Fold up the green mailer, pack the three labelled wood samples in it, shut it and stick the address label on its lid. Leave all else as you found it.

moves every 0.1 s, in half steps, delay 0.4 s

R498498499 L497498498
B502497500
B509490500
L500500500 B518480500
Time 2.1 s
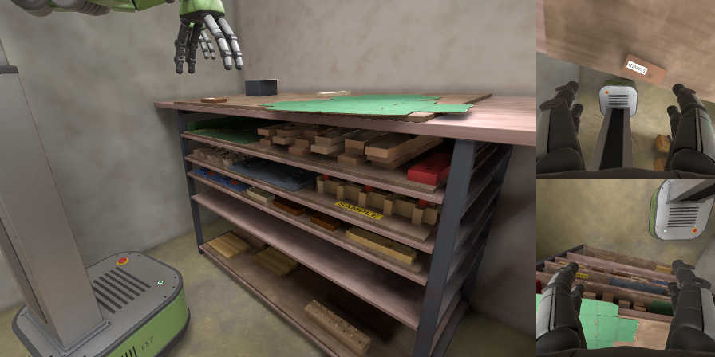C521 R468494412500600500416500553126t518426647i518574647m482574647r482426647e395450430 L430480539500600500585500447126t518574647i518426647m482426647r482574647e362433506

B527470501
B535462501
B541456501
R506504501 B544452501
B545450501
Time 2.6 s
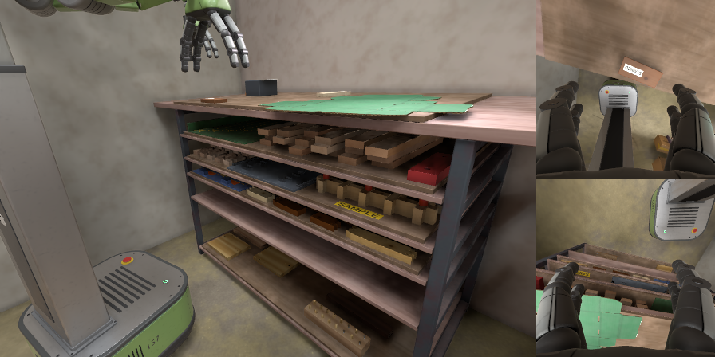C521 R473493412501600500415500553126t518426647i518574647m482574647r482426647e400450430 L435479540501600500585500447126t518574647i518426647m482426647r482574647e367432507

B544450501
L492496498 B541454501
B536460501
B530467501
B522475500
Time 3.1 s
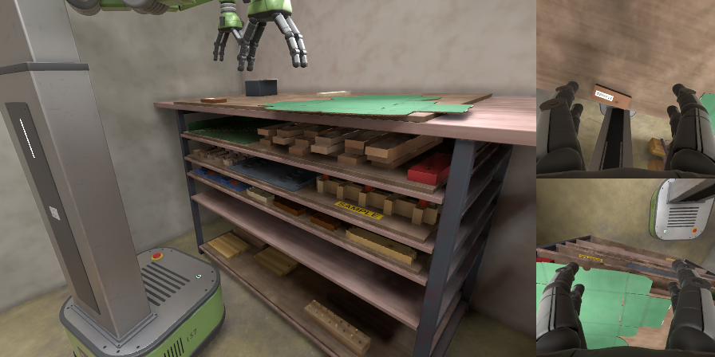C521 R503495418500600500415500553126t518426647i518574647m482574647r482426647e430450436 L465480546500600500585500447126t518574647i518426647m482426647r482574647e397432512

B514485500
hold
hold
hold
hold
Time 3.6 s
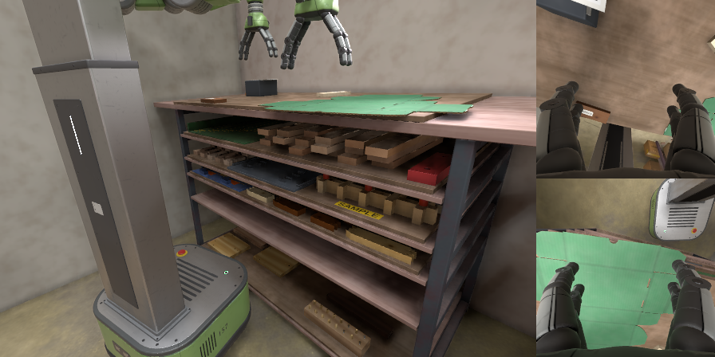C521 R530495423499600500415500553126t518426647i518574647m482574647r482426647e455449441 L492480551499600500585501447126t518574647i518426647m482426647r482574647e422433517

hold
hold
hold
hold
hold
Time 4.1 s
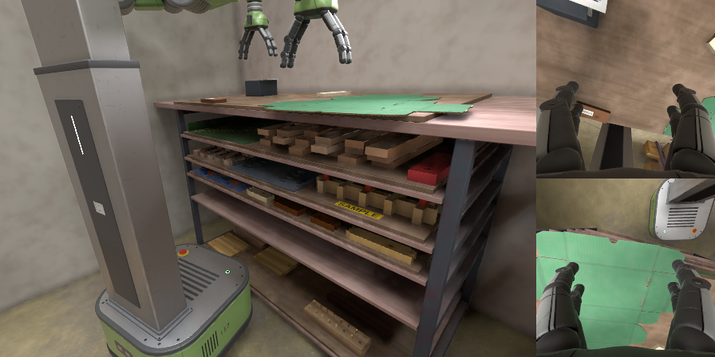C521 R529494423500600500415500553126t518426647i518574647m482574647r482426647e457449441 L491479551500600500585500447126t518574647i518426647m482426647r482574647e424433517

hold
R537510507484466491500t500502500i500499500m500499500r500501500 L485508540511508497500t500498500i500502500m500502500r500498500
R583520519466434483500t500507500i500493500m500493500r500507500 L478520579523518497500t500493500i500507500m500507500r500493500
R614520542458416476500t500512500i500488500m500488500r500512500 L472528602529522498500t500488500i500512500m500512500r500488500
R620512561460416473500t500511500i500489500m500489500r500511500 L472524603531522497500t500489500i500511500m500511500r500489500
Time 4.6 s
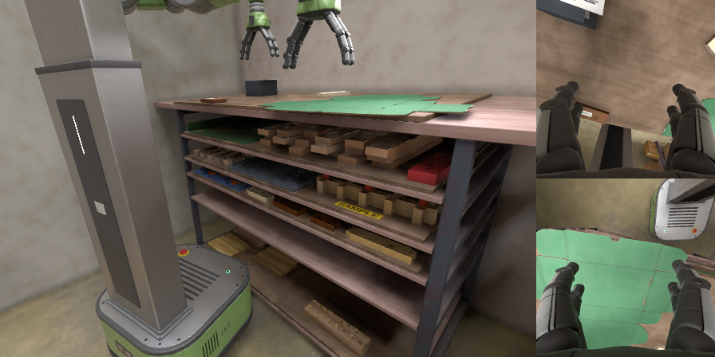C521 R530495423500600500415500553126t518426647i518574647m482574647r482426647e457450441 L492480551500600500585500447126t518574647i518426647m482426647r482574647e424433517

R619502583465418469500t500509499i500490499m500490499r500510499 L467520603531524497500t500491500i500511500m500511500r500489500
R612494598469422466500t500506500i500489500m500489500r500511500 L463514603533524498500t500494500i500511500m500511500r500489500
R601486614474428465500t500505500i500496500m500496500r500504500 L459510601534524501500t500495500i500504500m500504500r500496500
R588480625477432464500t500505500i500495500m500495500r500505500 L456508599536524502500t500495500i500504500m500504500r500496500
R575476636480436466500t500499500i500495500m500495500r500505500 L456504599537524503500t500501500i500505500m500505500r500495500
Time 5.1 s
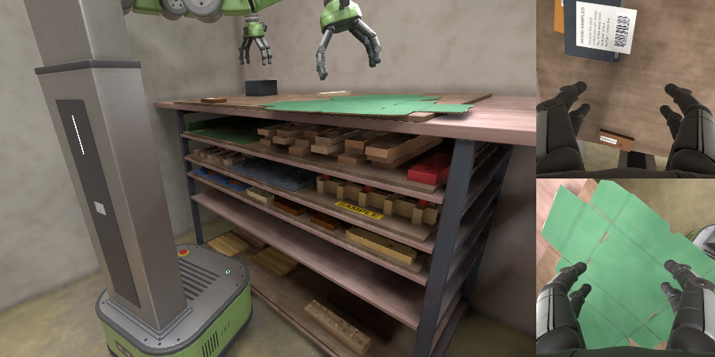C521 R554498432522595478403522495107t518439647i518562647m482562647r482438647e464455440 L487485572503598520576510436107t518562647i518438647m482438647r482562647e420437520

R562474643484438468500t500508501i500478499m500478499r500522499 L453502600538524506500t500492501i500522499m500522499r500478499
R550472648486442467500t500501500i500499500m500499500r500501500 L449496598540524506500t500499500i500501500m500501500r500499500
R535470650489444466500t500506500i500495500m500495500r500505500 L446492596541524509500t500494500i500505500m500505500r500495500
R519466653491446467500t500499499i500510500m500510500r500490500e509504521 L441484593542526510500t500501499i500490500m500490500r500510500
R508462652493448468500e508498523 L438480589545526514500
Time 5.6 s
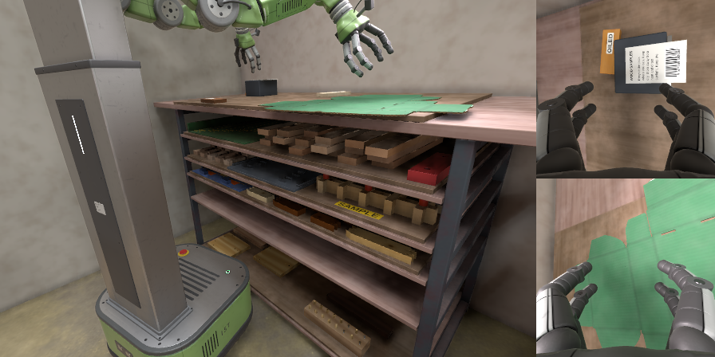C521 R579494463560578483433537436091t518445647i518551647m482551647r482449647e470460444 L477487599509588546560532427091t518556647i518448647m482448647r482552647e413444522

R506450644487450463500 L434474584548526516500
R505436634480454454500 L431466578550522517500
R502416623469456441500 L431452569550510512500
R497402615462458433500 L434440559551496508500
R481400615460458432500 L439428551551490503500
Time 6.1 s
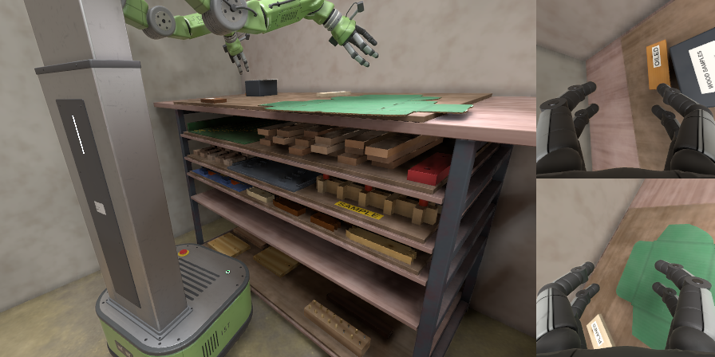C521 R586487498579561506475542413084t518449647i518549647m482549647r482451647e474461450 L465485622514571569542559431085t518552647i518451647m482451647r482549647e403452522

R465406618464460434500 L444418542551490503500
R448416620465460436500 L447410532554496505500
R434426621464460441500 L455406523558502507500
R420436620465462444500 L469410506559512513500
R416446611469464448500 L485418494556518515500
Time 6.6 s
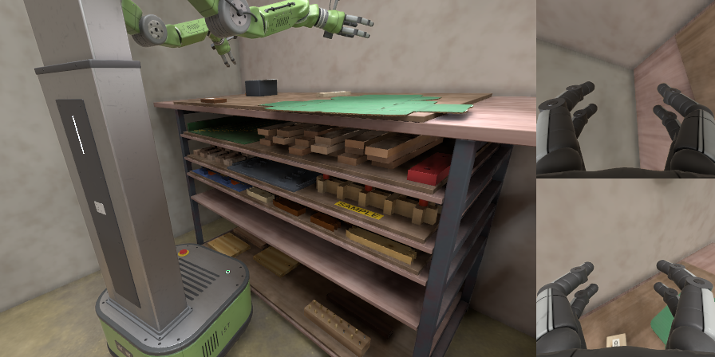C521 R586463533594518530529510405088t518448646i518552647m482552647r482448647e475462457 L447469641511534593531588465088t518552647i518448647m482448647r482552647e395458520

R442470571480476466500 L493450492535514511500
R475488527492488486500 L498478495
hold
L500496496502500501500
hold
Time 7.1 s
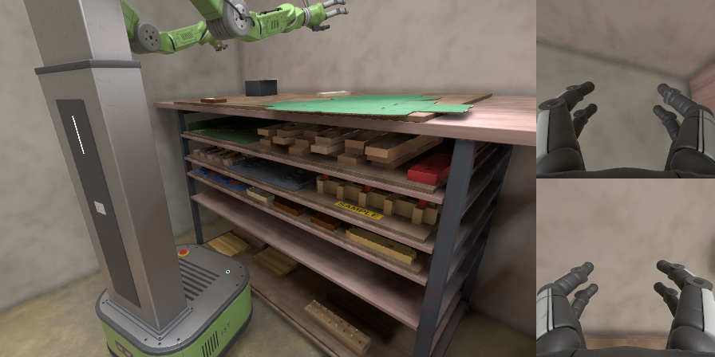C521 R570446561583489555550468420088t518448646i518552647m482552647r482448647e475463463 L439448644516492598522597504088t518552647i518448647m482448647r482552647e390464517

L498498499
hold
R497496498
R498496496
hold
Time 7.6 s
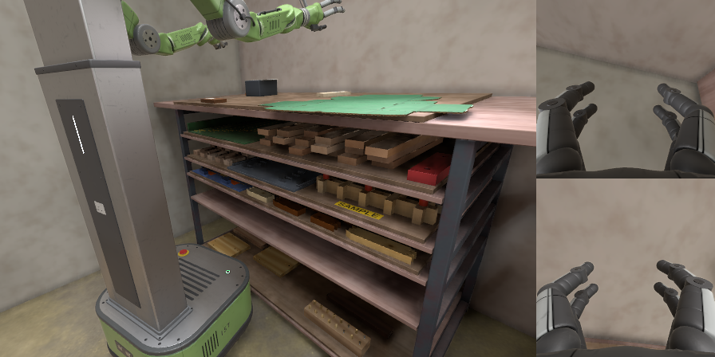C521 R567445564579487560552462423088t518448646i518552647m482552647r482448647e474463463 L439445644519486597520597510088t518552647i518448647m482448647r482552647e389465516

hold
hold
hold
R457476535488478473500 L548472476521520523500
R414456571474456444500 L598448452541542549500
R382456583467446428500 L624448427553552560500
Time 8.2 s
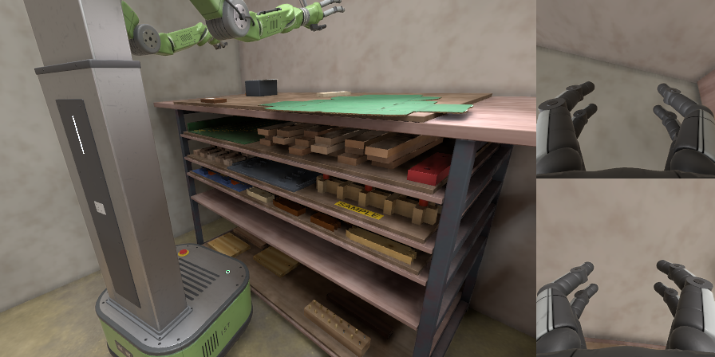C521 R567445564579487560552462423088t518448646i518552647m482552647r482448647e474463463 L439445644519486597520597510088t518552647i518448647m482448647r482552647e389465517

R374470573468444427500 L620462414556554559500
R368492563466444430500e503496502 L612486407551556561500e500514504
R374514553460444436500 L601510410542554563500
R393554539446450449500 L582554424522548570500
R423594523430458461500 L559594444504540578500
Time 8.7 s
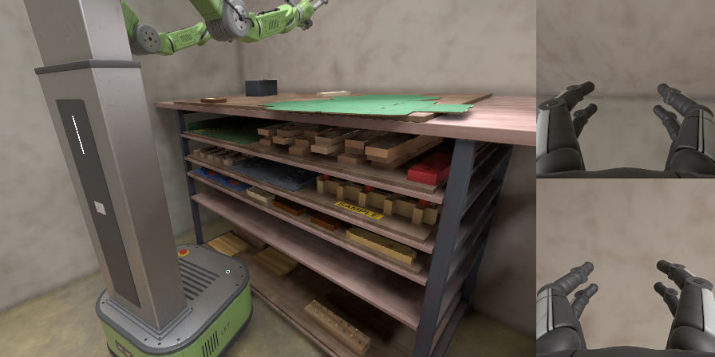C521 R549438578552475582550431447088t518448646i518552647m482552647r482448647e474464463 L459437634550472582495594534088t518552647i518448647m482448647r482552647e389465516

R465624496417476472500 L517626470487524584500
R498632471413488476500 L481636489477510586500
R500610452419486477500 L459618486470504577500
R485576441429474479500 L453586469464508564500
R463546431439458477500 L454554444459516553500
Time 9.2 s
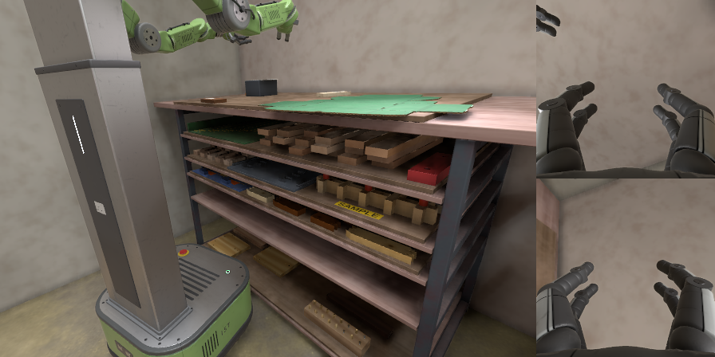C521 R522451589505505600523403503088t518448646i518552647m482552647r482448647e475458463 L482449615587501548466572561088t518552647i518448647m482448647r482552647e389464518

R450524421446444474500 L452530422457522547500
R452510411449434473500 L441512414460526546500
R464500401452430471500 L427504418464526548500
R480492392453428469500 L410494431470524552500
R495486387454428467500 L399486443477522553500
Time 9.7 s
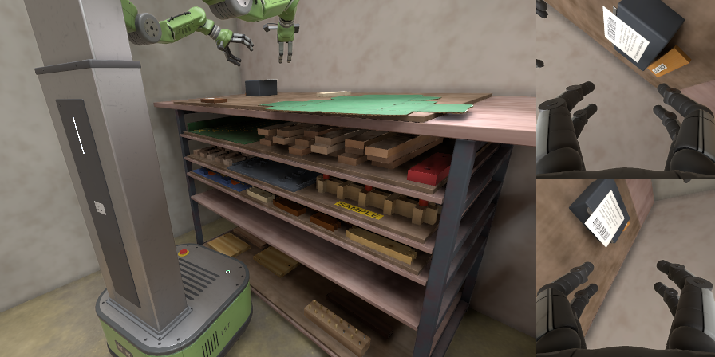C521 R517475575493562578494422562088t518448646i518552647m482552647r482448647e477449464 L471475606573561531433557547088t518552647i518448647m482448647r482552647e390456520

R516474387458428465500 L387474459486520554500
R528470394462430465500e512480511 L386468475493518553500
R521476429474452476500 L425476487498512536500
R509490473 L472490493
L498500496
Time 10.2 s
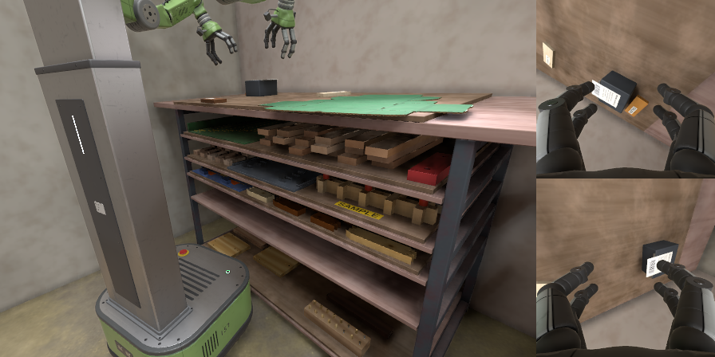C521 R512475547481591536436460566088t518448646i518552647m482552647r482448647e479440466 L449476588542591500420537548088t518552647i518448647m482448647r482552647e390445522

hold
hold
R497498498
L500496496
L499496493
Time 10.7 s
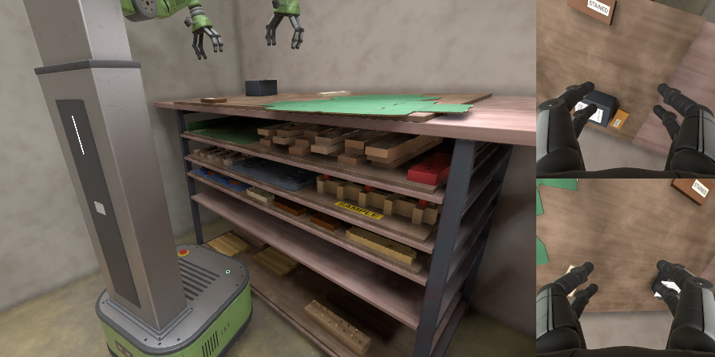C521 R516472535487597518416479551088t518448646i518552647m482552647r482448647e480437467 L435472586522597497418521553088t518552647i518448647m482448647r482552647e390437522

hold
hold
hold
R498502499e502504501 L498504499e503508506
R499514497e502514501 L499514497e503520506
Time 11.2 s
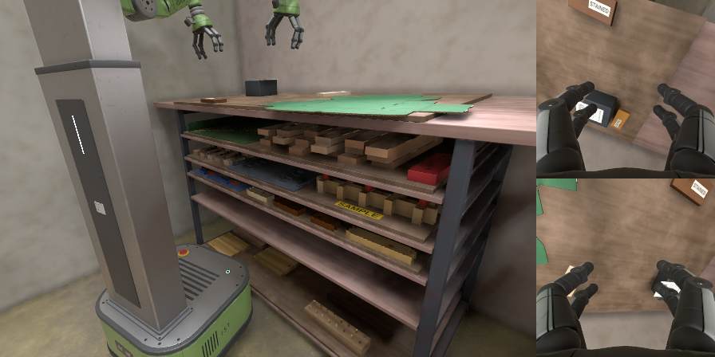C521 R516472535486597518416479550088t518448646i518552647m482552647r482448647e480437467 L435472585522597496418521553088t518552647i518448647m482448647r482552647e390437522

R499530497e502530501 L499530497e502532504
R499544497e500542500 L499544497e501542503
R498552499e500550500 L499552497e501550503
R498550499e502550501 L498550499e501550503
R498546499e501548503 L498546499e502546504
R499544497e502546501 L498544499e502546504
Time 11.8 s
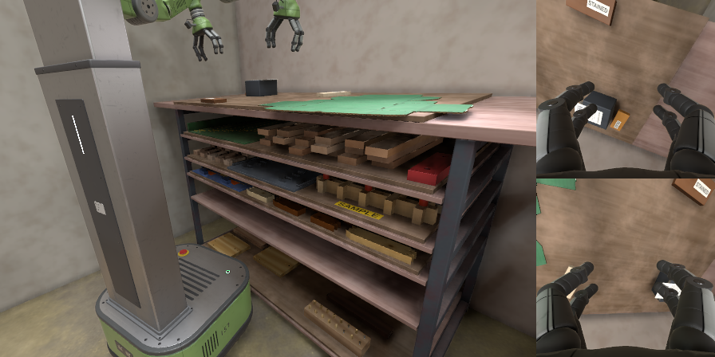C521 R516475535486597518416479550088t518448646i518552647m482552647r482448647e480440467 L435475585522597496418521553088t518552647i518448647m482448647r482552647e390441522

R499546497e502548501 L499546497e501546503
R499544497e502546501 L499544497e501546503
R498542499e501544503 L499542497e502544504
R498534499e501540503 L498534499e502538504
R498520499e502526504 L498520499e503526506
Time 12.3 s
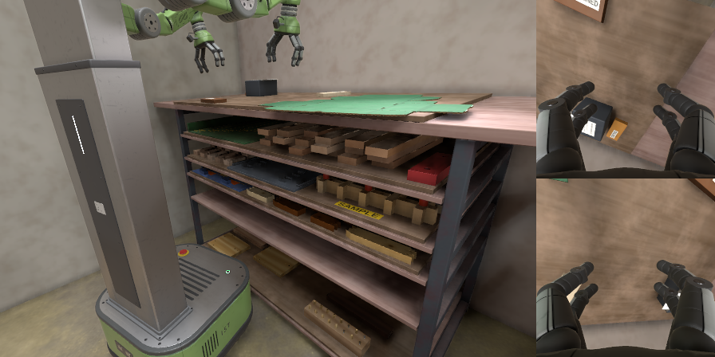C521 R516488535486597518416479550088t518448646i518552647m482552647r482448647e480452466 L435488585522597496418521553088t518552647i518448647m482448647r482552647e390453522

L498506499500500500500
L499500497
hold
hold
R499500497
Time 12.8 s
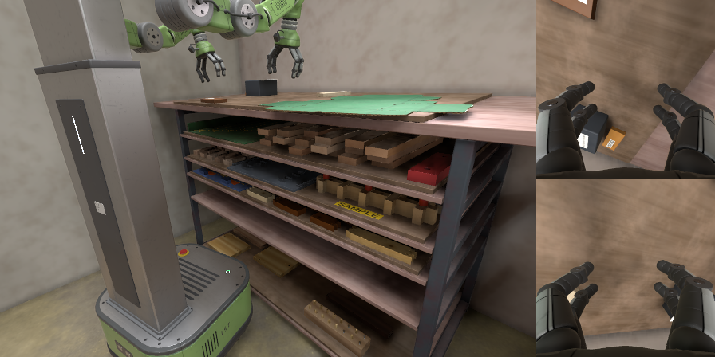C521 R516498535486597518416479550088t518448646i518552647m482552647r482448647e480463467 L435498585522597496418521553088t518552647i518448647m482448647r482552647e390463522

R523504499497510498500t500502500i500498500m500498500r500502500 L484492496513500505500
R568512502490528497500 L455478491534496512500
R602518502487542495500e528492523 L443472486540494515500e480548445
R614520502485548494500 L459478488528496511500
R614524505483548493500 L478490494514498508500
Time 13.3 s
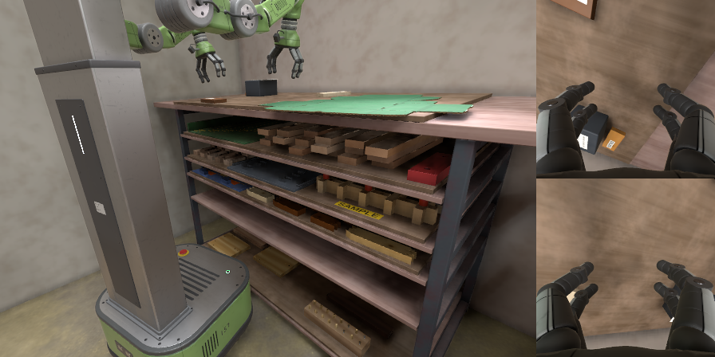C521 R516498535486597518416479550088t518448646i518552647m482552647r482448647e480463467 L435498585522597496418521553088t518552647i518448647m482448647r482552647e390463522

R614526509483548493500
R604526506486544492500
R595512503488540493500
R571502501492532493500
R544498500494520494500
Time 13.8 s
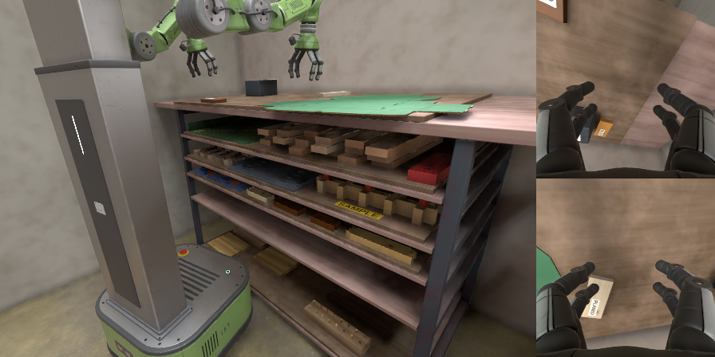C521 R539503536494599510437489577084t518450646i518550647m482550647r482450647e492458476 L426493584513597520415500553088t518552647i518448647m482448647r482552647e386471513

R519498499498510496500
hold
hold
hold
hold
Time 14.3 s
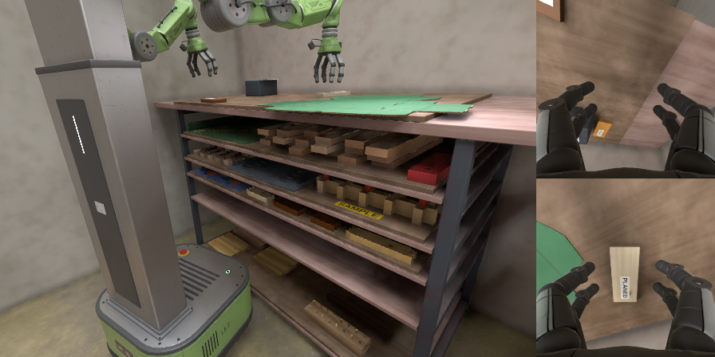C521 R561507537499600500463500593084t518450646i518550647m482550647r482450647e505452484 L426493584512597520415500553088t518552647i518448647m482448647r482552647e386471513

hold
L497500501
L497502501
hold
hold
hold
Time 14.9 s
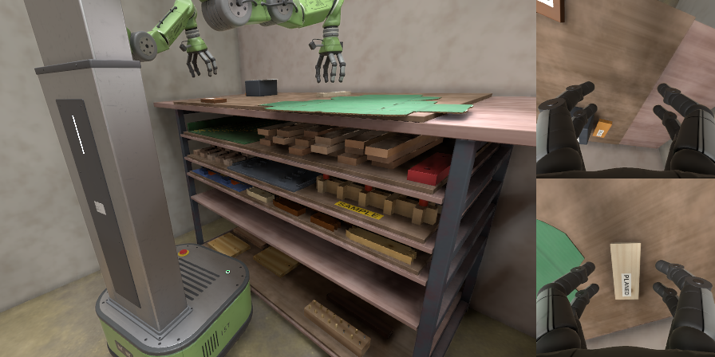C521 R562506538500600500464500593084t518450646i518550647m482550647r482450647e506452485 L426493584512597520415500553088t518552647i518448647m482448647r482552647e386471513

R508518502t500504500i500495500m500495500r500505500
R518536505
R519544506i500495500m500495500r500505500
R517540507t500502500i500495500m500495500r500505500
R511536504t500502500i500495500m500495500r500505500
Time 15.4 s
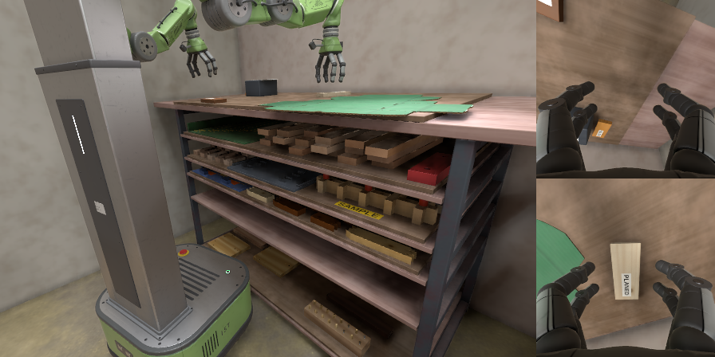C521 R562506538500600500464500593084t518450646i518550647m482550647r482450647e506452485 L426494584512597520415500553088t518552647i518448647m482448647r482552647e386471513

R508530502t500502500i500495500m500495500r500505500
R504520500t500504500i500495500m500495500r500505500
R501514498t500505500i500495500m500495500r500505500
R501506498t500505500i500495500m500495500r500505500
R499506497t500505500i500495500m500495500r500505500
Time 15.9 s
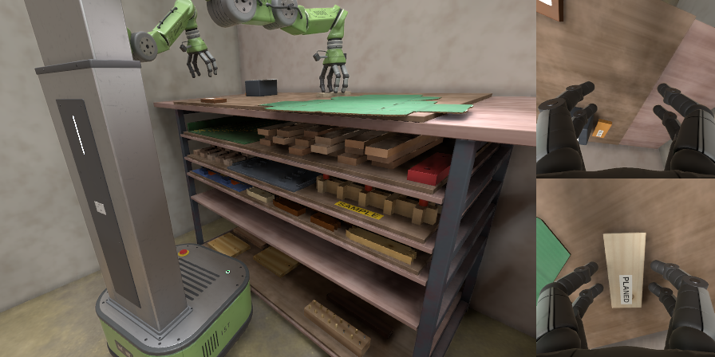C521 R566516539500600500464500593073t518454646i518543647m482543647r482457647e509454487 L426494585512597520415500553088t518552647i518448647m482448647r482552647e386471513

Rt500505500i500495500m500495500r500505500
Rt500505500i500495500m500495500r500505500
Rt500505500i500495500m500495500r500505500
Rt500505500i500495500m500495500r500505500
Rt500505500i500495500m500499500r500505500
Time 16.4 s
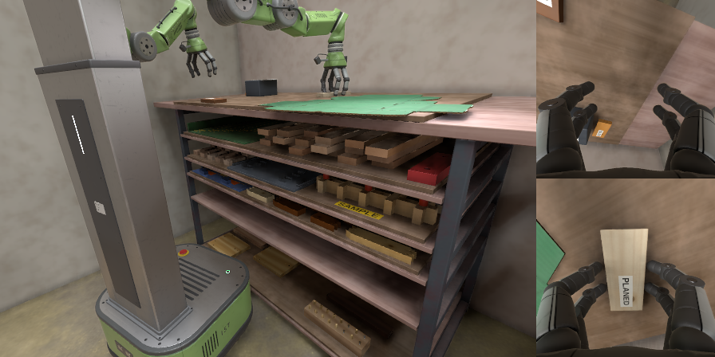C521 R567519540500600500464500593060t518461646i518538647m482536647r482463647e510455487 L425494584512597520415500553088t518552647i518448647m482448647r482552647e386471513

Rt500499500i500499500r500501500
R489502496500498500500t500505499i500491498m500491498r500508498
R456486496500484500500t500511498i500482497m500482496r500516497e471528490 Le501498503
R418468495500466500500t500517496i500477494m500476493r500523494e444538482
R385466492498452499500m500477494e427542475
R365478491497444501500i500479495
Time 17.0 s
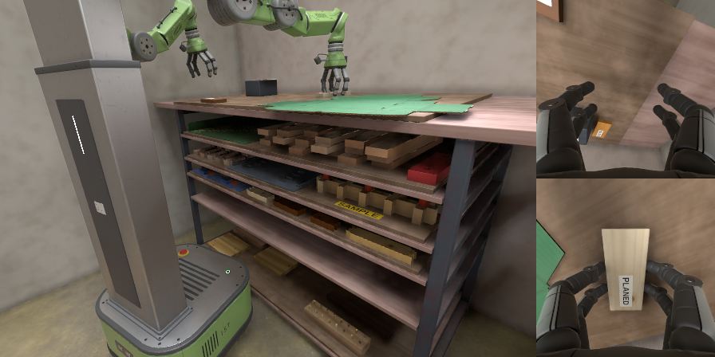C521 R567519540500600500464500593052t518466647i518535647m482534647r482465647e510455487 L426494584512597520415500553088t518552647i518448647m482448647r482552647e386471513

R356492490499440502500
R357494493499438502500
R359496494499438502500
R359496494499438502500
R358496491498438503500
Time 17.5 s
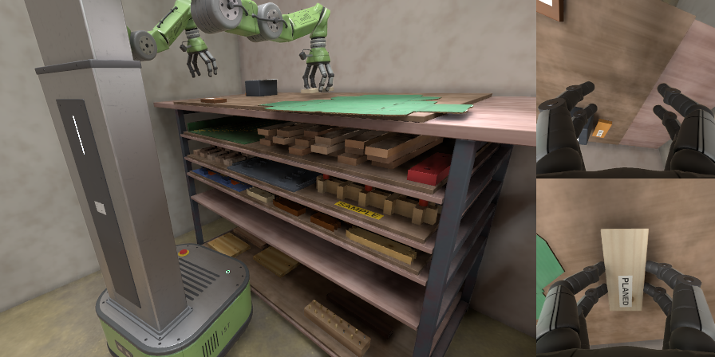C521 R550515539501600500443500582049t518467646i518533646m482532646r482467646e495464481 L426494585512597520415500553088t518552647i518448647m482448647r482552647e386471512

R358494491498440503500
R358494491499440502500
R357494493499438502500
R357494493499438502500
R357494493499438502500
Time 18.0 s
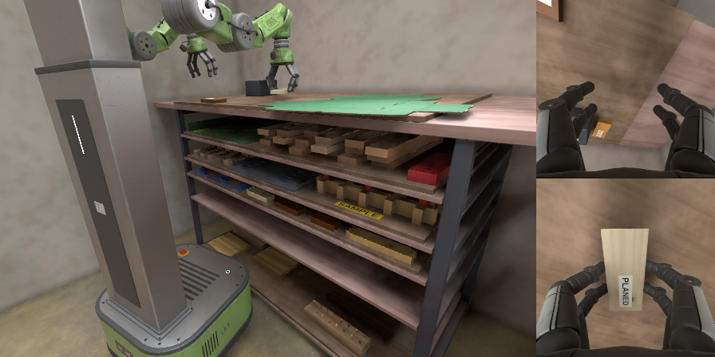C521 R511513537501600501407501536049t518467646i518533646m482532646r482467646e475471471 L426494585512597520415500553088t518552647i518448647m482448647r482552647e386471513

R358494491499440502500
R360494492499440502500
R367496492499442502500
R382494493499448502500
R419496493499464502500
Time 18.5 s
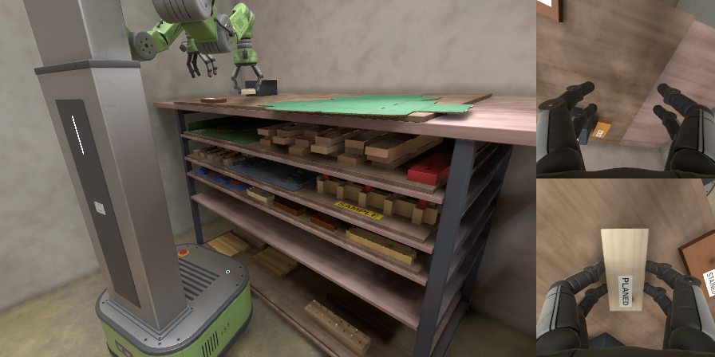C521 R476512535501600501401501484049t518467646i518533646m482532646r482467646e463472462 L426494585512597520415500553088t518552647i518448647m482448647r482552647e386471513

R455496495499480502500
R481498496
hold
R499498497501500503500
hold
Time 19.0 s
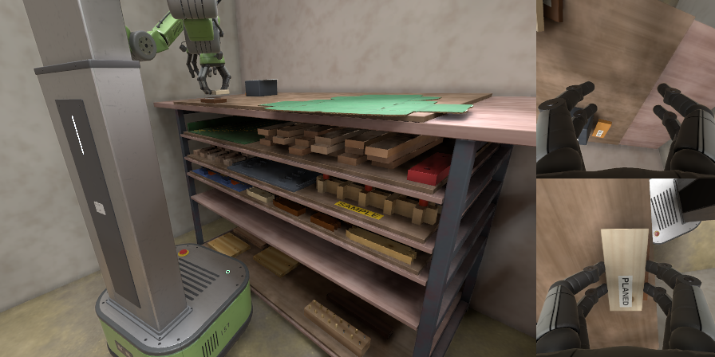C521 R446511534501600500418501442049t518467646i518533646m482532646r482467646e456472461 L425494585512597520415500553088t518552647i518448647m482448647r482552647e386471513

hold
hold
hold
R501500498
hold
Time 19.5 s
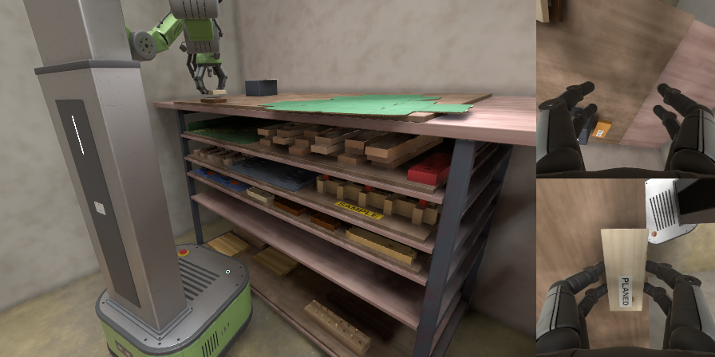C521 R443511534500600500420500440049t518467646i518533646m482532646r482467646e456472461 L426494585512597520415500553088t518552647i518448647m482448647r482552647e386471513

R501500498
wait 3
R496500495500514500500
R491502492500528500500
R488502489500534500500
R490502490500534500500
R489502491500536500500e498502495
R487502490500536500500e498506496
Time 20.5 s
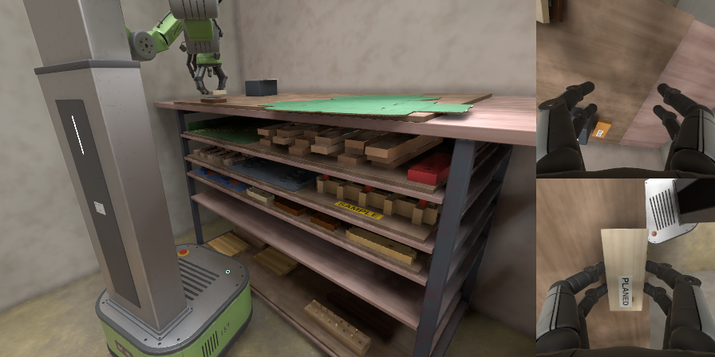C521 R443511534500600500418500442049t518467646i518533646m482532646r482467646e456471461 L425494585512597520415500553088t518552647i518448647m482448647r482552647e386471513

R487502490500534500500e498508496
R490502490500534500500e498502495
R490502490500536500500e498500495
R487502490500534500500e498500495
R487504490500532500500e499504497
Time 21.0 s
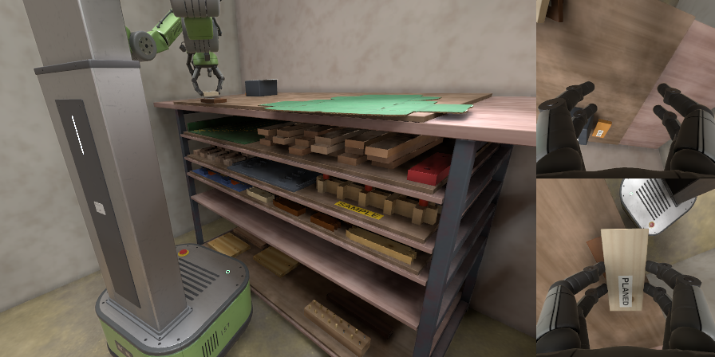C521 R440512532500600500404500470049t518467646i518533646m482532646r482467646e455471459 L425494585512597520415500553088t518552647i518448647m482448647r482552647e386471513

R491508492500528500500e499506497
R494516494500518500500e499508497
R498520496e501512498 Le502498501
R499514497
hold
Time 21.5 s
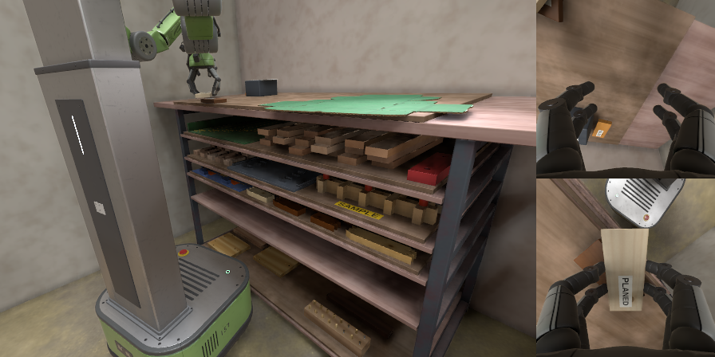C521 R437513530500600500400500500049t518467646i518533646m482532646r482467646e455472457 L425494585512597520415500553088t518552647i518448647m482448647r482552647e386471513

hold
hold
R501500498
hold
hold
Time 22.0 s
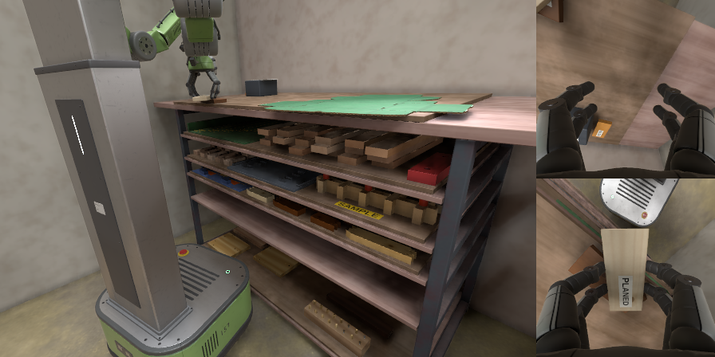C521 R437516529501600500400501508049t518467646i518533646m482532646r482467646e455474457 L425494584512597520415500553088t518552647i518448647m482448647r482552647e386471513

hold
R499498497
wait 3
R501502498500502500500t500511497i500485497m500484497r500515497
R501504498t500503499i500495499m500495499r500505499
Rt500499500i500501500m500501500r500499500
Rt500499500i500501500m500501500r500499500
Rt500498500i500502500m500501500r500498500
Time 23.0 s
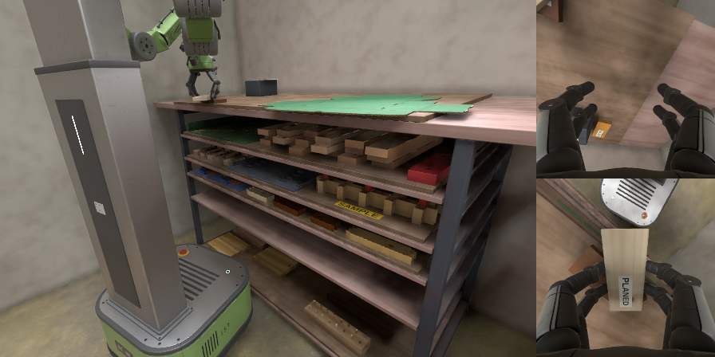C521 R437516529500600500400500508049t518467646i518533646m482532646r482467646e455473457 L425494585512597520415500553088t518552647i518448647m482448647r482552647e386471513

Rt500498500i500502500m500502500r500497500 L501498498
R499504497t500493500i500506500m500506500r500493501
R500500496502502501500t500490500i500507500m500509500r500489501
R504476493509516500500t500489500m500507500r500488501
R509452489516532500500t500495500r500488501e506498473
R510448487523548499500t500500501r500497500
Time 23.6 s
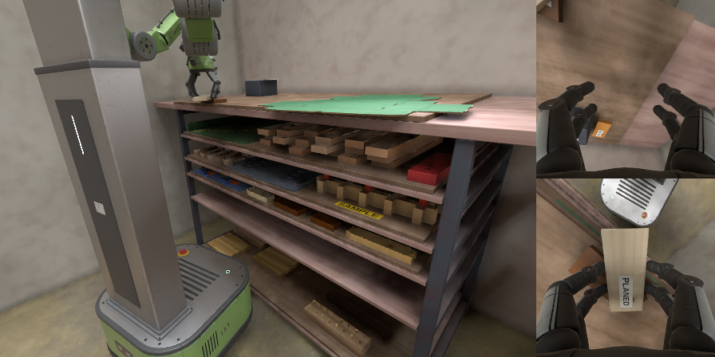C521 R437516529500600500400500509054t518465646i518536646m482535646r482465645e455474457 L425494585512597520415500553088t518552647i518448647m482448647r482552647e386471513

R512462484528558500500r500502500
R517472487531562499500t500502500r500504500
R526476490529554498500t500501500
R564476500516526493500r500502500
R603478508502494488500
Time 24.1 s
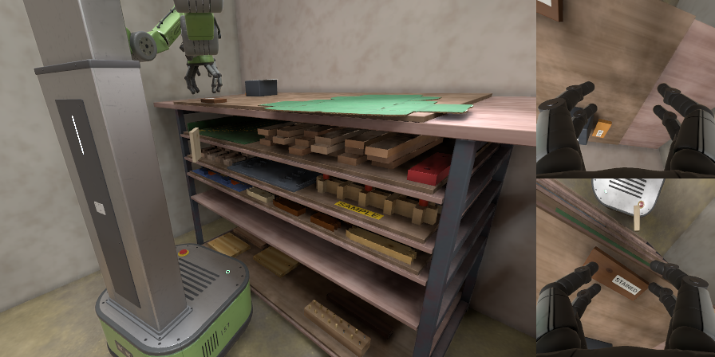C521 R438510528501600508403499524071t518455646i518542646m482543646r482453647e456474452 L426494585513597520415500553088t518552647i518448647m482448647r482552647e386471513

R627480514495478484500
R633484517494474483500
R634484518495472481500
R633484517495472481500
R633484517496474482500
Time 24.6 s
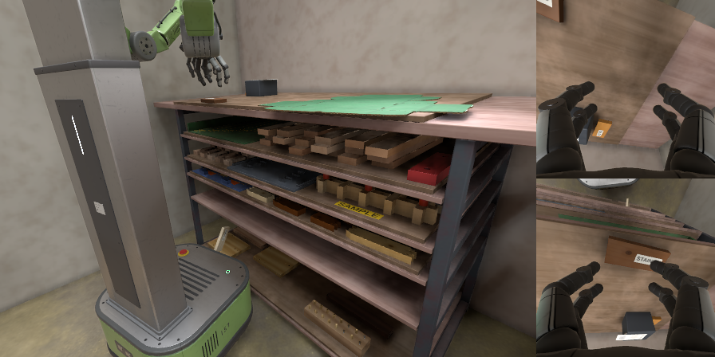C521 R451502528511596526418494556069t518457647i518542646m482543646r482456647e458476443 L426493584513597520415500553088t518552647i518448647m482448647r482552647e386471513

R632484515495476484500
R631482500496490491500
R624480483497508501500
R608482462499526513500
R589484452502536522500e538480514 Le500498500
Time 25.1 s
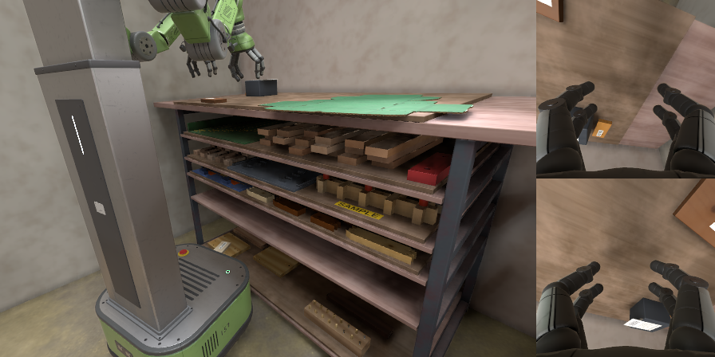C521 R485498533519595525407509536069t518457647i518542646m482543646r482457647e461477451 L426494584513597520415500553088t518552647i518448647m482448647r482552647e386471513

R559488460501532519500
R533492478500520509500
hold
R501498498500502500500
hold
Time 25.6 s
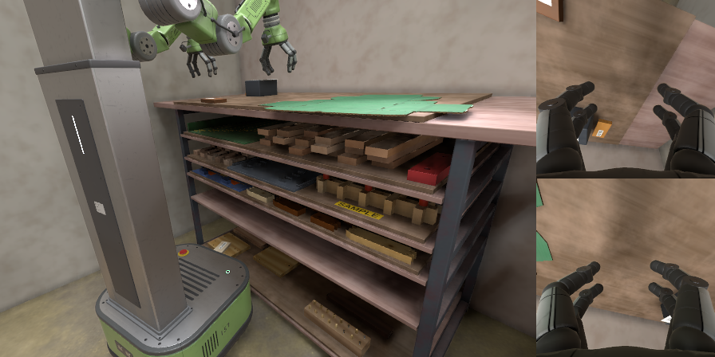C521 R512495529517596522410506542069t518457647i518542646m482543646r482457647e470474457 L426494585512597520415500553088t518552647i518448647m482448647r482552647e386471513

hold
hold
hold
B499499495
B496495481
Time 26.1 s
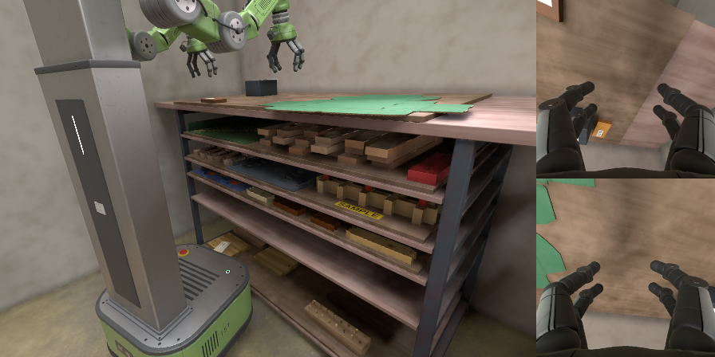C521 R519494525513597521415500553069t518457647i518542646m482543646r482457647e472472458 L426494584512597520415500553088t518552647i518448647m482448647r482552647e386471513

B492491462
B490487448
B489487445
R502498492 B491488453
B494493470
B498496485
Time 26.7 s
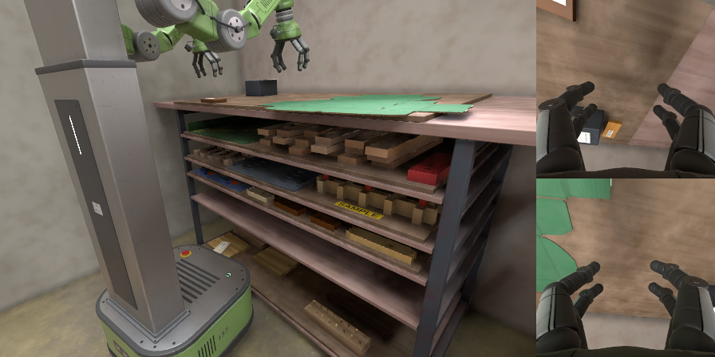C521 R522494518514597520418501557069t518457647i518542646m482543646r482457647e473472453 L433494582514597519418500557088t518552647i518448647m482448647r482552647e390471512

B500496483
B501492467
B500487448
B500484439
B500483438
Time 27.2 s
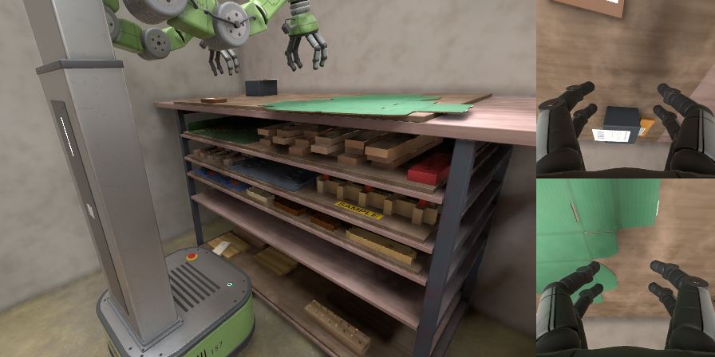C521 R534494493516597518427500568069t518457647i518542646m482543646r482457647e475472437 L454493570516597518427499568088t518552647i518448647m482448647r482552647e401471507

B500485446
B500489460
B500495479
B501497486
B505495476
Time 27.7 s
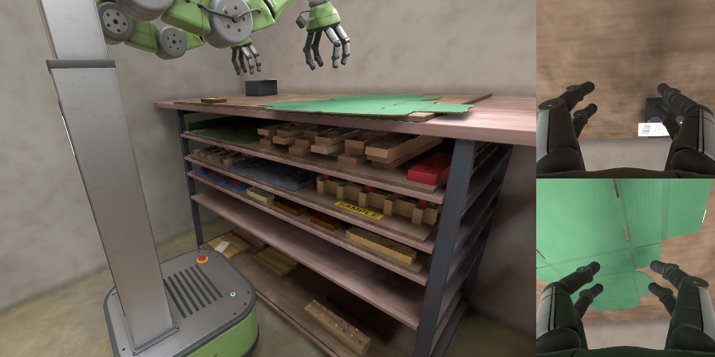C521 R547494464519597515441500581069t518457647i518542646m482543646r482457647e478472422 L482493554519597514441499581088t518552647i518448647m482448647r482552647e417471504

B509491458
B511488447
B510487446
B509489456
B505494474
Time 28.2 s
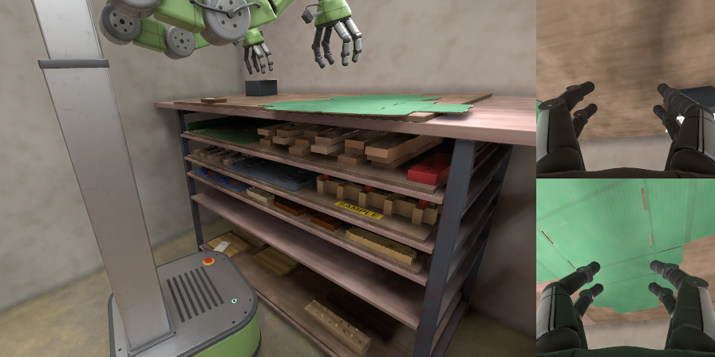C521 R549493453521597513448500585069t518457647i518542646m482543646r482457647e478472413 L492494548520597512448500585088t518552647i518448647m482448647r482552647e426471500

hold
hold
hold
hold
hold
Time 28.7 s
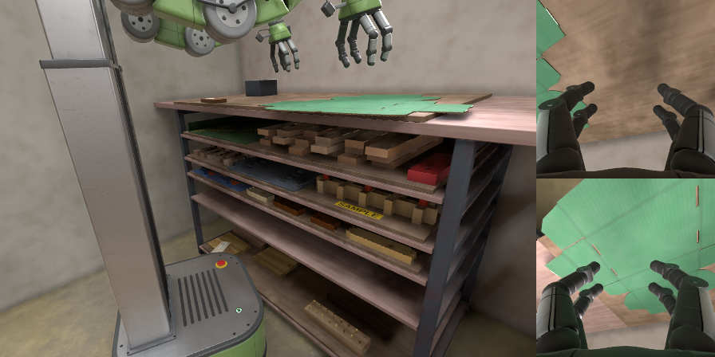C521 R559494427522597510462499592069t518457647i518542646m482543646r482457647e481472401 L518493530521597510462499592088t518552647i518448647m482448647r482552647e443471495

hold
hold
hold
hold
hold
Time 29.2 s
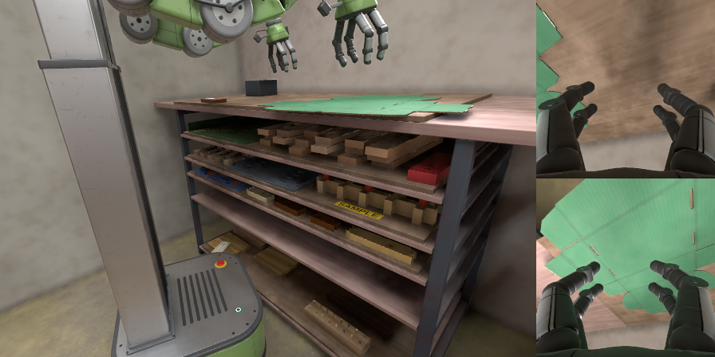C521 R558494429522597509462500592069t518457647i518542646m482543646r482457647e481472401 L517494531522597509462500592088t518552647i518448647m482448647r482552647e443471496

B499500501
B493501508
B482502520
B468503535
B456504548
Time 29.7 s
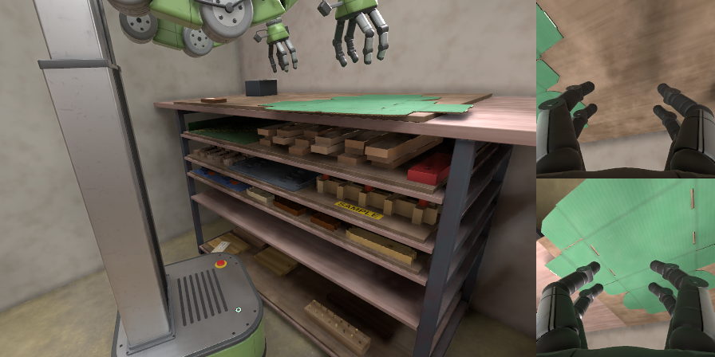C521 R558494429523597509462500592069t518457647i518542646m482543646r482457647e481472401 L516494531522597509462500592088t518552647i518448647m482448647r482552647e443471496

B446504559
B438504567
B433504573
B431504575
B432504575
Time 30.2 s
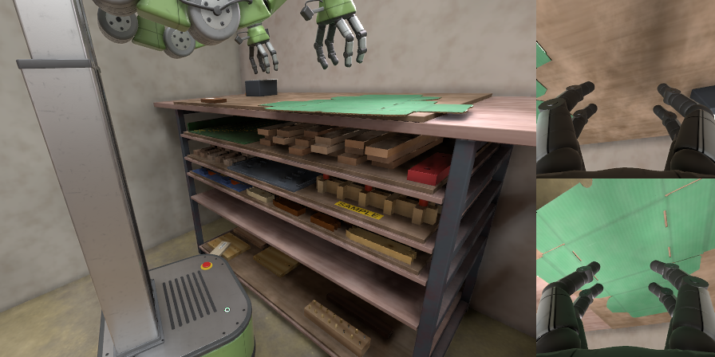C521 R544494439521597512452500588069t518457647i518542646m482543646r482457647e472472403 L492494536520597512452500588088t518552647i518448647m482448647r482552647e426471493

B436504571
B442504565
B449503556
B459503545
B471503532
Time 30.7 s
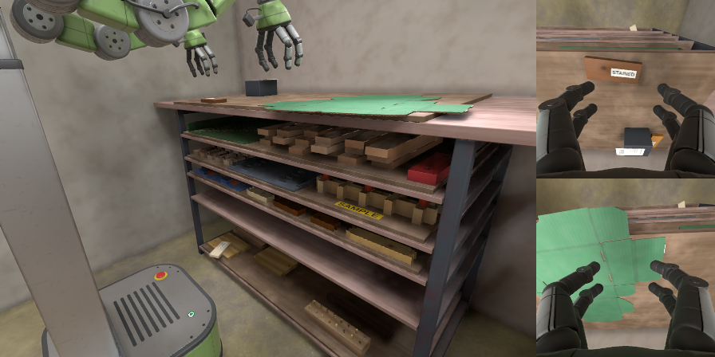C521 R510493455518597516433500574069t518457647i518542646m482543646r482457647e447472404 L437494538518597516433500574088t518552647i518448647m482448647r482552647e380471480

B485502518
hold
hold
hold
hold
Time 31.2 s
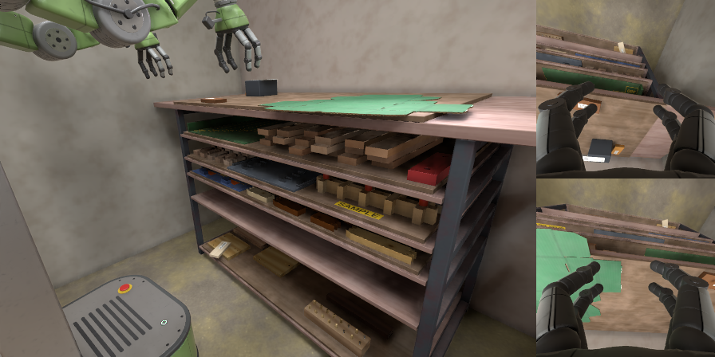C521 R481493462515597520420500561069t518457647i518542646m482543646r482457647e430472400 L394493529515597519420500561088t518552647i518448647m482448647r482552647e349471462

hold
hold
hold
hold
hold
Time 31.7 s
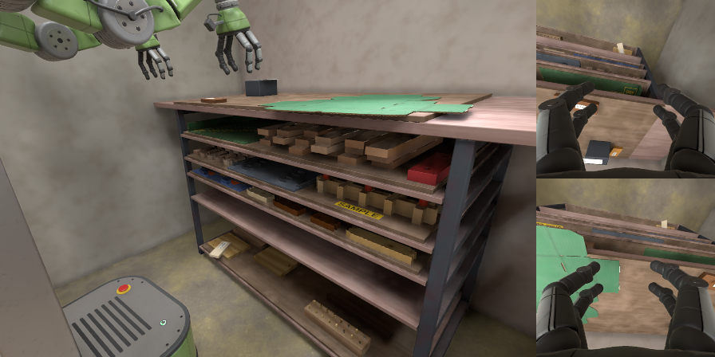C521 R481494463514597519420500560069t518457647i518542646m482543646r482457647e429472400 L393494530514597519420500560088t518552647i518448647m482448647r482552647e348471462

hold
R490536485 L511548488507494495500t500497500i500502500m500502500r500498500
R479572472 L524598477517488491500t500494500i500504500m500504500r500496500
R475596467 L530630471520486488500t500489500i500511500m500511500r500489500
R477594471 L533624475523486488500t500499500i500502500m500502500r500498500
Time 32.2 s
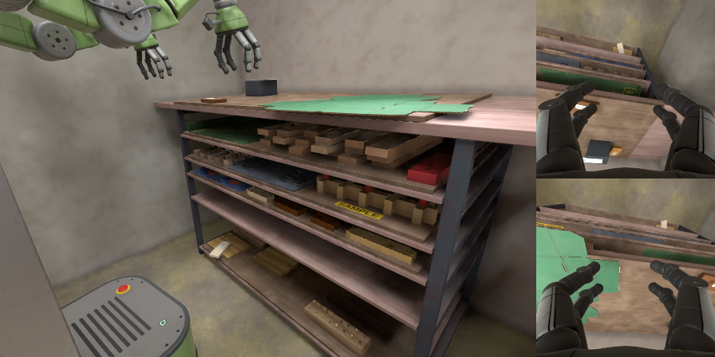C521 R481494463514597520420500560069t518457647i518542646m482543646r482457647e429472400 L393494530514597519420500560088t518552647i518448647m482448647r482552647e348471461

R481598473 L533628475523486488500t500496500i500508500m500508500r500492500
R483598477 L534626476523486488500t500505500i500496500m500496500r500504500
R484598479 L533628475521488487500
R484596479 L533628475522488485500
R485598478 L533630475522486485500
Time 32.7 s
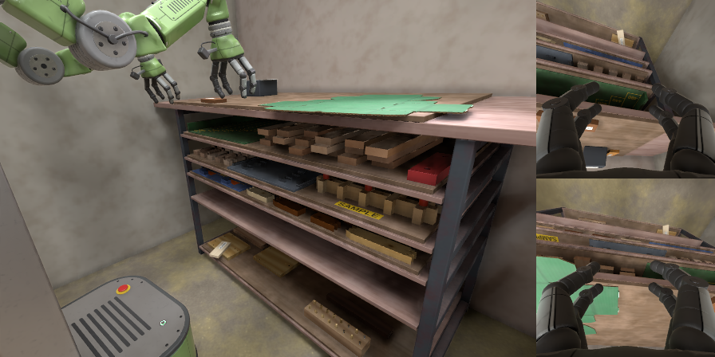C521 R477511458515597520420500560069t518457647i518542646m482543646r482457647e422483392 L399516526518593532415499552073t518544647i518455647m482455647r482545647e342488451

R484590479 L533618475521488487500
R489558487 L521576482514492492500
L508530491
R498500499
hold
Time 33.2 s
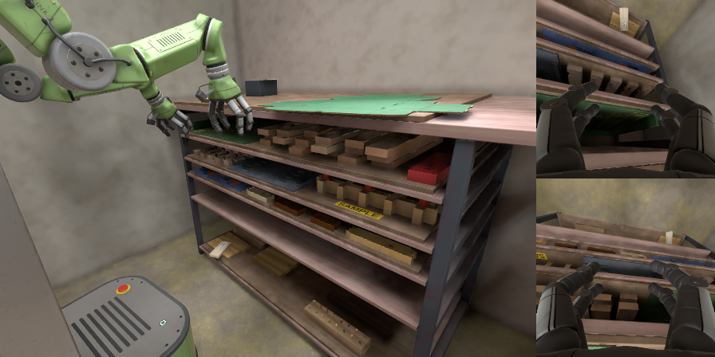C521 R472539452514597519420500560069t518457647i518542646m482543646r482457647e415492383 L409551520522582553408499540081t518549647i518452647m482452647r482548647e333498441

L498500499
hold
hold
hold
hold
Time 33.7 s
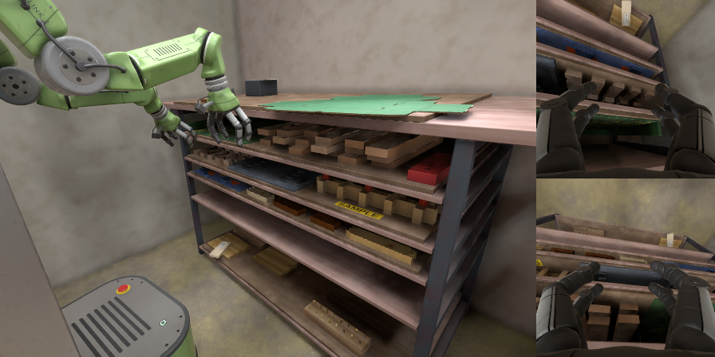C521 R471544451515597520420500560069t518457647i518542646m482543646r482457647e412494381 L410558519523579557407500538081t518549647i518452647m482451647r482549647e332500440

L498500499
R498504499e502508501 L498504499
R498510499e502516501 L498512499
R498518499e502526501 L498520499e498522499
R500524500e500530500 L500524500e500526500
R498534499e500534500 L500532500e500534500
R498540499e500540500 L500538500e500540500
R498544499e500546500 L498544499e498546499
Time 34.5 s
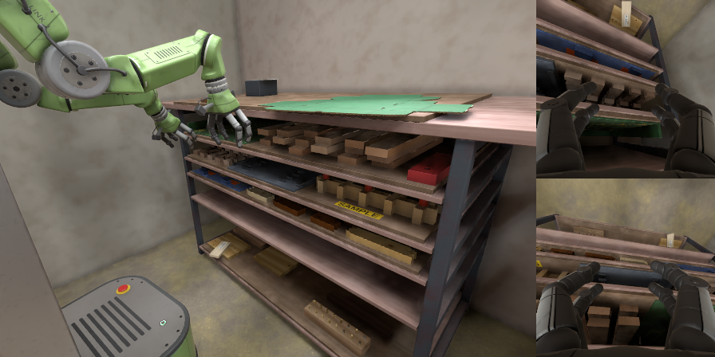C521 R471545451515597520420500560069t518457647i518542646m482543646r482457647e412496381 L410560519523579557407500538081t518549647i518452647m482451647r482549647e332501440

R500548500e500550500 L498550499e498550499
R498556499e500552500 L499556497e500552500
R498558499e498552499 L499558497e500550500
R498554499e498550499 L498554499e500548500
R498546499e500546500 L500546500e500548500
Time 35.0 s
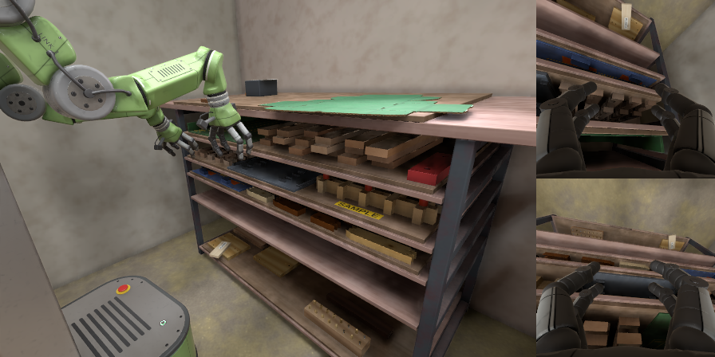C521 R471555451515597520420500560069t518457647i518542646m482543646r482457647e413505381 L410570519523579557407500538081t518549647i518451647m482451647r482549647e333510440

R498546499e500546500 L500544500e500548500
R498546499e500548500 L501544498e498548499
R499546497e500548500 L498546499e498548499
R500544500e500548500 L498544499e498546499
R500546500e500546500 L498546499e500546500
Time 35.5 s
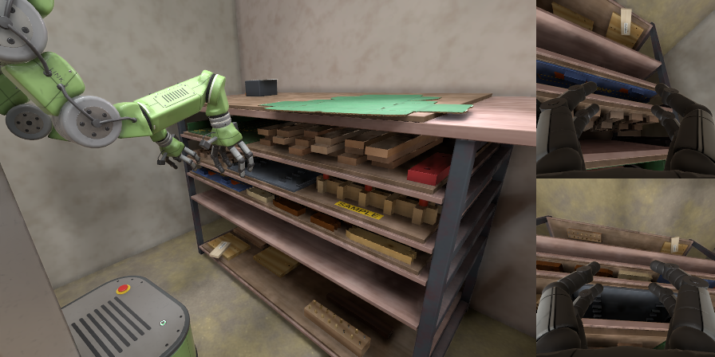C521 R471568451514597520420500560069t518457647i518542646m482543646r482457647e412518381 L410583519523579557407500538081t518549647i518451647m482451647r482549647e333523440

R498544499e500546500 L500544500e500546500
R499544497e500546500 L500546500e500546500
R498546499e500546500 L500546500e500546500
R500546500e500546500 L498544499e498546499
R498546499e500546500 L498544499e498546499
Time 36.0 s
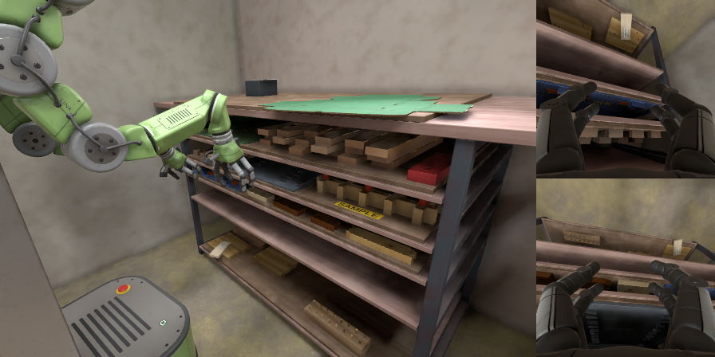C521 R471581451514597520420500560069t518457647i518542646m482543646r482457647e413530381 L410596519523579557407500538081t518549647i518451647m482451647r482549647e333535440

R498544499e500546500 L498544499e498546499
R498542499e500546500 L501544498e500546500
R500544500e500546500 L501544498e500546500
R500544500e500546500 L500542500e500546500
R499546497e500546500 L498544499e498546499
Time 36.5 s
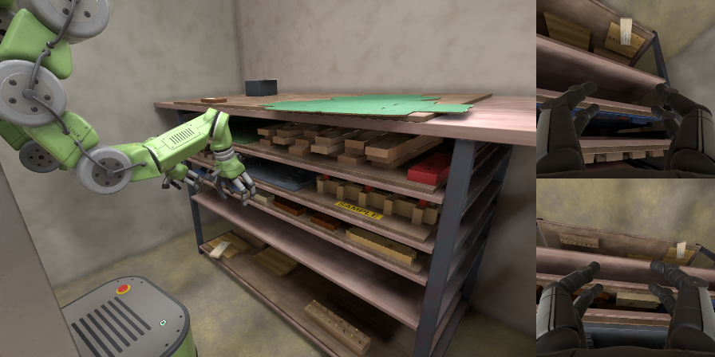C521 R471592451514597520420500560069t518457647i518542646m482543646r482457647e412542381 L410607519523579557407500538081t518549647i518451647m482451647r482549647e333547440

R498544499e500546500 L498546499e498546499
R498544499e500546500 L498546499e498546499
R500544500e500546500 L500544500e500546500
R500544500e500546500 L500544500e500546500
R500544500e500546500 L500544500e500546500
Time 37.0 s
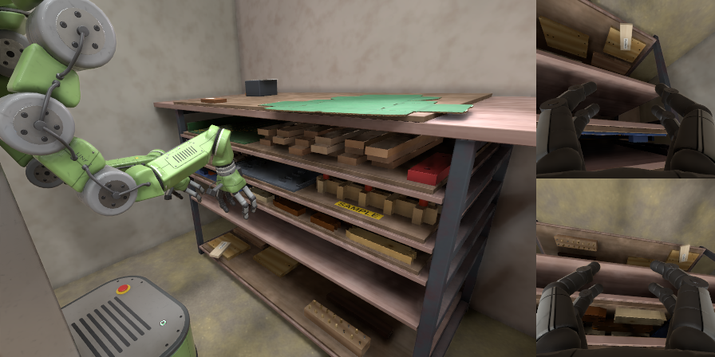C521 R471605451514597520420500560069t518457647i518542646m482543646r482457647e412554381 L410620519523579557407500538081t518549647i518451647m482451647r482549647e333559440

R498544499e500546500 L498544499e498546499
R499546497e500546500 L498546499e498546499
R499546497e500546500 L498546499e498546499
R500546500e500546500 L500546500e500546500
R500544500e500546500 L500544500e500544500
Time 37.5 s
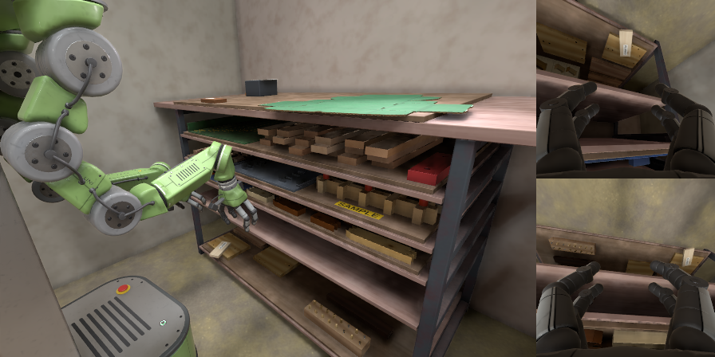C521 R471617451515597520420500560069t518457647i518542646m482543646r482457647e412565381 L410631519523579557407500538081t518549647i518451647m482451647r482549647e333570440

R500542500e500544500 L500542500e500544500
R498540499e500544500 L501540498e498544499
R498542499e500544500 L501542498e498544499
R498542499e500544500 L498544499e498544499
R500540500e500544500 L498540499e498544499
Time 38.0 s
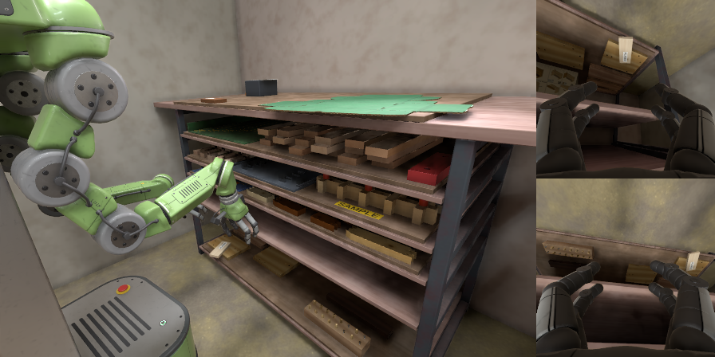C521 R471629451514597520420500560069t518457647i518542646m482543646r482457647e412577381 L410643519523579557407500538081t518549647i518451647m482451647r482549647e333582440

R500534500e502542501 L500534500e498544499
R500528500e502538501 L500526500e498538499
R498522499e500528500 L500520500e498526499
R498514499e500516500 L500512500e498514499
L500508500
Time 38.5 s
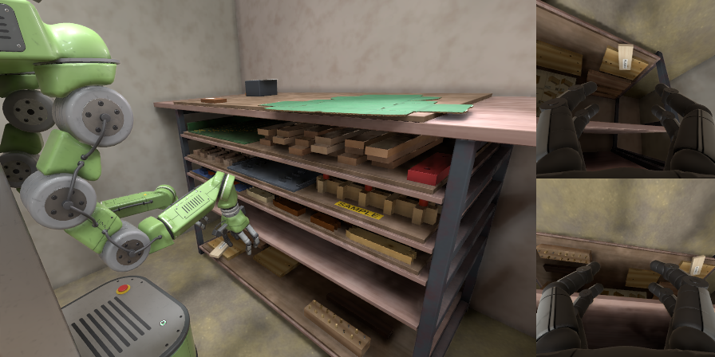C521 R471639451515597520420500560069t518457647i518542646m482543646r482457647e412588381 L410654518523579557407500538081t518549647i518451647m482451647r482549647e332594440

R500502500
hold
hold
hold
L498500499
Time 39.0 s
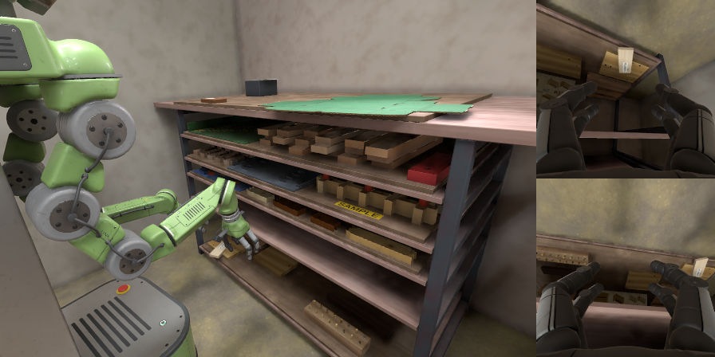C521 R471643451515597520420500560069t518457647i518542646m482543646r482457647e413595381 L411658519523579557407500538081t518549647i518451647m482451647r482549647e332600440

R498508499e500508500 L498508499e498510499
R498520499e500520500 L498520499e498522499
R498534499e500534500 L500532500e500534500
R500544500e500542500 L500542500e500540500
R500554500e498546499 L500554500e500544500
R501550498e500544500 L500550500e500544500
R501542498e500542500 L500544500e500544500
R500540500e500542500 L500540500e498542499
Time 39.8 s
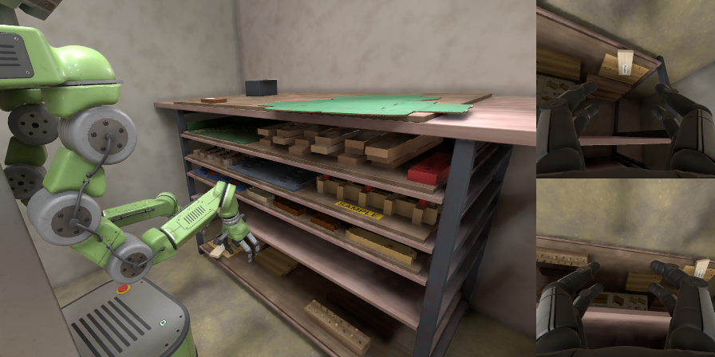C521 R471647451514597520420500560069t518457647i518542646m482543646r482457647e413598381 L410662519523579557407500538081t518549647i518451647m482451647r482549647e332603440

R498542499e500544500 L498542499e498542499
R498544499e500544500 L498544499e498542499
R500540500e500542500 L501542498e498544499
R500540500e500542500 L501540498e500544500
R500540500e500544500 L500540500e498542499
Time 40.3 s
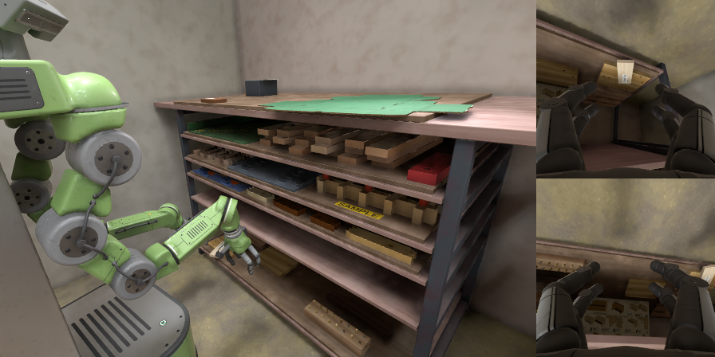C521 R471660451514597520420500560069t518457647i518542646m482543646r482457647e412609381 L410674519523579557407500538081t518549647i518451647m482451647r482549647e333615440

R500540500e500544500 L498542499e498542499
R500540500e500542500 L500542500e498542499
R500540500e500542500 L500540500e500542500
R498542499e500542500 L500540500e500542500
R500540500e500542500 L500540500e498542499
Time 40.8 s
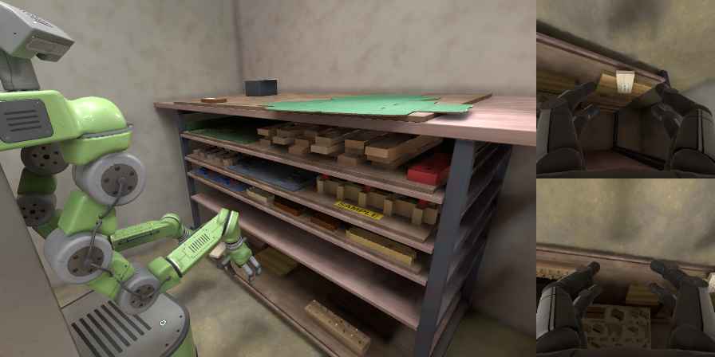C521 R471671451514597520420500560069t518457647i518542646m482543646r482457647e412621381 L410685519523579557407500538081t518549647i518451647m482451647r482549647e333626440

R500534500e500540500 L500534500e498542499
R500524500e502534501 L500524500e498536499
Re500520500
hold
hold
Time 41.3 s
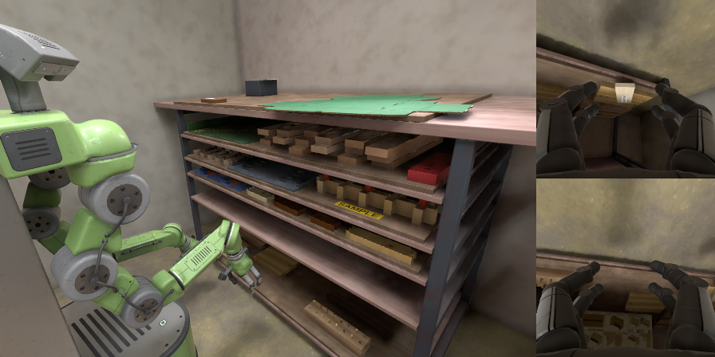C521 R471682451514597520420500560069t518457647i518542646m482543646r482457647e412631381 L410696519523579557407500538081t518549647i518451647m482451647r482549647e333636440

hold
hold
L514506533t500499500i500501500m500501500r500499500
L527510566
L532512585
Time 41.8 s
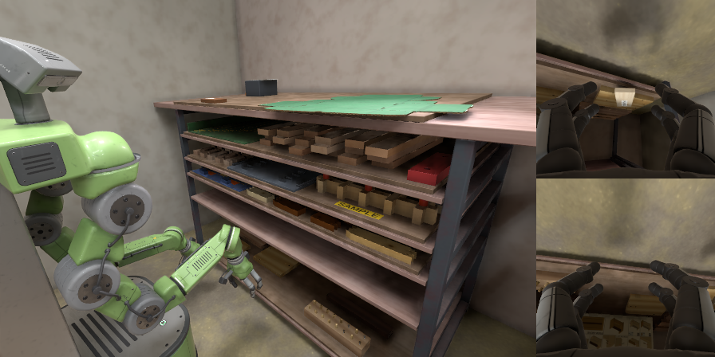C521 R471684451515597520420500560069t518457647i518542646m482543646r482457647e413636381 L410699519523579557407500538081t518549647i518451647m482451647r482549647e332641440

L533512583
L533510583
L533510583
L533512583
L532510578
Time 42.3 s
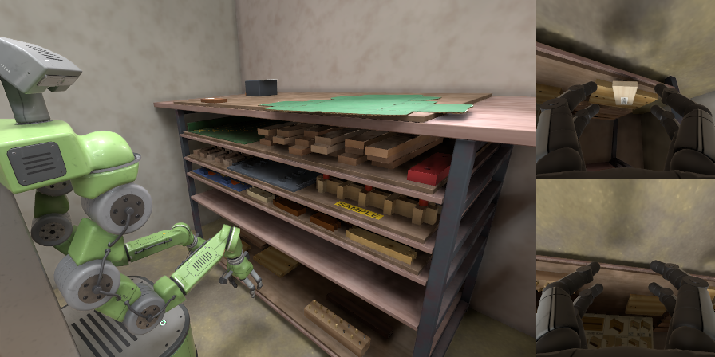C521 R471685451515597520420500560069t518457647i518542646m482543646r482457647e413636381 L416701532523579557407500538080t518548647i518452647m482452647r482548647e340641446

L520506550
hold
hold
hold
L504508509501502498500t500498500i500502500m500502500r500498500
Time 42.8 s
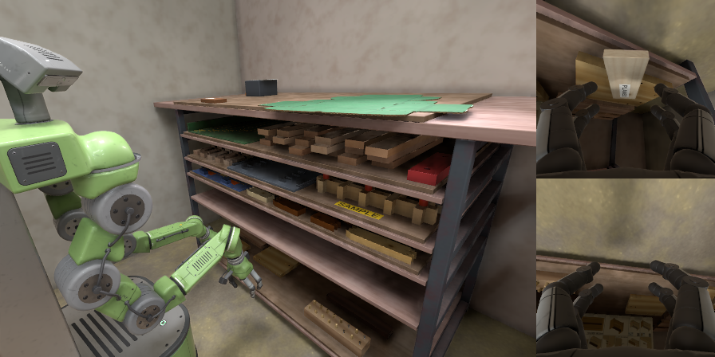C521 R471685451515597520420500560069t518457647i518542646m482543646r482457647e413636381 L424704552523579557407500538080t518548647i518452647m482452647r482548647e355638462

L510518519t500496500i500505500m500505500r500495500
L509522521t500496500
L505520516t500497500i500505500m500505500r500495500
L501516510t500497500i500505500m500505500r500495500
L503512506t500496500i500505500m500505500r500495500
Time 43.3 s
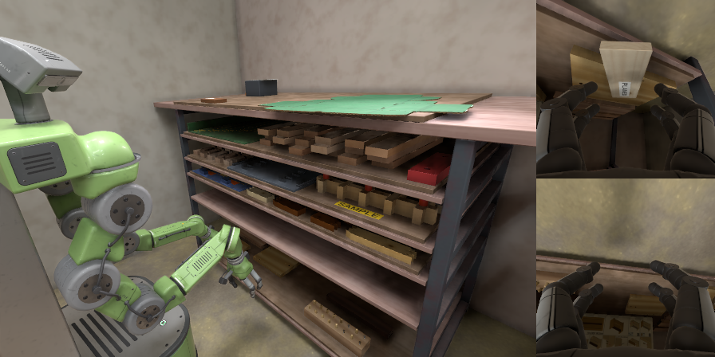C521 R471685451515597520420500560069t518457647i518542646m482543646r482457647e413636381 L425706554524579557408500538078t518547647i518453647m482453647r482547647e357637465

Lt500495500i500505500m500505500r500495500
L500502500t500495500i500505500m500505500r500495500
Lt500495500i500505500m500505500r500495500
Lt500495500i500505500m500505500r500495500
Lt500495500i500505500m500505500r500495500
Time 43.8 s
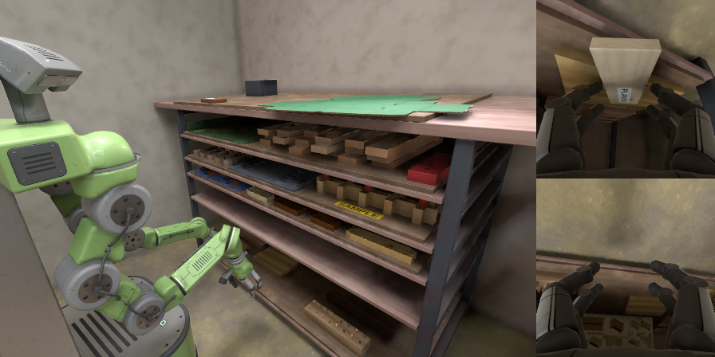C521 R471685451515597520420500560069t518457647i518542646m482543646r482457647e413636381 L426710558524579557408500538065t518541647i518460647m482460647r482540647e361636469

Lt500495500i500505500m500505500r500495500
Lt500499500i500501500m500505500r500495500
Lt500501500m500506500r500494500
Lm500506500r500494500
Lm500506500r500494500
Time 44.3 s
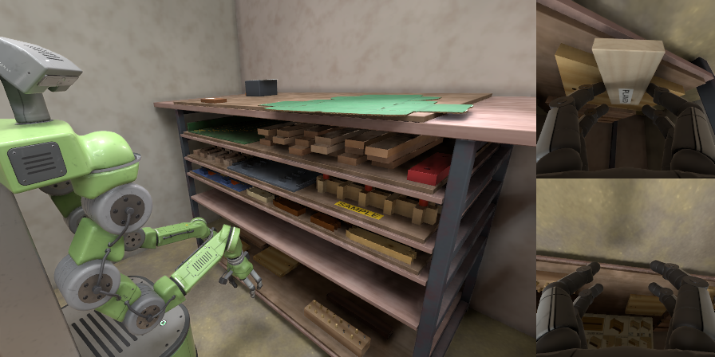C521 R471685451515597520420500560069t518457647i518542646m482543646r482457647e413636381 L426711558524579557408500538053t518535647i518465647m482466647r482534647e361636469

Lm500506500r500494500
Lm500506500r500494500
L500498500m500506500r500494500
Lm500506500r500494500
Lm500506500r500494500
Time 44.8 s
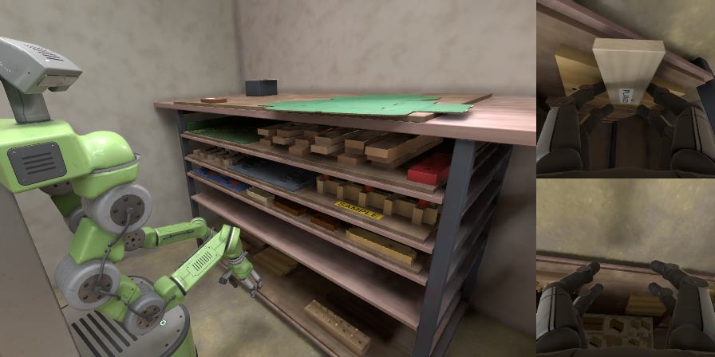C521 R471685451515597520420500560069t518457647i518542646m482543646r482457647e413636381 L426711558524579557408500538054t518535647i518466647m482474647r482526647e361636469

Lm500506500r500494500
Lm500506500r500494500
Lm500506500r500494500
Lm500506500r500494500
Lm500506500r500494500
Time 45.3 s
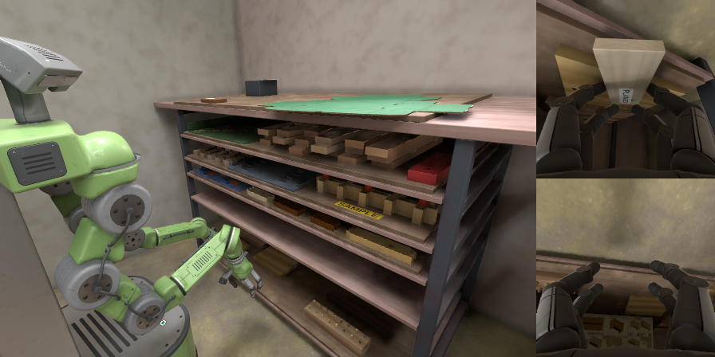C521 R471685451515597520420500560069t518457647i518542646m482543646r482457647e413636381 L426711558524579557408500538054t518535647i518466647m482484647r482516647e361636469

Lm500506500r500494500
Lt500496499i500506498m500505497r500495497
Lt500490498i500515497m500511494r500489494
Lt500485497i500522495m500518490r500482490
Lt500485497i500521495m500517491r500483491
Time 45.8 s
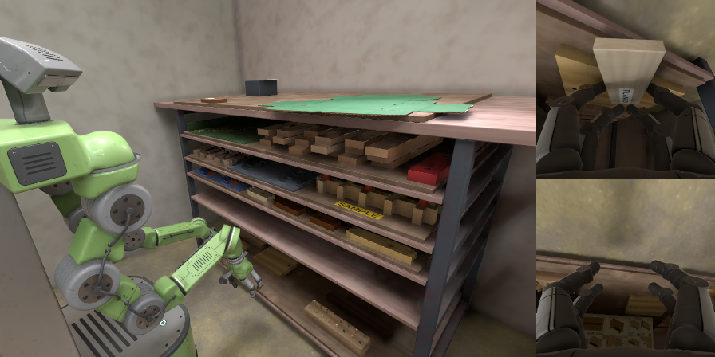C521 R471685451515597520420500560069t518457647i518542646m482543646r482457647e413636381 L426711558524579557408500538054t518535647i518466647m482492647r482508647e361636469

Lt500484497i500521495m500518491r500482491
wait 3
L498484496
L495472488
L487468465
L477472443
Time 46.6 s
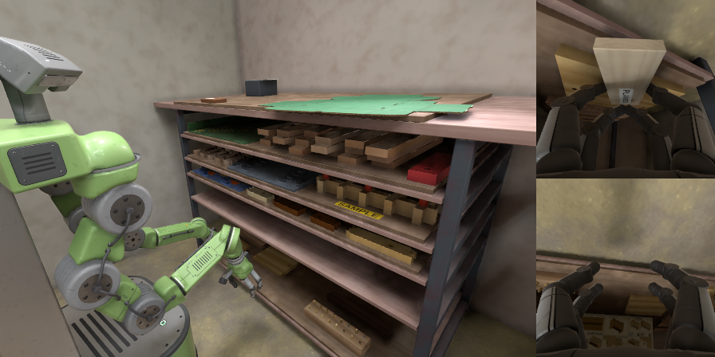C521 R471685451515597520420500560069t518457647i518542646m482543646r482457647e413636381 L426711558524579557408500538049t518533647i518468646m482495646r482505646e361636469

L470478428
L468480422
L466482419
L466482419
L466482419
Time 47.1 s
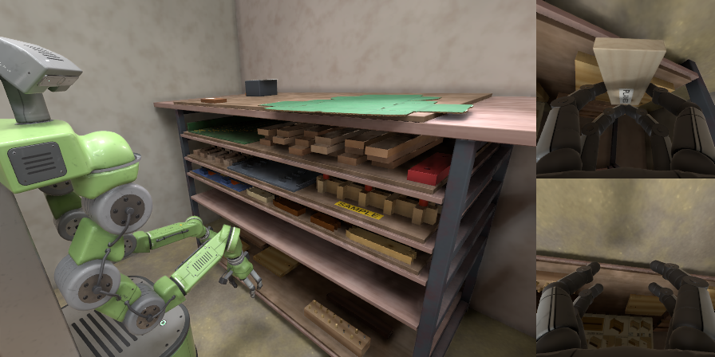C521 R471685451514597520420500560069t518457647i518542646m482543646r482457647e413636381 L423704549524579557408500538049t518533647i518468646m482495646r482505646e355638462

L467482420
L467482420
L467484420
L467484417
L470484423
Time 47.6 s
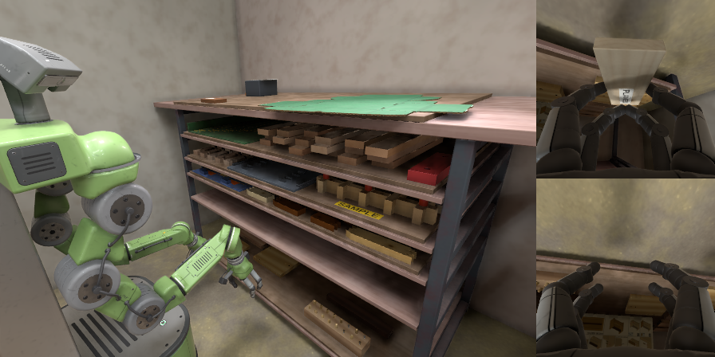C521 R471685451514597520420500560069t518457647i518542646m482543646r482457647e413636381 L414700529524578557408500538049t518533647i518468646m482495646r482505646e341641447

L479490451
L492496482
hold
hold
L500498500
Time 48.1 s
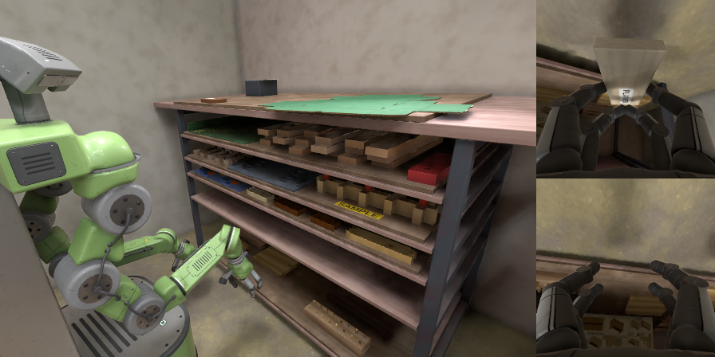C521 R471685451515597520420500560069t518457647i518542646m482543646r482457647e413636381 L406696509524578557408500538049t518533647i518468646m482495646r482505646e325639437

R500494500 L500492500
R500486500e500486500 L500486500e500490500
R500478500e498476499 L500478500e500480500
R499472497e498470499 L501472498e502470501
R499466497e498466499 L501466498e502466501
R500460500e500460500 L500460500e500462500
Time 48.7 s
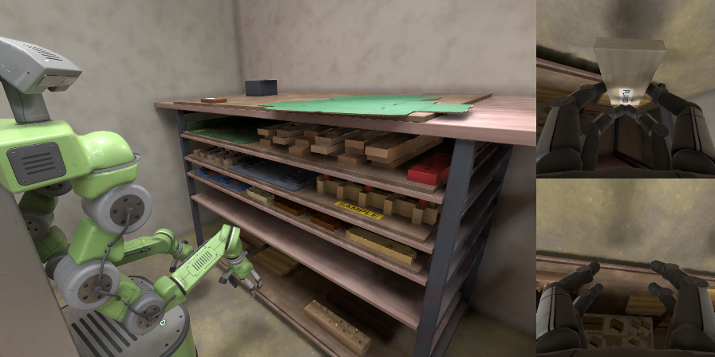C521 R471684451515597520420500560069t518457647i518542646m482543646r482457647e413636381 L406695508524578557408500538049t518533647i518468646m482495646r482505646e323639436

R500454500e502458501 L500454500e500458500
R500448500e502456501 L498448499e500456500
R500446500e502456501 L498448499e500456500
R500454500e500456500 L500454500e500456500
R500456500e500456500 L500456500e502456501
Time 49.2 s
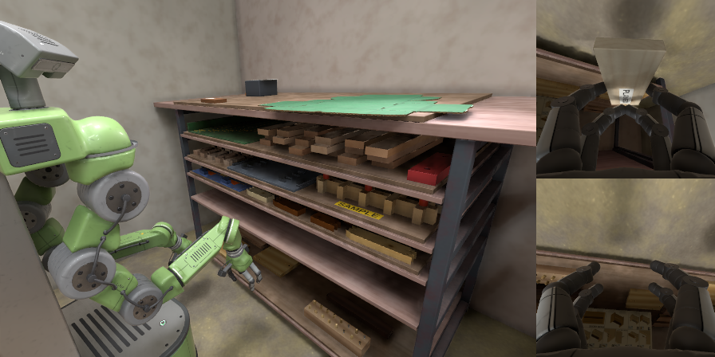C521 R471677451515597520420500560069t518457647i518542646m482543646r482457647e413628381 L406687508524578557408500538049t518533647i518468646m482495646r482505646e323631436

R500456500e500456500 L500456500e502456501
R498456499e500456500 L498456499e500456500
R498456499e500456500 L500456500e500456500
R500454500e500456500 L500454500e500456500
R500452500e500456500 L500452500e500456500
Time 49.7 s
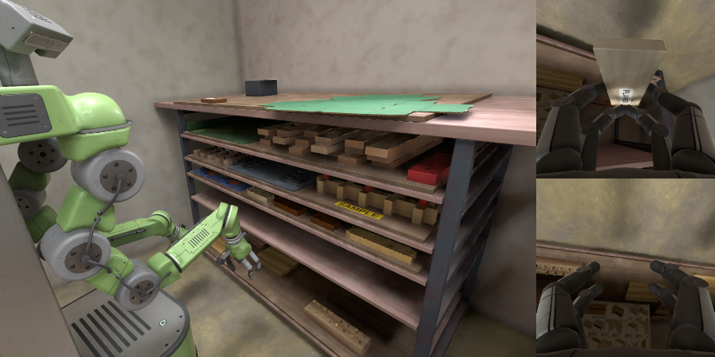C521 R471664451515597520420500560069t518457647i518542646m482543646r482457647e413617381 L406675508524579557408500538049t518533647i518468646m482495646r482505646e323620436

R500456500e500456500 L498456499e500456500
R498456499e500456500 L498456499e500456500
R500456500e500456500 L500456500e500456500
R500456500e500456500 L500456500e502456501
R500454500e500456500 L500454500e502456501
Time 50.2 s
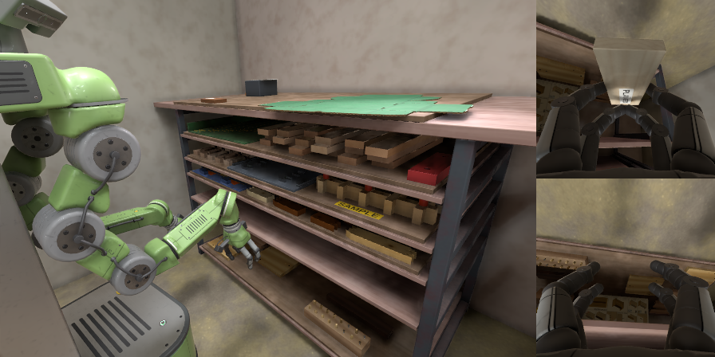C521 R471653451515597520420500560069t518457647i518542646m482543646r482457647e413605381 L406664508524579557408500538049t518533647i518468646m482495646r482505646e323609436

R498456499e500456500 L498454499e500456500
R498456499e500456500 L500454500e500456500
R500458500e500456500 L500458500e500456500
R500454500e500456500 L500454500e502456501
R500454500e500456500 L498454499e500456500
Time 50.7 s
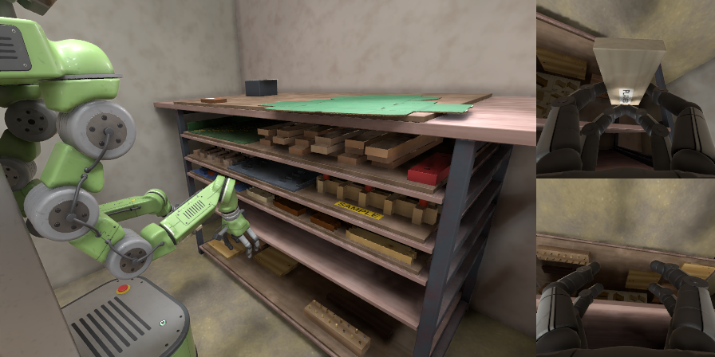C521 R471640451515597520420500560069t518457647i518542646m482543646r482457647e413594381 L406651508524579557408500538049t518533647i518468646m482495646r482505646e323598436

R499454497e500456500 L498454499e500456500
R499456497e500456500 L498458499e500456500
R500454500e500456500 L500454500e502456501
R500456500e500456500 L501456498e502456501
R500454500e500456500 L501454498e502456501
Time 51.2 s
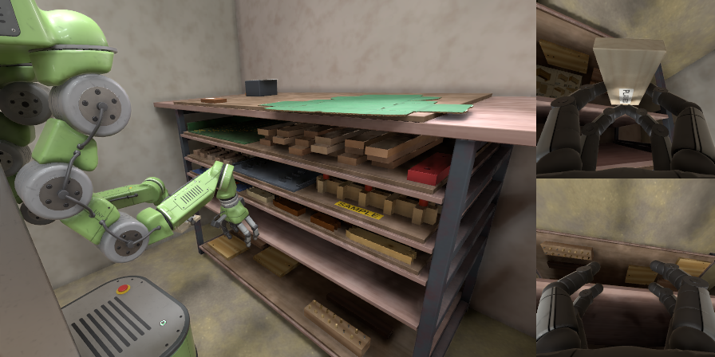C521 R471630451515597520420500560069t518457647i518542646m482543646r482457647e413583381 L406641508524579557408500538049t518533647i518468646m482495646r482505646e323586436

R498456499e500458500 L498456499e500458500
R500458500e500458500 L500456500e500458500
R498458499e500458500 L500458500e500458500
R500456500e500458500 L500456500e500458500
R498458499e500458500 L498458499e500458500
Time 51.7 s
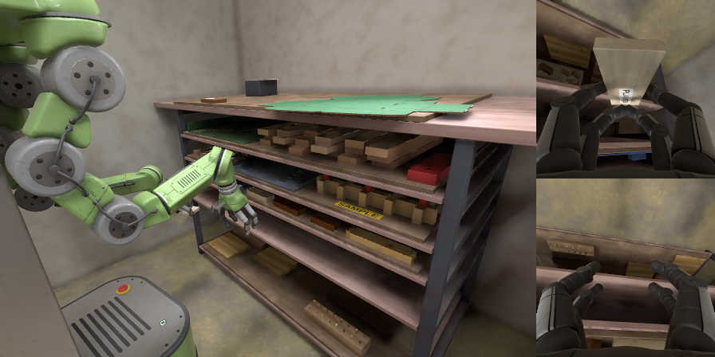C521 R471618451515597520420500560069t518457647i518542646m482543646r482457647e413572381 L406629508524579557408500538049t518533647i518468646m482495646r482505646e323575436

R500458500e500458500 L498458499e500458500
R498456499e500458500 L498456499e500458500
R500456500e500458500 L500456500e500458500
R498458499e500458500 L500458500e502458501
R500460500e500458500 L500458500e502458501
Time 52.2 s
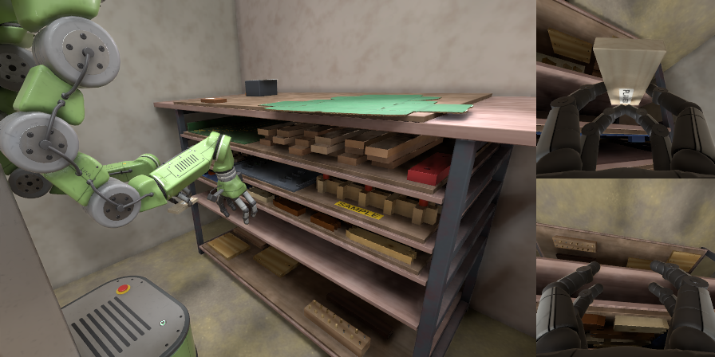C521 R471607451515597520420500560069t518457647i518542646m482543646r482457647e413561381 L406618508524579557408500538049t518533647i518468646m482495646r482505646e323564436

R500458500e500458500 L498458499e500458500
R500456500e500458500 L498456499e500458500
R499456497e500458500 L498458499e500458500
R499460497e498460499 L500460500e502460501
R498466499e498462499 L500466500e502462501
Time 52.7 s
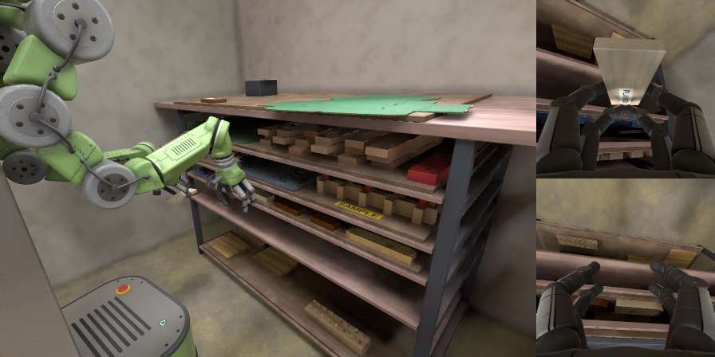C521 R471598451515597520420500560069t518457647i518542646m482543646r482457647e413550381 L406608508524579557408500538049t518533647i518468646m482495646r482505646e323553436

R498472499e498464499 L499472497e502464501
R498480499e500474500 L499478497e500472500
R500486500e500486500 L500486500e500482500
L500492500e500494500
hold
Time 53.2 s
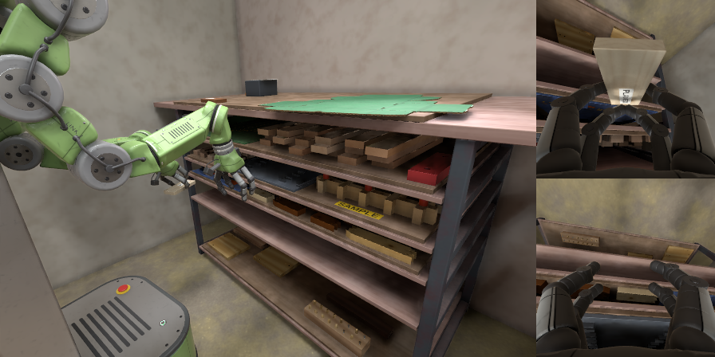C521 R471587451515597520420500560069t518457647i518542646m482543646r482457647e413540381 L406598508524579557408500538049t518533647i518468646m482495646r482505646e323543436

hold
hold
hold
R498492499e500492500 L498492499e500494500
R498482499e500482500 L498482499e500484500
R498468499e500470500 L500468500e500472500
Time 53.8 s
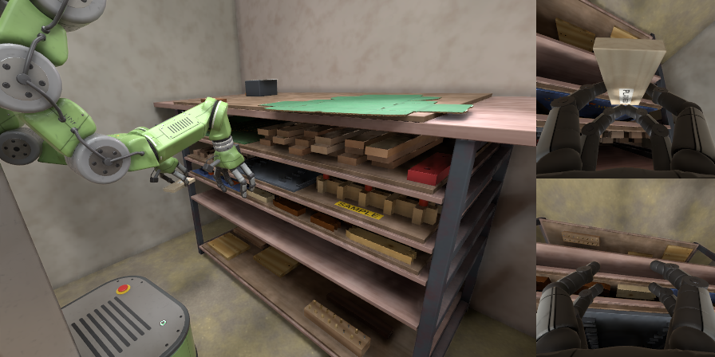C521 R471585451515597520420500560069t518457647i518542646m482543646r482457647e413536381 L406596508524579557408500538049t518533647i518468646m482495646r482505646e323539436

R498458499e500464500 L500458500e500464500
R500450500e502458501 L500450500e500460500
R501450498e502458501 L498450499e500458500
R499454497e500458500 L498454499e500458500
R498460499e500460500 L498460499e500460500
R498462499e500460500 L498462499e502462501
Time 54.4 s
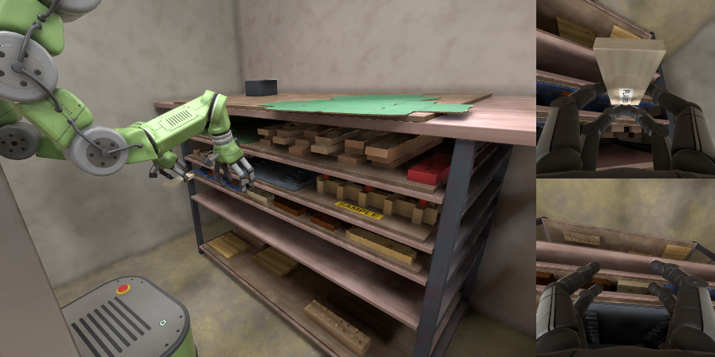C521 R471579451515597520420500560069t518457647i518542646m482543646r482457647e413531381 L406590508524578557408500538049t518533647i518468646m482495646r482505646e323534436

R500458500e500460500 L498458499e500462500
R500458500e500460500 L500458500e500460500
R500460500e500460500 L501460498e502460501
R498462499e500462500 L500462500e502460501
R498458499e500462500 L498458499e500460500
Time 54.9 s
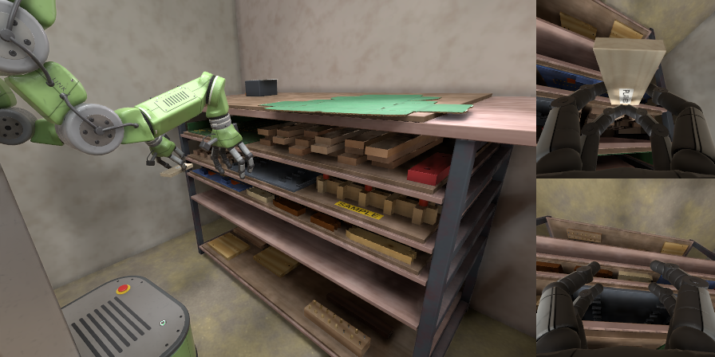C521 R471569451514597520420500560069t518457647i518542646m482543646r482457647e413520381 L406580508524579557408500538049t518533647i518468646m482495646r482505646e323524436

R498458499e500460500 L498458499e500460500
R500458500e500460500 L499458497e500460500
R499462497e500460500 L498462499e500460500
R499460497e500460500 L498460499e500460500
R498460499e500460500 L498458499e500460500
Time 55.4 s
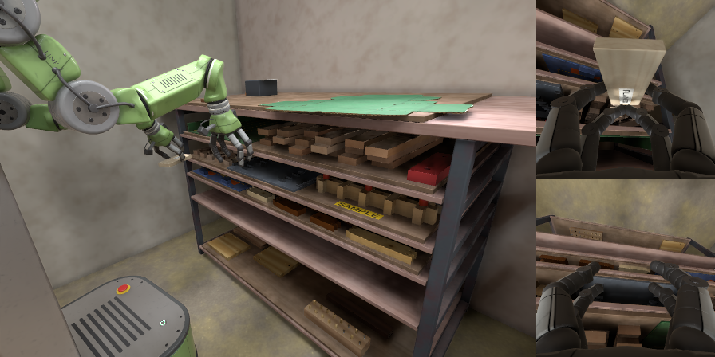C521 R471559451515597520420500560069t518457647i518542646m482543646r482457647e413510381 L406570508524579557408500538049t518533647i518468646m482495646r482505646e323514436

R500458500e500460500 L500458500e502460501
R500460500e500460500 L500460500e502460501
R498464499e500460500 L500464500e502462501
R498474499e498466499 L499474497e500464500
hold
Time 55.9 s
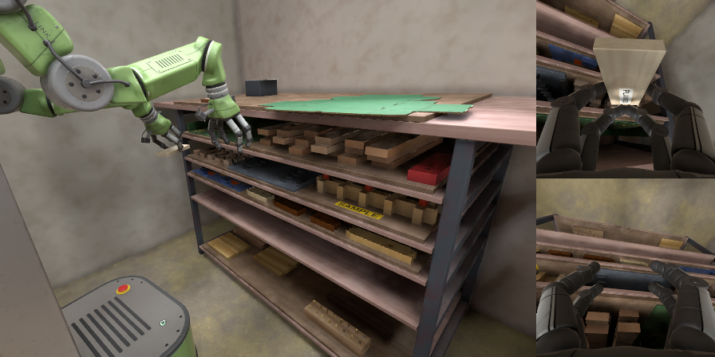C521 R471548451514597520420500560069t518457647i518542646m482543646r482457647e413500381 L406559508524579557408500538049t518533647i518468646m482495646r482505646e323503436

hold
hold
hold
hold
R502476504 L498458499500484500500
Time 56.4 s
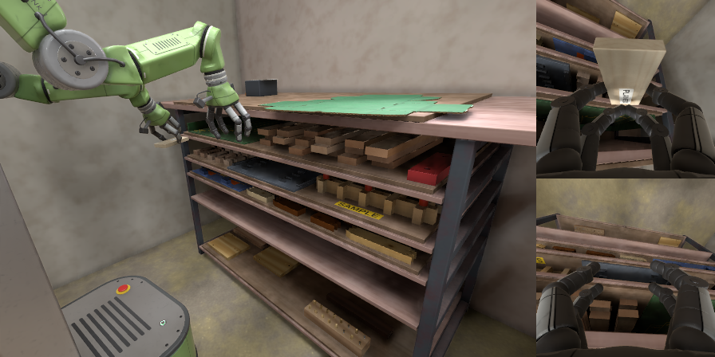C521 R471540451515597520420500560069t518457647i518542646m482543646r482457647e413491381 L406551508524579557408500538049t518533647i518468646m482495646r482505646e323494436

R505456507 L501418498500470500500
R508446509 L503394499500464500500
R508448509 L503396499500464500500
R507446511 L503394499500462500500
R507446511 L504396500500462500500
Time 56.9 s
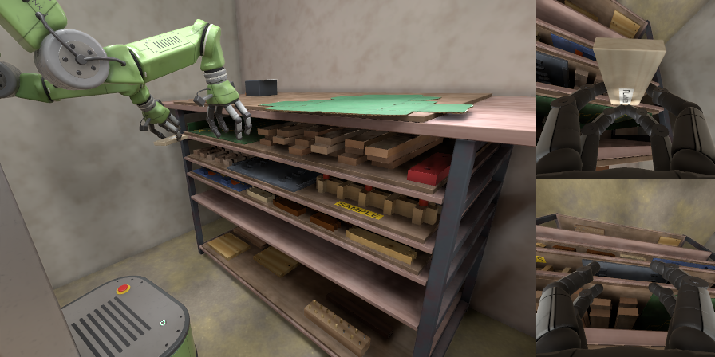C521 R472539451515597520420500560069t518457647i518542646m482543646r482457647e413491381 L406549508522579558406500535049t518533647i518468646m482495646r482505646e324494436

R507446511 L505400503499462502500
R508446509 L512408507499462502500
R507446511 L523422516500462500500
R507446511 L534436526500462500500
R507446511 L551456540500464500500
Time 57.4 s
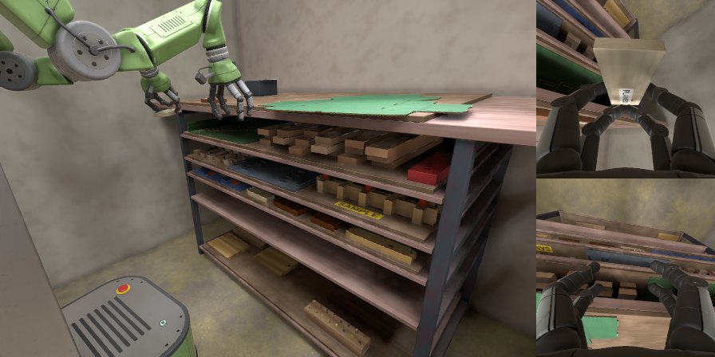C521 R474524454515597520420500560069t518457647i518542646m482543646r482457647e417488386 L406521508501579562400501501049t518533647i518468646m482495646r482505646e334490442

R507448511 L565472553500468500500
R508448514 L572492559500472500500
R510448515 L577504559500474500500
R510448515 L575510558500474500500
R510448515 L575512558501476498500
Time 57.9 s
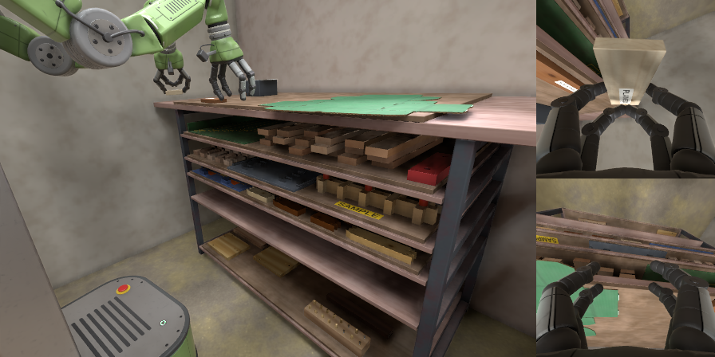C521 R476511457515597520420500560069t518457647i518542646m482543646r482457647e421482391 L415505515481579558405500469049t518533647i518468646m482495646r482505646e356482450

R508450514 L575512558501478498500
R508452514 L570512555501480498500
R505466507 L544506536501486498500
L517502514
hold
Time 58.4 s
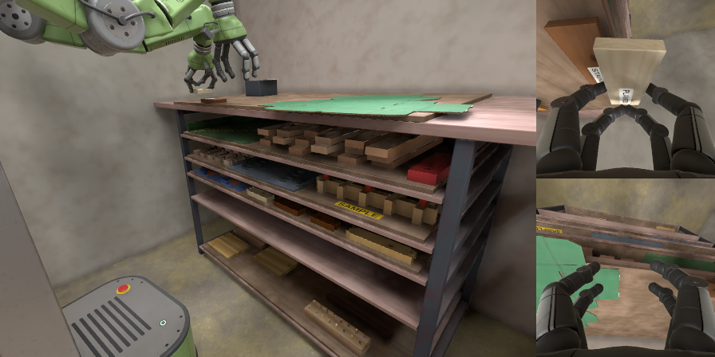C521 R479498461515597520420500560069t518457647i518542646m482543646r482457647e426475397 L434507530466578552415499447049t518533647i518468646m482495646r482505646e383469464

hold
R496498500
hold
L500506500
L499516497
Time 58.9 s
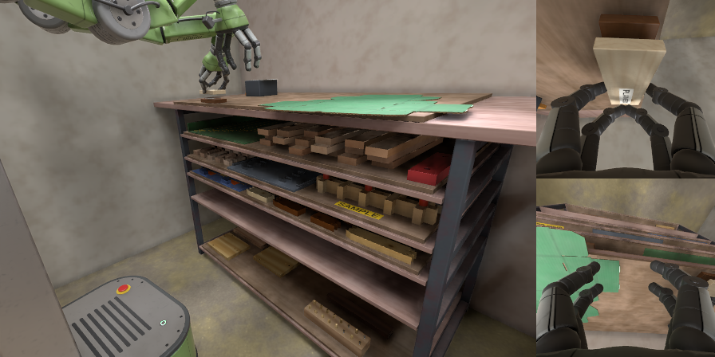C521 R481493463514597520420500560069t518457647i518542646m482543646r482457647e428470399 L442508537462578549420499439049t518533647i518468646m482495646r482505646e396458472

L498522496
L496520495
L497512498
hold
hold
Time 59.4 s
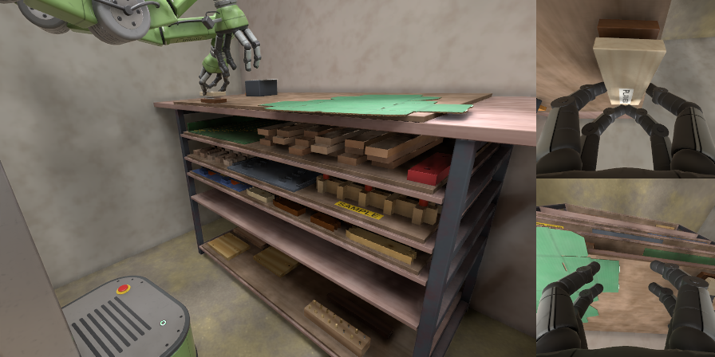C521 R481493463514597520420500560069t518457647i518542646m482543646r482457647e428470399 L442510536462579549420499440049t518533647i518468646m482495646r482505646e395459471

L498500499
hold
hold
Lt500491498i500512498m500510495r500490495
Lt500499500i500501500m500501500r500499500
Lt500501500i500499500m500499500r500501500
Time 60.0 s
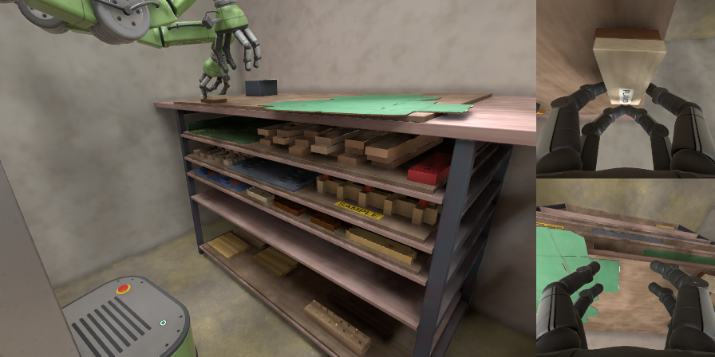C521 R481493463514597520420500560069t518457647i518542646m482543646r482457647e428470399 L442513536462578549420500440049t518533647i518468646m482495646r482505646e395460471

Lt500502500i500499500m500499500r500501500
Lt500502500i500498500m500498500r500502500
Lt500502500i500498500m500498500r500502500
Lt500507500i500492500m500488500r500512500
Lt500512500i500488500m500477500r500523500
Lt500516500i500484500m500467501r500533501
Lt500511500i500489500m500472501r500528501
Lt500504500i500495500m500482500r500518500
Lt500498500i500501500
Lt500496500i500503500
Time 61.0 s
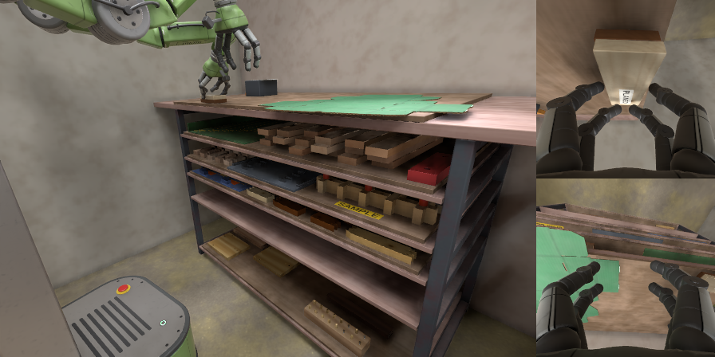C521 R481493463514597520420500560069t518457647i518542646m482543646r482457647e428470399 L442513536462579549420500440066t518542647i518460647m482483646r482517646e395460471

Lt500496500i500504500
L496498500t500496500i500504500m500499500r500501500
L494496499t500497500
hold
hold
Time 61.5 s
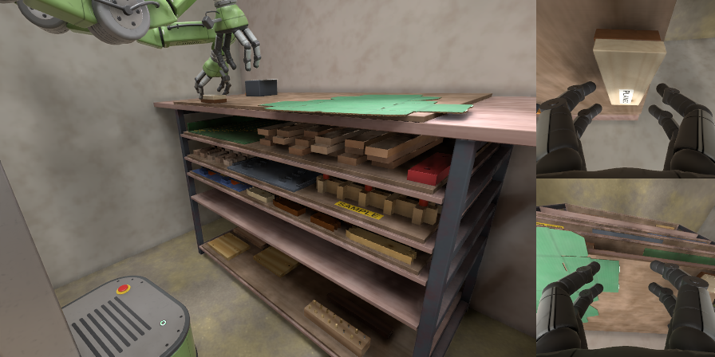C521 R481493463514597520420500560069t518457647i518542646m482543646r482457647e428470399 L442513536462578549420500440085t518551647i518450647m482456647r482544647e395460471

Lt500499500
hold
L491478508497512498500e484512500
L476438523489532499500e458522501
L458412534482550499500e441526506
L445414533479558500500
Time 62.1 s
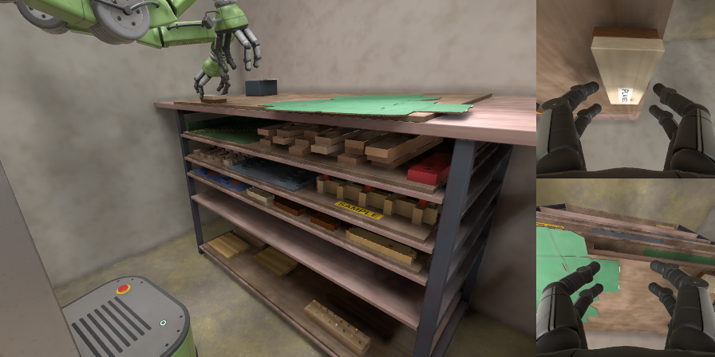C521 R481493463514597520420500560069t518457647i518542646m482543646r482457647e428470399 L441513536463579549420500440076t518546647i518454647m482455647r482545647e395460471

L435438525477562501500
L428464514477564501500
L416484498477564501500
L403494477478562502500
L394494461478560502500
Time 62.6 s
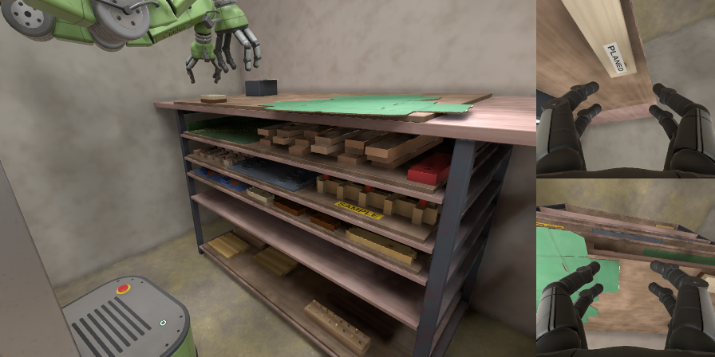C521 R481493463514597520420500560069t518457647i518542646m482543646r482457647e428470399 L435499541479584550406496467075t518545647i518454647m482455647r482545647e384465472

L390494451478556502500
L393496453478554502500
L402498458480550503500
L425500467485540503500
L453500478489524503500
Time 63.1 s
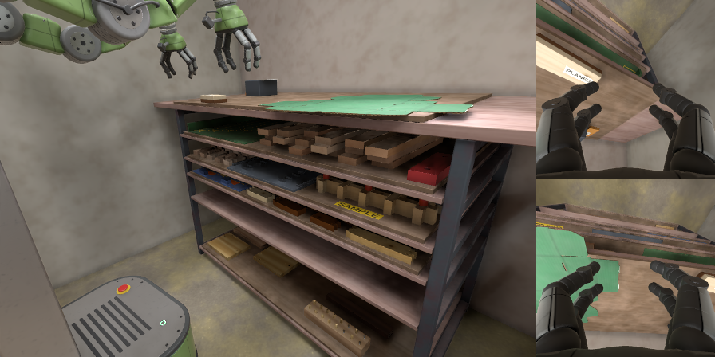C521 R480493463514597520420500560069t518457647i518542646m482543646r482457647e428470399 L411493538506593535404495528075t518545647i518454647m482455647r482545647e363473469

L478502490492512502500
L493502496
hold
hold
hold
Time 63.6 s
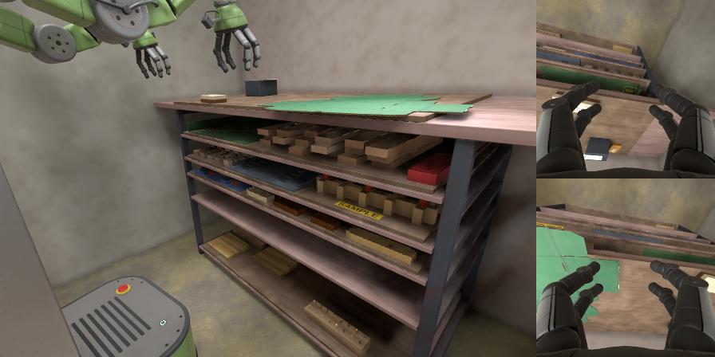C521 R480493463514597520420500560069t518457647i518542646m482543646r482457647e428470399 L393493529515597521419500559075t518545647i518454647m482455647r482545647e348473461

hold
hold
L499500497
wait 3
B502500498
B508499491
B518497481
B528496470
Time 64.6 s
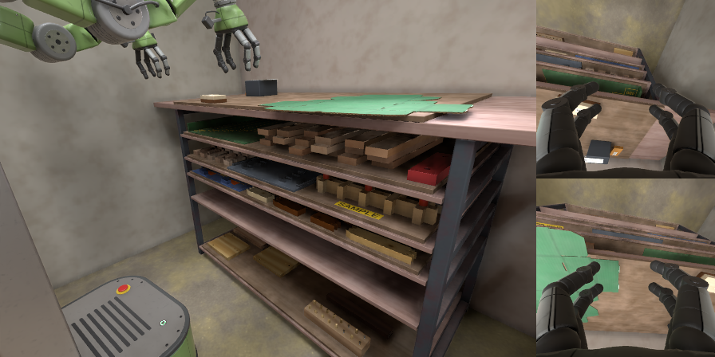C521 R480493463515597520420500560069t518457647i518542646m482543646r482457647e428470399 L392493529514597518420501560075t518545647i518454647m482455647r482545647e347472461

B537494461
B544493453
B550491447
B554491442
B557489438
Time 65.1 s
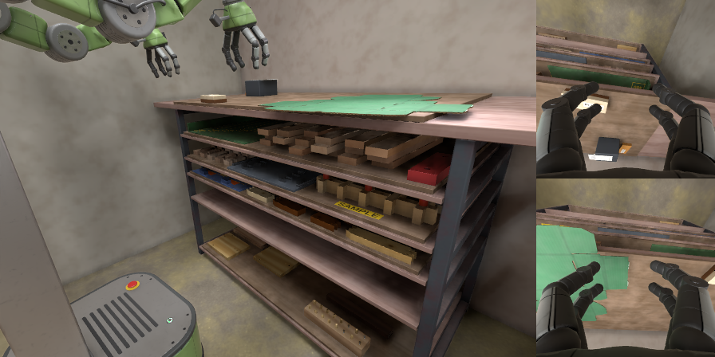C521 R489492461516597519424500564069t518457647i518542646m482543646r482457647e433470401 L405493532516597518424501565075t518545647i518454647m482455647r482545647e355472466

B558489437
B558489437
B557490439
B553490443
B548492449
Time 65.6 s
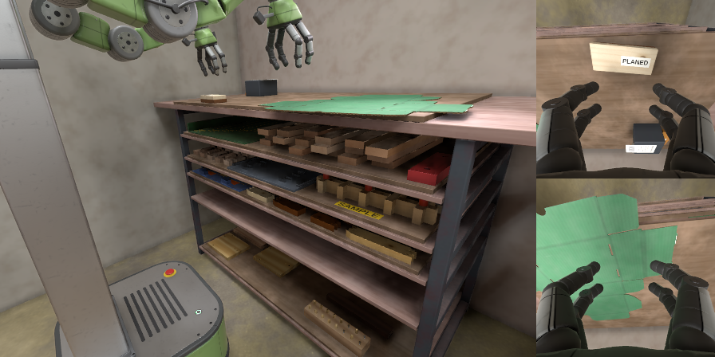C521 R521493453519597515438500578069t518457647i518542646m482543646r482457647e452470405 L452493539519597514438501579075t518545647i518454647m482455647r482545647e388472484

B541493456
B533495465
B524496474
B514498484
hold
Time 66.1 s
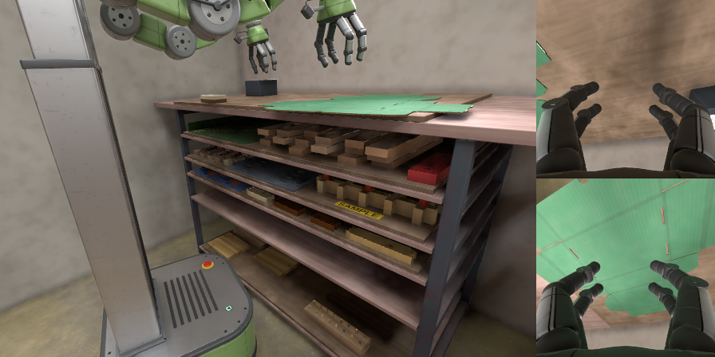C521 R550493438521597511455500589069t518457647i518542646m482543646r482457647e473470404 L501493536521597510455500589075t518545647i518454647m482455647r482545647e427472495

hold
hold
hold
hold
hold
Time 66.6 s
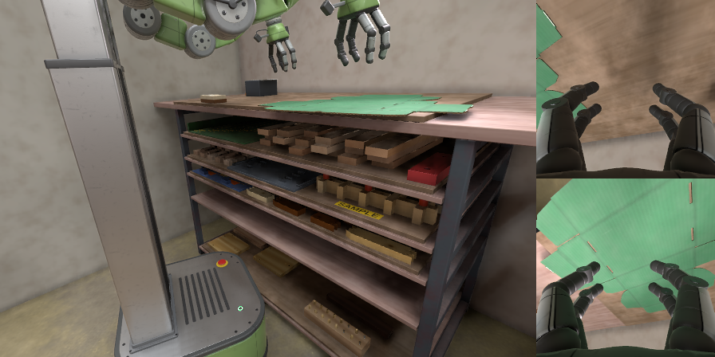C521 R559493431522597510461500592069t518457647i518542646m482543646r482457647e481470403 L516493532521597509461500592075t518545647i518454647m482455647r482545647e443472497

hold
hold
hold
R537500521505498496500 L533500459498500499500t500498500i500503500m500502500r500498500
R578508542508498493500 L573506419495500497500t500494499i500509499m500509499r500491499e533486486
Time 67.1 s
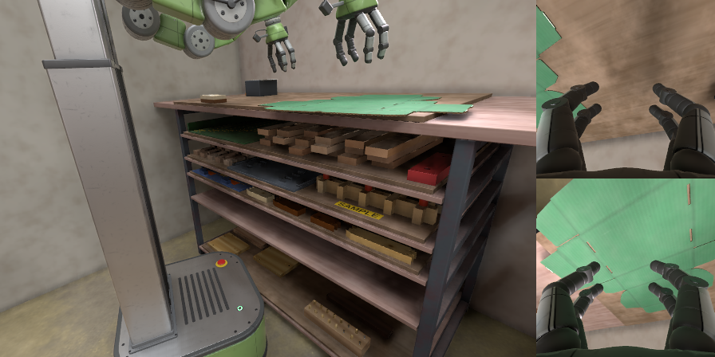C521 R559493431522597509461500592069t518457647i518542646m482543646r482457647e481470403 L516493532522597509461501592075t518545647i518454647m482455647r482545647e443472497

R597528548511498493500e547504518 L593526401495502497500t500499500i500502500m500502500r500498500e544496483
R594550546511498493500 L592544403495502497500t500494499i500509499m500509499r500491499
R586562544509498492500 L587552402493502496500t500501500i500497500m500497500r500503500
R579562543509496492500 L583550402493502496500
R578560542510496490500 L583546402493502496500
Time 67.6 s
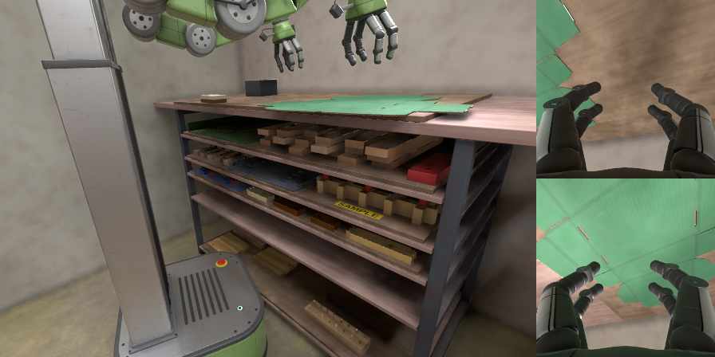C521 R565493435524596512460498592069t518457647i518542646m482543646r482457647e487471405 L522493525523597507461502592070t518543647i518457647m482457647r482543647e446471496

R581550543510498490500 L585542403494500494500
R579532543510498490500 L584536408494500494500
R572514539509498492500 L574532418494502494500
R550502526 L550520443
R524498514505500496500 L525510468
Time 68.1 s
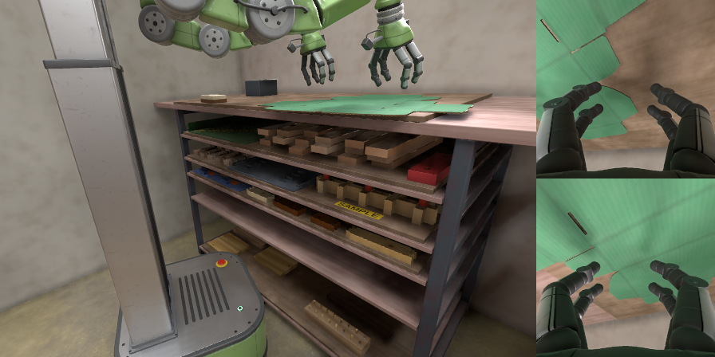C521 R590509448529593522457492590069t518457647i518542646m482543646r482457647e501472409 L547507498524597502463508592069t518542646i518458646m482458646r482542646e459473491

R505496507 L507500488
Re503520502 L499498497498500499500
Re503518502
hold
hold
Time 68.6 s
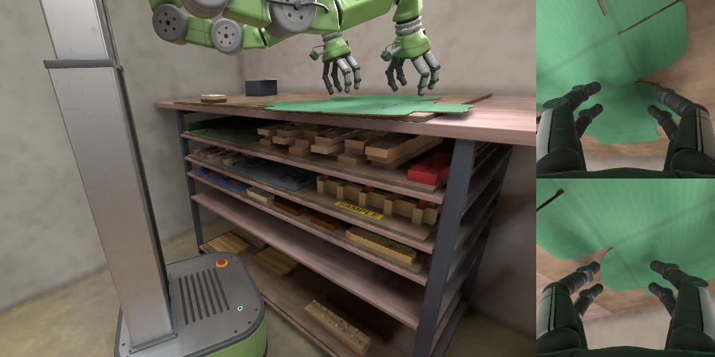C521 R604513455532591527456489589069t518457647i518542646m482543646r482457647e511470413 L562513483526597499463511592069t518542646i518457646m482457646r482543646e470471485

R498500499
hold
hold
R496498500 L496496502
hold
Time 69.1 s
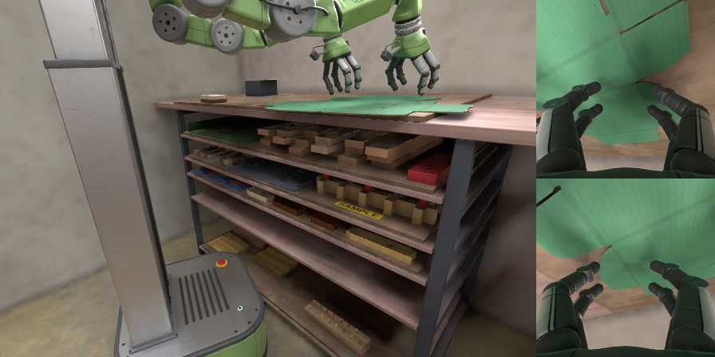C521 R604512456533590528456489589069t518457647i518542646m482543646r482457647e512472413 L562513482526597498463512592069t518542646i518457646m482457646r482543646e470471485

L497498501
hold
hold
R499514502 L498514499
R499528502499500497500 L500530500
R499528502 L500532500
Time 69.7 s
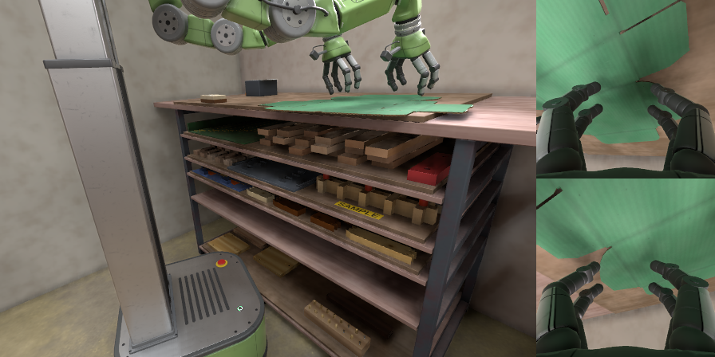C521 R604512455533590528456489589069t518457647i518542646m482543646r482457647e512472413 L562513482526597498464512592069t518542646i518457646m482457646r482543646e470471485

R496516502500500500500 L500518500
R491512504 L501512494499500497500
R487512507 L504512493
R490512513 L509510505499500497500t500500501
R493512521t501503500 L514510524498500495500t500498501
R496512532 L520510546499500493500
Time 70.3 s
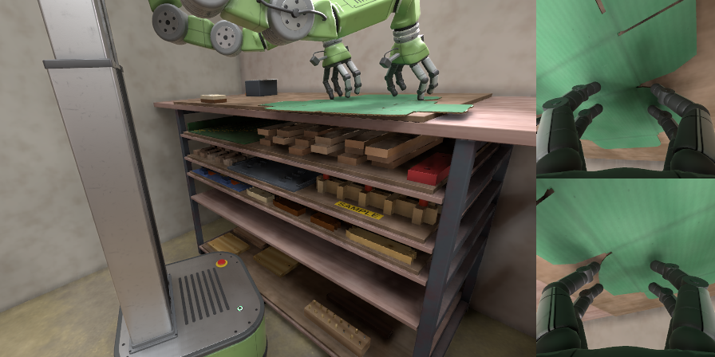C521 R604516456534590527456490589070t518457647i518542646m482543646r482457647e511473413 L562517482526597499463511592069t518542646i518457646m482457646r482543646e470472485

R495512541503500499500t501506500 L524510564500500491500
R496510548504500498500t501507500 L527510575501500489500
R495510550505500498500t501508500 L527510578502500488500t500505501
R494510552505500498500 L526510577504502489500t499507501
R493510549505500498500t501507501 L527510575504502489500t499509501
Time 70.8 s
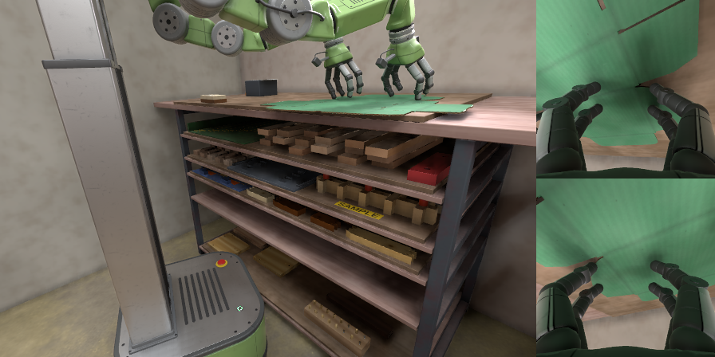C521 R603516459534590526456491589074t518453646i518542646m482543646r482457647e511473415 L565517485529596500463511592066t519540646i518457646m482457646r482543646e472472486

R492510551505500498500t501507501 L527510575502500488500t499510501
R492510551505500498500t501507501 L527510575503500486500t500510501
R491512552505500498500 L527510575503500486500
R489512551505500498500 L526512572504500489500t501509501
R492512543505500498500 L521512560503500490500
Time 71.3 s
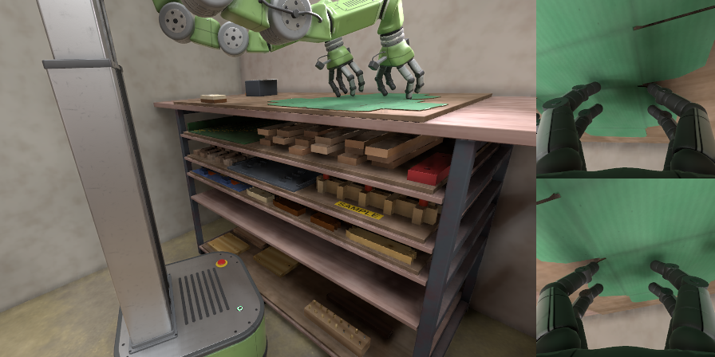C521 R602516469537589527456491589071t518455646i518542646m482543646r482457647e511472420 L571517501535593503465511593064t518538646i518457646m482457646r482543646e474472493

R492512535 L516512546502500492500
R494512519504500500500 L508512527
Lt500507501
Rt500504500 L497512505498502496500
hold
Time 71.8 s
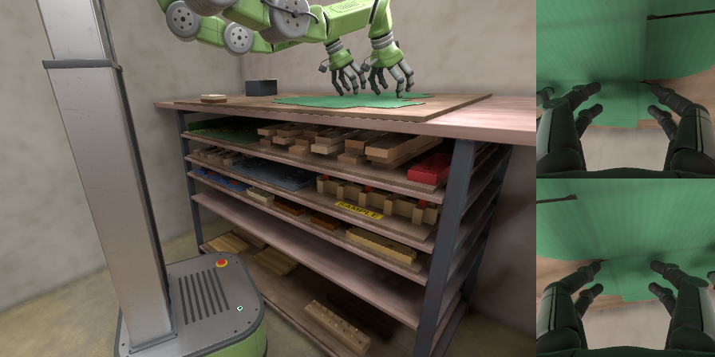C521 R601516482540587528456491589068t519458647i518542646m482543646r482457647e510471425 L579516520545589507465510593070t518543647i518457646m482457646r482543646e477472499

hold
hold
R502502501 L498504508498500499500t500505500
R504490498504498500500 L498494512
R504474498 L498476512t501504500
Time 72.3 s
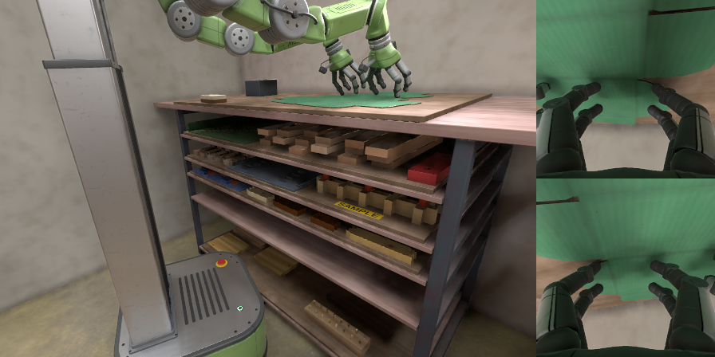C521 R600516484541587529456491589068t518458647i518542646m482543646r482457647e510471426 L581516523547588508466510593071t518544647i518457646m482457646r482543646e477472500

R499456497503500499500t500499499 L497458505t501501500
R497450498t500496500 L495450497t500496499
R495458497 L495456497t500495499
R497474498 L497474498501500498500
Lt500498500
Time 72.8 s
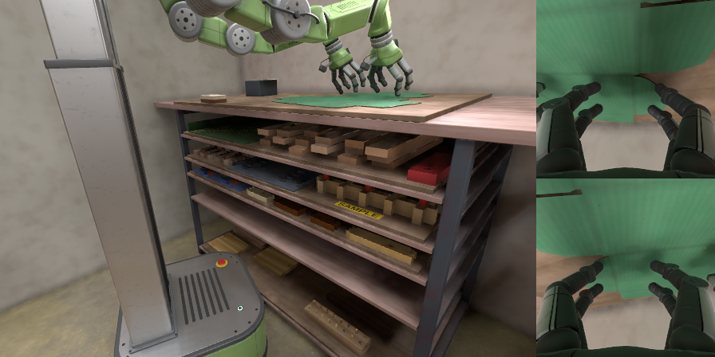C521 R602513484540586531455490589065t519461647i518542646m482543646r482457647e510471425 L581514525547588507466511593075t519549647i518457646m482457646r482543646e477471501

hold
hold
hold
hold
hold
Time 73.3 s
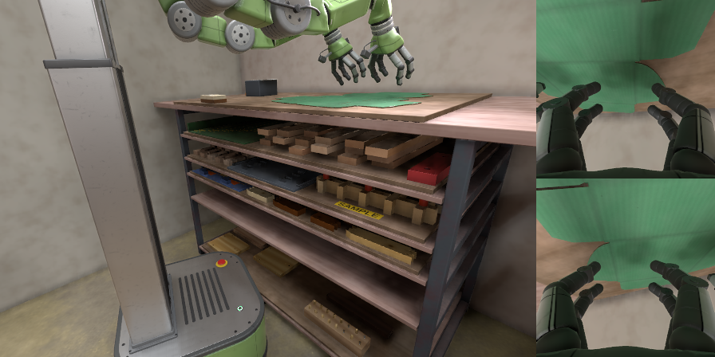C521 R601506483540586531455490589069t519458647i518542646m482543646r482457647e511469425 L580506525548587508466511593070t519544646i518457646m482457646r482543646e477469501

L498498496
R498498499
hold
hold
Lt500501501i500498501m500498501r500502501
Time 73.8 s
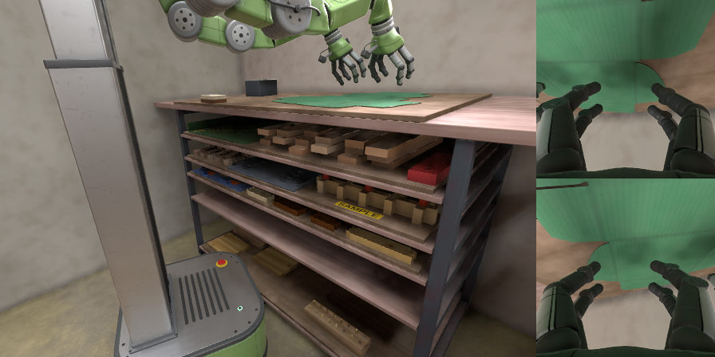C521 R601506483541586531455490589069t519458647i518542646m482543646r482457647e511469425 L580506525548587508466511593070t519543646i518457646m482457646r482543646e477469501

Lt500509502i500491502m500491502r500509502
Lt500518502i500480502m500480502r500520502
Lt500523501i500474500m500474500r500526500
Lt500519499i500478498m500478498r500522498
Lt500512499
Lt500508498
hold
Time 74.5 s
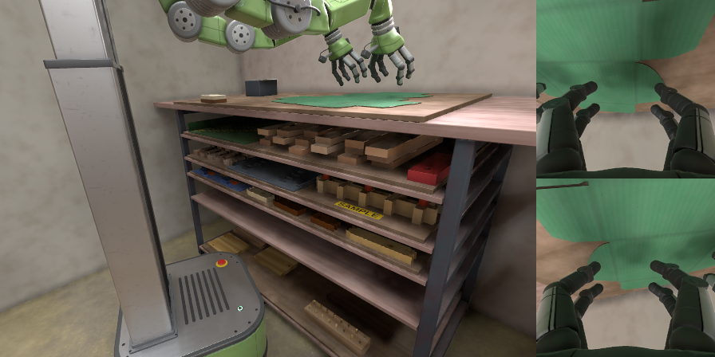C521 R601506483541586531455490589069t519458647i518542646m482543646r482457647e511468425 L580506524548587507466511593080t519548648i518452648m482452648r482548648e477469501

Lt500502499i500499500
Rt500498501i500502501m500502501r500499501
Rt500490502i500510502m500509502r500491502
Rt500480502i500520502m500520502r500480502
Rt500476500i500526500m500526500r500474500
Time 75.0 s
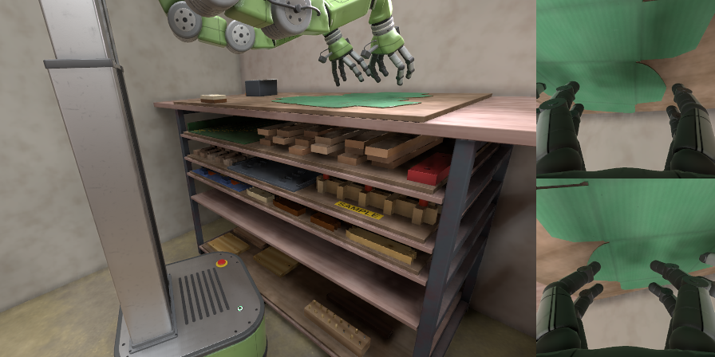C521 R601506483540586531455490589069t519458647i518542646m482543646r482457647e511468425 L580507524548587507466511593126t519574647i518427647m482427647r482573647e477469501

Rt500481498i500522498m500522498r500478498
Rt500487498
Rt500492498
hold
Rt500499500
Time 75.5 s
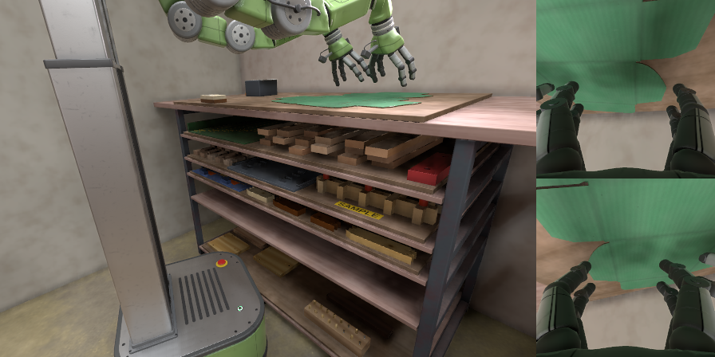C521 R601506483540586531455490589106t519439649i518561649m482561649r482439649e511468425 L580507524548587507466511593126t519575646i518426647m482427647r482573647e477469501

R491498479498500503500t500510500i500494500m500494500r500505500 L474500506497500505500t500494500i500506500m500506500r500494500
R482498439497498514500t500513500i500489500m500489500r500511500 L433500522489498515500t500488500i500511500m500511500r500489500e478510515
R473500409494496522500i500488500m500488500r500511500e508506465 L399500533485498522500t500488500i500511500m500512500r500488500
R471502401493494524500t500508499i500489499m500489499r500510499e510502462 L387504537484498523500t500490500i500510500m500511500r500489500e479506516
R471508401492496526500t500506500i500489500m500489500r500510500 L387512537484498523500t500493500i500511500m500511500r500489500
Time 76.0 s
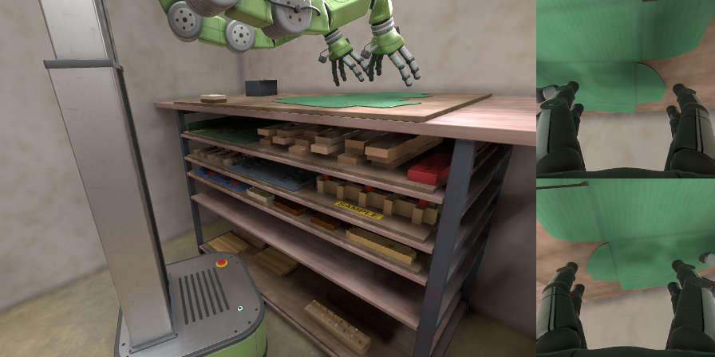C521 R601506483540586531455490589126t519425647i518573647m482573647r482426647e511468425 L580507524548587507466511593126t519575646i518426647m482427647r482573647e477469501

R472514399492496526500t500506500i500488500m500488500r500511500 L389516538483498522500t500495500i500511500m500511500r500489500
R472518399492496526500t500506500i500488500m500488500r500511500 L389516538482498524500t500495500i500510500m500511500r500489500
R472518399492494526500t500507500i500488497m500488497r500511500 L389512538483498527500t500494500i500511500m500511498r500489498
R473514402492496526500t500507500i500488492m500488492r500511495 L392510538484498525500t500492500i500511496m500511494r500489494
R473510405492496526500t500508500i500487486m500487486r500511490 L398508534484498523500t500492500i500511492m500512488r500488488
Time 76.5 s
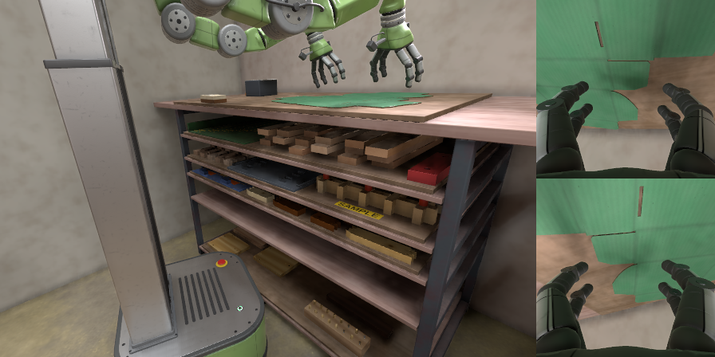C521 R595507463525593527454486588100t519441647i518557646m482557646r482442647e511469417 L558508531534594498462515591101t519559647i518441647m482443647r482557647e468472505

R475506410493496524500t500508498i500488487m500488487r500512485 L419506525489498519500t500491498i500512486m500512486r500488486
R477502418493496521500t500509494i500490491m500489491r500511488 L450504515493498512500t500491494i500511487m500511489r500489489
R481500436495496518500t500509491i500490497m500490497r500511493 L475502507496500507500t500491491i500510491m500511494r500490494
R488498461496498511500t500510488i500490499m500490499r500511498 L489500503498500503500t500491488i500510496m500510498r500490498
R494500483t500511489i500495500m500495500r500510499 Lt500489489i500510499m500511500r500489500
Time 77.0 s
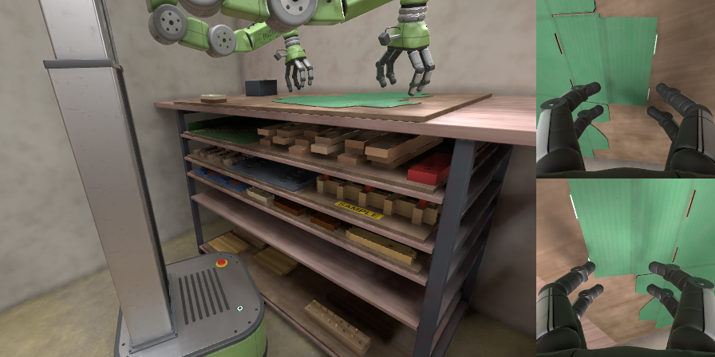C521 R588511438504597522455482587069t519451647i518537639m482537639r482460643e512467407 L530511540515598485457521588073t519549647i518459644m482461641r482539641e458470509

Rt500510493i500495500m500495500r500506500 Lt500490493i500505500m500505500r500495500
R497498498t500508497i500496500m500496500r500506500 Lt500492497i500505500m500504500r500495500
Rt500506499 L498498499t500492499i500504500m500502500
Rt500505500 Li500504500r500498500
Rt500507500 Lt500495500
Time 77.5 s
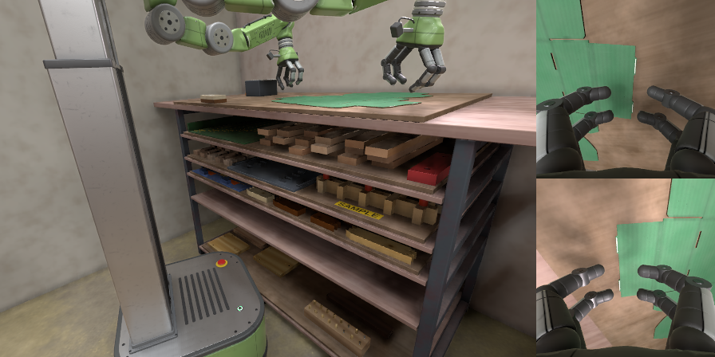C521 R584512424491598519455479587039t519467634i518522631m482522631r482476631e514463403 L523512542510598481455521587042t519533634i518475631m482478631r482523631e456469510

Lt500496500
R499500502t500501499i500498499m500498499r500502499 L500500500t500499499i500503499m500503499r500497499
Rt500502498i500493497m500494497r500506497 Lt500496498i500507497m500507497r500493497
Rt500501500i500499500m500500499r500499500 Lt500499499i500501499m500501499r500499499
Ri500502501m500502501 Lt500498501i500498501m500498501r500502501
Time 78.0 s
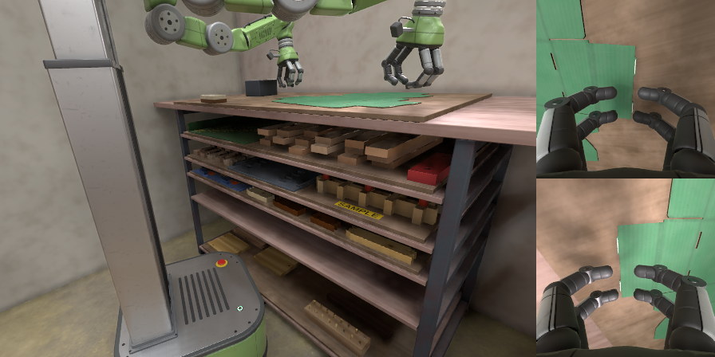C521 R584512424491598518455480587025t519477631i518519631m482518631r482482631e514463403 L523512542510598481455521587025t519522631i518481631m482482631r482518631e456469510

Lt500500501
R498502499 L497500501
R497516501i500501500 L496516500
R499534502 L495534502
R499542502 L496542500
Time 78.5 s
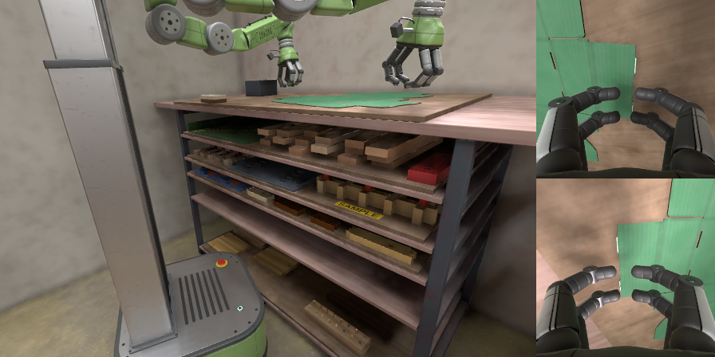C521 R584512424491598518455480587017t519482630i518515629m482516629r482485630e514463403 L524512542510598481455521587017t519518630i518485629m482485629r482515629e456469511

R498540499 L497540501
R498532499 L498532499
R498522499 L498524499
R498510499
L498504499
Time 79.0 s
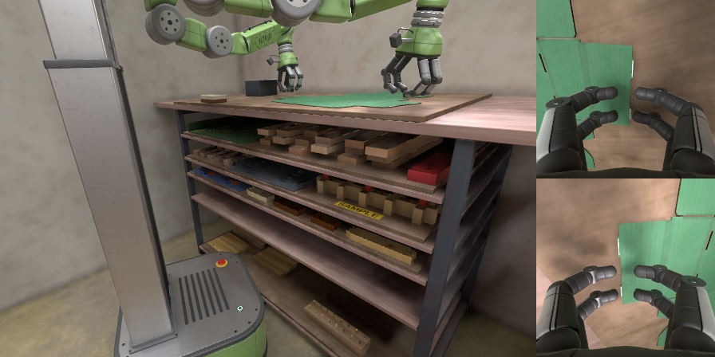C521 R585518425491598518455479587020t519482631i518518631m482518631r482482631e514466403 L523518543509598481455521587020t519518630i518482631m482482631r482518631e455472510

Lr500501501
Lt500501501
Lr500502501
R493502505 L499502493t500501502
R490502510t499499501 L501502487
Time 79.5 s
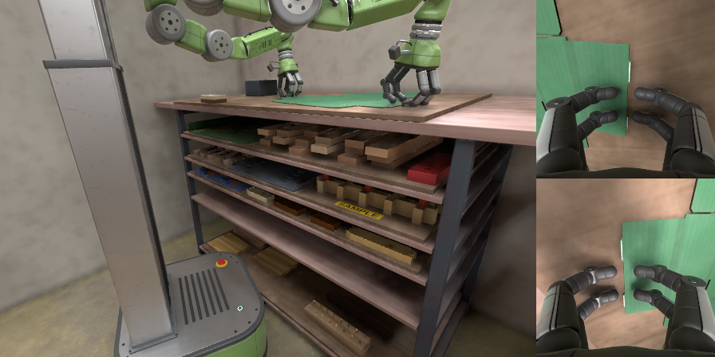C521 R585523424491598518455480587020t519482630i518518631m482518631r482482630e514468403 L523523543510598482455521587019t519517630i518482631m482482631r482517630e455474510

R486502513 L501502482r500502501
R486502513 L501504482
R486502513t500499502 L501504482t499501501
R486500513 L501502482r500501501
R489492512 L502492485
R490480510t500502500 L502480488t500498501
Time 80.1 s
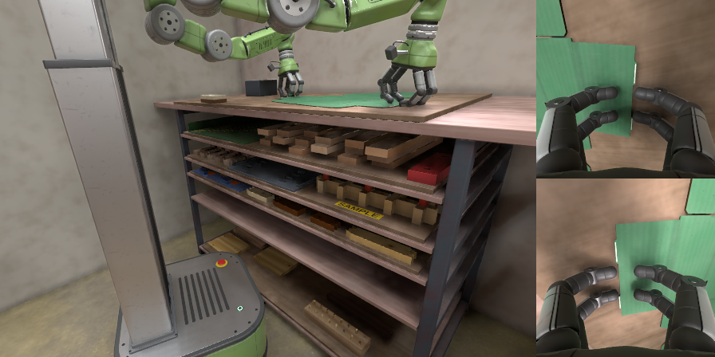C521 R583523426491598518455480587020t518482630i518518631m482518631r482482630e513469403 L524523541510598482455521587019t519518630i518482631m482482631r482518630e455474509

R491468511t500504499r500504499 L502468488r500496499
R490460513502498501500t501506498r500506498 L504460484t500494498
R486458520t501506497i500499500m500499500r500505497 L508458477t500492497r500493498
R484460528t500507496i500496498m500496498r500508496 L512458470t501491496r500492497
R479466537t500508496i500494498m500494498r500509496 L516464463498500499500t501493496i500503499m500503499r500493496
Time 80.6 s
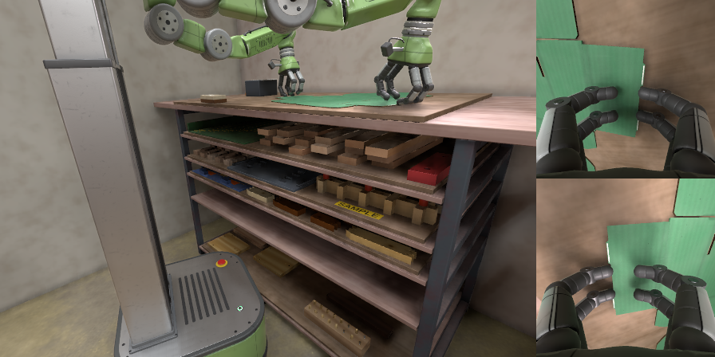C521 R582520428491598518455480587025t518477633i518518631m482518631r482477633e511468404 L524520539509598482455520587025t518524633i518482631m482482631r482523633e455474508

R478472543m500495498r500505498 L519472458t501492496i500506498m500506498r500492496
R476480546r500502499 L522482453t500494498
R475488548i500499499 L523488451m500503498
R473496547t500504500i500498499m500498499r500501500 L523494451t500498501i500502499m500502499r500496500
R475500544t500503501 L521498454t500498501i500502498m500502498r500497500
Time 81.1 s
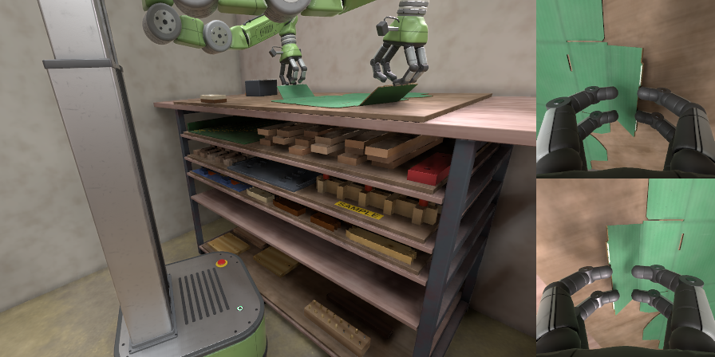C521 R580510431491598517454481587023t518476631i518515629m482515629r482483629e511463406 L526510535510598483455520587023t518522631i518483631m482483631r482521631e456468507

R481502533t500500502i500501500m500501500r500499502 L515502465i500500499m500500499r500498501
Ri500503501m500503501r500497502 Lt500501503i500498501m500498501r500500502
R504502489t500497502r500497502 L491502511t500503503i500497502m500497502r500502502
R516502463t500497502i500503501m500503501r500496502 L479502537i500496502m500496502r500503502
R526506446 L470506554t500504502r500503502
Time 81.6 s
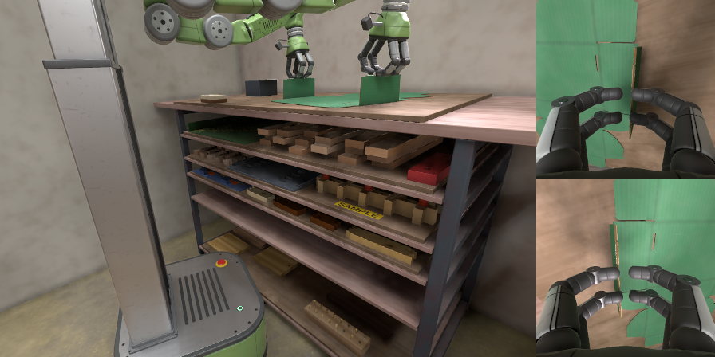C521 R574506442491598518454480587009t519486627i518512628m482512628r482488627e508461409 L531506524510598482455520587009t518514627i518488628m482488628r482513627e458465504

R530510443i500502501m500502501r500497502e522506478 L471510559r500503502
R541510459i500502501m500502501 L490510559i500498500
R552506481t500498501i500503501m500503501r500498501 L515504554t500502501i500497501m500497501r500503501
R563498515i500502501m500502501r500498501 L549498544
R566498542 L572498531
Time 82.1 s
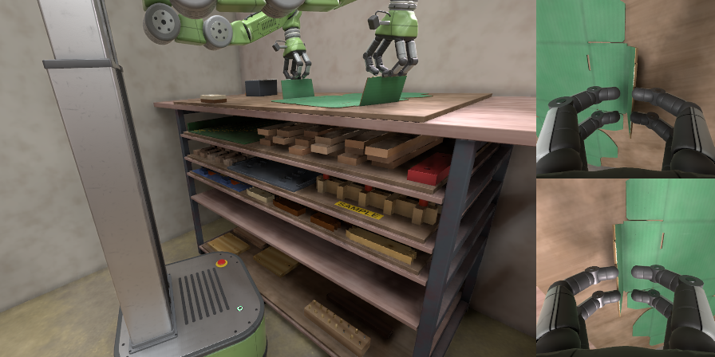C521 R577506436490598518455479587015t519484629i518515629m482515629r482485629e509460408 L528506530510598482455521587015t518516629i518485630m482485629r482515629e457465505

R561498562 L584500513
R549506571 L585508500
R528514573 L577514481
R511518570 L563518469
R501514551 L539514472
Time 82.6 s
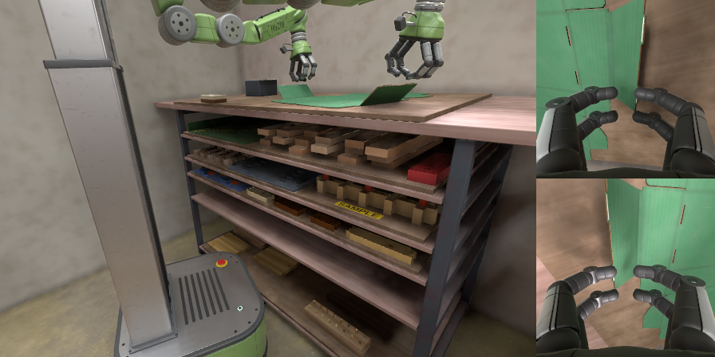C521 R592507438490598518455479587020t519482630i518518630m482518630r482482630e522457409 L538507541509598481455521587020t518518630i518482631m482482630r482518630e466463513

R499506527 L519508483
R497502510 L507502492
R495500502
R496498500
hold
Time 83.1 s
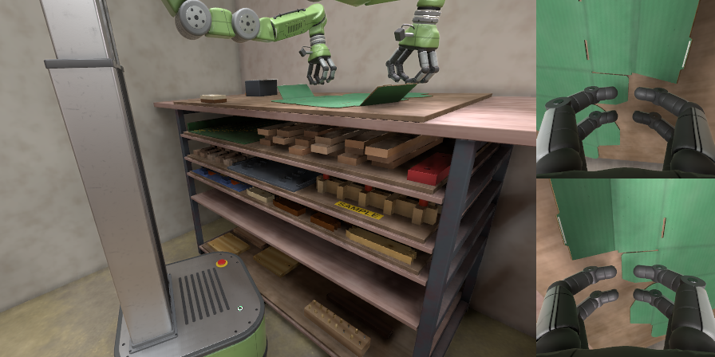C521 R598511454490598518454479587020t519482630i518518630m482518631r482482631e530451418 L555511537509598481455521587020t518518630i518482631m482482630r482518630e479459515

R497504498 L497502498
R494530499500502500500 L497528494
R491554500 L498554492
R490554501 L498556492
R494536503 L501538494
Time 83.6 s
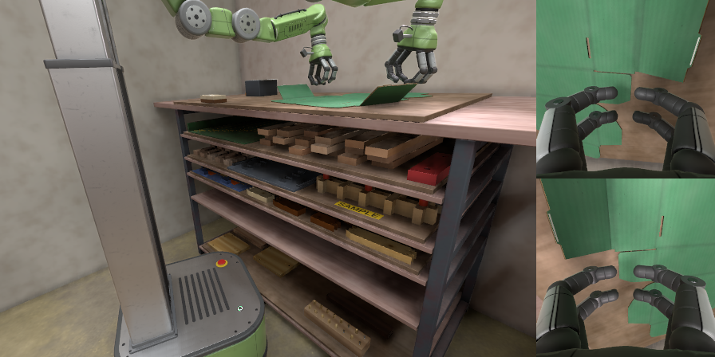C521 R598512455490598518454479587020t519482630i518518630m482518631r482482631e530451419 L556512537510598481455521587020t518518630i518482631m482482630r482518630e480459515

R493518508 L501518489
R489506512 L504506484
R488494514 L505494482
R488488514 L503488486
R491480511 L502478488
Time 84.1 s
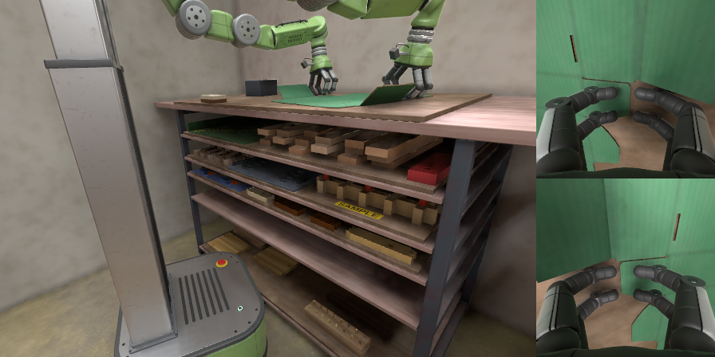C521 R597522455490598518455479587020t519482630i518518630m482518631r482482631e530456419 L556522535509598481455521587020t518518630i518482631m482482630r482518630e480463514

R491470511t500503499r500503499 L504470489t500497499r500497499
R488460516t500505498r500505498 L506460481t500495498r500495498
R484452525t500506498r500506498 L510452474t500494498
R477450537t500507497 L515450460r500493497
R472456549t500508497r500507497e490486522 L521456450t500492498
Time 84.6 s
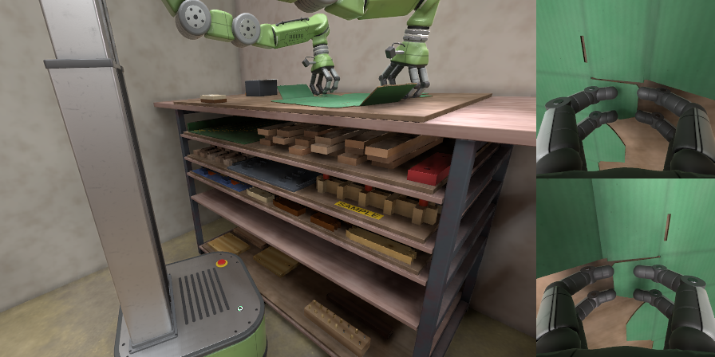C521 R596520458491598518455480587023t519478632i518518630m482518631r482478632e529456420 L557520533509598482455520587024t518522632i518482631m482482630r482522632e480463512

R468470557t500507498r500507498e490494526 L526468441r500493498
R467484559502500504500t500505500 L528482438t500495500e520488477
R468498557509500505500 L527498440490500497500r500499501e515500481
R469510556517500510500t500499502r500499502 L526510441482500492500t500501502r500501502e509510492
R471524548526500515500t500497503r500497503 L522524448475500488500t500503503r500503503
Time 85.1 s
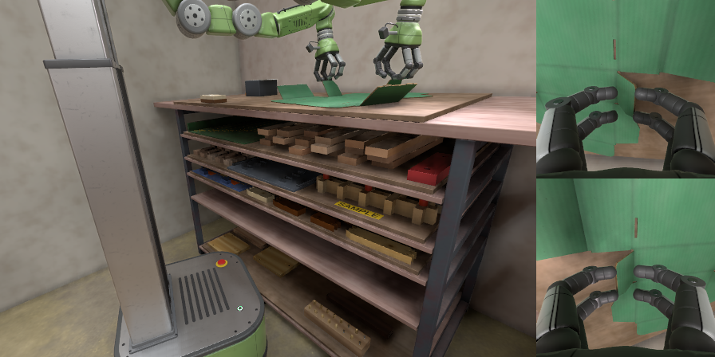C521 R592507465492598518455480587018t519483629i518518630m482518631r482483629e527452423 L561507526510598482455520587019t518517629i518482631m482482630r482517629e482457510

R475536541531500518500t500495504r500495504 L519536458469500485500t500505503r500504503
R483540530536500518500t500496503r500496502 L514540471464498482500t500504502r500504501
R488542516536500518500t500496502r500497501 L506544481465498480500r500503501
R491536508527500513500 L500538488472500484500t500502500r500503501
R493526505517500507500 L499528493483500490500r500501500
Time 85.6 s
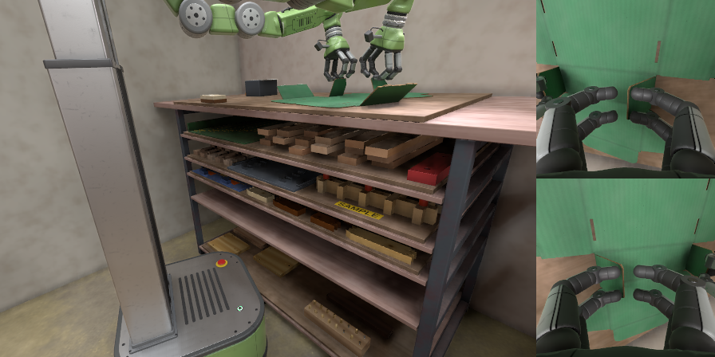C521 R585509479484594530457466584016t519486629i518518630m482518631r482486630e525453427 L568509511515594470457534584016t518515630i518482631m482482630r482515630e485457506

R494514503510500503500t499498501 L499514497
R496506500
Rt500499500
hold
R498500499498500499500 L497498501
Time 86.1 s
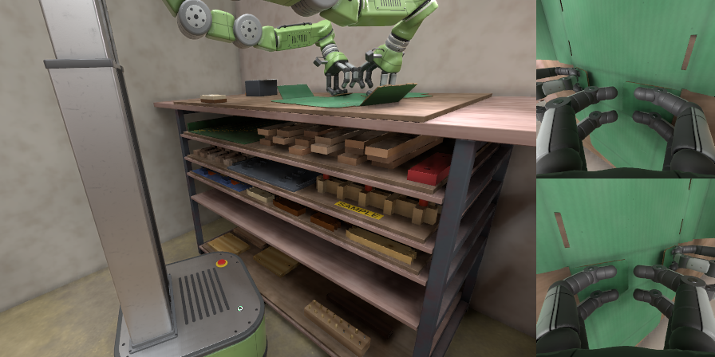C521 R583517483474582550462443573020t519482631i518518630m482518631r482482631e527457423 L570517507526582450462557573019t518517630i518482631m482482630r482518631e482464510

R501476489488500493500 L492474509510500506500t500502501
R508448477476500486500t500498501 L485448522525500512500
R511432467470500483500 L481432530532500516500t500501501
R514436459468500484500t500500499 L475434536534500517500
R519444451466500483500t500501499 L473442544534500517500t500499500
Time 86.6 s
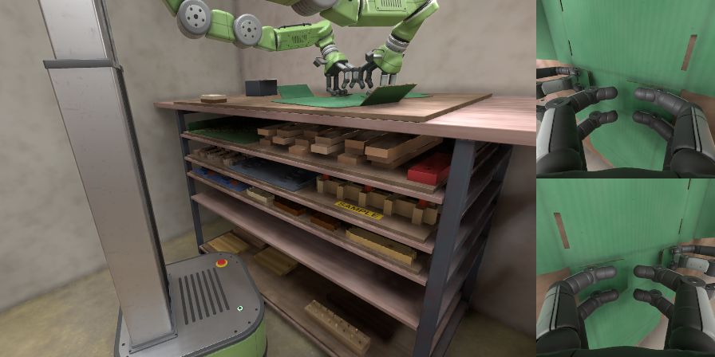C521 R583517483474582551463443573019t518482631i518518630m482518631r482482631e528457423 L570517507526582450462557573019t518517630i518482631m482482630r482518630e482464510

R518454444468500484500 L465454547532500516500
R486476435478500490500t500501500 L438476529521500512500
R452496427489500496500 L412496505510500506500
R425510421 L392510487
R418512422 L386512482e414544477
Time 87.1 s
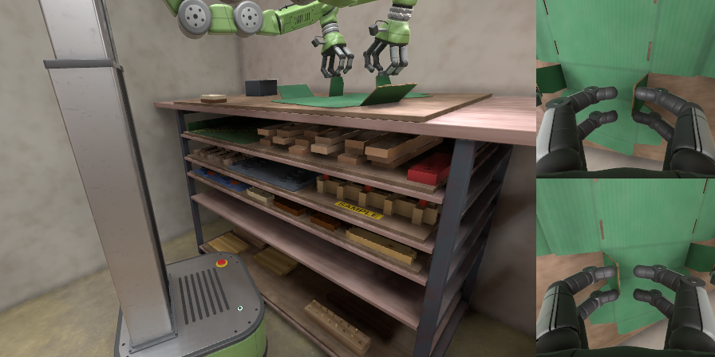C521 R588503473487596526456471585020t518481631i518518630m482518631r482482631e525451425 L565503517514596475456529585021t518519631i518482631m482482630r482518630e483456508

R417518423 L387516480e416542478
R421520423e427540454 L392518480
R420522425 L393520481
R422520426 L395520482
R425516430 L400516482
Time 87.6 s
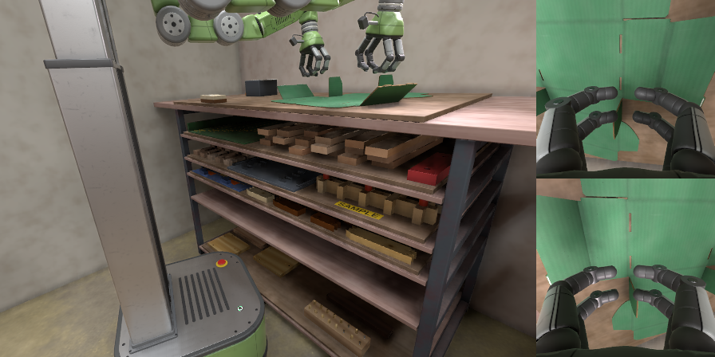C521 R574503454491598519455479587020t518482631i518518630m482518631r482482631e512458416 L541503518511598482455521587020t518518631i518482631m482482630r482518630e467462503

R432514437 L409514483
R451510456 L436508487e453514482
R474508476 L464506494e477510492
R491506492 L487504499e495504497
Le500498500
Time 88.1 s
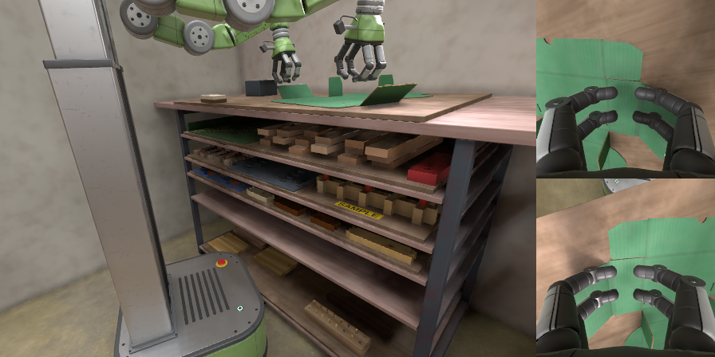C521 R556508435491598519456479587020t518482631i518518630m482518631r482482631e491466404 L516508513511598482455521587020t518518631i518482631m482482630r482518630e443470496

L498500499
hold
hold
hold
R498498499
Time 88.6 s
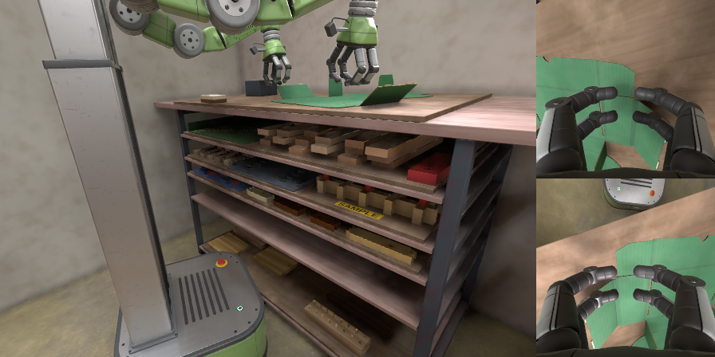C521 R551509431490598519456479587020t518482631i518518630m482518631r482482631e485468401 L509509512510598482455521587020t518518631i518482631m482482630r482518630e436472493

L497500501
hold
hold
hold
R494532499 L496532500500502500500
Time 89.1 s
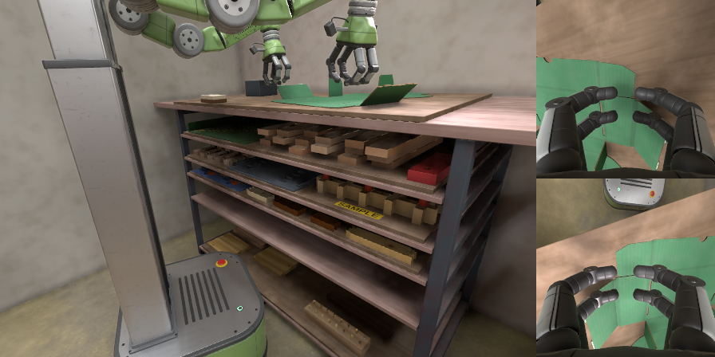C521 R551509431490598519455479587020t518482631i518518630m482518631r482482631e484468401 L509509512510598482455521587020t518518631i518482631m482482630r482518630e436472493

R491562500 L496562500
R491566500 L496566500
R495544502501500498500 L498544499500500500500
R495528504 L498528495
R493518508 L501516489
R491508511 L504508484
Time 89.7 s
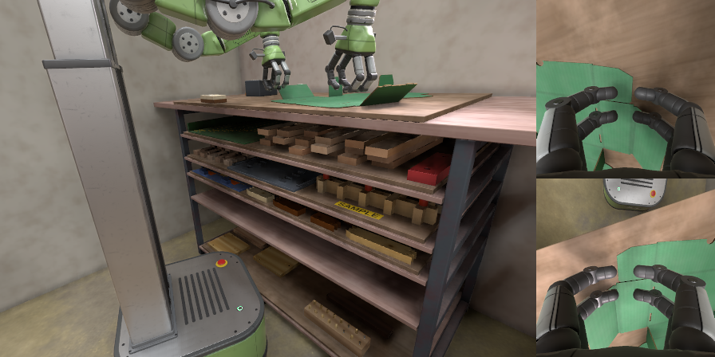C521 R550515431490598518456479587020t518482631i518518630m482518631r482482631e483472401 L508515512510598481455521587020t518518631i518482631m482482630r482518630e435475492

R490500513 L506500485
R490490513 L505490487
R493480512r500501499 L504480489
R493470512r500503498 L504468489t500496498r500497499
R491462516t500505498r500505498 L506462485r500495498
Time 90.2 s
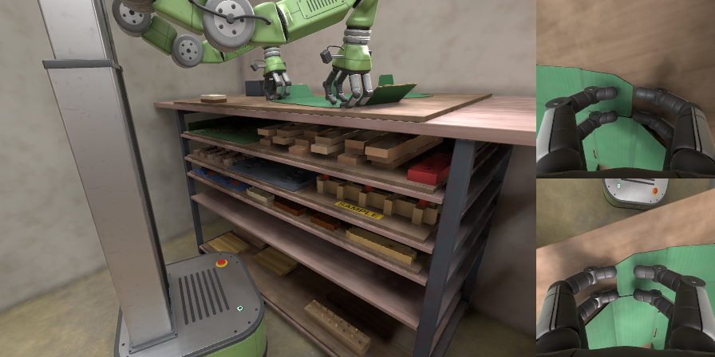C521 R549523432491598519455479587019t518482631i518518630m482518631r482482631e482476401 L509522510509598481455521587020t518518631i518482631m482482630r482518630e434479492

R487456523t500507497r500506497 L509456475t500493497r500494498e515484502
R482454531t500508497r500508497e500484504 L514454467r500493498e514480499
R476460542t500509497r500508497 L520458456t500492497r500492498
R474468550t500508498r500508498 L524466449t500492497
R470480557 L528478442r500495499
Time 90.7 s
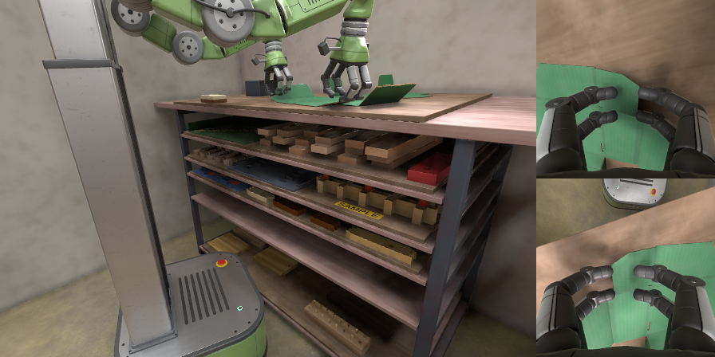C521 R548517434491598518455480587024t518477632i518518630m482518631r482477632e481473402 L510517508509598482455520587024t518523632i518482631m482482630r482522632e435476492

R470490557504500505500 L529490441496500500500t500497500r500498501
R471502555512500507500t500499502r500499502 L527502444489500496500t500499502
R471512551519500511500t500498503r500497503 L524512449480500491500t500501503r500503503
R475526544527500513500t500496504r500496503 L520526456471500486500t500503503r500505504
R480538535532500516500t500495504r500495503 L516536463468500484500t500505503r500506504
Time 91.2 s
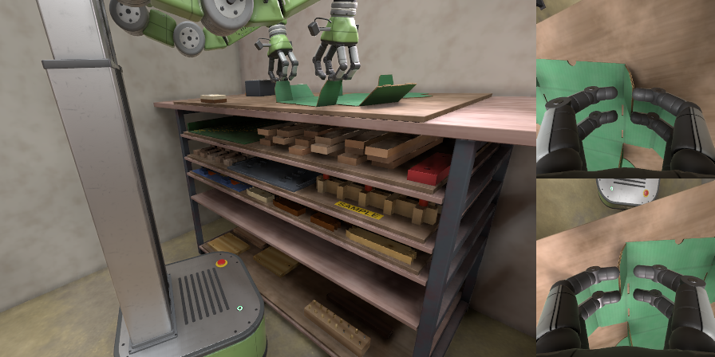C521 R543506444491598518455480587015t518487627i518518630m482518631r482487627e481468404 L515506499510598482455520587016t518514627i518482631m482482630r482514627e439471491

R486542524534500517500t500496502 L510540474466500483500t500504502r500503501
R489542515532500516500t500497501 L504542484467500481500t500503501r500502500
R492534509525500512500t500497501 L501536489476500486500r500502500
R494524506517502507500r500499500 L501526494484500491500
R496514502 Lt500501500r500501500
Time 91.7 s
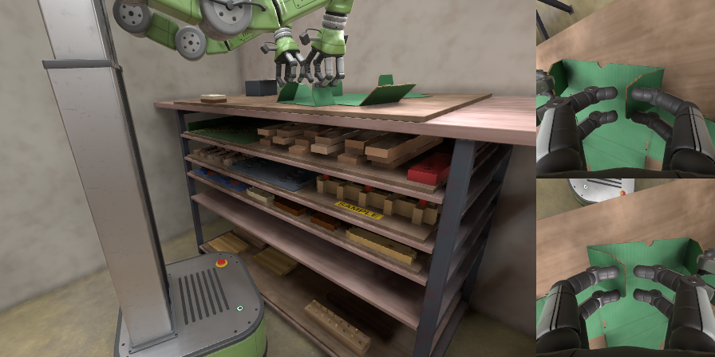C521 R537510456482592535458461582017t518484631i518518630m482518631r482484630e479471404 L521510486517592465458539582017t518515630i518482631m482482630r482516631e439475491

Rt500499500 L498506499
hold
hold
R501476489488498493500 L494474510512500507500
R508446477475498488500 L487446523525500512500t500502501
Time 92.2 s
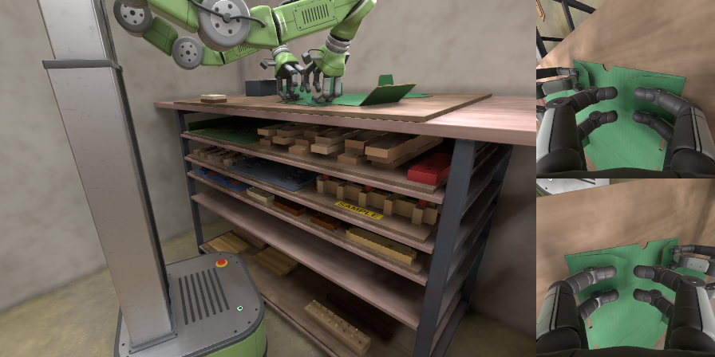C521 R535517459475582551463443573020t518482631i518518630m482518631r482482631e479476402 L523517483526582449463557573019t518517631i518482631m482482630r482518631e435481491

R517430466468500484500 L481428533535500515500
R517436457466500483500t500501499e510466510 L476436539534500517500t499500500e512472500
R519446454468500484500 L474444545531500518500t500499500
R522456453472500484500e512480507 L476456546528500516500
R517470466481500489500e510486506 L482470536521500512500e507472499
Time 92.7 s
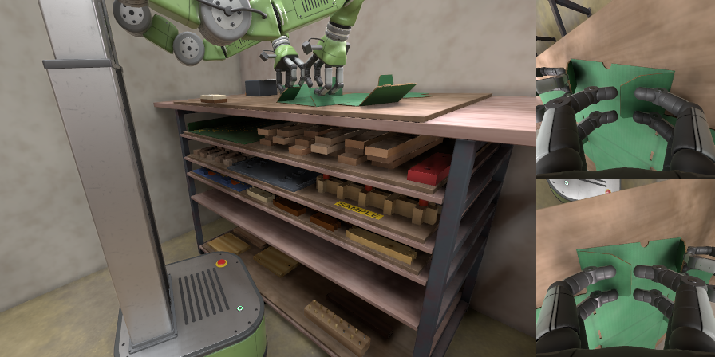C521 R537511456479589541459454579021t518481631i518518630m482518631r482482631e479473403 L521511486521589459460546579020t518519631i518482631m482482630r482518630e437478491

R508484482490500494500 L489484519512500507500
R502494492494500499500 L496492507
hold
hold
hold
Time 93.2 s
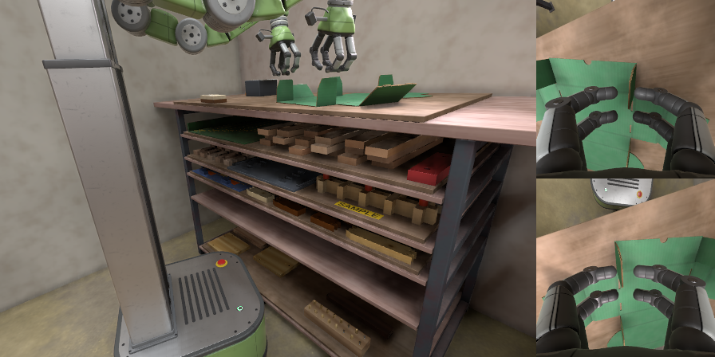C521 R542500445490597520455478587020t518482630i518518630m482518631r482482631e481466404 L516500497510597480456522587020t518518631i518482631m482482630r482518630e440469491

hold
hold
R500500500
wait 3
Lt500502502i500498502m500498502r500502502
Lt500514510i500486511m500486511r500513511
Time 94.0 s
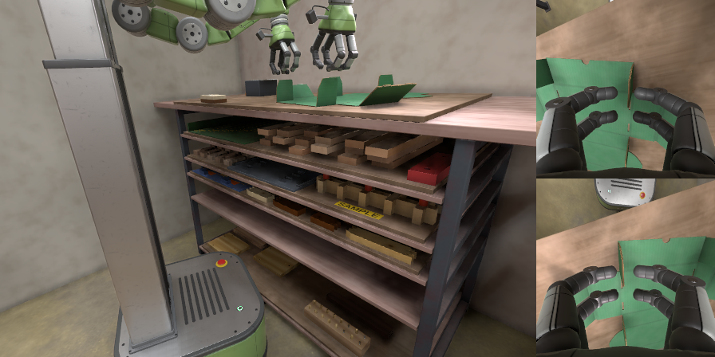C521 R543500445491598518455479587020t518482630i518518630m482518631r482482631e482465405 L516500497509598481455521587020t518518631i518482631m482482630r482518630e441468491

Lt500530517i500466518m500466518r500534518
Lt500545514i500456515m500456515r500544515
Lt500538506i500462506m500462506r500539506
Lt500526499i500474498m500474498r500526498
Lt500513498m500487498
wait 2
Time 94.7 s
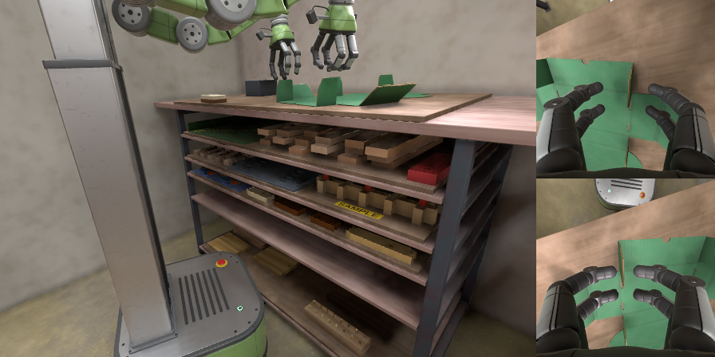C521 R543500445491598518455479587020t518482630i518518630m482518631r482482631e482465405 L516500497509598481455521587078t519546648i518452648m482452648r482548648e441468491

Rt500500501i500501501m500501501
Rt500493507i500508507m500508507r500492507 Li500499500r500501500
Rt500475516i500526516m500526516r500474516
Rt500456516i500539516m500539516r500460516
Rt500457509i500544509m500543509r500457509
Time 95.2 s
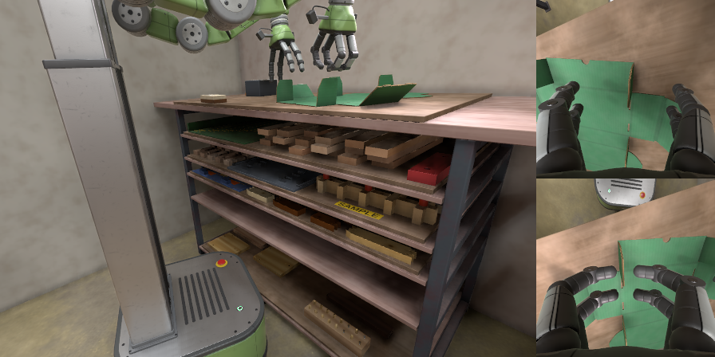C521 R543500445491598518455479587020t518482630i518518630m482518631r482482631e482465405 L516500497509598481455521587126t519574647i518427646m482426647r482573646e441468491

Rm500530502
Rt500484498i500519498m500520498r500481498
hold
hold
hold
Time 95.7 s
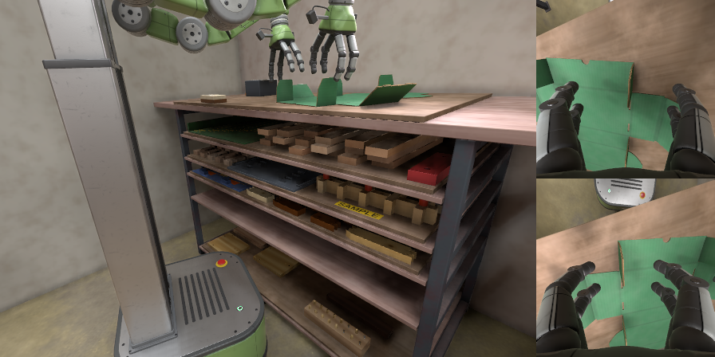C521 R543500445491598518455479587097t518442649i518555648m482554648r482445648e482465405 L516500497509598481455521587126t519574647i518426646m482426647r482574646e441468491

R532490477513500505500t500510500i500495500m500495500r500505500 L532506500506500501500
R563482453525500512500t500513500i500489500m500489500r500511500 L564512500511500504500
R585478440532500516500t500511500i500488500m500488500r500512500 L586514498515500506500
R585482440532500516500t500508500i500489500m500489500r500511500 L586516498515500506500
R582484441531500515500t500506500i500489500m500489500r500511500 L578524496515500506500
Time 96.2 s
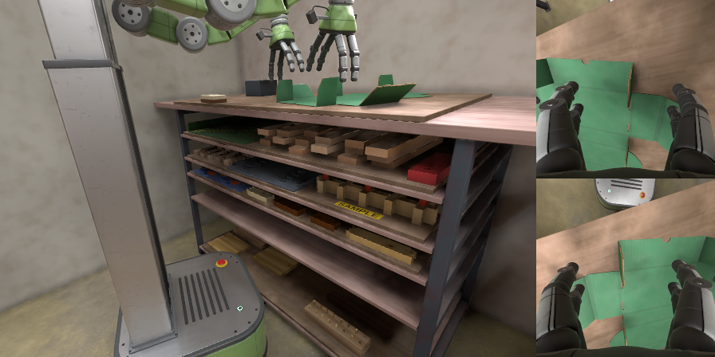C521 R543500445491598518455479587126t518426647i518573647m482574647r482427647e482465405 L516500497509598481455521587126t519574647i518426646m482426647r482574646e441468491

R576488447529500514500i500489500m500489500r500511500 L567536494513500505500
R567502462525502512500t500505500i500489500m500489500r500511500e581474470 L557552493511500504500
R557522480523502508500t500506500i500489500m500489500r500511500e570492478 L545560493511500501500e542506491
R546542496517502507500t500507500i500496500m500496500r500504500e536502488 L529558493509500500500e523502492
R537548507511500504500t500508500i500496500m500496500r500505500 L518544496
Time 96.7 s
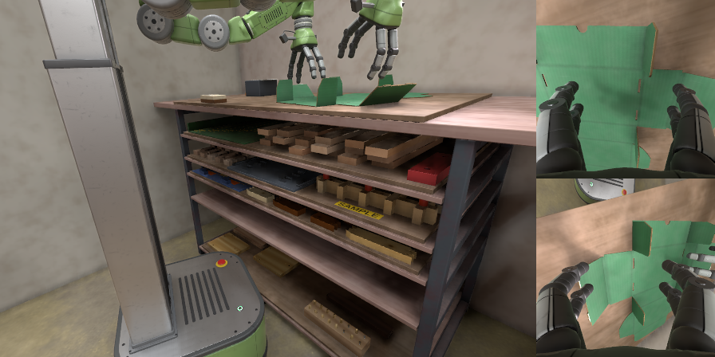C521 R562496432478588542460452578099t518442647i518557647m482558647r482442647e500457399 L535505498503600492455508589126t519574647i518426646m482426647r482574646e460467492

R520550521507500504500t500508500i500498500m500497500 L503540499
R508538530506500501500t500504500i500487499m500487499r500513499 L499526502
R493528537504502500500t500498500i500498500m500499500r500501500 L495522502
R487516536t500502500i500501500m500501500
R489510528502500501500 Lr500499501
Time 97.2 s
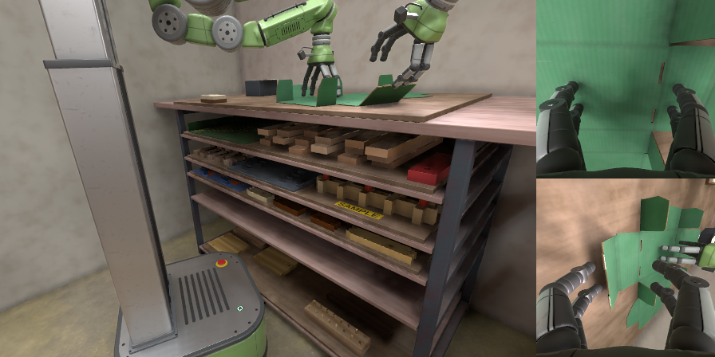C521 R576502428470576558465435568078t518451647i518545647m482546647r482454647e517453394 L545518496499600500455500589126t519574647i518426646m482426647r482574646e470469490

R495504518m500502500 Lt500498501
hold
Re495520502 Li500501501
Re498520499 Le497508501
hold
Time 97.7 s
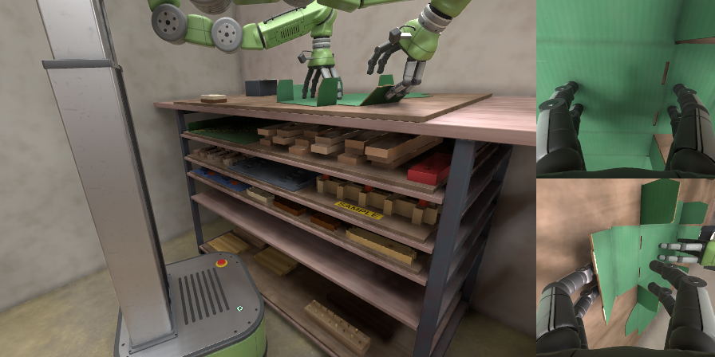C521 R576508434470573561466432565070t518455647i518541647m482542647r482458647e518458396 L546519496501600500455500589126t519575646i518426646m482426647r482575646e470470490

Lt499497501m500500499
R500498504 Lr500498501
R493500517
R487502532 Lm500499500
R482502540 Lt499497501i500502501
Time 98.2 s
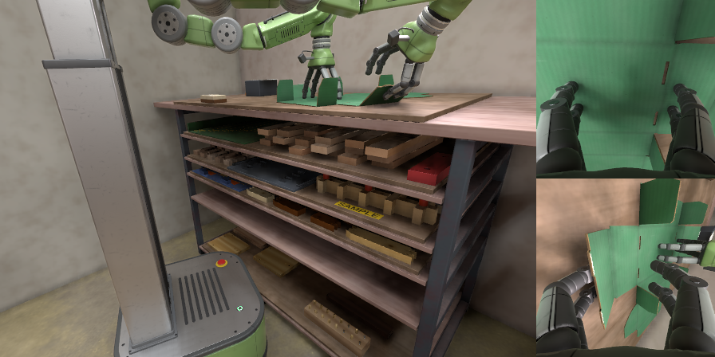C521 R575508436469573561467432565070t518457647i518543647m482543647r482457647e518461396 L546519496501600500455500589126t519575646i518426647m482426647r482575646e470470490

R480496539499500497500
R481476530502502492500t500500499r500501500 Lt499496501
R478460522507500488500t500501499 Lm500500501
R477454524508500486500t500503500i500496500m500496500r500505500
R477456528508500486500t500507500i500490499m500490499r500511499
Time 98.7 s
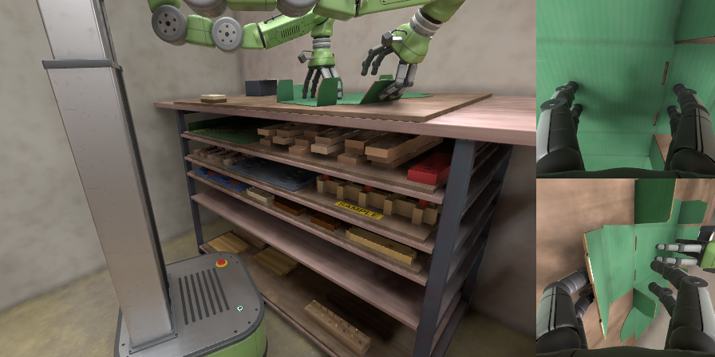C521 R573509440469573561467432565070t518457647i518543647m482543647r482456647e516463399 L546519496501600500455500589126t519575646i518425647m482426646r482574647e470470490

R476460535504500484500 Lt499496502m500501500r500498500
R473464540503500483500t500508499r500511499 Li500503500
R470470545501502482500 Lr500497500
R470476550498502483500t500503500i500502500m500502500r500501500 Lr500497501
R471482551495502488500t500496501i500509501m500509501r500491501 Li500503501
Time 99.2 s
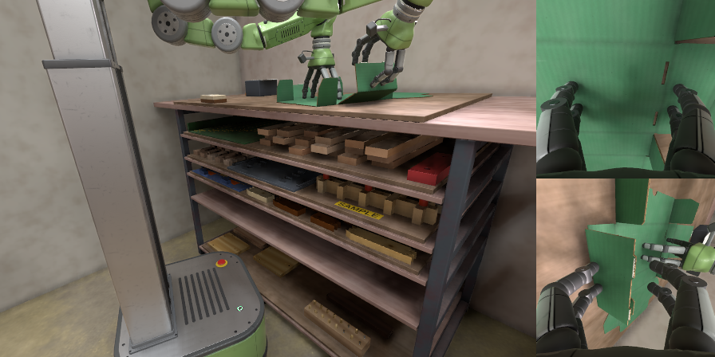C521 R569500446478574564460434563067t518456646i518540647m482540647r482456647e507464400 L546519496501600500455500589126t518575646i518425647m482425647r482574647e470470490

R474484550494502494500t501494502 L495520502499500502500t500495502
R483490539t501494501 Li500503502
R492494523t500496501i500503500m500503500 Lt500495502r500497502
R507486492496502500500 Lm500502501
R520474465490502497500t500499500 Li500504502
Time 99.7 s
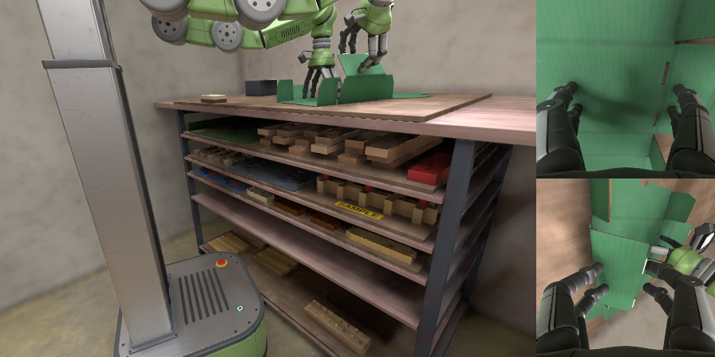C521 R562492456490578562451442565058t518461646i518536646m482536646r482464646e497467403 L546519496501600501455500589126t518575646i518426646m482425646r482574646e470470490

R529466449486504497500
R529468449481504496500t500501499
R525464464477504496500t500502500 Li500505502
R516464484472504496500t500502500 L495522502
R503466511472506493500 Lm500503501
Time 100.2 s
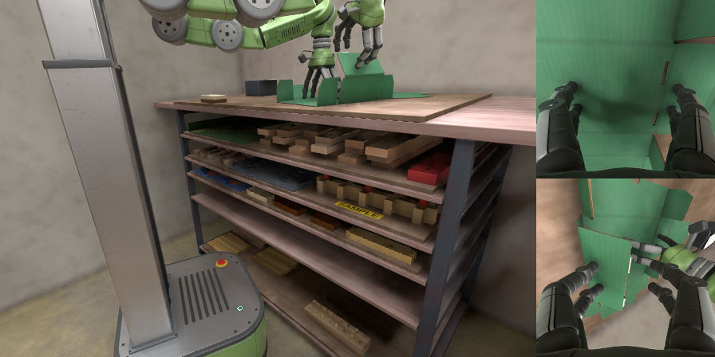C521 R562488458492581558451446568072t518454647i518542647m482542647r482457647e497464405 L546519496500600501455500589126t518574647i518425646m482425646r482574647e470470490

R491472532474506492500
R489482531481504496500 Lt499495502
R494490519489502499500
R498496508
hold
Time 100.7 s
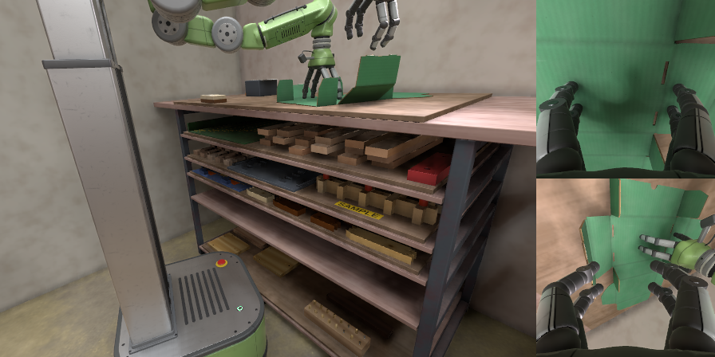C521 R567480451498591541452463579070t519456647i518542647m482543647r482457647e501454407 L546519496501600501455500589126t519574647i518425646m482425646r482574647e470470490

Li500506503m500503502
hold
Lr500497501
hold
R501502503 Li500506502
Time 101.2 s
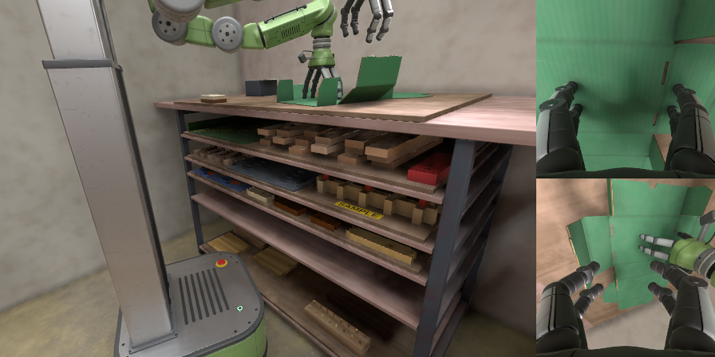C521 R566477454500594533453471583070t519456647i518543647m482543647r482457647e501452410 L546519496500600501455500589126t518574647i518425646m482426646r482574647e470470490

R502502504 Lr500498500
Lt499494502
hold
Lm500504501
Lr500498501
Rt500495500i500506500m500506500r500494500 L486500508494500494500
Rt500489500i500512500m500512500r500488500 L474460522482500483500m500504501
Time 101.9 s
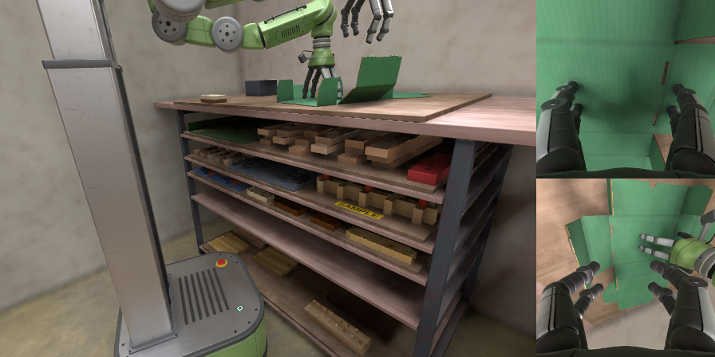C521 R566477455500594533453471583070t519456647i518543647m482543647r482457647e501452410 L546519496501600500455500589126t518574647i518426647m482426647r482574646e470470490

Rt500484500i500517500m500517500r500484500 L461426533472500473500t500496501i500503501m500501500r500498501
Rt500484500i500518500m500518500r500482500 L454402536467502470500t501501499i500497498m500498499r500501500
R485504510496500500500t500482500i500519500m500519500r500482500 L452418528462496478500t501504499i500496498m500497499
R478522531491500500500i500515499m500515499r500484499 L460448519453486490500t501505498
R474538550487500499500t500492500e494524531 L466476511446478502500r500501500
R474542559486502501500t500495499i500504500r500496500e494524536 L468488507442476509500i500499500m500499500e482488529
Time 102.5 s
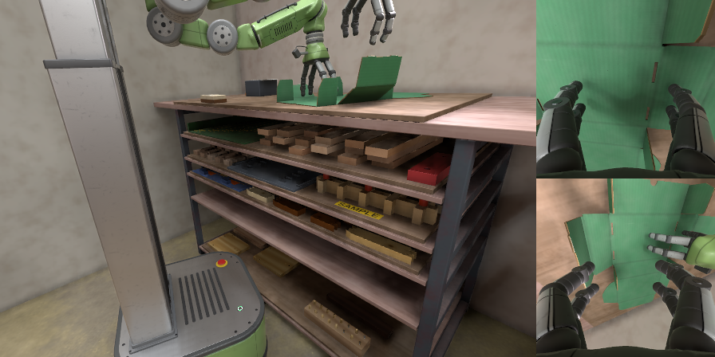C521 R567478455500594533453471583090t519446647i518553647m482553647r482447647e501452410 L543512500510599490455513588122t517569648i518431649m482429648r482572647e462470493

R472540558486502501500t500497499e495520536 L467492506441476510500t500501500i500499500
R469540556486500501500m500501500e492512535 L463492504440478509500e487498515
R470542550485500498500 L461490503441478510500
R474550545487500499500 L460492502440478512500
R479558541488500500500t500501500 L461494501438478516500e481502517
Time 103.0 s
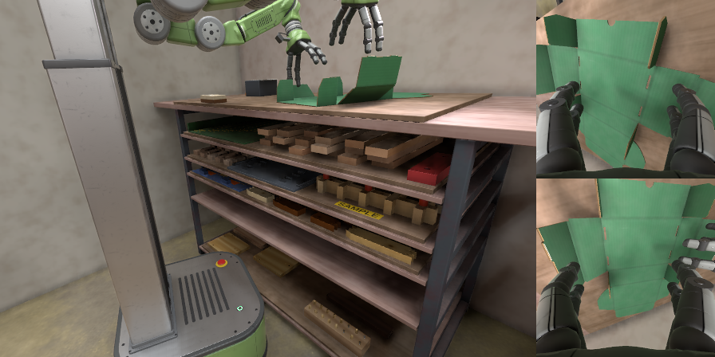C521 R562484463500597525453478586126t519427647i518574646m482573646r482426646e499455415 L533499503522586454447550568126t519574646i518427647m482426647r482574647e452466500

R485562535488500500500 L463494500438478516500e483506513
R488564530489502499500 L465494501437478517500e482506511
R489564528489502499500 L463492500436478519500e479508504
R485566526489500499500e501516514 L464496498437478522500e478520499
R484566528489500499500e498514524 L467500493436478524500
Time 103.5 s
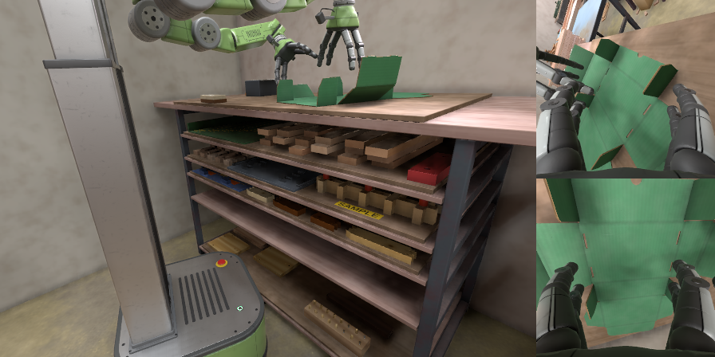C521 R555496476500599512454489588126t519426646i518574647m482574646r482426647e498459424 L524497503528555421431568523126t519574647i518426647m482426647r482574647e446466505

R490556522492500498500e502516522 L476510486446480522500e487512495
R493544512496500500500e502520513 L489524475462486518500
R498532503 L501534466480492514500
R498530499 L509540464490498513500
R498526495i500499500 L512534470495500509500
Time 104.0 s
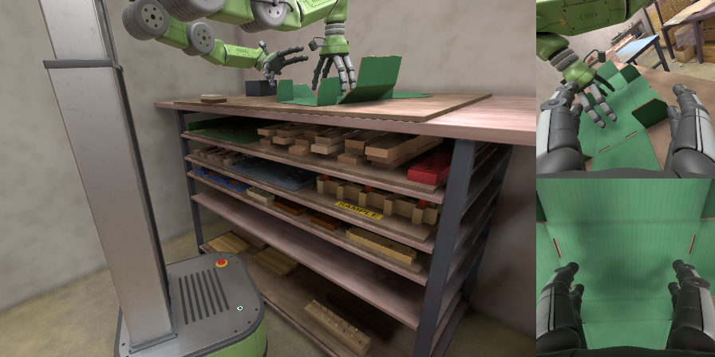C521 R552513484500600502454498589126t519426646i518574647m482574646r482426647e497464430 L516494503540512409420553472126t519574647i518426647m482426647r482574647e440469505

Rr500501500 L510522483
Rt499500501 L507512492501500503500
hold
R498526495r500502501
Rt499501501i500498501
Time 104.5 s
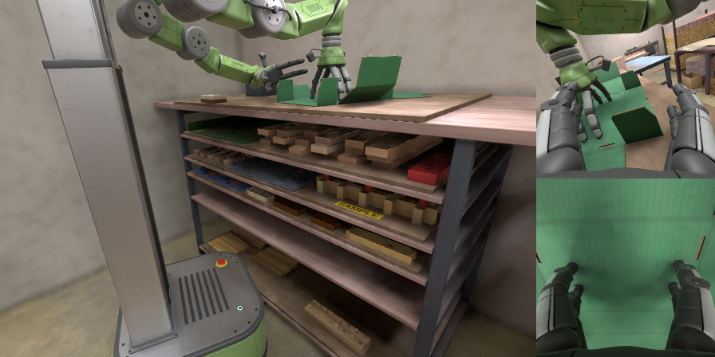C521 R552519486501600500454500589126t519426646i518575647m482574646r482425646e498467432 L516501497545500411417536458126t519574647i518426647m482426647r482574647e438473502

Rm500500501
Rr500503501
hold
Rm500499500 L506502501
Rt499502500
Ri500498501
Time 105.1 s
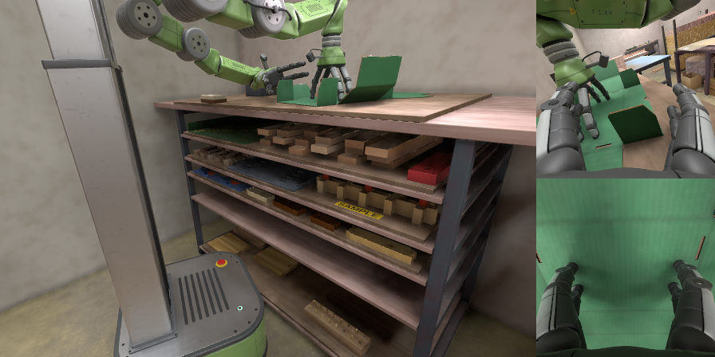C521 R552519486501600500454500589126t519425647i518575646m482574646r482425646e498467432 L516503495545501411416535458126t519574647i518426647m482426647r482574647e438473501

Rr500503501 L504500500
Ri500497501
hold
Rt499502501m500498501 L510498503
L518496508
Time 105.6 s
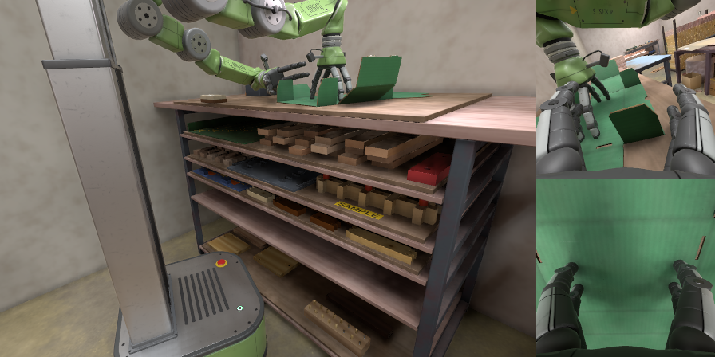C521 R552519486501600500454500589126t518425646i518575646m482575646r482425646e498467432 L517503495545501411416535458126t519574647i518426647m482426647r482574647e438474502

Rt499503502i500496502 L525490512497500501500
Rr500504502 L530486512496500502500
L532480513497500505500
Rm500498501 L533474514498500508500
Ri500496502 L536472518498500508500r500496501
L541474521496500507500r500494502
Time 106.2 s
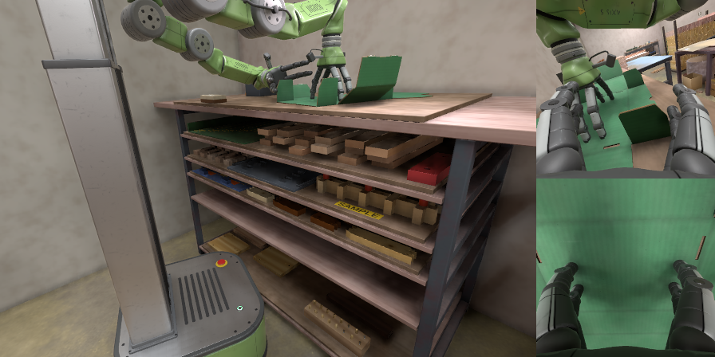C521 R552519486501600500454500589126t518425646i518575646m482575646r482425646e498467432 L520502497545500411416534457126t519574647i518426647m482426647r482574647e440473503

L545478523497500505500r500491503
Ri500495502 L547484522497498505500r500489504
L547490522499498506500r500488505
Rt500503501 L547496522499500506500r500488505
Rm500497502 L547502522497500505500r500489505
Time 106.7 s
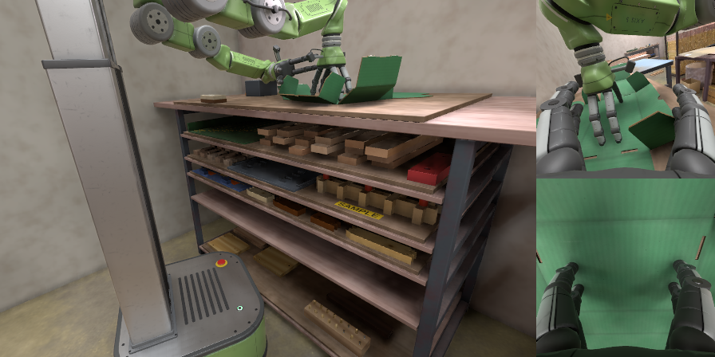C521 R552519486501600500455500589126t518426647i518575646m482574646r482426647e498467432 L529496501545500411414527457126t519574646i518426647m482426647r482581643e446471508

Rr500504502 L547508522497500505500r500490504
Rt499504501m500497501 L539514520
Ri500495502 L531516515501498503500
L524518511501498503500r500495502
Rr500505501 L520518509r500498501
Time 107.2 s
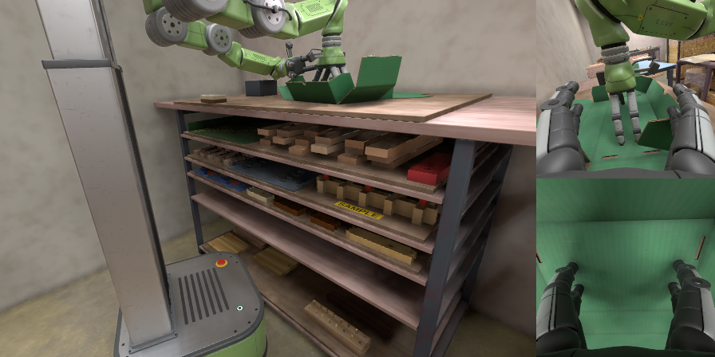C521 R552519486501600500454500589126t519425647i518575647m482574647r482426647e498467432 L539493506545499411413520456126t519574646i518426647m482426647r482573647e455469515

Ri500494502 L515514506500500500500r500500501
Lr500502500
Lr500502499
Lr500503499
R498524495t499505502r500505502 Lr500504498
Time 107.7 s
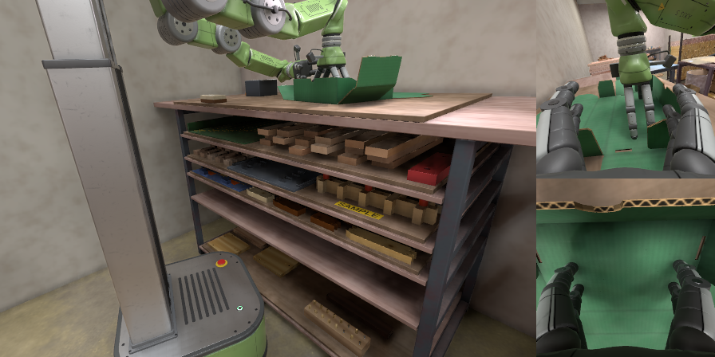C521 R552519486501600500454500589126t518425646i518575646m482574646r482426647e498467432 L546497510545500411412517455126t519574647i518426647m482426647r482568649e463468520

R499496493502500497500 L501506498r500505498
R499460490506500490500 Lr500505498
R499424490507500483500i500494502 Lr500505498
R497404489508498482500t501498500i500501500m500501500r500498500 Lr500504498
R481418480508498486500t501496499i500504499r500496499 Lr500504498
R466440471505500491500
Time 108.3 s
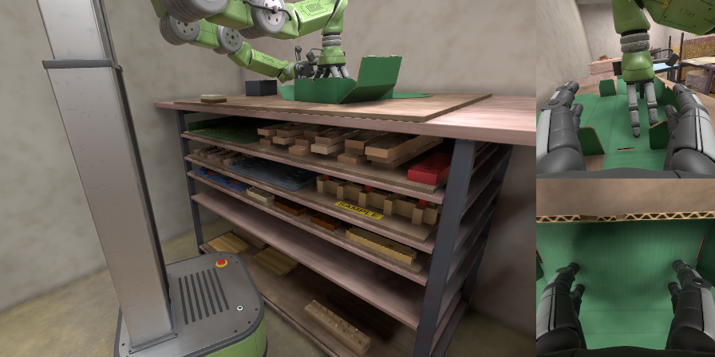C521 R552518485502600501454500589126t518428647i518572647m482573647r482428647e497467431 L547497511545499411412516455126t519574647i518426647m482426647r482571648e464467521

R450466463i500503499m500501499
R442482460
R445500462497500505500 Lr500506497
R455514470495500509500
R474532481492500514500 Lr500506497
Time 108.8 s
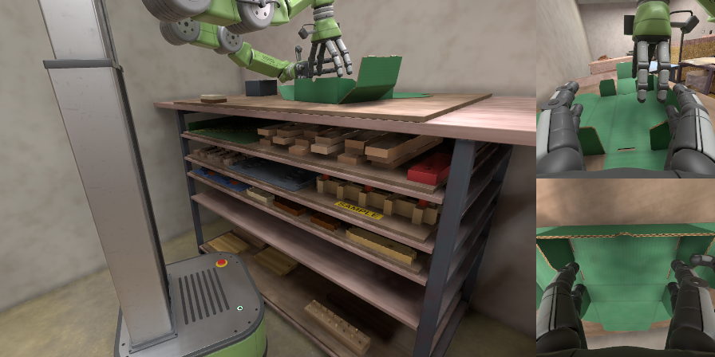C521 R548499481514599507454500589126t518426647i518573647m482573647r482427647e490465425 L547497511545500411412516455126t519574647i518426647m482426647r482572647e464467521

R491544492492500518500 Lr500507497
R503550499490500517500
R503552502493500512500 Lr500507497
R505550503496500507500
R506548501
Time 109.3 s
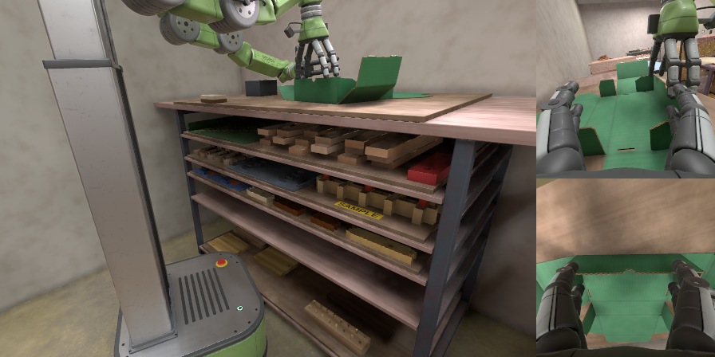C521 R537501474510599505454500589126t519426647i518574647m482574646r482426647e482465418 L547497511545500411412516455126t519574647i518426647m482426647r482572647e464467521

R506542501e507532504 Le500502500
R504538500 L496504495501500498500
R502532501 L501494498494500510500r500507498
R502528501 L508480502488500525500
R501522498 L527472509489494535500r500503499
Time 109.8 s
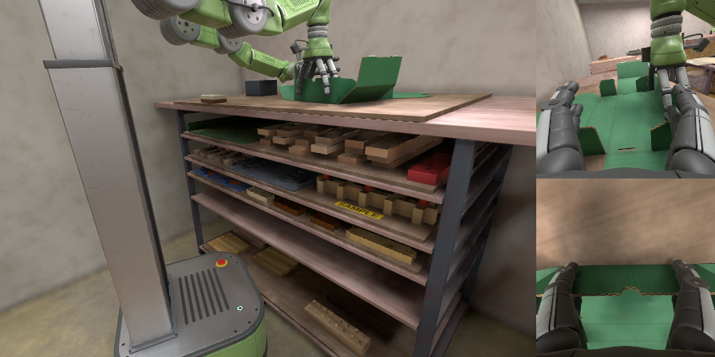C521 R539515474500600499454501589126t519426647i518574647m482574646r482426647e486468421 L547497511546500411412516455126t519574647i518426647m482426647r482574646e464467521

L549474511498488540500r500495502
Rm500500501 L564480513503486543500r500494502
Rt500500499m500499501 L570482514506486542500
Ri500500499r500502500 L568490513506484542500
L562496512508484543500
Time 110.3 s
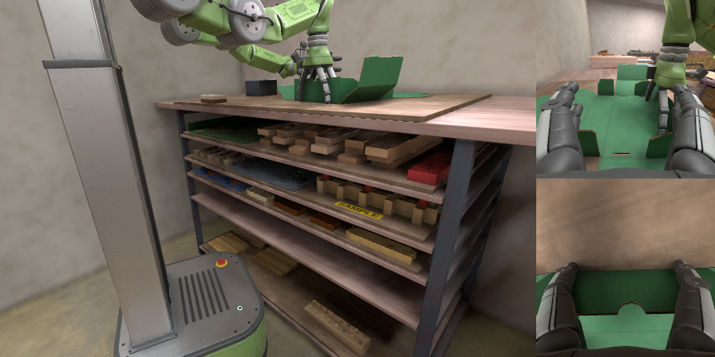C521 R539519475502600501454500589126t519426647i518574647m482574646r482425646e486472421 L551493512548503412412496452126t519574646i518426647m482426647r482580645e465464521

L549516507505486544500
Rr500502501 L536532502502490545500
Rm500498501 L524550498500494544500
Rt500500501i500501500r500502502 L519554495501496542500
L512542495501496531500
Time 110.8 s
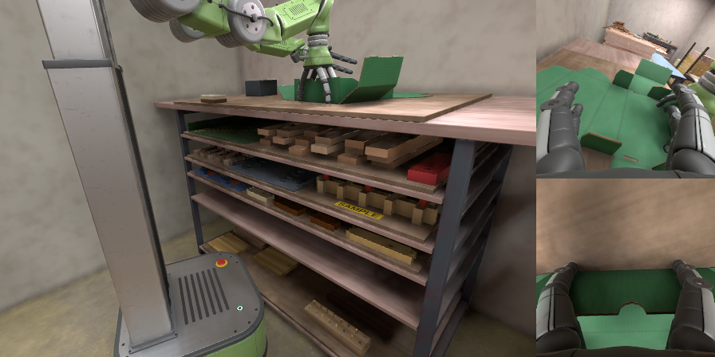C521 R539519475502600501454500589126t519426646i518574646m482575646r482425646e486473421 L566491515552523418424470443126t519574647i518426647m482426647r482574646e473456523

hold
hold
Rm500497501r500503501
Rm500497502
Rt500501500
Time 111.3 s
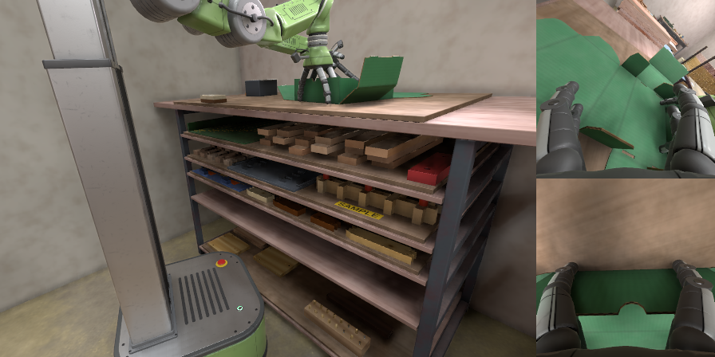C521 R540519475502600501454500589126t519426647i518574646m482575646r482425646e486473421 L572502515545541421442446439126t519574647i518426647m482426647r482574646e482452525

L498500499
L489498496e483518493
L476494493499502497500e471532486
Ri500501500m500496501 L470490492498504495500e467534486
Rr500504502 L468484491498506492500e471530490
L466478490496510491500e474526492
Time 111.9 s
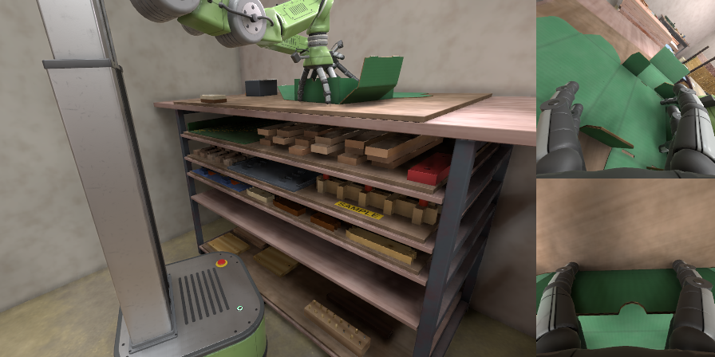C521 R540519475502600501454500589126t519426647i518574646m482575647r482425646e486473421 L571502515545542421443445438126t519574647i518426647m482426647r482574646e482452525

L464476491493512487500m500505502e475526495
L459476491489510482500m500507503e469532494
Ri500500501 L456480489486506480500m500509504e462534490
Rr500505502 L453484490485504478500m500510504
Rt499500500i500499501m500496502 L452492487484502475500m500511504
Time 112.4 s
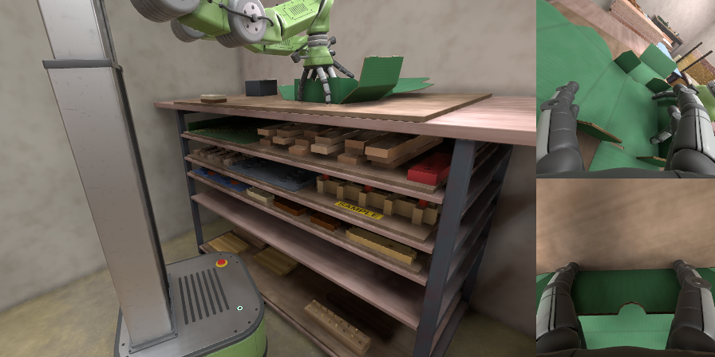C521 R540519475502600501454500589126t519426647i518575646m482575646r482425646e486473421 L564497513543538418436449442126t519574647i518426647m482420644r482574646e474460521

L453498485485502473500m500511504
Ri500497500m500495502 L453504482490502474500m500510504
Rr500506502 L454512481492502473500m500509504
L454518479495500472500
Rt501499500i500499500 L456522480497500469500
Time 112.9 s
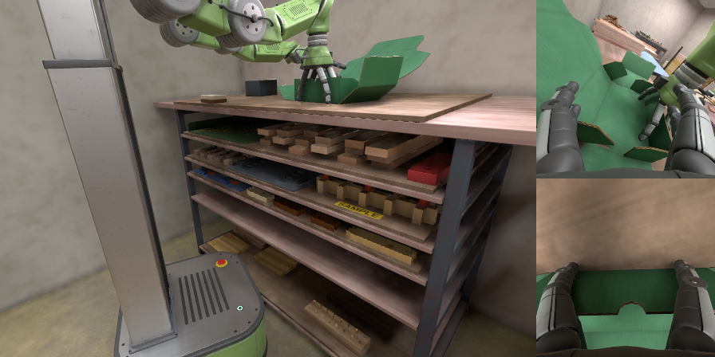C521 R540519475502600501454500589126t518426647i518576647m482575646r482425646e486473421 L553492510546520413424459450126t519574647i518426647m482424645r482574646e465468519

L461528480502500469500
Rr500506503 L465534480505500466500m500504501
L471538482509498468500m500503501
Rt500501499m500494502r500507503 L478536485510498471500m500501500
L487534490509500480500
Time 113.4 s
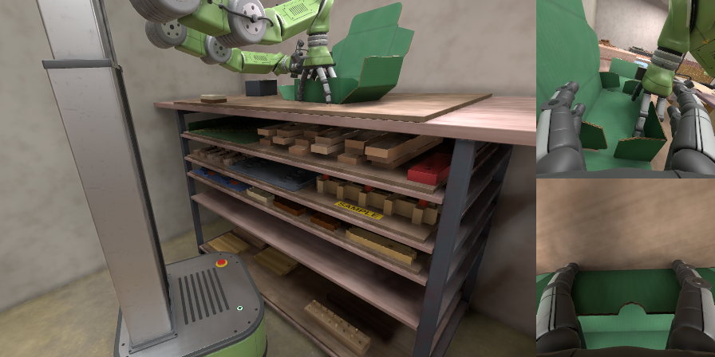C521 R540519475502600501454500589126t518426647i518573647m482575646r482425646e486473421 L542494506549505413415481451126t519574647i518426647m482429648r482574646e454476513

Ri500501500 L494530494504500489500m500499499
L498528496m500498499
Rt500500501m500494503 Lm500496499
Lm500495498
Lm500495498
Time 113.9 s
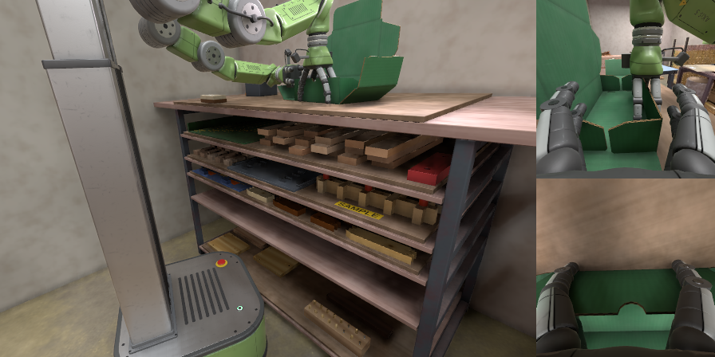C521 R540519475502600501454500589126t519426646i518573647m482575646r482425647e486473421 L536501503550500413414508450126t519574647i518426647m482431648r482574646e448482508

Rm500493503r500507502 Lm500495498
Lr500499499
Ri500499500 Lr500498500
Lr500497500
Lr500495501
hold
Rm500492502r500508503 Lr500495501
Lr500495500
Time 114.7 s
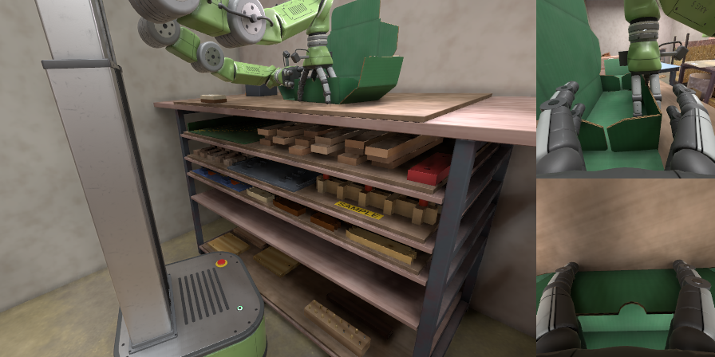C521 R539519475502600501454500589126t519426647i518574647m482575647r482426646e486473421 L535502502550500414414512450126t519574647i518426647m482429647r482572646e448483508

hold
Rt499500500m500492503 Lr500496500
Lr500495500
Ri500501500 Lr500495500
Lr500495500
Rm500491504r500508504 Lr500495500
R499512497t501504500i500495500m500491502r500508502
R499492497497498505500t501510500i500489500m500488501r500512501
R498466496t501512500i500488500m500487500r500512500
R497436498t500510500i500489500m500489500r500511500 Lr500498499
R496418495503500499500t500507499i500489499m500490499r500509499 Lr500495499
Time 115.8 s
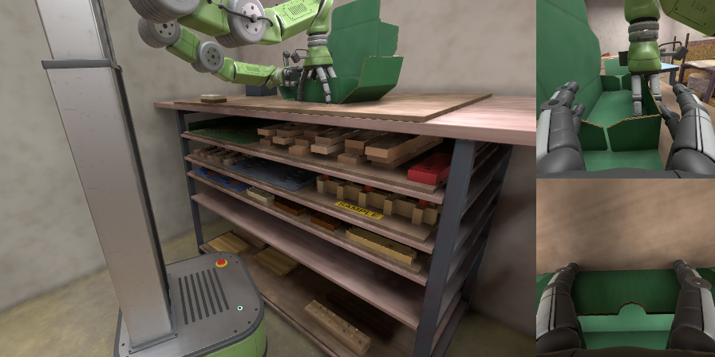C521 R539519475502600501454500589126t518426647i518575647m482575646r482426646e486473421 L535502502550500414414512450126t519574647i518426647m482429647r482559647e448483508

R494414494510500490500t500505500i500489500m500489500r500510500
R501414489517498487500t500505500i500489500m500489500r500510500e483490477 Lm500497499r500491500e503500502
R513416482523498488500t500506500i500488500m500488500r500511500e493500475 L498516499r500489501e503498502
R531418469528498495500t500508500i500488500m500488500r500511500 Le502502501
R551424455532496504500t500508500i500488500m500488500r500511500
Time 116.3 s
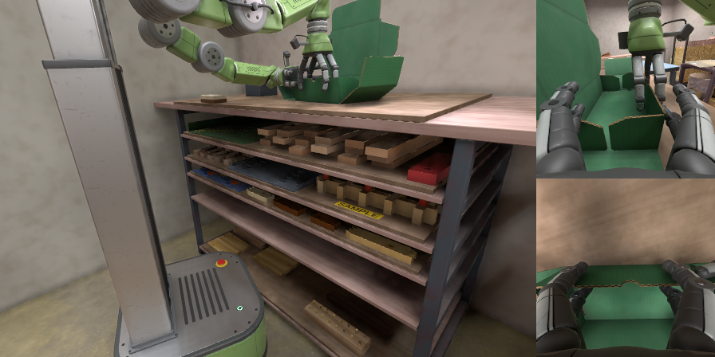C521 R539511474501600500453500588104t519440647i518560647m482560647r482439647e486466421 L536502502550500414414512450126t519574647i518426647m482428647r482559646e448483508

R566432441534494510500t500508500i500488500m500488500r500511500
R573442436534492512500t500508500i500489500m500489500r500512500
R574454434535492515500t500509500i500495500m500495500r500505500
R574470434533494519500t500509500i500496500m500496500r500505500
R572484433532494520500t500511500r500504500
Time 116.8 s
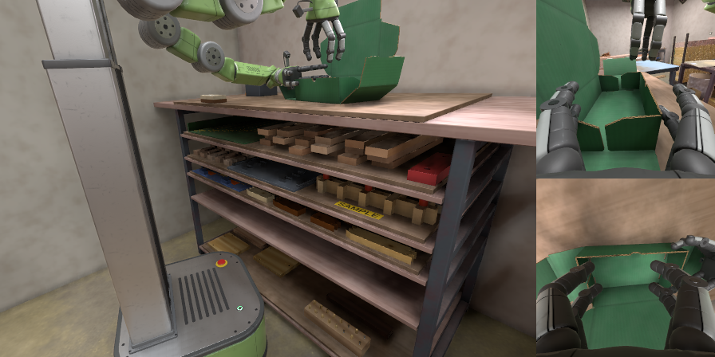C521 R544487469508597523451484586074t519451647i518541647m482542647r482457647e486463414 L536502502550500413414512450126t519574647i518426647m482423645r482554646e448483508

R571492435531494522500t500509498i500484496m500484496r500517496
R570502434529494521500t500501500i500499500m500499500r500502500
R564518435529494521500t500501500i500501500m500499500r500501500e575488460 Le502500501
R558538438528496523500t500501501i500507502m500507502r500494502e572500458
R546558448527496522500r500497500e567514462 Le502498501
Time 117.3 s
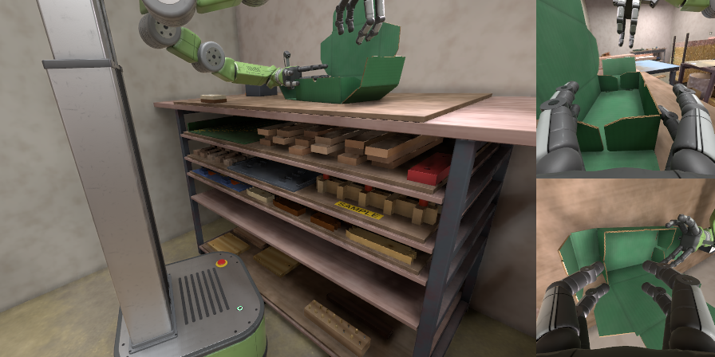C521 R562476453491586551451452573051t519464647i518531647m482532647r482467647e500454405 L536502502550500413414512450126t519574647i518426647m482422645r482553646e448483508

R533562459521498519500
R518546476512498511500i500501500m500501500
R509522489504500505500r500499500
R501508498
hold
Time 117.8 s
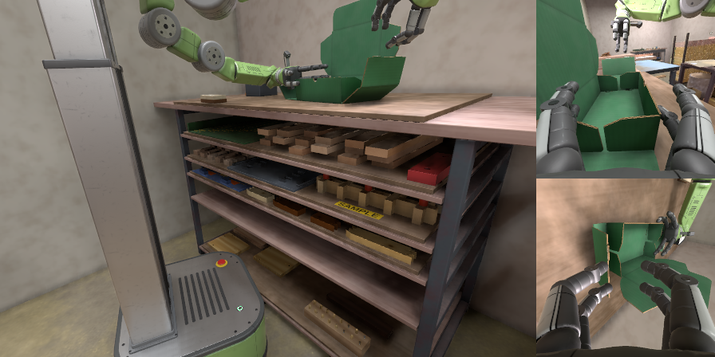C521 R578481437472566570460426554044t519469647i518530647m482530647r482471647e519450395 L536502502550500413414512450126t519574647i518426647m482421645r482553646e448483508

hold
R499500502500500500500
Lr500493500
Lr500488500
R499500502 Lr500484500
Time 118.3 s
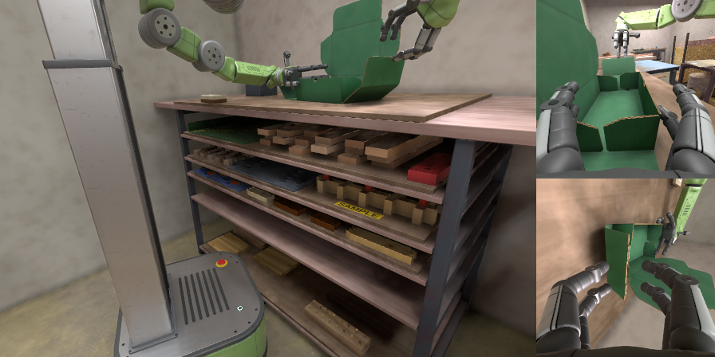C521 R580488433468560573464421549045t519470647i518531647m482531647r482470646e523452392 L536502502550500413414512450126t519574647i518426647m482421644r482552646e448482508

Lr500483500
Lr500484500
hold
hold
hold
hold
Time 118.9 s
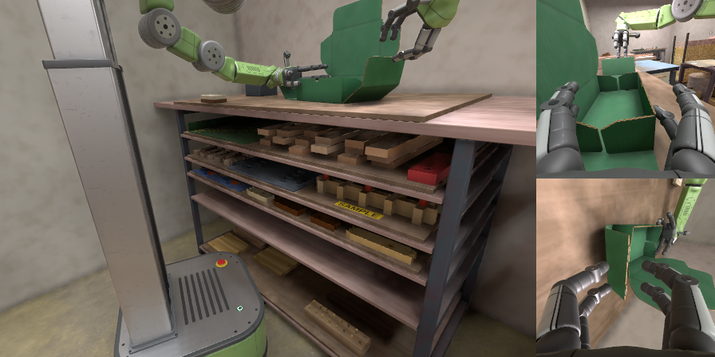C521 R580488433468560573464421549045t519470647i518531647m482531647r482470647e523452392 L536502502550500413414512450126t519574647i518426647m482420644r482546647e448483508

hold
R518532496505498503500
R536564493510496506500
R535584495514496508500
R522586498515498506500
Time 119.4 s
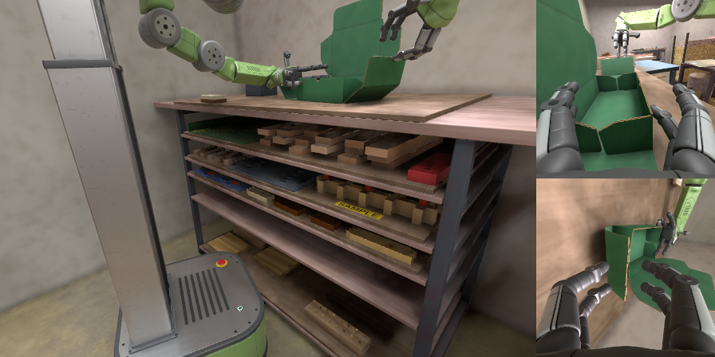C521 R580488433468560573464421549045t519470647i518531647m482531647r482470647e523452392 L536502502550500413414512450126t519574647i518426647m482419643r482543647e448483508

R501580510513498505500
R484566523510500506500
R472540542509500505500
R464514556507500504500
R467486559505500498500
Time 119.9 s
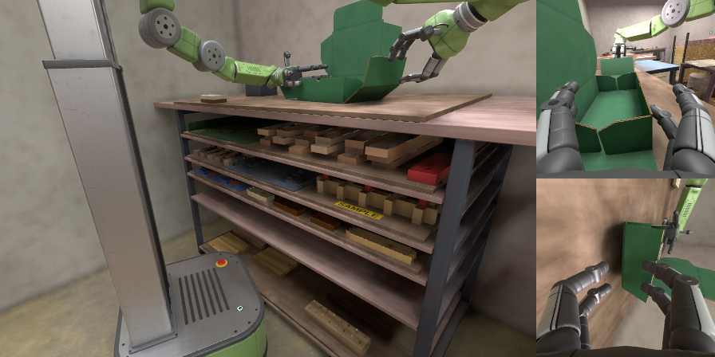C521 R586500432463553577467416542045t519470647i518531647m482531647r482470647e534456390 L536502502550500413414512450126t519574647i518426647m482419643r482543647e448483508

R471470559503500495500
R471460555495502488500e444534526
R465460554488504484500e434536527 Le502506501
R463466550479504481500e434532527
R464476548474504481500
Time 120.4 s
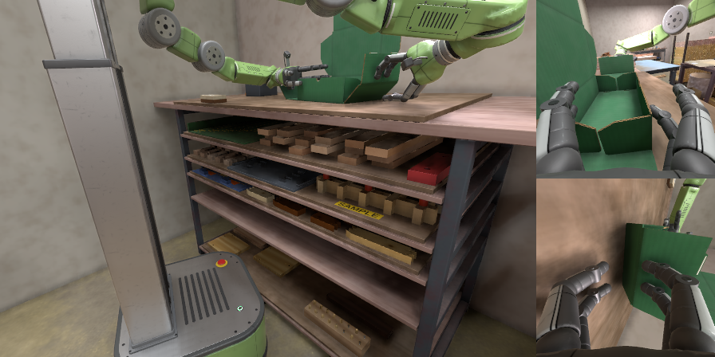C521 R580510442460544581470411534045t519470647i518530647m482530647r482470647e530464394 L536502502550500413414512450126t519574647i518426647m482419643r482542647e448483508

R468484544471506479500
R475492541468508480500i500503501
R480498535468508480500
R486504529468506480500i500503501
R491508520468506480500
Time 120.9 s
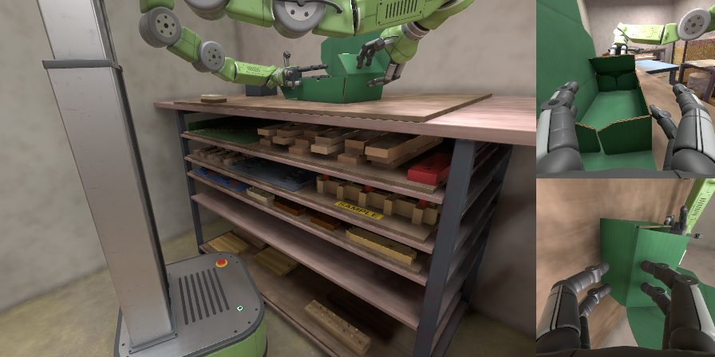C521 R573502454469557576460419544043t519470647i518529646m482530647r482470647e515472401 L536502502550500413414512450126t519574647i518426647m482419643r482542647e448483508

R494510515465508480500
R495512513465508480500
R495514513465508480500
R495520513468508480500r500501500
R494526510472508477500i500499500
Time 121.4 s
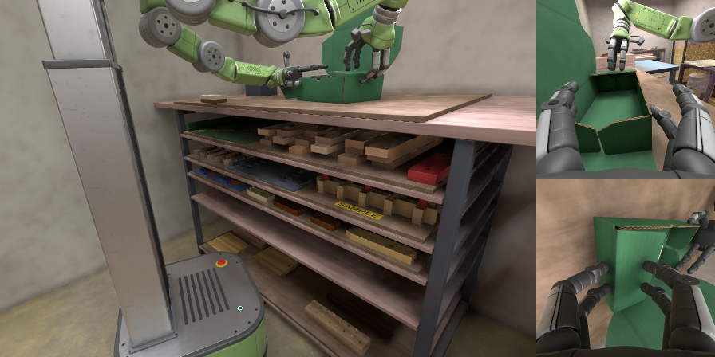C521 R568501462486580559450443565046t519469647i518531647m482530647r482469647e506475408 L536502502550500413414512450126t519574647i518426647m482418643r482542647e448483508

R495532509473508478500
R496532507475508479500i500498500
R500522504483504486500r500502500
R499512502
Ri500497500
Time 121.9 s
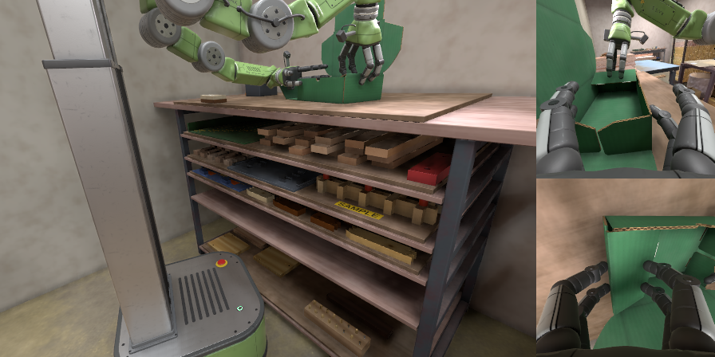C521 R567504464505594534448473581047t519469647i518532647m482530647r482469647e500478414 L536502502550500413414512450126t519574647i518426647m482418643r482542647e448483508

R500506500500500500500t500501500
hold
Ri500497500r500502500
R501506498i500498500m500498500r500501500
R500514496498500499500i500499500m500495500
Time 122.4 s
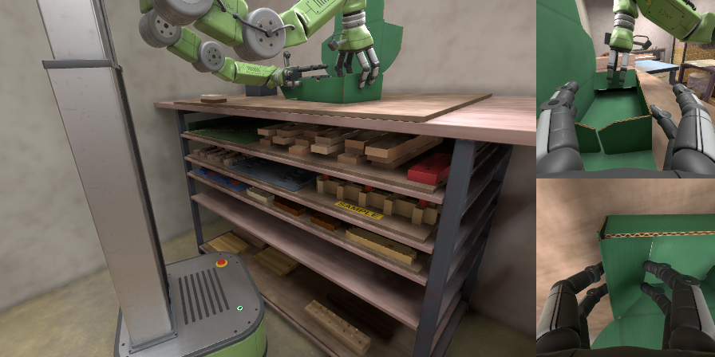C521 R567508465518596520450492586047t519469647i518532647m482530647r482469647e496481416 L536502502550500413414512450126t519574647i518426647m482418643r482542647e448483508

R498522492498500496500
R495528488497500494500m500495500
R495526488497500494500i500499500m500495500r500499500
R495524488497502494500i500499500m500495500
R495518488498502495500t500501500m500499500r500501500
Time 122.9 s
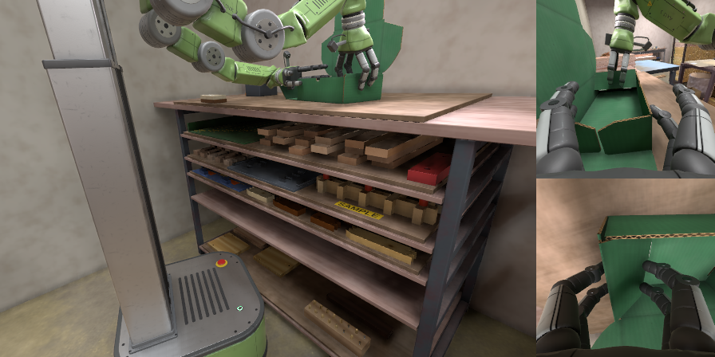C521 R567510464519596520450492586046t519469647i518532647m482528647r482469647e496481416 L536502502550500413414512450126t519574647i518426647m482418643r482542647e448483508

R494514490498502495500t500506499i500492499m500493498r500508499
R494510490498502496500t500507498i500491498m500492497r500510498
R498506492495500497500t500507498i500490498m500490497r500509498
R500506491
R502504492496500500500m500492498
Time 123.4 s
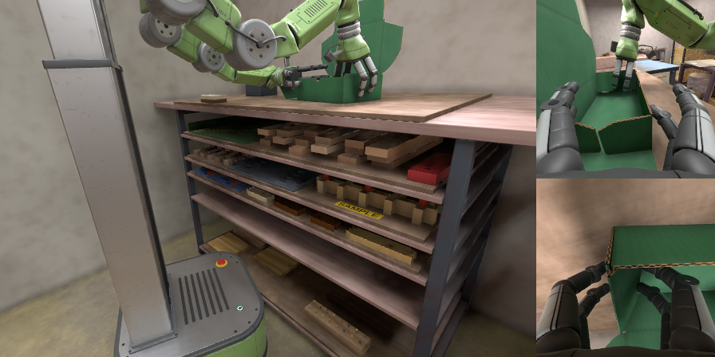C521 R566514462525595518450496587045t519470647i518531647m482524647r482469647e491486414 L536502502550500413414512450126t519574647i518426647m482418643r482542647e448483508

R501504489
Rt500501500i500492498m500491498r500502500
Rt500502500i500491498m500490497r500504499
Rt500503500i500489498m500488497r500505499
Rt500503499i500488497m500487496r500505498
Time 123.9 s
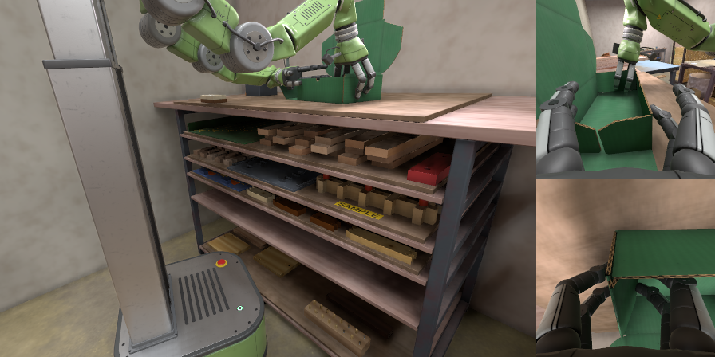C521 R566516461527595516451499587033t519478645i518527646m482521646r482479645e489487413 L536502503550500413414512450126t519574647i518426647m482418643r482543647e448483508

Rt500503499i500487496m500486496r500506498
Rt500503499i500487496m500486495r500507498 L498506496t500494500i500504500m500512504r500500499
Rt500503499i500486496m500485495r500508498 L496482495t500489500i500510500m500518504
Rt500504499i500486496m500485495 L499456493499502506500t500486500i500511500m500518503
Ri500489497r500509497 L513440489510506494500t500488500i500511500m500515501r500500499
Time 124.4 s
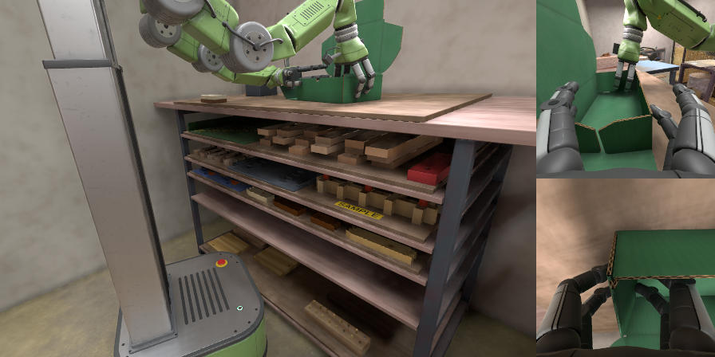C521 R566516461527595516451499587028t519481644i518525646m482520646r482482644e489487413 L536502502550500413414512450126t519574647i518426647m482418643r482543647e448483508

Rm500488496r500510497 L527440481523512483500t500491500i500511500m500512500r500501500
R498500499500500500500i500491497 L541448473536518472500t500493500i500511500m500512500
Rt500505498 L549454466546520464500t500494500i500511500m500512500
L551460462548522460500t500493500i500511500m500512500
L549466461549522461500t500492500i500511500m500512500
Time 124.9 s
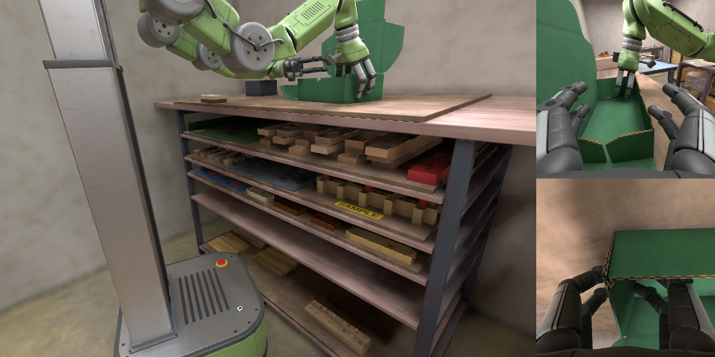C521 R566516460527595515451500587025t519481644i518522645m482517645r482481644e489487413 L537493501548504412413515453103t519558647i518439647m482439647r482543646e447481507

R498500499 L546468459550520460500t500491500i500511500m500512500
L543472456550520460500t500492500i500511500m500512500
L544480451549520461500t500492500i500512500m500511500
L549486445547520462500t500492500i500505500m500505500
L558494434546520464500t500490500i500506500m500504500
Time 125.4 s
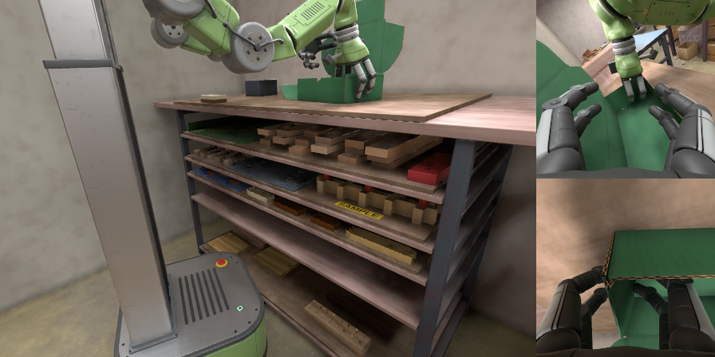C521 R566516460527595515451500587025t519481644i518522645m482517645r482481644e489487413 L548485493536524410417552480078t519549647i518454647m482455647r482544646e460475509

L565502426544518467500t500494499i500509498m500509498r500488499
Rr500510496 L567508423542516466500t500499500i500502500m500501500r500499501
L566512424542516466500t500498500i500501500m500500501r500495500
L566516424543518465500i500498500m500497501r500495500
Rr500510497 L559520432537514471500i500499500m500499500r500495500
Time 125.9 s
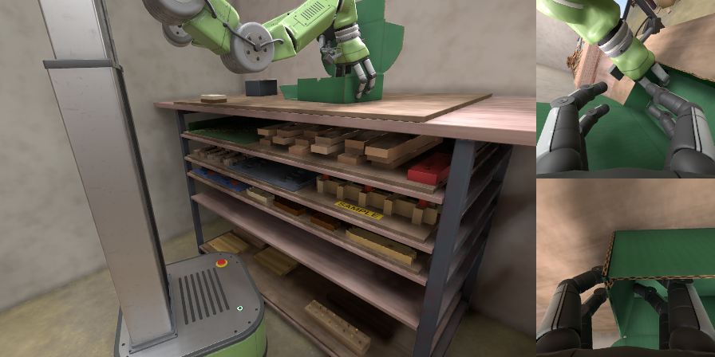C521 R566516460527595515451500587025t519481644i518521645m482517645r482481644e489487413 L561481480533549419440577522053t518535647i518467647m482467647r482544646e471470505

L542528450521506482500r500495500
L523528472r500495500
L506518490
hold
hold
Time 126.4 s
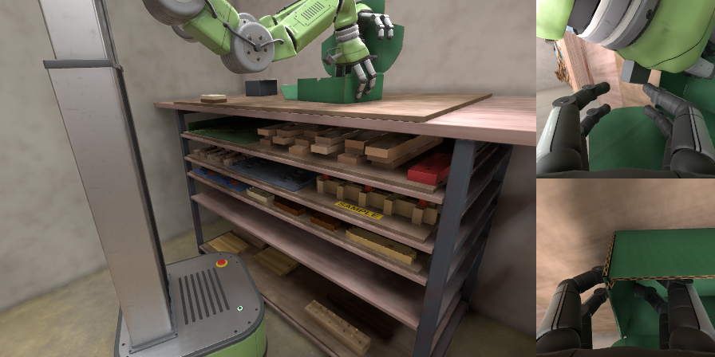C521 R566516460527595515451500587024t519481644i518521645m482517645r482481644e489487413 L580486460538567436470574560045t518531647i518470646m482469647r482535646e482467494

Ri500492498 L497498501500500500500
hold
hold
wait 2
L495498502
L493498501
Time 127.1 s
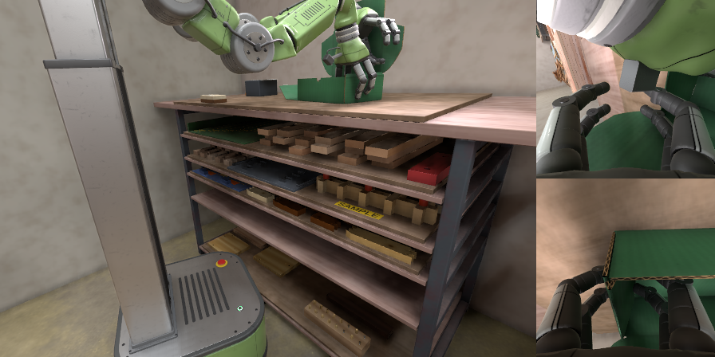C521 R566516460527595515451500587024t519481644i518521645m482517645r482482644e489487413 L582489458539567437471574561045t518531647i518470647m482470647r482531646e483467491

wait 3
Re498490499 L495508504e496492502
L493520508e491498504
R498500499 L491526511e491504504
L492526509e494512503
R499502497501500498500 L495518509e496508502
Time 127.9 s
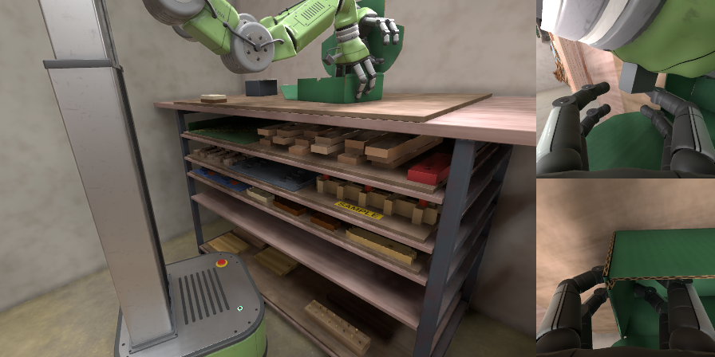C521 R566516460527595515451500587024t519481644i518521645m482517645r482482644e489487413 L582488458539567437471574561045t518531647i518470647m482470647r482531646e483468491

Re501502498 L495518504e498510503
R500502496 L496516502
R500504496m500488495 L496520502
R500504496 L496524502t500505501
R500504496 L495528504t500508502r500504501
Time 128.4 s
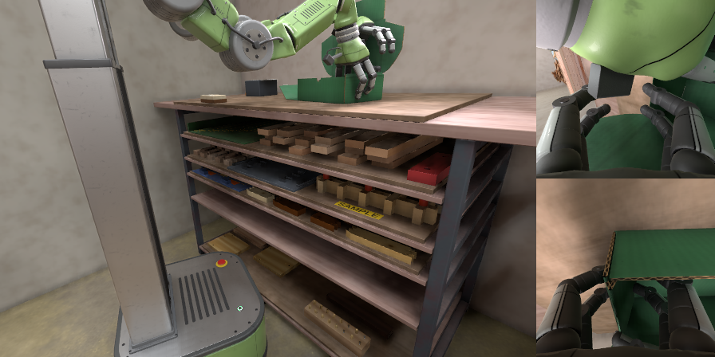C521 R566516459527595515451500587024t519481644i518521645m482517645r482482644e488486412 L580494460539567437471574561044t519530647i518470647m482469647r482531646e481469492

R501504494501500498500 L495530504t500511502r500506502
L495534504t500514503r500509503
R500504496m500488495r500507498 L495538504t500518504r500512503
L495540504t500521505r500515504
L495540504t499525505r500518504
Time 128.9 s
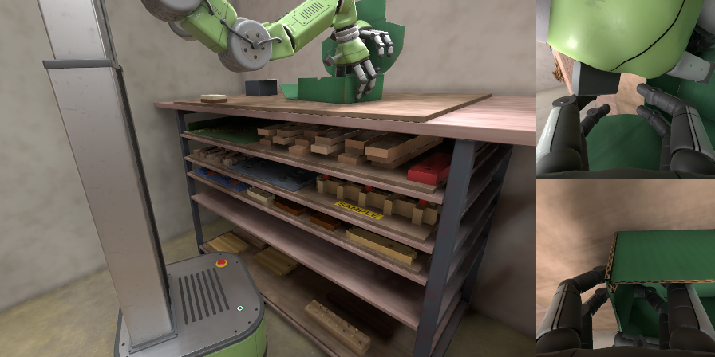C521 R566516459528595516451500587022t518483643i518521645m482517645r482483643e488487412 L580496461540567437471574560035t519521644i518470647m482469647r482524645e480470493

Ri500497499m500491497 Lt499528505r500521504
Rt500507499i500490497m500489497r500511497 Lt499531505r500524504
Ri500490497m500490498 Lt499534505r500525504
Rm500489497 Lt499535505r500526504
R501500503500502500500t500503500i500498500m500492498r500506499 L497540498t499536504r500527504
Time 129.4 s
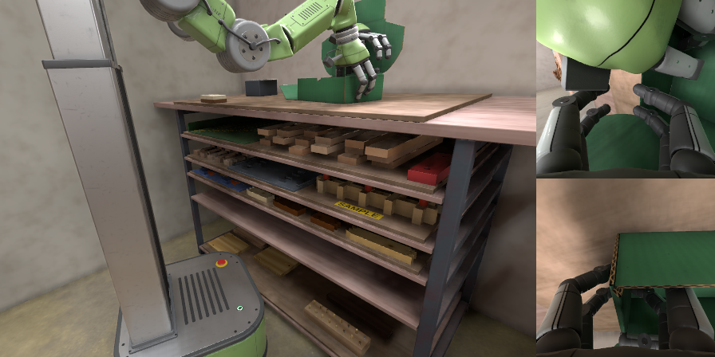C521 R566517458529594516451500587015t518484643i518516644m482512643r482485643e488487412 L579497463540566437472575560031t519517643i518470647m482469647r482519644e480471493

Rt500501500i500501501m500494498r500504499 L498544499t499537503r500528503
R503502502t500501500i500503501m500496498r500503499 L497548501t499537503r500528503
Rt500501500i500504501r500503499 L497552501t499538503r500529503
Rt500499500m500497499r500502500 Lt499538502r500529502
Ri500503501m500498499r500501500 L497554501t499539502r500530502
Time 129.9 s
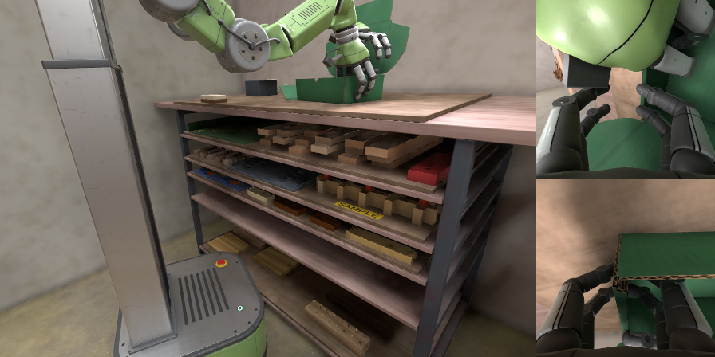C521 R566517458529594516451500587006t518487644i518509642m482508644r482487644e488487412 L579497462540566437472575560036t518522644i518470647m482469647r482524645e480471493

Rr500501500 Lr500531502
Rt500498501i500504501m500501500r500498500 Lt499540502
Ri500504501 Lr500532501
Rt500500501i500501501m500500501r500500501 Lr500533501
Rr500501500 Lt499540501
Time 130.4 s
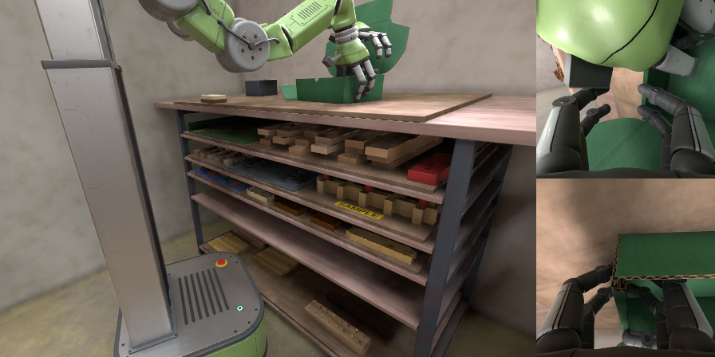C521 R566517458529594516452500588012t518485645i518513644m482509644r482486645e488487412 L579496462541566437472575560038t518524644i518470647m482469647r482526646e480471493

R508504502r500502500 Lr500534500
Rt500501501i500500501m500500501r500500501
R508504502t500503501i500498501m500498501r500502501 Lt499540500r500534500
R508504502 Lt499540500r500534500
Rt500505500i500497501m500496501r500503501 Lr500535500
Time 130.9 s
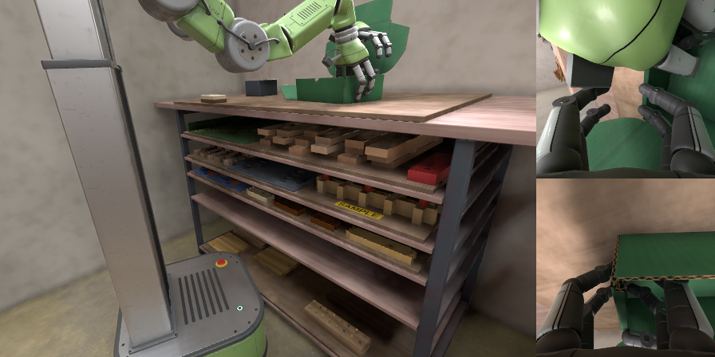C521 R566517458529594516452500588015t518484646i518516645m482509645r482484645e488487412 L579496462541566437472575560040t518525645i518470647m482469647r482528646e480470493

R505504503t500499500i500496500m500501500r500504500 L505504503500500500500
Ri500496500r500501500
Ri500495500r500499500 L504514505r500529498
Lt500501500r500520498
Ri500496501 Lt501473502r500522499
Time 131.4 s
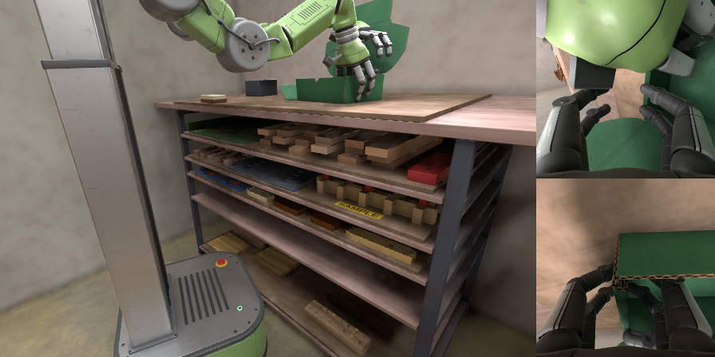C521 R566517458529594516452500588011t518487647i518513647m482509647r482486647e488487412 L580496462541566437472575560042t518528645i518470647m482469647r482530647e480470493

Ri500496500 Lt501469501r500521500
Rt500503499i500497499m500497499r500505499 Lt501479499r500520500
Rt500506498i500494497m500493497r500508497 Lt500490499r500519500
Rt500503499i500497499m500497499r500504499 L492506509t500495498i500511498m500511498r500496499
Rt500499500i500501500m500502500r500499500 L479490525501500503500t500494499r500489499
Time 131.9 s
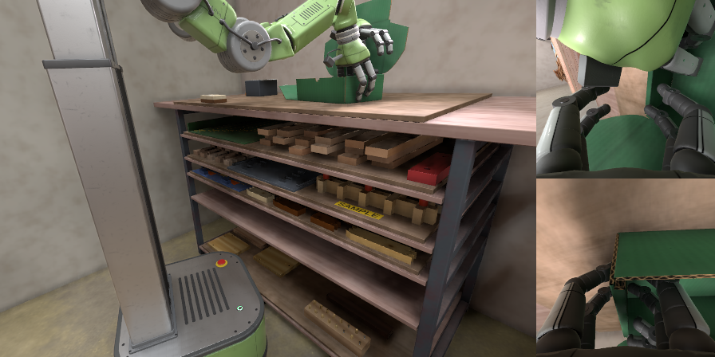C521 R567517459529594516452500588008t518484647i518508647m482510647r482485647e488487412 L580494462541566437473575560060t518546648i518470647m482469647r482537647e480470493

R497502501t500498501i500502501m500503501r500497501 L462480547502500504500t500494499i500510498m500511498r500484497
R495500502498500499500t500497500i500503500m500503500r500497500 L446482568507500504500t500500501i500493501m500493501r500496500
Rt500497500i500504501m500504500r500496500 L433494582510500503500
R495500502t500496500i500505501m500504500r500496500 L430500587510500503500
R495500502498500499500t500492500i500515501m500511501r500492500 L430500587509500505500
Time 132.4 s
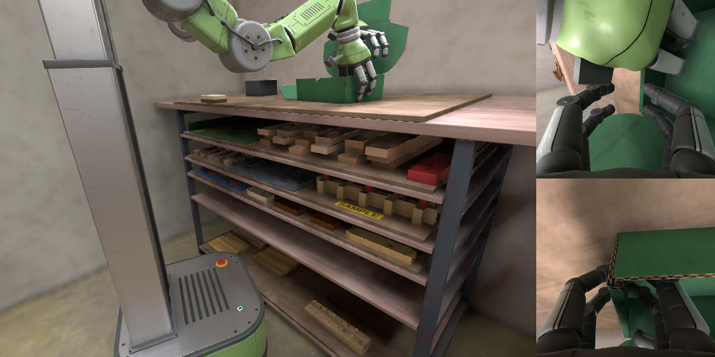C521 R567517459529595516452500588007t518485647i518508646m482510646r482486647e488487412 L578494466540567438472574561035t519530646i518478645m482478645r482531646e479471494

Rt500488500i500524500m500515501r500488500 L431502585509498505500
R497500501t500489500i500528499m500515500r500489500 L433502586509498505500
R497498501499500502500t500494500i500524499 L433502586509500505500
R496498502i500517499 L433500586509500505500
R496498502498500499500i500505500 L431500585511500504500
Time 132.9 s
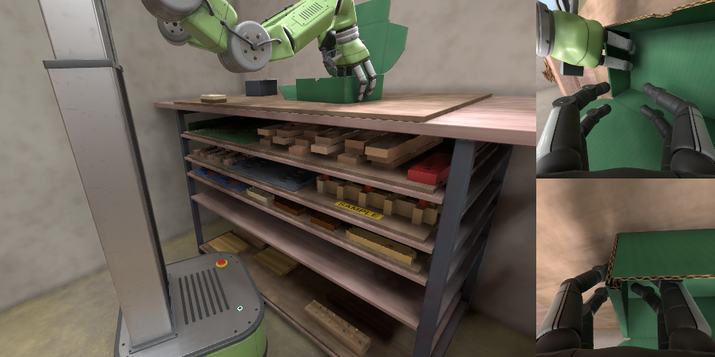C521 R567517459529595514452501588021t518477647i518515646m482518647r482479647e488487412 L562493487539572443469569566044t519530647i518470646m482470646r482530647e469473500

Ri500493501 L431500585511500504500
R497498501i500490501 L431502585510500506500
R497496501i500491501 L437506584508500507500
R497498501498498499500 L443512580505500507500
R497498501 L451522575501500507500
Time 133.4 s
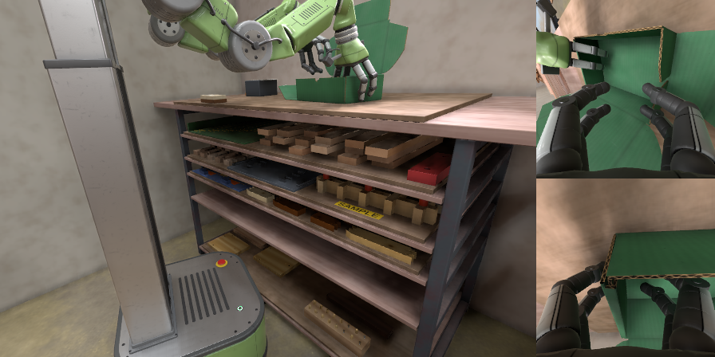C521 R566517460529595513452502588056t518469647i518541645m482530646r482470647e488487413 L545493509538578450466562571044t519530647i518470646m482470646r482531647e459473505

R497498501497500501500 L458530570497500510500
R497500501 L464534564496500511500
R496504502 L467538559496500511500
R496508502498500499500 L473544547498500508500e504496525
R495508504497502498500 L484552525e499506511
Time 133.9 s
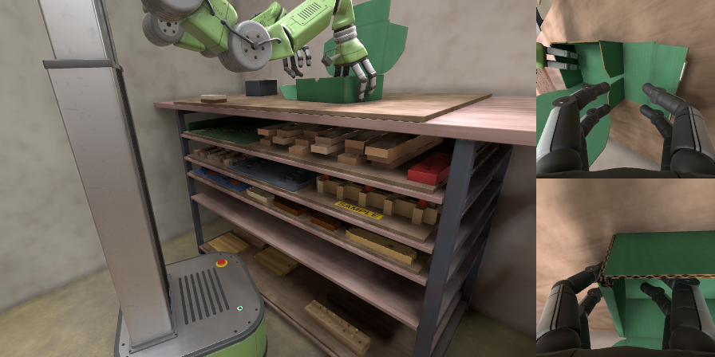C521 R566516460529595513451503587046t518469647i518531647m482530646r482469647e488486413 L530497529534581452463558573044t519530647i518470646m482470646r482531647e453471511

R495512504497502498500e500500504 L497552501e498520499
R496514502497502498500e496506502 L508548482e498516495
R497516501i500505502e497504501 L517534470e502526485
Ri500506503e497502501 L519518462e503524483
Ri500508503 L517508466
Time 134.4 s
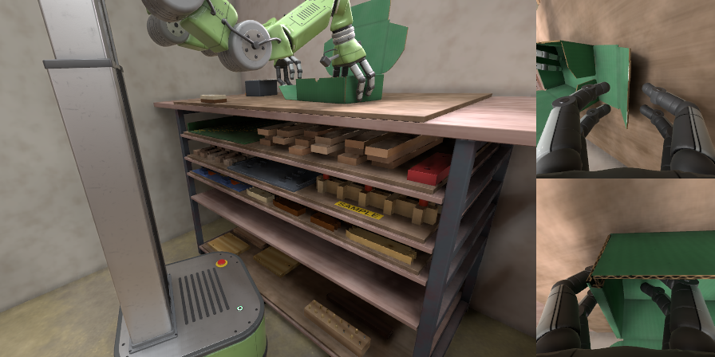C521 R565517461529595511452505587043t518469647i518528646m482530646r482469647e488486414 L524507541528582450459558571044t519530647i518470646m482470646r482531647e453469518

Ri500510504 L513502477
Ri500511504 L506502490
Ri500512505
Ri500513505
Ri500514505
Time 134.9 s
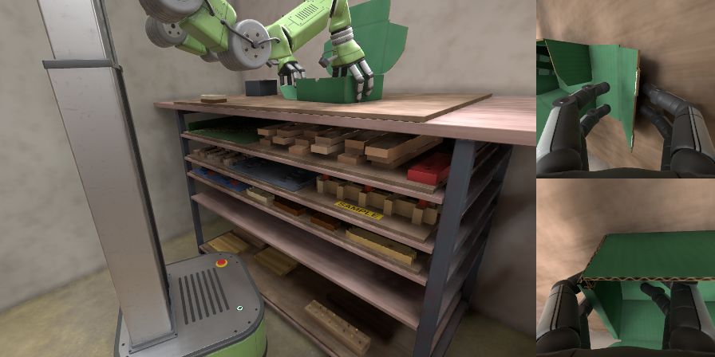C521 R565517462530595510453506588040t518469647i518525644m482530646r482469647e488486414 L528515534528582450459557571044t519530647i518470646m482470646r482531647e454474514

Ri500515504
Ri500516504
Ri500517504 L501500498
Ri500518504 L504500498
Ri500519504
Ri500519504
Ri500520504
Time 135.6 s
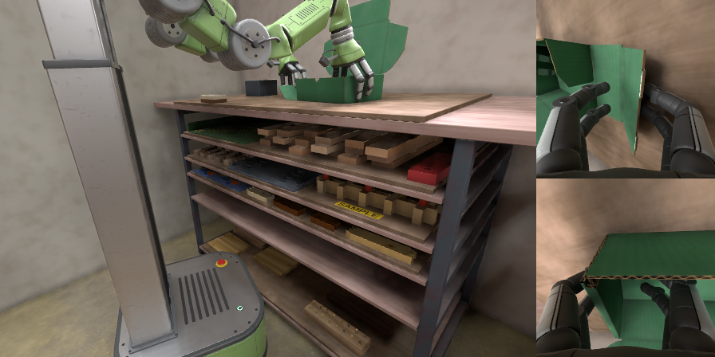C521 R565517462530595510452506588040t518469647i518526645m482530646r482469647e488486414 L528515533528582450459557571044t519530647i518470646m482470646r482531647e454475514

Ri500521503
L502500497
Ri500522503 L507494483
Ri500523503 L512490470500498500500
L514488462
Ri500524503 L515484460498498499500
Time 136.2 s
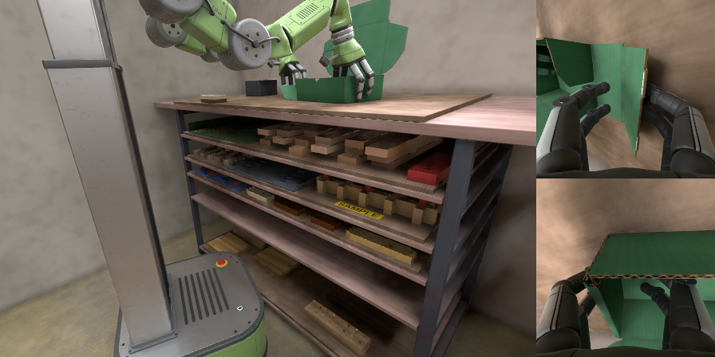C521 R565517461530595510452506588041t518469647i518527646m482530646r482469647e488486414 L529515533528582450459557571044t519530647i518470646m482470646r482531647e454475514

Ri500525503 L511472465501498494500
L508458470506500490500r500499500
Ri500526503 L506454469508500486500
L511452465509500484500t500497499r500496499
Ri500525502 L515456460511500485500t500496499
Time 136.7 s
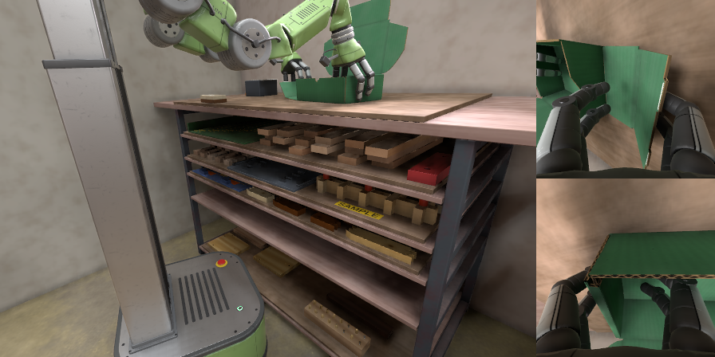C521 R565517461530595510452506588042t518469647i518528646m482530646r482469647e488486414 L532512526529582450458557571045t519531647i518470646m482470646r482532647e454475511

L518460455514500487500r500495499
L522468453517498491500t500496500
Ri500520502 L526472450516498493500r500497500
Ri500519502 L526478450514498496500r500500501
Ri500518502 L527482453511498501500r500501500
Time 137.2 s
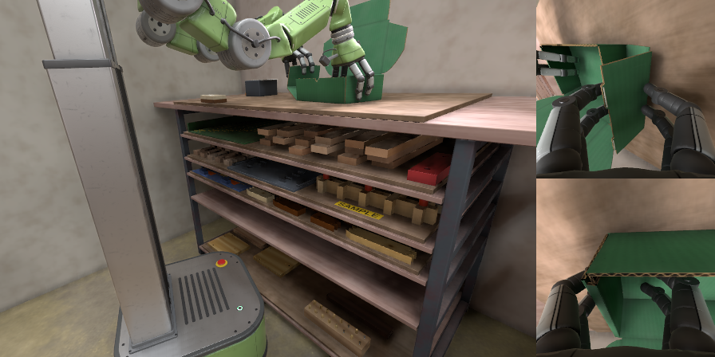C521 R565516462530595510452506588047t518469647i518533647m482530646r482469647e488485414 L534501519538582457464556575046t518532646i518470646m482470646r482532647e450475505

Ri500517502 L521488463r500502500
Ri500516502 L512490484
L493482524486502497500
Ri500515502 L479470562473504494500
Ri500514503 L469470584467506493500e497480551
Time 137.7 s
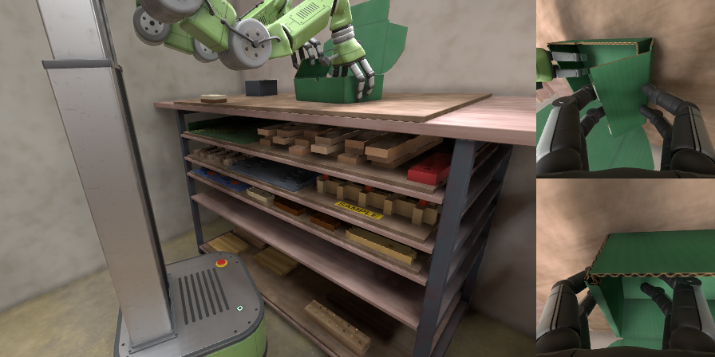C521 R565516461530595510452505588049t518469647i518534647m482530646r482469647e488486414 L540494507542585469466546582044t518530647i518470646m482470646r482529647e451475499

Ri500513503 L464478588467506493500t501500500e499482555
Ri500512503e492510498 L461494586467506493500t500501500
L457510581470504492500t500502500
Ri500512502 L458522575473504494500
L463520566478504494500
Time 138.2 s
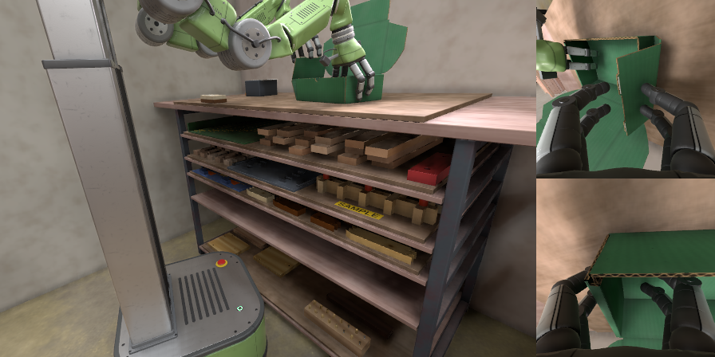C521 R565516461529595511452505588049t518469647i518534647m482530646r482469647e488485414 L539489512543581460468555577043t518529647i518470646m482470646r482531646e452471504

Ri500512502 L474514545483502497500
Ri500511503 L486508524491500500500
L496504507497500501500
Ri500511503 L500500500
Ri500511503
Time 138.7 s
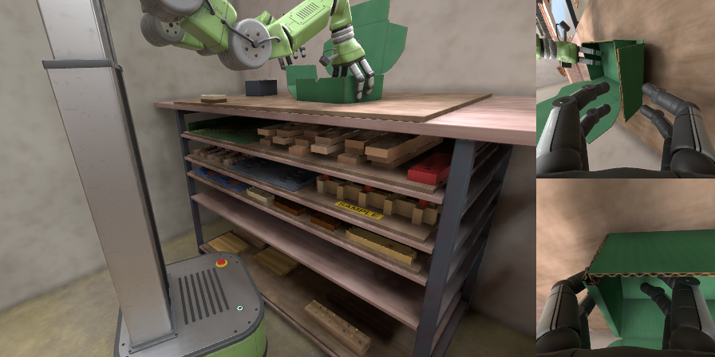C521 R565516462529595511452505588047t518469647i518533647m482530646r482469647e488486414 L528490534546563437476577559044t518530647i518470646m482470646r482531646e450468517

hold
Ri500510502 L500506500498500499500
L498536503494502494500
Ri500509502 L496570507487502490500
L497588505483502490500
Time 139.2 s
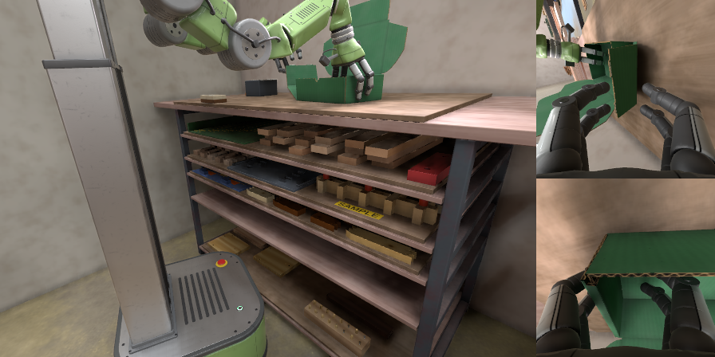C521 R565516462529595511452505588047t518469647i518532647m482530646r482469647e488486414 L526491537546560434476580556044t518531647i518470646m482470646r482531646e449467520

Ri500508503 L501584498484500491500
L511562476488500493500
Ri500508503 L518536455491500495500
L526512441496500495500
L532494440498500495500
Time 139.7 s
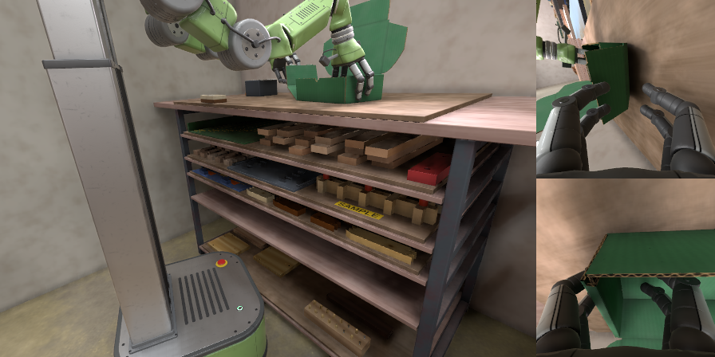C521 R565516462529595511452505588047t518469647i518532647m482530646r482469647e488486414 L525502538548552429481585549045t518531647i518470646m482470646r482531646e449473521

Ri500508503 L533476445501500494500
L532464451505500496500
L529460449515498502500
L525464443526496508500
L520472445531494511500i500498501
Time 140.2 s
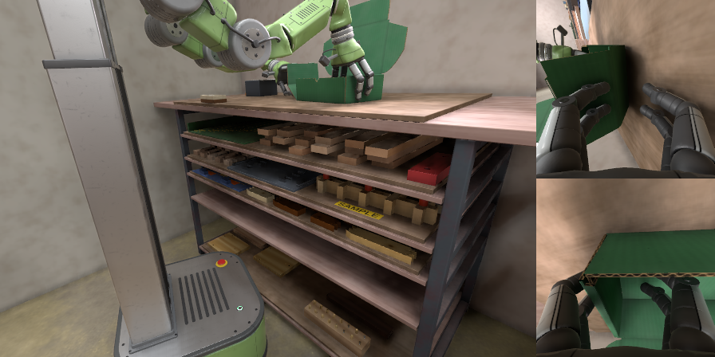C521 R565516462529595511452505588046t518469647i518532647m482530646r482469647e488486414 L529511529550544425486589543045t518531647i518470646m482470646r482531646e449479516

Ri500507502 L520482452533494514500
L521490459532494516500
L522494462534494517500
L517498470534492517500
Ri500506503 L515502478534492517500
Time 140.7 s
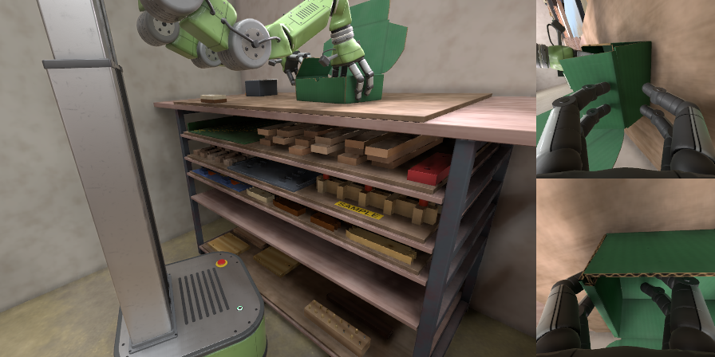C521 R565516462529595511452505588046t518469647i518531647m482530646r482469647e488486414 L537502515550556434483581556044t518531647i518471646m482470646r482531646e448479507

L511506485534492517500
L507508488534492517500
L506510490533492519500
Ri500505502 L508510491531492518500
L508516491533492514500
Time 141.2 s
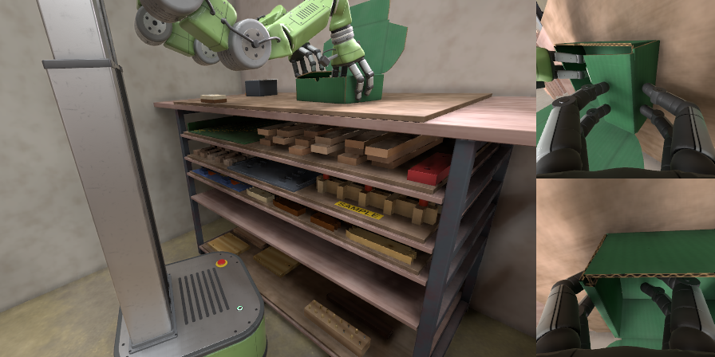C521 R565517462529595511452505588046t518469647i518532646m482530646r482469647e488486414 L541501507543580457469557576045t518531647i518469647m482470646r482531646e450477501

L507522492533494511500
L504528493531494511500
L504526493529492510500i500501499
Ri500504503 L503518495520494505500
hold
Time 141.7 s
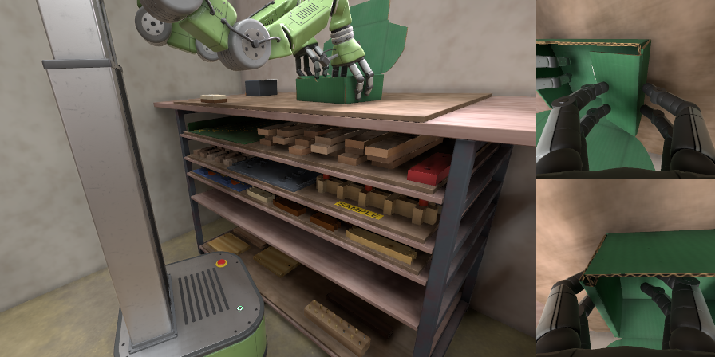C521 R565516462529595511452505588046t518469647i518532647m482530646r482469647e488486414 L542504506532594485456528585046t518531647i518468647m482470646r482531646e454475496

Lt500499500i500502500r500499500
hold
Ri500504502 L500504500i500500501m500502500r500500501
Ri500504502 L497510501503500499500t500501500i500499500m500504500
L493520501505500498500
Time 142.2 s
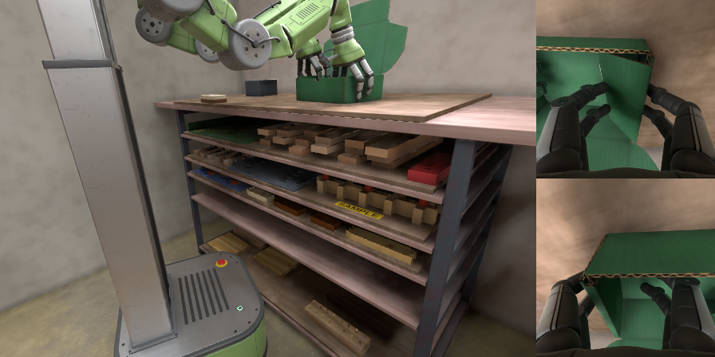C521 R565516462529595511452505588046t518469647i518532647m482530646r482469647e488486414 L543509505527596506451508587047t518531647i518469646m482470646r482531646e456477491

Ri500503502 L490524501505500498500m500504500r500500499
L488522500505498498500m500504500r500500499
L488520500507498499500m500504500
L488516500508498498500m500499500r500499500
Ri500502502 L488512500507500499500t500495499i500507499m500506499r500492499
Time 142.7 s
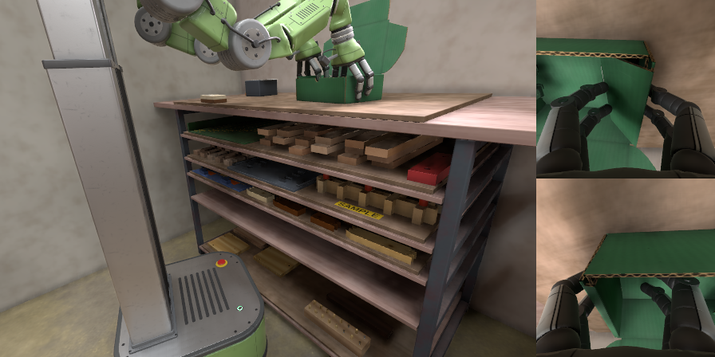C521 R565516462529595511452505588046t518469647i518532647m482530646r482469647e488486414 L542511505527596507451507587048t518532647i518468646m482473646r482532647e454478491

L490508501t500493499i500509499m500508498r500490498
L495506502503498502500m500509498
L495504504503498502500t500495499i500508499m500509498r500494499
L495504504
L495502504502500504500
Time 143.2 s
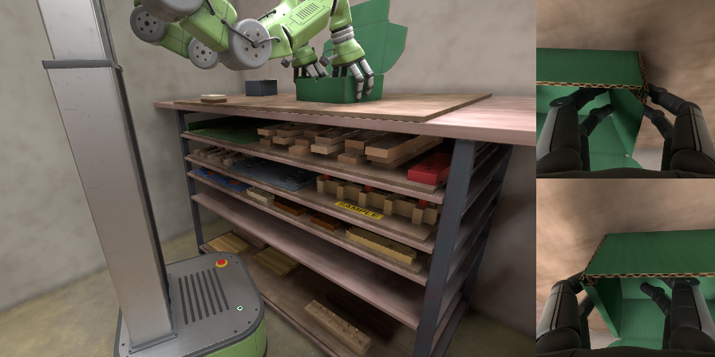C521 R565517462529595511452505588046t518469647i518531647m482530646r482469647e488486414 L539515506529595513450503587047t518531646i518468646m482474646r482530646e450481490

Ri500501502 L495502504t500499500i500506499
Lt500498500i500507499m500509498r500498500
Ri500500502 Lt500498500i500509498m500510497r500496499
Lt500497500i500510498m500511497r500495499
Lt500497499i500511497m500512496r500494498
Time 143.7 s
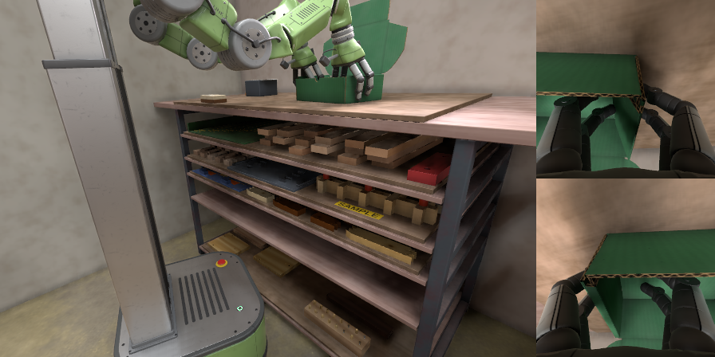C521 R565517462529595511452504588047t518469647i518532647m482530646r482469647e488486414 L539516506527595515450501586035t518524645i518473646m482478646r482520645e449482489

R501516494i500499502 Lt500497499i500512497m500513496r500494498
R504510484495498497500 Lt500497498i500512496m500514495r500493497
R510494478497498498500 L496500502500500500500t500497499i500513496m500515495r500492497
R514470480501496503500i500496501 Lt500497499m500515494r500492497
R511442488506496506500i500494500 Lm500514495
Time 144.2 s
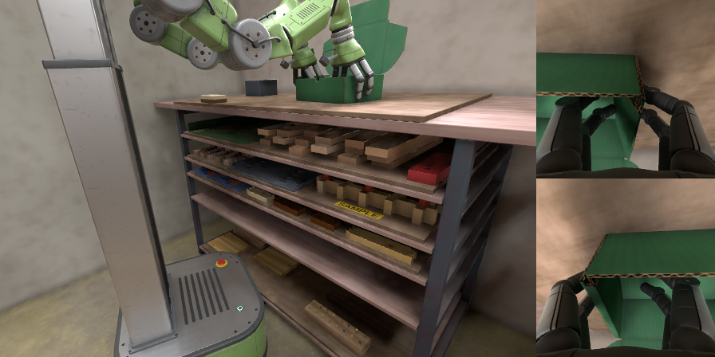C521 R565517462529595511452504588047t518469647i518532646m482530646r482469647e488486414 L538516506527595515450500586030t518520645i518475646m482479646r482519645e450482489

R506418494509496508500i500498499 Li500509497m500512495r500490497
R500412500510496510500i500499498 Lt500496499i500508497
R498412508511496513500
R493424524513494517500i500501499
R489446549519494522500
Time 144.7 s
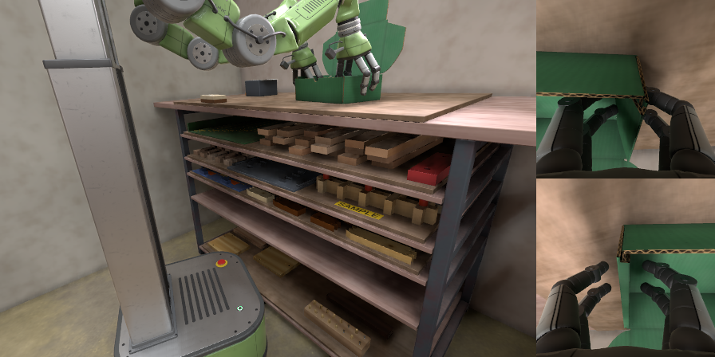C521 R567513459527596512450503587046t518469647i518532648m482530646r482469647e491483414 L538516506527595516449500586025t518519644i518479645m482482645r482518644e449482489

R483468571526492526500e534460517 Lm500511496
R480484585529492530500e535476520
R477490590529494530500
R476494592529494530500 Li500507498
R476494592532494529500
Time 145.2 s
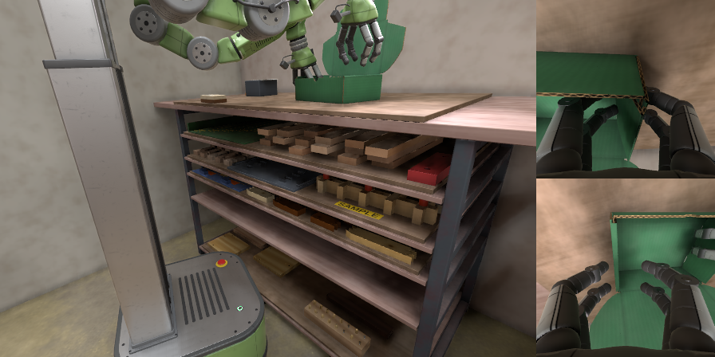C521 R566492464513596525447485584045t518469647i518530647m482530646r482469647e499469416 L538516506527595516449500586024t518519644i518479645m482483645r482519644e449482489

R477494590532494529500
R475496589528494527500
R466502589524494523500
R460508588521498519500
R454510586519500515500
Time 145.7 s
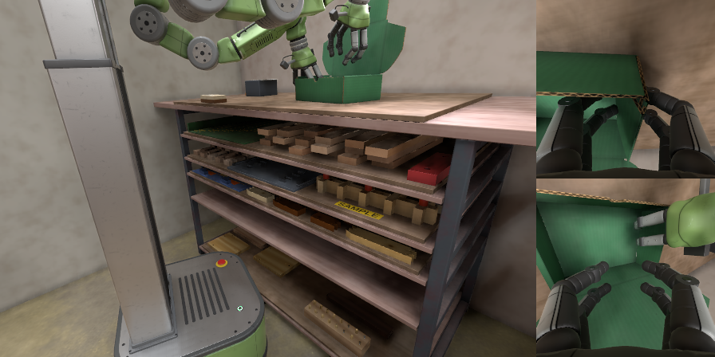C521 R561489485488588546450455574045t518469647i518531647m482530646r482469647e507463421 L538516506527595515450500586024t518520644i518479645m482483645r482519644e449482489

R456514574515500511500
R466522556509500508500
R479524534505500503500
R489514515
hold
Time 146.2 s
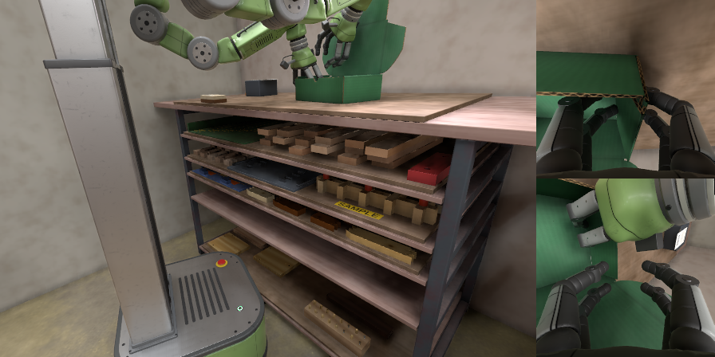C521 R551488510468571563461429559045t518469647i518531647m482530646r482469647e509463428 L538516506527595515450500586024t518519644i518479645m482483645r482518644e449482489

hold
hold
Lt500495498
hold
R495498497
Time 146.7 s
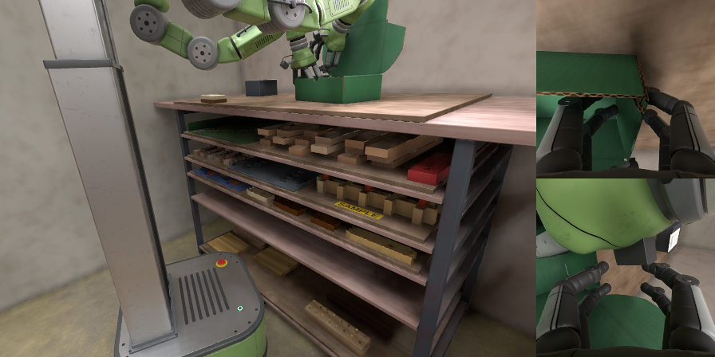C521 R547492519465567566463426556045t518469647i518531647m482530646r482469647e508465431 L538516506527595515450500586024t518519644i518479645m482483645r482518644e449482489

R493496496
R493496496
hold
hold
hold
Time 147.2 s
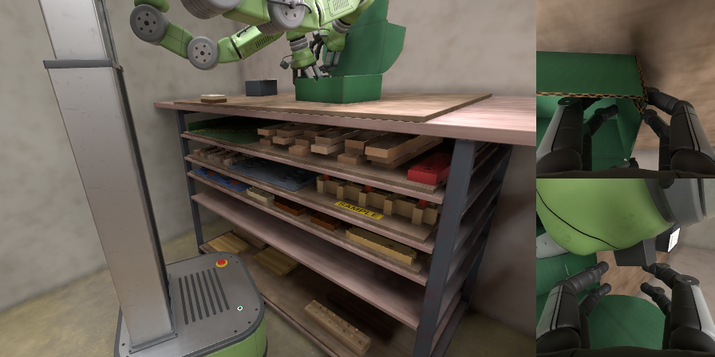C521 R546492518466567566463426556045t518469647i518531647m482530646r482469647e508465431 L538516506527595515450500586024t518519644i518479645m482483645r482518644e449482489

R500506500
R502514501
R503518499 L497500501
R502516497
R500518496t500499500 L496500502501500498500
R500520496r500499500 L496502502
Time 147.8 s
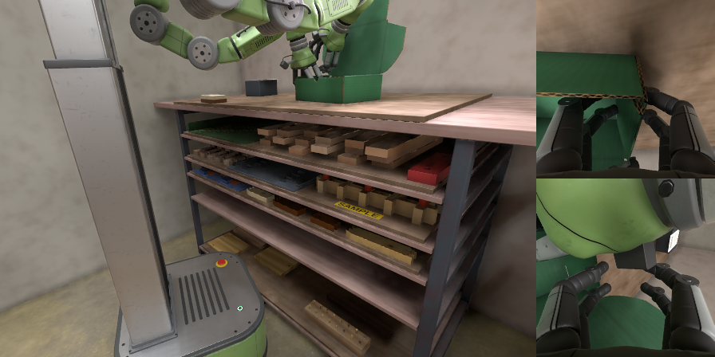C521 R546492518466567566463426556045t518469647i518531647m482530646r482469647e507466431 L538516506527595515450500586024t518519644i518479645m482483645r482518644e449482489

R501524494t500494501r500497500
R501526494t500491502r500494501 L496502502t500497499
R501530494t500488502r500492501 L495504504
R501534494t500485503r500489502 L495504504501500498500m500512496
R499536493t499482504r500486503
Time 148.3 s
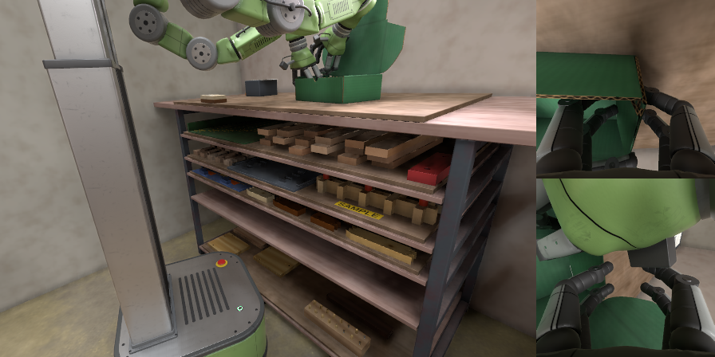C521 R547495518466567566463426556038t519477645i518531647m482530646r482475646e508467431 L538516507528595516450500586023t518518643i518479645m482483645r482517644e448482489

R499540493t499478505r500483504
Rt499475505r500480504 Lt500493499i500508499m500514496r500488497
Rt499472506r500477505 Lt500494499i500510497m500514495r500490497
Rt499469506r500475505 Lt500494499r500489497
Rt499468505r500474504 Li500507498m500512495
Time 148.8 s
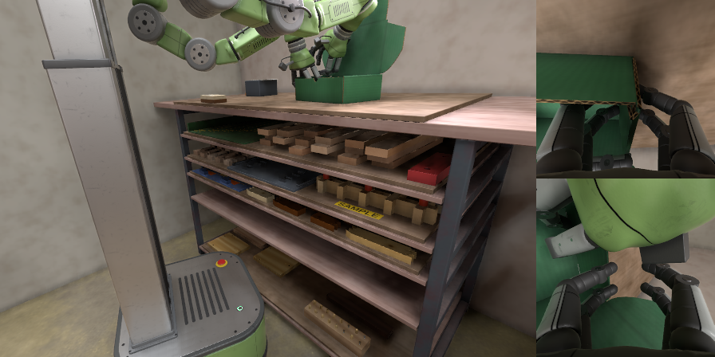C521 R547497517466566567463425555033t519482642i518531647m482530646r482480643e508467430 L537517507528594516450500586018t518516643i518482644m482485645r482515643e448483489

Rt499467504r500474503 Li500504499m500513494
Rt499466504r500473503 Lt500496499
R499538497i500498500m500499500
R500526496t499461502i500502500m500503500r500469502 Lt500498499i500502499m500506497r500495498
R502510492t499461501r500468501 Lt500500499i500500499m500499500r500499500
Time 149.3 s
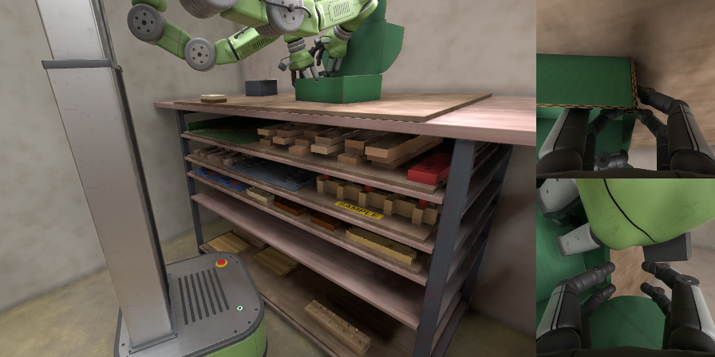C521 R548497516466567567462426555036t519478644i518531647m482530646r482476645e508467430 L537517508528594517450500586006t518513643i518491642m482491644r482512643e447483489

R504494489t499461500i500503500r500468500 Lt500501500i500499500r500501500
R506482481497502501500t499465499 Lt500502500i500498500m500499500r500502500
R509466473498502496500t500495500r500495499 Lt500503500i500498500m500498500r500503500
R508454457492502491500t501522501r500517500 Lt500504500i500497500m500497500r500503500
R508466438486502485500t501527501r500522500 Lt500512502i500487502m500484501r500512502
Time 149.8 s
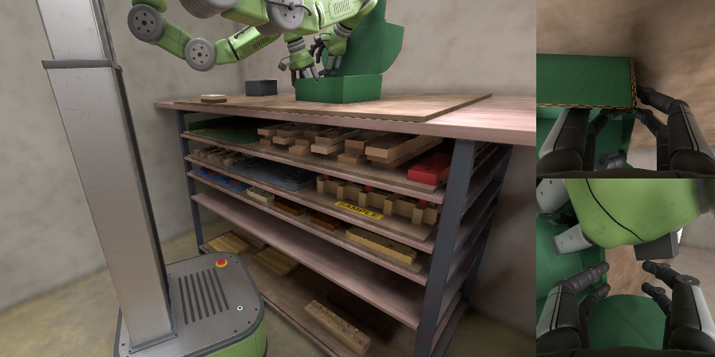C521 R547495517466566566463425555045t518470646i518531647m482532646r482468647e508466430 L537517508528594516450500586007t518513643i518490643m482490644r482512643e447483489

R510482421482502483500t501519499 Lt500518503i500480504m500479502r500518503
R515494412479502481500t500509499r500509499 L497492501t500521503i500476504m500476502r500522503
R518500411477502480500 L497482505499502502500t500521501i500476502m500477501r500522501
R520500412475504479500 L497466505498502503500t500520500i500478500m500479500r500521500
R518500411477504480500e485504478 L497452505498502503500t500520500i500479500m500479500r500520500
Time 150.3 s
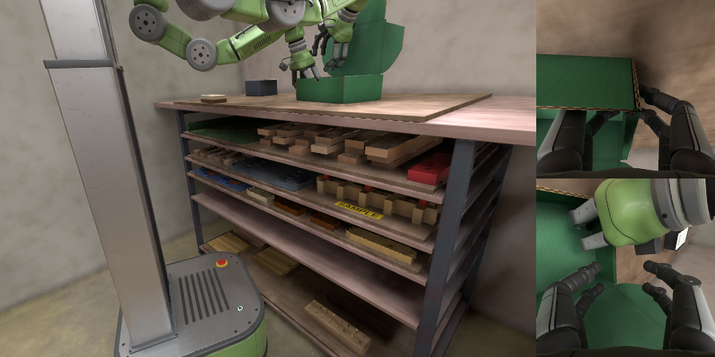C521 R551489506472574561459433562055t518461647i518533646m482533646r482461647e507464427 L538517507528595516450500586023t518522644i518483644m482481645r482520645e447483489

R514498407476504482500e483506474 L496442502498502503500t500518501i500480500m500480500r500520500e525478505
R507500403476506482500 L496438500498500503500t500520500i500480500m500481500r500519500
R504504399476510482500 L496436500498500503500t500515500i500481499m500481499r500519499
R502506398478512483500 L496436500498500503500t500508500
R504510399477512484500 L477450524500490504500t500506500i500493500
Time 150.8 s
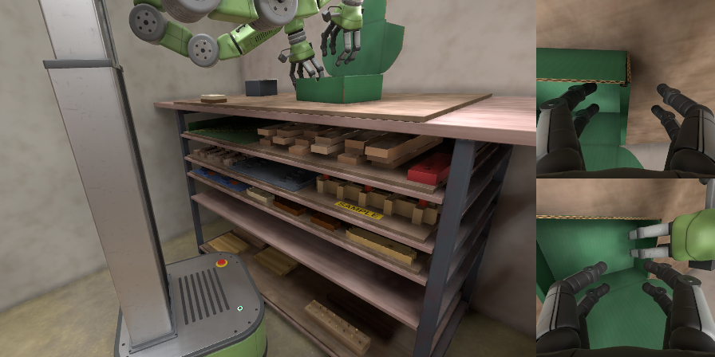C521 R556489483488588547452454574050t518467647i518533646m482533646r482467647e502465420 L537509508527595515451500587090t518555647i518449647m482448647r482552647e449480490

R503514401477510484500e460498468 L449474566501474503500t500503500e499486506
R502514402477510484500 L425492596499462502500t500501500
R501510404479510484500 L418496605500460500500
R503506410479510484500 L415496606500458500500t500499500
R502504419480510486500 L414496603500458500500
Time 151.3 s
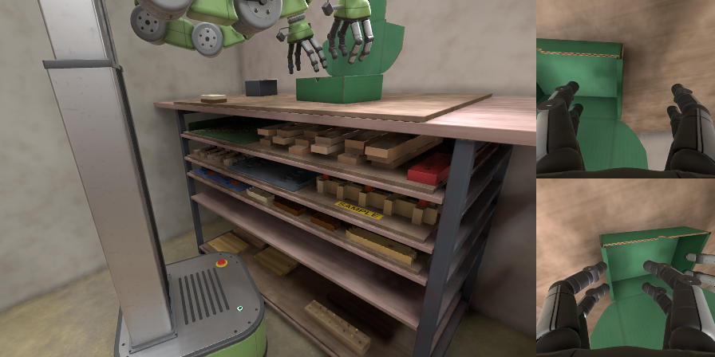C521 R558490457506595529454476585050t518467647i518533646m482533646r482467647e494467411 L534495512523596515447500585126t518574647i518426646m482426646r482574646e453472491

R502502439485508489500 L412498599498450499500
R502502464491504495500 L409498596493442496500
R501500482 L406498594491436492500
R498500495498500499500 L402500592489434491500e475500516
L400500588489434491500e482502520
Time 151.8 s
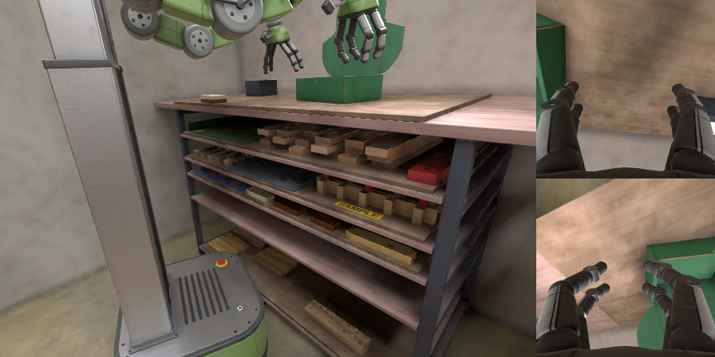C521 R559492436519597514459495591050t518467647i518533646m482533646r482467647e485470405 L515494536518596520423501564126t518574647i518426647m482426646r482574646e443472496

L399498585489434491500e484500523
R498498499 L396496582491442492500e485496526
L392498577490452497500
L390496573492460498500
L389494571491462500500e486486538
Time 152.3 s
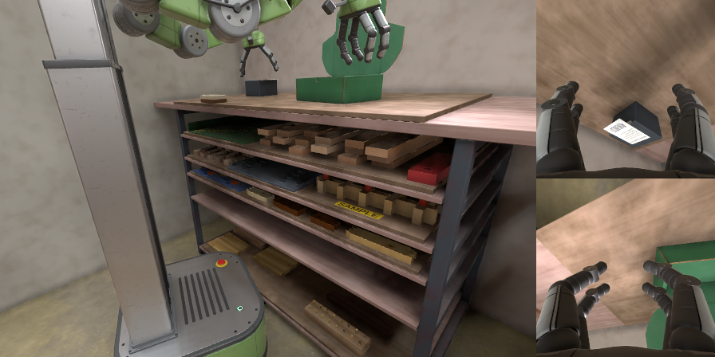C521 R560492431522597510460500592050t518467647i518533646m482533646r482467647e484472404 L488494562513597519401511508126t518574647i518426647m482426646r482574646e436471500

L387494570489462499500e485488547
Re500502500 L385494569489462499500e481482549
L385494566492460498500
L386496560493460501500
L386496551493458501500
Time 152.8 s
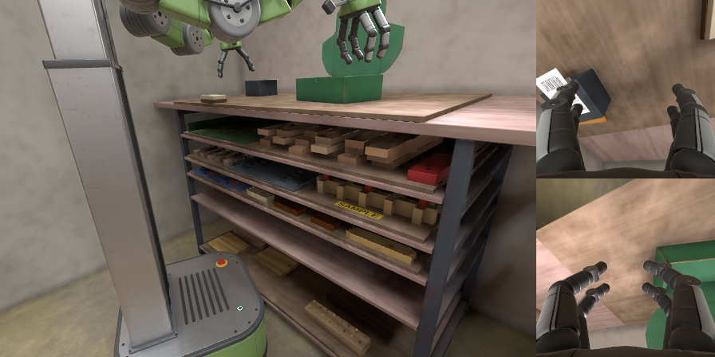C521 R560492431522597510460500592050t518467647i518533646m482533646r482467647e484472404 L461493581510599514407514467126t518574647i518426647m482426646r482574646e431468507

L388496544494456503500
L388498540493454505500
L389500538493452505500
L389498538495452504500
L389498538495454504500
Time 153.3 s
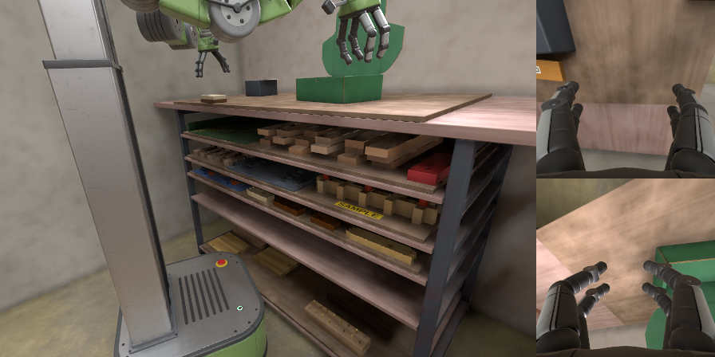C521 R560492431522597510460500592050t518467647i518533646m482533646r482467647e484472404 L432492596508599508425511435126t518574647i518426647m482426646r482574646e425462520

L394498537494456506500
L401498534494458506500
L424498524495468504500
L455498514499482502500
L481498505501492503500
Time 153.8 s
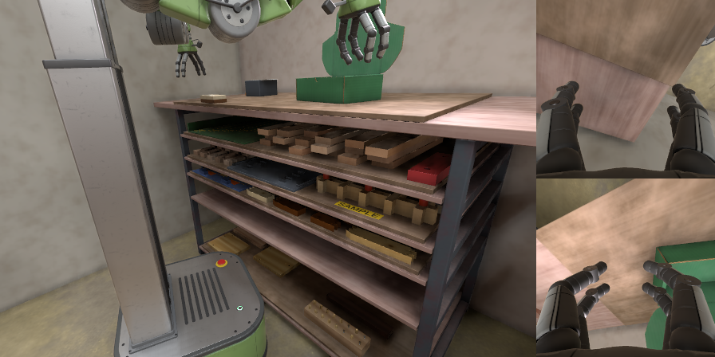C521 R560492431522597510460500592050t518467647i518533646m482533646r482467647e484472404 L403493606502600503457503410126t518574647i518426647m482426646r482574646e415456531

hold
L501496498502500501500
hold
hold
B499501497
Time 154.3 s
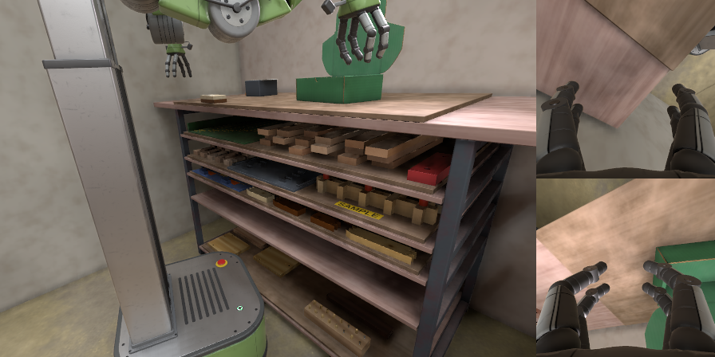C521 R560492432522597510460500592050t518467647i518533646m482533646r482467647e484472404 L389493611500600499476499403126t518574647i518426647m482426646r482574646e408451540

B498502488
B496504475
B493506462
B491509450
B489510440
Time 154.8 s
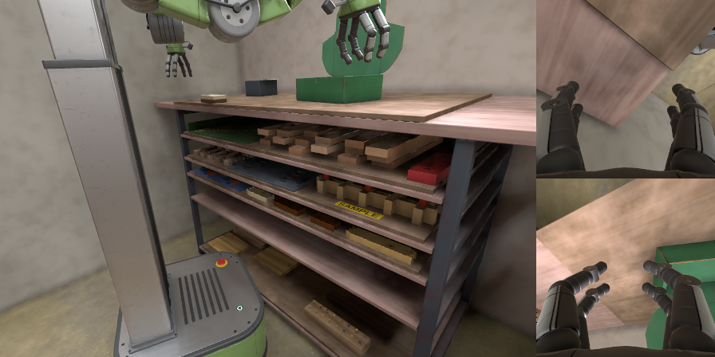C521 R560492431522597509461500592050t518467647i518533646m482533646r482467647e484472404 L389493611500600500476500403126t518574647i518426647m482426646r482574646e408452540

B488512432
B486513426
B486514421
B486514418
B486515418
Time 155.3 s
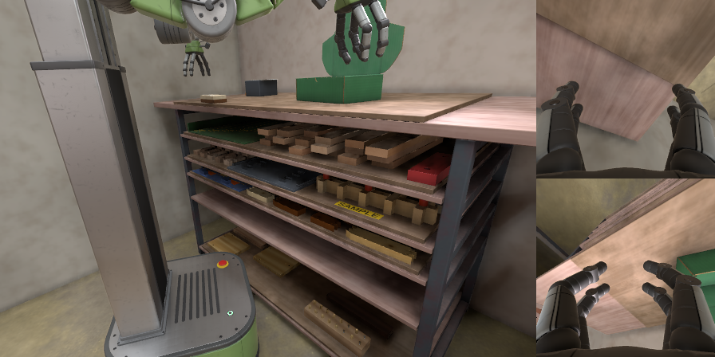C521 R552492411523597506476500597050t518467647i518533646m482533646r482467647e474472397 L414493617500600500460500408126t518574647i518426647m482426646r482574646e419452543

B486514420
B486513424
B488512430
B489511438
B491509447
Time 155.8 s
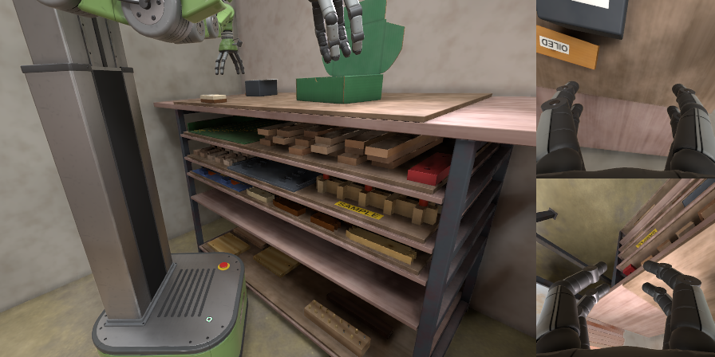C521 R532493380524597499505500600050t518467647i518533646m482533646r482467647e454472389 L457493616500600500436500423126t518574647i518426647m482426646r482574646e440451544

B492507459
B495505471
B497503484
hold
hold
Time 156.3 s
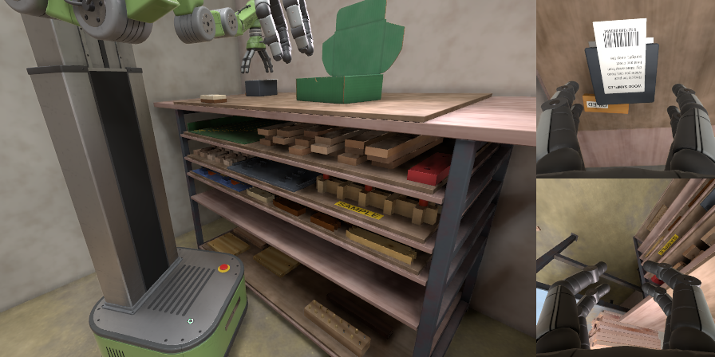C521 R511492362523597494525500597050t518467647i518533646m482533646r482467647e434472387 L487493609500600500421500438126t518574647i518426647m482426646r482574646e458452540

hold
hold
hold
hold
Lt500505497i500495497m500496498r500505498
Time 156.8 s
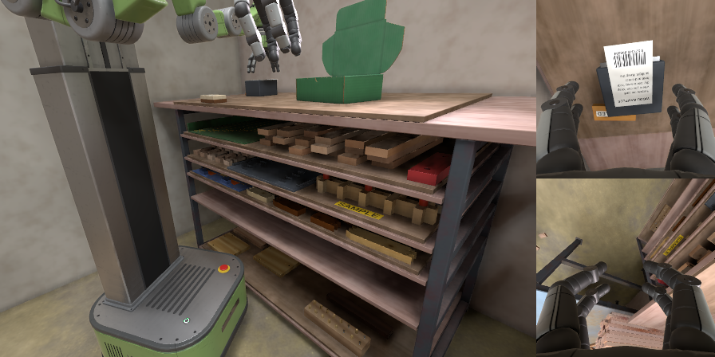C521 R505492358523597493531500595050t518467647i518533646m482533646r482467647e430472387 L495493605500600500418500443126t518574647i518426647m482426646r482574646e462452539

Lt500514492i500486492m500486493r500514493
Lt500522485i500477486m500477487r500523487
Lt500522483i500476484m500476484r500523484
Lr500516488
hold
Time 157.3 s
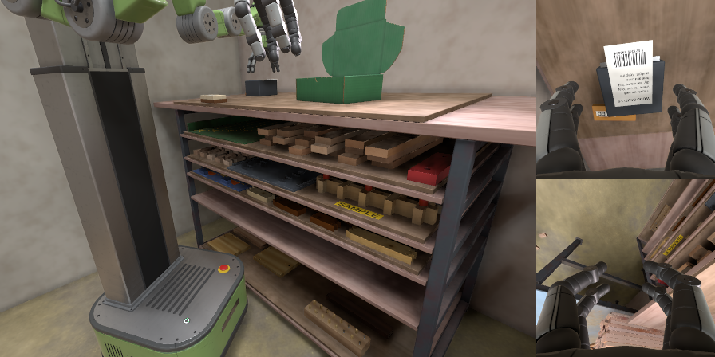C521 R505492358523597493531500595050t518467647i518533646m482533646r482467647e430472387 L495493606500600500418500443126t518576645i518424646m482424645r482576645e462452539

hold
hold
L485498531t500497502i500503502m500503502r500497502
L474496566t500491508i500510506m500510506r500490506
L466496584500498500500t500488510i500513508m500513508r500487508
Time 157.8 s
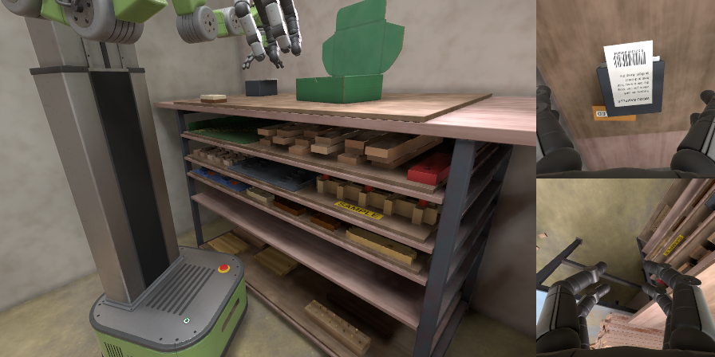C521 R505492358523597493531500595050t518467647i518533646m482533646r482467647e430472387 L495493605500600500418500443126t518600627i518399630m482399629r482601630e462452539

L465498586t500497502i500501501m500501501r500499501
L466502584t500493504i500511506m500512506r500488506
L468506576503498499500t500498501i500503502m500504502r500497502
L477526553i500503501m500503501r500497501
L485548531t500499502i500501501m500500501r500500501
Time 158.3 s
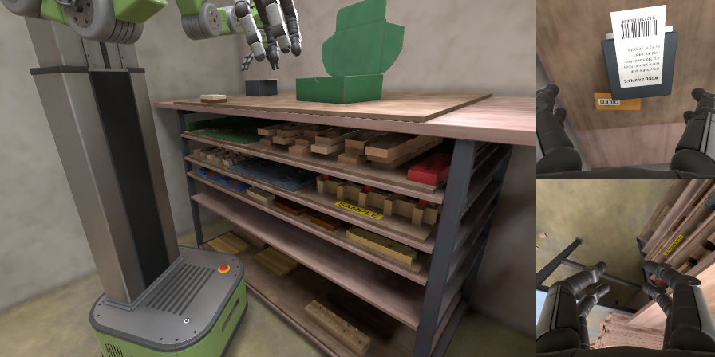C521 R505492358523597493531500595050t518467647i518533646m482533646r482467647e430472387 L491493618500600499419499442126t518592635i518408635m482409635r482592635e462449548

L493562512t500498501i500508504m500505503r500493503
L496562502t500487506i500525510m500523509r500476510
L498540499t500499501i500502501m500502501r500498501
Lt500492504i500510504m500511505r500489505
Lt500506498i500487495m500488495r500512495
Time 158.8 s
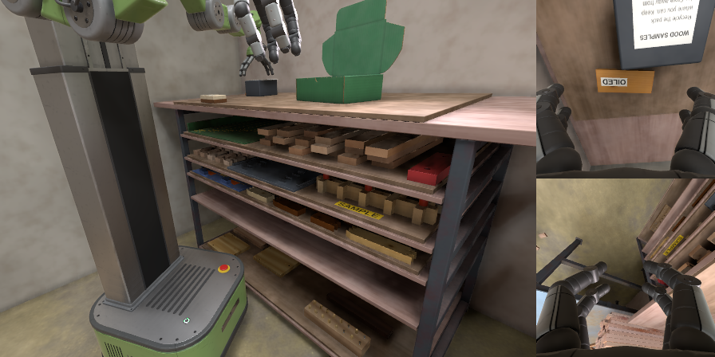C521 R505492358523597493531500595050t518467647i518533646m482533646r482467647e430472387 L485498632500600499419499441126t518589637i518411637m482412637r482589637e461445560

Lr500509496
hold
Lt500502499
hold
L497496498
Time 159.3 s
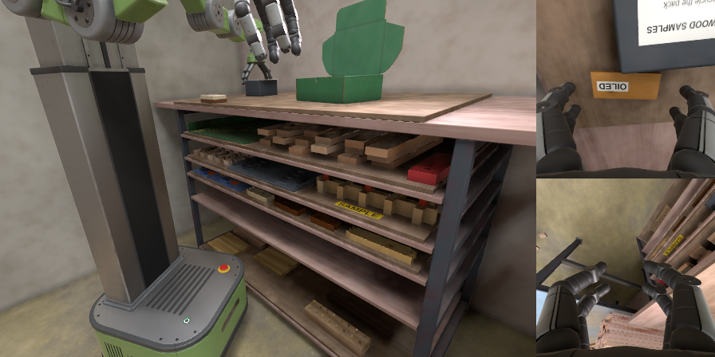C521 R505492358523597493531500595050t518467647i518533646m482533646r482467647e430472387 L485507633500600500419500441126t518583640i518420642m482421642r482579642e461449560

hold
hold
hold
L498524499t500495503i500504502m500502501r500497502
L498546499500502500500t500493505i500506504m500504503r500495504
L497554498
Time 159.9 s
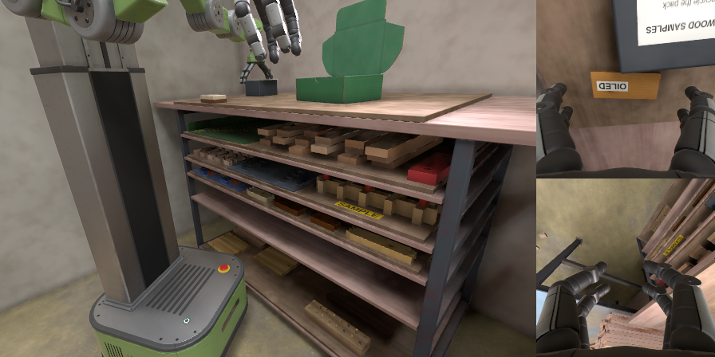C521 R505492358523597493531500595050t518467647i518533646m482533646r482467647e430472387 L485506633500600500419500441126t518587639i518413639m482414639r482587639e461449560

L497542498t500496503i500505503r500495504
L498530496t500496502i500505503m500504503r500493504
L497518498i500505503m500505503r500492504
L498508499t500497502i500505503m500505503r500491503
L498504499t500498501i500505502m500506503r500493501
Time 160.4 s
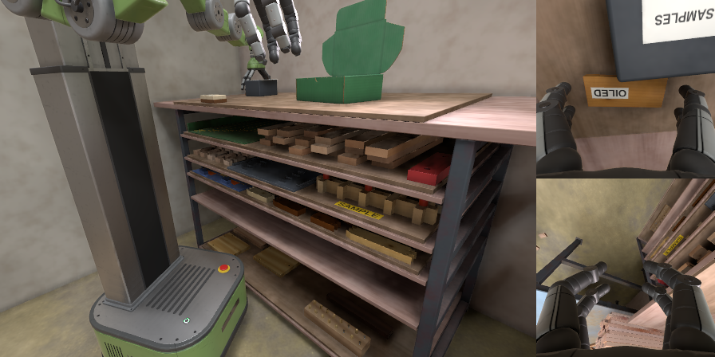C521 R505492358523597493531500595050t518467647i518533646m482533646r482467647e430472387 L485515633500600500419500442126t518581643i518418642m482417641r482583642e461452560

Lt500497502i500506502m500505503r500495501
Lt500497501i500505501m500505502r500495500
Lt500496500i500501500m500504501r500499500
Lt500496500m500505500
Lt500496500m500501500
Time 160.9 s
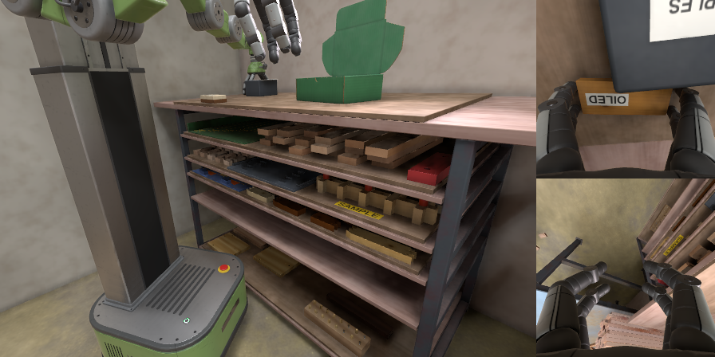C521 R505492358523597493531500595050t518467647i518533646m482533646r482467647e430472387 L485519633500600500419500442126t518576646i518425646m482423645r482571646e461454560

Li500502501m500502501r500497501
Lt500494503i500512504m500511504r500487504
Lt500488504i500522506m500523506r500478505
L497492498t500483505i500529506m500529506r500472505
L496468500i500527505e497494501
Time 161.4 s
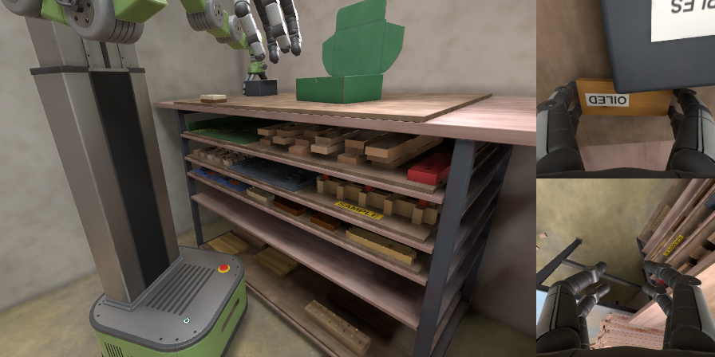C521 R505492358523597493531500595050t518467647i518533646m482533646r482467647e430472387 L485519633500600500419500442126t518572646i518426646m482427646r482572646e461454560

L495438502m500527505e498484503
L494422503t500483503r500472504
L493420501i500525505m500526505
L497420498
L502424492498502499500
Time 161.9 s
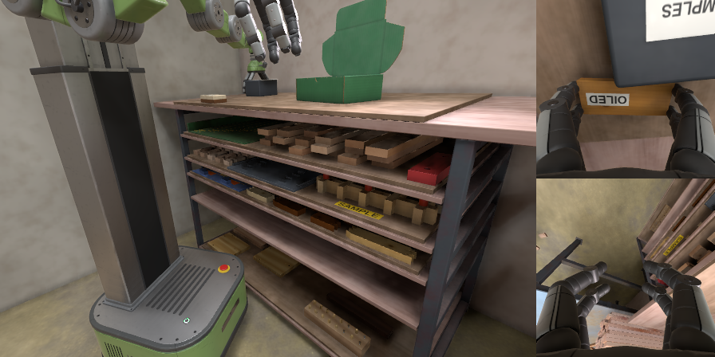C521 R505492358523597493531500595050t518467647i518533646m482533646r482467647e430472387 L485517633500600500419500442125t518570647i518429647m482429647r482570646e461454560

L522444462498514499500
L541468427500528500500
L558488402500538500500
L564496394500540500500
L565502392497540501500
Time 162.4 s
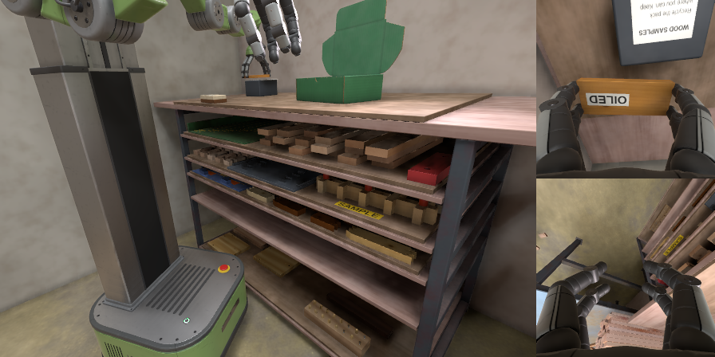C521 R505492358523597493531500595050t518467647i518533646m482533646r482467647e430472387 L485496633500600500418500443125t518570647i518429647m482429647r482570646e461445560

L565502392497540501500
L565502392497540501500
L565502392497540501500
L564500391497542501500
L559500391498542499500
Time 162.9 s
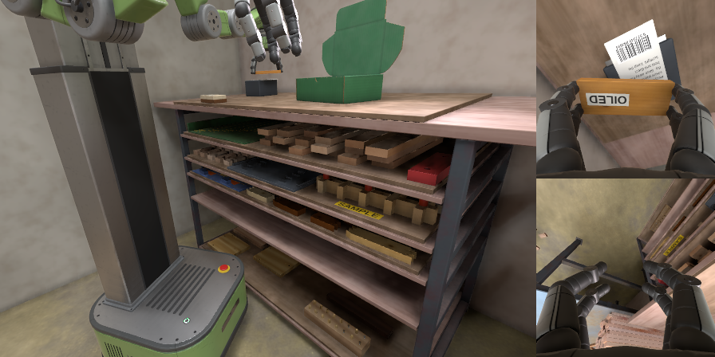C521 R505493358523597493531500595050t518467647i518533646m482533646r482467647e430472387 L500494608500600501404500472125t518570647i518429647m482429647r482570646e465452544

L547500400499540497500
L532502410502540497500
L524502417503540495500
Re500502500 L521502418503540495500e482506446
L519500417503540495500e484508452
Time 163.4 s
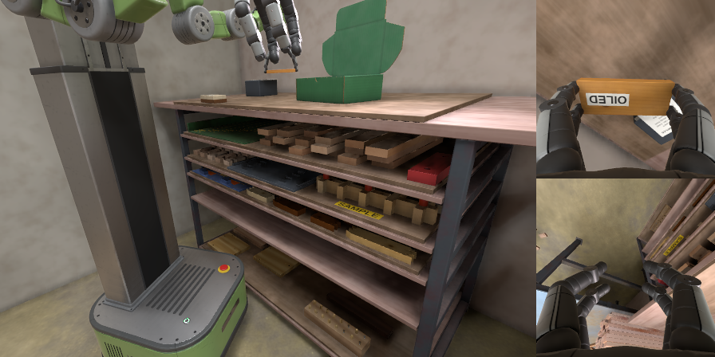C521 R505492358523597493531500595050t518467647i518533646m482533646r482467647e430472387 L517494582500600501400500508125t518570647i518429647m482429647r482570646e469455527

L519500414505540496500e483518453
L522502409505538496500e484524454
L526500402502536497500
L526500393500534496500
L526498388500532496500
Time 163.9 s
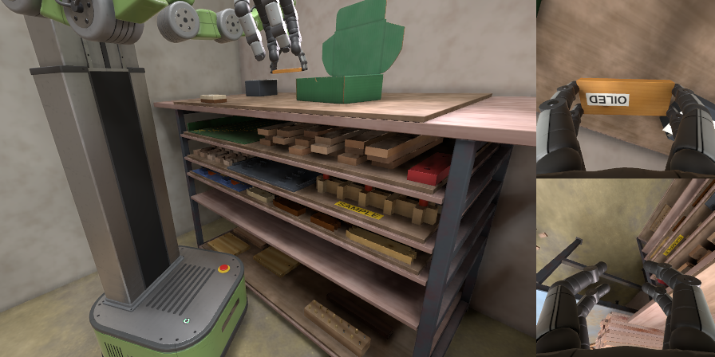C521 R505492358523597493531500595050t518467647i518533646m482533646r482467647e430472387 L523494561505600504409503542125t518570647i518429647m482429647r482570646e465459513

L529498388501532494500
L532498390500532496500
L538500393499526502500
L542500397497520505500
L546500402496514507500
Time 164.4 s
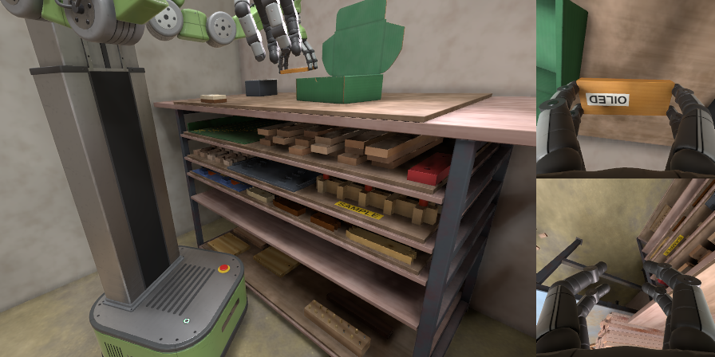C521 R505492358523597493531500595050t518467647i518533646m482533646r482467647e430472387 L530494537510599505424504565125t518570647i518429647m482429647r482570646e461463501

L549500406495512509500
L549498408497512510500
L550498407497512510500
L549498406496512507500
L545498413496510507500
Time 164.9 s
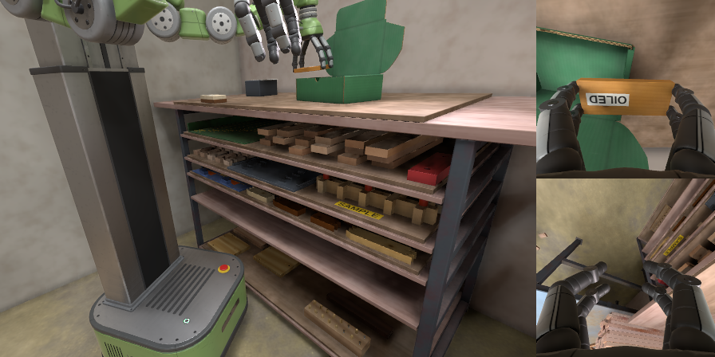C521 R505493358523597493531500595050t518467647i518533646m482533646r482467647e430472387 L541495508508600503440503580125t518570647i518429647m482429647r482570646e464462495

L529498445498506503500
L510496478
L498496499498502499500
hold
hold
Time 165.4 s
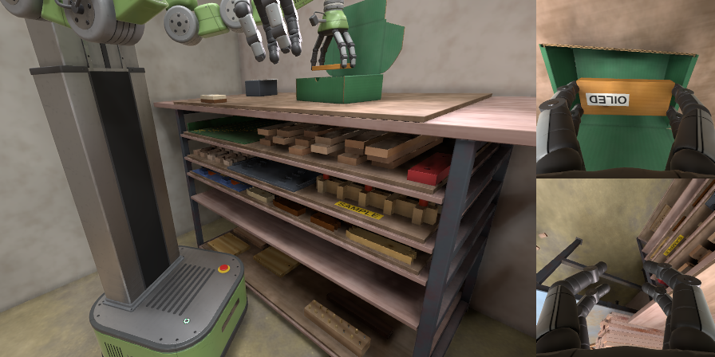C521 R505493358523597493531500595050t518467647i518533646m482533646r482467647e430472387 L554495485500600500449499586125t518570647i518429647m482429647r482570646e479455489

L499500502
hold
L504508505
L513526514500504500500
L514546515500506500500
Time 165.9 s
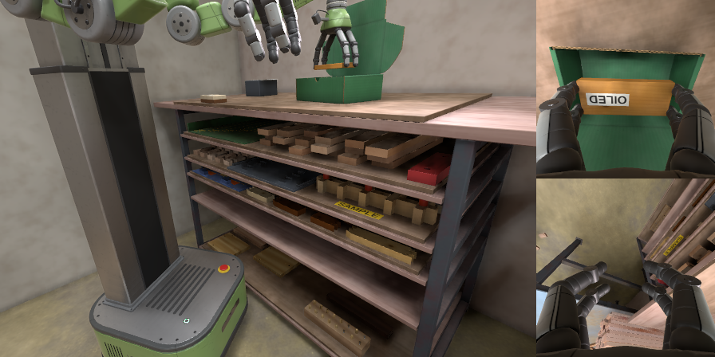C521 R505492358523597493531500595050t518467647i518533646m482533646r482467647e430472387 L554494484500600500450500586125t518570647i518429647m482429647r482570646e480454488

L508562509
L501572503
L497576501
L498564499
L498548499
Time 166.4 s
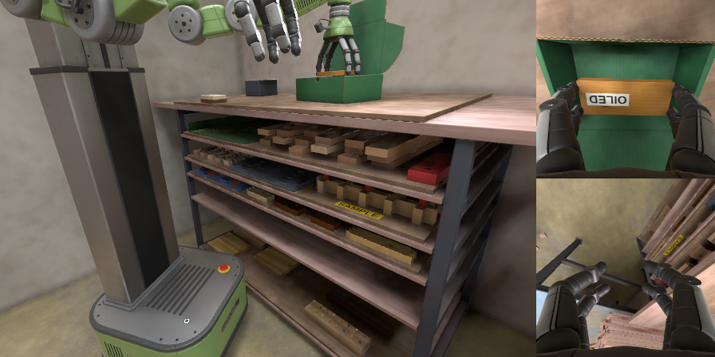C521 R505492358523597493531500595050t518467647i518533646m482533646r482467647e430472387 L557501486499600500452500588125t518570647i518429647m482429647r482570646e482457488

L498526499
L497510501
hold
Li500524505r500471505e500516500
hold
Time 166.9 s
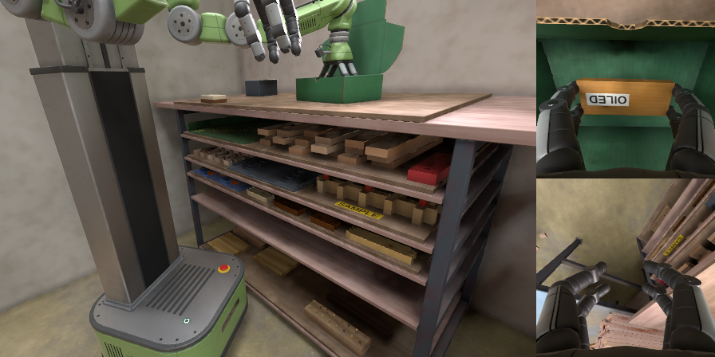C521 R505492358523597493531500595050t518467647i518533646m482533646r482467647e430472387 L557517486499600500452500588125t518570647i518429647m482429647r482570646e481467489

hold
hold
hold
hold
L497498501
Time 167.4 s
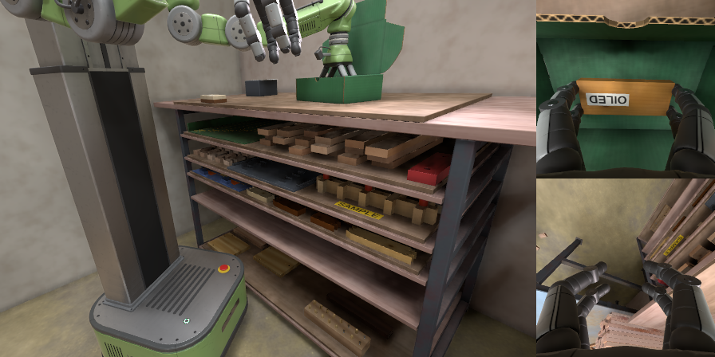C521 R505492358523597493531500595050t518467647i518533646m482533646r482467647e430472387 L557518486500600500452500588125t518570647i518429647m482429647r482570646e481469489

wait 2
Lt500492502i500512503m500513503r500485503
L497498501t500499500i500500501m500500501r500500501
Lt500501500i500499500m500499500r500501500
Lt500502500i500499500m500499500r500502500
Lt500502500i500499500m500499500r500502500
L497494501t500502500i500498499m500498499r500502500
L497470501t500507497i500493496m500493496r500508497e505492498
L498444499i500495497m500494497r500507497e509478500
L500426500i500496498
L498430499i500498499r500502499
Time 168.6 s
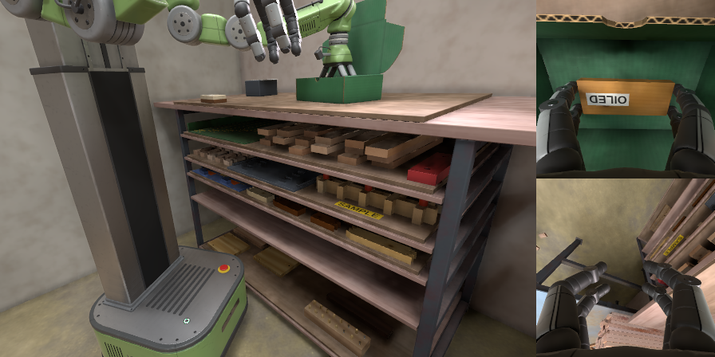C521 R505492358523597493531500595050t518467647i518533646m482533646r482467647e430472387 L557518486500600500452500588126t518573647i518426647m482426646r482573646e481468489

L497456501
L498482499
hold
hold
L497498501
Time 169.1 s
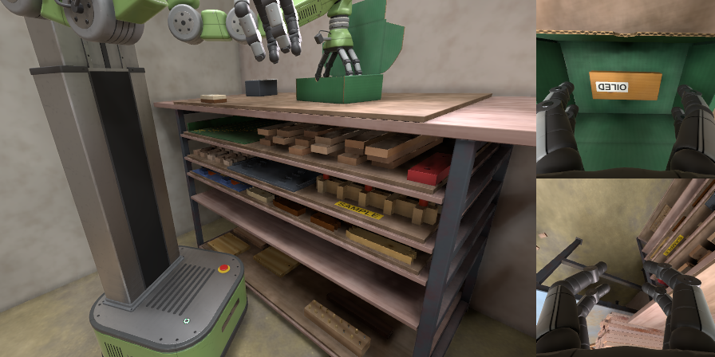C521 R505492358523597493531500595050t518467647i518533646m482533646r482467647e430472387 L557506486500600500452500588126t518580644i518421644m482420643r482580643e482462489

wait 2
Lt500498501i500502501m500502501r500498501
Lt500496502i500504502m500504502r500496502
Lt500495503i500505503m500505503r500495503
Li500505503m500505503r500495503
hold
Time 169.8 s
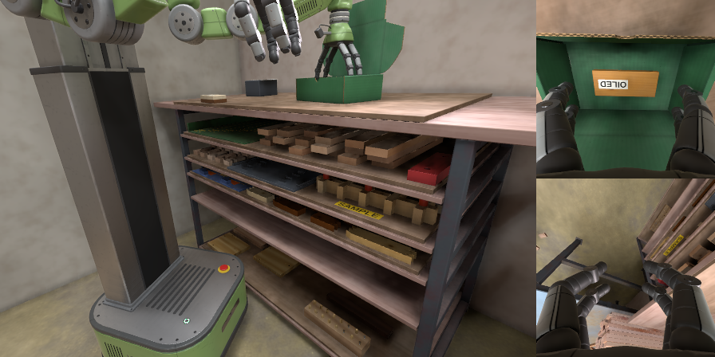C521 R505492358523597493531500595050t518467647i518533646m482533646r482467647e430472387 L557503486500600500452500588126t518580644i518420643m482420643r482580643e483461489

Lm500502501r500498501
Lt500499500
hold
L480480503498492496500t500494500i500506500m500506500r500494500
L449446508493480489500t500489500i500511500m500511500r500489500
L434436532494492485500t500488500i500511500m500511500r500489500e428498514
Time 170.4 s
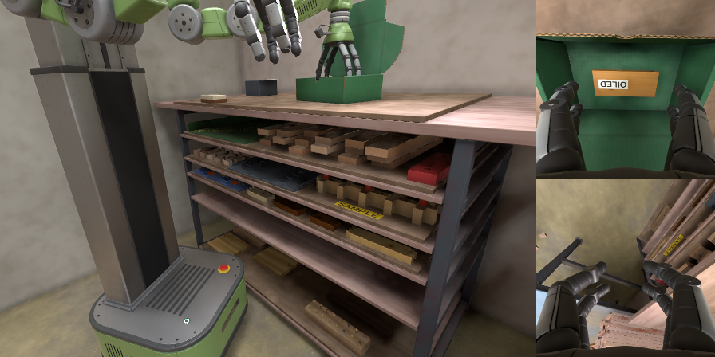C521 R505492358523597493531500595050t518467647i518533646m482533646r482467647e430472387 L557503486500600500452500588126t518575647i518426647m482426647r482574647e483461489

L437456568502526488500t500491499i500510499m500510499r500490499
L450482596510554490500t500494499i500511499m500510499r500490499
L461496609514564492500t500495500i500511500m500511500r500490500
L473502609511566493500t500494500i500505500m500505500r500496500
L486502602502566492500t500493500i500504500m500505500r500495500
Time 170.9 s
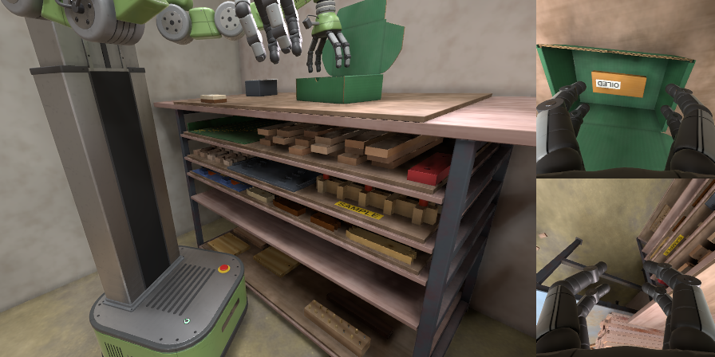C521 R505493358523597493531500595050t518467647i518533646m482533646r482467647e430472387 L548494490508600497448507585109t518562647i518437647m482437647r482563647e473460490

L496502597494566494500t500500501i500505500m500505500r500495500
L503500592489566496500t500491501i500522499m500522499r500478499e529478551
L507498589491566500500t500499500i500501500m500501500r500499500
L506498586501564503500t500495500i500503500m500503500r500497500
L501498583510564506500t500501499i500490500m500490500r500510500
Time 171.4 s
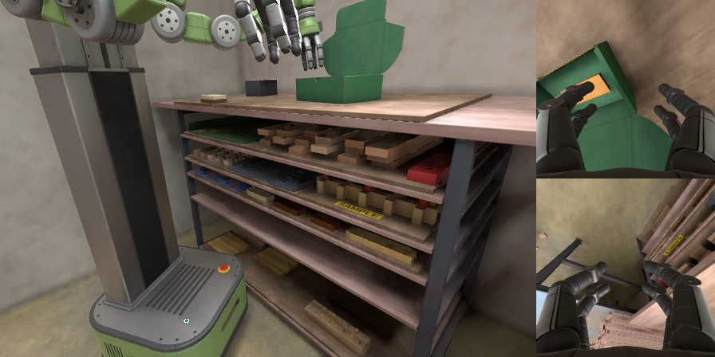C521 R505493358523597493531500595050t518467647i518533646m482533646r482467647e430472387 L541494516515599496502504600088t518553646i518448647m482448647r482552647e466467497

L495494582518564505500
L490492579519562506500
L490492575522558506500r500502500
L491492557518546505500
L495494534512528502500i500499500
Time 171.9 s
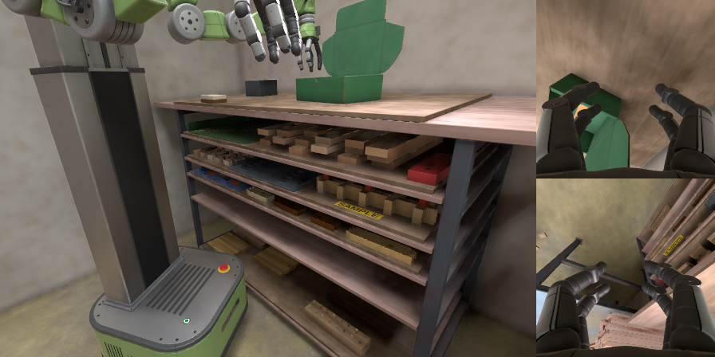C521 R505492358523597493531500595050t518467647i518533646m482533646r482467647e430472387 L543494537508599487552508585078t518549647i518455647m482455647r482545647e475460510

L497496514506512501500
L498498503
hold
hold
hold
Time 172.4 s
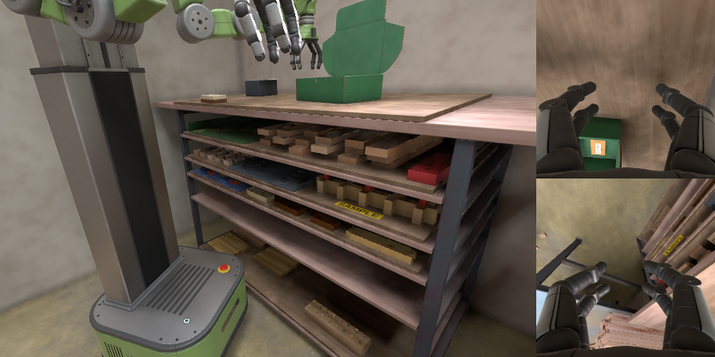C521 R505492358523597493531500595050t518467647i518533646m482533646r482467647e430472387 L541493554500600499584501555083t518550646i518451647m482451647r482550647e480457516

hold
L497498498
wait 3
B500498503
B501494510
B503487522
B506480534
L497496494 B507473545
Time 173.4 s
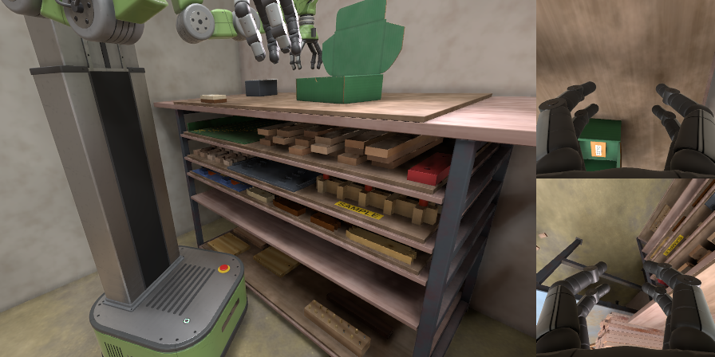C521 R505492358523597493531500595050t518467647i518533646m482533646r482467647e430472387 L541493554499600500584501555084t518550646i518450647m482451647r482550647e480457516

B509467555
B510461564
B512457572
B513455577
B515453581
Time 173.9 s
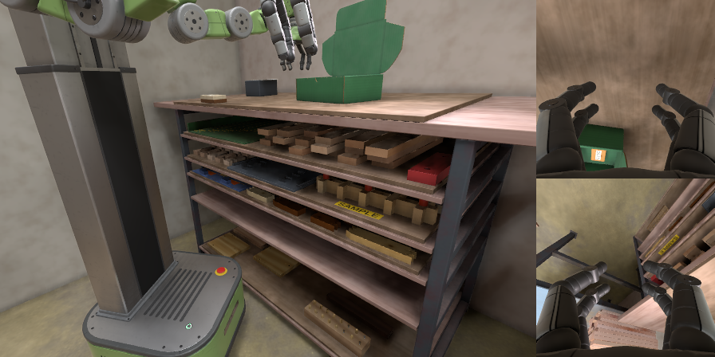C521 R513492360523597495522500598050t518467647i518533646m482533646r482467647e435472382 L530493558499600500579501562084t518550646i518450647m482451647r482550647e473457514

B515451583
B515451584
B514452582
B514454578
B513457573
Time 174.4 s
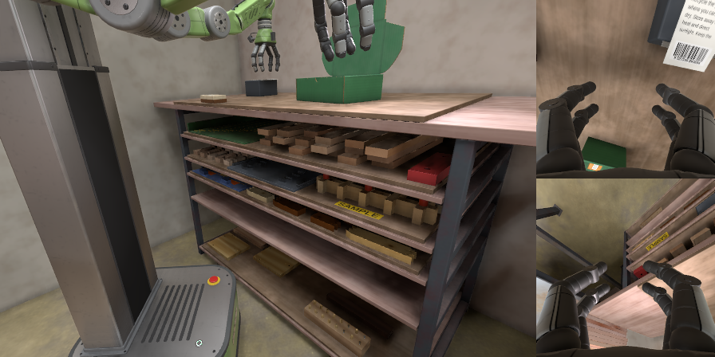C521 R534492369524597502494500600050t518467647i518533646m482533646r482467647e452472369 L495493564500600500558501581084t518550646i518450647m482451647r482550647e455457507

B511461566
B509466558
B508472548
B506478537
B504485525
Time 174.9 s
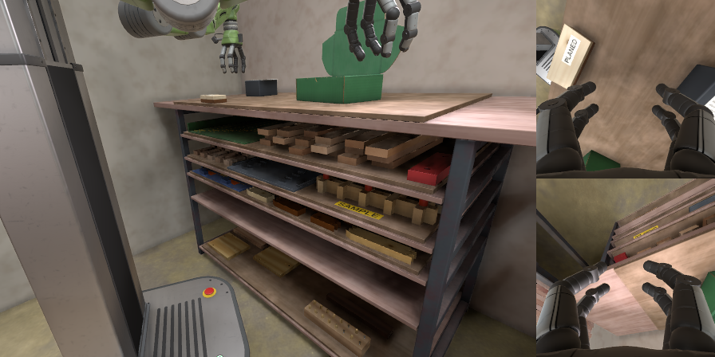C521 R553492383523597508466500594050t518467647i518533646m482533646r482467647e473472361 L461492560500600500533500594084t518550646i518450647m482451647r482550647e438457494

B501492514
hold
hold
hold
hold
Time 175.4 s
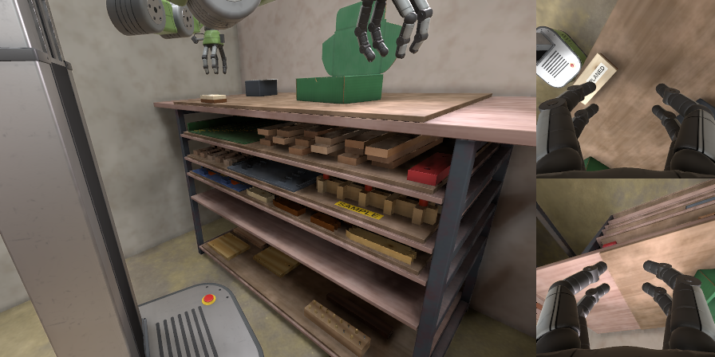C521 R560493392521597511454500589050t518467647i518533646m482533646r482467647e486472359 L445492554500600500520500598084t518550646i518450647m482451647r482550647e430458485

hold
hold
hold
hold
L497500494500504500500
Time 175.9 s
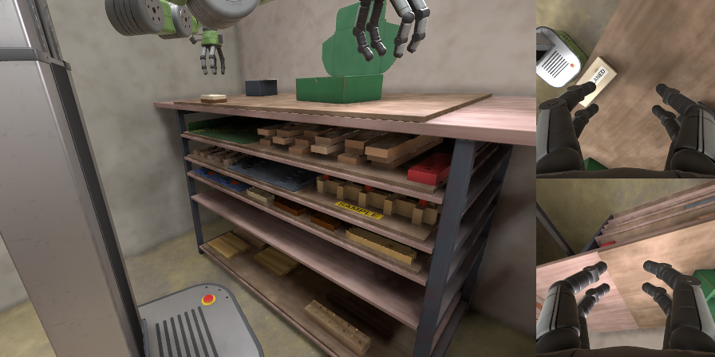C521 R560492393521597511453500588050t518467647i518533646m482533646r482467647e487472359 L444493555500600499519501598084t518550646i518450647m482451647r482550647e429457485

L493506475500528500500
L488518456500552500500
L484544443500566500500e488536445
Re502498501 L482562442500568500500e486550439
L485554446500564500500e486540444
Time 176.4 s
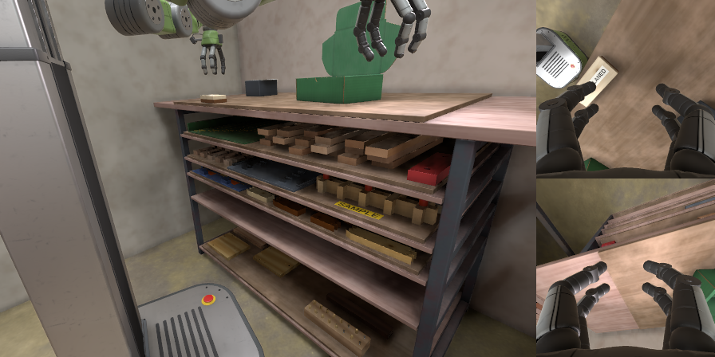C521 R560492393521597511453500588050t518467647i518533646m482533646r482467647e487472359 L444493554500600499522501598084t518550646i518450647m482451647r482550647e429458484

L487532454500558500500
L491512467500540500500
L495506481498522499500
L498500492498508499500
hold
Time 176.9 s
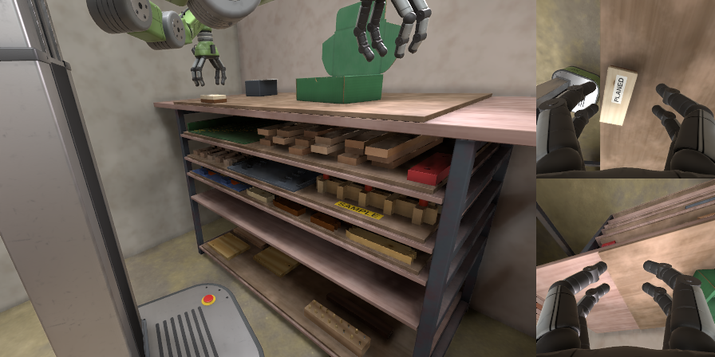C521 R560492392521597511453500588050t518467647i518533646m482533646r482467647e487472359 L440504541500600500570500571084t518550646i518450647m482451647r482550647e426467471

L498500499500500500500
hold
hold
L504516493500502500500t500497500i500503500m500503500r500498500
L510536490500504500500t500495500i500505500m500505500r500495500
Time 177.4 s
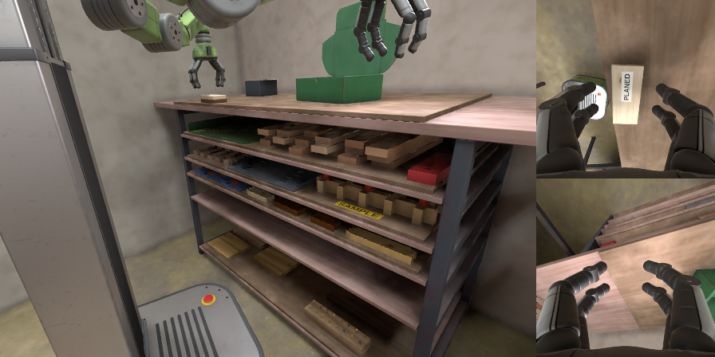C521 R560492393521597511453500588050t518467647i518533646m482533646r482467647e487472359 L440505538500600500580500560084t518550646i518450647m482451647r482550647e425469467

L512544486i500505500m500505500
L510540487t500497500i500505500m500505500r500495500
L507534488t500498500i500505500m500505500r500495500
L504530489i500505500m500505500r500495500
L503522490t500497500i500505500m500505500r500495500
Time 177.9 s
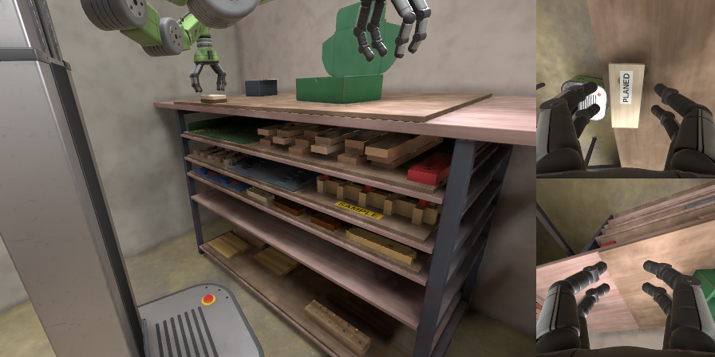C521 R560492392521597511453500588050t518467647i518533646m482533646r482467647e487472359 L441510537500600500581500558077t518547646i518453647m482453647r482547647e425471466

L501516494t500495500i500505500m500505500r500495500
L502508497t500495500i500505500m500505500r500495500
Lt500495500i500505500m500505500r500495500
Lt500495500i500505500m500505500r500495500
Lt500495500i500505500m500505500r500495500
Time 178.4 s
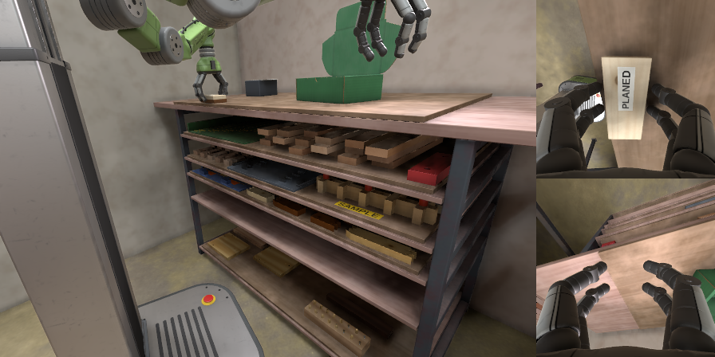C521 R560492393521597511453500588050t518467647i518533646m482533646r482467647e487472359 L443518535500600500581500558067t518543646i518460647m482460647r482541647e425478463

Lt500495500i500505500m500505500r500495500
Lt500495500i500501500m500501500r500499500
Lt500497500i500505499m500505499r500494499
Lt500490498i500516496m500516496r500483496
L498490499t500484495i500527492m500527492r500473492
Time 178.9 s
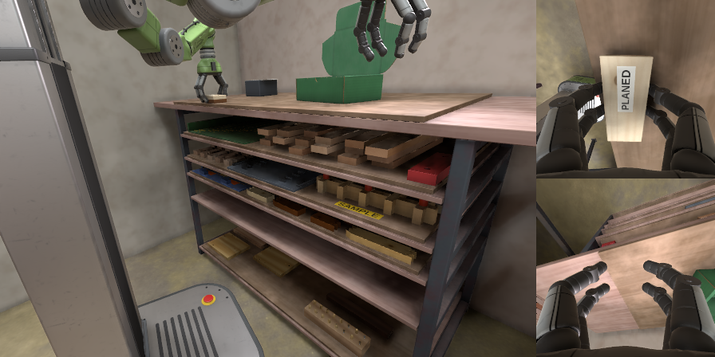C521 R560492393521597511453500588050t518467647i518533646m482533646r482467647e487472359 L443519534500600500581500558053t518535646i518466647m482466647r482535647e425478463

L505448498t500481495i500528491m500528491r500472491
L517408498r500472492
L555410496500502500500i500527492m500527492
L594440496500504500500
L621468497500506500500
L628478497500506500500
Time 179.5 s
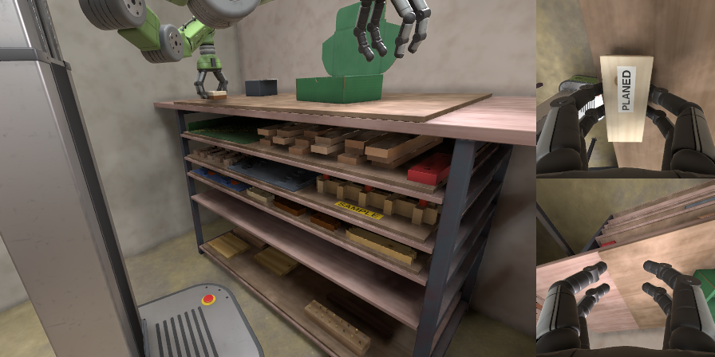C521 R560492393521597511453500588050t518467647i518533646m482533646r482467647e487472359 L444513535500600500581500559049t518533646i518468646m482468646r482533646e425476463

L628484492499506497500
L625484486501504498500
Re500502500 L621482472501504498500e555466508
Re502504501 L619480457501504498500e554462498
L613480442501504498500
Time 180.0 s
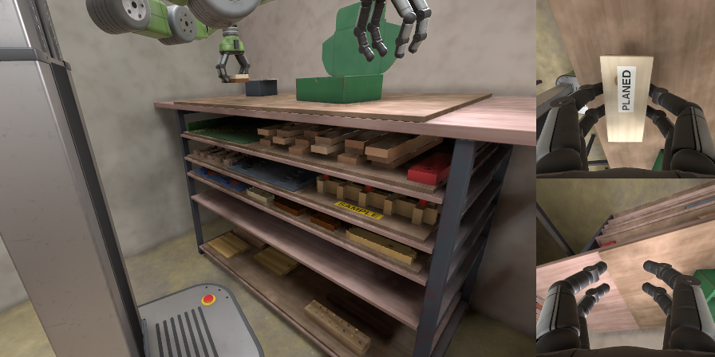C521 R560493393521597511453500588050t518467647i518533646m482533646r482467647e487472359 L470501534499600500583501555049t518533646i518468646m482468646r482533646e435464469

L608484435501504498500
L607484432
L604484430499502497500
L600488428499502497500
L593492429
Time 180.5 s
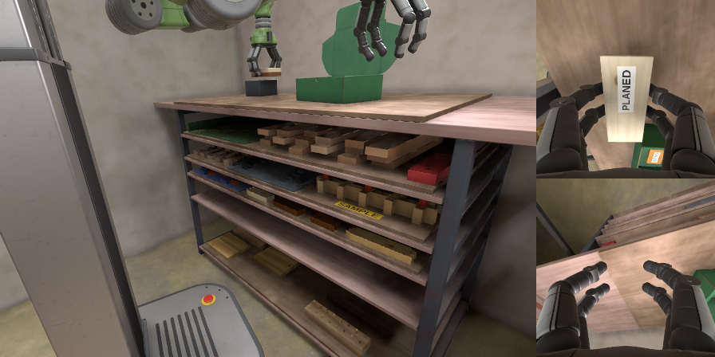C521 R560493392521597511453500588050t518467647i518533646m482533646r482467647e487472359 L501497525499600500585501552049t518533646i518468646m482468646r482533646e449456471

L591496428501502498500
L589496428501504498500
L587498427
L587496427499502497500
L582498432499502497500
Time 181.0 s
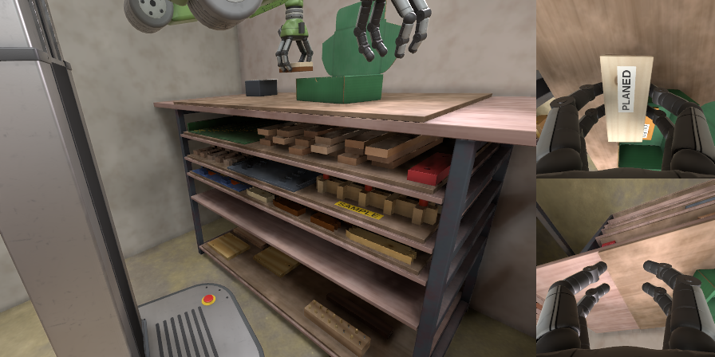C521 R560493392521597511453500588050t518467647i518533646m482533646r482467647e487472359 L527495507499600500586501551049t518533646i518468646m482468646r482533646e463450466

L571498439e555486483
L549498459e537492487
L524496477e522496494
L507496492e507498499
L498498499e502500501
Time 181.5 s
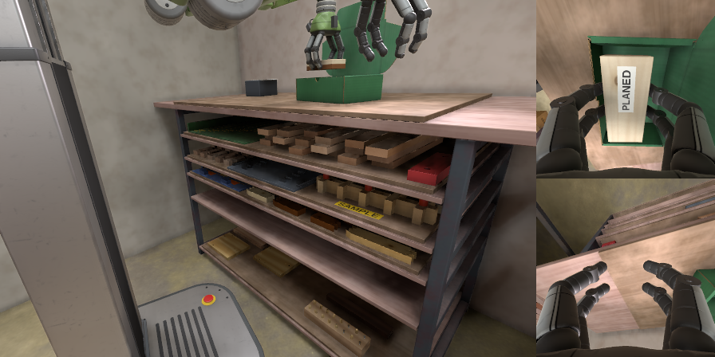C521 R560493392521597511453500588050t518467647i518533646m482533646r482467647e487472359 L547495491499600500587500549049t518533646i518468646m482468646r482533646e477445461

Le502500501
hold
L497498501500502500500
hold
L502508501500500500500
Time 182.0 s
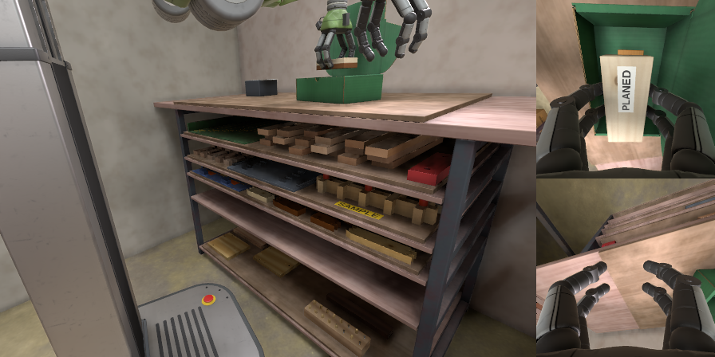C521 R560492392521597511453500588050t518467647i518533646m482533646r482467647e487472359 L555495485500600500587500549049t518533646i518468646m482468646r482533646e482444459

L511524501500498500500
L515542502500498500500
L509554500
L500562500
L496562500
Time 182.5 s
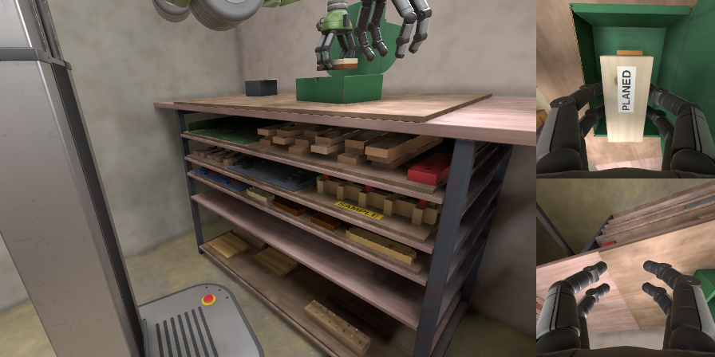C521 R560493392521597511453500588050t518467647i518533646m482533646r482467647e487472359 L555495485500600500588500548049t518533646i518468646m482468646r482533646e483444459

L496552500
L496536500
L498520499
hold
L498498499
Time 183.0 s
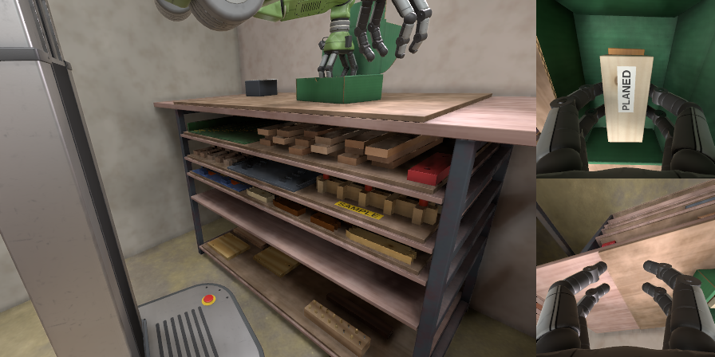C521 R560493392521597511453500588050t518467647i518533646m482533646r482467647e487472359 L557511485500600500587500549049t518533646i518468646m482468646r482533646e484450460

hold
hold
hold
hold
L496498500
hold
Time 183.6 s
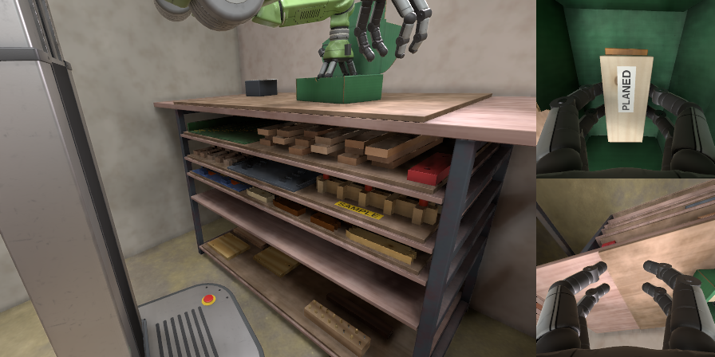C521 R560493392521597511453500588050t518467647i518533646m482533646r482467647e487472359 L557515485500600500587500549049t518533646i518468646m482468646r482533646e484453460

hold
L497498501
hold
Rt500503500i500497500m500497500r500503500 Lt500486497i500521495m500521495r500479495
Rt500508500i500492500m500492500r500508500 Lt500495499i500507499m500507499r500493499
Rt500503500i500496500m500496500r500504500 Lt500501500i500499500m500499500r500501500
Rt500512497i500482495m500482495r500518495 Lt500501500i500499500m500499500r500501500
Rt500503500i500497500m500497500r500503500 Lt500502500i500499500m500499500r500502500
Rt500504501i500497501m500497501r500504501 Lt500502500i500498500m500498500r500502500
Rt500502500i500497500m500497500r500503500 Lt500506500i500494500m500494500r500505500
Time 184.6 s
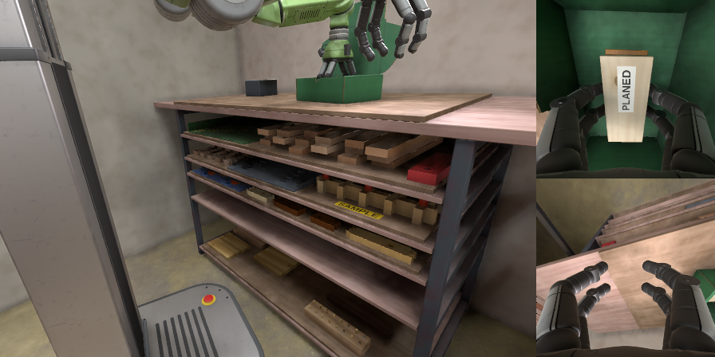C521 R560493392521597511453500588044t518470647i518530647m482531646r482470647e487472359 L557515486500600500587500549050t518533646i518467646m482468646r482533646e484453460

Rt500515495i500479493m500479493r500521493 Lt500508500i500492500m500491500r500507500
Rt500503499i500496499m500496499r500504499 L497490498t500506500m500493500
Rt500497501i500506502m500506502r500494502 L496454500
Rt500492503 L494418499500498500500
L481406501499488497500
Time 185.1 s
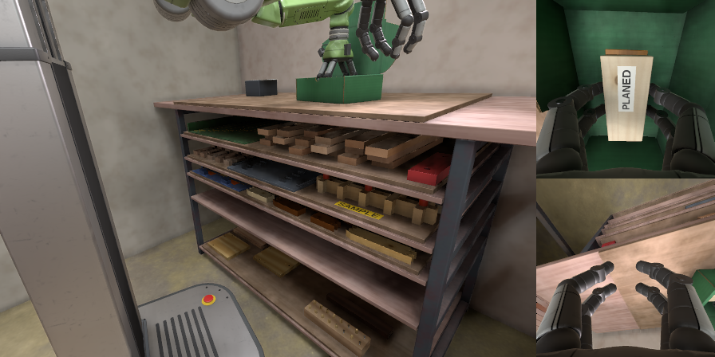C521 R560493392521597511453500588028t518477646i518522646m482522646r482479646e487472359 L557515486500600500587500549057t518537646i518464646m482464646r482537646e484453460

L464422503499476497500
L446448506497458494500
L436472508496442491500
L427488507496434491500
L424494508496432491500
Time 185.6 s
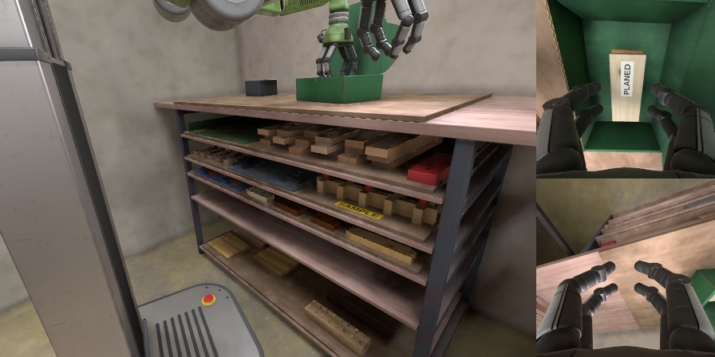C521 R560493392521597511453500588026t518478646i518521646m482521646r482479646e487472359 L556502486501600500586499551069t518543646i518458646m482458646r482543646e483448460

L423496507494432490500e422526484
Re502498501 L421496506494432490500e426532484
L421496506496432491500
L422496509496430491500
L423496507494432490500
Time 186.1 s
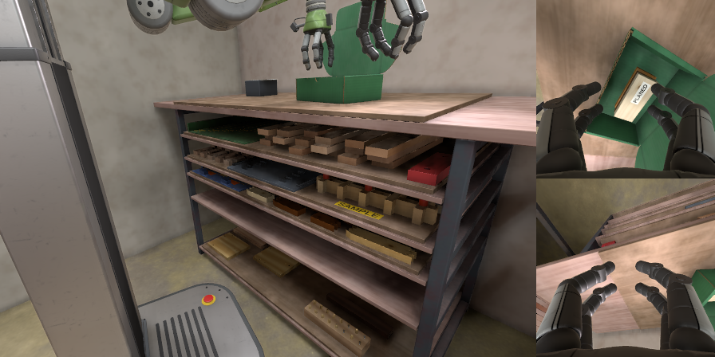C521 R560493392521597511453500588028t518478646i518522646m482522646r482478646e487472359 L541494487510600500552495585069t518543646i518458646m482458646r482543646e466450457

L423498507494432490500
L428500505496436491500
L435502505497442494500
L455502502498460496500
L474502501499478497500
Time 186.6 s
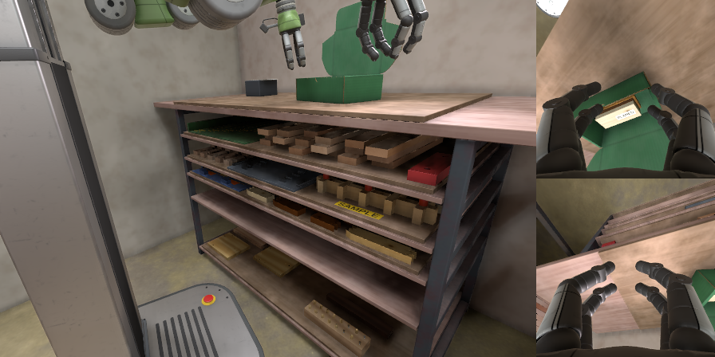C521 R560493392521597511453500588028t518478646i518522646m482522646r482478646e487472359 L522492489519598505495496600069t518543646i518458646m482458646r482543646e446457452

L488500500498492499500
hold
hold
hold
hold
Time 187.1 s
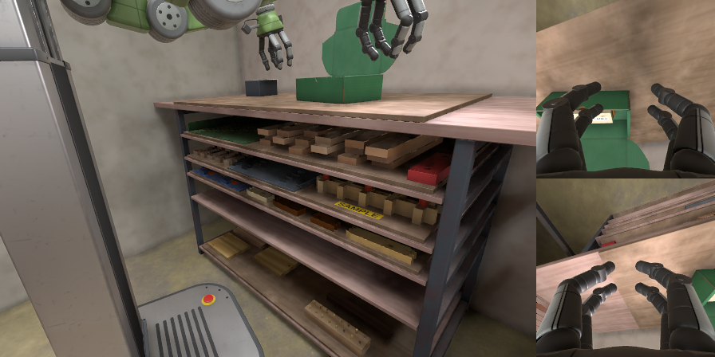C521 R560492392521597511453500588028t518478646i518522646m482522646r482478646e487472359 L509492490522597511456499590069t518543646i518458646m482458646r482543646e436465447

B503503500
B511511502
B523522504
B535532506
B542538506
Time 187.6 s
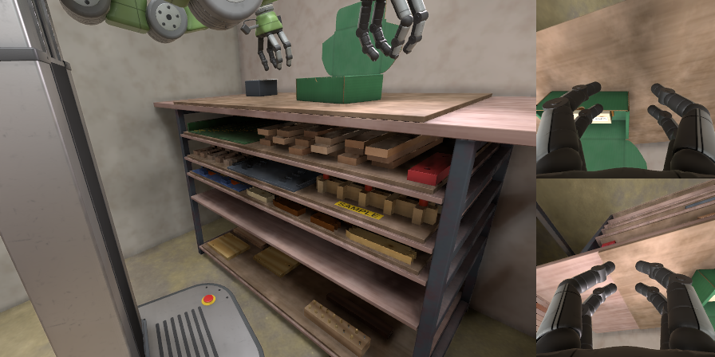C521 R560492392521597511453500588028t518478646i518522646m482522646r482478646e487472359 L508492491521597511454500589069t518543646i518458646m482458646r482543646e436465447

B543539506
B538535506
B530528505
B518517503
hold
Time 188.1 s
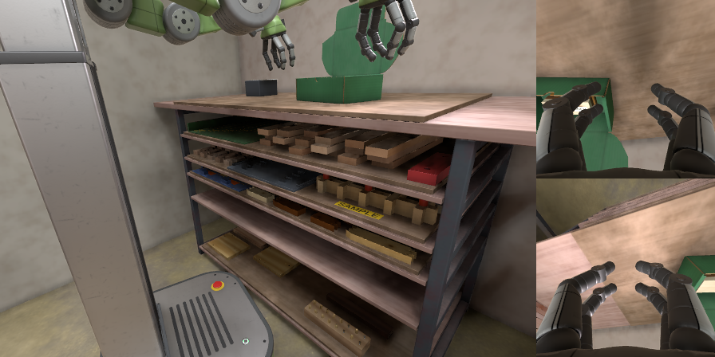C521 R566492414521597512452500588028t518478646i518522646m482522646r482478646e493472376 L513492511521597511452500588069t518543646i518458646m482458646r482543646e440465464

hold
hold
hold
hold
hold
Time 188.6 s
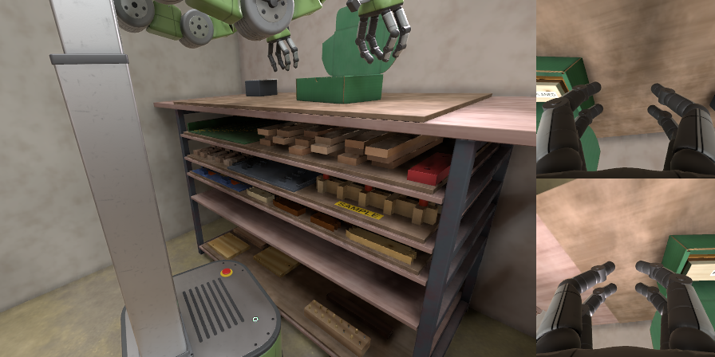C521 R571493431521597511451500587028t518478646i518522646m482522646r482478646e498472394 L517493527521597511451501587069t518543646i518458646m482458646r482543646e445465480

hold
hold
hold
hold
R527482506496522511500e502502501 L486496541495494502500t500498500i500502500m500502500r500498500e516500525
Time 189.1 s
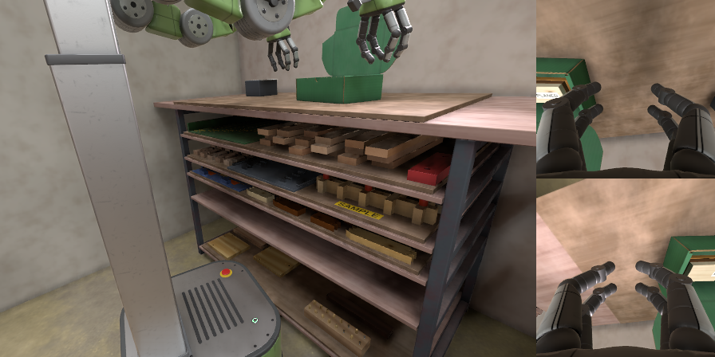C521 R571493429521597512451500587028t518478646i518522646m482522646r482478646e499472393 L517493526521597511451500587069t518543646i518458646m482458646r482543646e445465480

R553468516493544524500e536480518 L475494585488486505500t500492500i500508500m500507500r500493500e531496552
R569458528491556532500 L469492611484482505500t500488500i500512500m500512500r500488500
R569460532492558535500e562424528 L472492611484480505500t500488500i500512500m500512500r500488500e535482577
R559458533498562531500 L483478596484470505500t500488500i500512500m500512500r500488500
R552460534506564531500 L500462573484460505500i500507500
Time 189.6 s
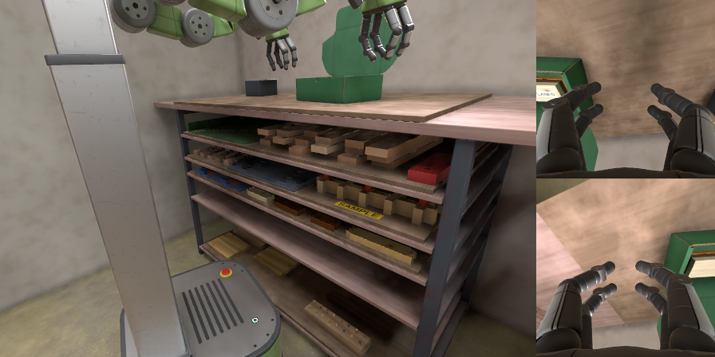C521 R574490429519598509459499591028t518478646i518522646m482522646r482478646e501471395 L515492530520597510449502586068t518542646i518458646m482458646r482542646e446465482

R547460531509562528500 L521450540483446506500t500493499i500511498m500511498r500489498
R545462523512562523500 L541444514482436504500t500499500i500501500m500501500r500499500
R540454511518562513500e545460493 L558444491479432504500t500499500i500501500m500501500r500499500e524456518
R534450501523564504500 L566448477476434505500t500489497i500514496m500515496r500485496
R524452502522562501500e510502478 L575456460472438505500t500500501i500500501m500500501r500500501e532458516
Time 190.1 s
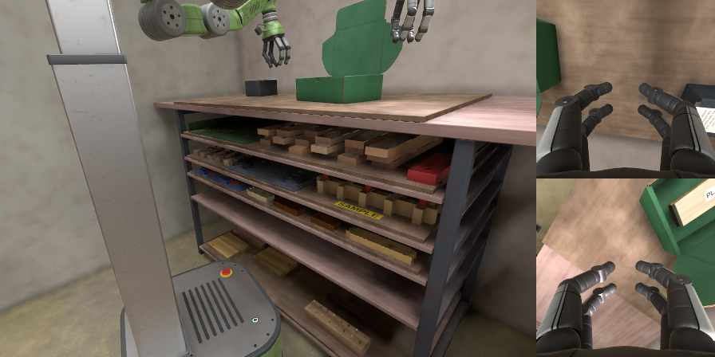C521 R589481438492600505511496599028t518478646i518522646m482522646r482478646e524445404 L511487554515599498428512569035t518525646i518474646m482474646r482526646e455456500

R515454513520560505500 L582460445466440504500t500496500i500506499m500506499r500493499
R498472540512552516500e510494506 L586472438462442502500t500504502i500494502m500494502r500506502e546460512
R484488569506542526500e521490528 L588472437462442502500e546474512
R476502583501534531500e526496540 L586476436462442502500e545500509
R477504577500530528500e523500536 L584476437462444502500
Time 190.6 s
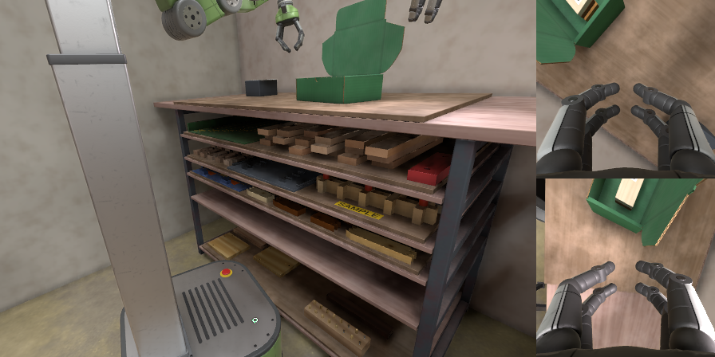C521 R598470442491596526562485577028t518478646i518522646m482522646r482478646e534434402 L528474549515598485403517516021t518519646i518482645m482483645r482518645e466440507

R482502552501520519500e517500526 L566484448474454510500
R487498527503510511500 L545494461489468519500
R492498507502504504500 L522500473497482517500
L509502484499490511500
hold
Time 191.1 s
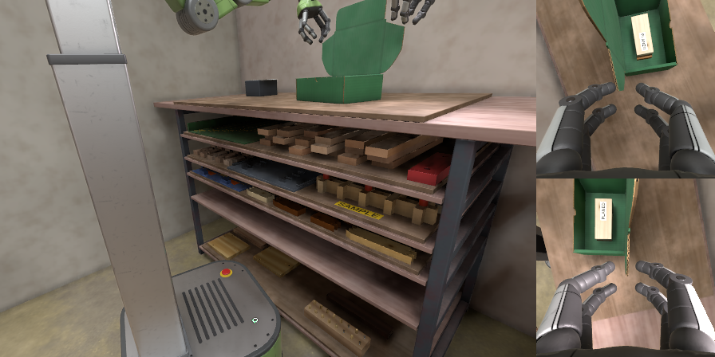C521 R594468459480592533586500552028t518478646i518522646m482522646r482478646e538432408 L551468533524590464408509462027t518521647i518478646m482479646r482522646e476433509

L498498499
hold
hold
R492506507t500502500i500498500m500499500r500502500 L497508494503500499500t500498500i500501500m500501500r500498500
R486514513501500498500t500504500i500496500m500496500r500504500 L499516490t500495500i500504500m500504500r500496500
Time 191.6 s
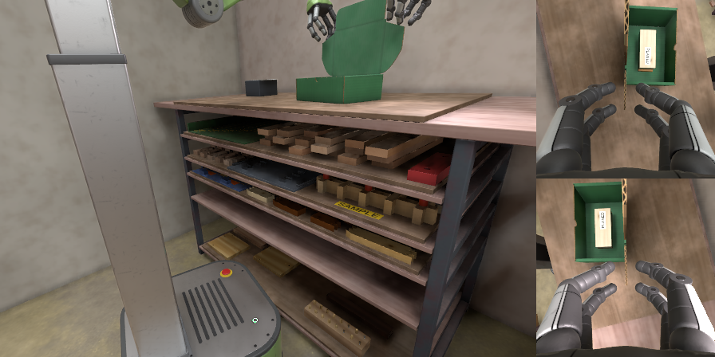C521 R593468461479591535587502549028t518478646i518522646m482522646r482478646e538432410 L556468529518591463413498451027t518521647i518478646m482479646r482522646e482428508

R485520514t500504500r500504500 L500520488501500498500t500495500
R489516512t500504500i500496500m500496500r500504500 L501516489t500495500i500504500m500504500r500496500
R492512507t500504500i500496500m500496500r500504500 L501512489t500495500i500504500m500504500r500496500
R494506503t500504500i500496500m500496500r500504500 L500508491t500495500i500504500m500504500r500496500
R495504502t500504500i500496500m500496500r500504500 L501504494t500495500i500504500m500504500r500496500
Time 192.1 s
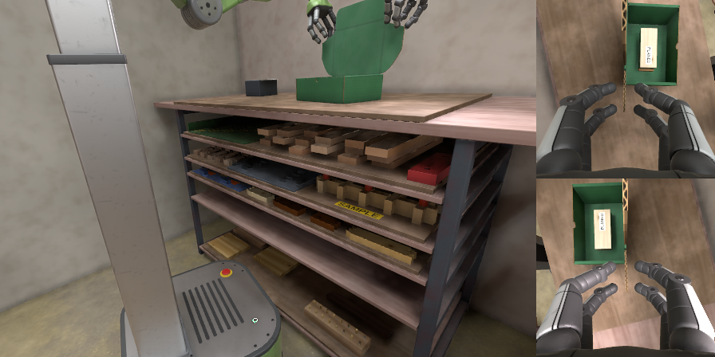C521 R592470463479591535587501549025t518480646i518521646m482521646r482480646e537434410 L556470528519592464413499451024t518519647i518479646m482479646r482521646e482430507

R496502500t500504500i500496500m500496500r500504500 Lt500495500i500504500m500504500r500496500e510532503
Rt500504500i500496500m500496500r500504500 Lt500495500i500504500m500504500r500496500e508532507
Rt500504500i500496500m500496500r500505500 Lt500495500i500504500m500504500r500496500
Rt500504500i500496500m500496500r500505500 Lt500496500i500504500m500504500r500496500
Rt500504500i500496500m500496500r500505500 L497500498t500497500i500504500m500504500r500495500
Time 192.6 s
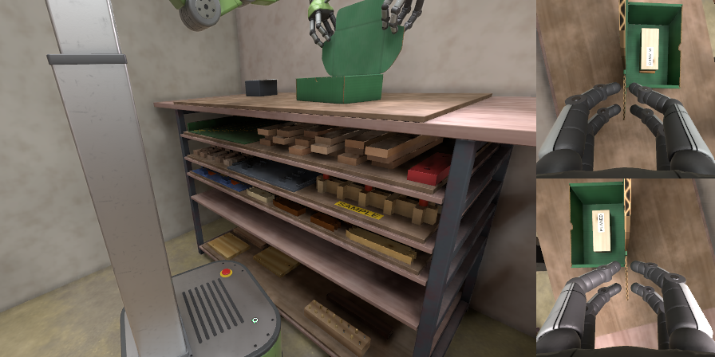C521 R591473465479591535587501549011t518487646i518514646m482515646r482486646e536437411 L557473526519591464413499451009t518511647i518485646m482486646r482514646e482433506

Rt500504500i500495500m500496500r500505500 Lt500500499i500504500m500500501r500495500
R497498498500510500500t500504500i500501500m500495500r500504500 L495500497500490500500t500500499i500499500m500499500r500495500
R490498497500528500500t500502499i500495498m500496498r500505498 L492500493500472500500t500495498i500505498m500505498r500496498
R487500495500542500500t500508495i500487493m500487493r500513493e485512494 L490500490500458500500t500488495i500513494m500515493r500489494e476534482
R487500495500548500500t500514492i500478489m500479488r500520489e483506493 L491498488500454500500t500484492i500522489m500524488r500483490e476536477
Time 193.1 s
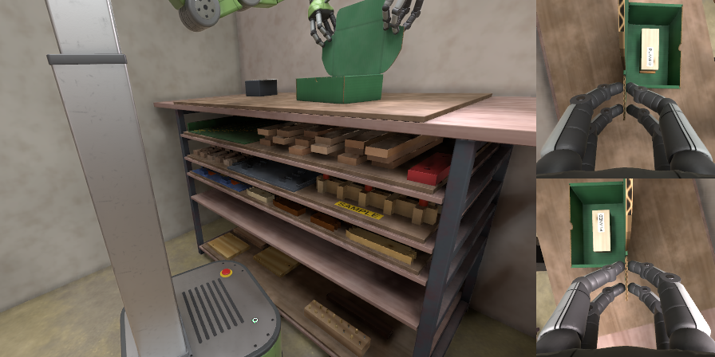C521 R591473465479591535587501549001t518493646i518510647m482510647r482492647e536437411 L557473526519591464413499451000t518506647i518490647m482490647r482508647e483436506

R489498496500550500500t500515491i500478488m500477487r500520488e482502495 L494498490500452500500t500483491i500522488m500525487r500482490e479530477
R489498499501550498500t500515492i500480490r500519489 L499498490502450501500
R491498500501550498500i500481490r500518490 L500498488502450501500i500521489r500483491
R495498502500550500500m500478488 L503498486500452500500
R496498502500550500500 L506498485500452500500
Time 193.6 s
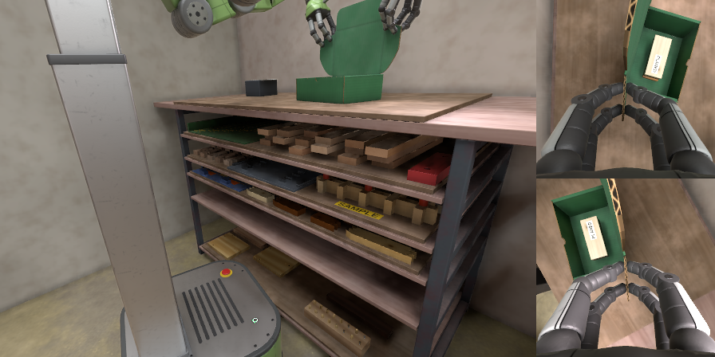C521 R590473465490592539598502522000t518493646i518507646m482509646r482495646e531440409 L556473525529591471430499428000t518505646i518492646m482491646r482504645e478441503

R495498504500548500500 L506498485500452500500
R494498506500548500500 L506498485500450500500
R493498508501550498500 L506498485500450500500
R492498507502550497500 L507500483501452498500
R490500506502548497500 L505500482500452496500
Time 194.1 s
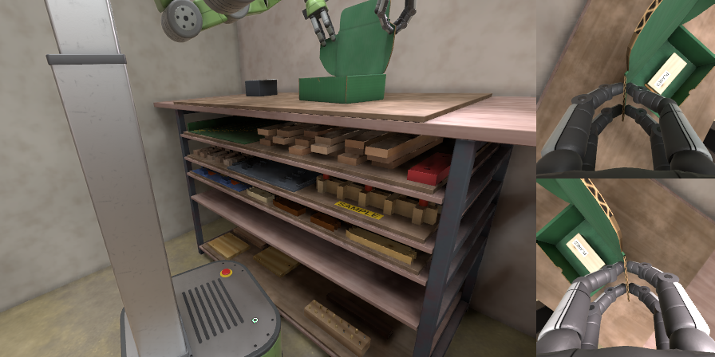C521 R589473465508592539598501478000t518493646i518507646m482509646r482496645e521444407 L557473522537592487467500406000t518505646i518492646m482491646r482504645e473446496

R487500507502548497500 L502500480501452494500
R484502507506548494500 L497502480502452492500
R481502505509548492500e480512498 L494504478504454489500e492548473
R476504502511546488500 L490506476504454484500
R472508500513546485500e474530497 L489508475506456481500e478554469
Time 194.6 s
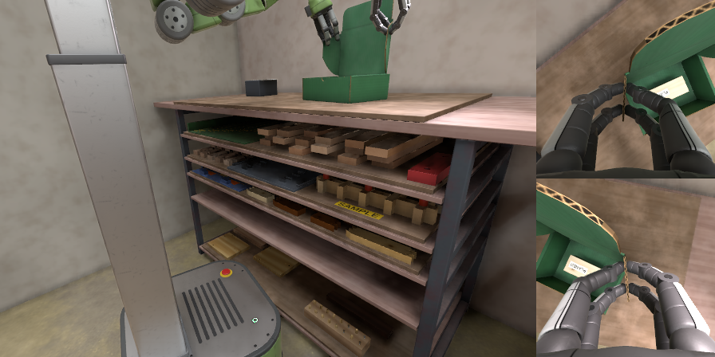C521 R588473467525591532580500440000t518493646i518507646m482509646r482496645e514447407 L559473519541591504509500400000t518505646i518492646m482491646r482504645e470449489

R469512498515542481500 L484512475506458478500
R466516495520536477500 L478516474509464473500
R460524489524528470500 L469524473511472465500r500484492
R463522488520518472500 L470522476511482467500
R479514493512508484500 L482514487508492482500
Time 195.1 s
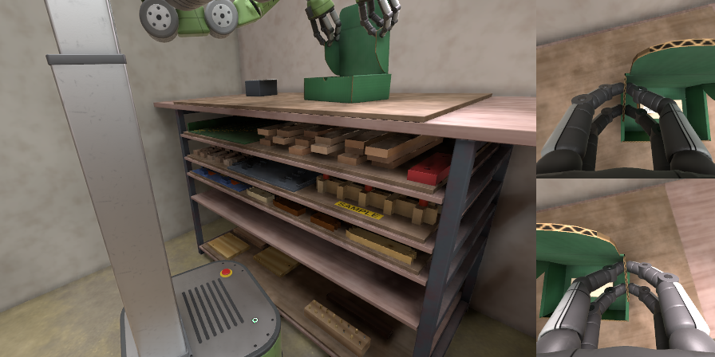C521 R584474468545586525549500413000t518493646i518507646m482509646r482496645e504453406 L558474514546585525548500412000t518505646i518492646m482491646r482504645e466459481

Re506564510 L497506498
R503504502
hold
R495504497502498497500t500509496i500489495m500487494r500510495 L494502499502502497500
R487510495504494489500t500501500i500499500m500499500r500501500 L484508496508504491500
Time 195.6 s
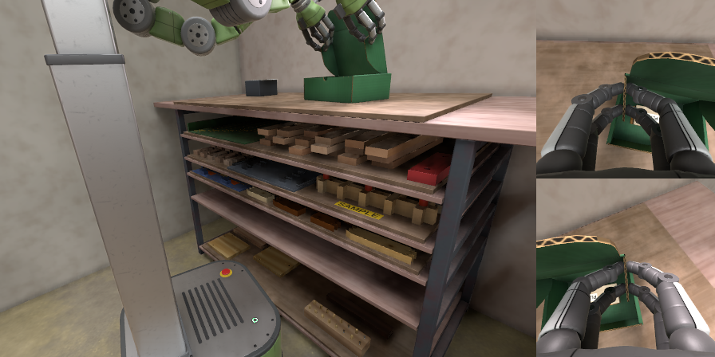C521 R576477465565571528533506406000t518493646i518507646m482509646r482495645e489465397 L552478510558571540562494422000t518505646i518492646m482491646r482505645e451472473

R483514493505490482500t500499500i500501500m500501500r500499500 L478514494512506486500
R483518490505488480500t500498500i500501500m500501500r500499500 L477516496513510485500
R485518487504488481500t500498499i500501499m500501499r500498499 L479516497515512486500
R486516488501486482500t500498500i500502500m500501500r500497500 L483514497514512487500
R490512490500486484500t500491500i500508500m500507500r500490501 L486512497514512492500
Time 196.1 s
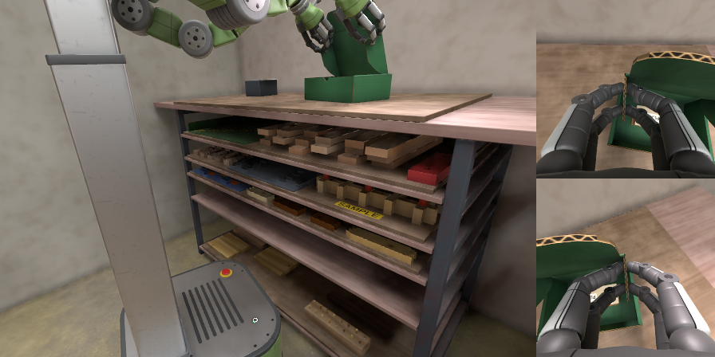C521 R576478465566569530535506407000t518493646i518507646m482509646r482495645e487467395 L552479510560569541561494421000t518505646i518492646m482491646r482505645e448474473

R493510492500488484500t500486500i500514500m500514499r500484501 L489512499513514493500
R493510492499490486500t500482500i500518500m500519499r500480501 L489512499512512495500
R489508491500492488500t500482500i500520500m500519500r500479500 L489512499508508493500
R480502482493494496500t500482501i500520501m500519501r500480501 L492510498507504492500
R463492468475496507500t500482500i500520500m500518500r500480500 L495508497504500493500
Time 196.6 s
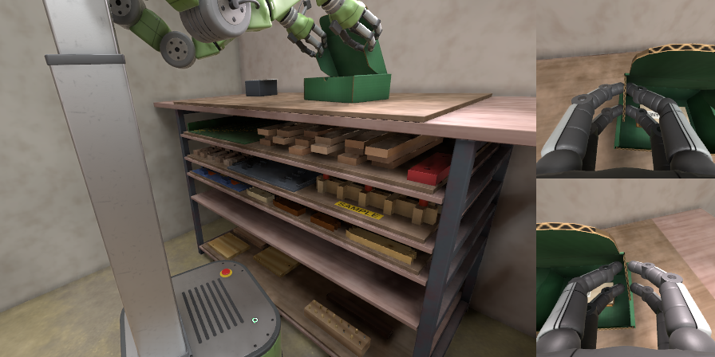C521 R573482463573556540547501412011t518486646i518513646m482515646r482489646e479473386 L547482509571556542551499414000t518505646i518492646m482492646r482505645e435480470

R457482455459496516500t500482500i500519500m500519500r500481500 L495508497501498494500
R463478444450494520500t500482500i500519500m500519500r500481500 L495510497502498492500
R488474436451488521500t500487500i500514500m500513500r500486500 L495512497505498491500
R526472425454478520500m500506500 L493512496505498491500
R558468429462470522500 L495512497503500490500
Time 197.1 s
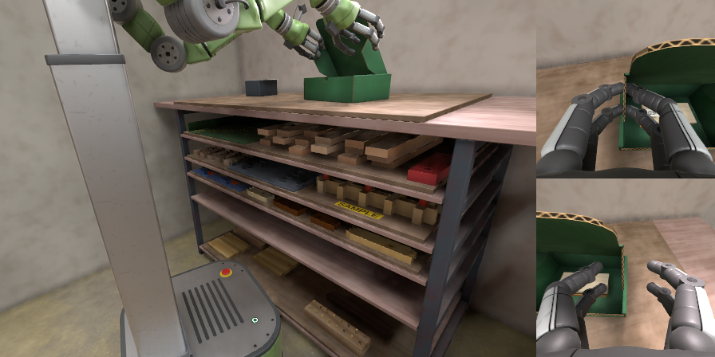C521 R569483459573556540552493415062t518461647i518538647m482540647r482462647e474474380 L546484509576550542547502412000t518505646i518492646m482492646r482505645e428483469

R572468449475466527500 L493514496504500489500
R573470477493468533500 L493518496508500486500
R569474507512472539500 L491522495509500484500
R564478529527474545500 L490524497510500483500
R561480542533476546500 L491524495510498483500
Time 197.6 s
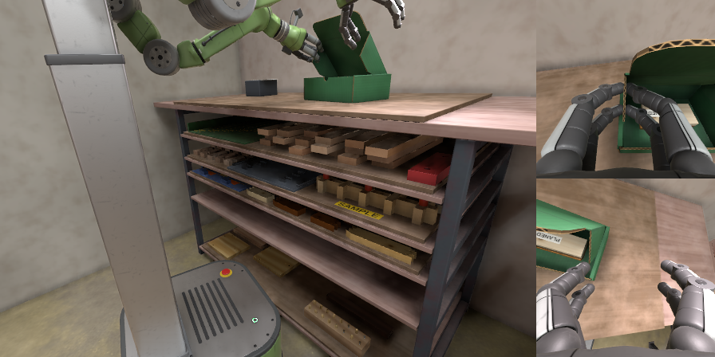C521 R571477441554581523570472434099t518442647i518558647m482558647r482443647e482468387 L544486508580542544548501412000t518505646i518492646m482492646r482505645e423485468

R551486552533476544500 L491524495510498483500
R535500568533476539500 L491524495508500482500
R513516583532478532500 L492524498508500482500
R493530595529478526500 L492522498509500484500
R477540602526478519500 L495518497508500486500
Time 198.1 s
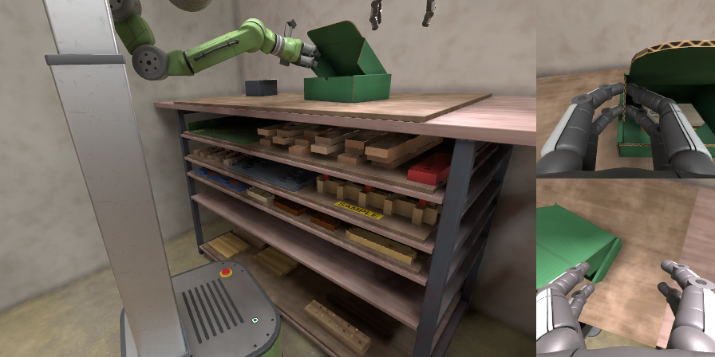C521 R586472445519589543587505451099t518442647i518558647m482558647r482443647e511454395 L542490507584529547548502412000t518505646i518492646m482492646r482505645e415488468

R471544605526480519500 L495514497506500490500
R471546605526480519500 L497510498503500490500
R472546606526480519500e536550546 L498506499e500504500
R472548603526480519500
R472546594524482518500 L500500500500500500500
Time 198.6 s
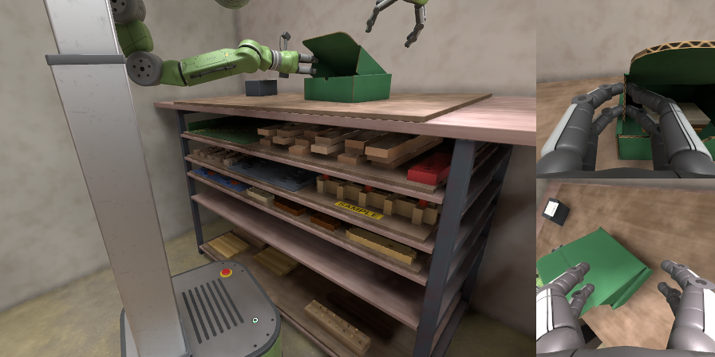C521 R588477468481574565588541478099t518442647i518558647m482558647r482443647e528447401 L541495506587512548549502413000t518505646i518492646m482492646r482505645e410492467

R476534579520486514500
R482524552512492507500
R490512526505498503500
R492504509502500501500 L498500499
hold
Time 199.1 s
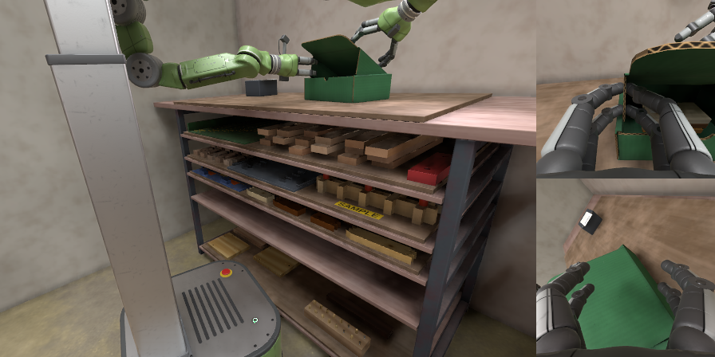C521 R581487493458554573581558504099t518442647i518558647m482558647r482443647e538452412 L540496505587509548548502413000t518505646i518492646m482492646r482505645e409493467

hold
hold
hold
hold
R497500501
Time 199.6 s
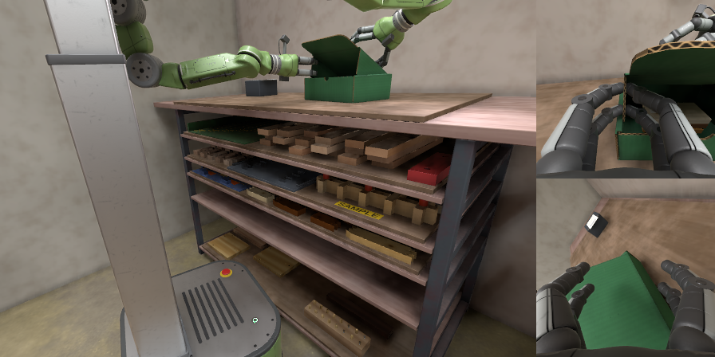C521 R580489498455550574580560509099t518442647i518558647m482558647r482443647e540451416 L541496506587509548548502413000t518505646i518492646m482492646r482505645e409493467

hold
R497500501
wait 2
R497504498 Lt500487494i500518491m500520490r500487494
R495512497501500503500 L496500500t500495498i500507497m500508497r500495498
R490516497 Lt500501500i500499500m500499500r500501500
R487516495 L495500497
R487514495 L495498497t500501500i500498500m500498500r500501500
R488514493 L495498497t500502500i500498500m500498500r500502500
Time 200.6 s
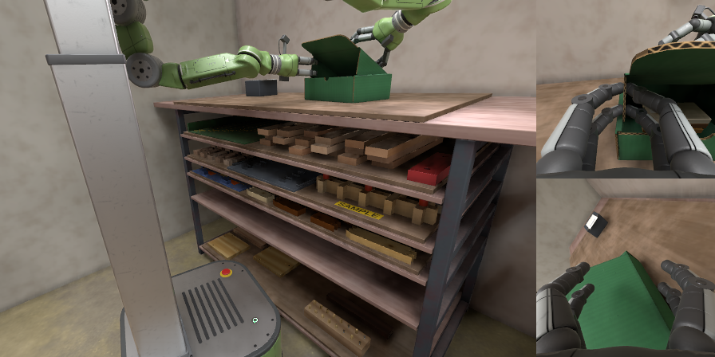C521 R580490498455550574580560508099t518442647i518558647m482558647r482443647e540452416 L541496506587509548548502413000t518505646i518492646m482492646r482505646e409493467

R491510495 Lt500506500i500495500m500495500r500505500
R493508496 L497498498t500511499i500491500m500491500r500510500
R493508496 L497498498t500509499i500493500m500493500
R493508496 L491498495499500502500t500505500i500497500m500497500
L468500487494494510500i500499500
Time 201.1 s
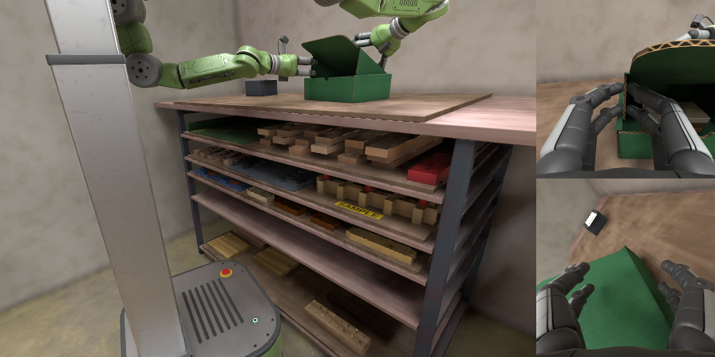C521 R577494497454550574579561509099t518442647i518558647m482558647r482443647e538455415 L540496505587509548549502413003t518508647i518489646m482489647r482508646e408493467

R497502498r500501500 L444498477489488519500
R497504498 L426492468483484534500
R497504498499500497500 L422484463481486546500
R493502496503500490500r500502500e500500500 L429482455477488556500e517486523
R490502494509500484500e475532488 L442482449479490557500
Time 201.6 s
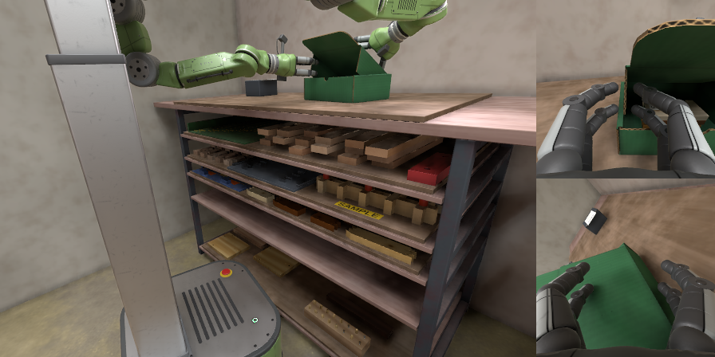C521 R577496497454549574579561508099t518442647i518558647m482558647r482441647e537456415 L537496504586512550550502413020t518518647i518482646m482482647r482517646e406492468

R488504493511500481500r500502500e468554484 L466480437489504556500
R488508493512500479500r500502500e466552483 L490480432499520555500e576488495
R490508494511500476500 L512484426502530554500
R490510494512500475500 L526486425501532551500
R491510495512498475500 L535492435489526544500
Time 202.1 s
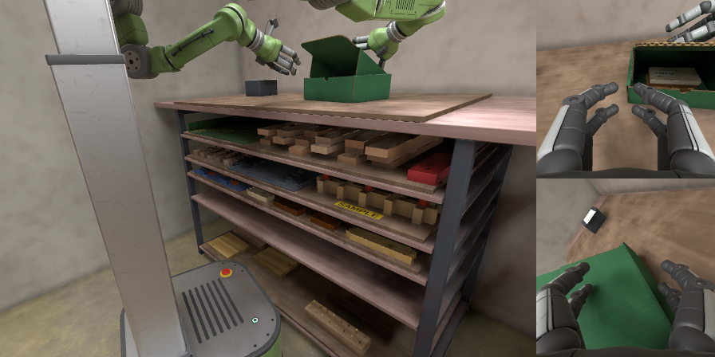C521 R576496497456550575582557510100t518442647i518558647m482558647r482441646e535458414 L519494495568551553557509419020t518518647i518482646m482482647r482517646e405486474

R493512496509498475500r500502501 L539500446474518534500
R493510496508500477500 L541508459464510528500
R495508497507500479500 L542514466463506525500
R495506497504500484500 L539516472464506523500
R497506498504500489500r500503501 L535514474467506518500
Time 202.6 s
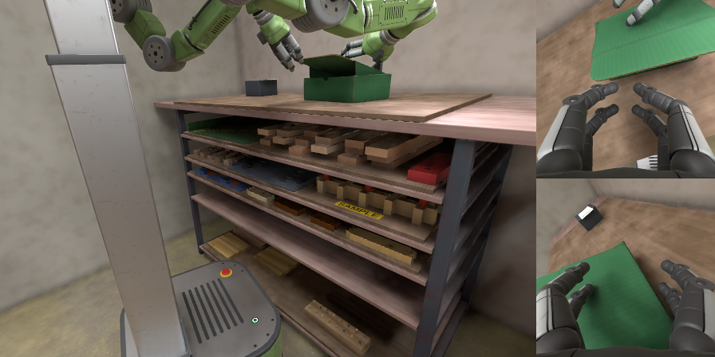C521 R574498496466550580591539514100t518442647i518558647m482558647r482442646e527469409 L522492477549578539530527409020t518518647i518482646m482482647r482517646e427481470

R497506498502500492500r500504501 L524508482475504511500
R498502499 L512504491485502506500
L502500497495500502500
Rr500505500
hold
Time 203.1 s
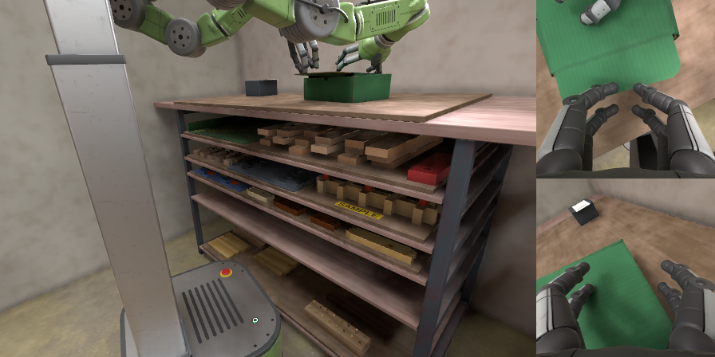C521 R573500495474550583596524516100t518442647i518558647m482558647r482441647e522474407 L532496467531594510520504402020t518518647i518482646m482482647r482518646e444472468

Rr500505500 L498500499
hold
hold
L500500500
L500502500
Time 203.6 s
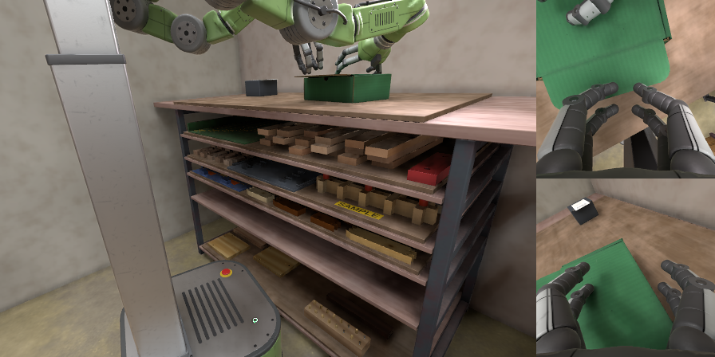C521 R573500495474550583596523516100t518442647i518558647m482558647r482442646e522474407 L533496466529596504520499402020t518518647i518482646m482482647r482518646e447471468

hold
Rr500504501
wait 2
R495500497r500505501 L497516498498494499500
R493500496501498498500 L496532495496490500500
R493502496r500504501 L497544498
L498546499
R498498499499500502500r500501500 L498552499
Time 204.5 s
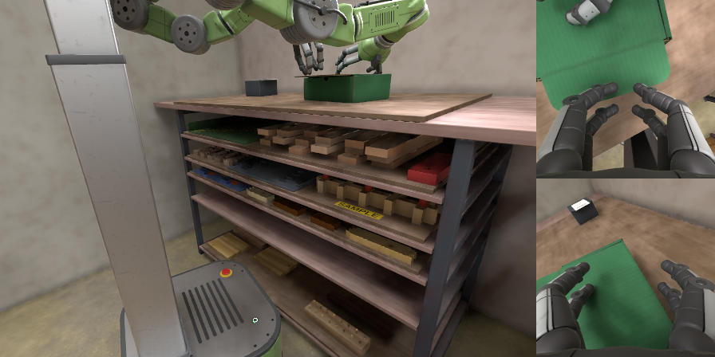C521 R574500495474550583596523516100t518442647i518558647m482558647r482442646e522474407 L534497466529596504520499402020t518518647i518482646m482482647r482518646e447471468

R498498499497500505500 L497556498500500500500
R502496501496500511500r500500501 L498558499i500498502
R503492502494500515500r500499500 L503554502
R503490502493500517500 L512536507i500495503
R499490502493500517500r500498499 L522516515i500494504
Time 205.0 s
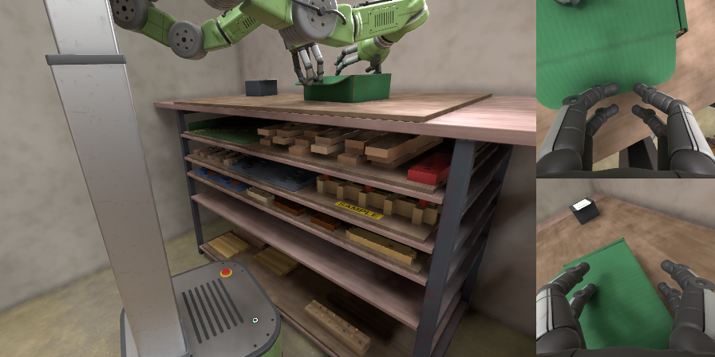C521 R573500494473550583596523517100t518442647i518558647m482558647r482445647e521474407 L534506466529596504524497403018t518518647i518483645m482482647r482518646e444475468

R499492502494500515500 L526488515i500495502
R497494501494500515500 L523470513e531494502
R499492502492500518500m500493502 L517456510
R499492502491500520500m500492502 L512454507
R502490504490502522500m500491502 L509452505i500499500
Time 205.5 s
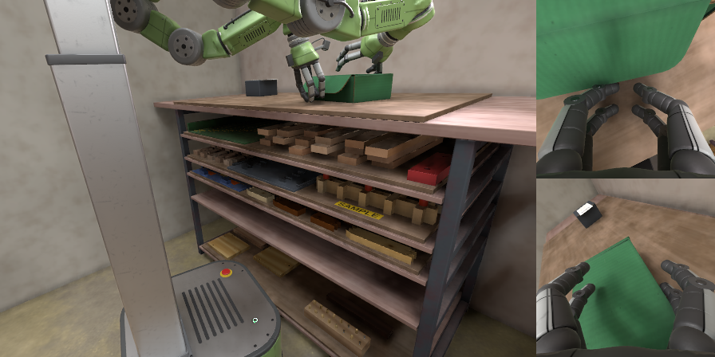C521 R574499495467550580592536515100t518442647i518558647m482562646r482443647e526470409 L536517467529596504524497403019t518518647i518483647m482482647r482518646e444479468

R502492504487502523500m500490502 L509454505
R504492505487502523500m500489502 L512456507i500500499
R504492505487500523500m500488502 L515458511
R504494505488500516500m500487502 L527468517
R501496503492500509500m500487502 L536482522i500499500
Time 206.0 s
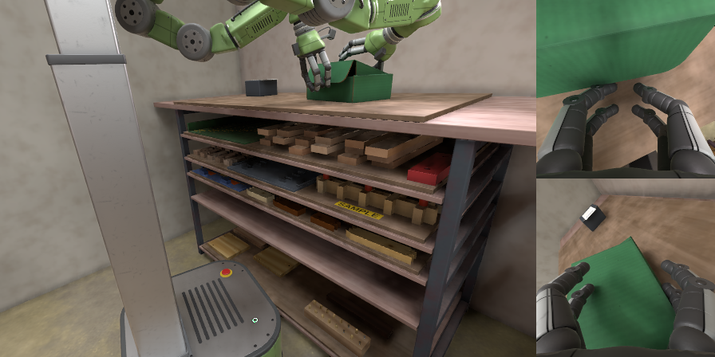C521 R575497495459550577585551513100t518442647i518558647m482564646r482442647e531464411 L540508469529596504524497403021t518518647i518480648m482482647r482518646e450476469

R494500499501500498500m500488501 L530492517
R487504495507500488500m500489501
R483506493511500481500r500504501 L498494499i500499501
R482508492513500477500r500505501 L490494497
R483510493512500475500m500493501r500506501 L485494494
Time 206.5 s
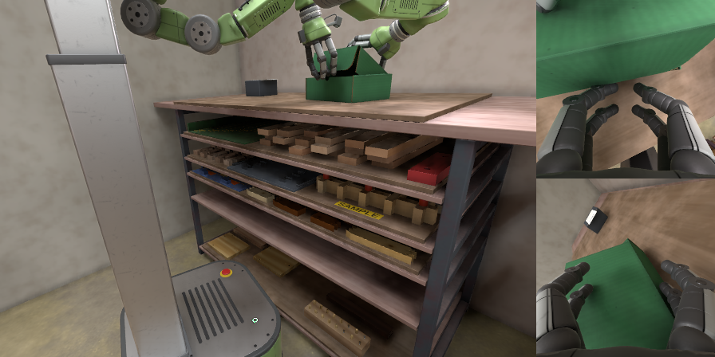C521 R576495496452550572577564507100t518442647i518558647m482560646r482440646e539455415 L544501472528596504524497403020t518518647i518482646m482482647r482518646e456471469

R487510495512500475500r500506501 L480492491
R489512496512500475500m500494500r500507501 L471488486503504499500
R490512497513500473500m500495500 L462484481503506499500i500499500
R490514497511500472500m500497500r500507501 L455484477502506501500
R490512497510500471500m500499500e482522492 L455482477502506501500i500501500e472502496
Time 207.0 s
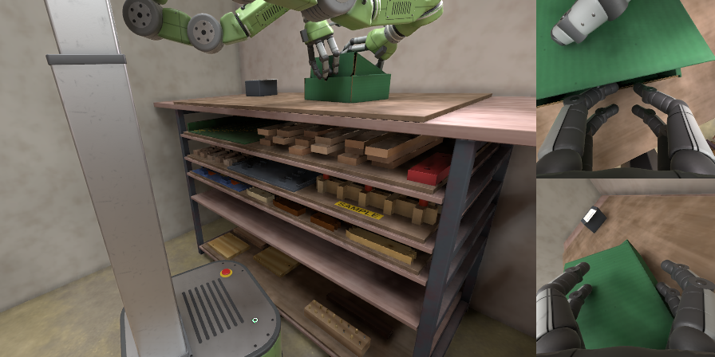C521 R574496495459550577585552512100t518442647i518558647m482555647r482439646e531463411 L546500472529596504524497403020t518518647i518482647m482482647r482518646e457471469

R492512498508500474500m500501500r500506501e472526489 L464486482
R494512499508500477500m500502500 L475490488500504500500
R496512500505500482500m500504500 L485496494
R497506501505500487500m500505500r500505501
R497504501502500492500 L498498499
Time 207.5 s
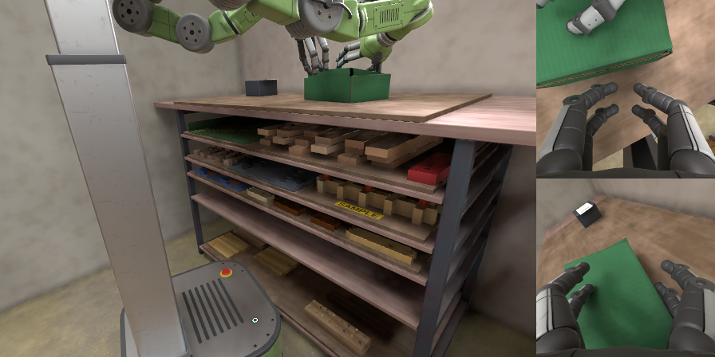C521 R573499495469550581593532516100t518442647i518558647m482552647r482441646e523471408 L538497468529596504521498402021t518518647i518481647m482482647r482518646e449471468

hold
hold
L497500501
R499500502t500504500i500497500m500499500r500506501 L497500510503504499500t500502500i500498500m500497500r500503501
R506480506498504503500t500509500i500492500m500493499r500510500 L493500553507514492500t500508500i500492500m500492500r500508501
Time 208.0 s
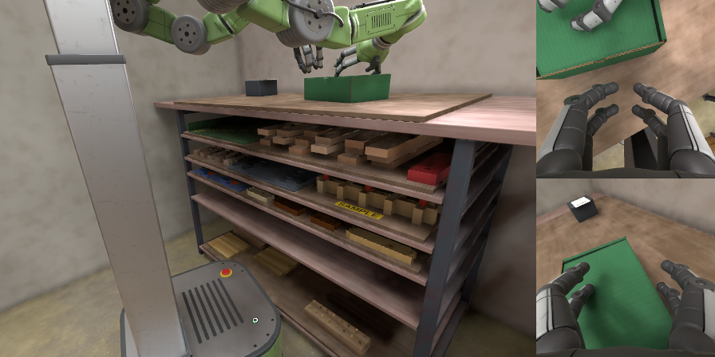C521 R573501494476549584597517517100t518442647i518558647m482556647r482442646e519475406 L533496466529596504519498402020t518518647i518482647m482482647r482518646e447471468

R512454511497506510500t500512500i500488500m500490499r500513500 L490500603511526485500m500492500r500508500
R509434512498504508500i500488500m500489500r500511500 L485500629514534480500
R501434503497498501500t500506500i500488500m500488500r500512500 L482498634516536479500
R500456488498480483500t500503500i500488500m500487500r500512500 L475496633516536479500i500499499
R502478476497462469500t500504500i500488500m500488500r500512500 L472494631518536480500
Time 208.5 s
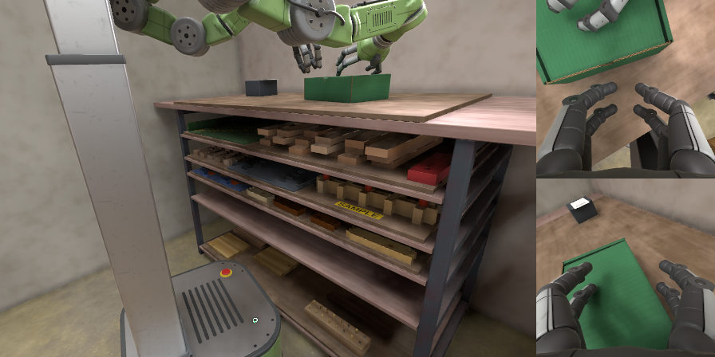C521 R574498495477550583597520516089t518448647i518553647m482554647r482448647e520475406 L533496472533594505512501401028t518522647i518478647m482478647r482522647e446472469

R506494469497450461500t500506500i500488500m500488500r500512500 L468492629519536479500
R506498469496448459500t500508500i500488500m500488500r500512500 L462492628521536480500
R505498471496446459500t500512500i500488500m500488500r500512500 L453490625529532482500
R502498471496446459500t500512500i500494500m500489500r500505500 L444488620538526485500
R501494470496448459500t500512500i500495500m500495500r500505500 L436488613550520489500
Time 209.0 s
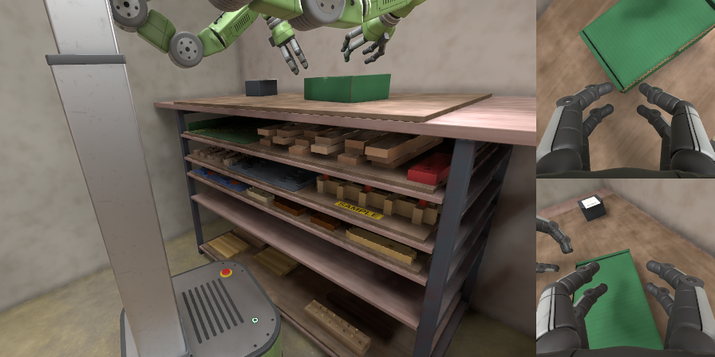C521 R575488493470555578595509531062t518457647i518535647m482536647r482465647e525467409 L528495507550586503482514403035t518526647i518475646m482474647r482526646e439480474

R502496469494448458500t500506500i500498500m500499500r500502500 L427490608559516492500
R502496469494448458500t500507498i500486496m500488496r500515496 L422492601562512491500
R503496470496448459500t500502500i500498500m500498500r500502500 L421494595562510491500
R502498471495450460500t500504499i500495499m500495499r500505499 L418498592559510492500
R502498471496450459500t500513497i500486495m500486495r500514495 L417500586557510493500
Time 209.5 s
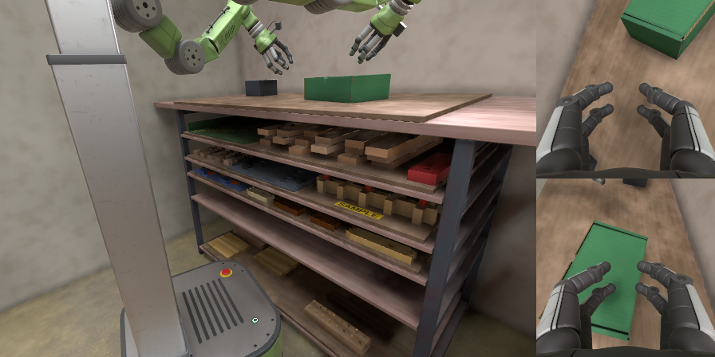C521 R576488485461570559568479570033t518474647i518523647m482522647r482477647e533459412 L515492538563576514463546419035t518526647i518474646m482474647r482526646e436484478

R501498470496448459500t500500501i500502501m500502501r500497501 L422502578551508495500
R499498469496448459500t500499501i500506502m500506502r500493502e481488505 L429502568547506494500
R500496468493448459500e474486501 L450500548532504495500
R500498468493450459500e471494498 L471502523517502498500
R501498470497452461500r500498500e471504495 L489500507507500499500
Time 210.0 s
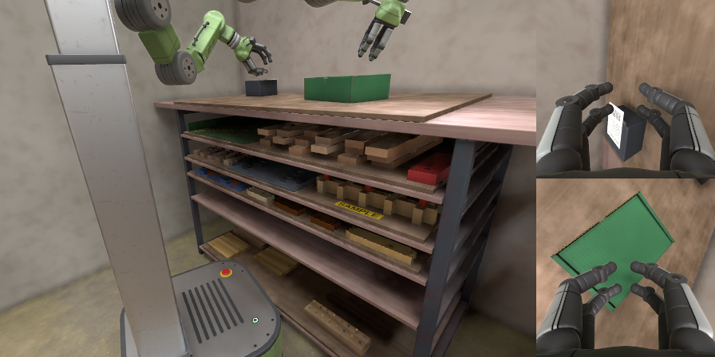C521 R577488478466585541525466591018t518481645i518515645m482515645r482486645e534455415 L497491560571559540461579453035t518526647i518474646m482474647r482526646e430492473

R501498473496456466500e472510493
R499498481498470476500e480508495 L499498497502500501500
R499500490498484487500
R498500495
R499500497
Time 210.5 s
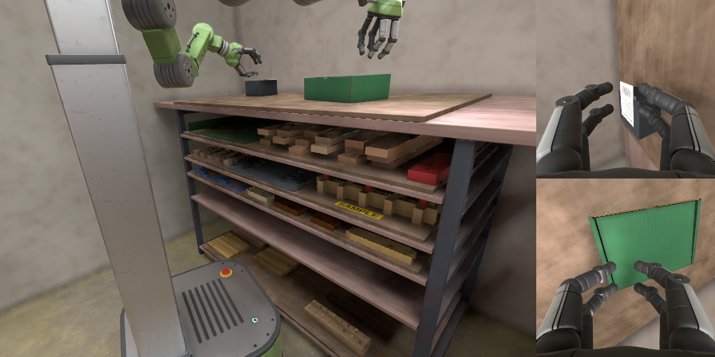C521 R578488470484595526471470591024t518480646i518520647m482520647r482480647e527454415 L486491572574545550463589474035t518526647i518474646m482474647r482526646e429494471

R499498497500500500500
hold
hold
hold
hold
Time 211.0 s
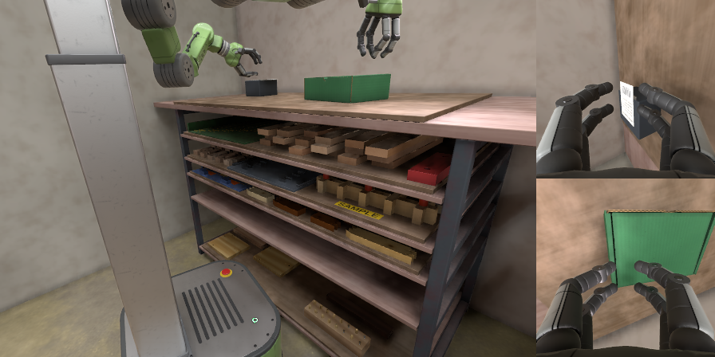C521 R579488468492597523455476586024t518480646i518520647m482520647r482480646e524455414 L486491572574545550462589475035t518526647i518474646m482474647r482526646e429494471

R499498497 L499498497
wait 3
L511524504t500494500i500504500m500505500r500496500
L524550514
L536558522498500499500t500494500i500504500m500505500r500496500
L542546528t500494500i500504500m500505500r500496500
L542528531t500494500i500504500m500505500r500496500
L538516531t500494500i500504500m500505500r500496500
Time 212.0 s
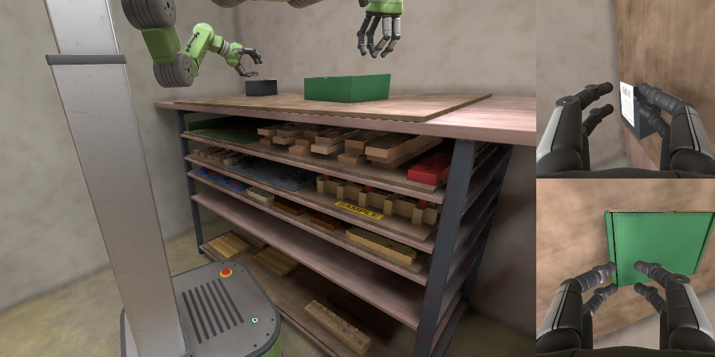C521 R579488467492597523455476586024t518480646i518520647m482520647r482480646e524455414 L487492572574545550462589475034t518525647i518475646m482475647r482525646e429494471

R498498496 L527504525t500494500i500504500m500505500r500496500
L517500514t500494500i500504500m500505500r500496500
L508496507t500494500i500504500m500505500r500496500
L505498503t500494500i500504500m500505500r500496500
L502498501t500495500i500504500m500505500r500496500
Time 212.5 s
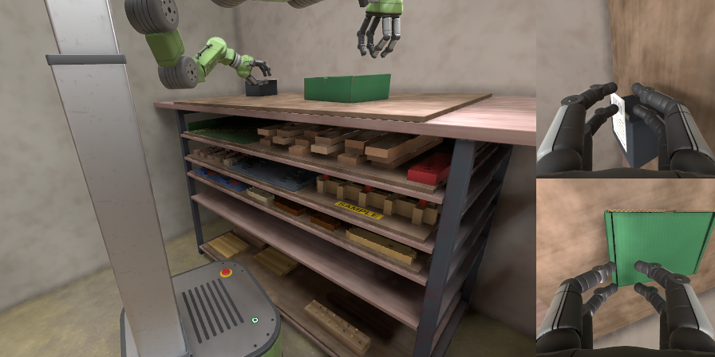C521 R579488467492597523455476586024t518480646i518520647m482520647r482480646e524455414 L497503579574545549462589474017t518515647i518481646m482483647r482519646e431495477

Li500504500m500505500r500496500
Li500504500m500505500r500496500
Li500504500m500505500r500496500
Li500504500r500496500
Li500505500m500501500r500495500
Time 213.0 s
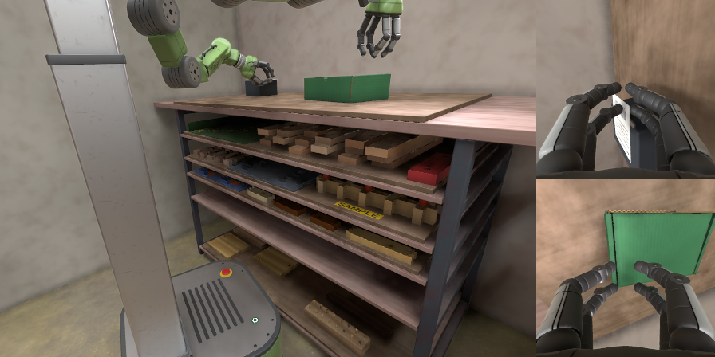C521 R579488467492597523455476586024t518480646i518520647m482520647r482480646e524455414 L500503582574546550462589474003t518506647i518487646m482489647r482514646e432495480

L498496499i500505500r500499500
L498488499t500497499i500502499m500504498r500498499
L497480501t500495497i500505497m500508496r500495497
L496474502t500495498m500507497
L493470505t500495498m500507498
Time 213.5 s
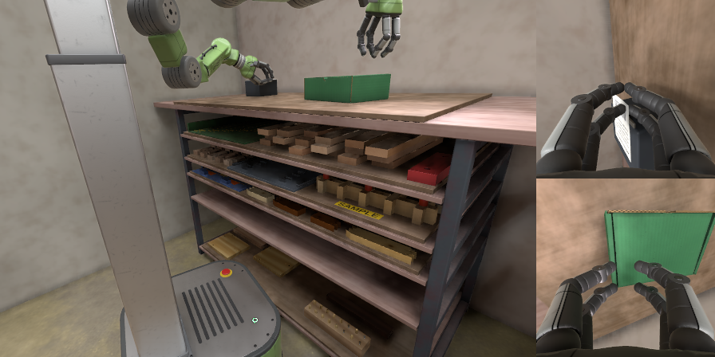C521 R579488467492597523455476586024t518480646i518520647m482520647r482480646e524455414 L500503582574545550462589474000t518505647i518491647m482494647r482509647e432495480

L490466506
L486462508r500495498
L485460510m500506497
L487460511t500497498i500505498
L490460510
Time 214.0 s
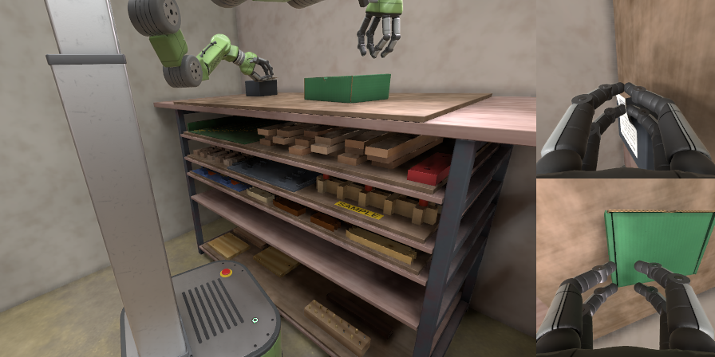C521 R579488467492597523455476586024t518480646i518520647m482520647r482480646e524455414 L500498583574545549462589474000t518504647i518491646m482495647r482509646e432494481

L490458510
L489458507
L490460506
L494474503i500504498
hold
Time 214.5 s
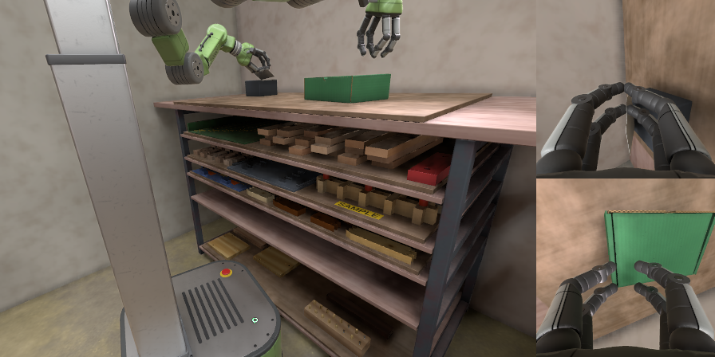C521 R579488467492597523455476586024t518480646i518520647m482520647r482480646e524455414 L497489586574545550462589474000t518504646i518491646m482496647r482509646e433492486

hold
hold
hold
Lt500497499
L503498490500504500500
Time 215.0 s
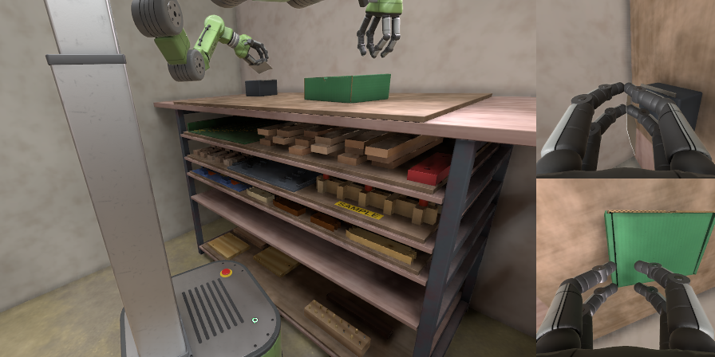C521 R579488467492597523455476586024t518480646i518520647m482520647r482480646e524455414 L495482587574546550462589474000t518504646i518491646m482496647r482509646e433490490

L523498451501526498500
L545498408500548496500
L557498383498562495500
L563498377498566495500t500498498
L564498378498568495500
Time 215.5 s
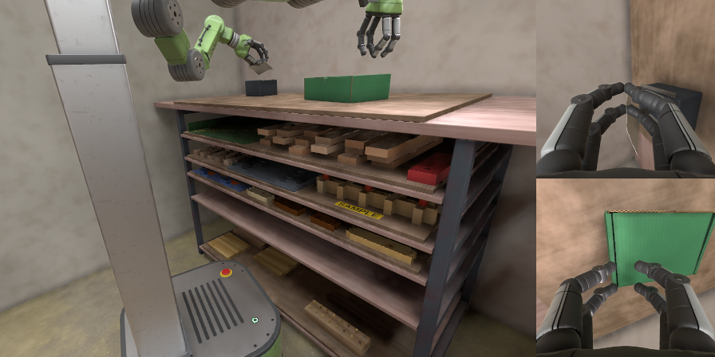C521 R579488467492597523455476586024t518480646i518520647m482520647r482480646e524455414 L495482587574546549462589474000t518504646i518491646m482496647r482509646e433490490

L564498378498568495500
L563496380498566495500i500503499
L563496380498566495500
L564496378498568496500
L566496379498568496500
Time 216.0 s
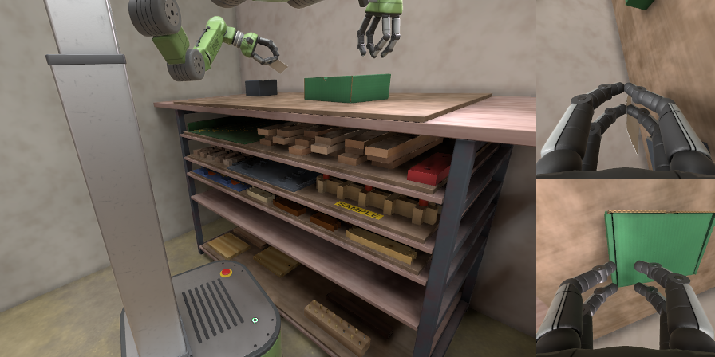C521 R579488467492597523455476586024t518480646i518520647m482520647r482480646e524455414 L510482559590543508458590494000t518504646i518491646m482496647r482509646e434489488

L566496379498566495500
L566498379497566494500
L564498382498564495500m500505498
L562498386498560495500
L561498388498558496500
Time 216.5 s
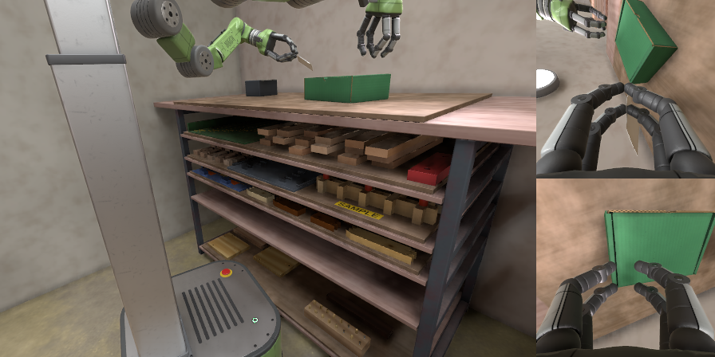C521 R579488467492597523455476586024t518480646i518520647m482520647r482480646e524455414 L526481528581539457464592516000t518504646i518491646m482496647r482509646e441486492

L557502395499554497500
L537520431501536498500
L514542471504514500500
L498550495508502502500
L496544500513500505500
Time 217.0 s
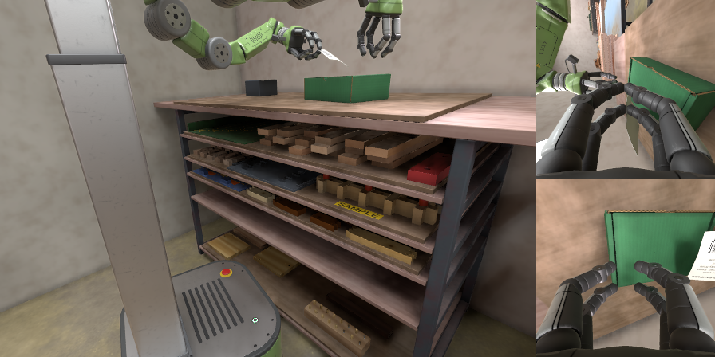C521 R579488467492597523455476586024t518480646i518520647m482520647r482480646e524455414 L542481498549535420481594529000t518504646i518491646m482496647r482509646e457481497

L497536501519500506500
L501530498525498509500
L500524496526498510500
L500518496522500510500
L498508499515500506500
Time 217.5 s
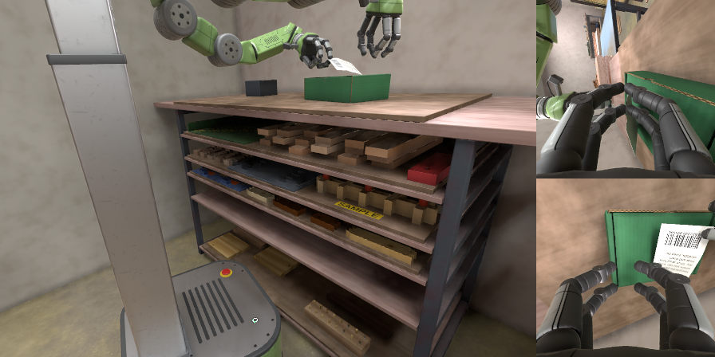C521 R579488467492597523455476586024t518480646i518520647m482520647r482480646e524455413 L547490489535539415485592536000t518504646i518491646m482496647r482509646e464479496

hold
hold
hold
R485504531493500496500 L498498496500494500500
R475508561486500492500e491488548 L498498495500486500500
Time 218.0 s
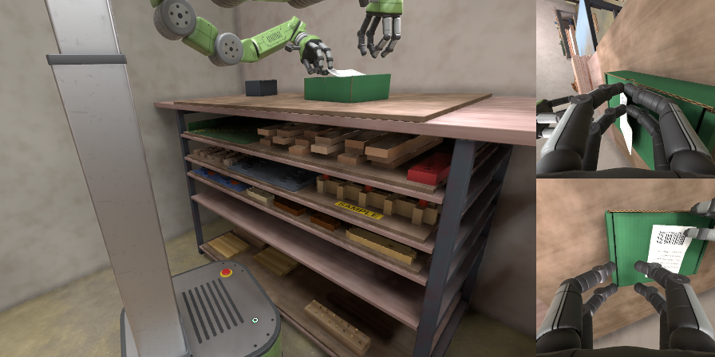C521 R579488467492597523455476586024t518480646i518520647m482520647r482480646e524455413 L547497489531557424478582552000t518504646i518491646m482496647r482509646e465479494

R466508580481500489500 L498500495500482500500
R465508579481500489500 L498498496500484500500
R465510579481500489500 L498498496500490500500
R469512572483500490500
R481524546489500491500 Lt500497499
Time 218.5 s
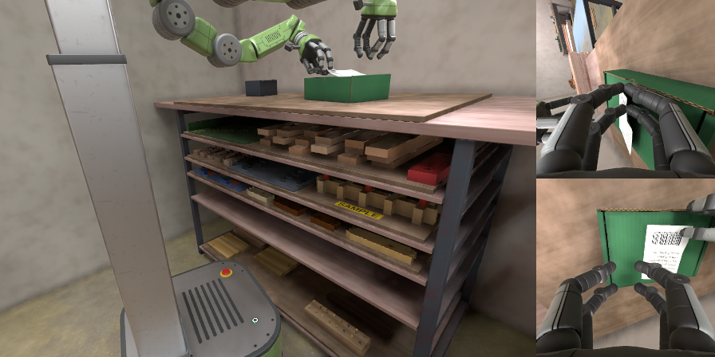C521 R577489473494598518454481587024t518480646i518520647m482520647r482480646e523454418 L547497489535558426475582552000t518504646i518491646m482496647r482509646e463481493

R492538518494500494500
R497540501
R500532496
R498524495
R498520495
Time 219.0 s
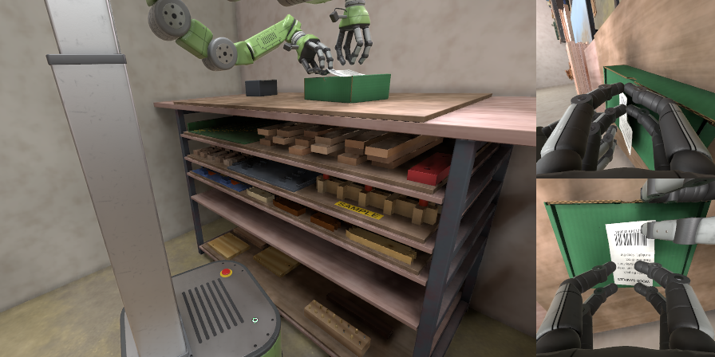C521 R570493491502600502453499588024t518480646i518520647m482520647r482480646e520451433 L547497489540558429471582550000t518504646i518491646m482496647r482509646e461483491

R500518496
R501520494
hold
R501520494 L498498499m500504498
Rt500499501
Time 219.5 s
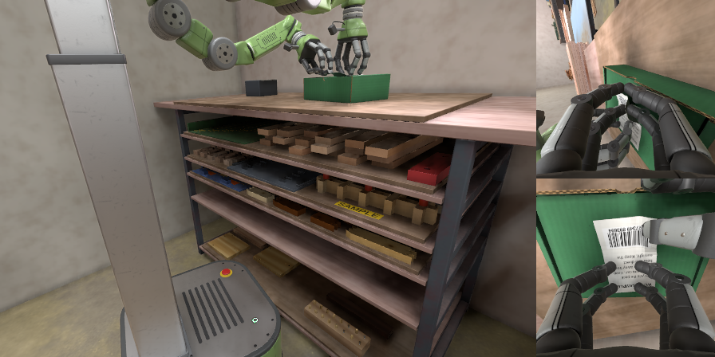C521 R570500491503600502453500588025t518480646i518521646m482520647r482480646e519455433 L547497488540558429471582550000t518504646i518491646m482496647r482510647e461483491

hold
Lt500498499
Rr500499501 L501496498502496501500t500502500i500500499m500500499r500495498
L501496498503492502500t500509500i500494500m500492500r500501499
Ri500499501 L499496497504490500500t500514500i500490500m500487500r500505499
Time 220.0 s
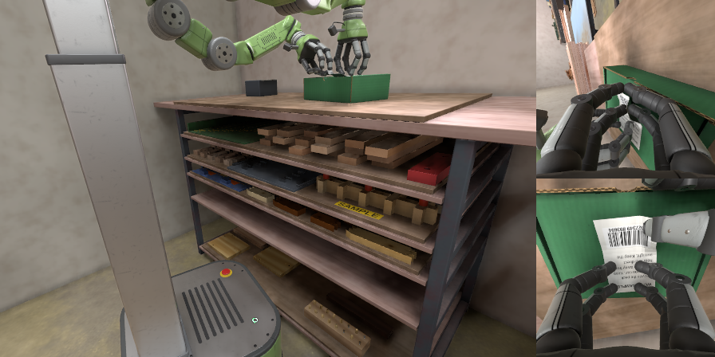C521 R570501491503600502453500588025t519480646i518521646m482520646r482480646e519455433 L547497488540558429471582550000t518504646i518491646m482497646r482512648e461483491

L499494497504490500500i500491501m500487500r500506499
L499496497503490502500m500491501r500505499
Rt500498501m500500501r500499501 L502494497504490505500t500501501i500498501
L502496497504490505500
Ri500499501 L499496497505490503500t500499500i500501500r500498499
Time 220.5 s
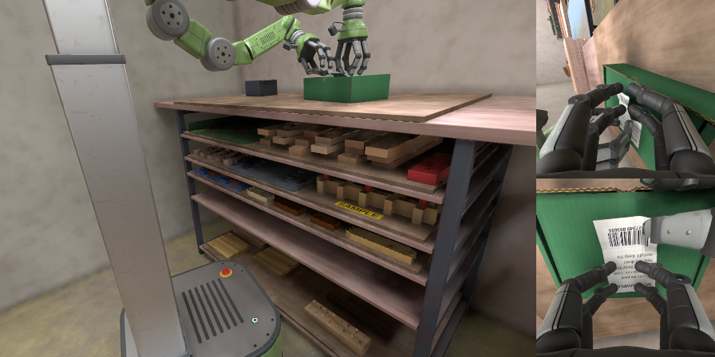C521 R570501491503600502453500588024t519480646i518521646m482520646r482480646e519455433 L547497488543559432469581550009t518512646i518487646m482491646r482514647e459483490

Ri500499502m500501501 L497498501509494505500r500497499
L497498505513498510500
R499520493t499498501r500499501 L498498508515498511500r500495498
Ri500500501 L495496509513500510500r500495498
L493496512509500508500r500495498
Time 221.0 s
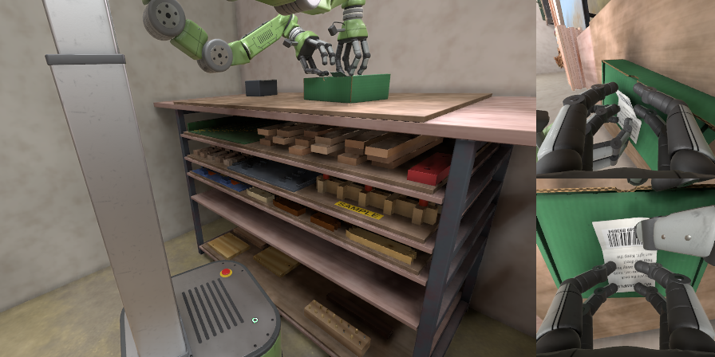C521 R570500491503600502453500588024t519480646i518520646m482520647r482480646e519455433 L547496488547563438462578550020t518518647i518482647m482483647r482521647e457484488

L491494516506500506500
Rt500498501m500501500r500498501 L489494519r500498498
L491498516r500501501
Lr500502501
L499502502
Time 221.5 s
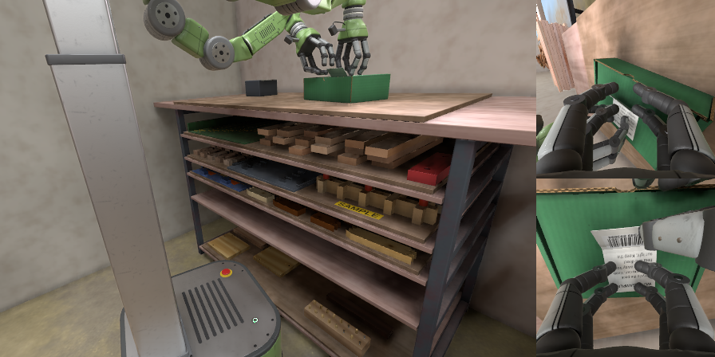C521 R570500491503600503453499588024t518480647i518521647m482520647r482480647e519455433 L547496489542572444456570557019t518517646i518482647m482483647r482517647e459482488

hold
hold
Rm500501500
Ri500501501
L503500499
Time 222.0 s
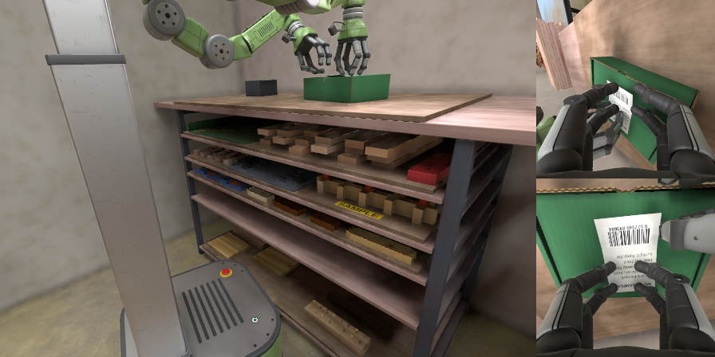C521 R570500491503600502453500588024t518480647i518520647m482520647r482480647e519455433 L545495492542573446455569558019t518517646i518482647m482483647r482516646e459481489

L504502500
Rm500499500r500498500
Rt501498501r500497500
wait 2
R497502494 L491492516t500506500i500494500m500494500r500507500
R491486495 L481484530503502499500t500511500i500489500m500488500r500512500
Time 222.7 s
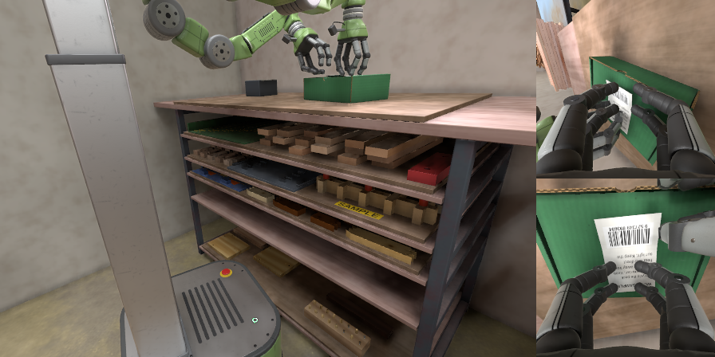C521 R570500491503600502453500588024t518480647i518520647m482521647r482480647e519455433 L545496493542573446455568558019t518517646i518482647m482483647r482516646e459481489

R475472488t500498500i500501500r500501500 L475480541503504499500t500515500i500485500m500485500r500516500
R456464480t500501499i500500499r500502500 L473478540500504500500
R440482473i500499499 L471478539500504500500r500507500
R436502471500498500500 L474478538500504500500
R453520478 L476480539500506500500
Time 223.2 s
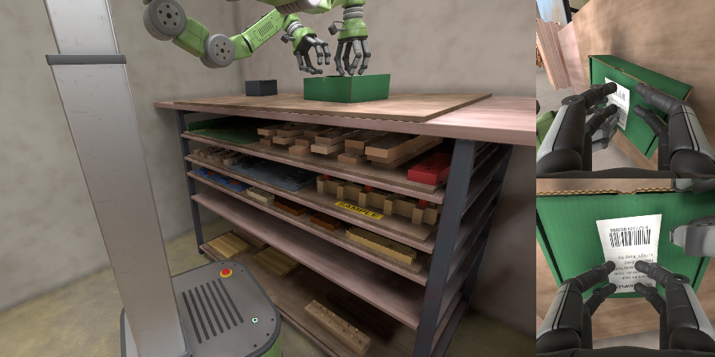C521 R570500491503600501453500588026t519479647i518521647m482520647r482478647e519454433 L544495495542573446455568558024t518520646i518480647m482480647r482519646e459480490

R477528487 L478482538
R493530496 L488488525
R498526499
R499514497
Rt499501500m500501500
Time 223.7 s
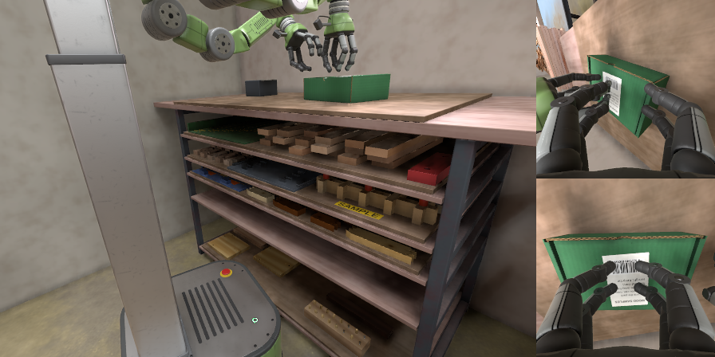C521 R557497486504600502452500588025t519479647i518521647m482520647r482479647e510458426 L537489506540573444458569560050t518533646i518467647m482467647r482533647e459474495

hold
Rm500501500
R498508496t499497500i500504500m500505500r500496500
R499484493502500504500t500490500i500511500m500512500r500489500
R505454487507500504500t500484500i500517500m500517500r500483500
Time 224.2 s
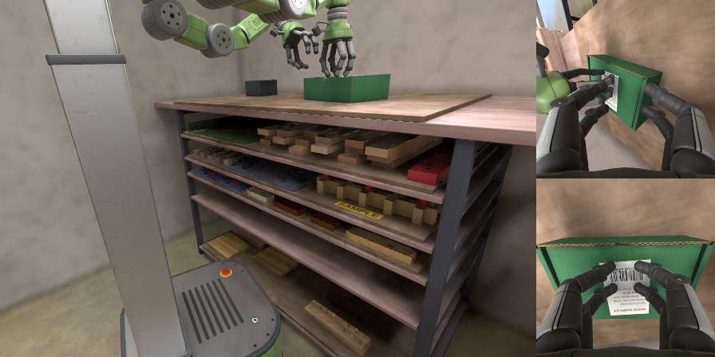C521 R557501486504600502452500588025t519479646i518520646m482520646r482480646e509460426 L535488510539573444459568560050t518533646i518467647m482467647r482533647e458472497

R526438466513500505500t500488500i500512500m500512500r500487500
R545446445514500508500t500496500i500505500m500504500r500495500
R557458431517498510500e532468456 Le502502501
R563466430517498510500i500499500r500502500
R562472431516500509500
R555478439514500508500
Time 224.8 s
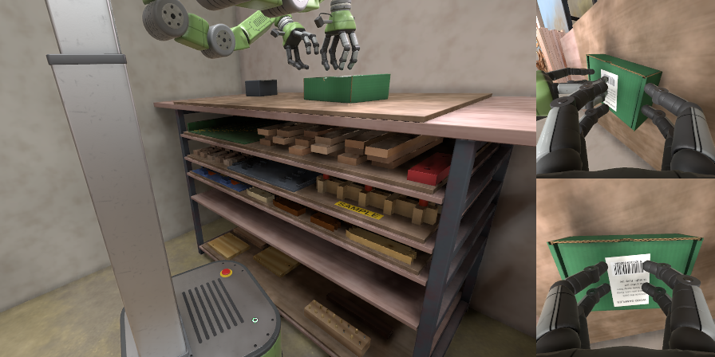C521 R559494483501600506453495588051t518466646i518534646m482534646r482466646e511457423 L535488510539573444459568560050t518533646i518467647m482467647r482533647e459472497

R537482459510500506500
R518488476
hold
hold
hold
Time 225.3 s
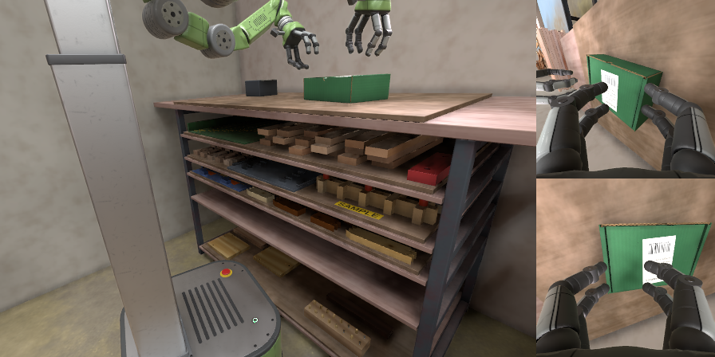C521 R574486467493598520453479586051t518467646i518534646m482533646r482467646e519450412 L535488510539573444459568560050t518533646i518467647m482467647r482533647e459472497

R498500499
hold
hold
hold
hold
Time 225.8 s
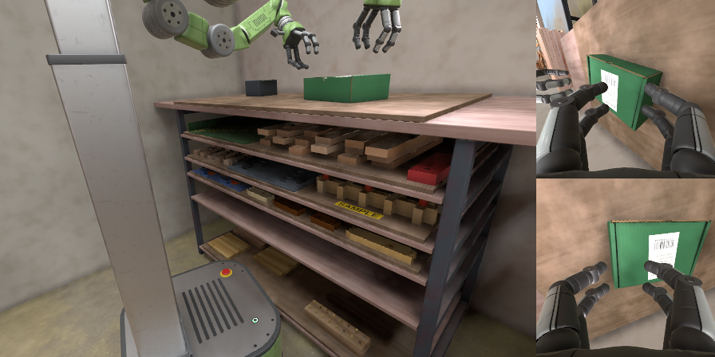C521 R576484464491597522453476585051t518467646i518534646m482533646r482467646e520449411 L535488510539573444459568560050t518533646i518467647m482467647r482533647e458472497

hold
hold
hold
hold
hold
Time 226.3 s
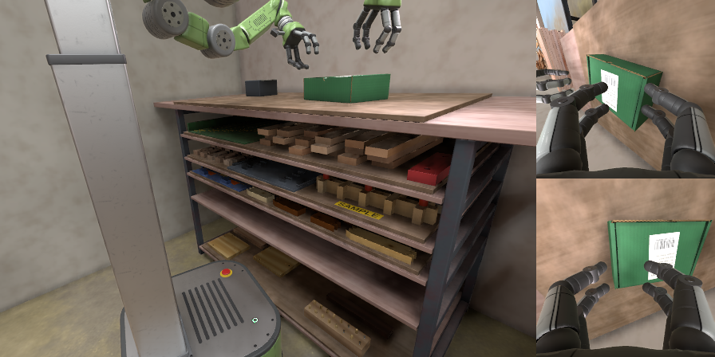C521 R576484464491597522453476585051t518467646i518534646m482533646r482467646e520449411 L535488510539573444459568560050t518533646i518467647m482467647r482533647e459472497

hold
hold
hold
hold
hold
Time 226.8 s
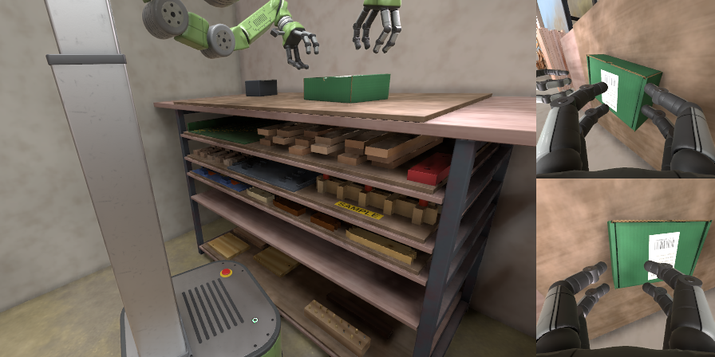C521 R576484464491597522453476585051t518467646i518534646m482533646r482467646e520449411 L535488510539573444459568560050t518533646i518467647m482467647r482533647e459472497

done
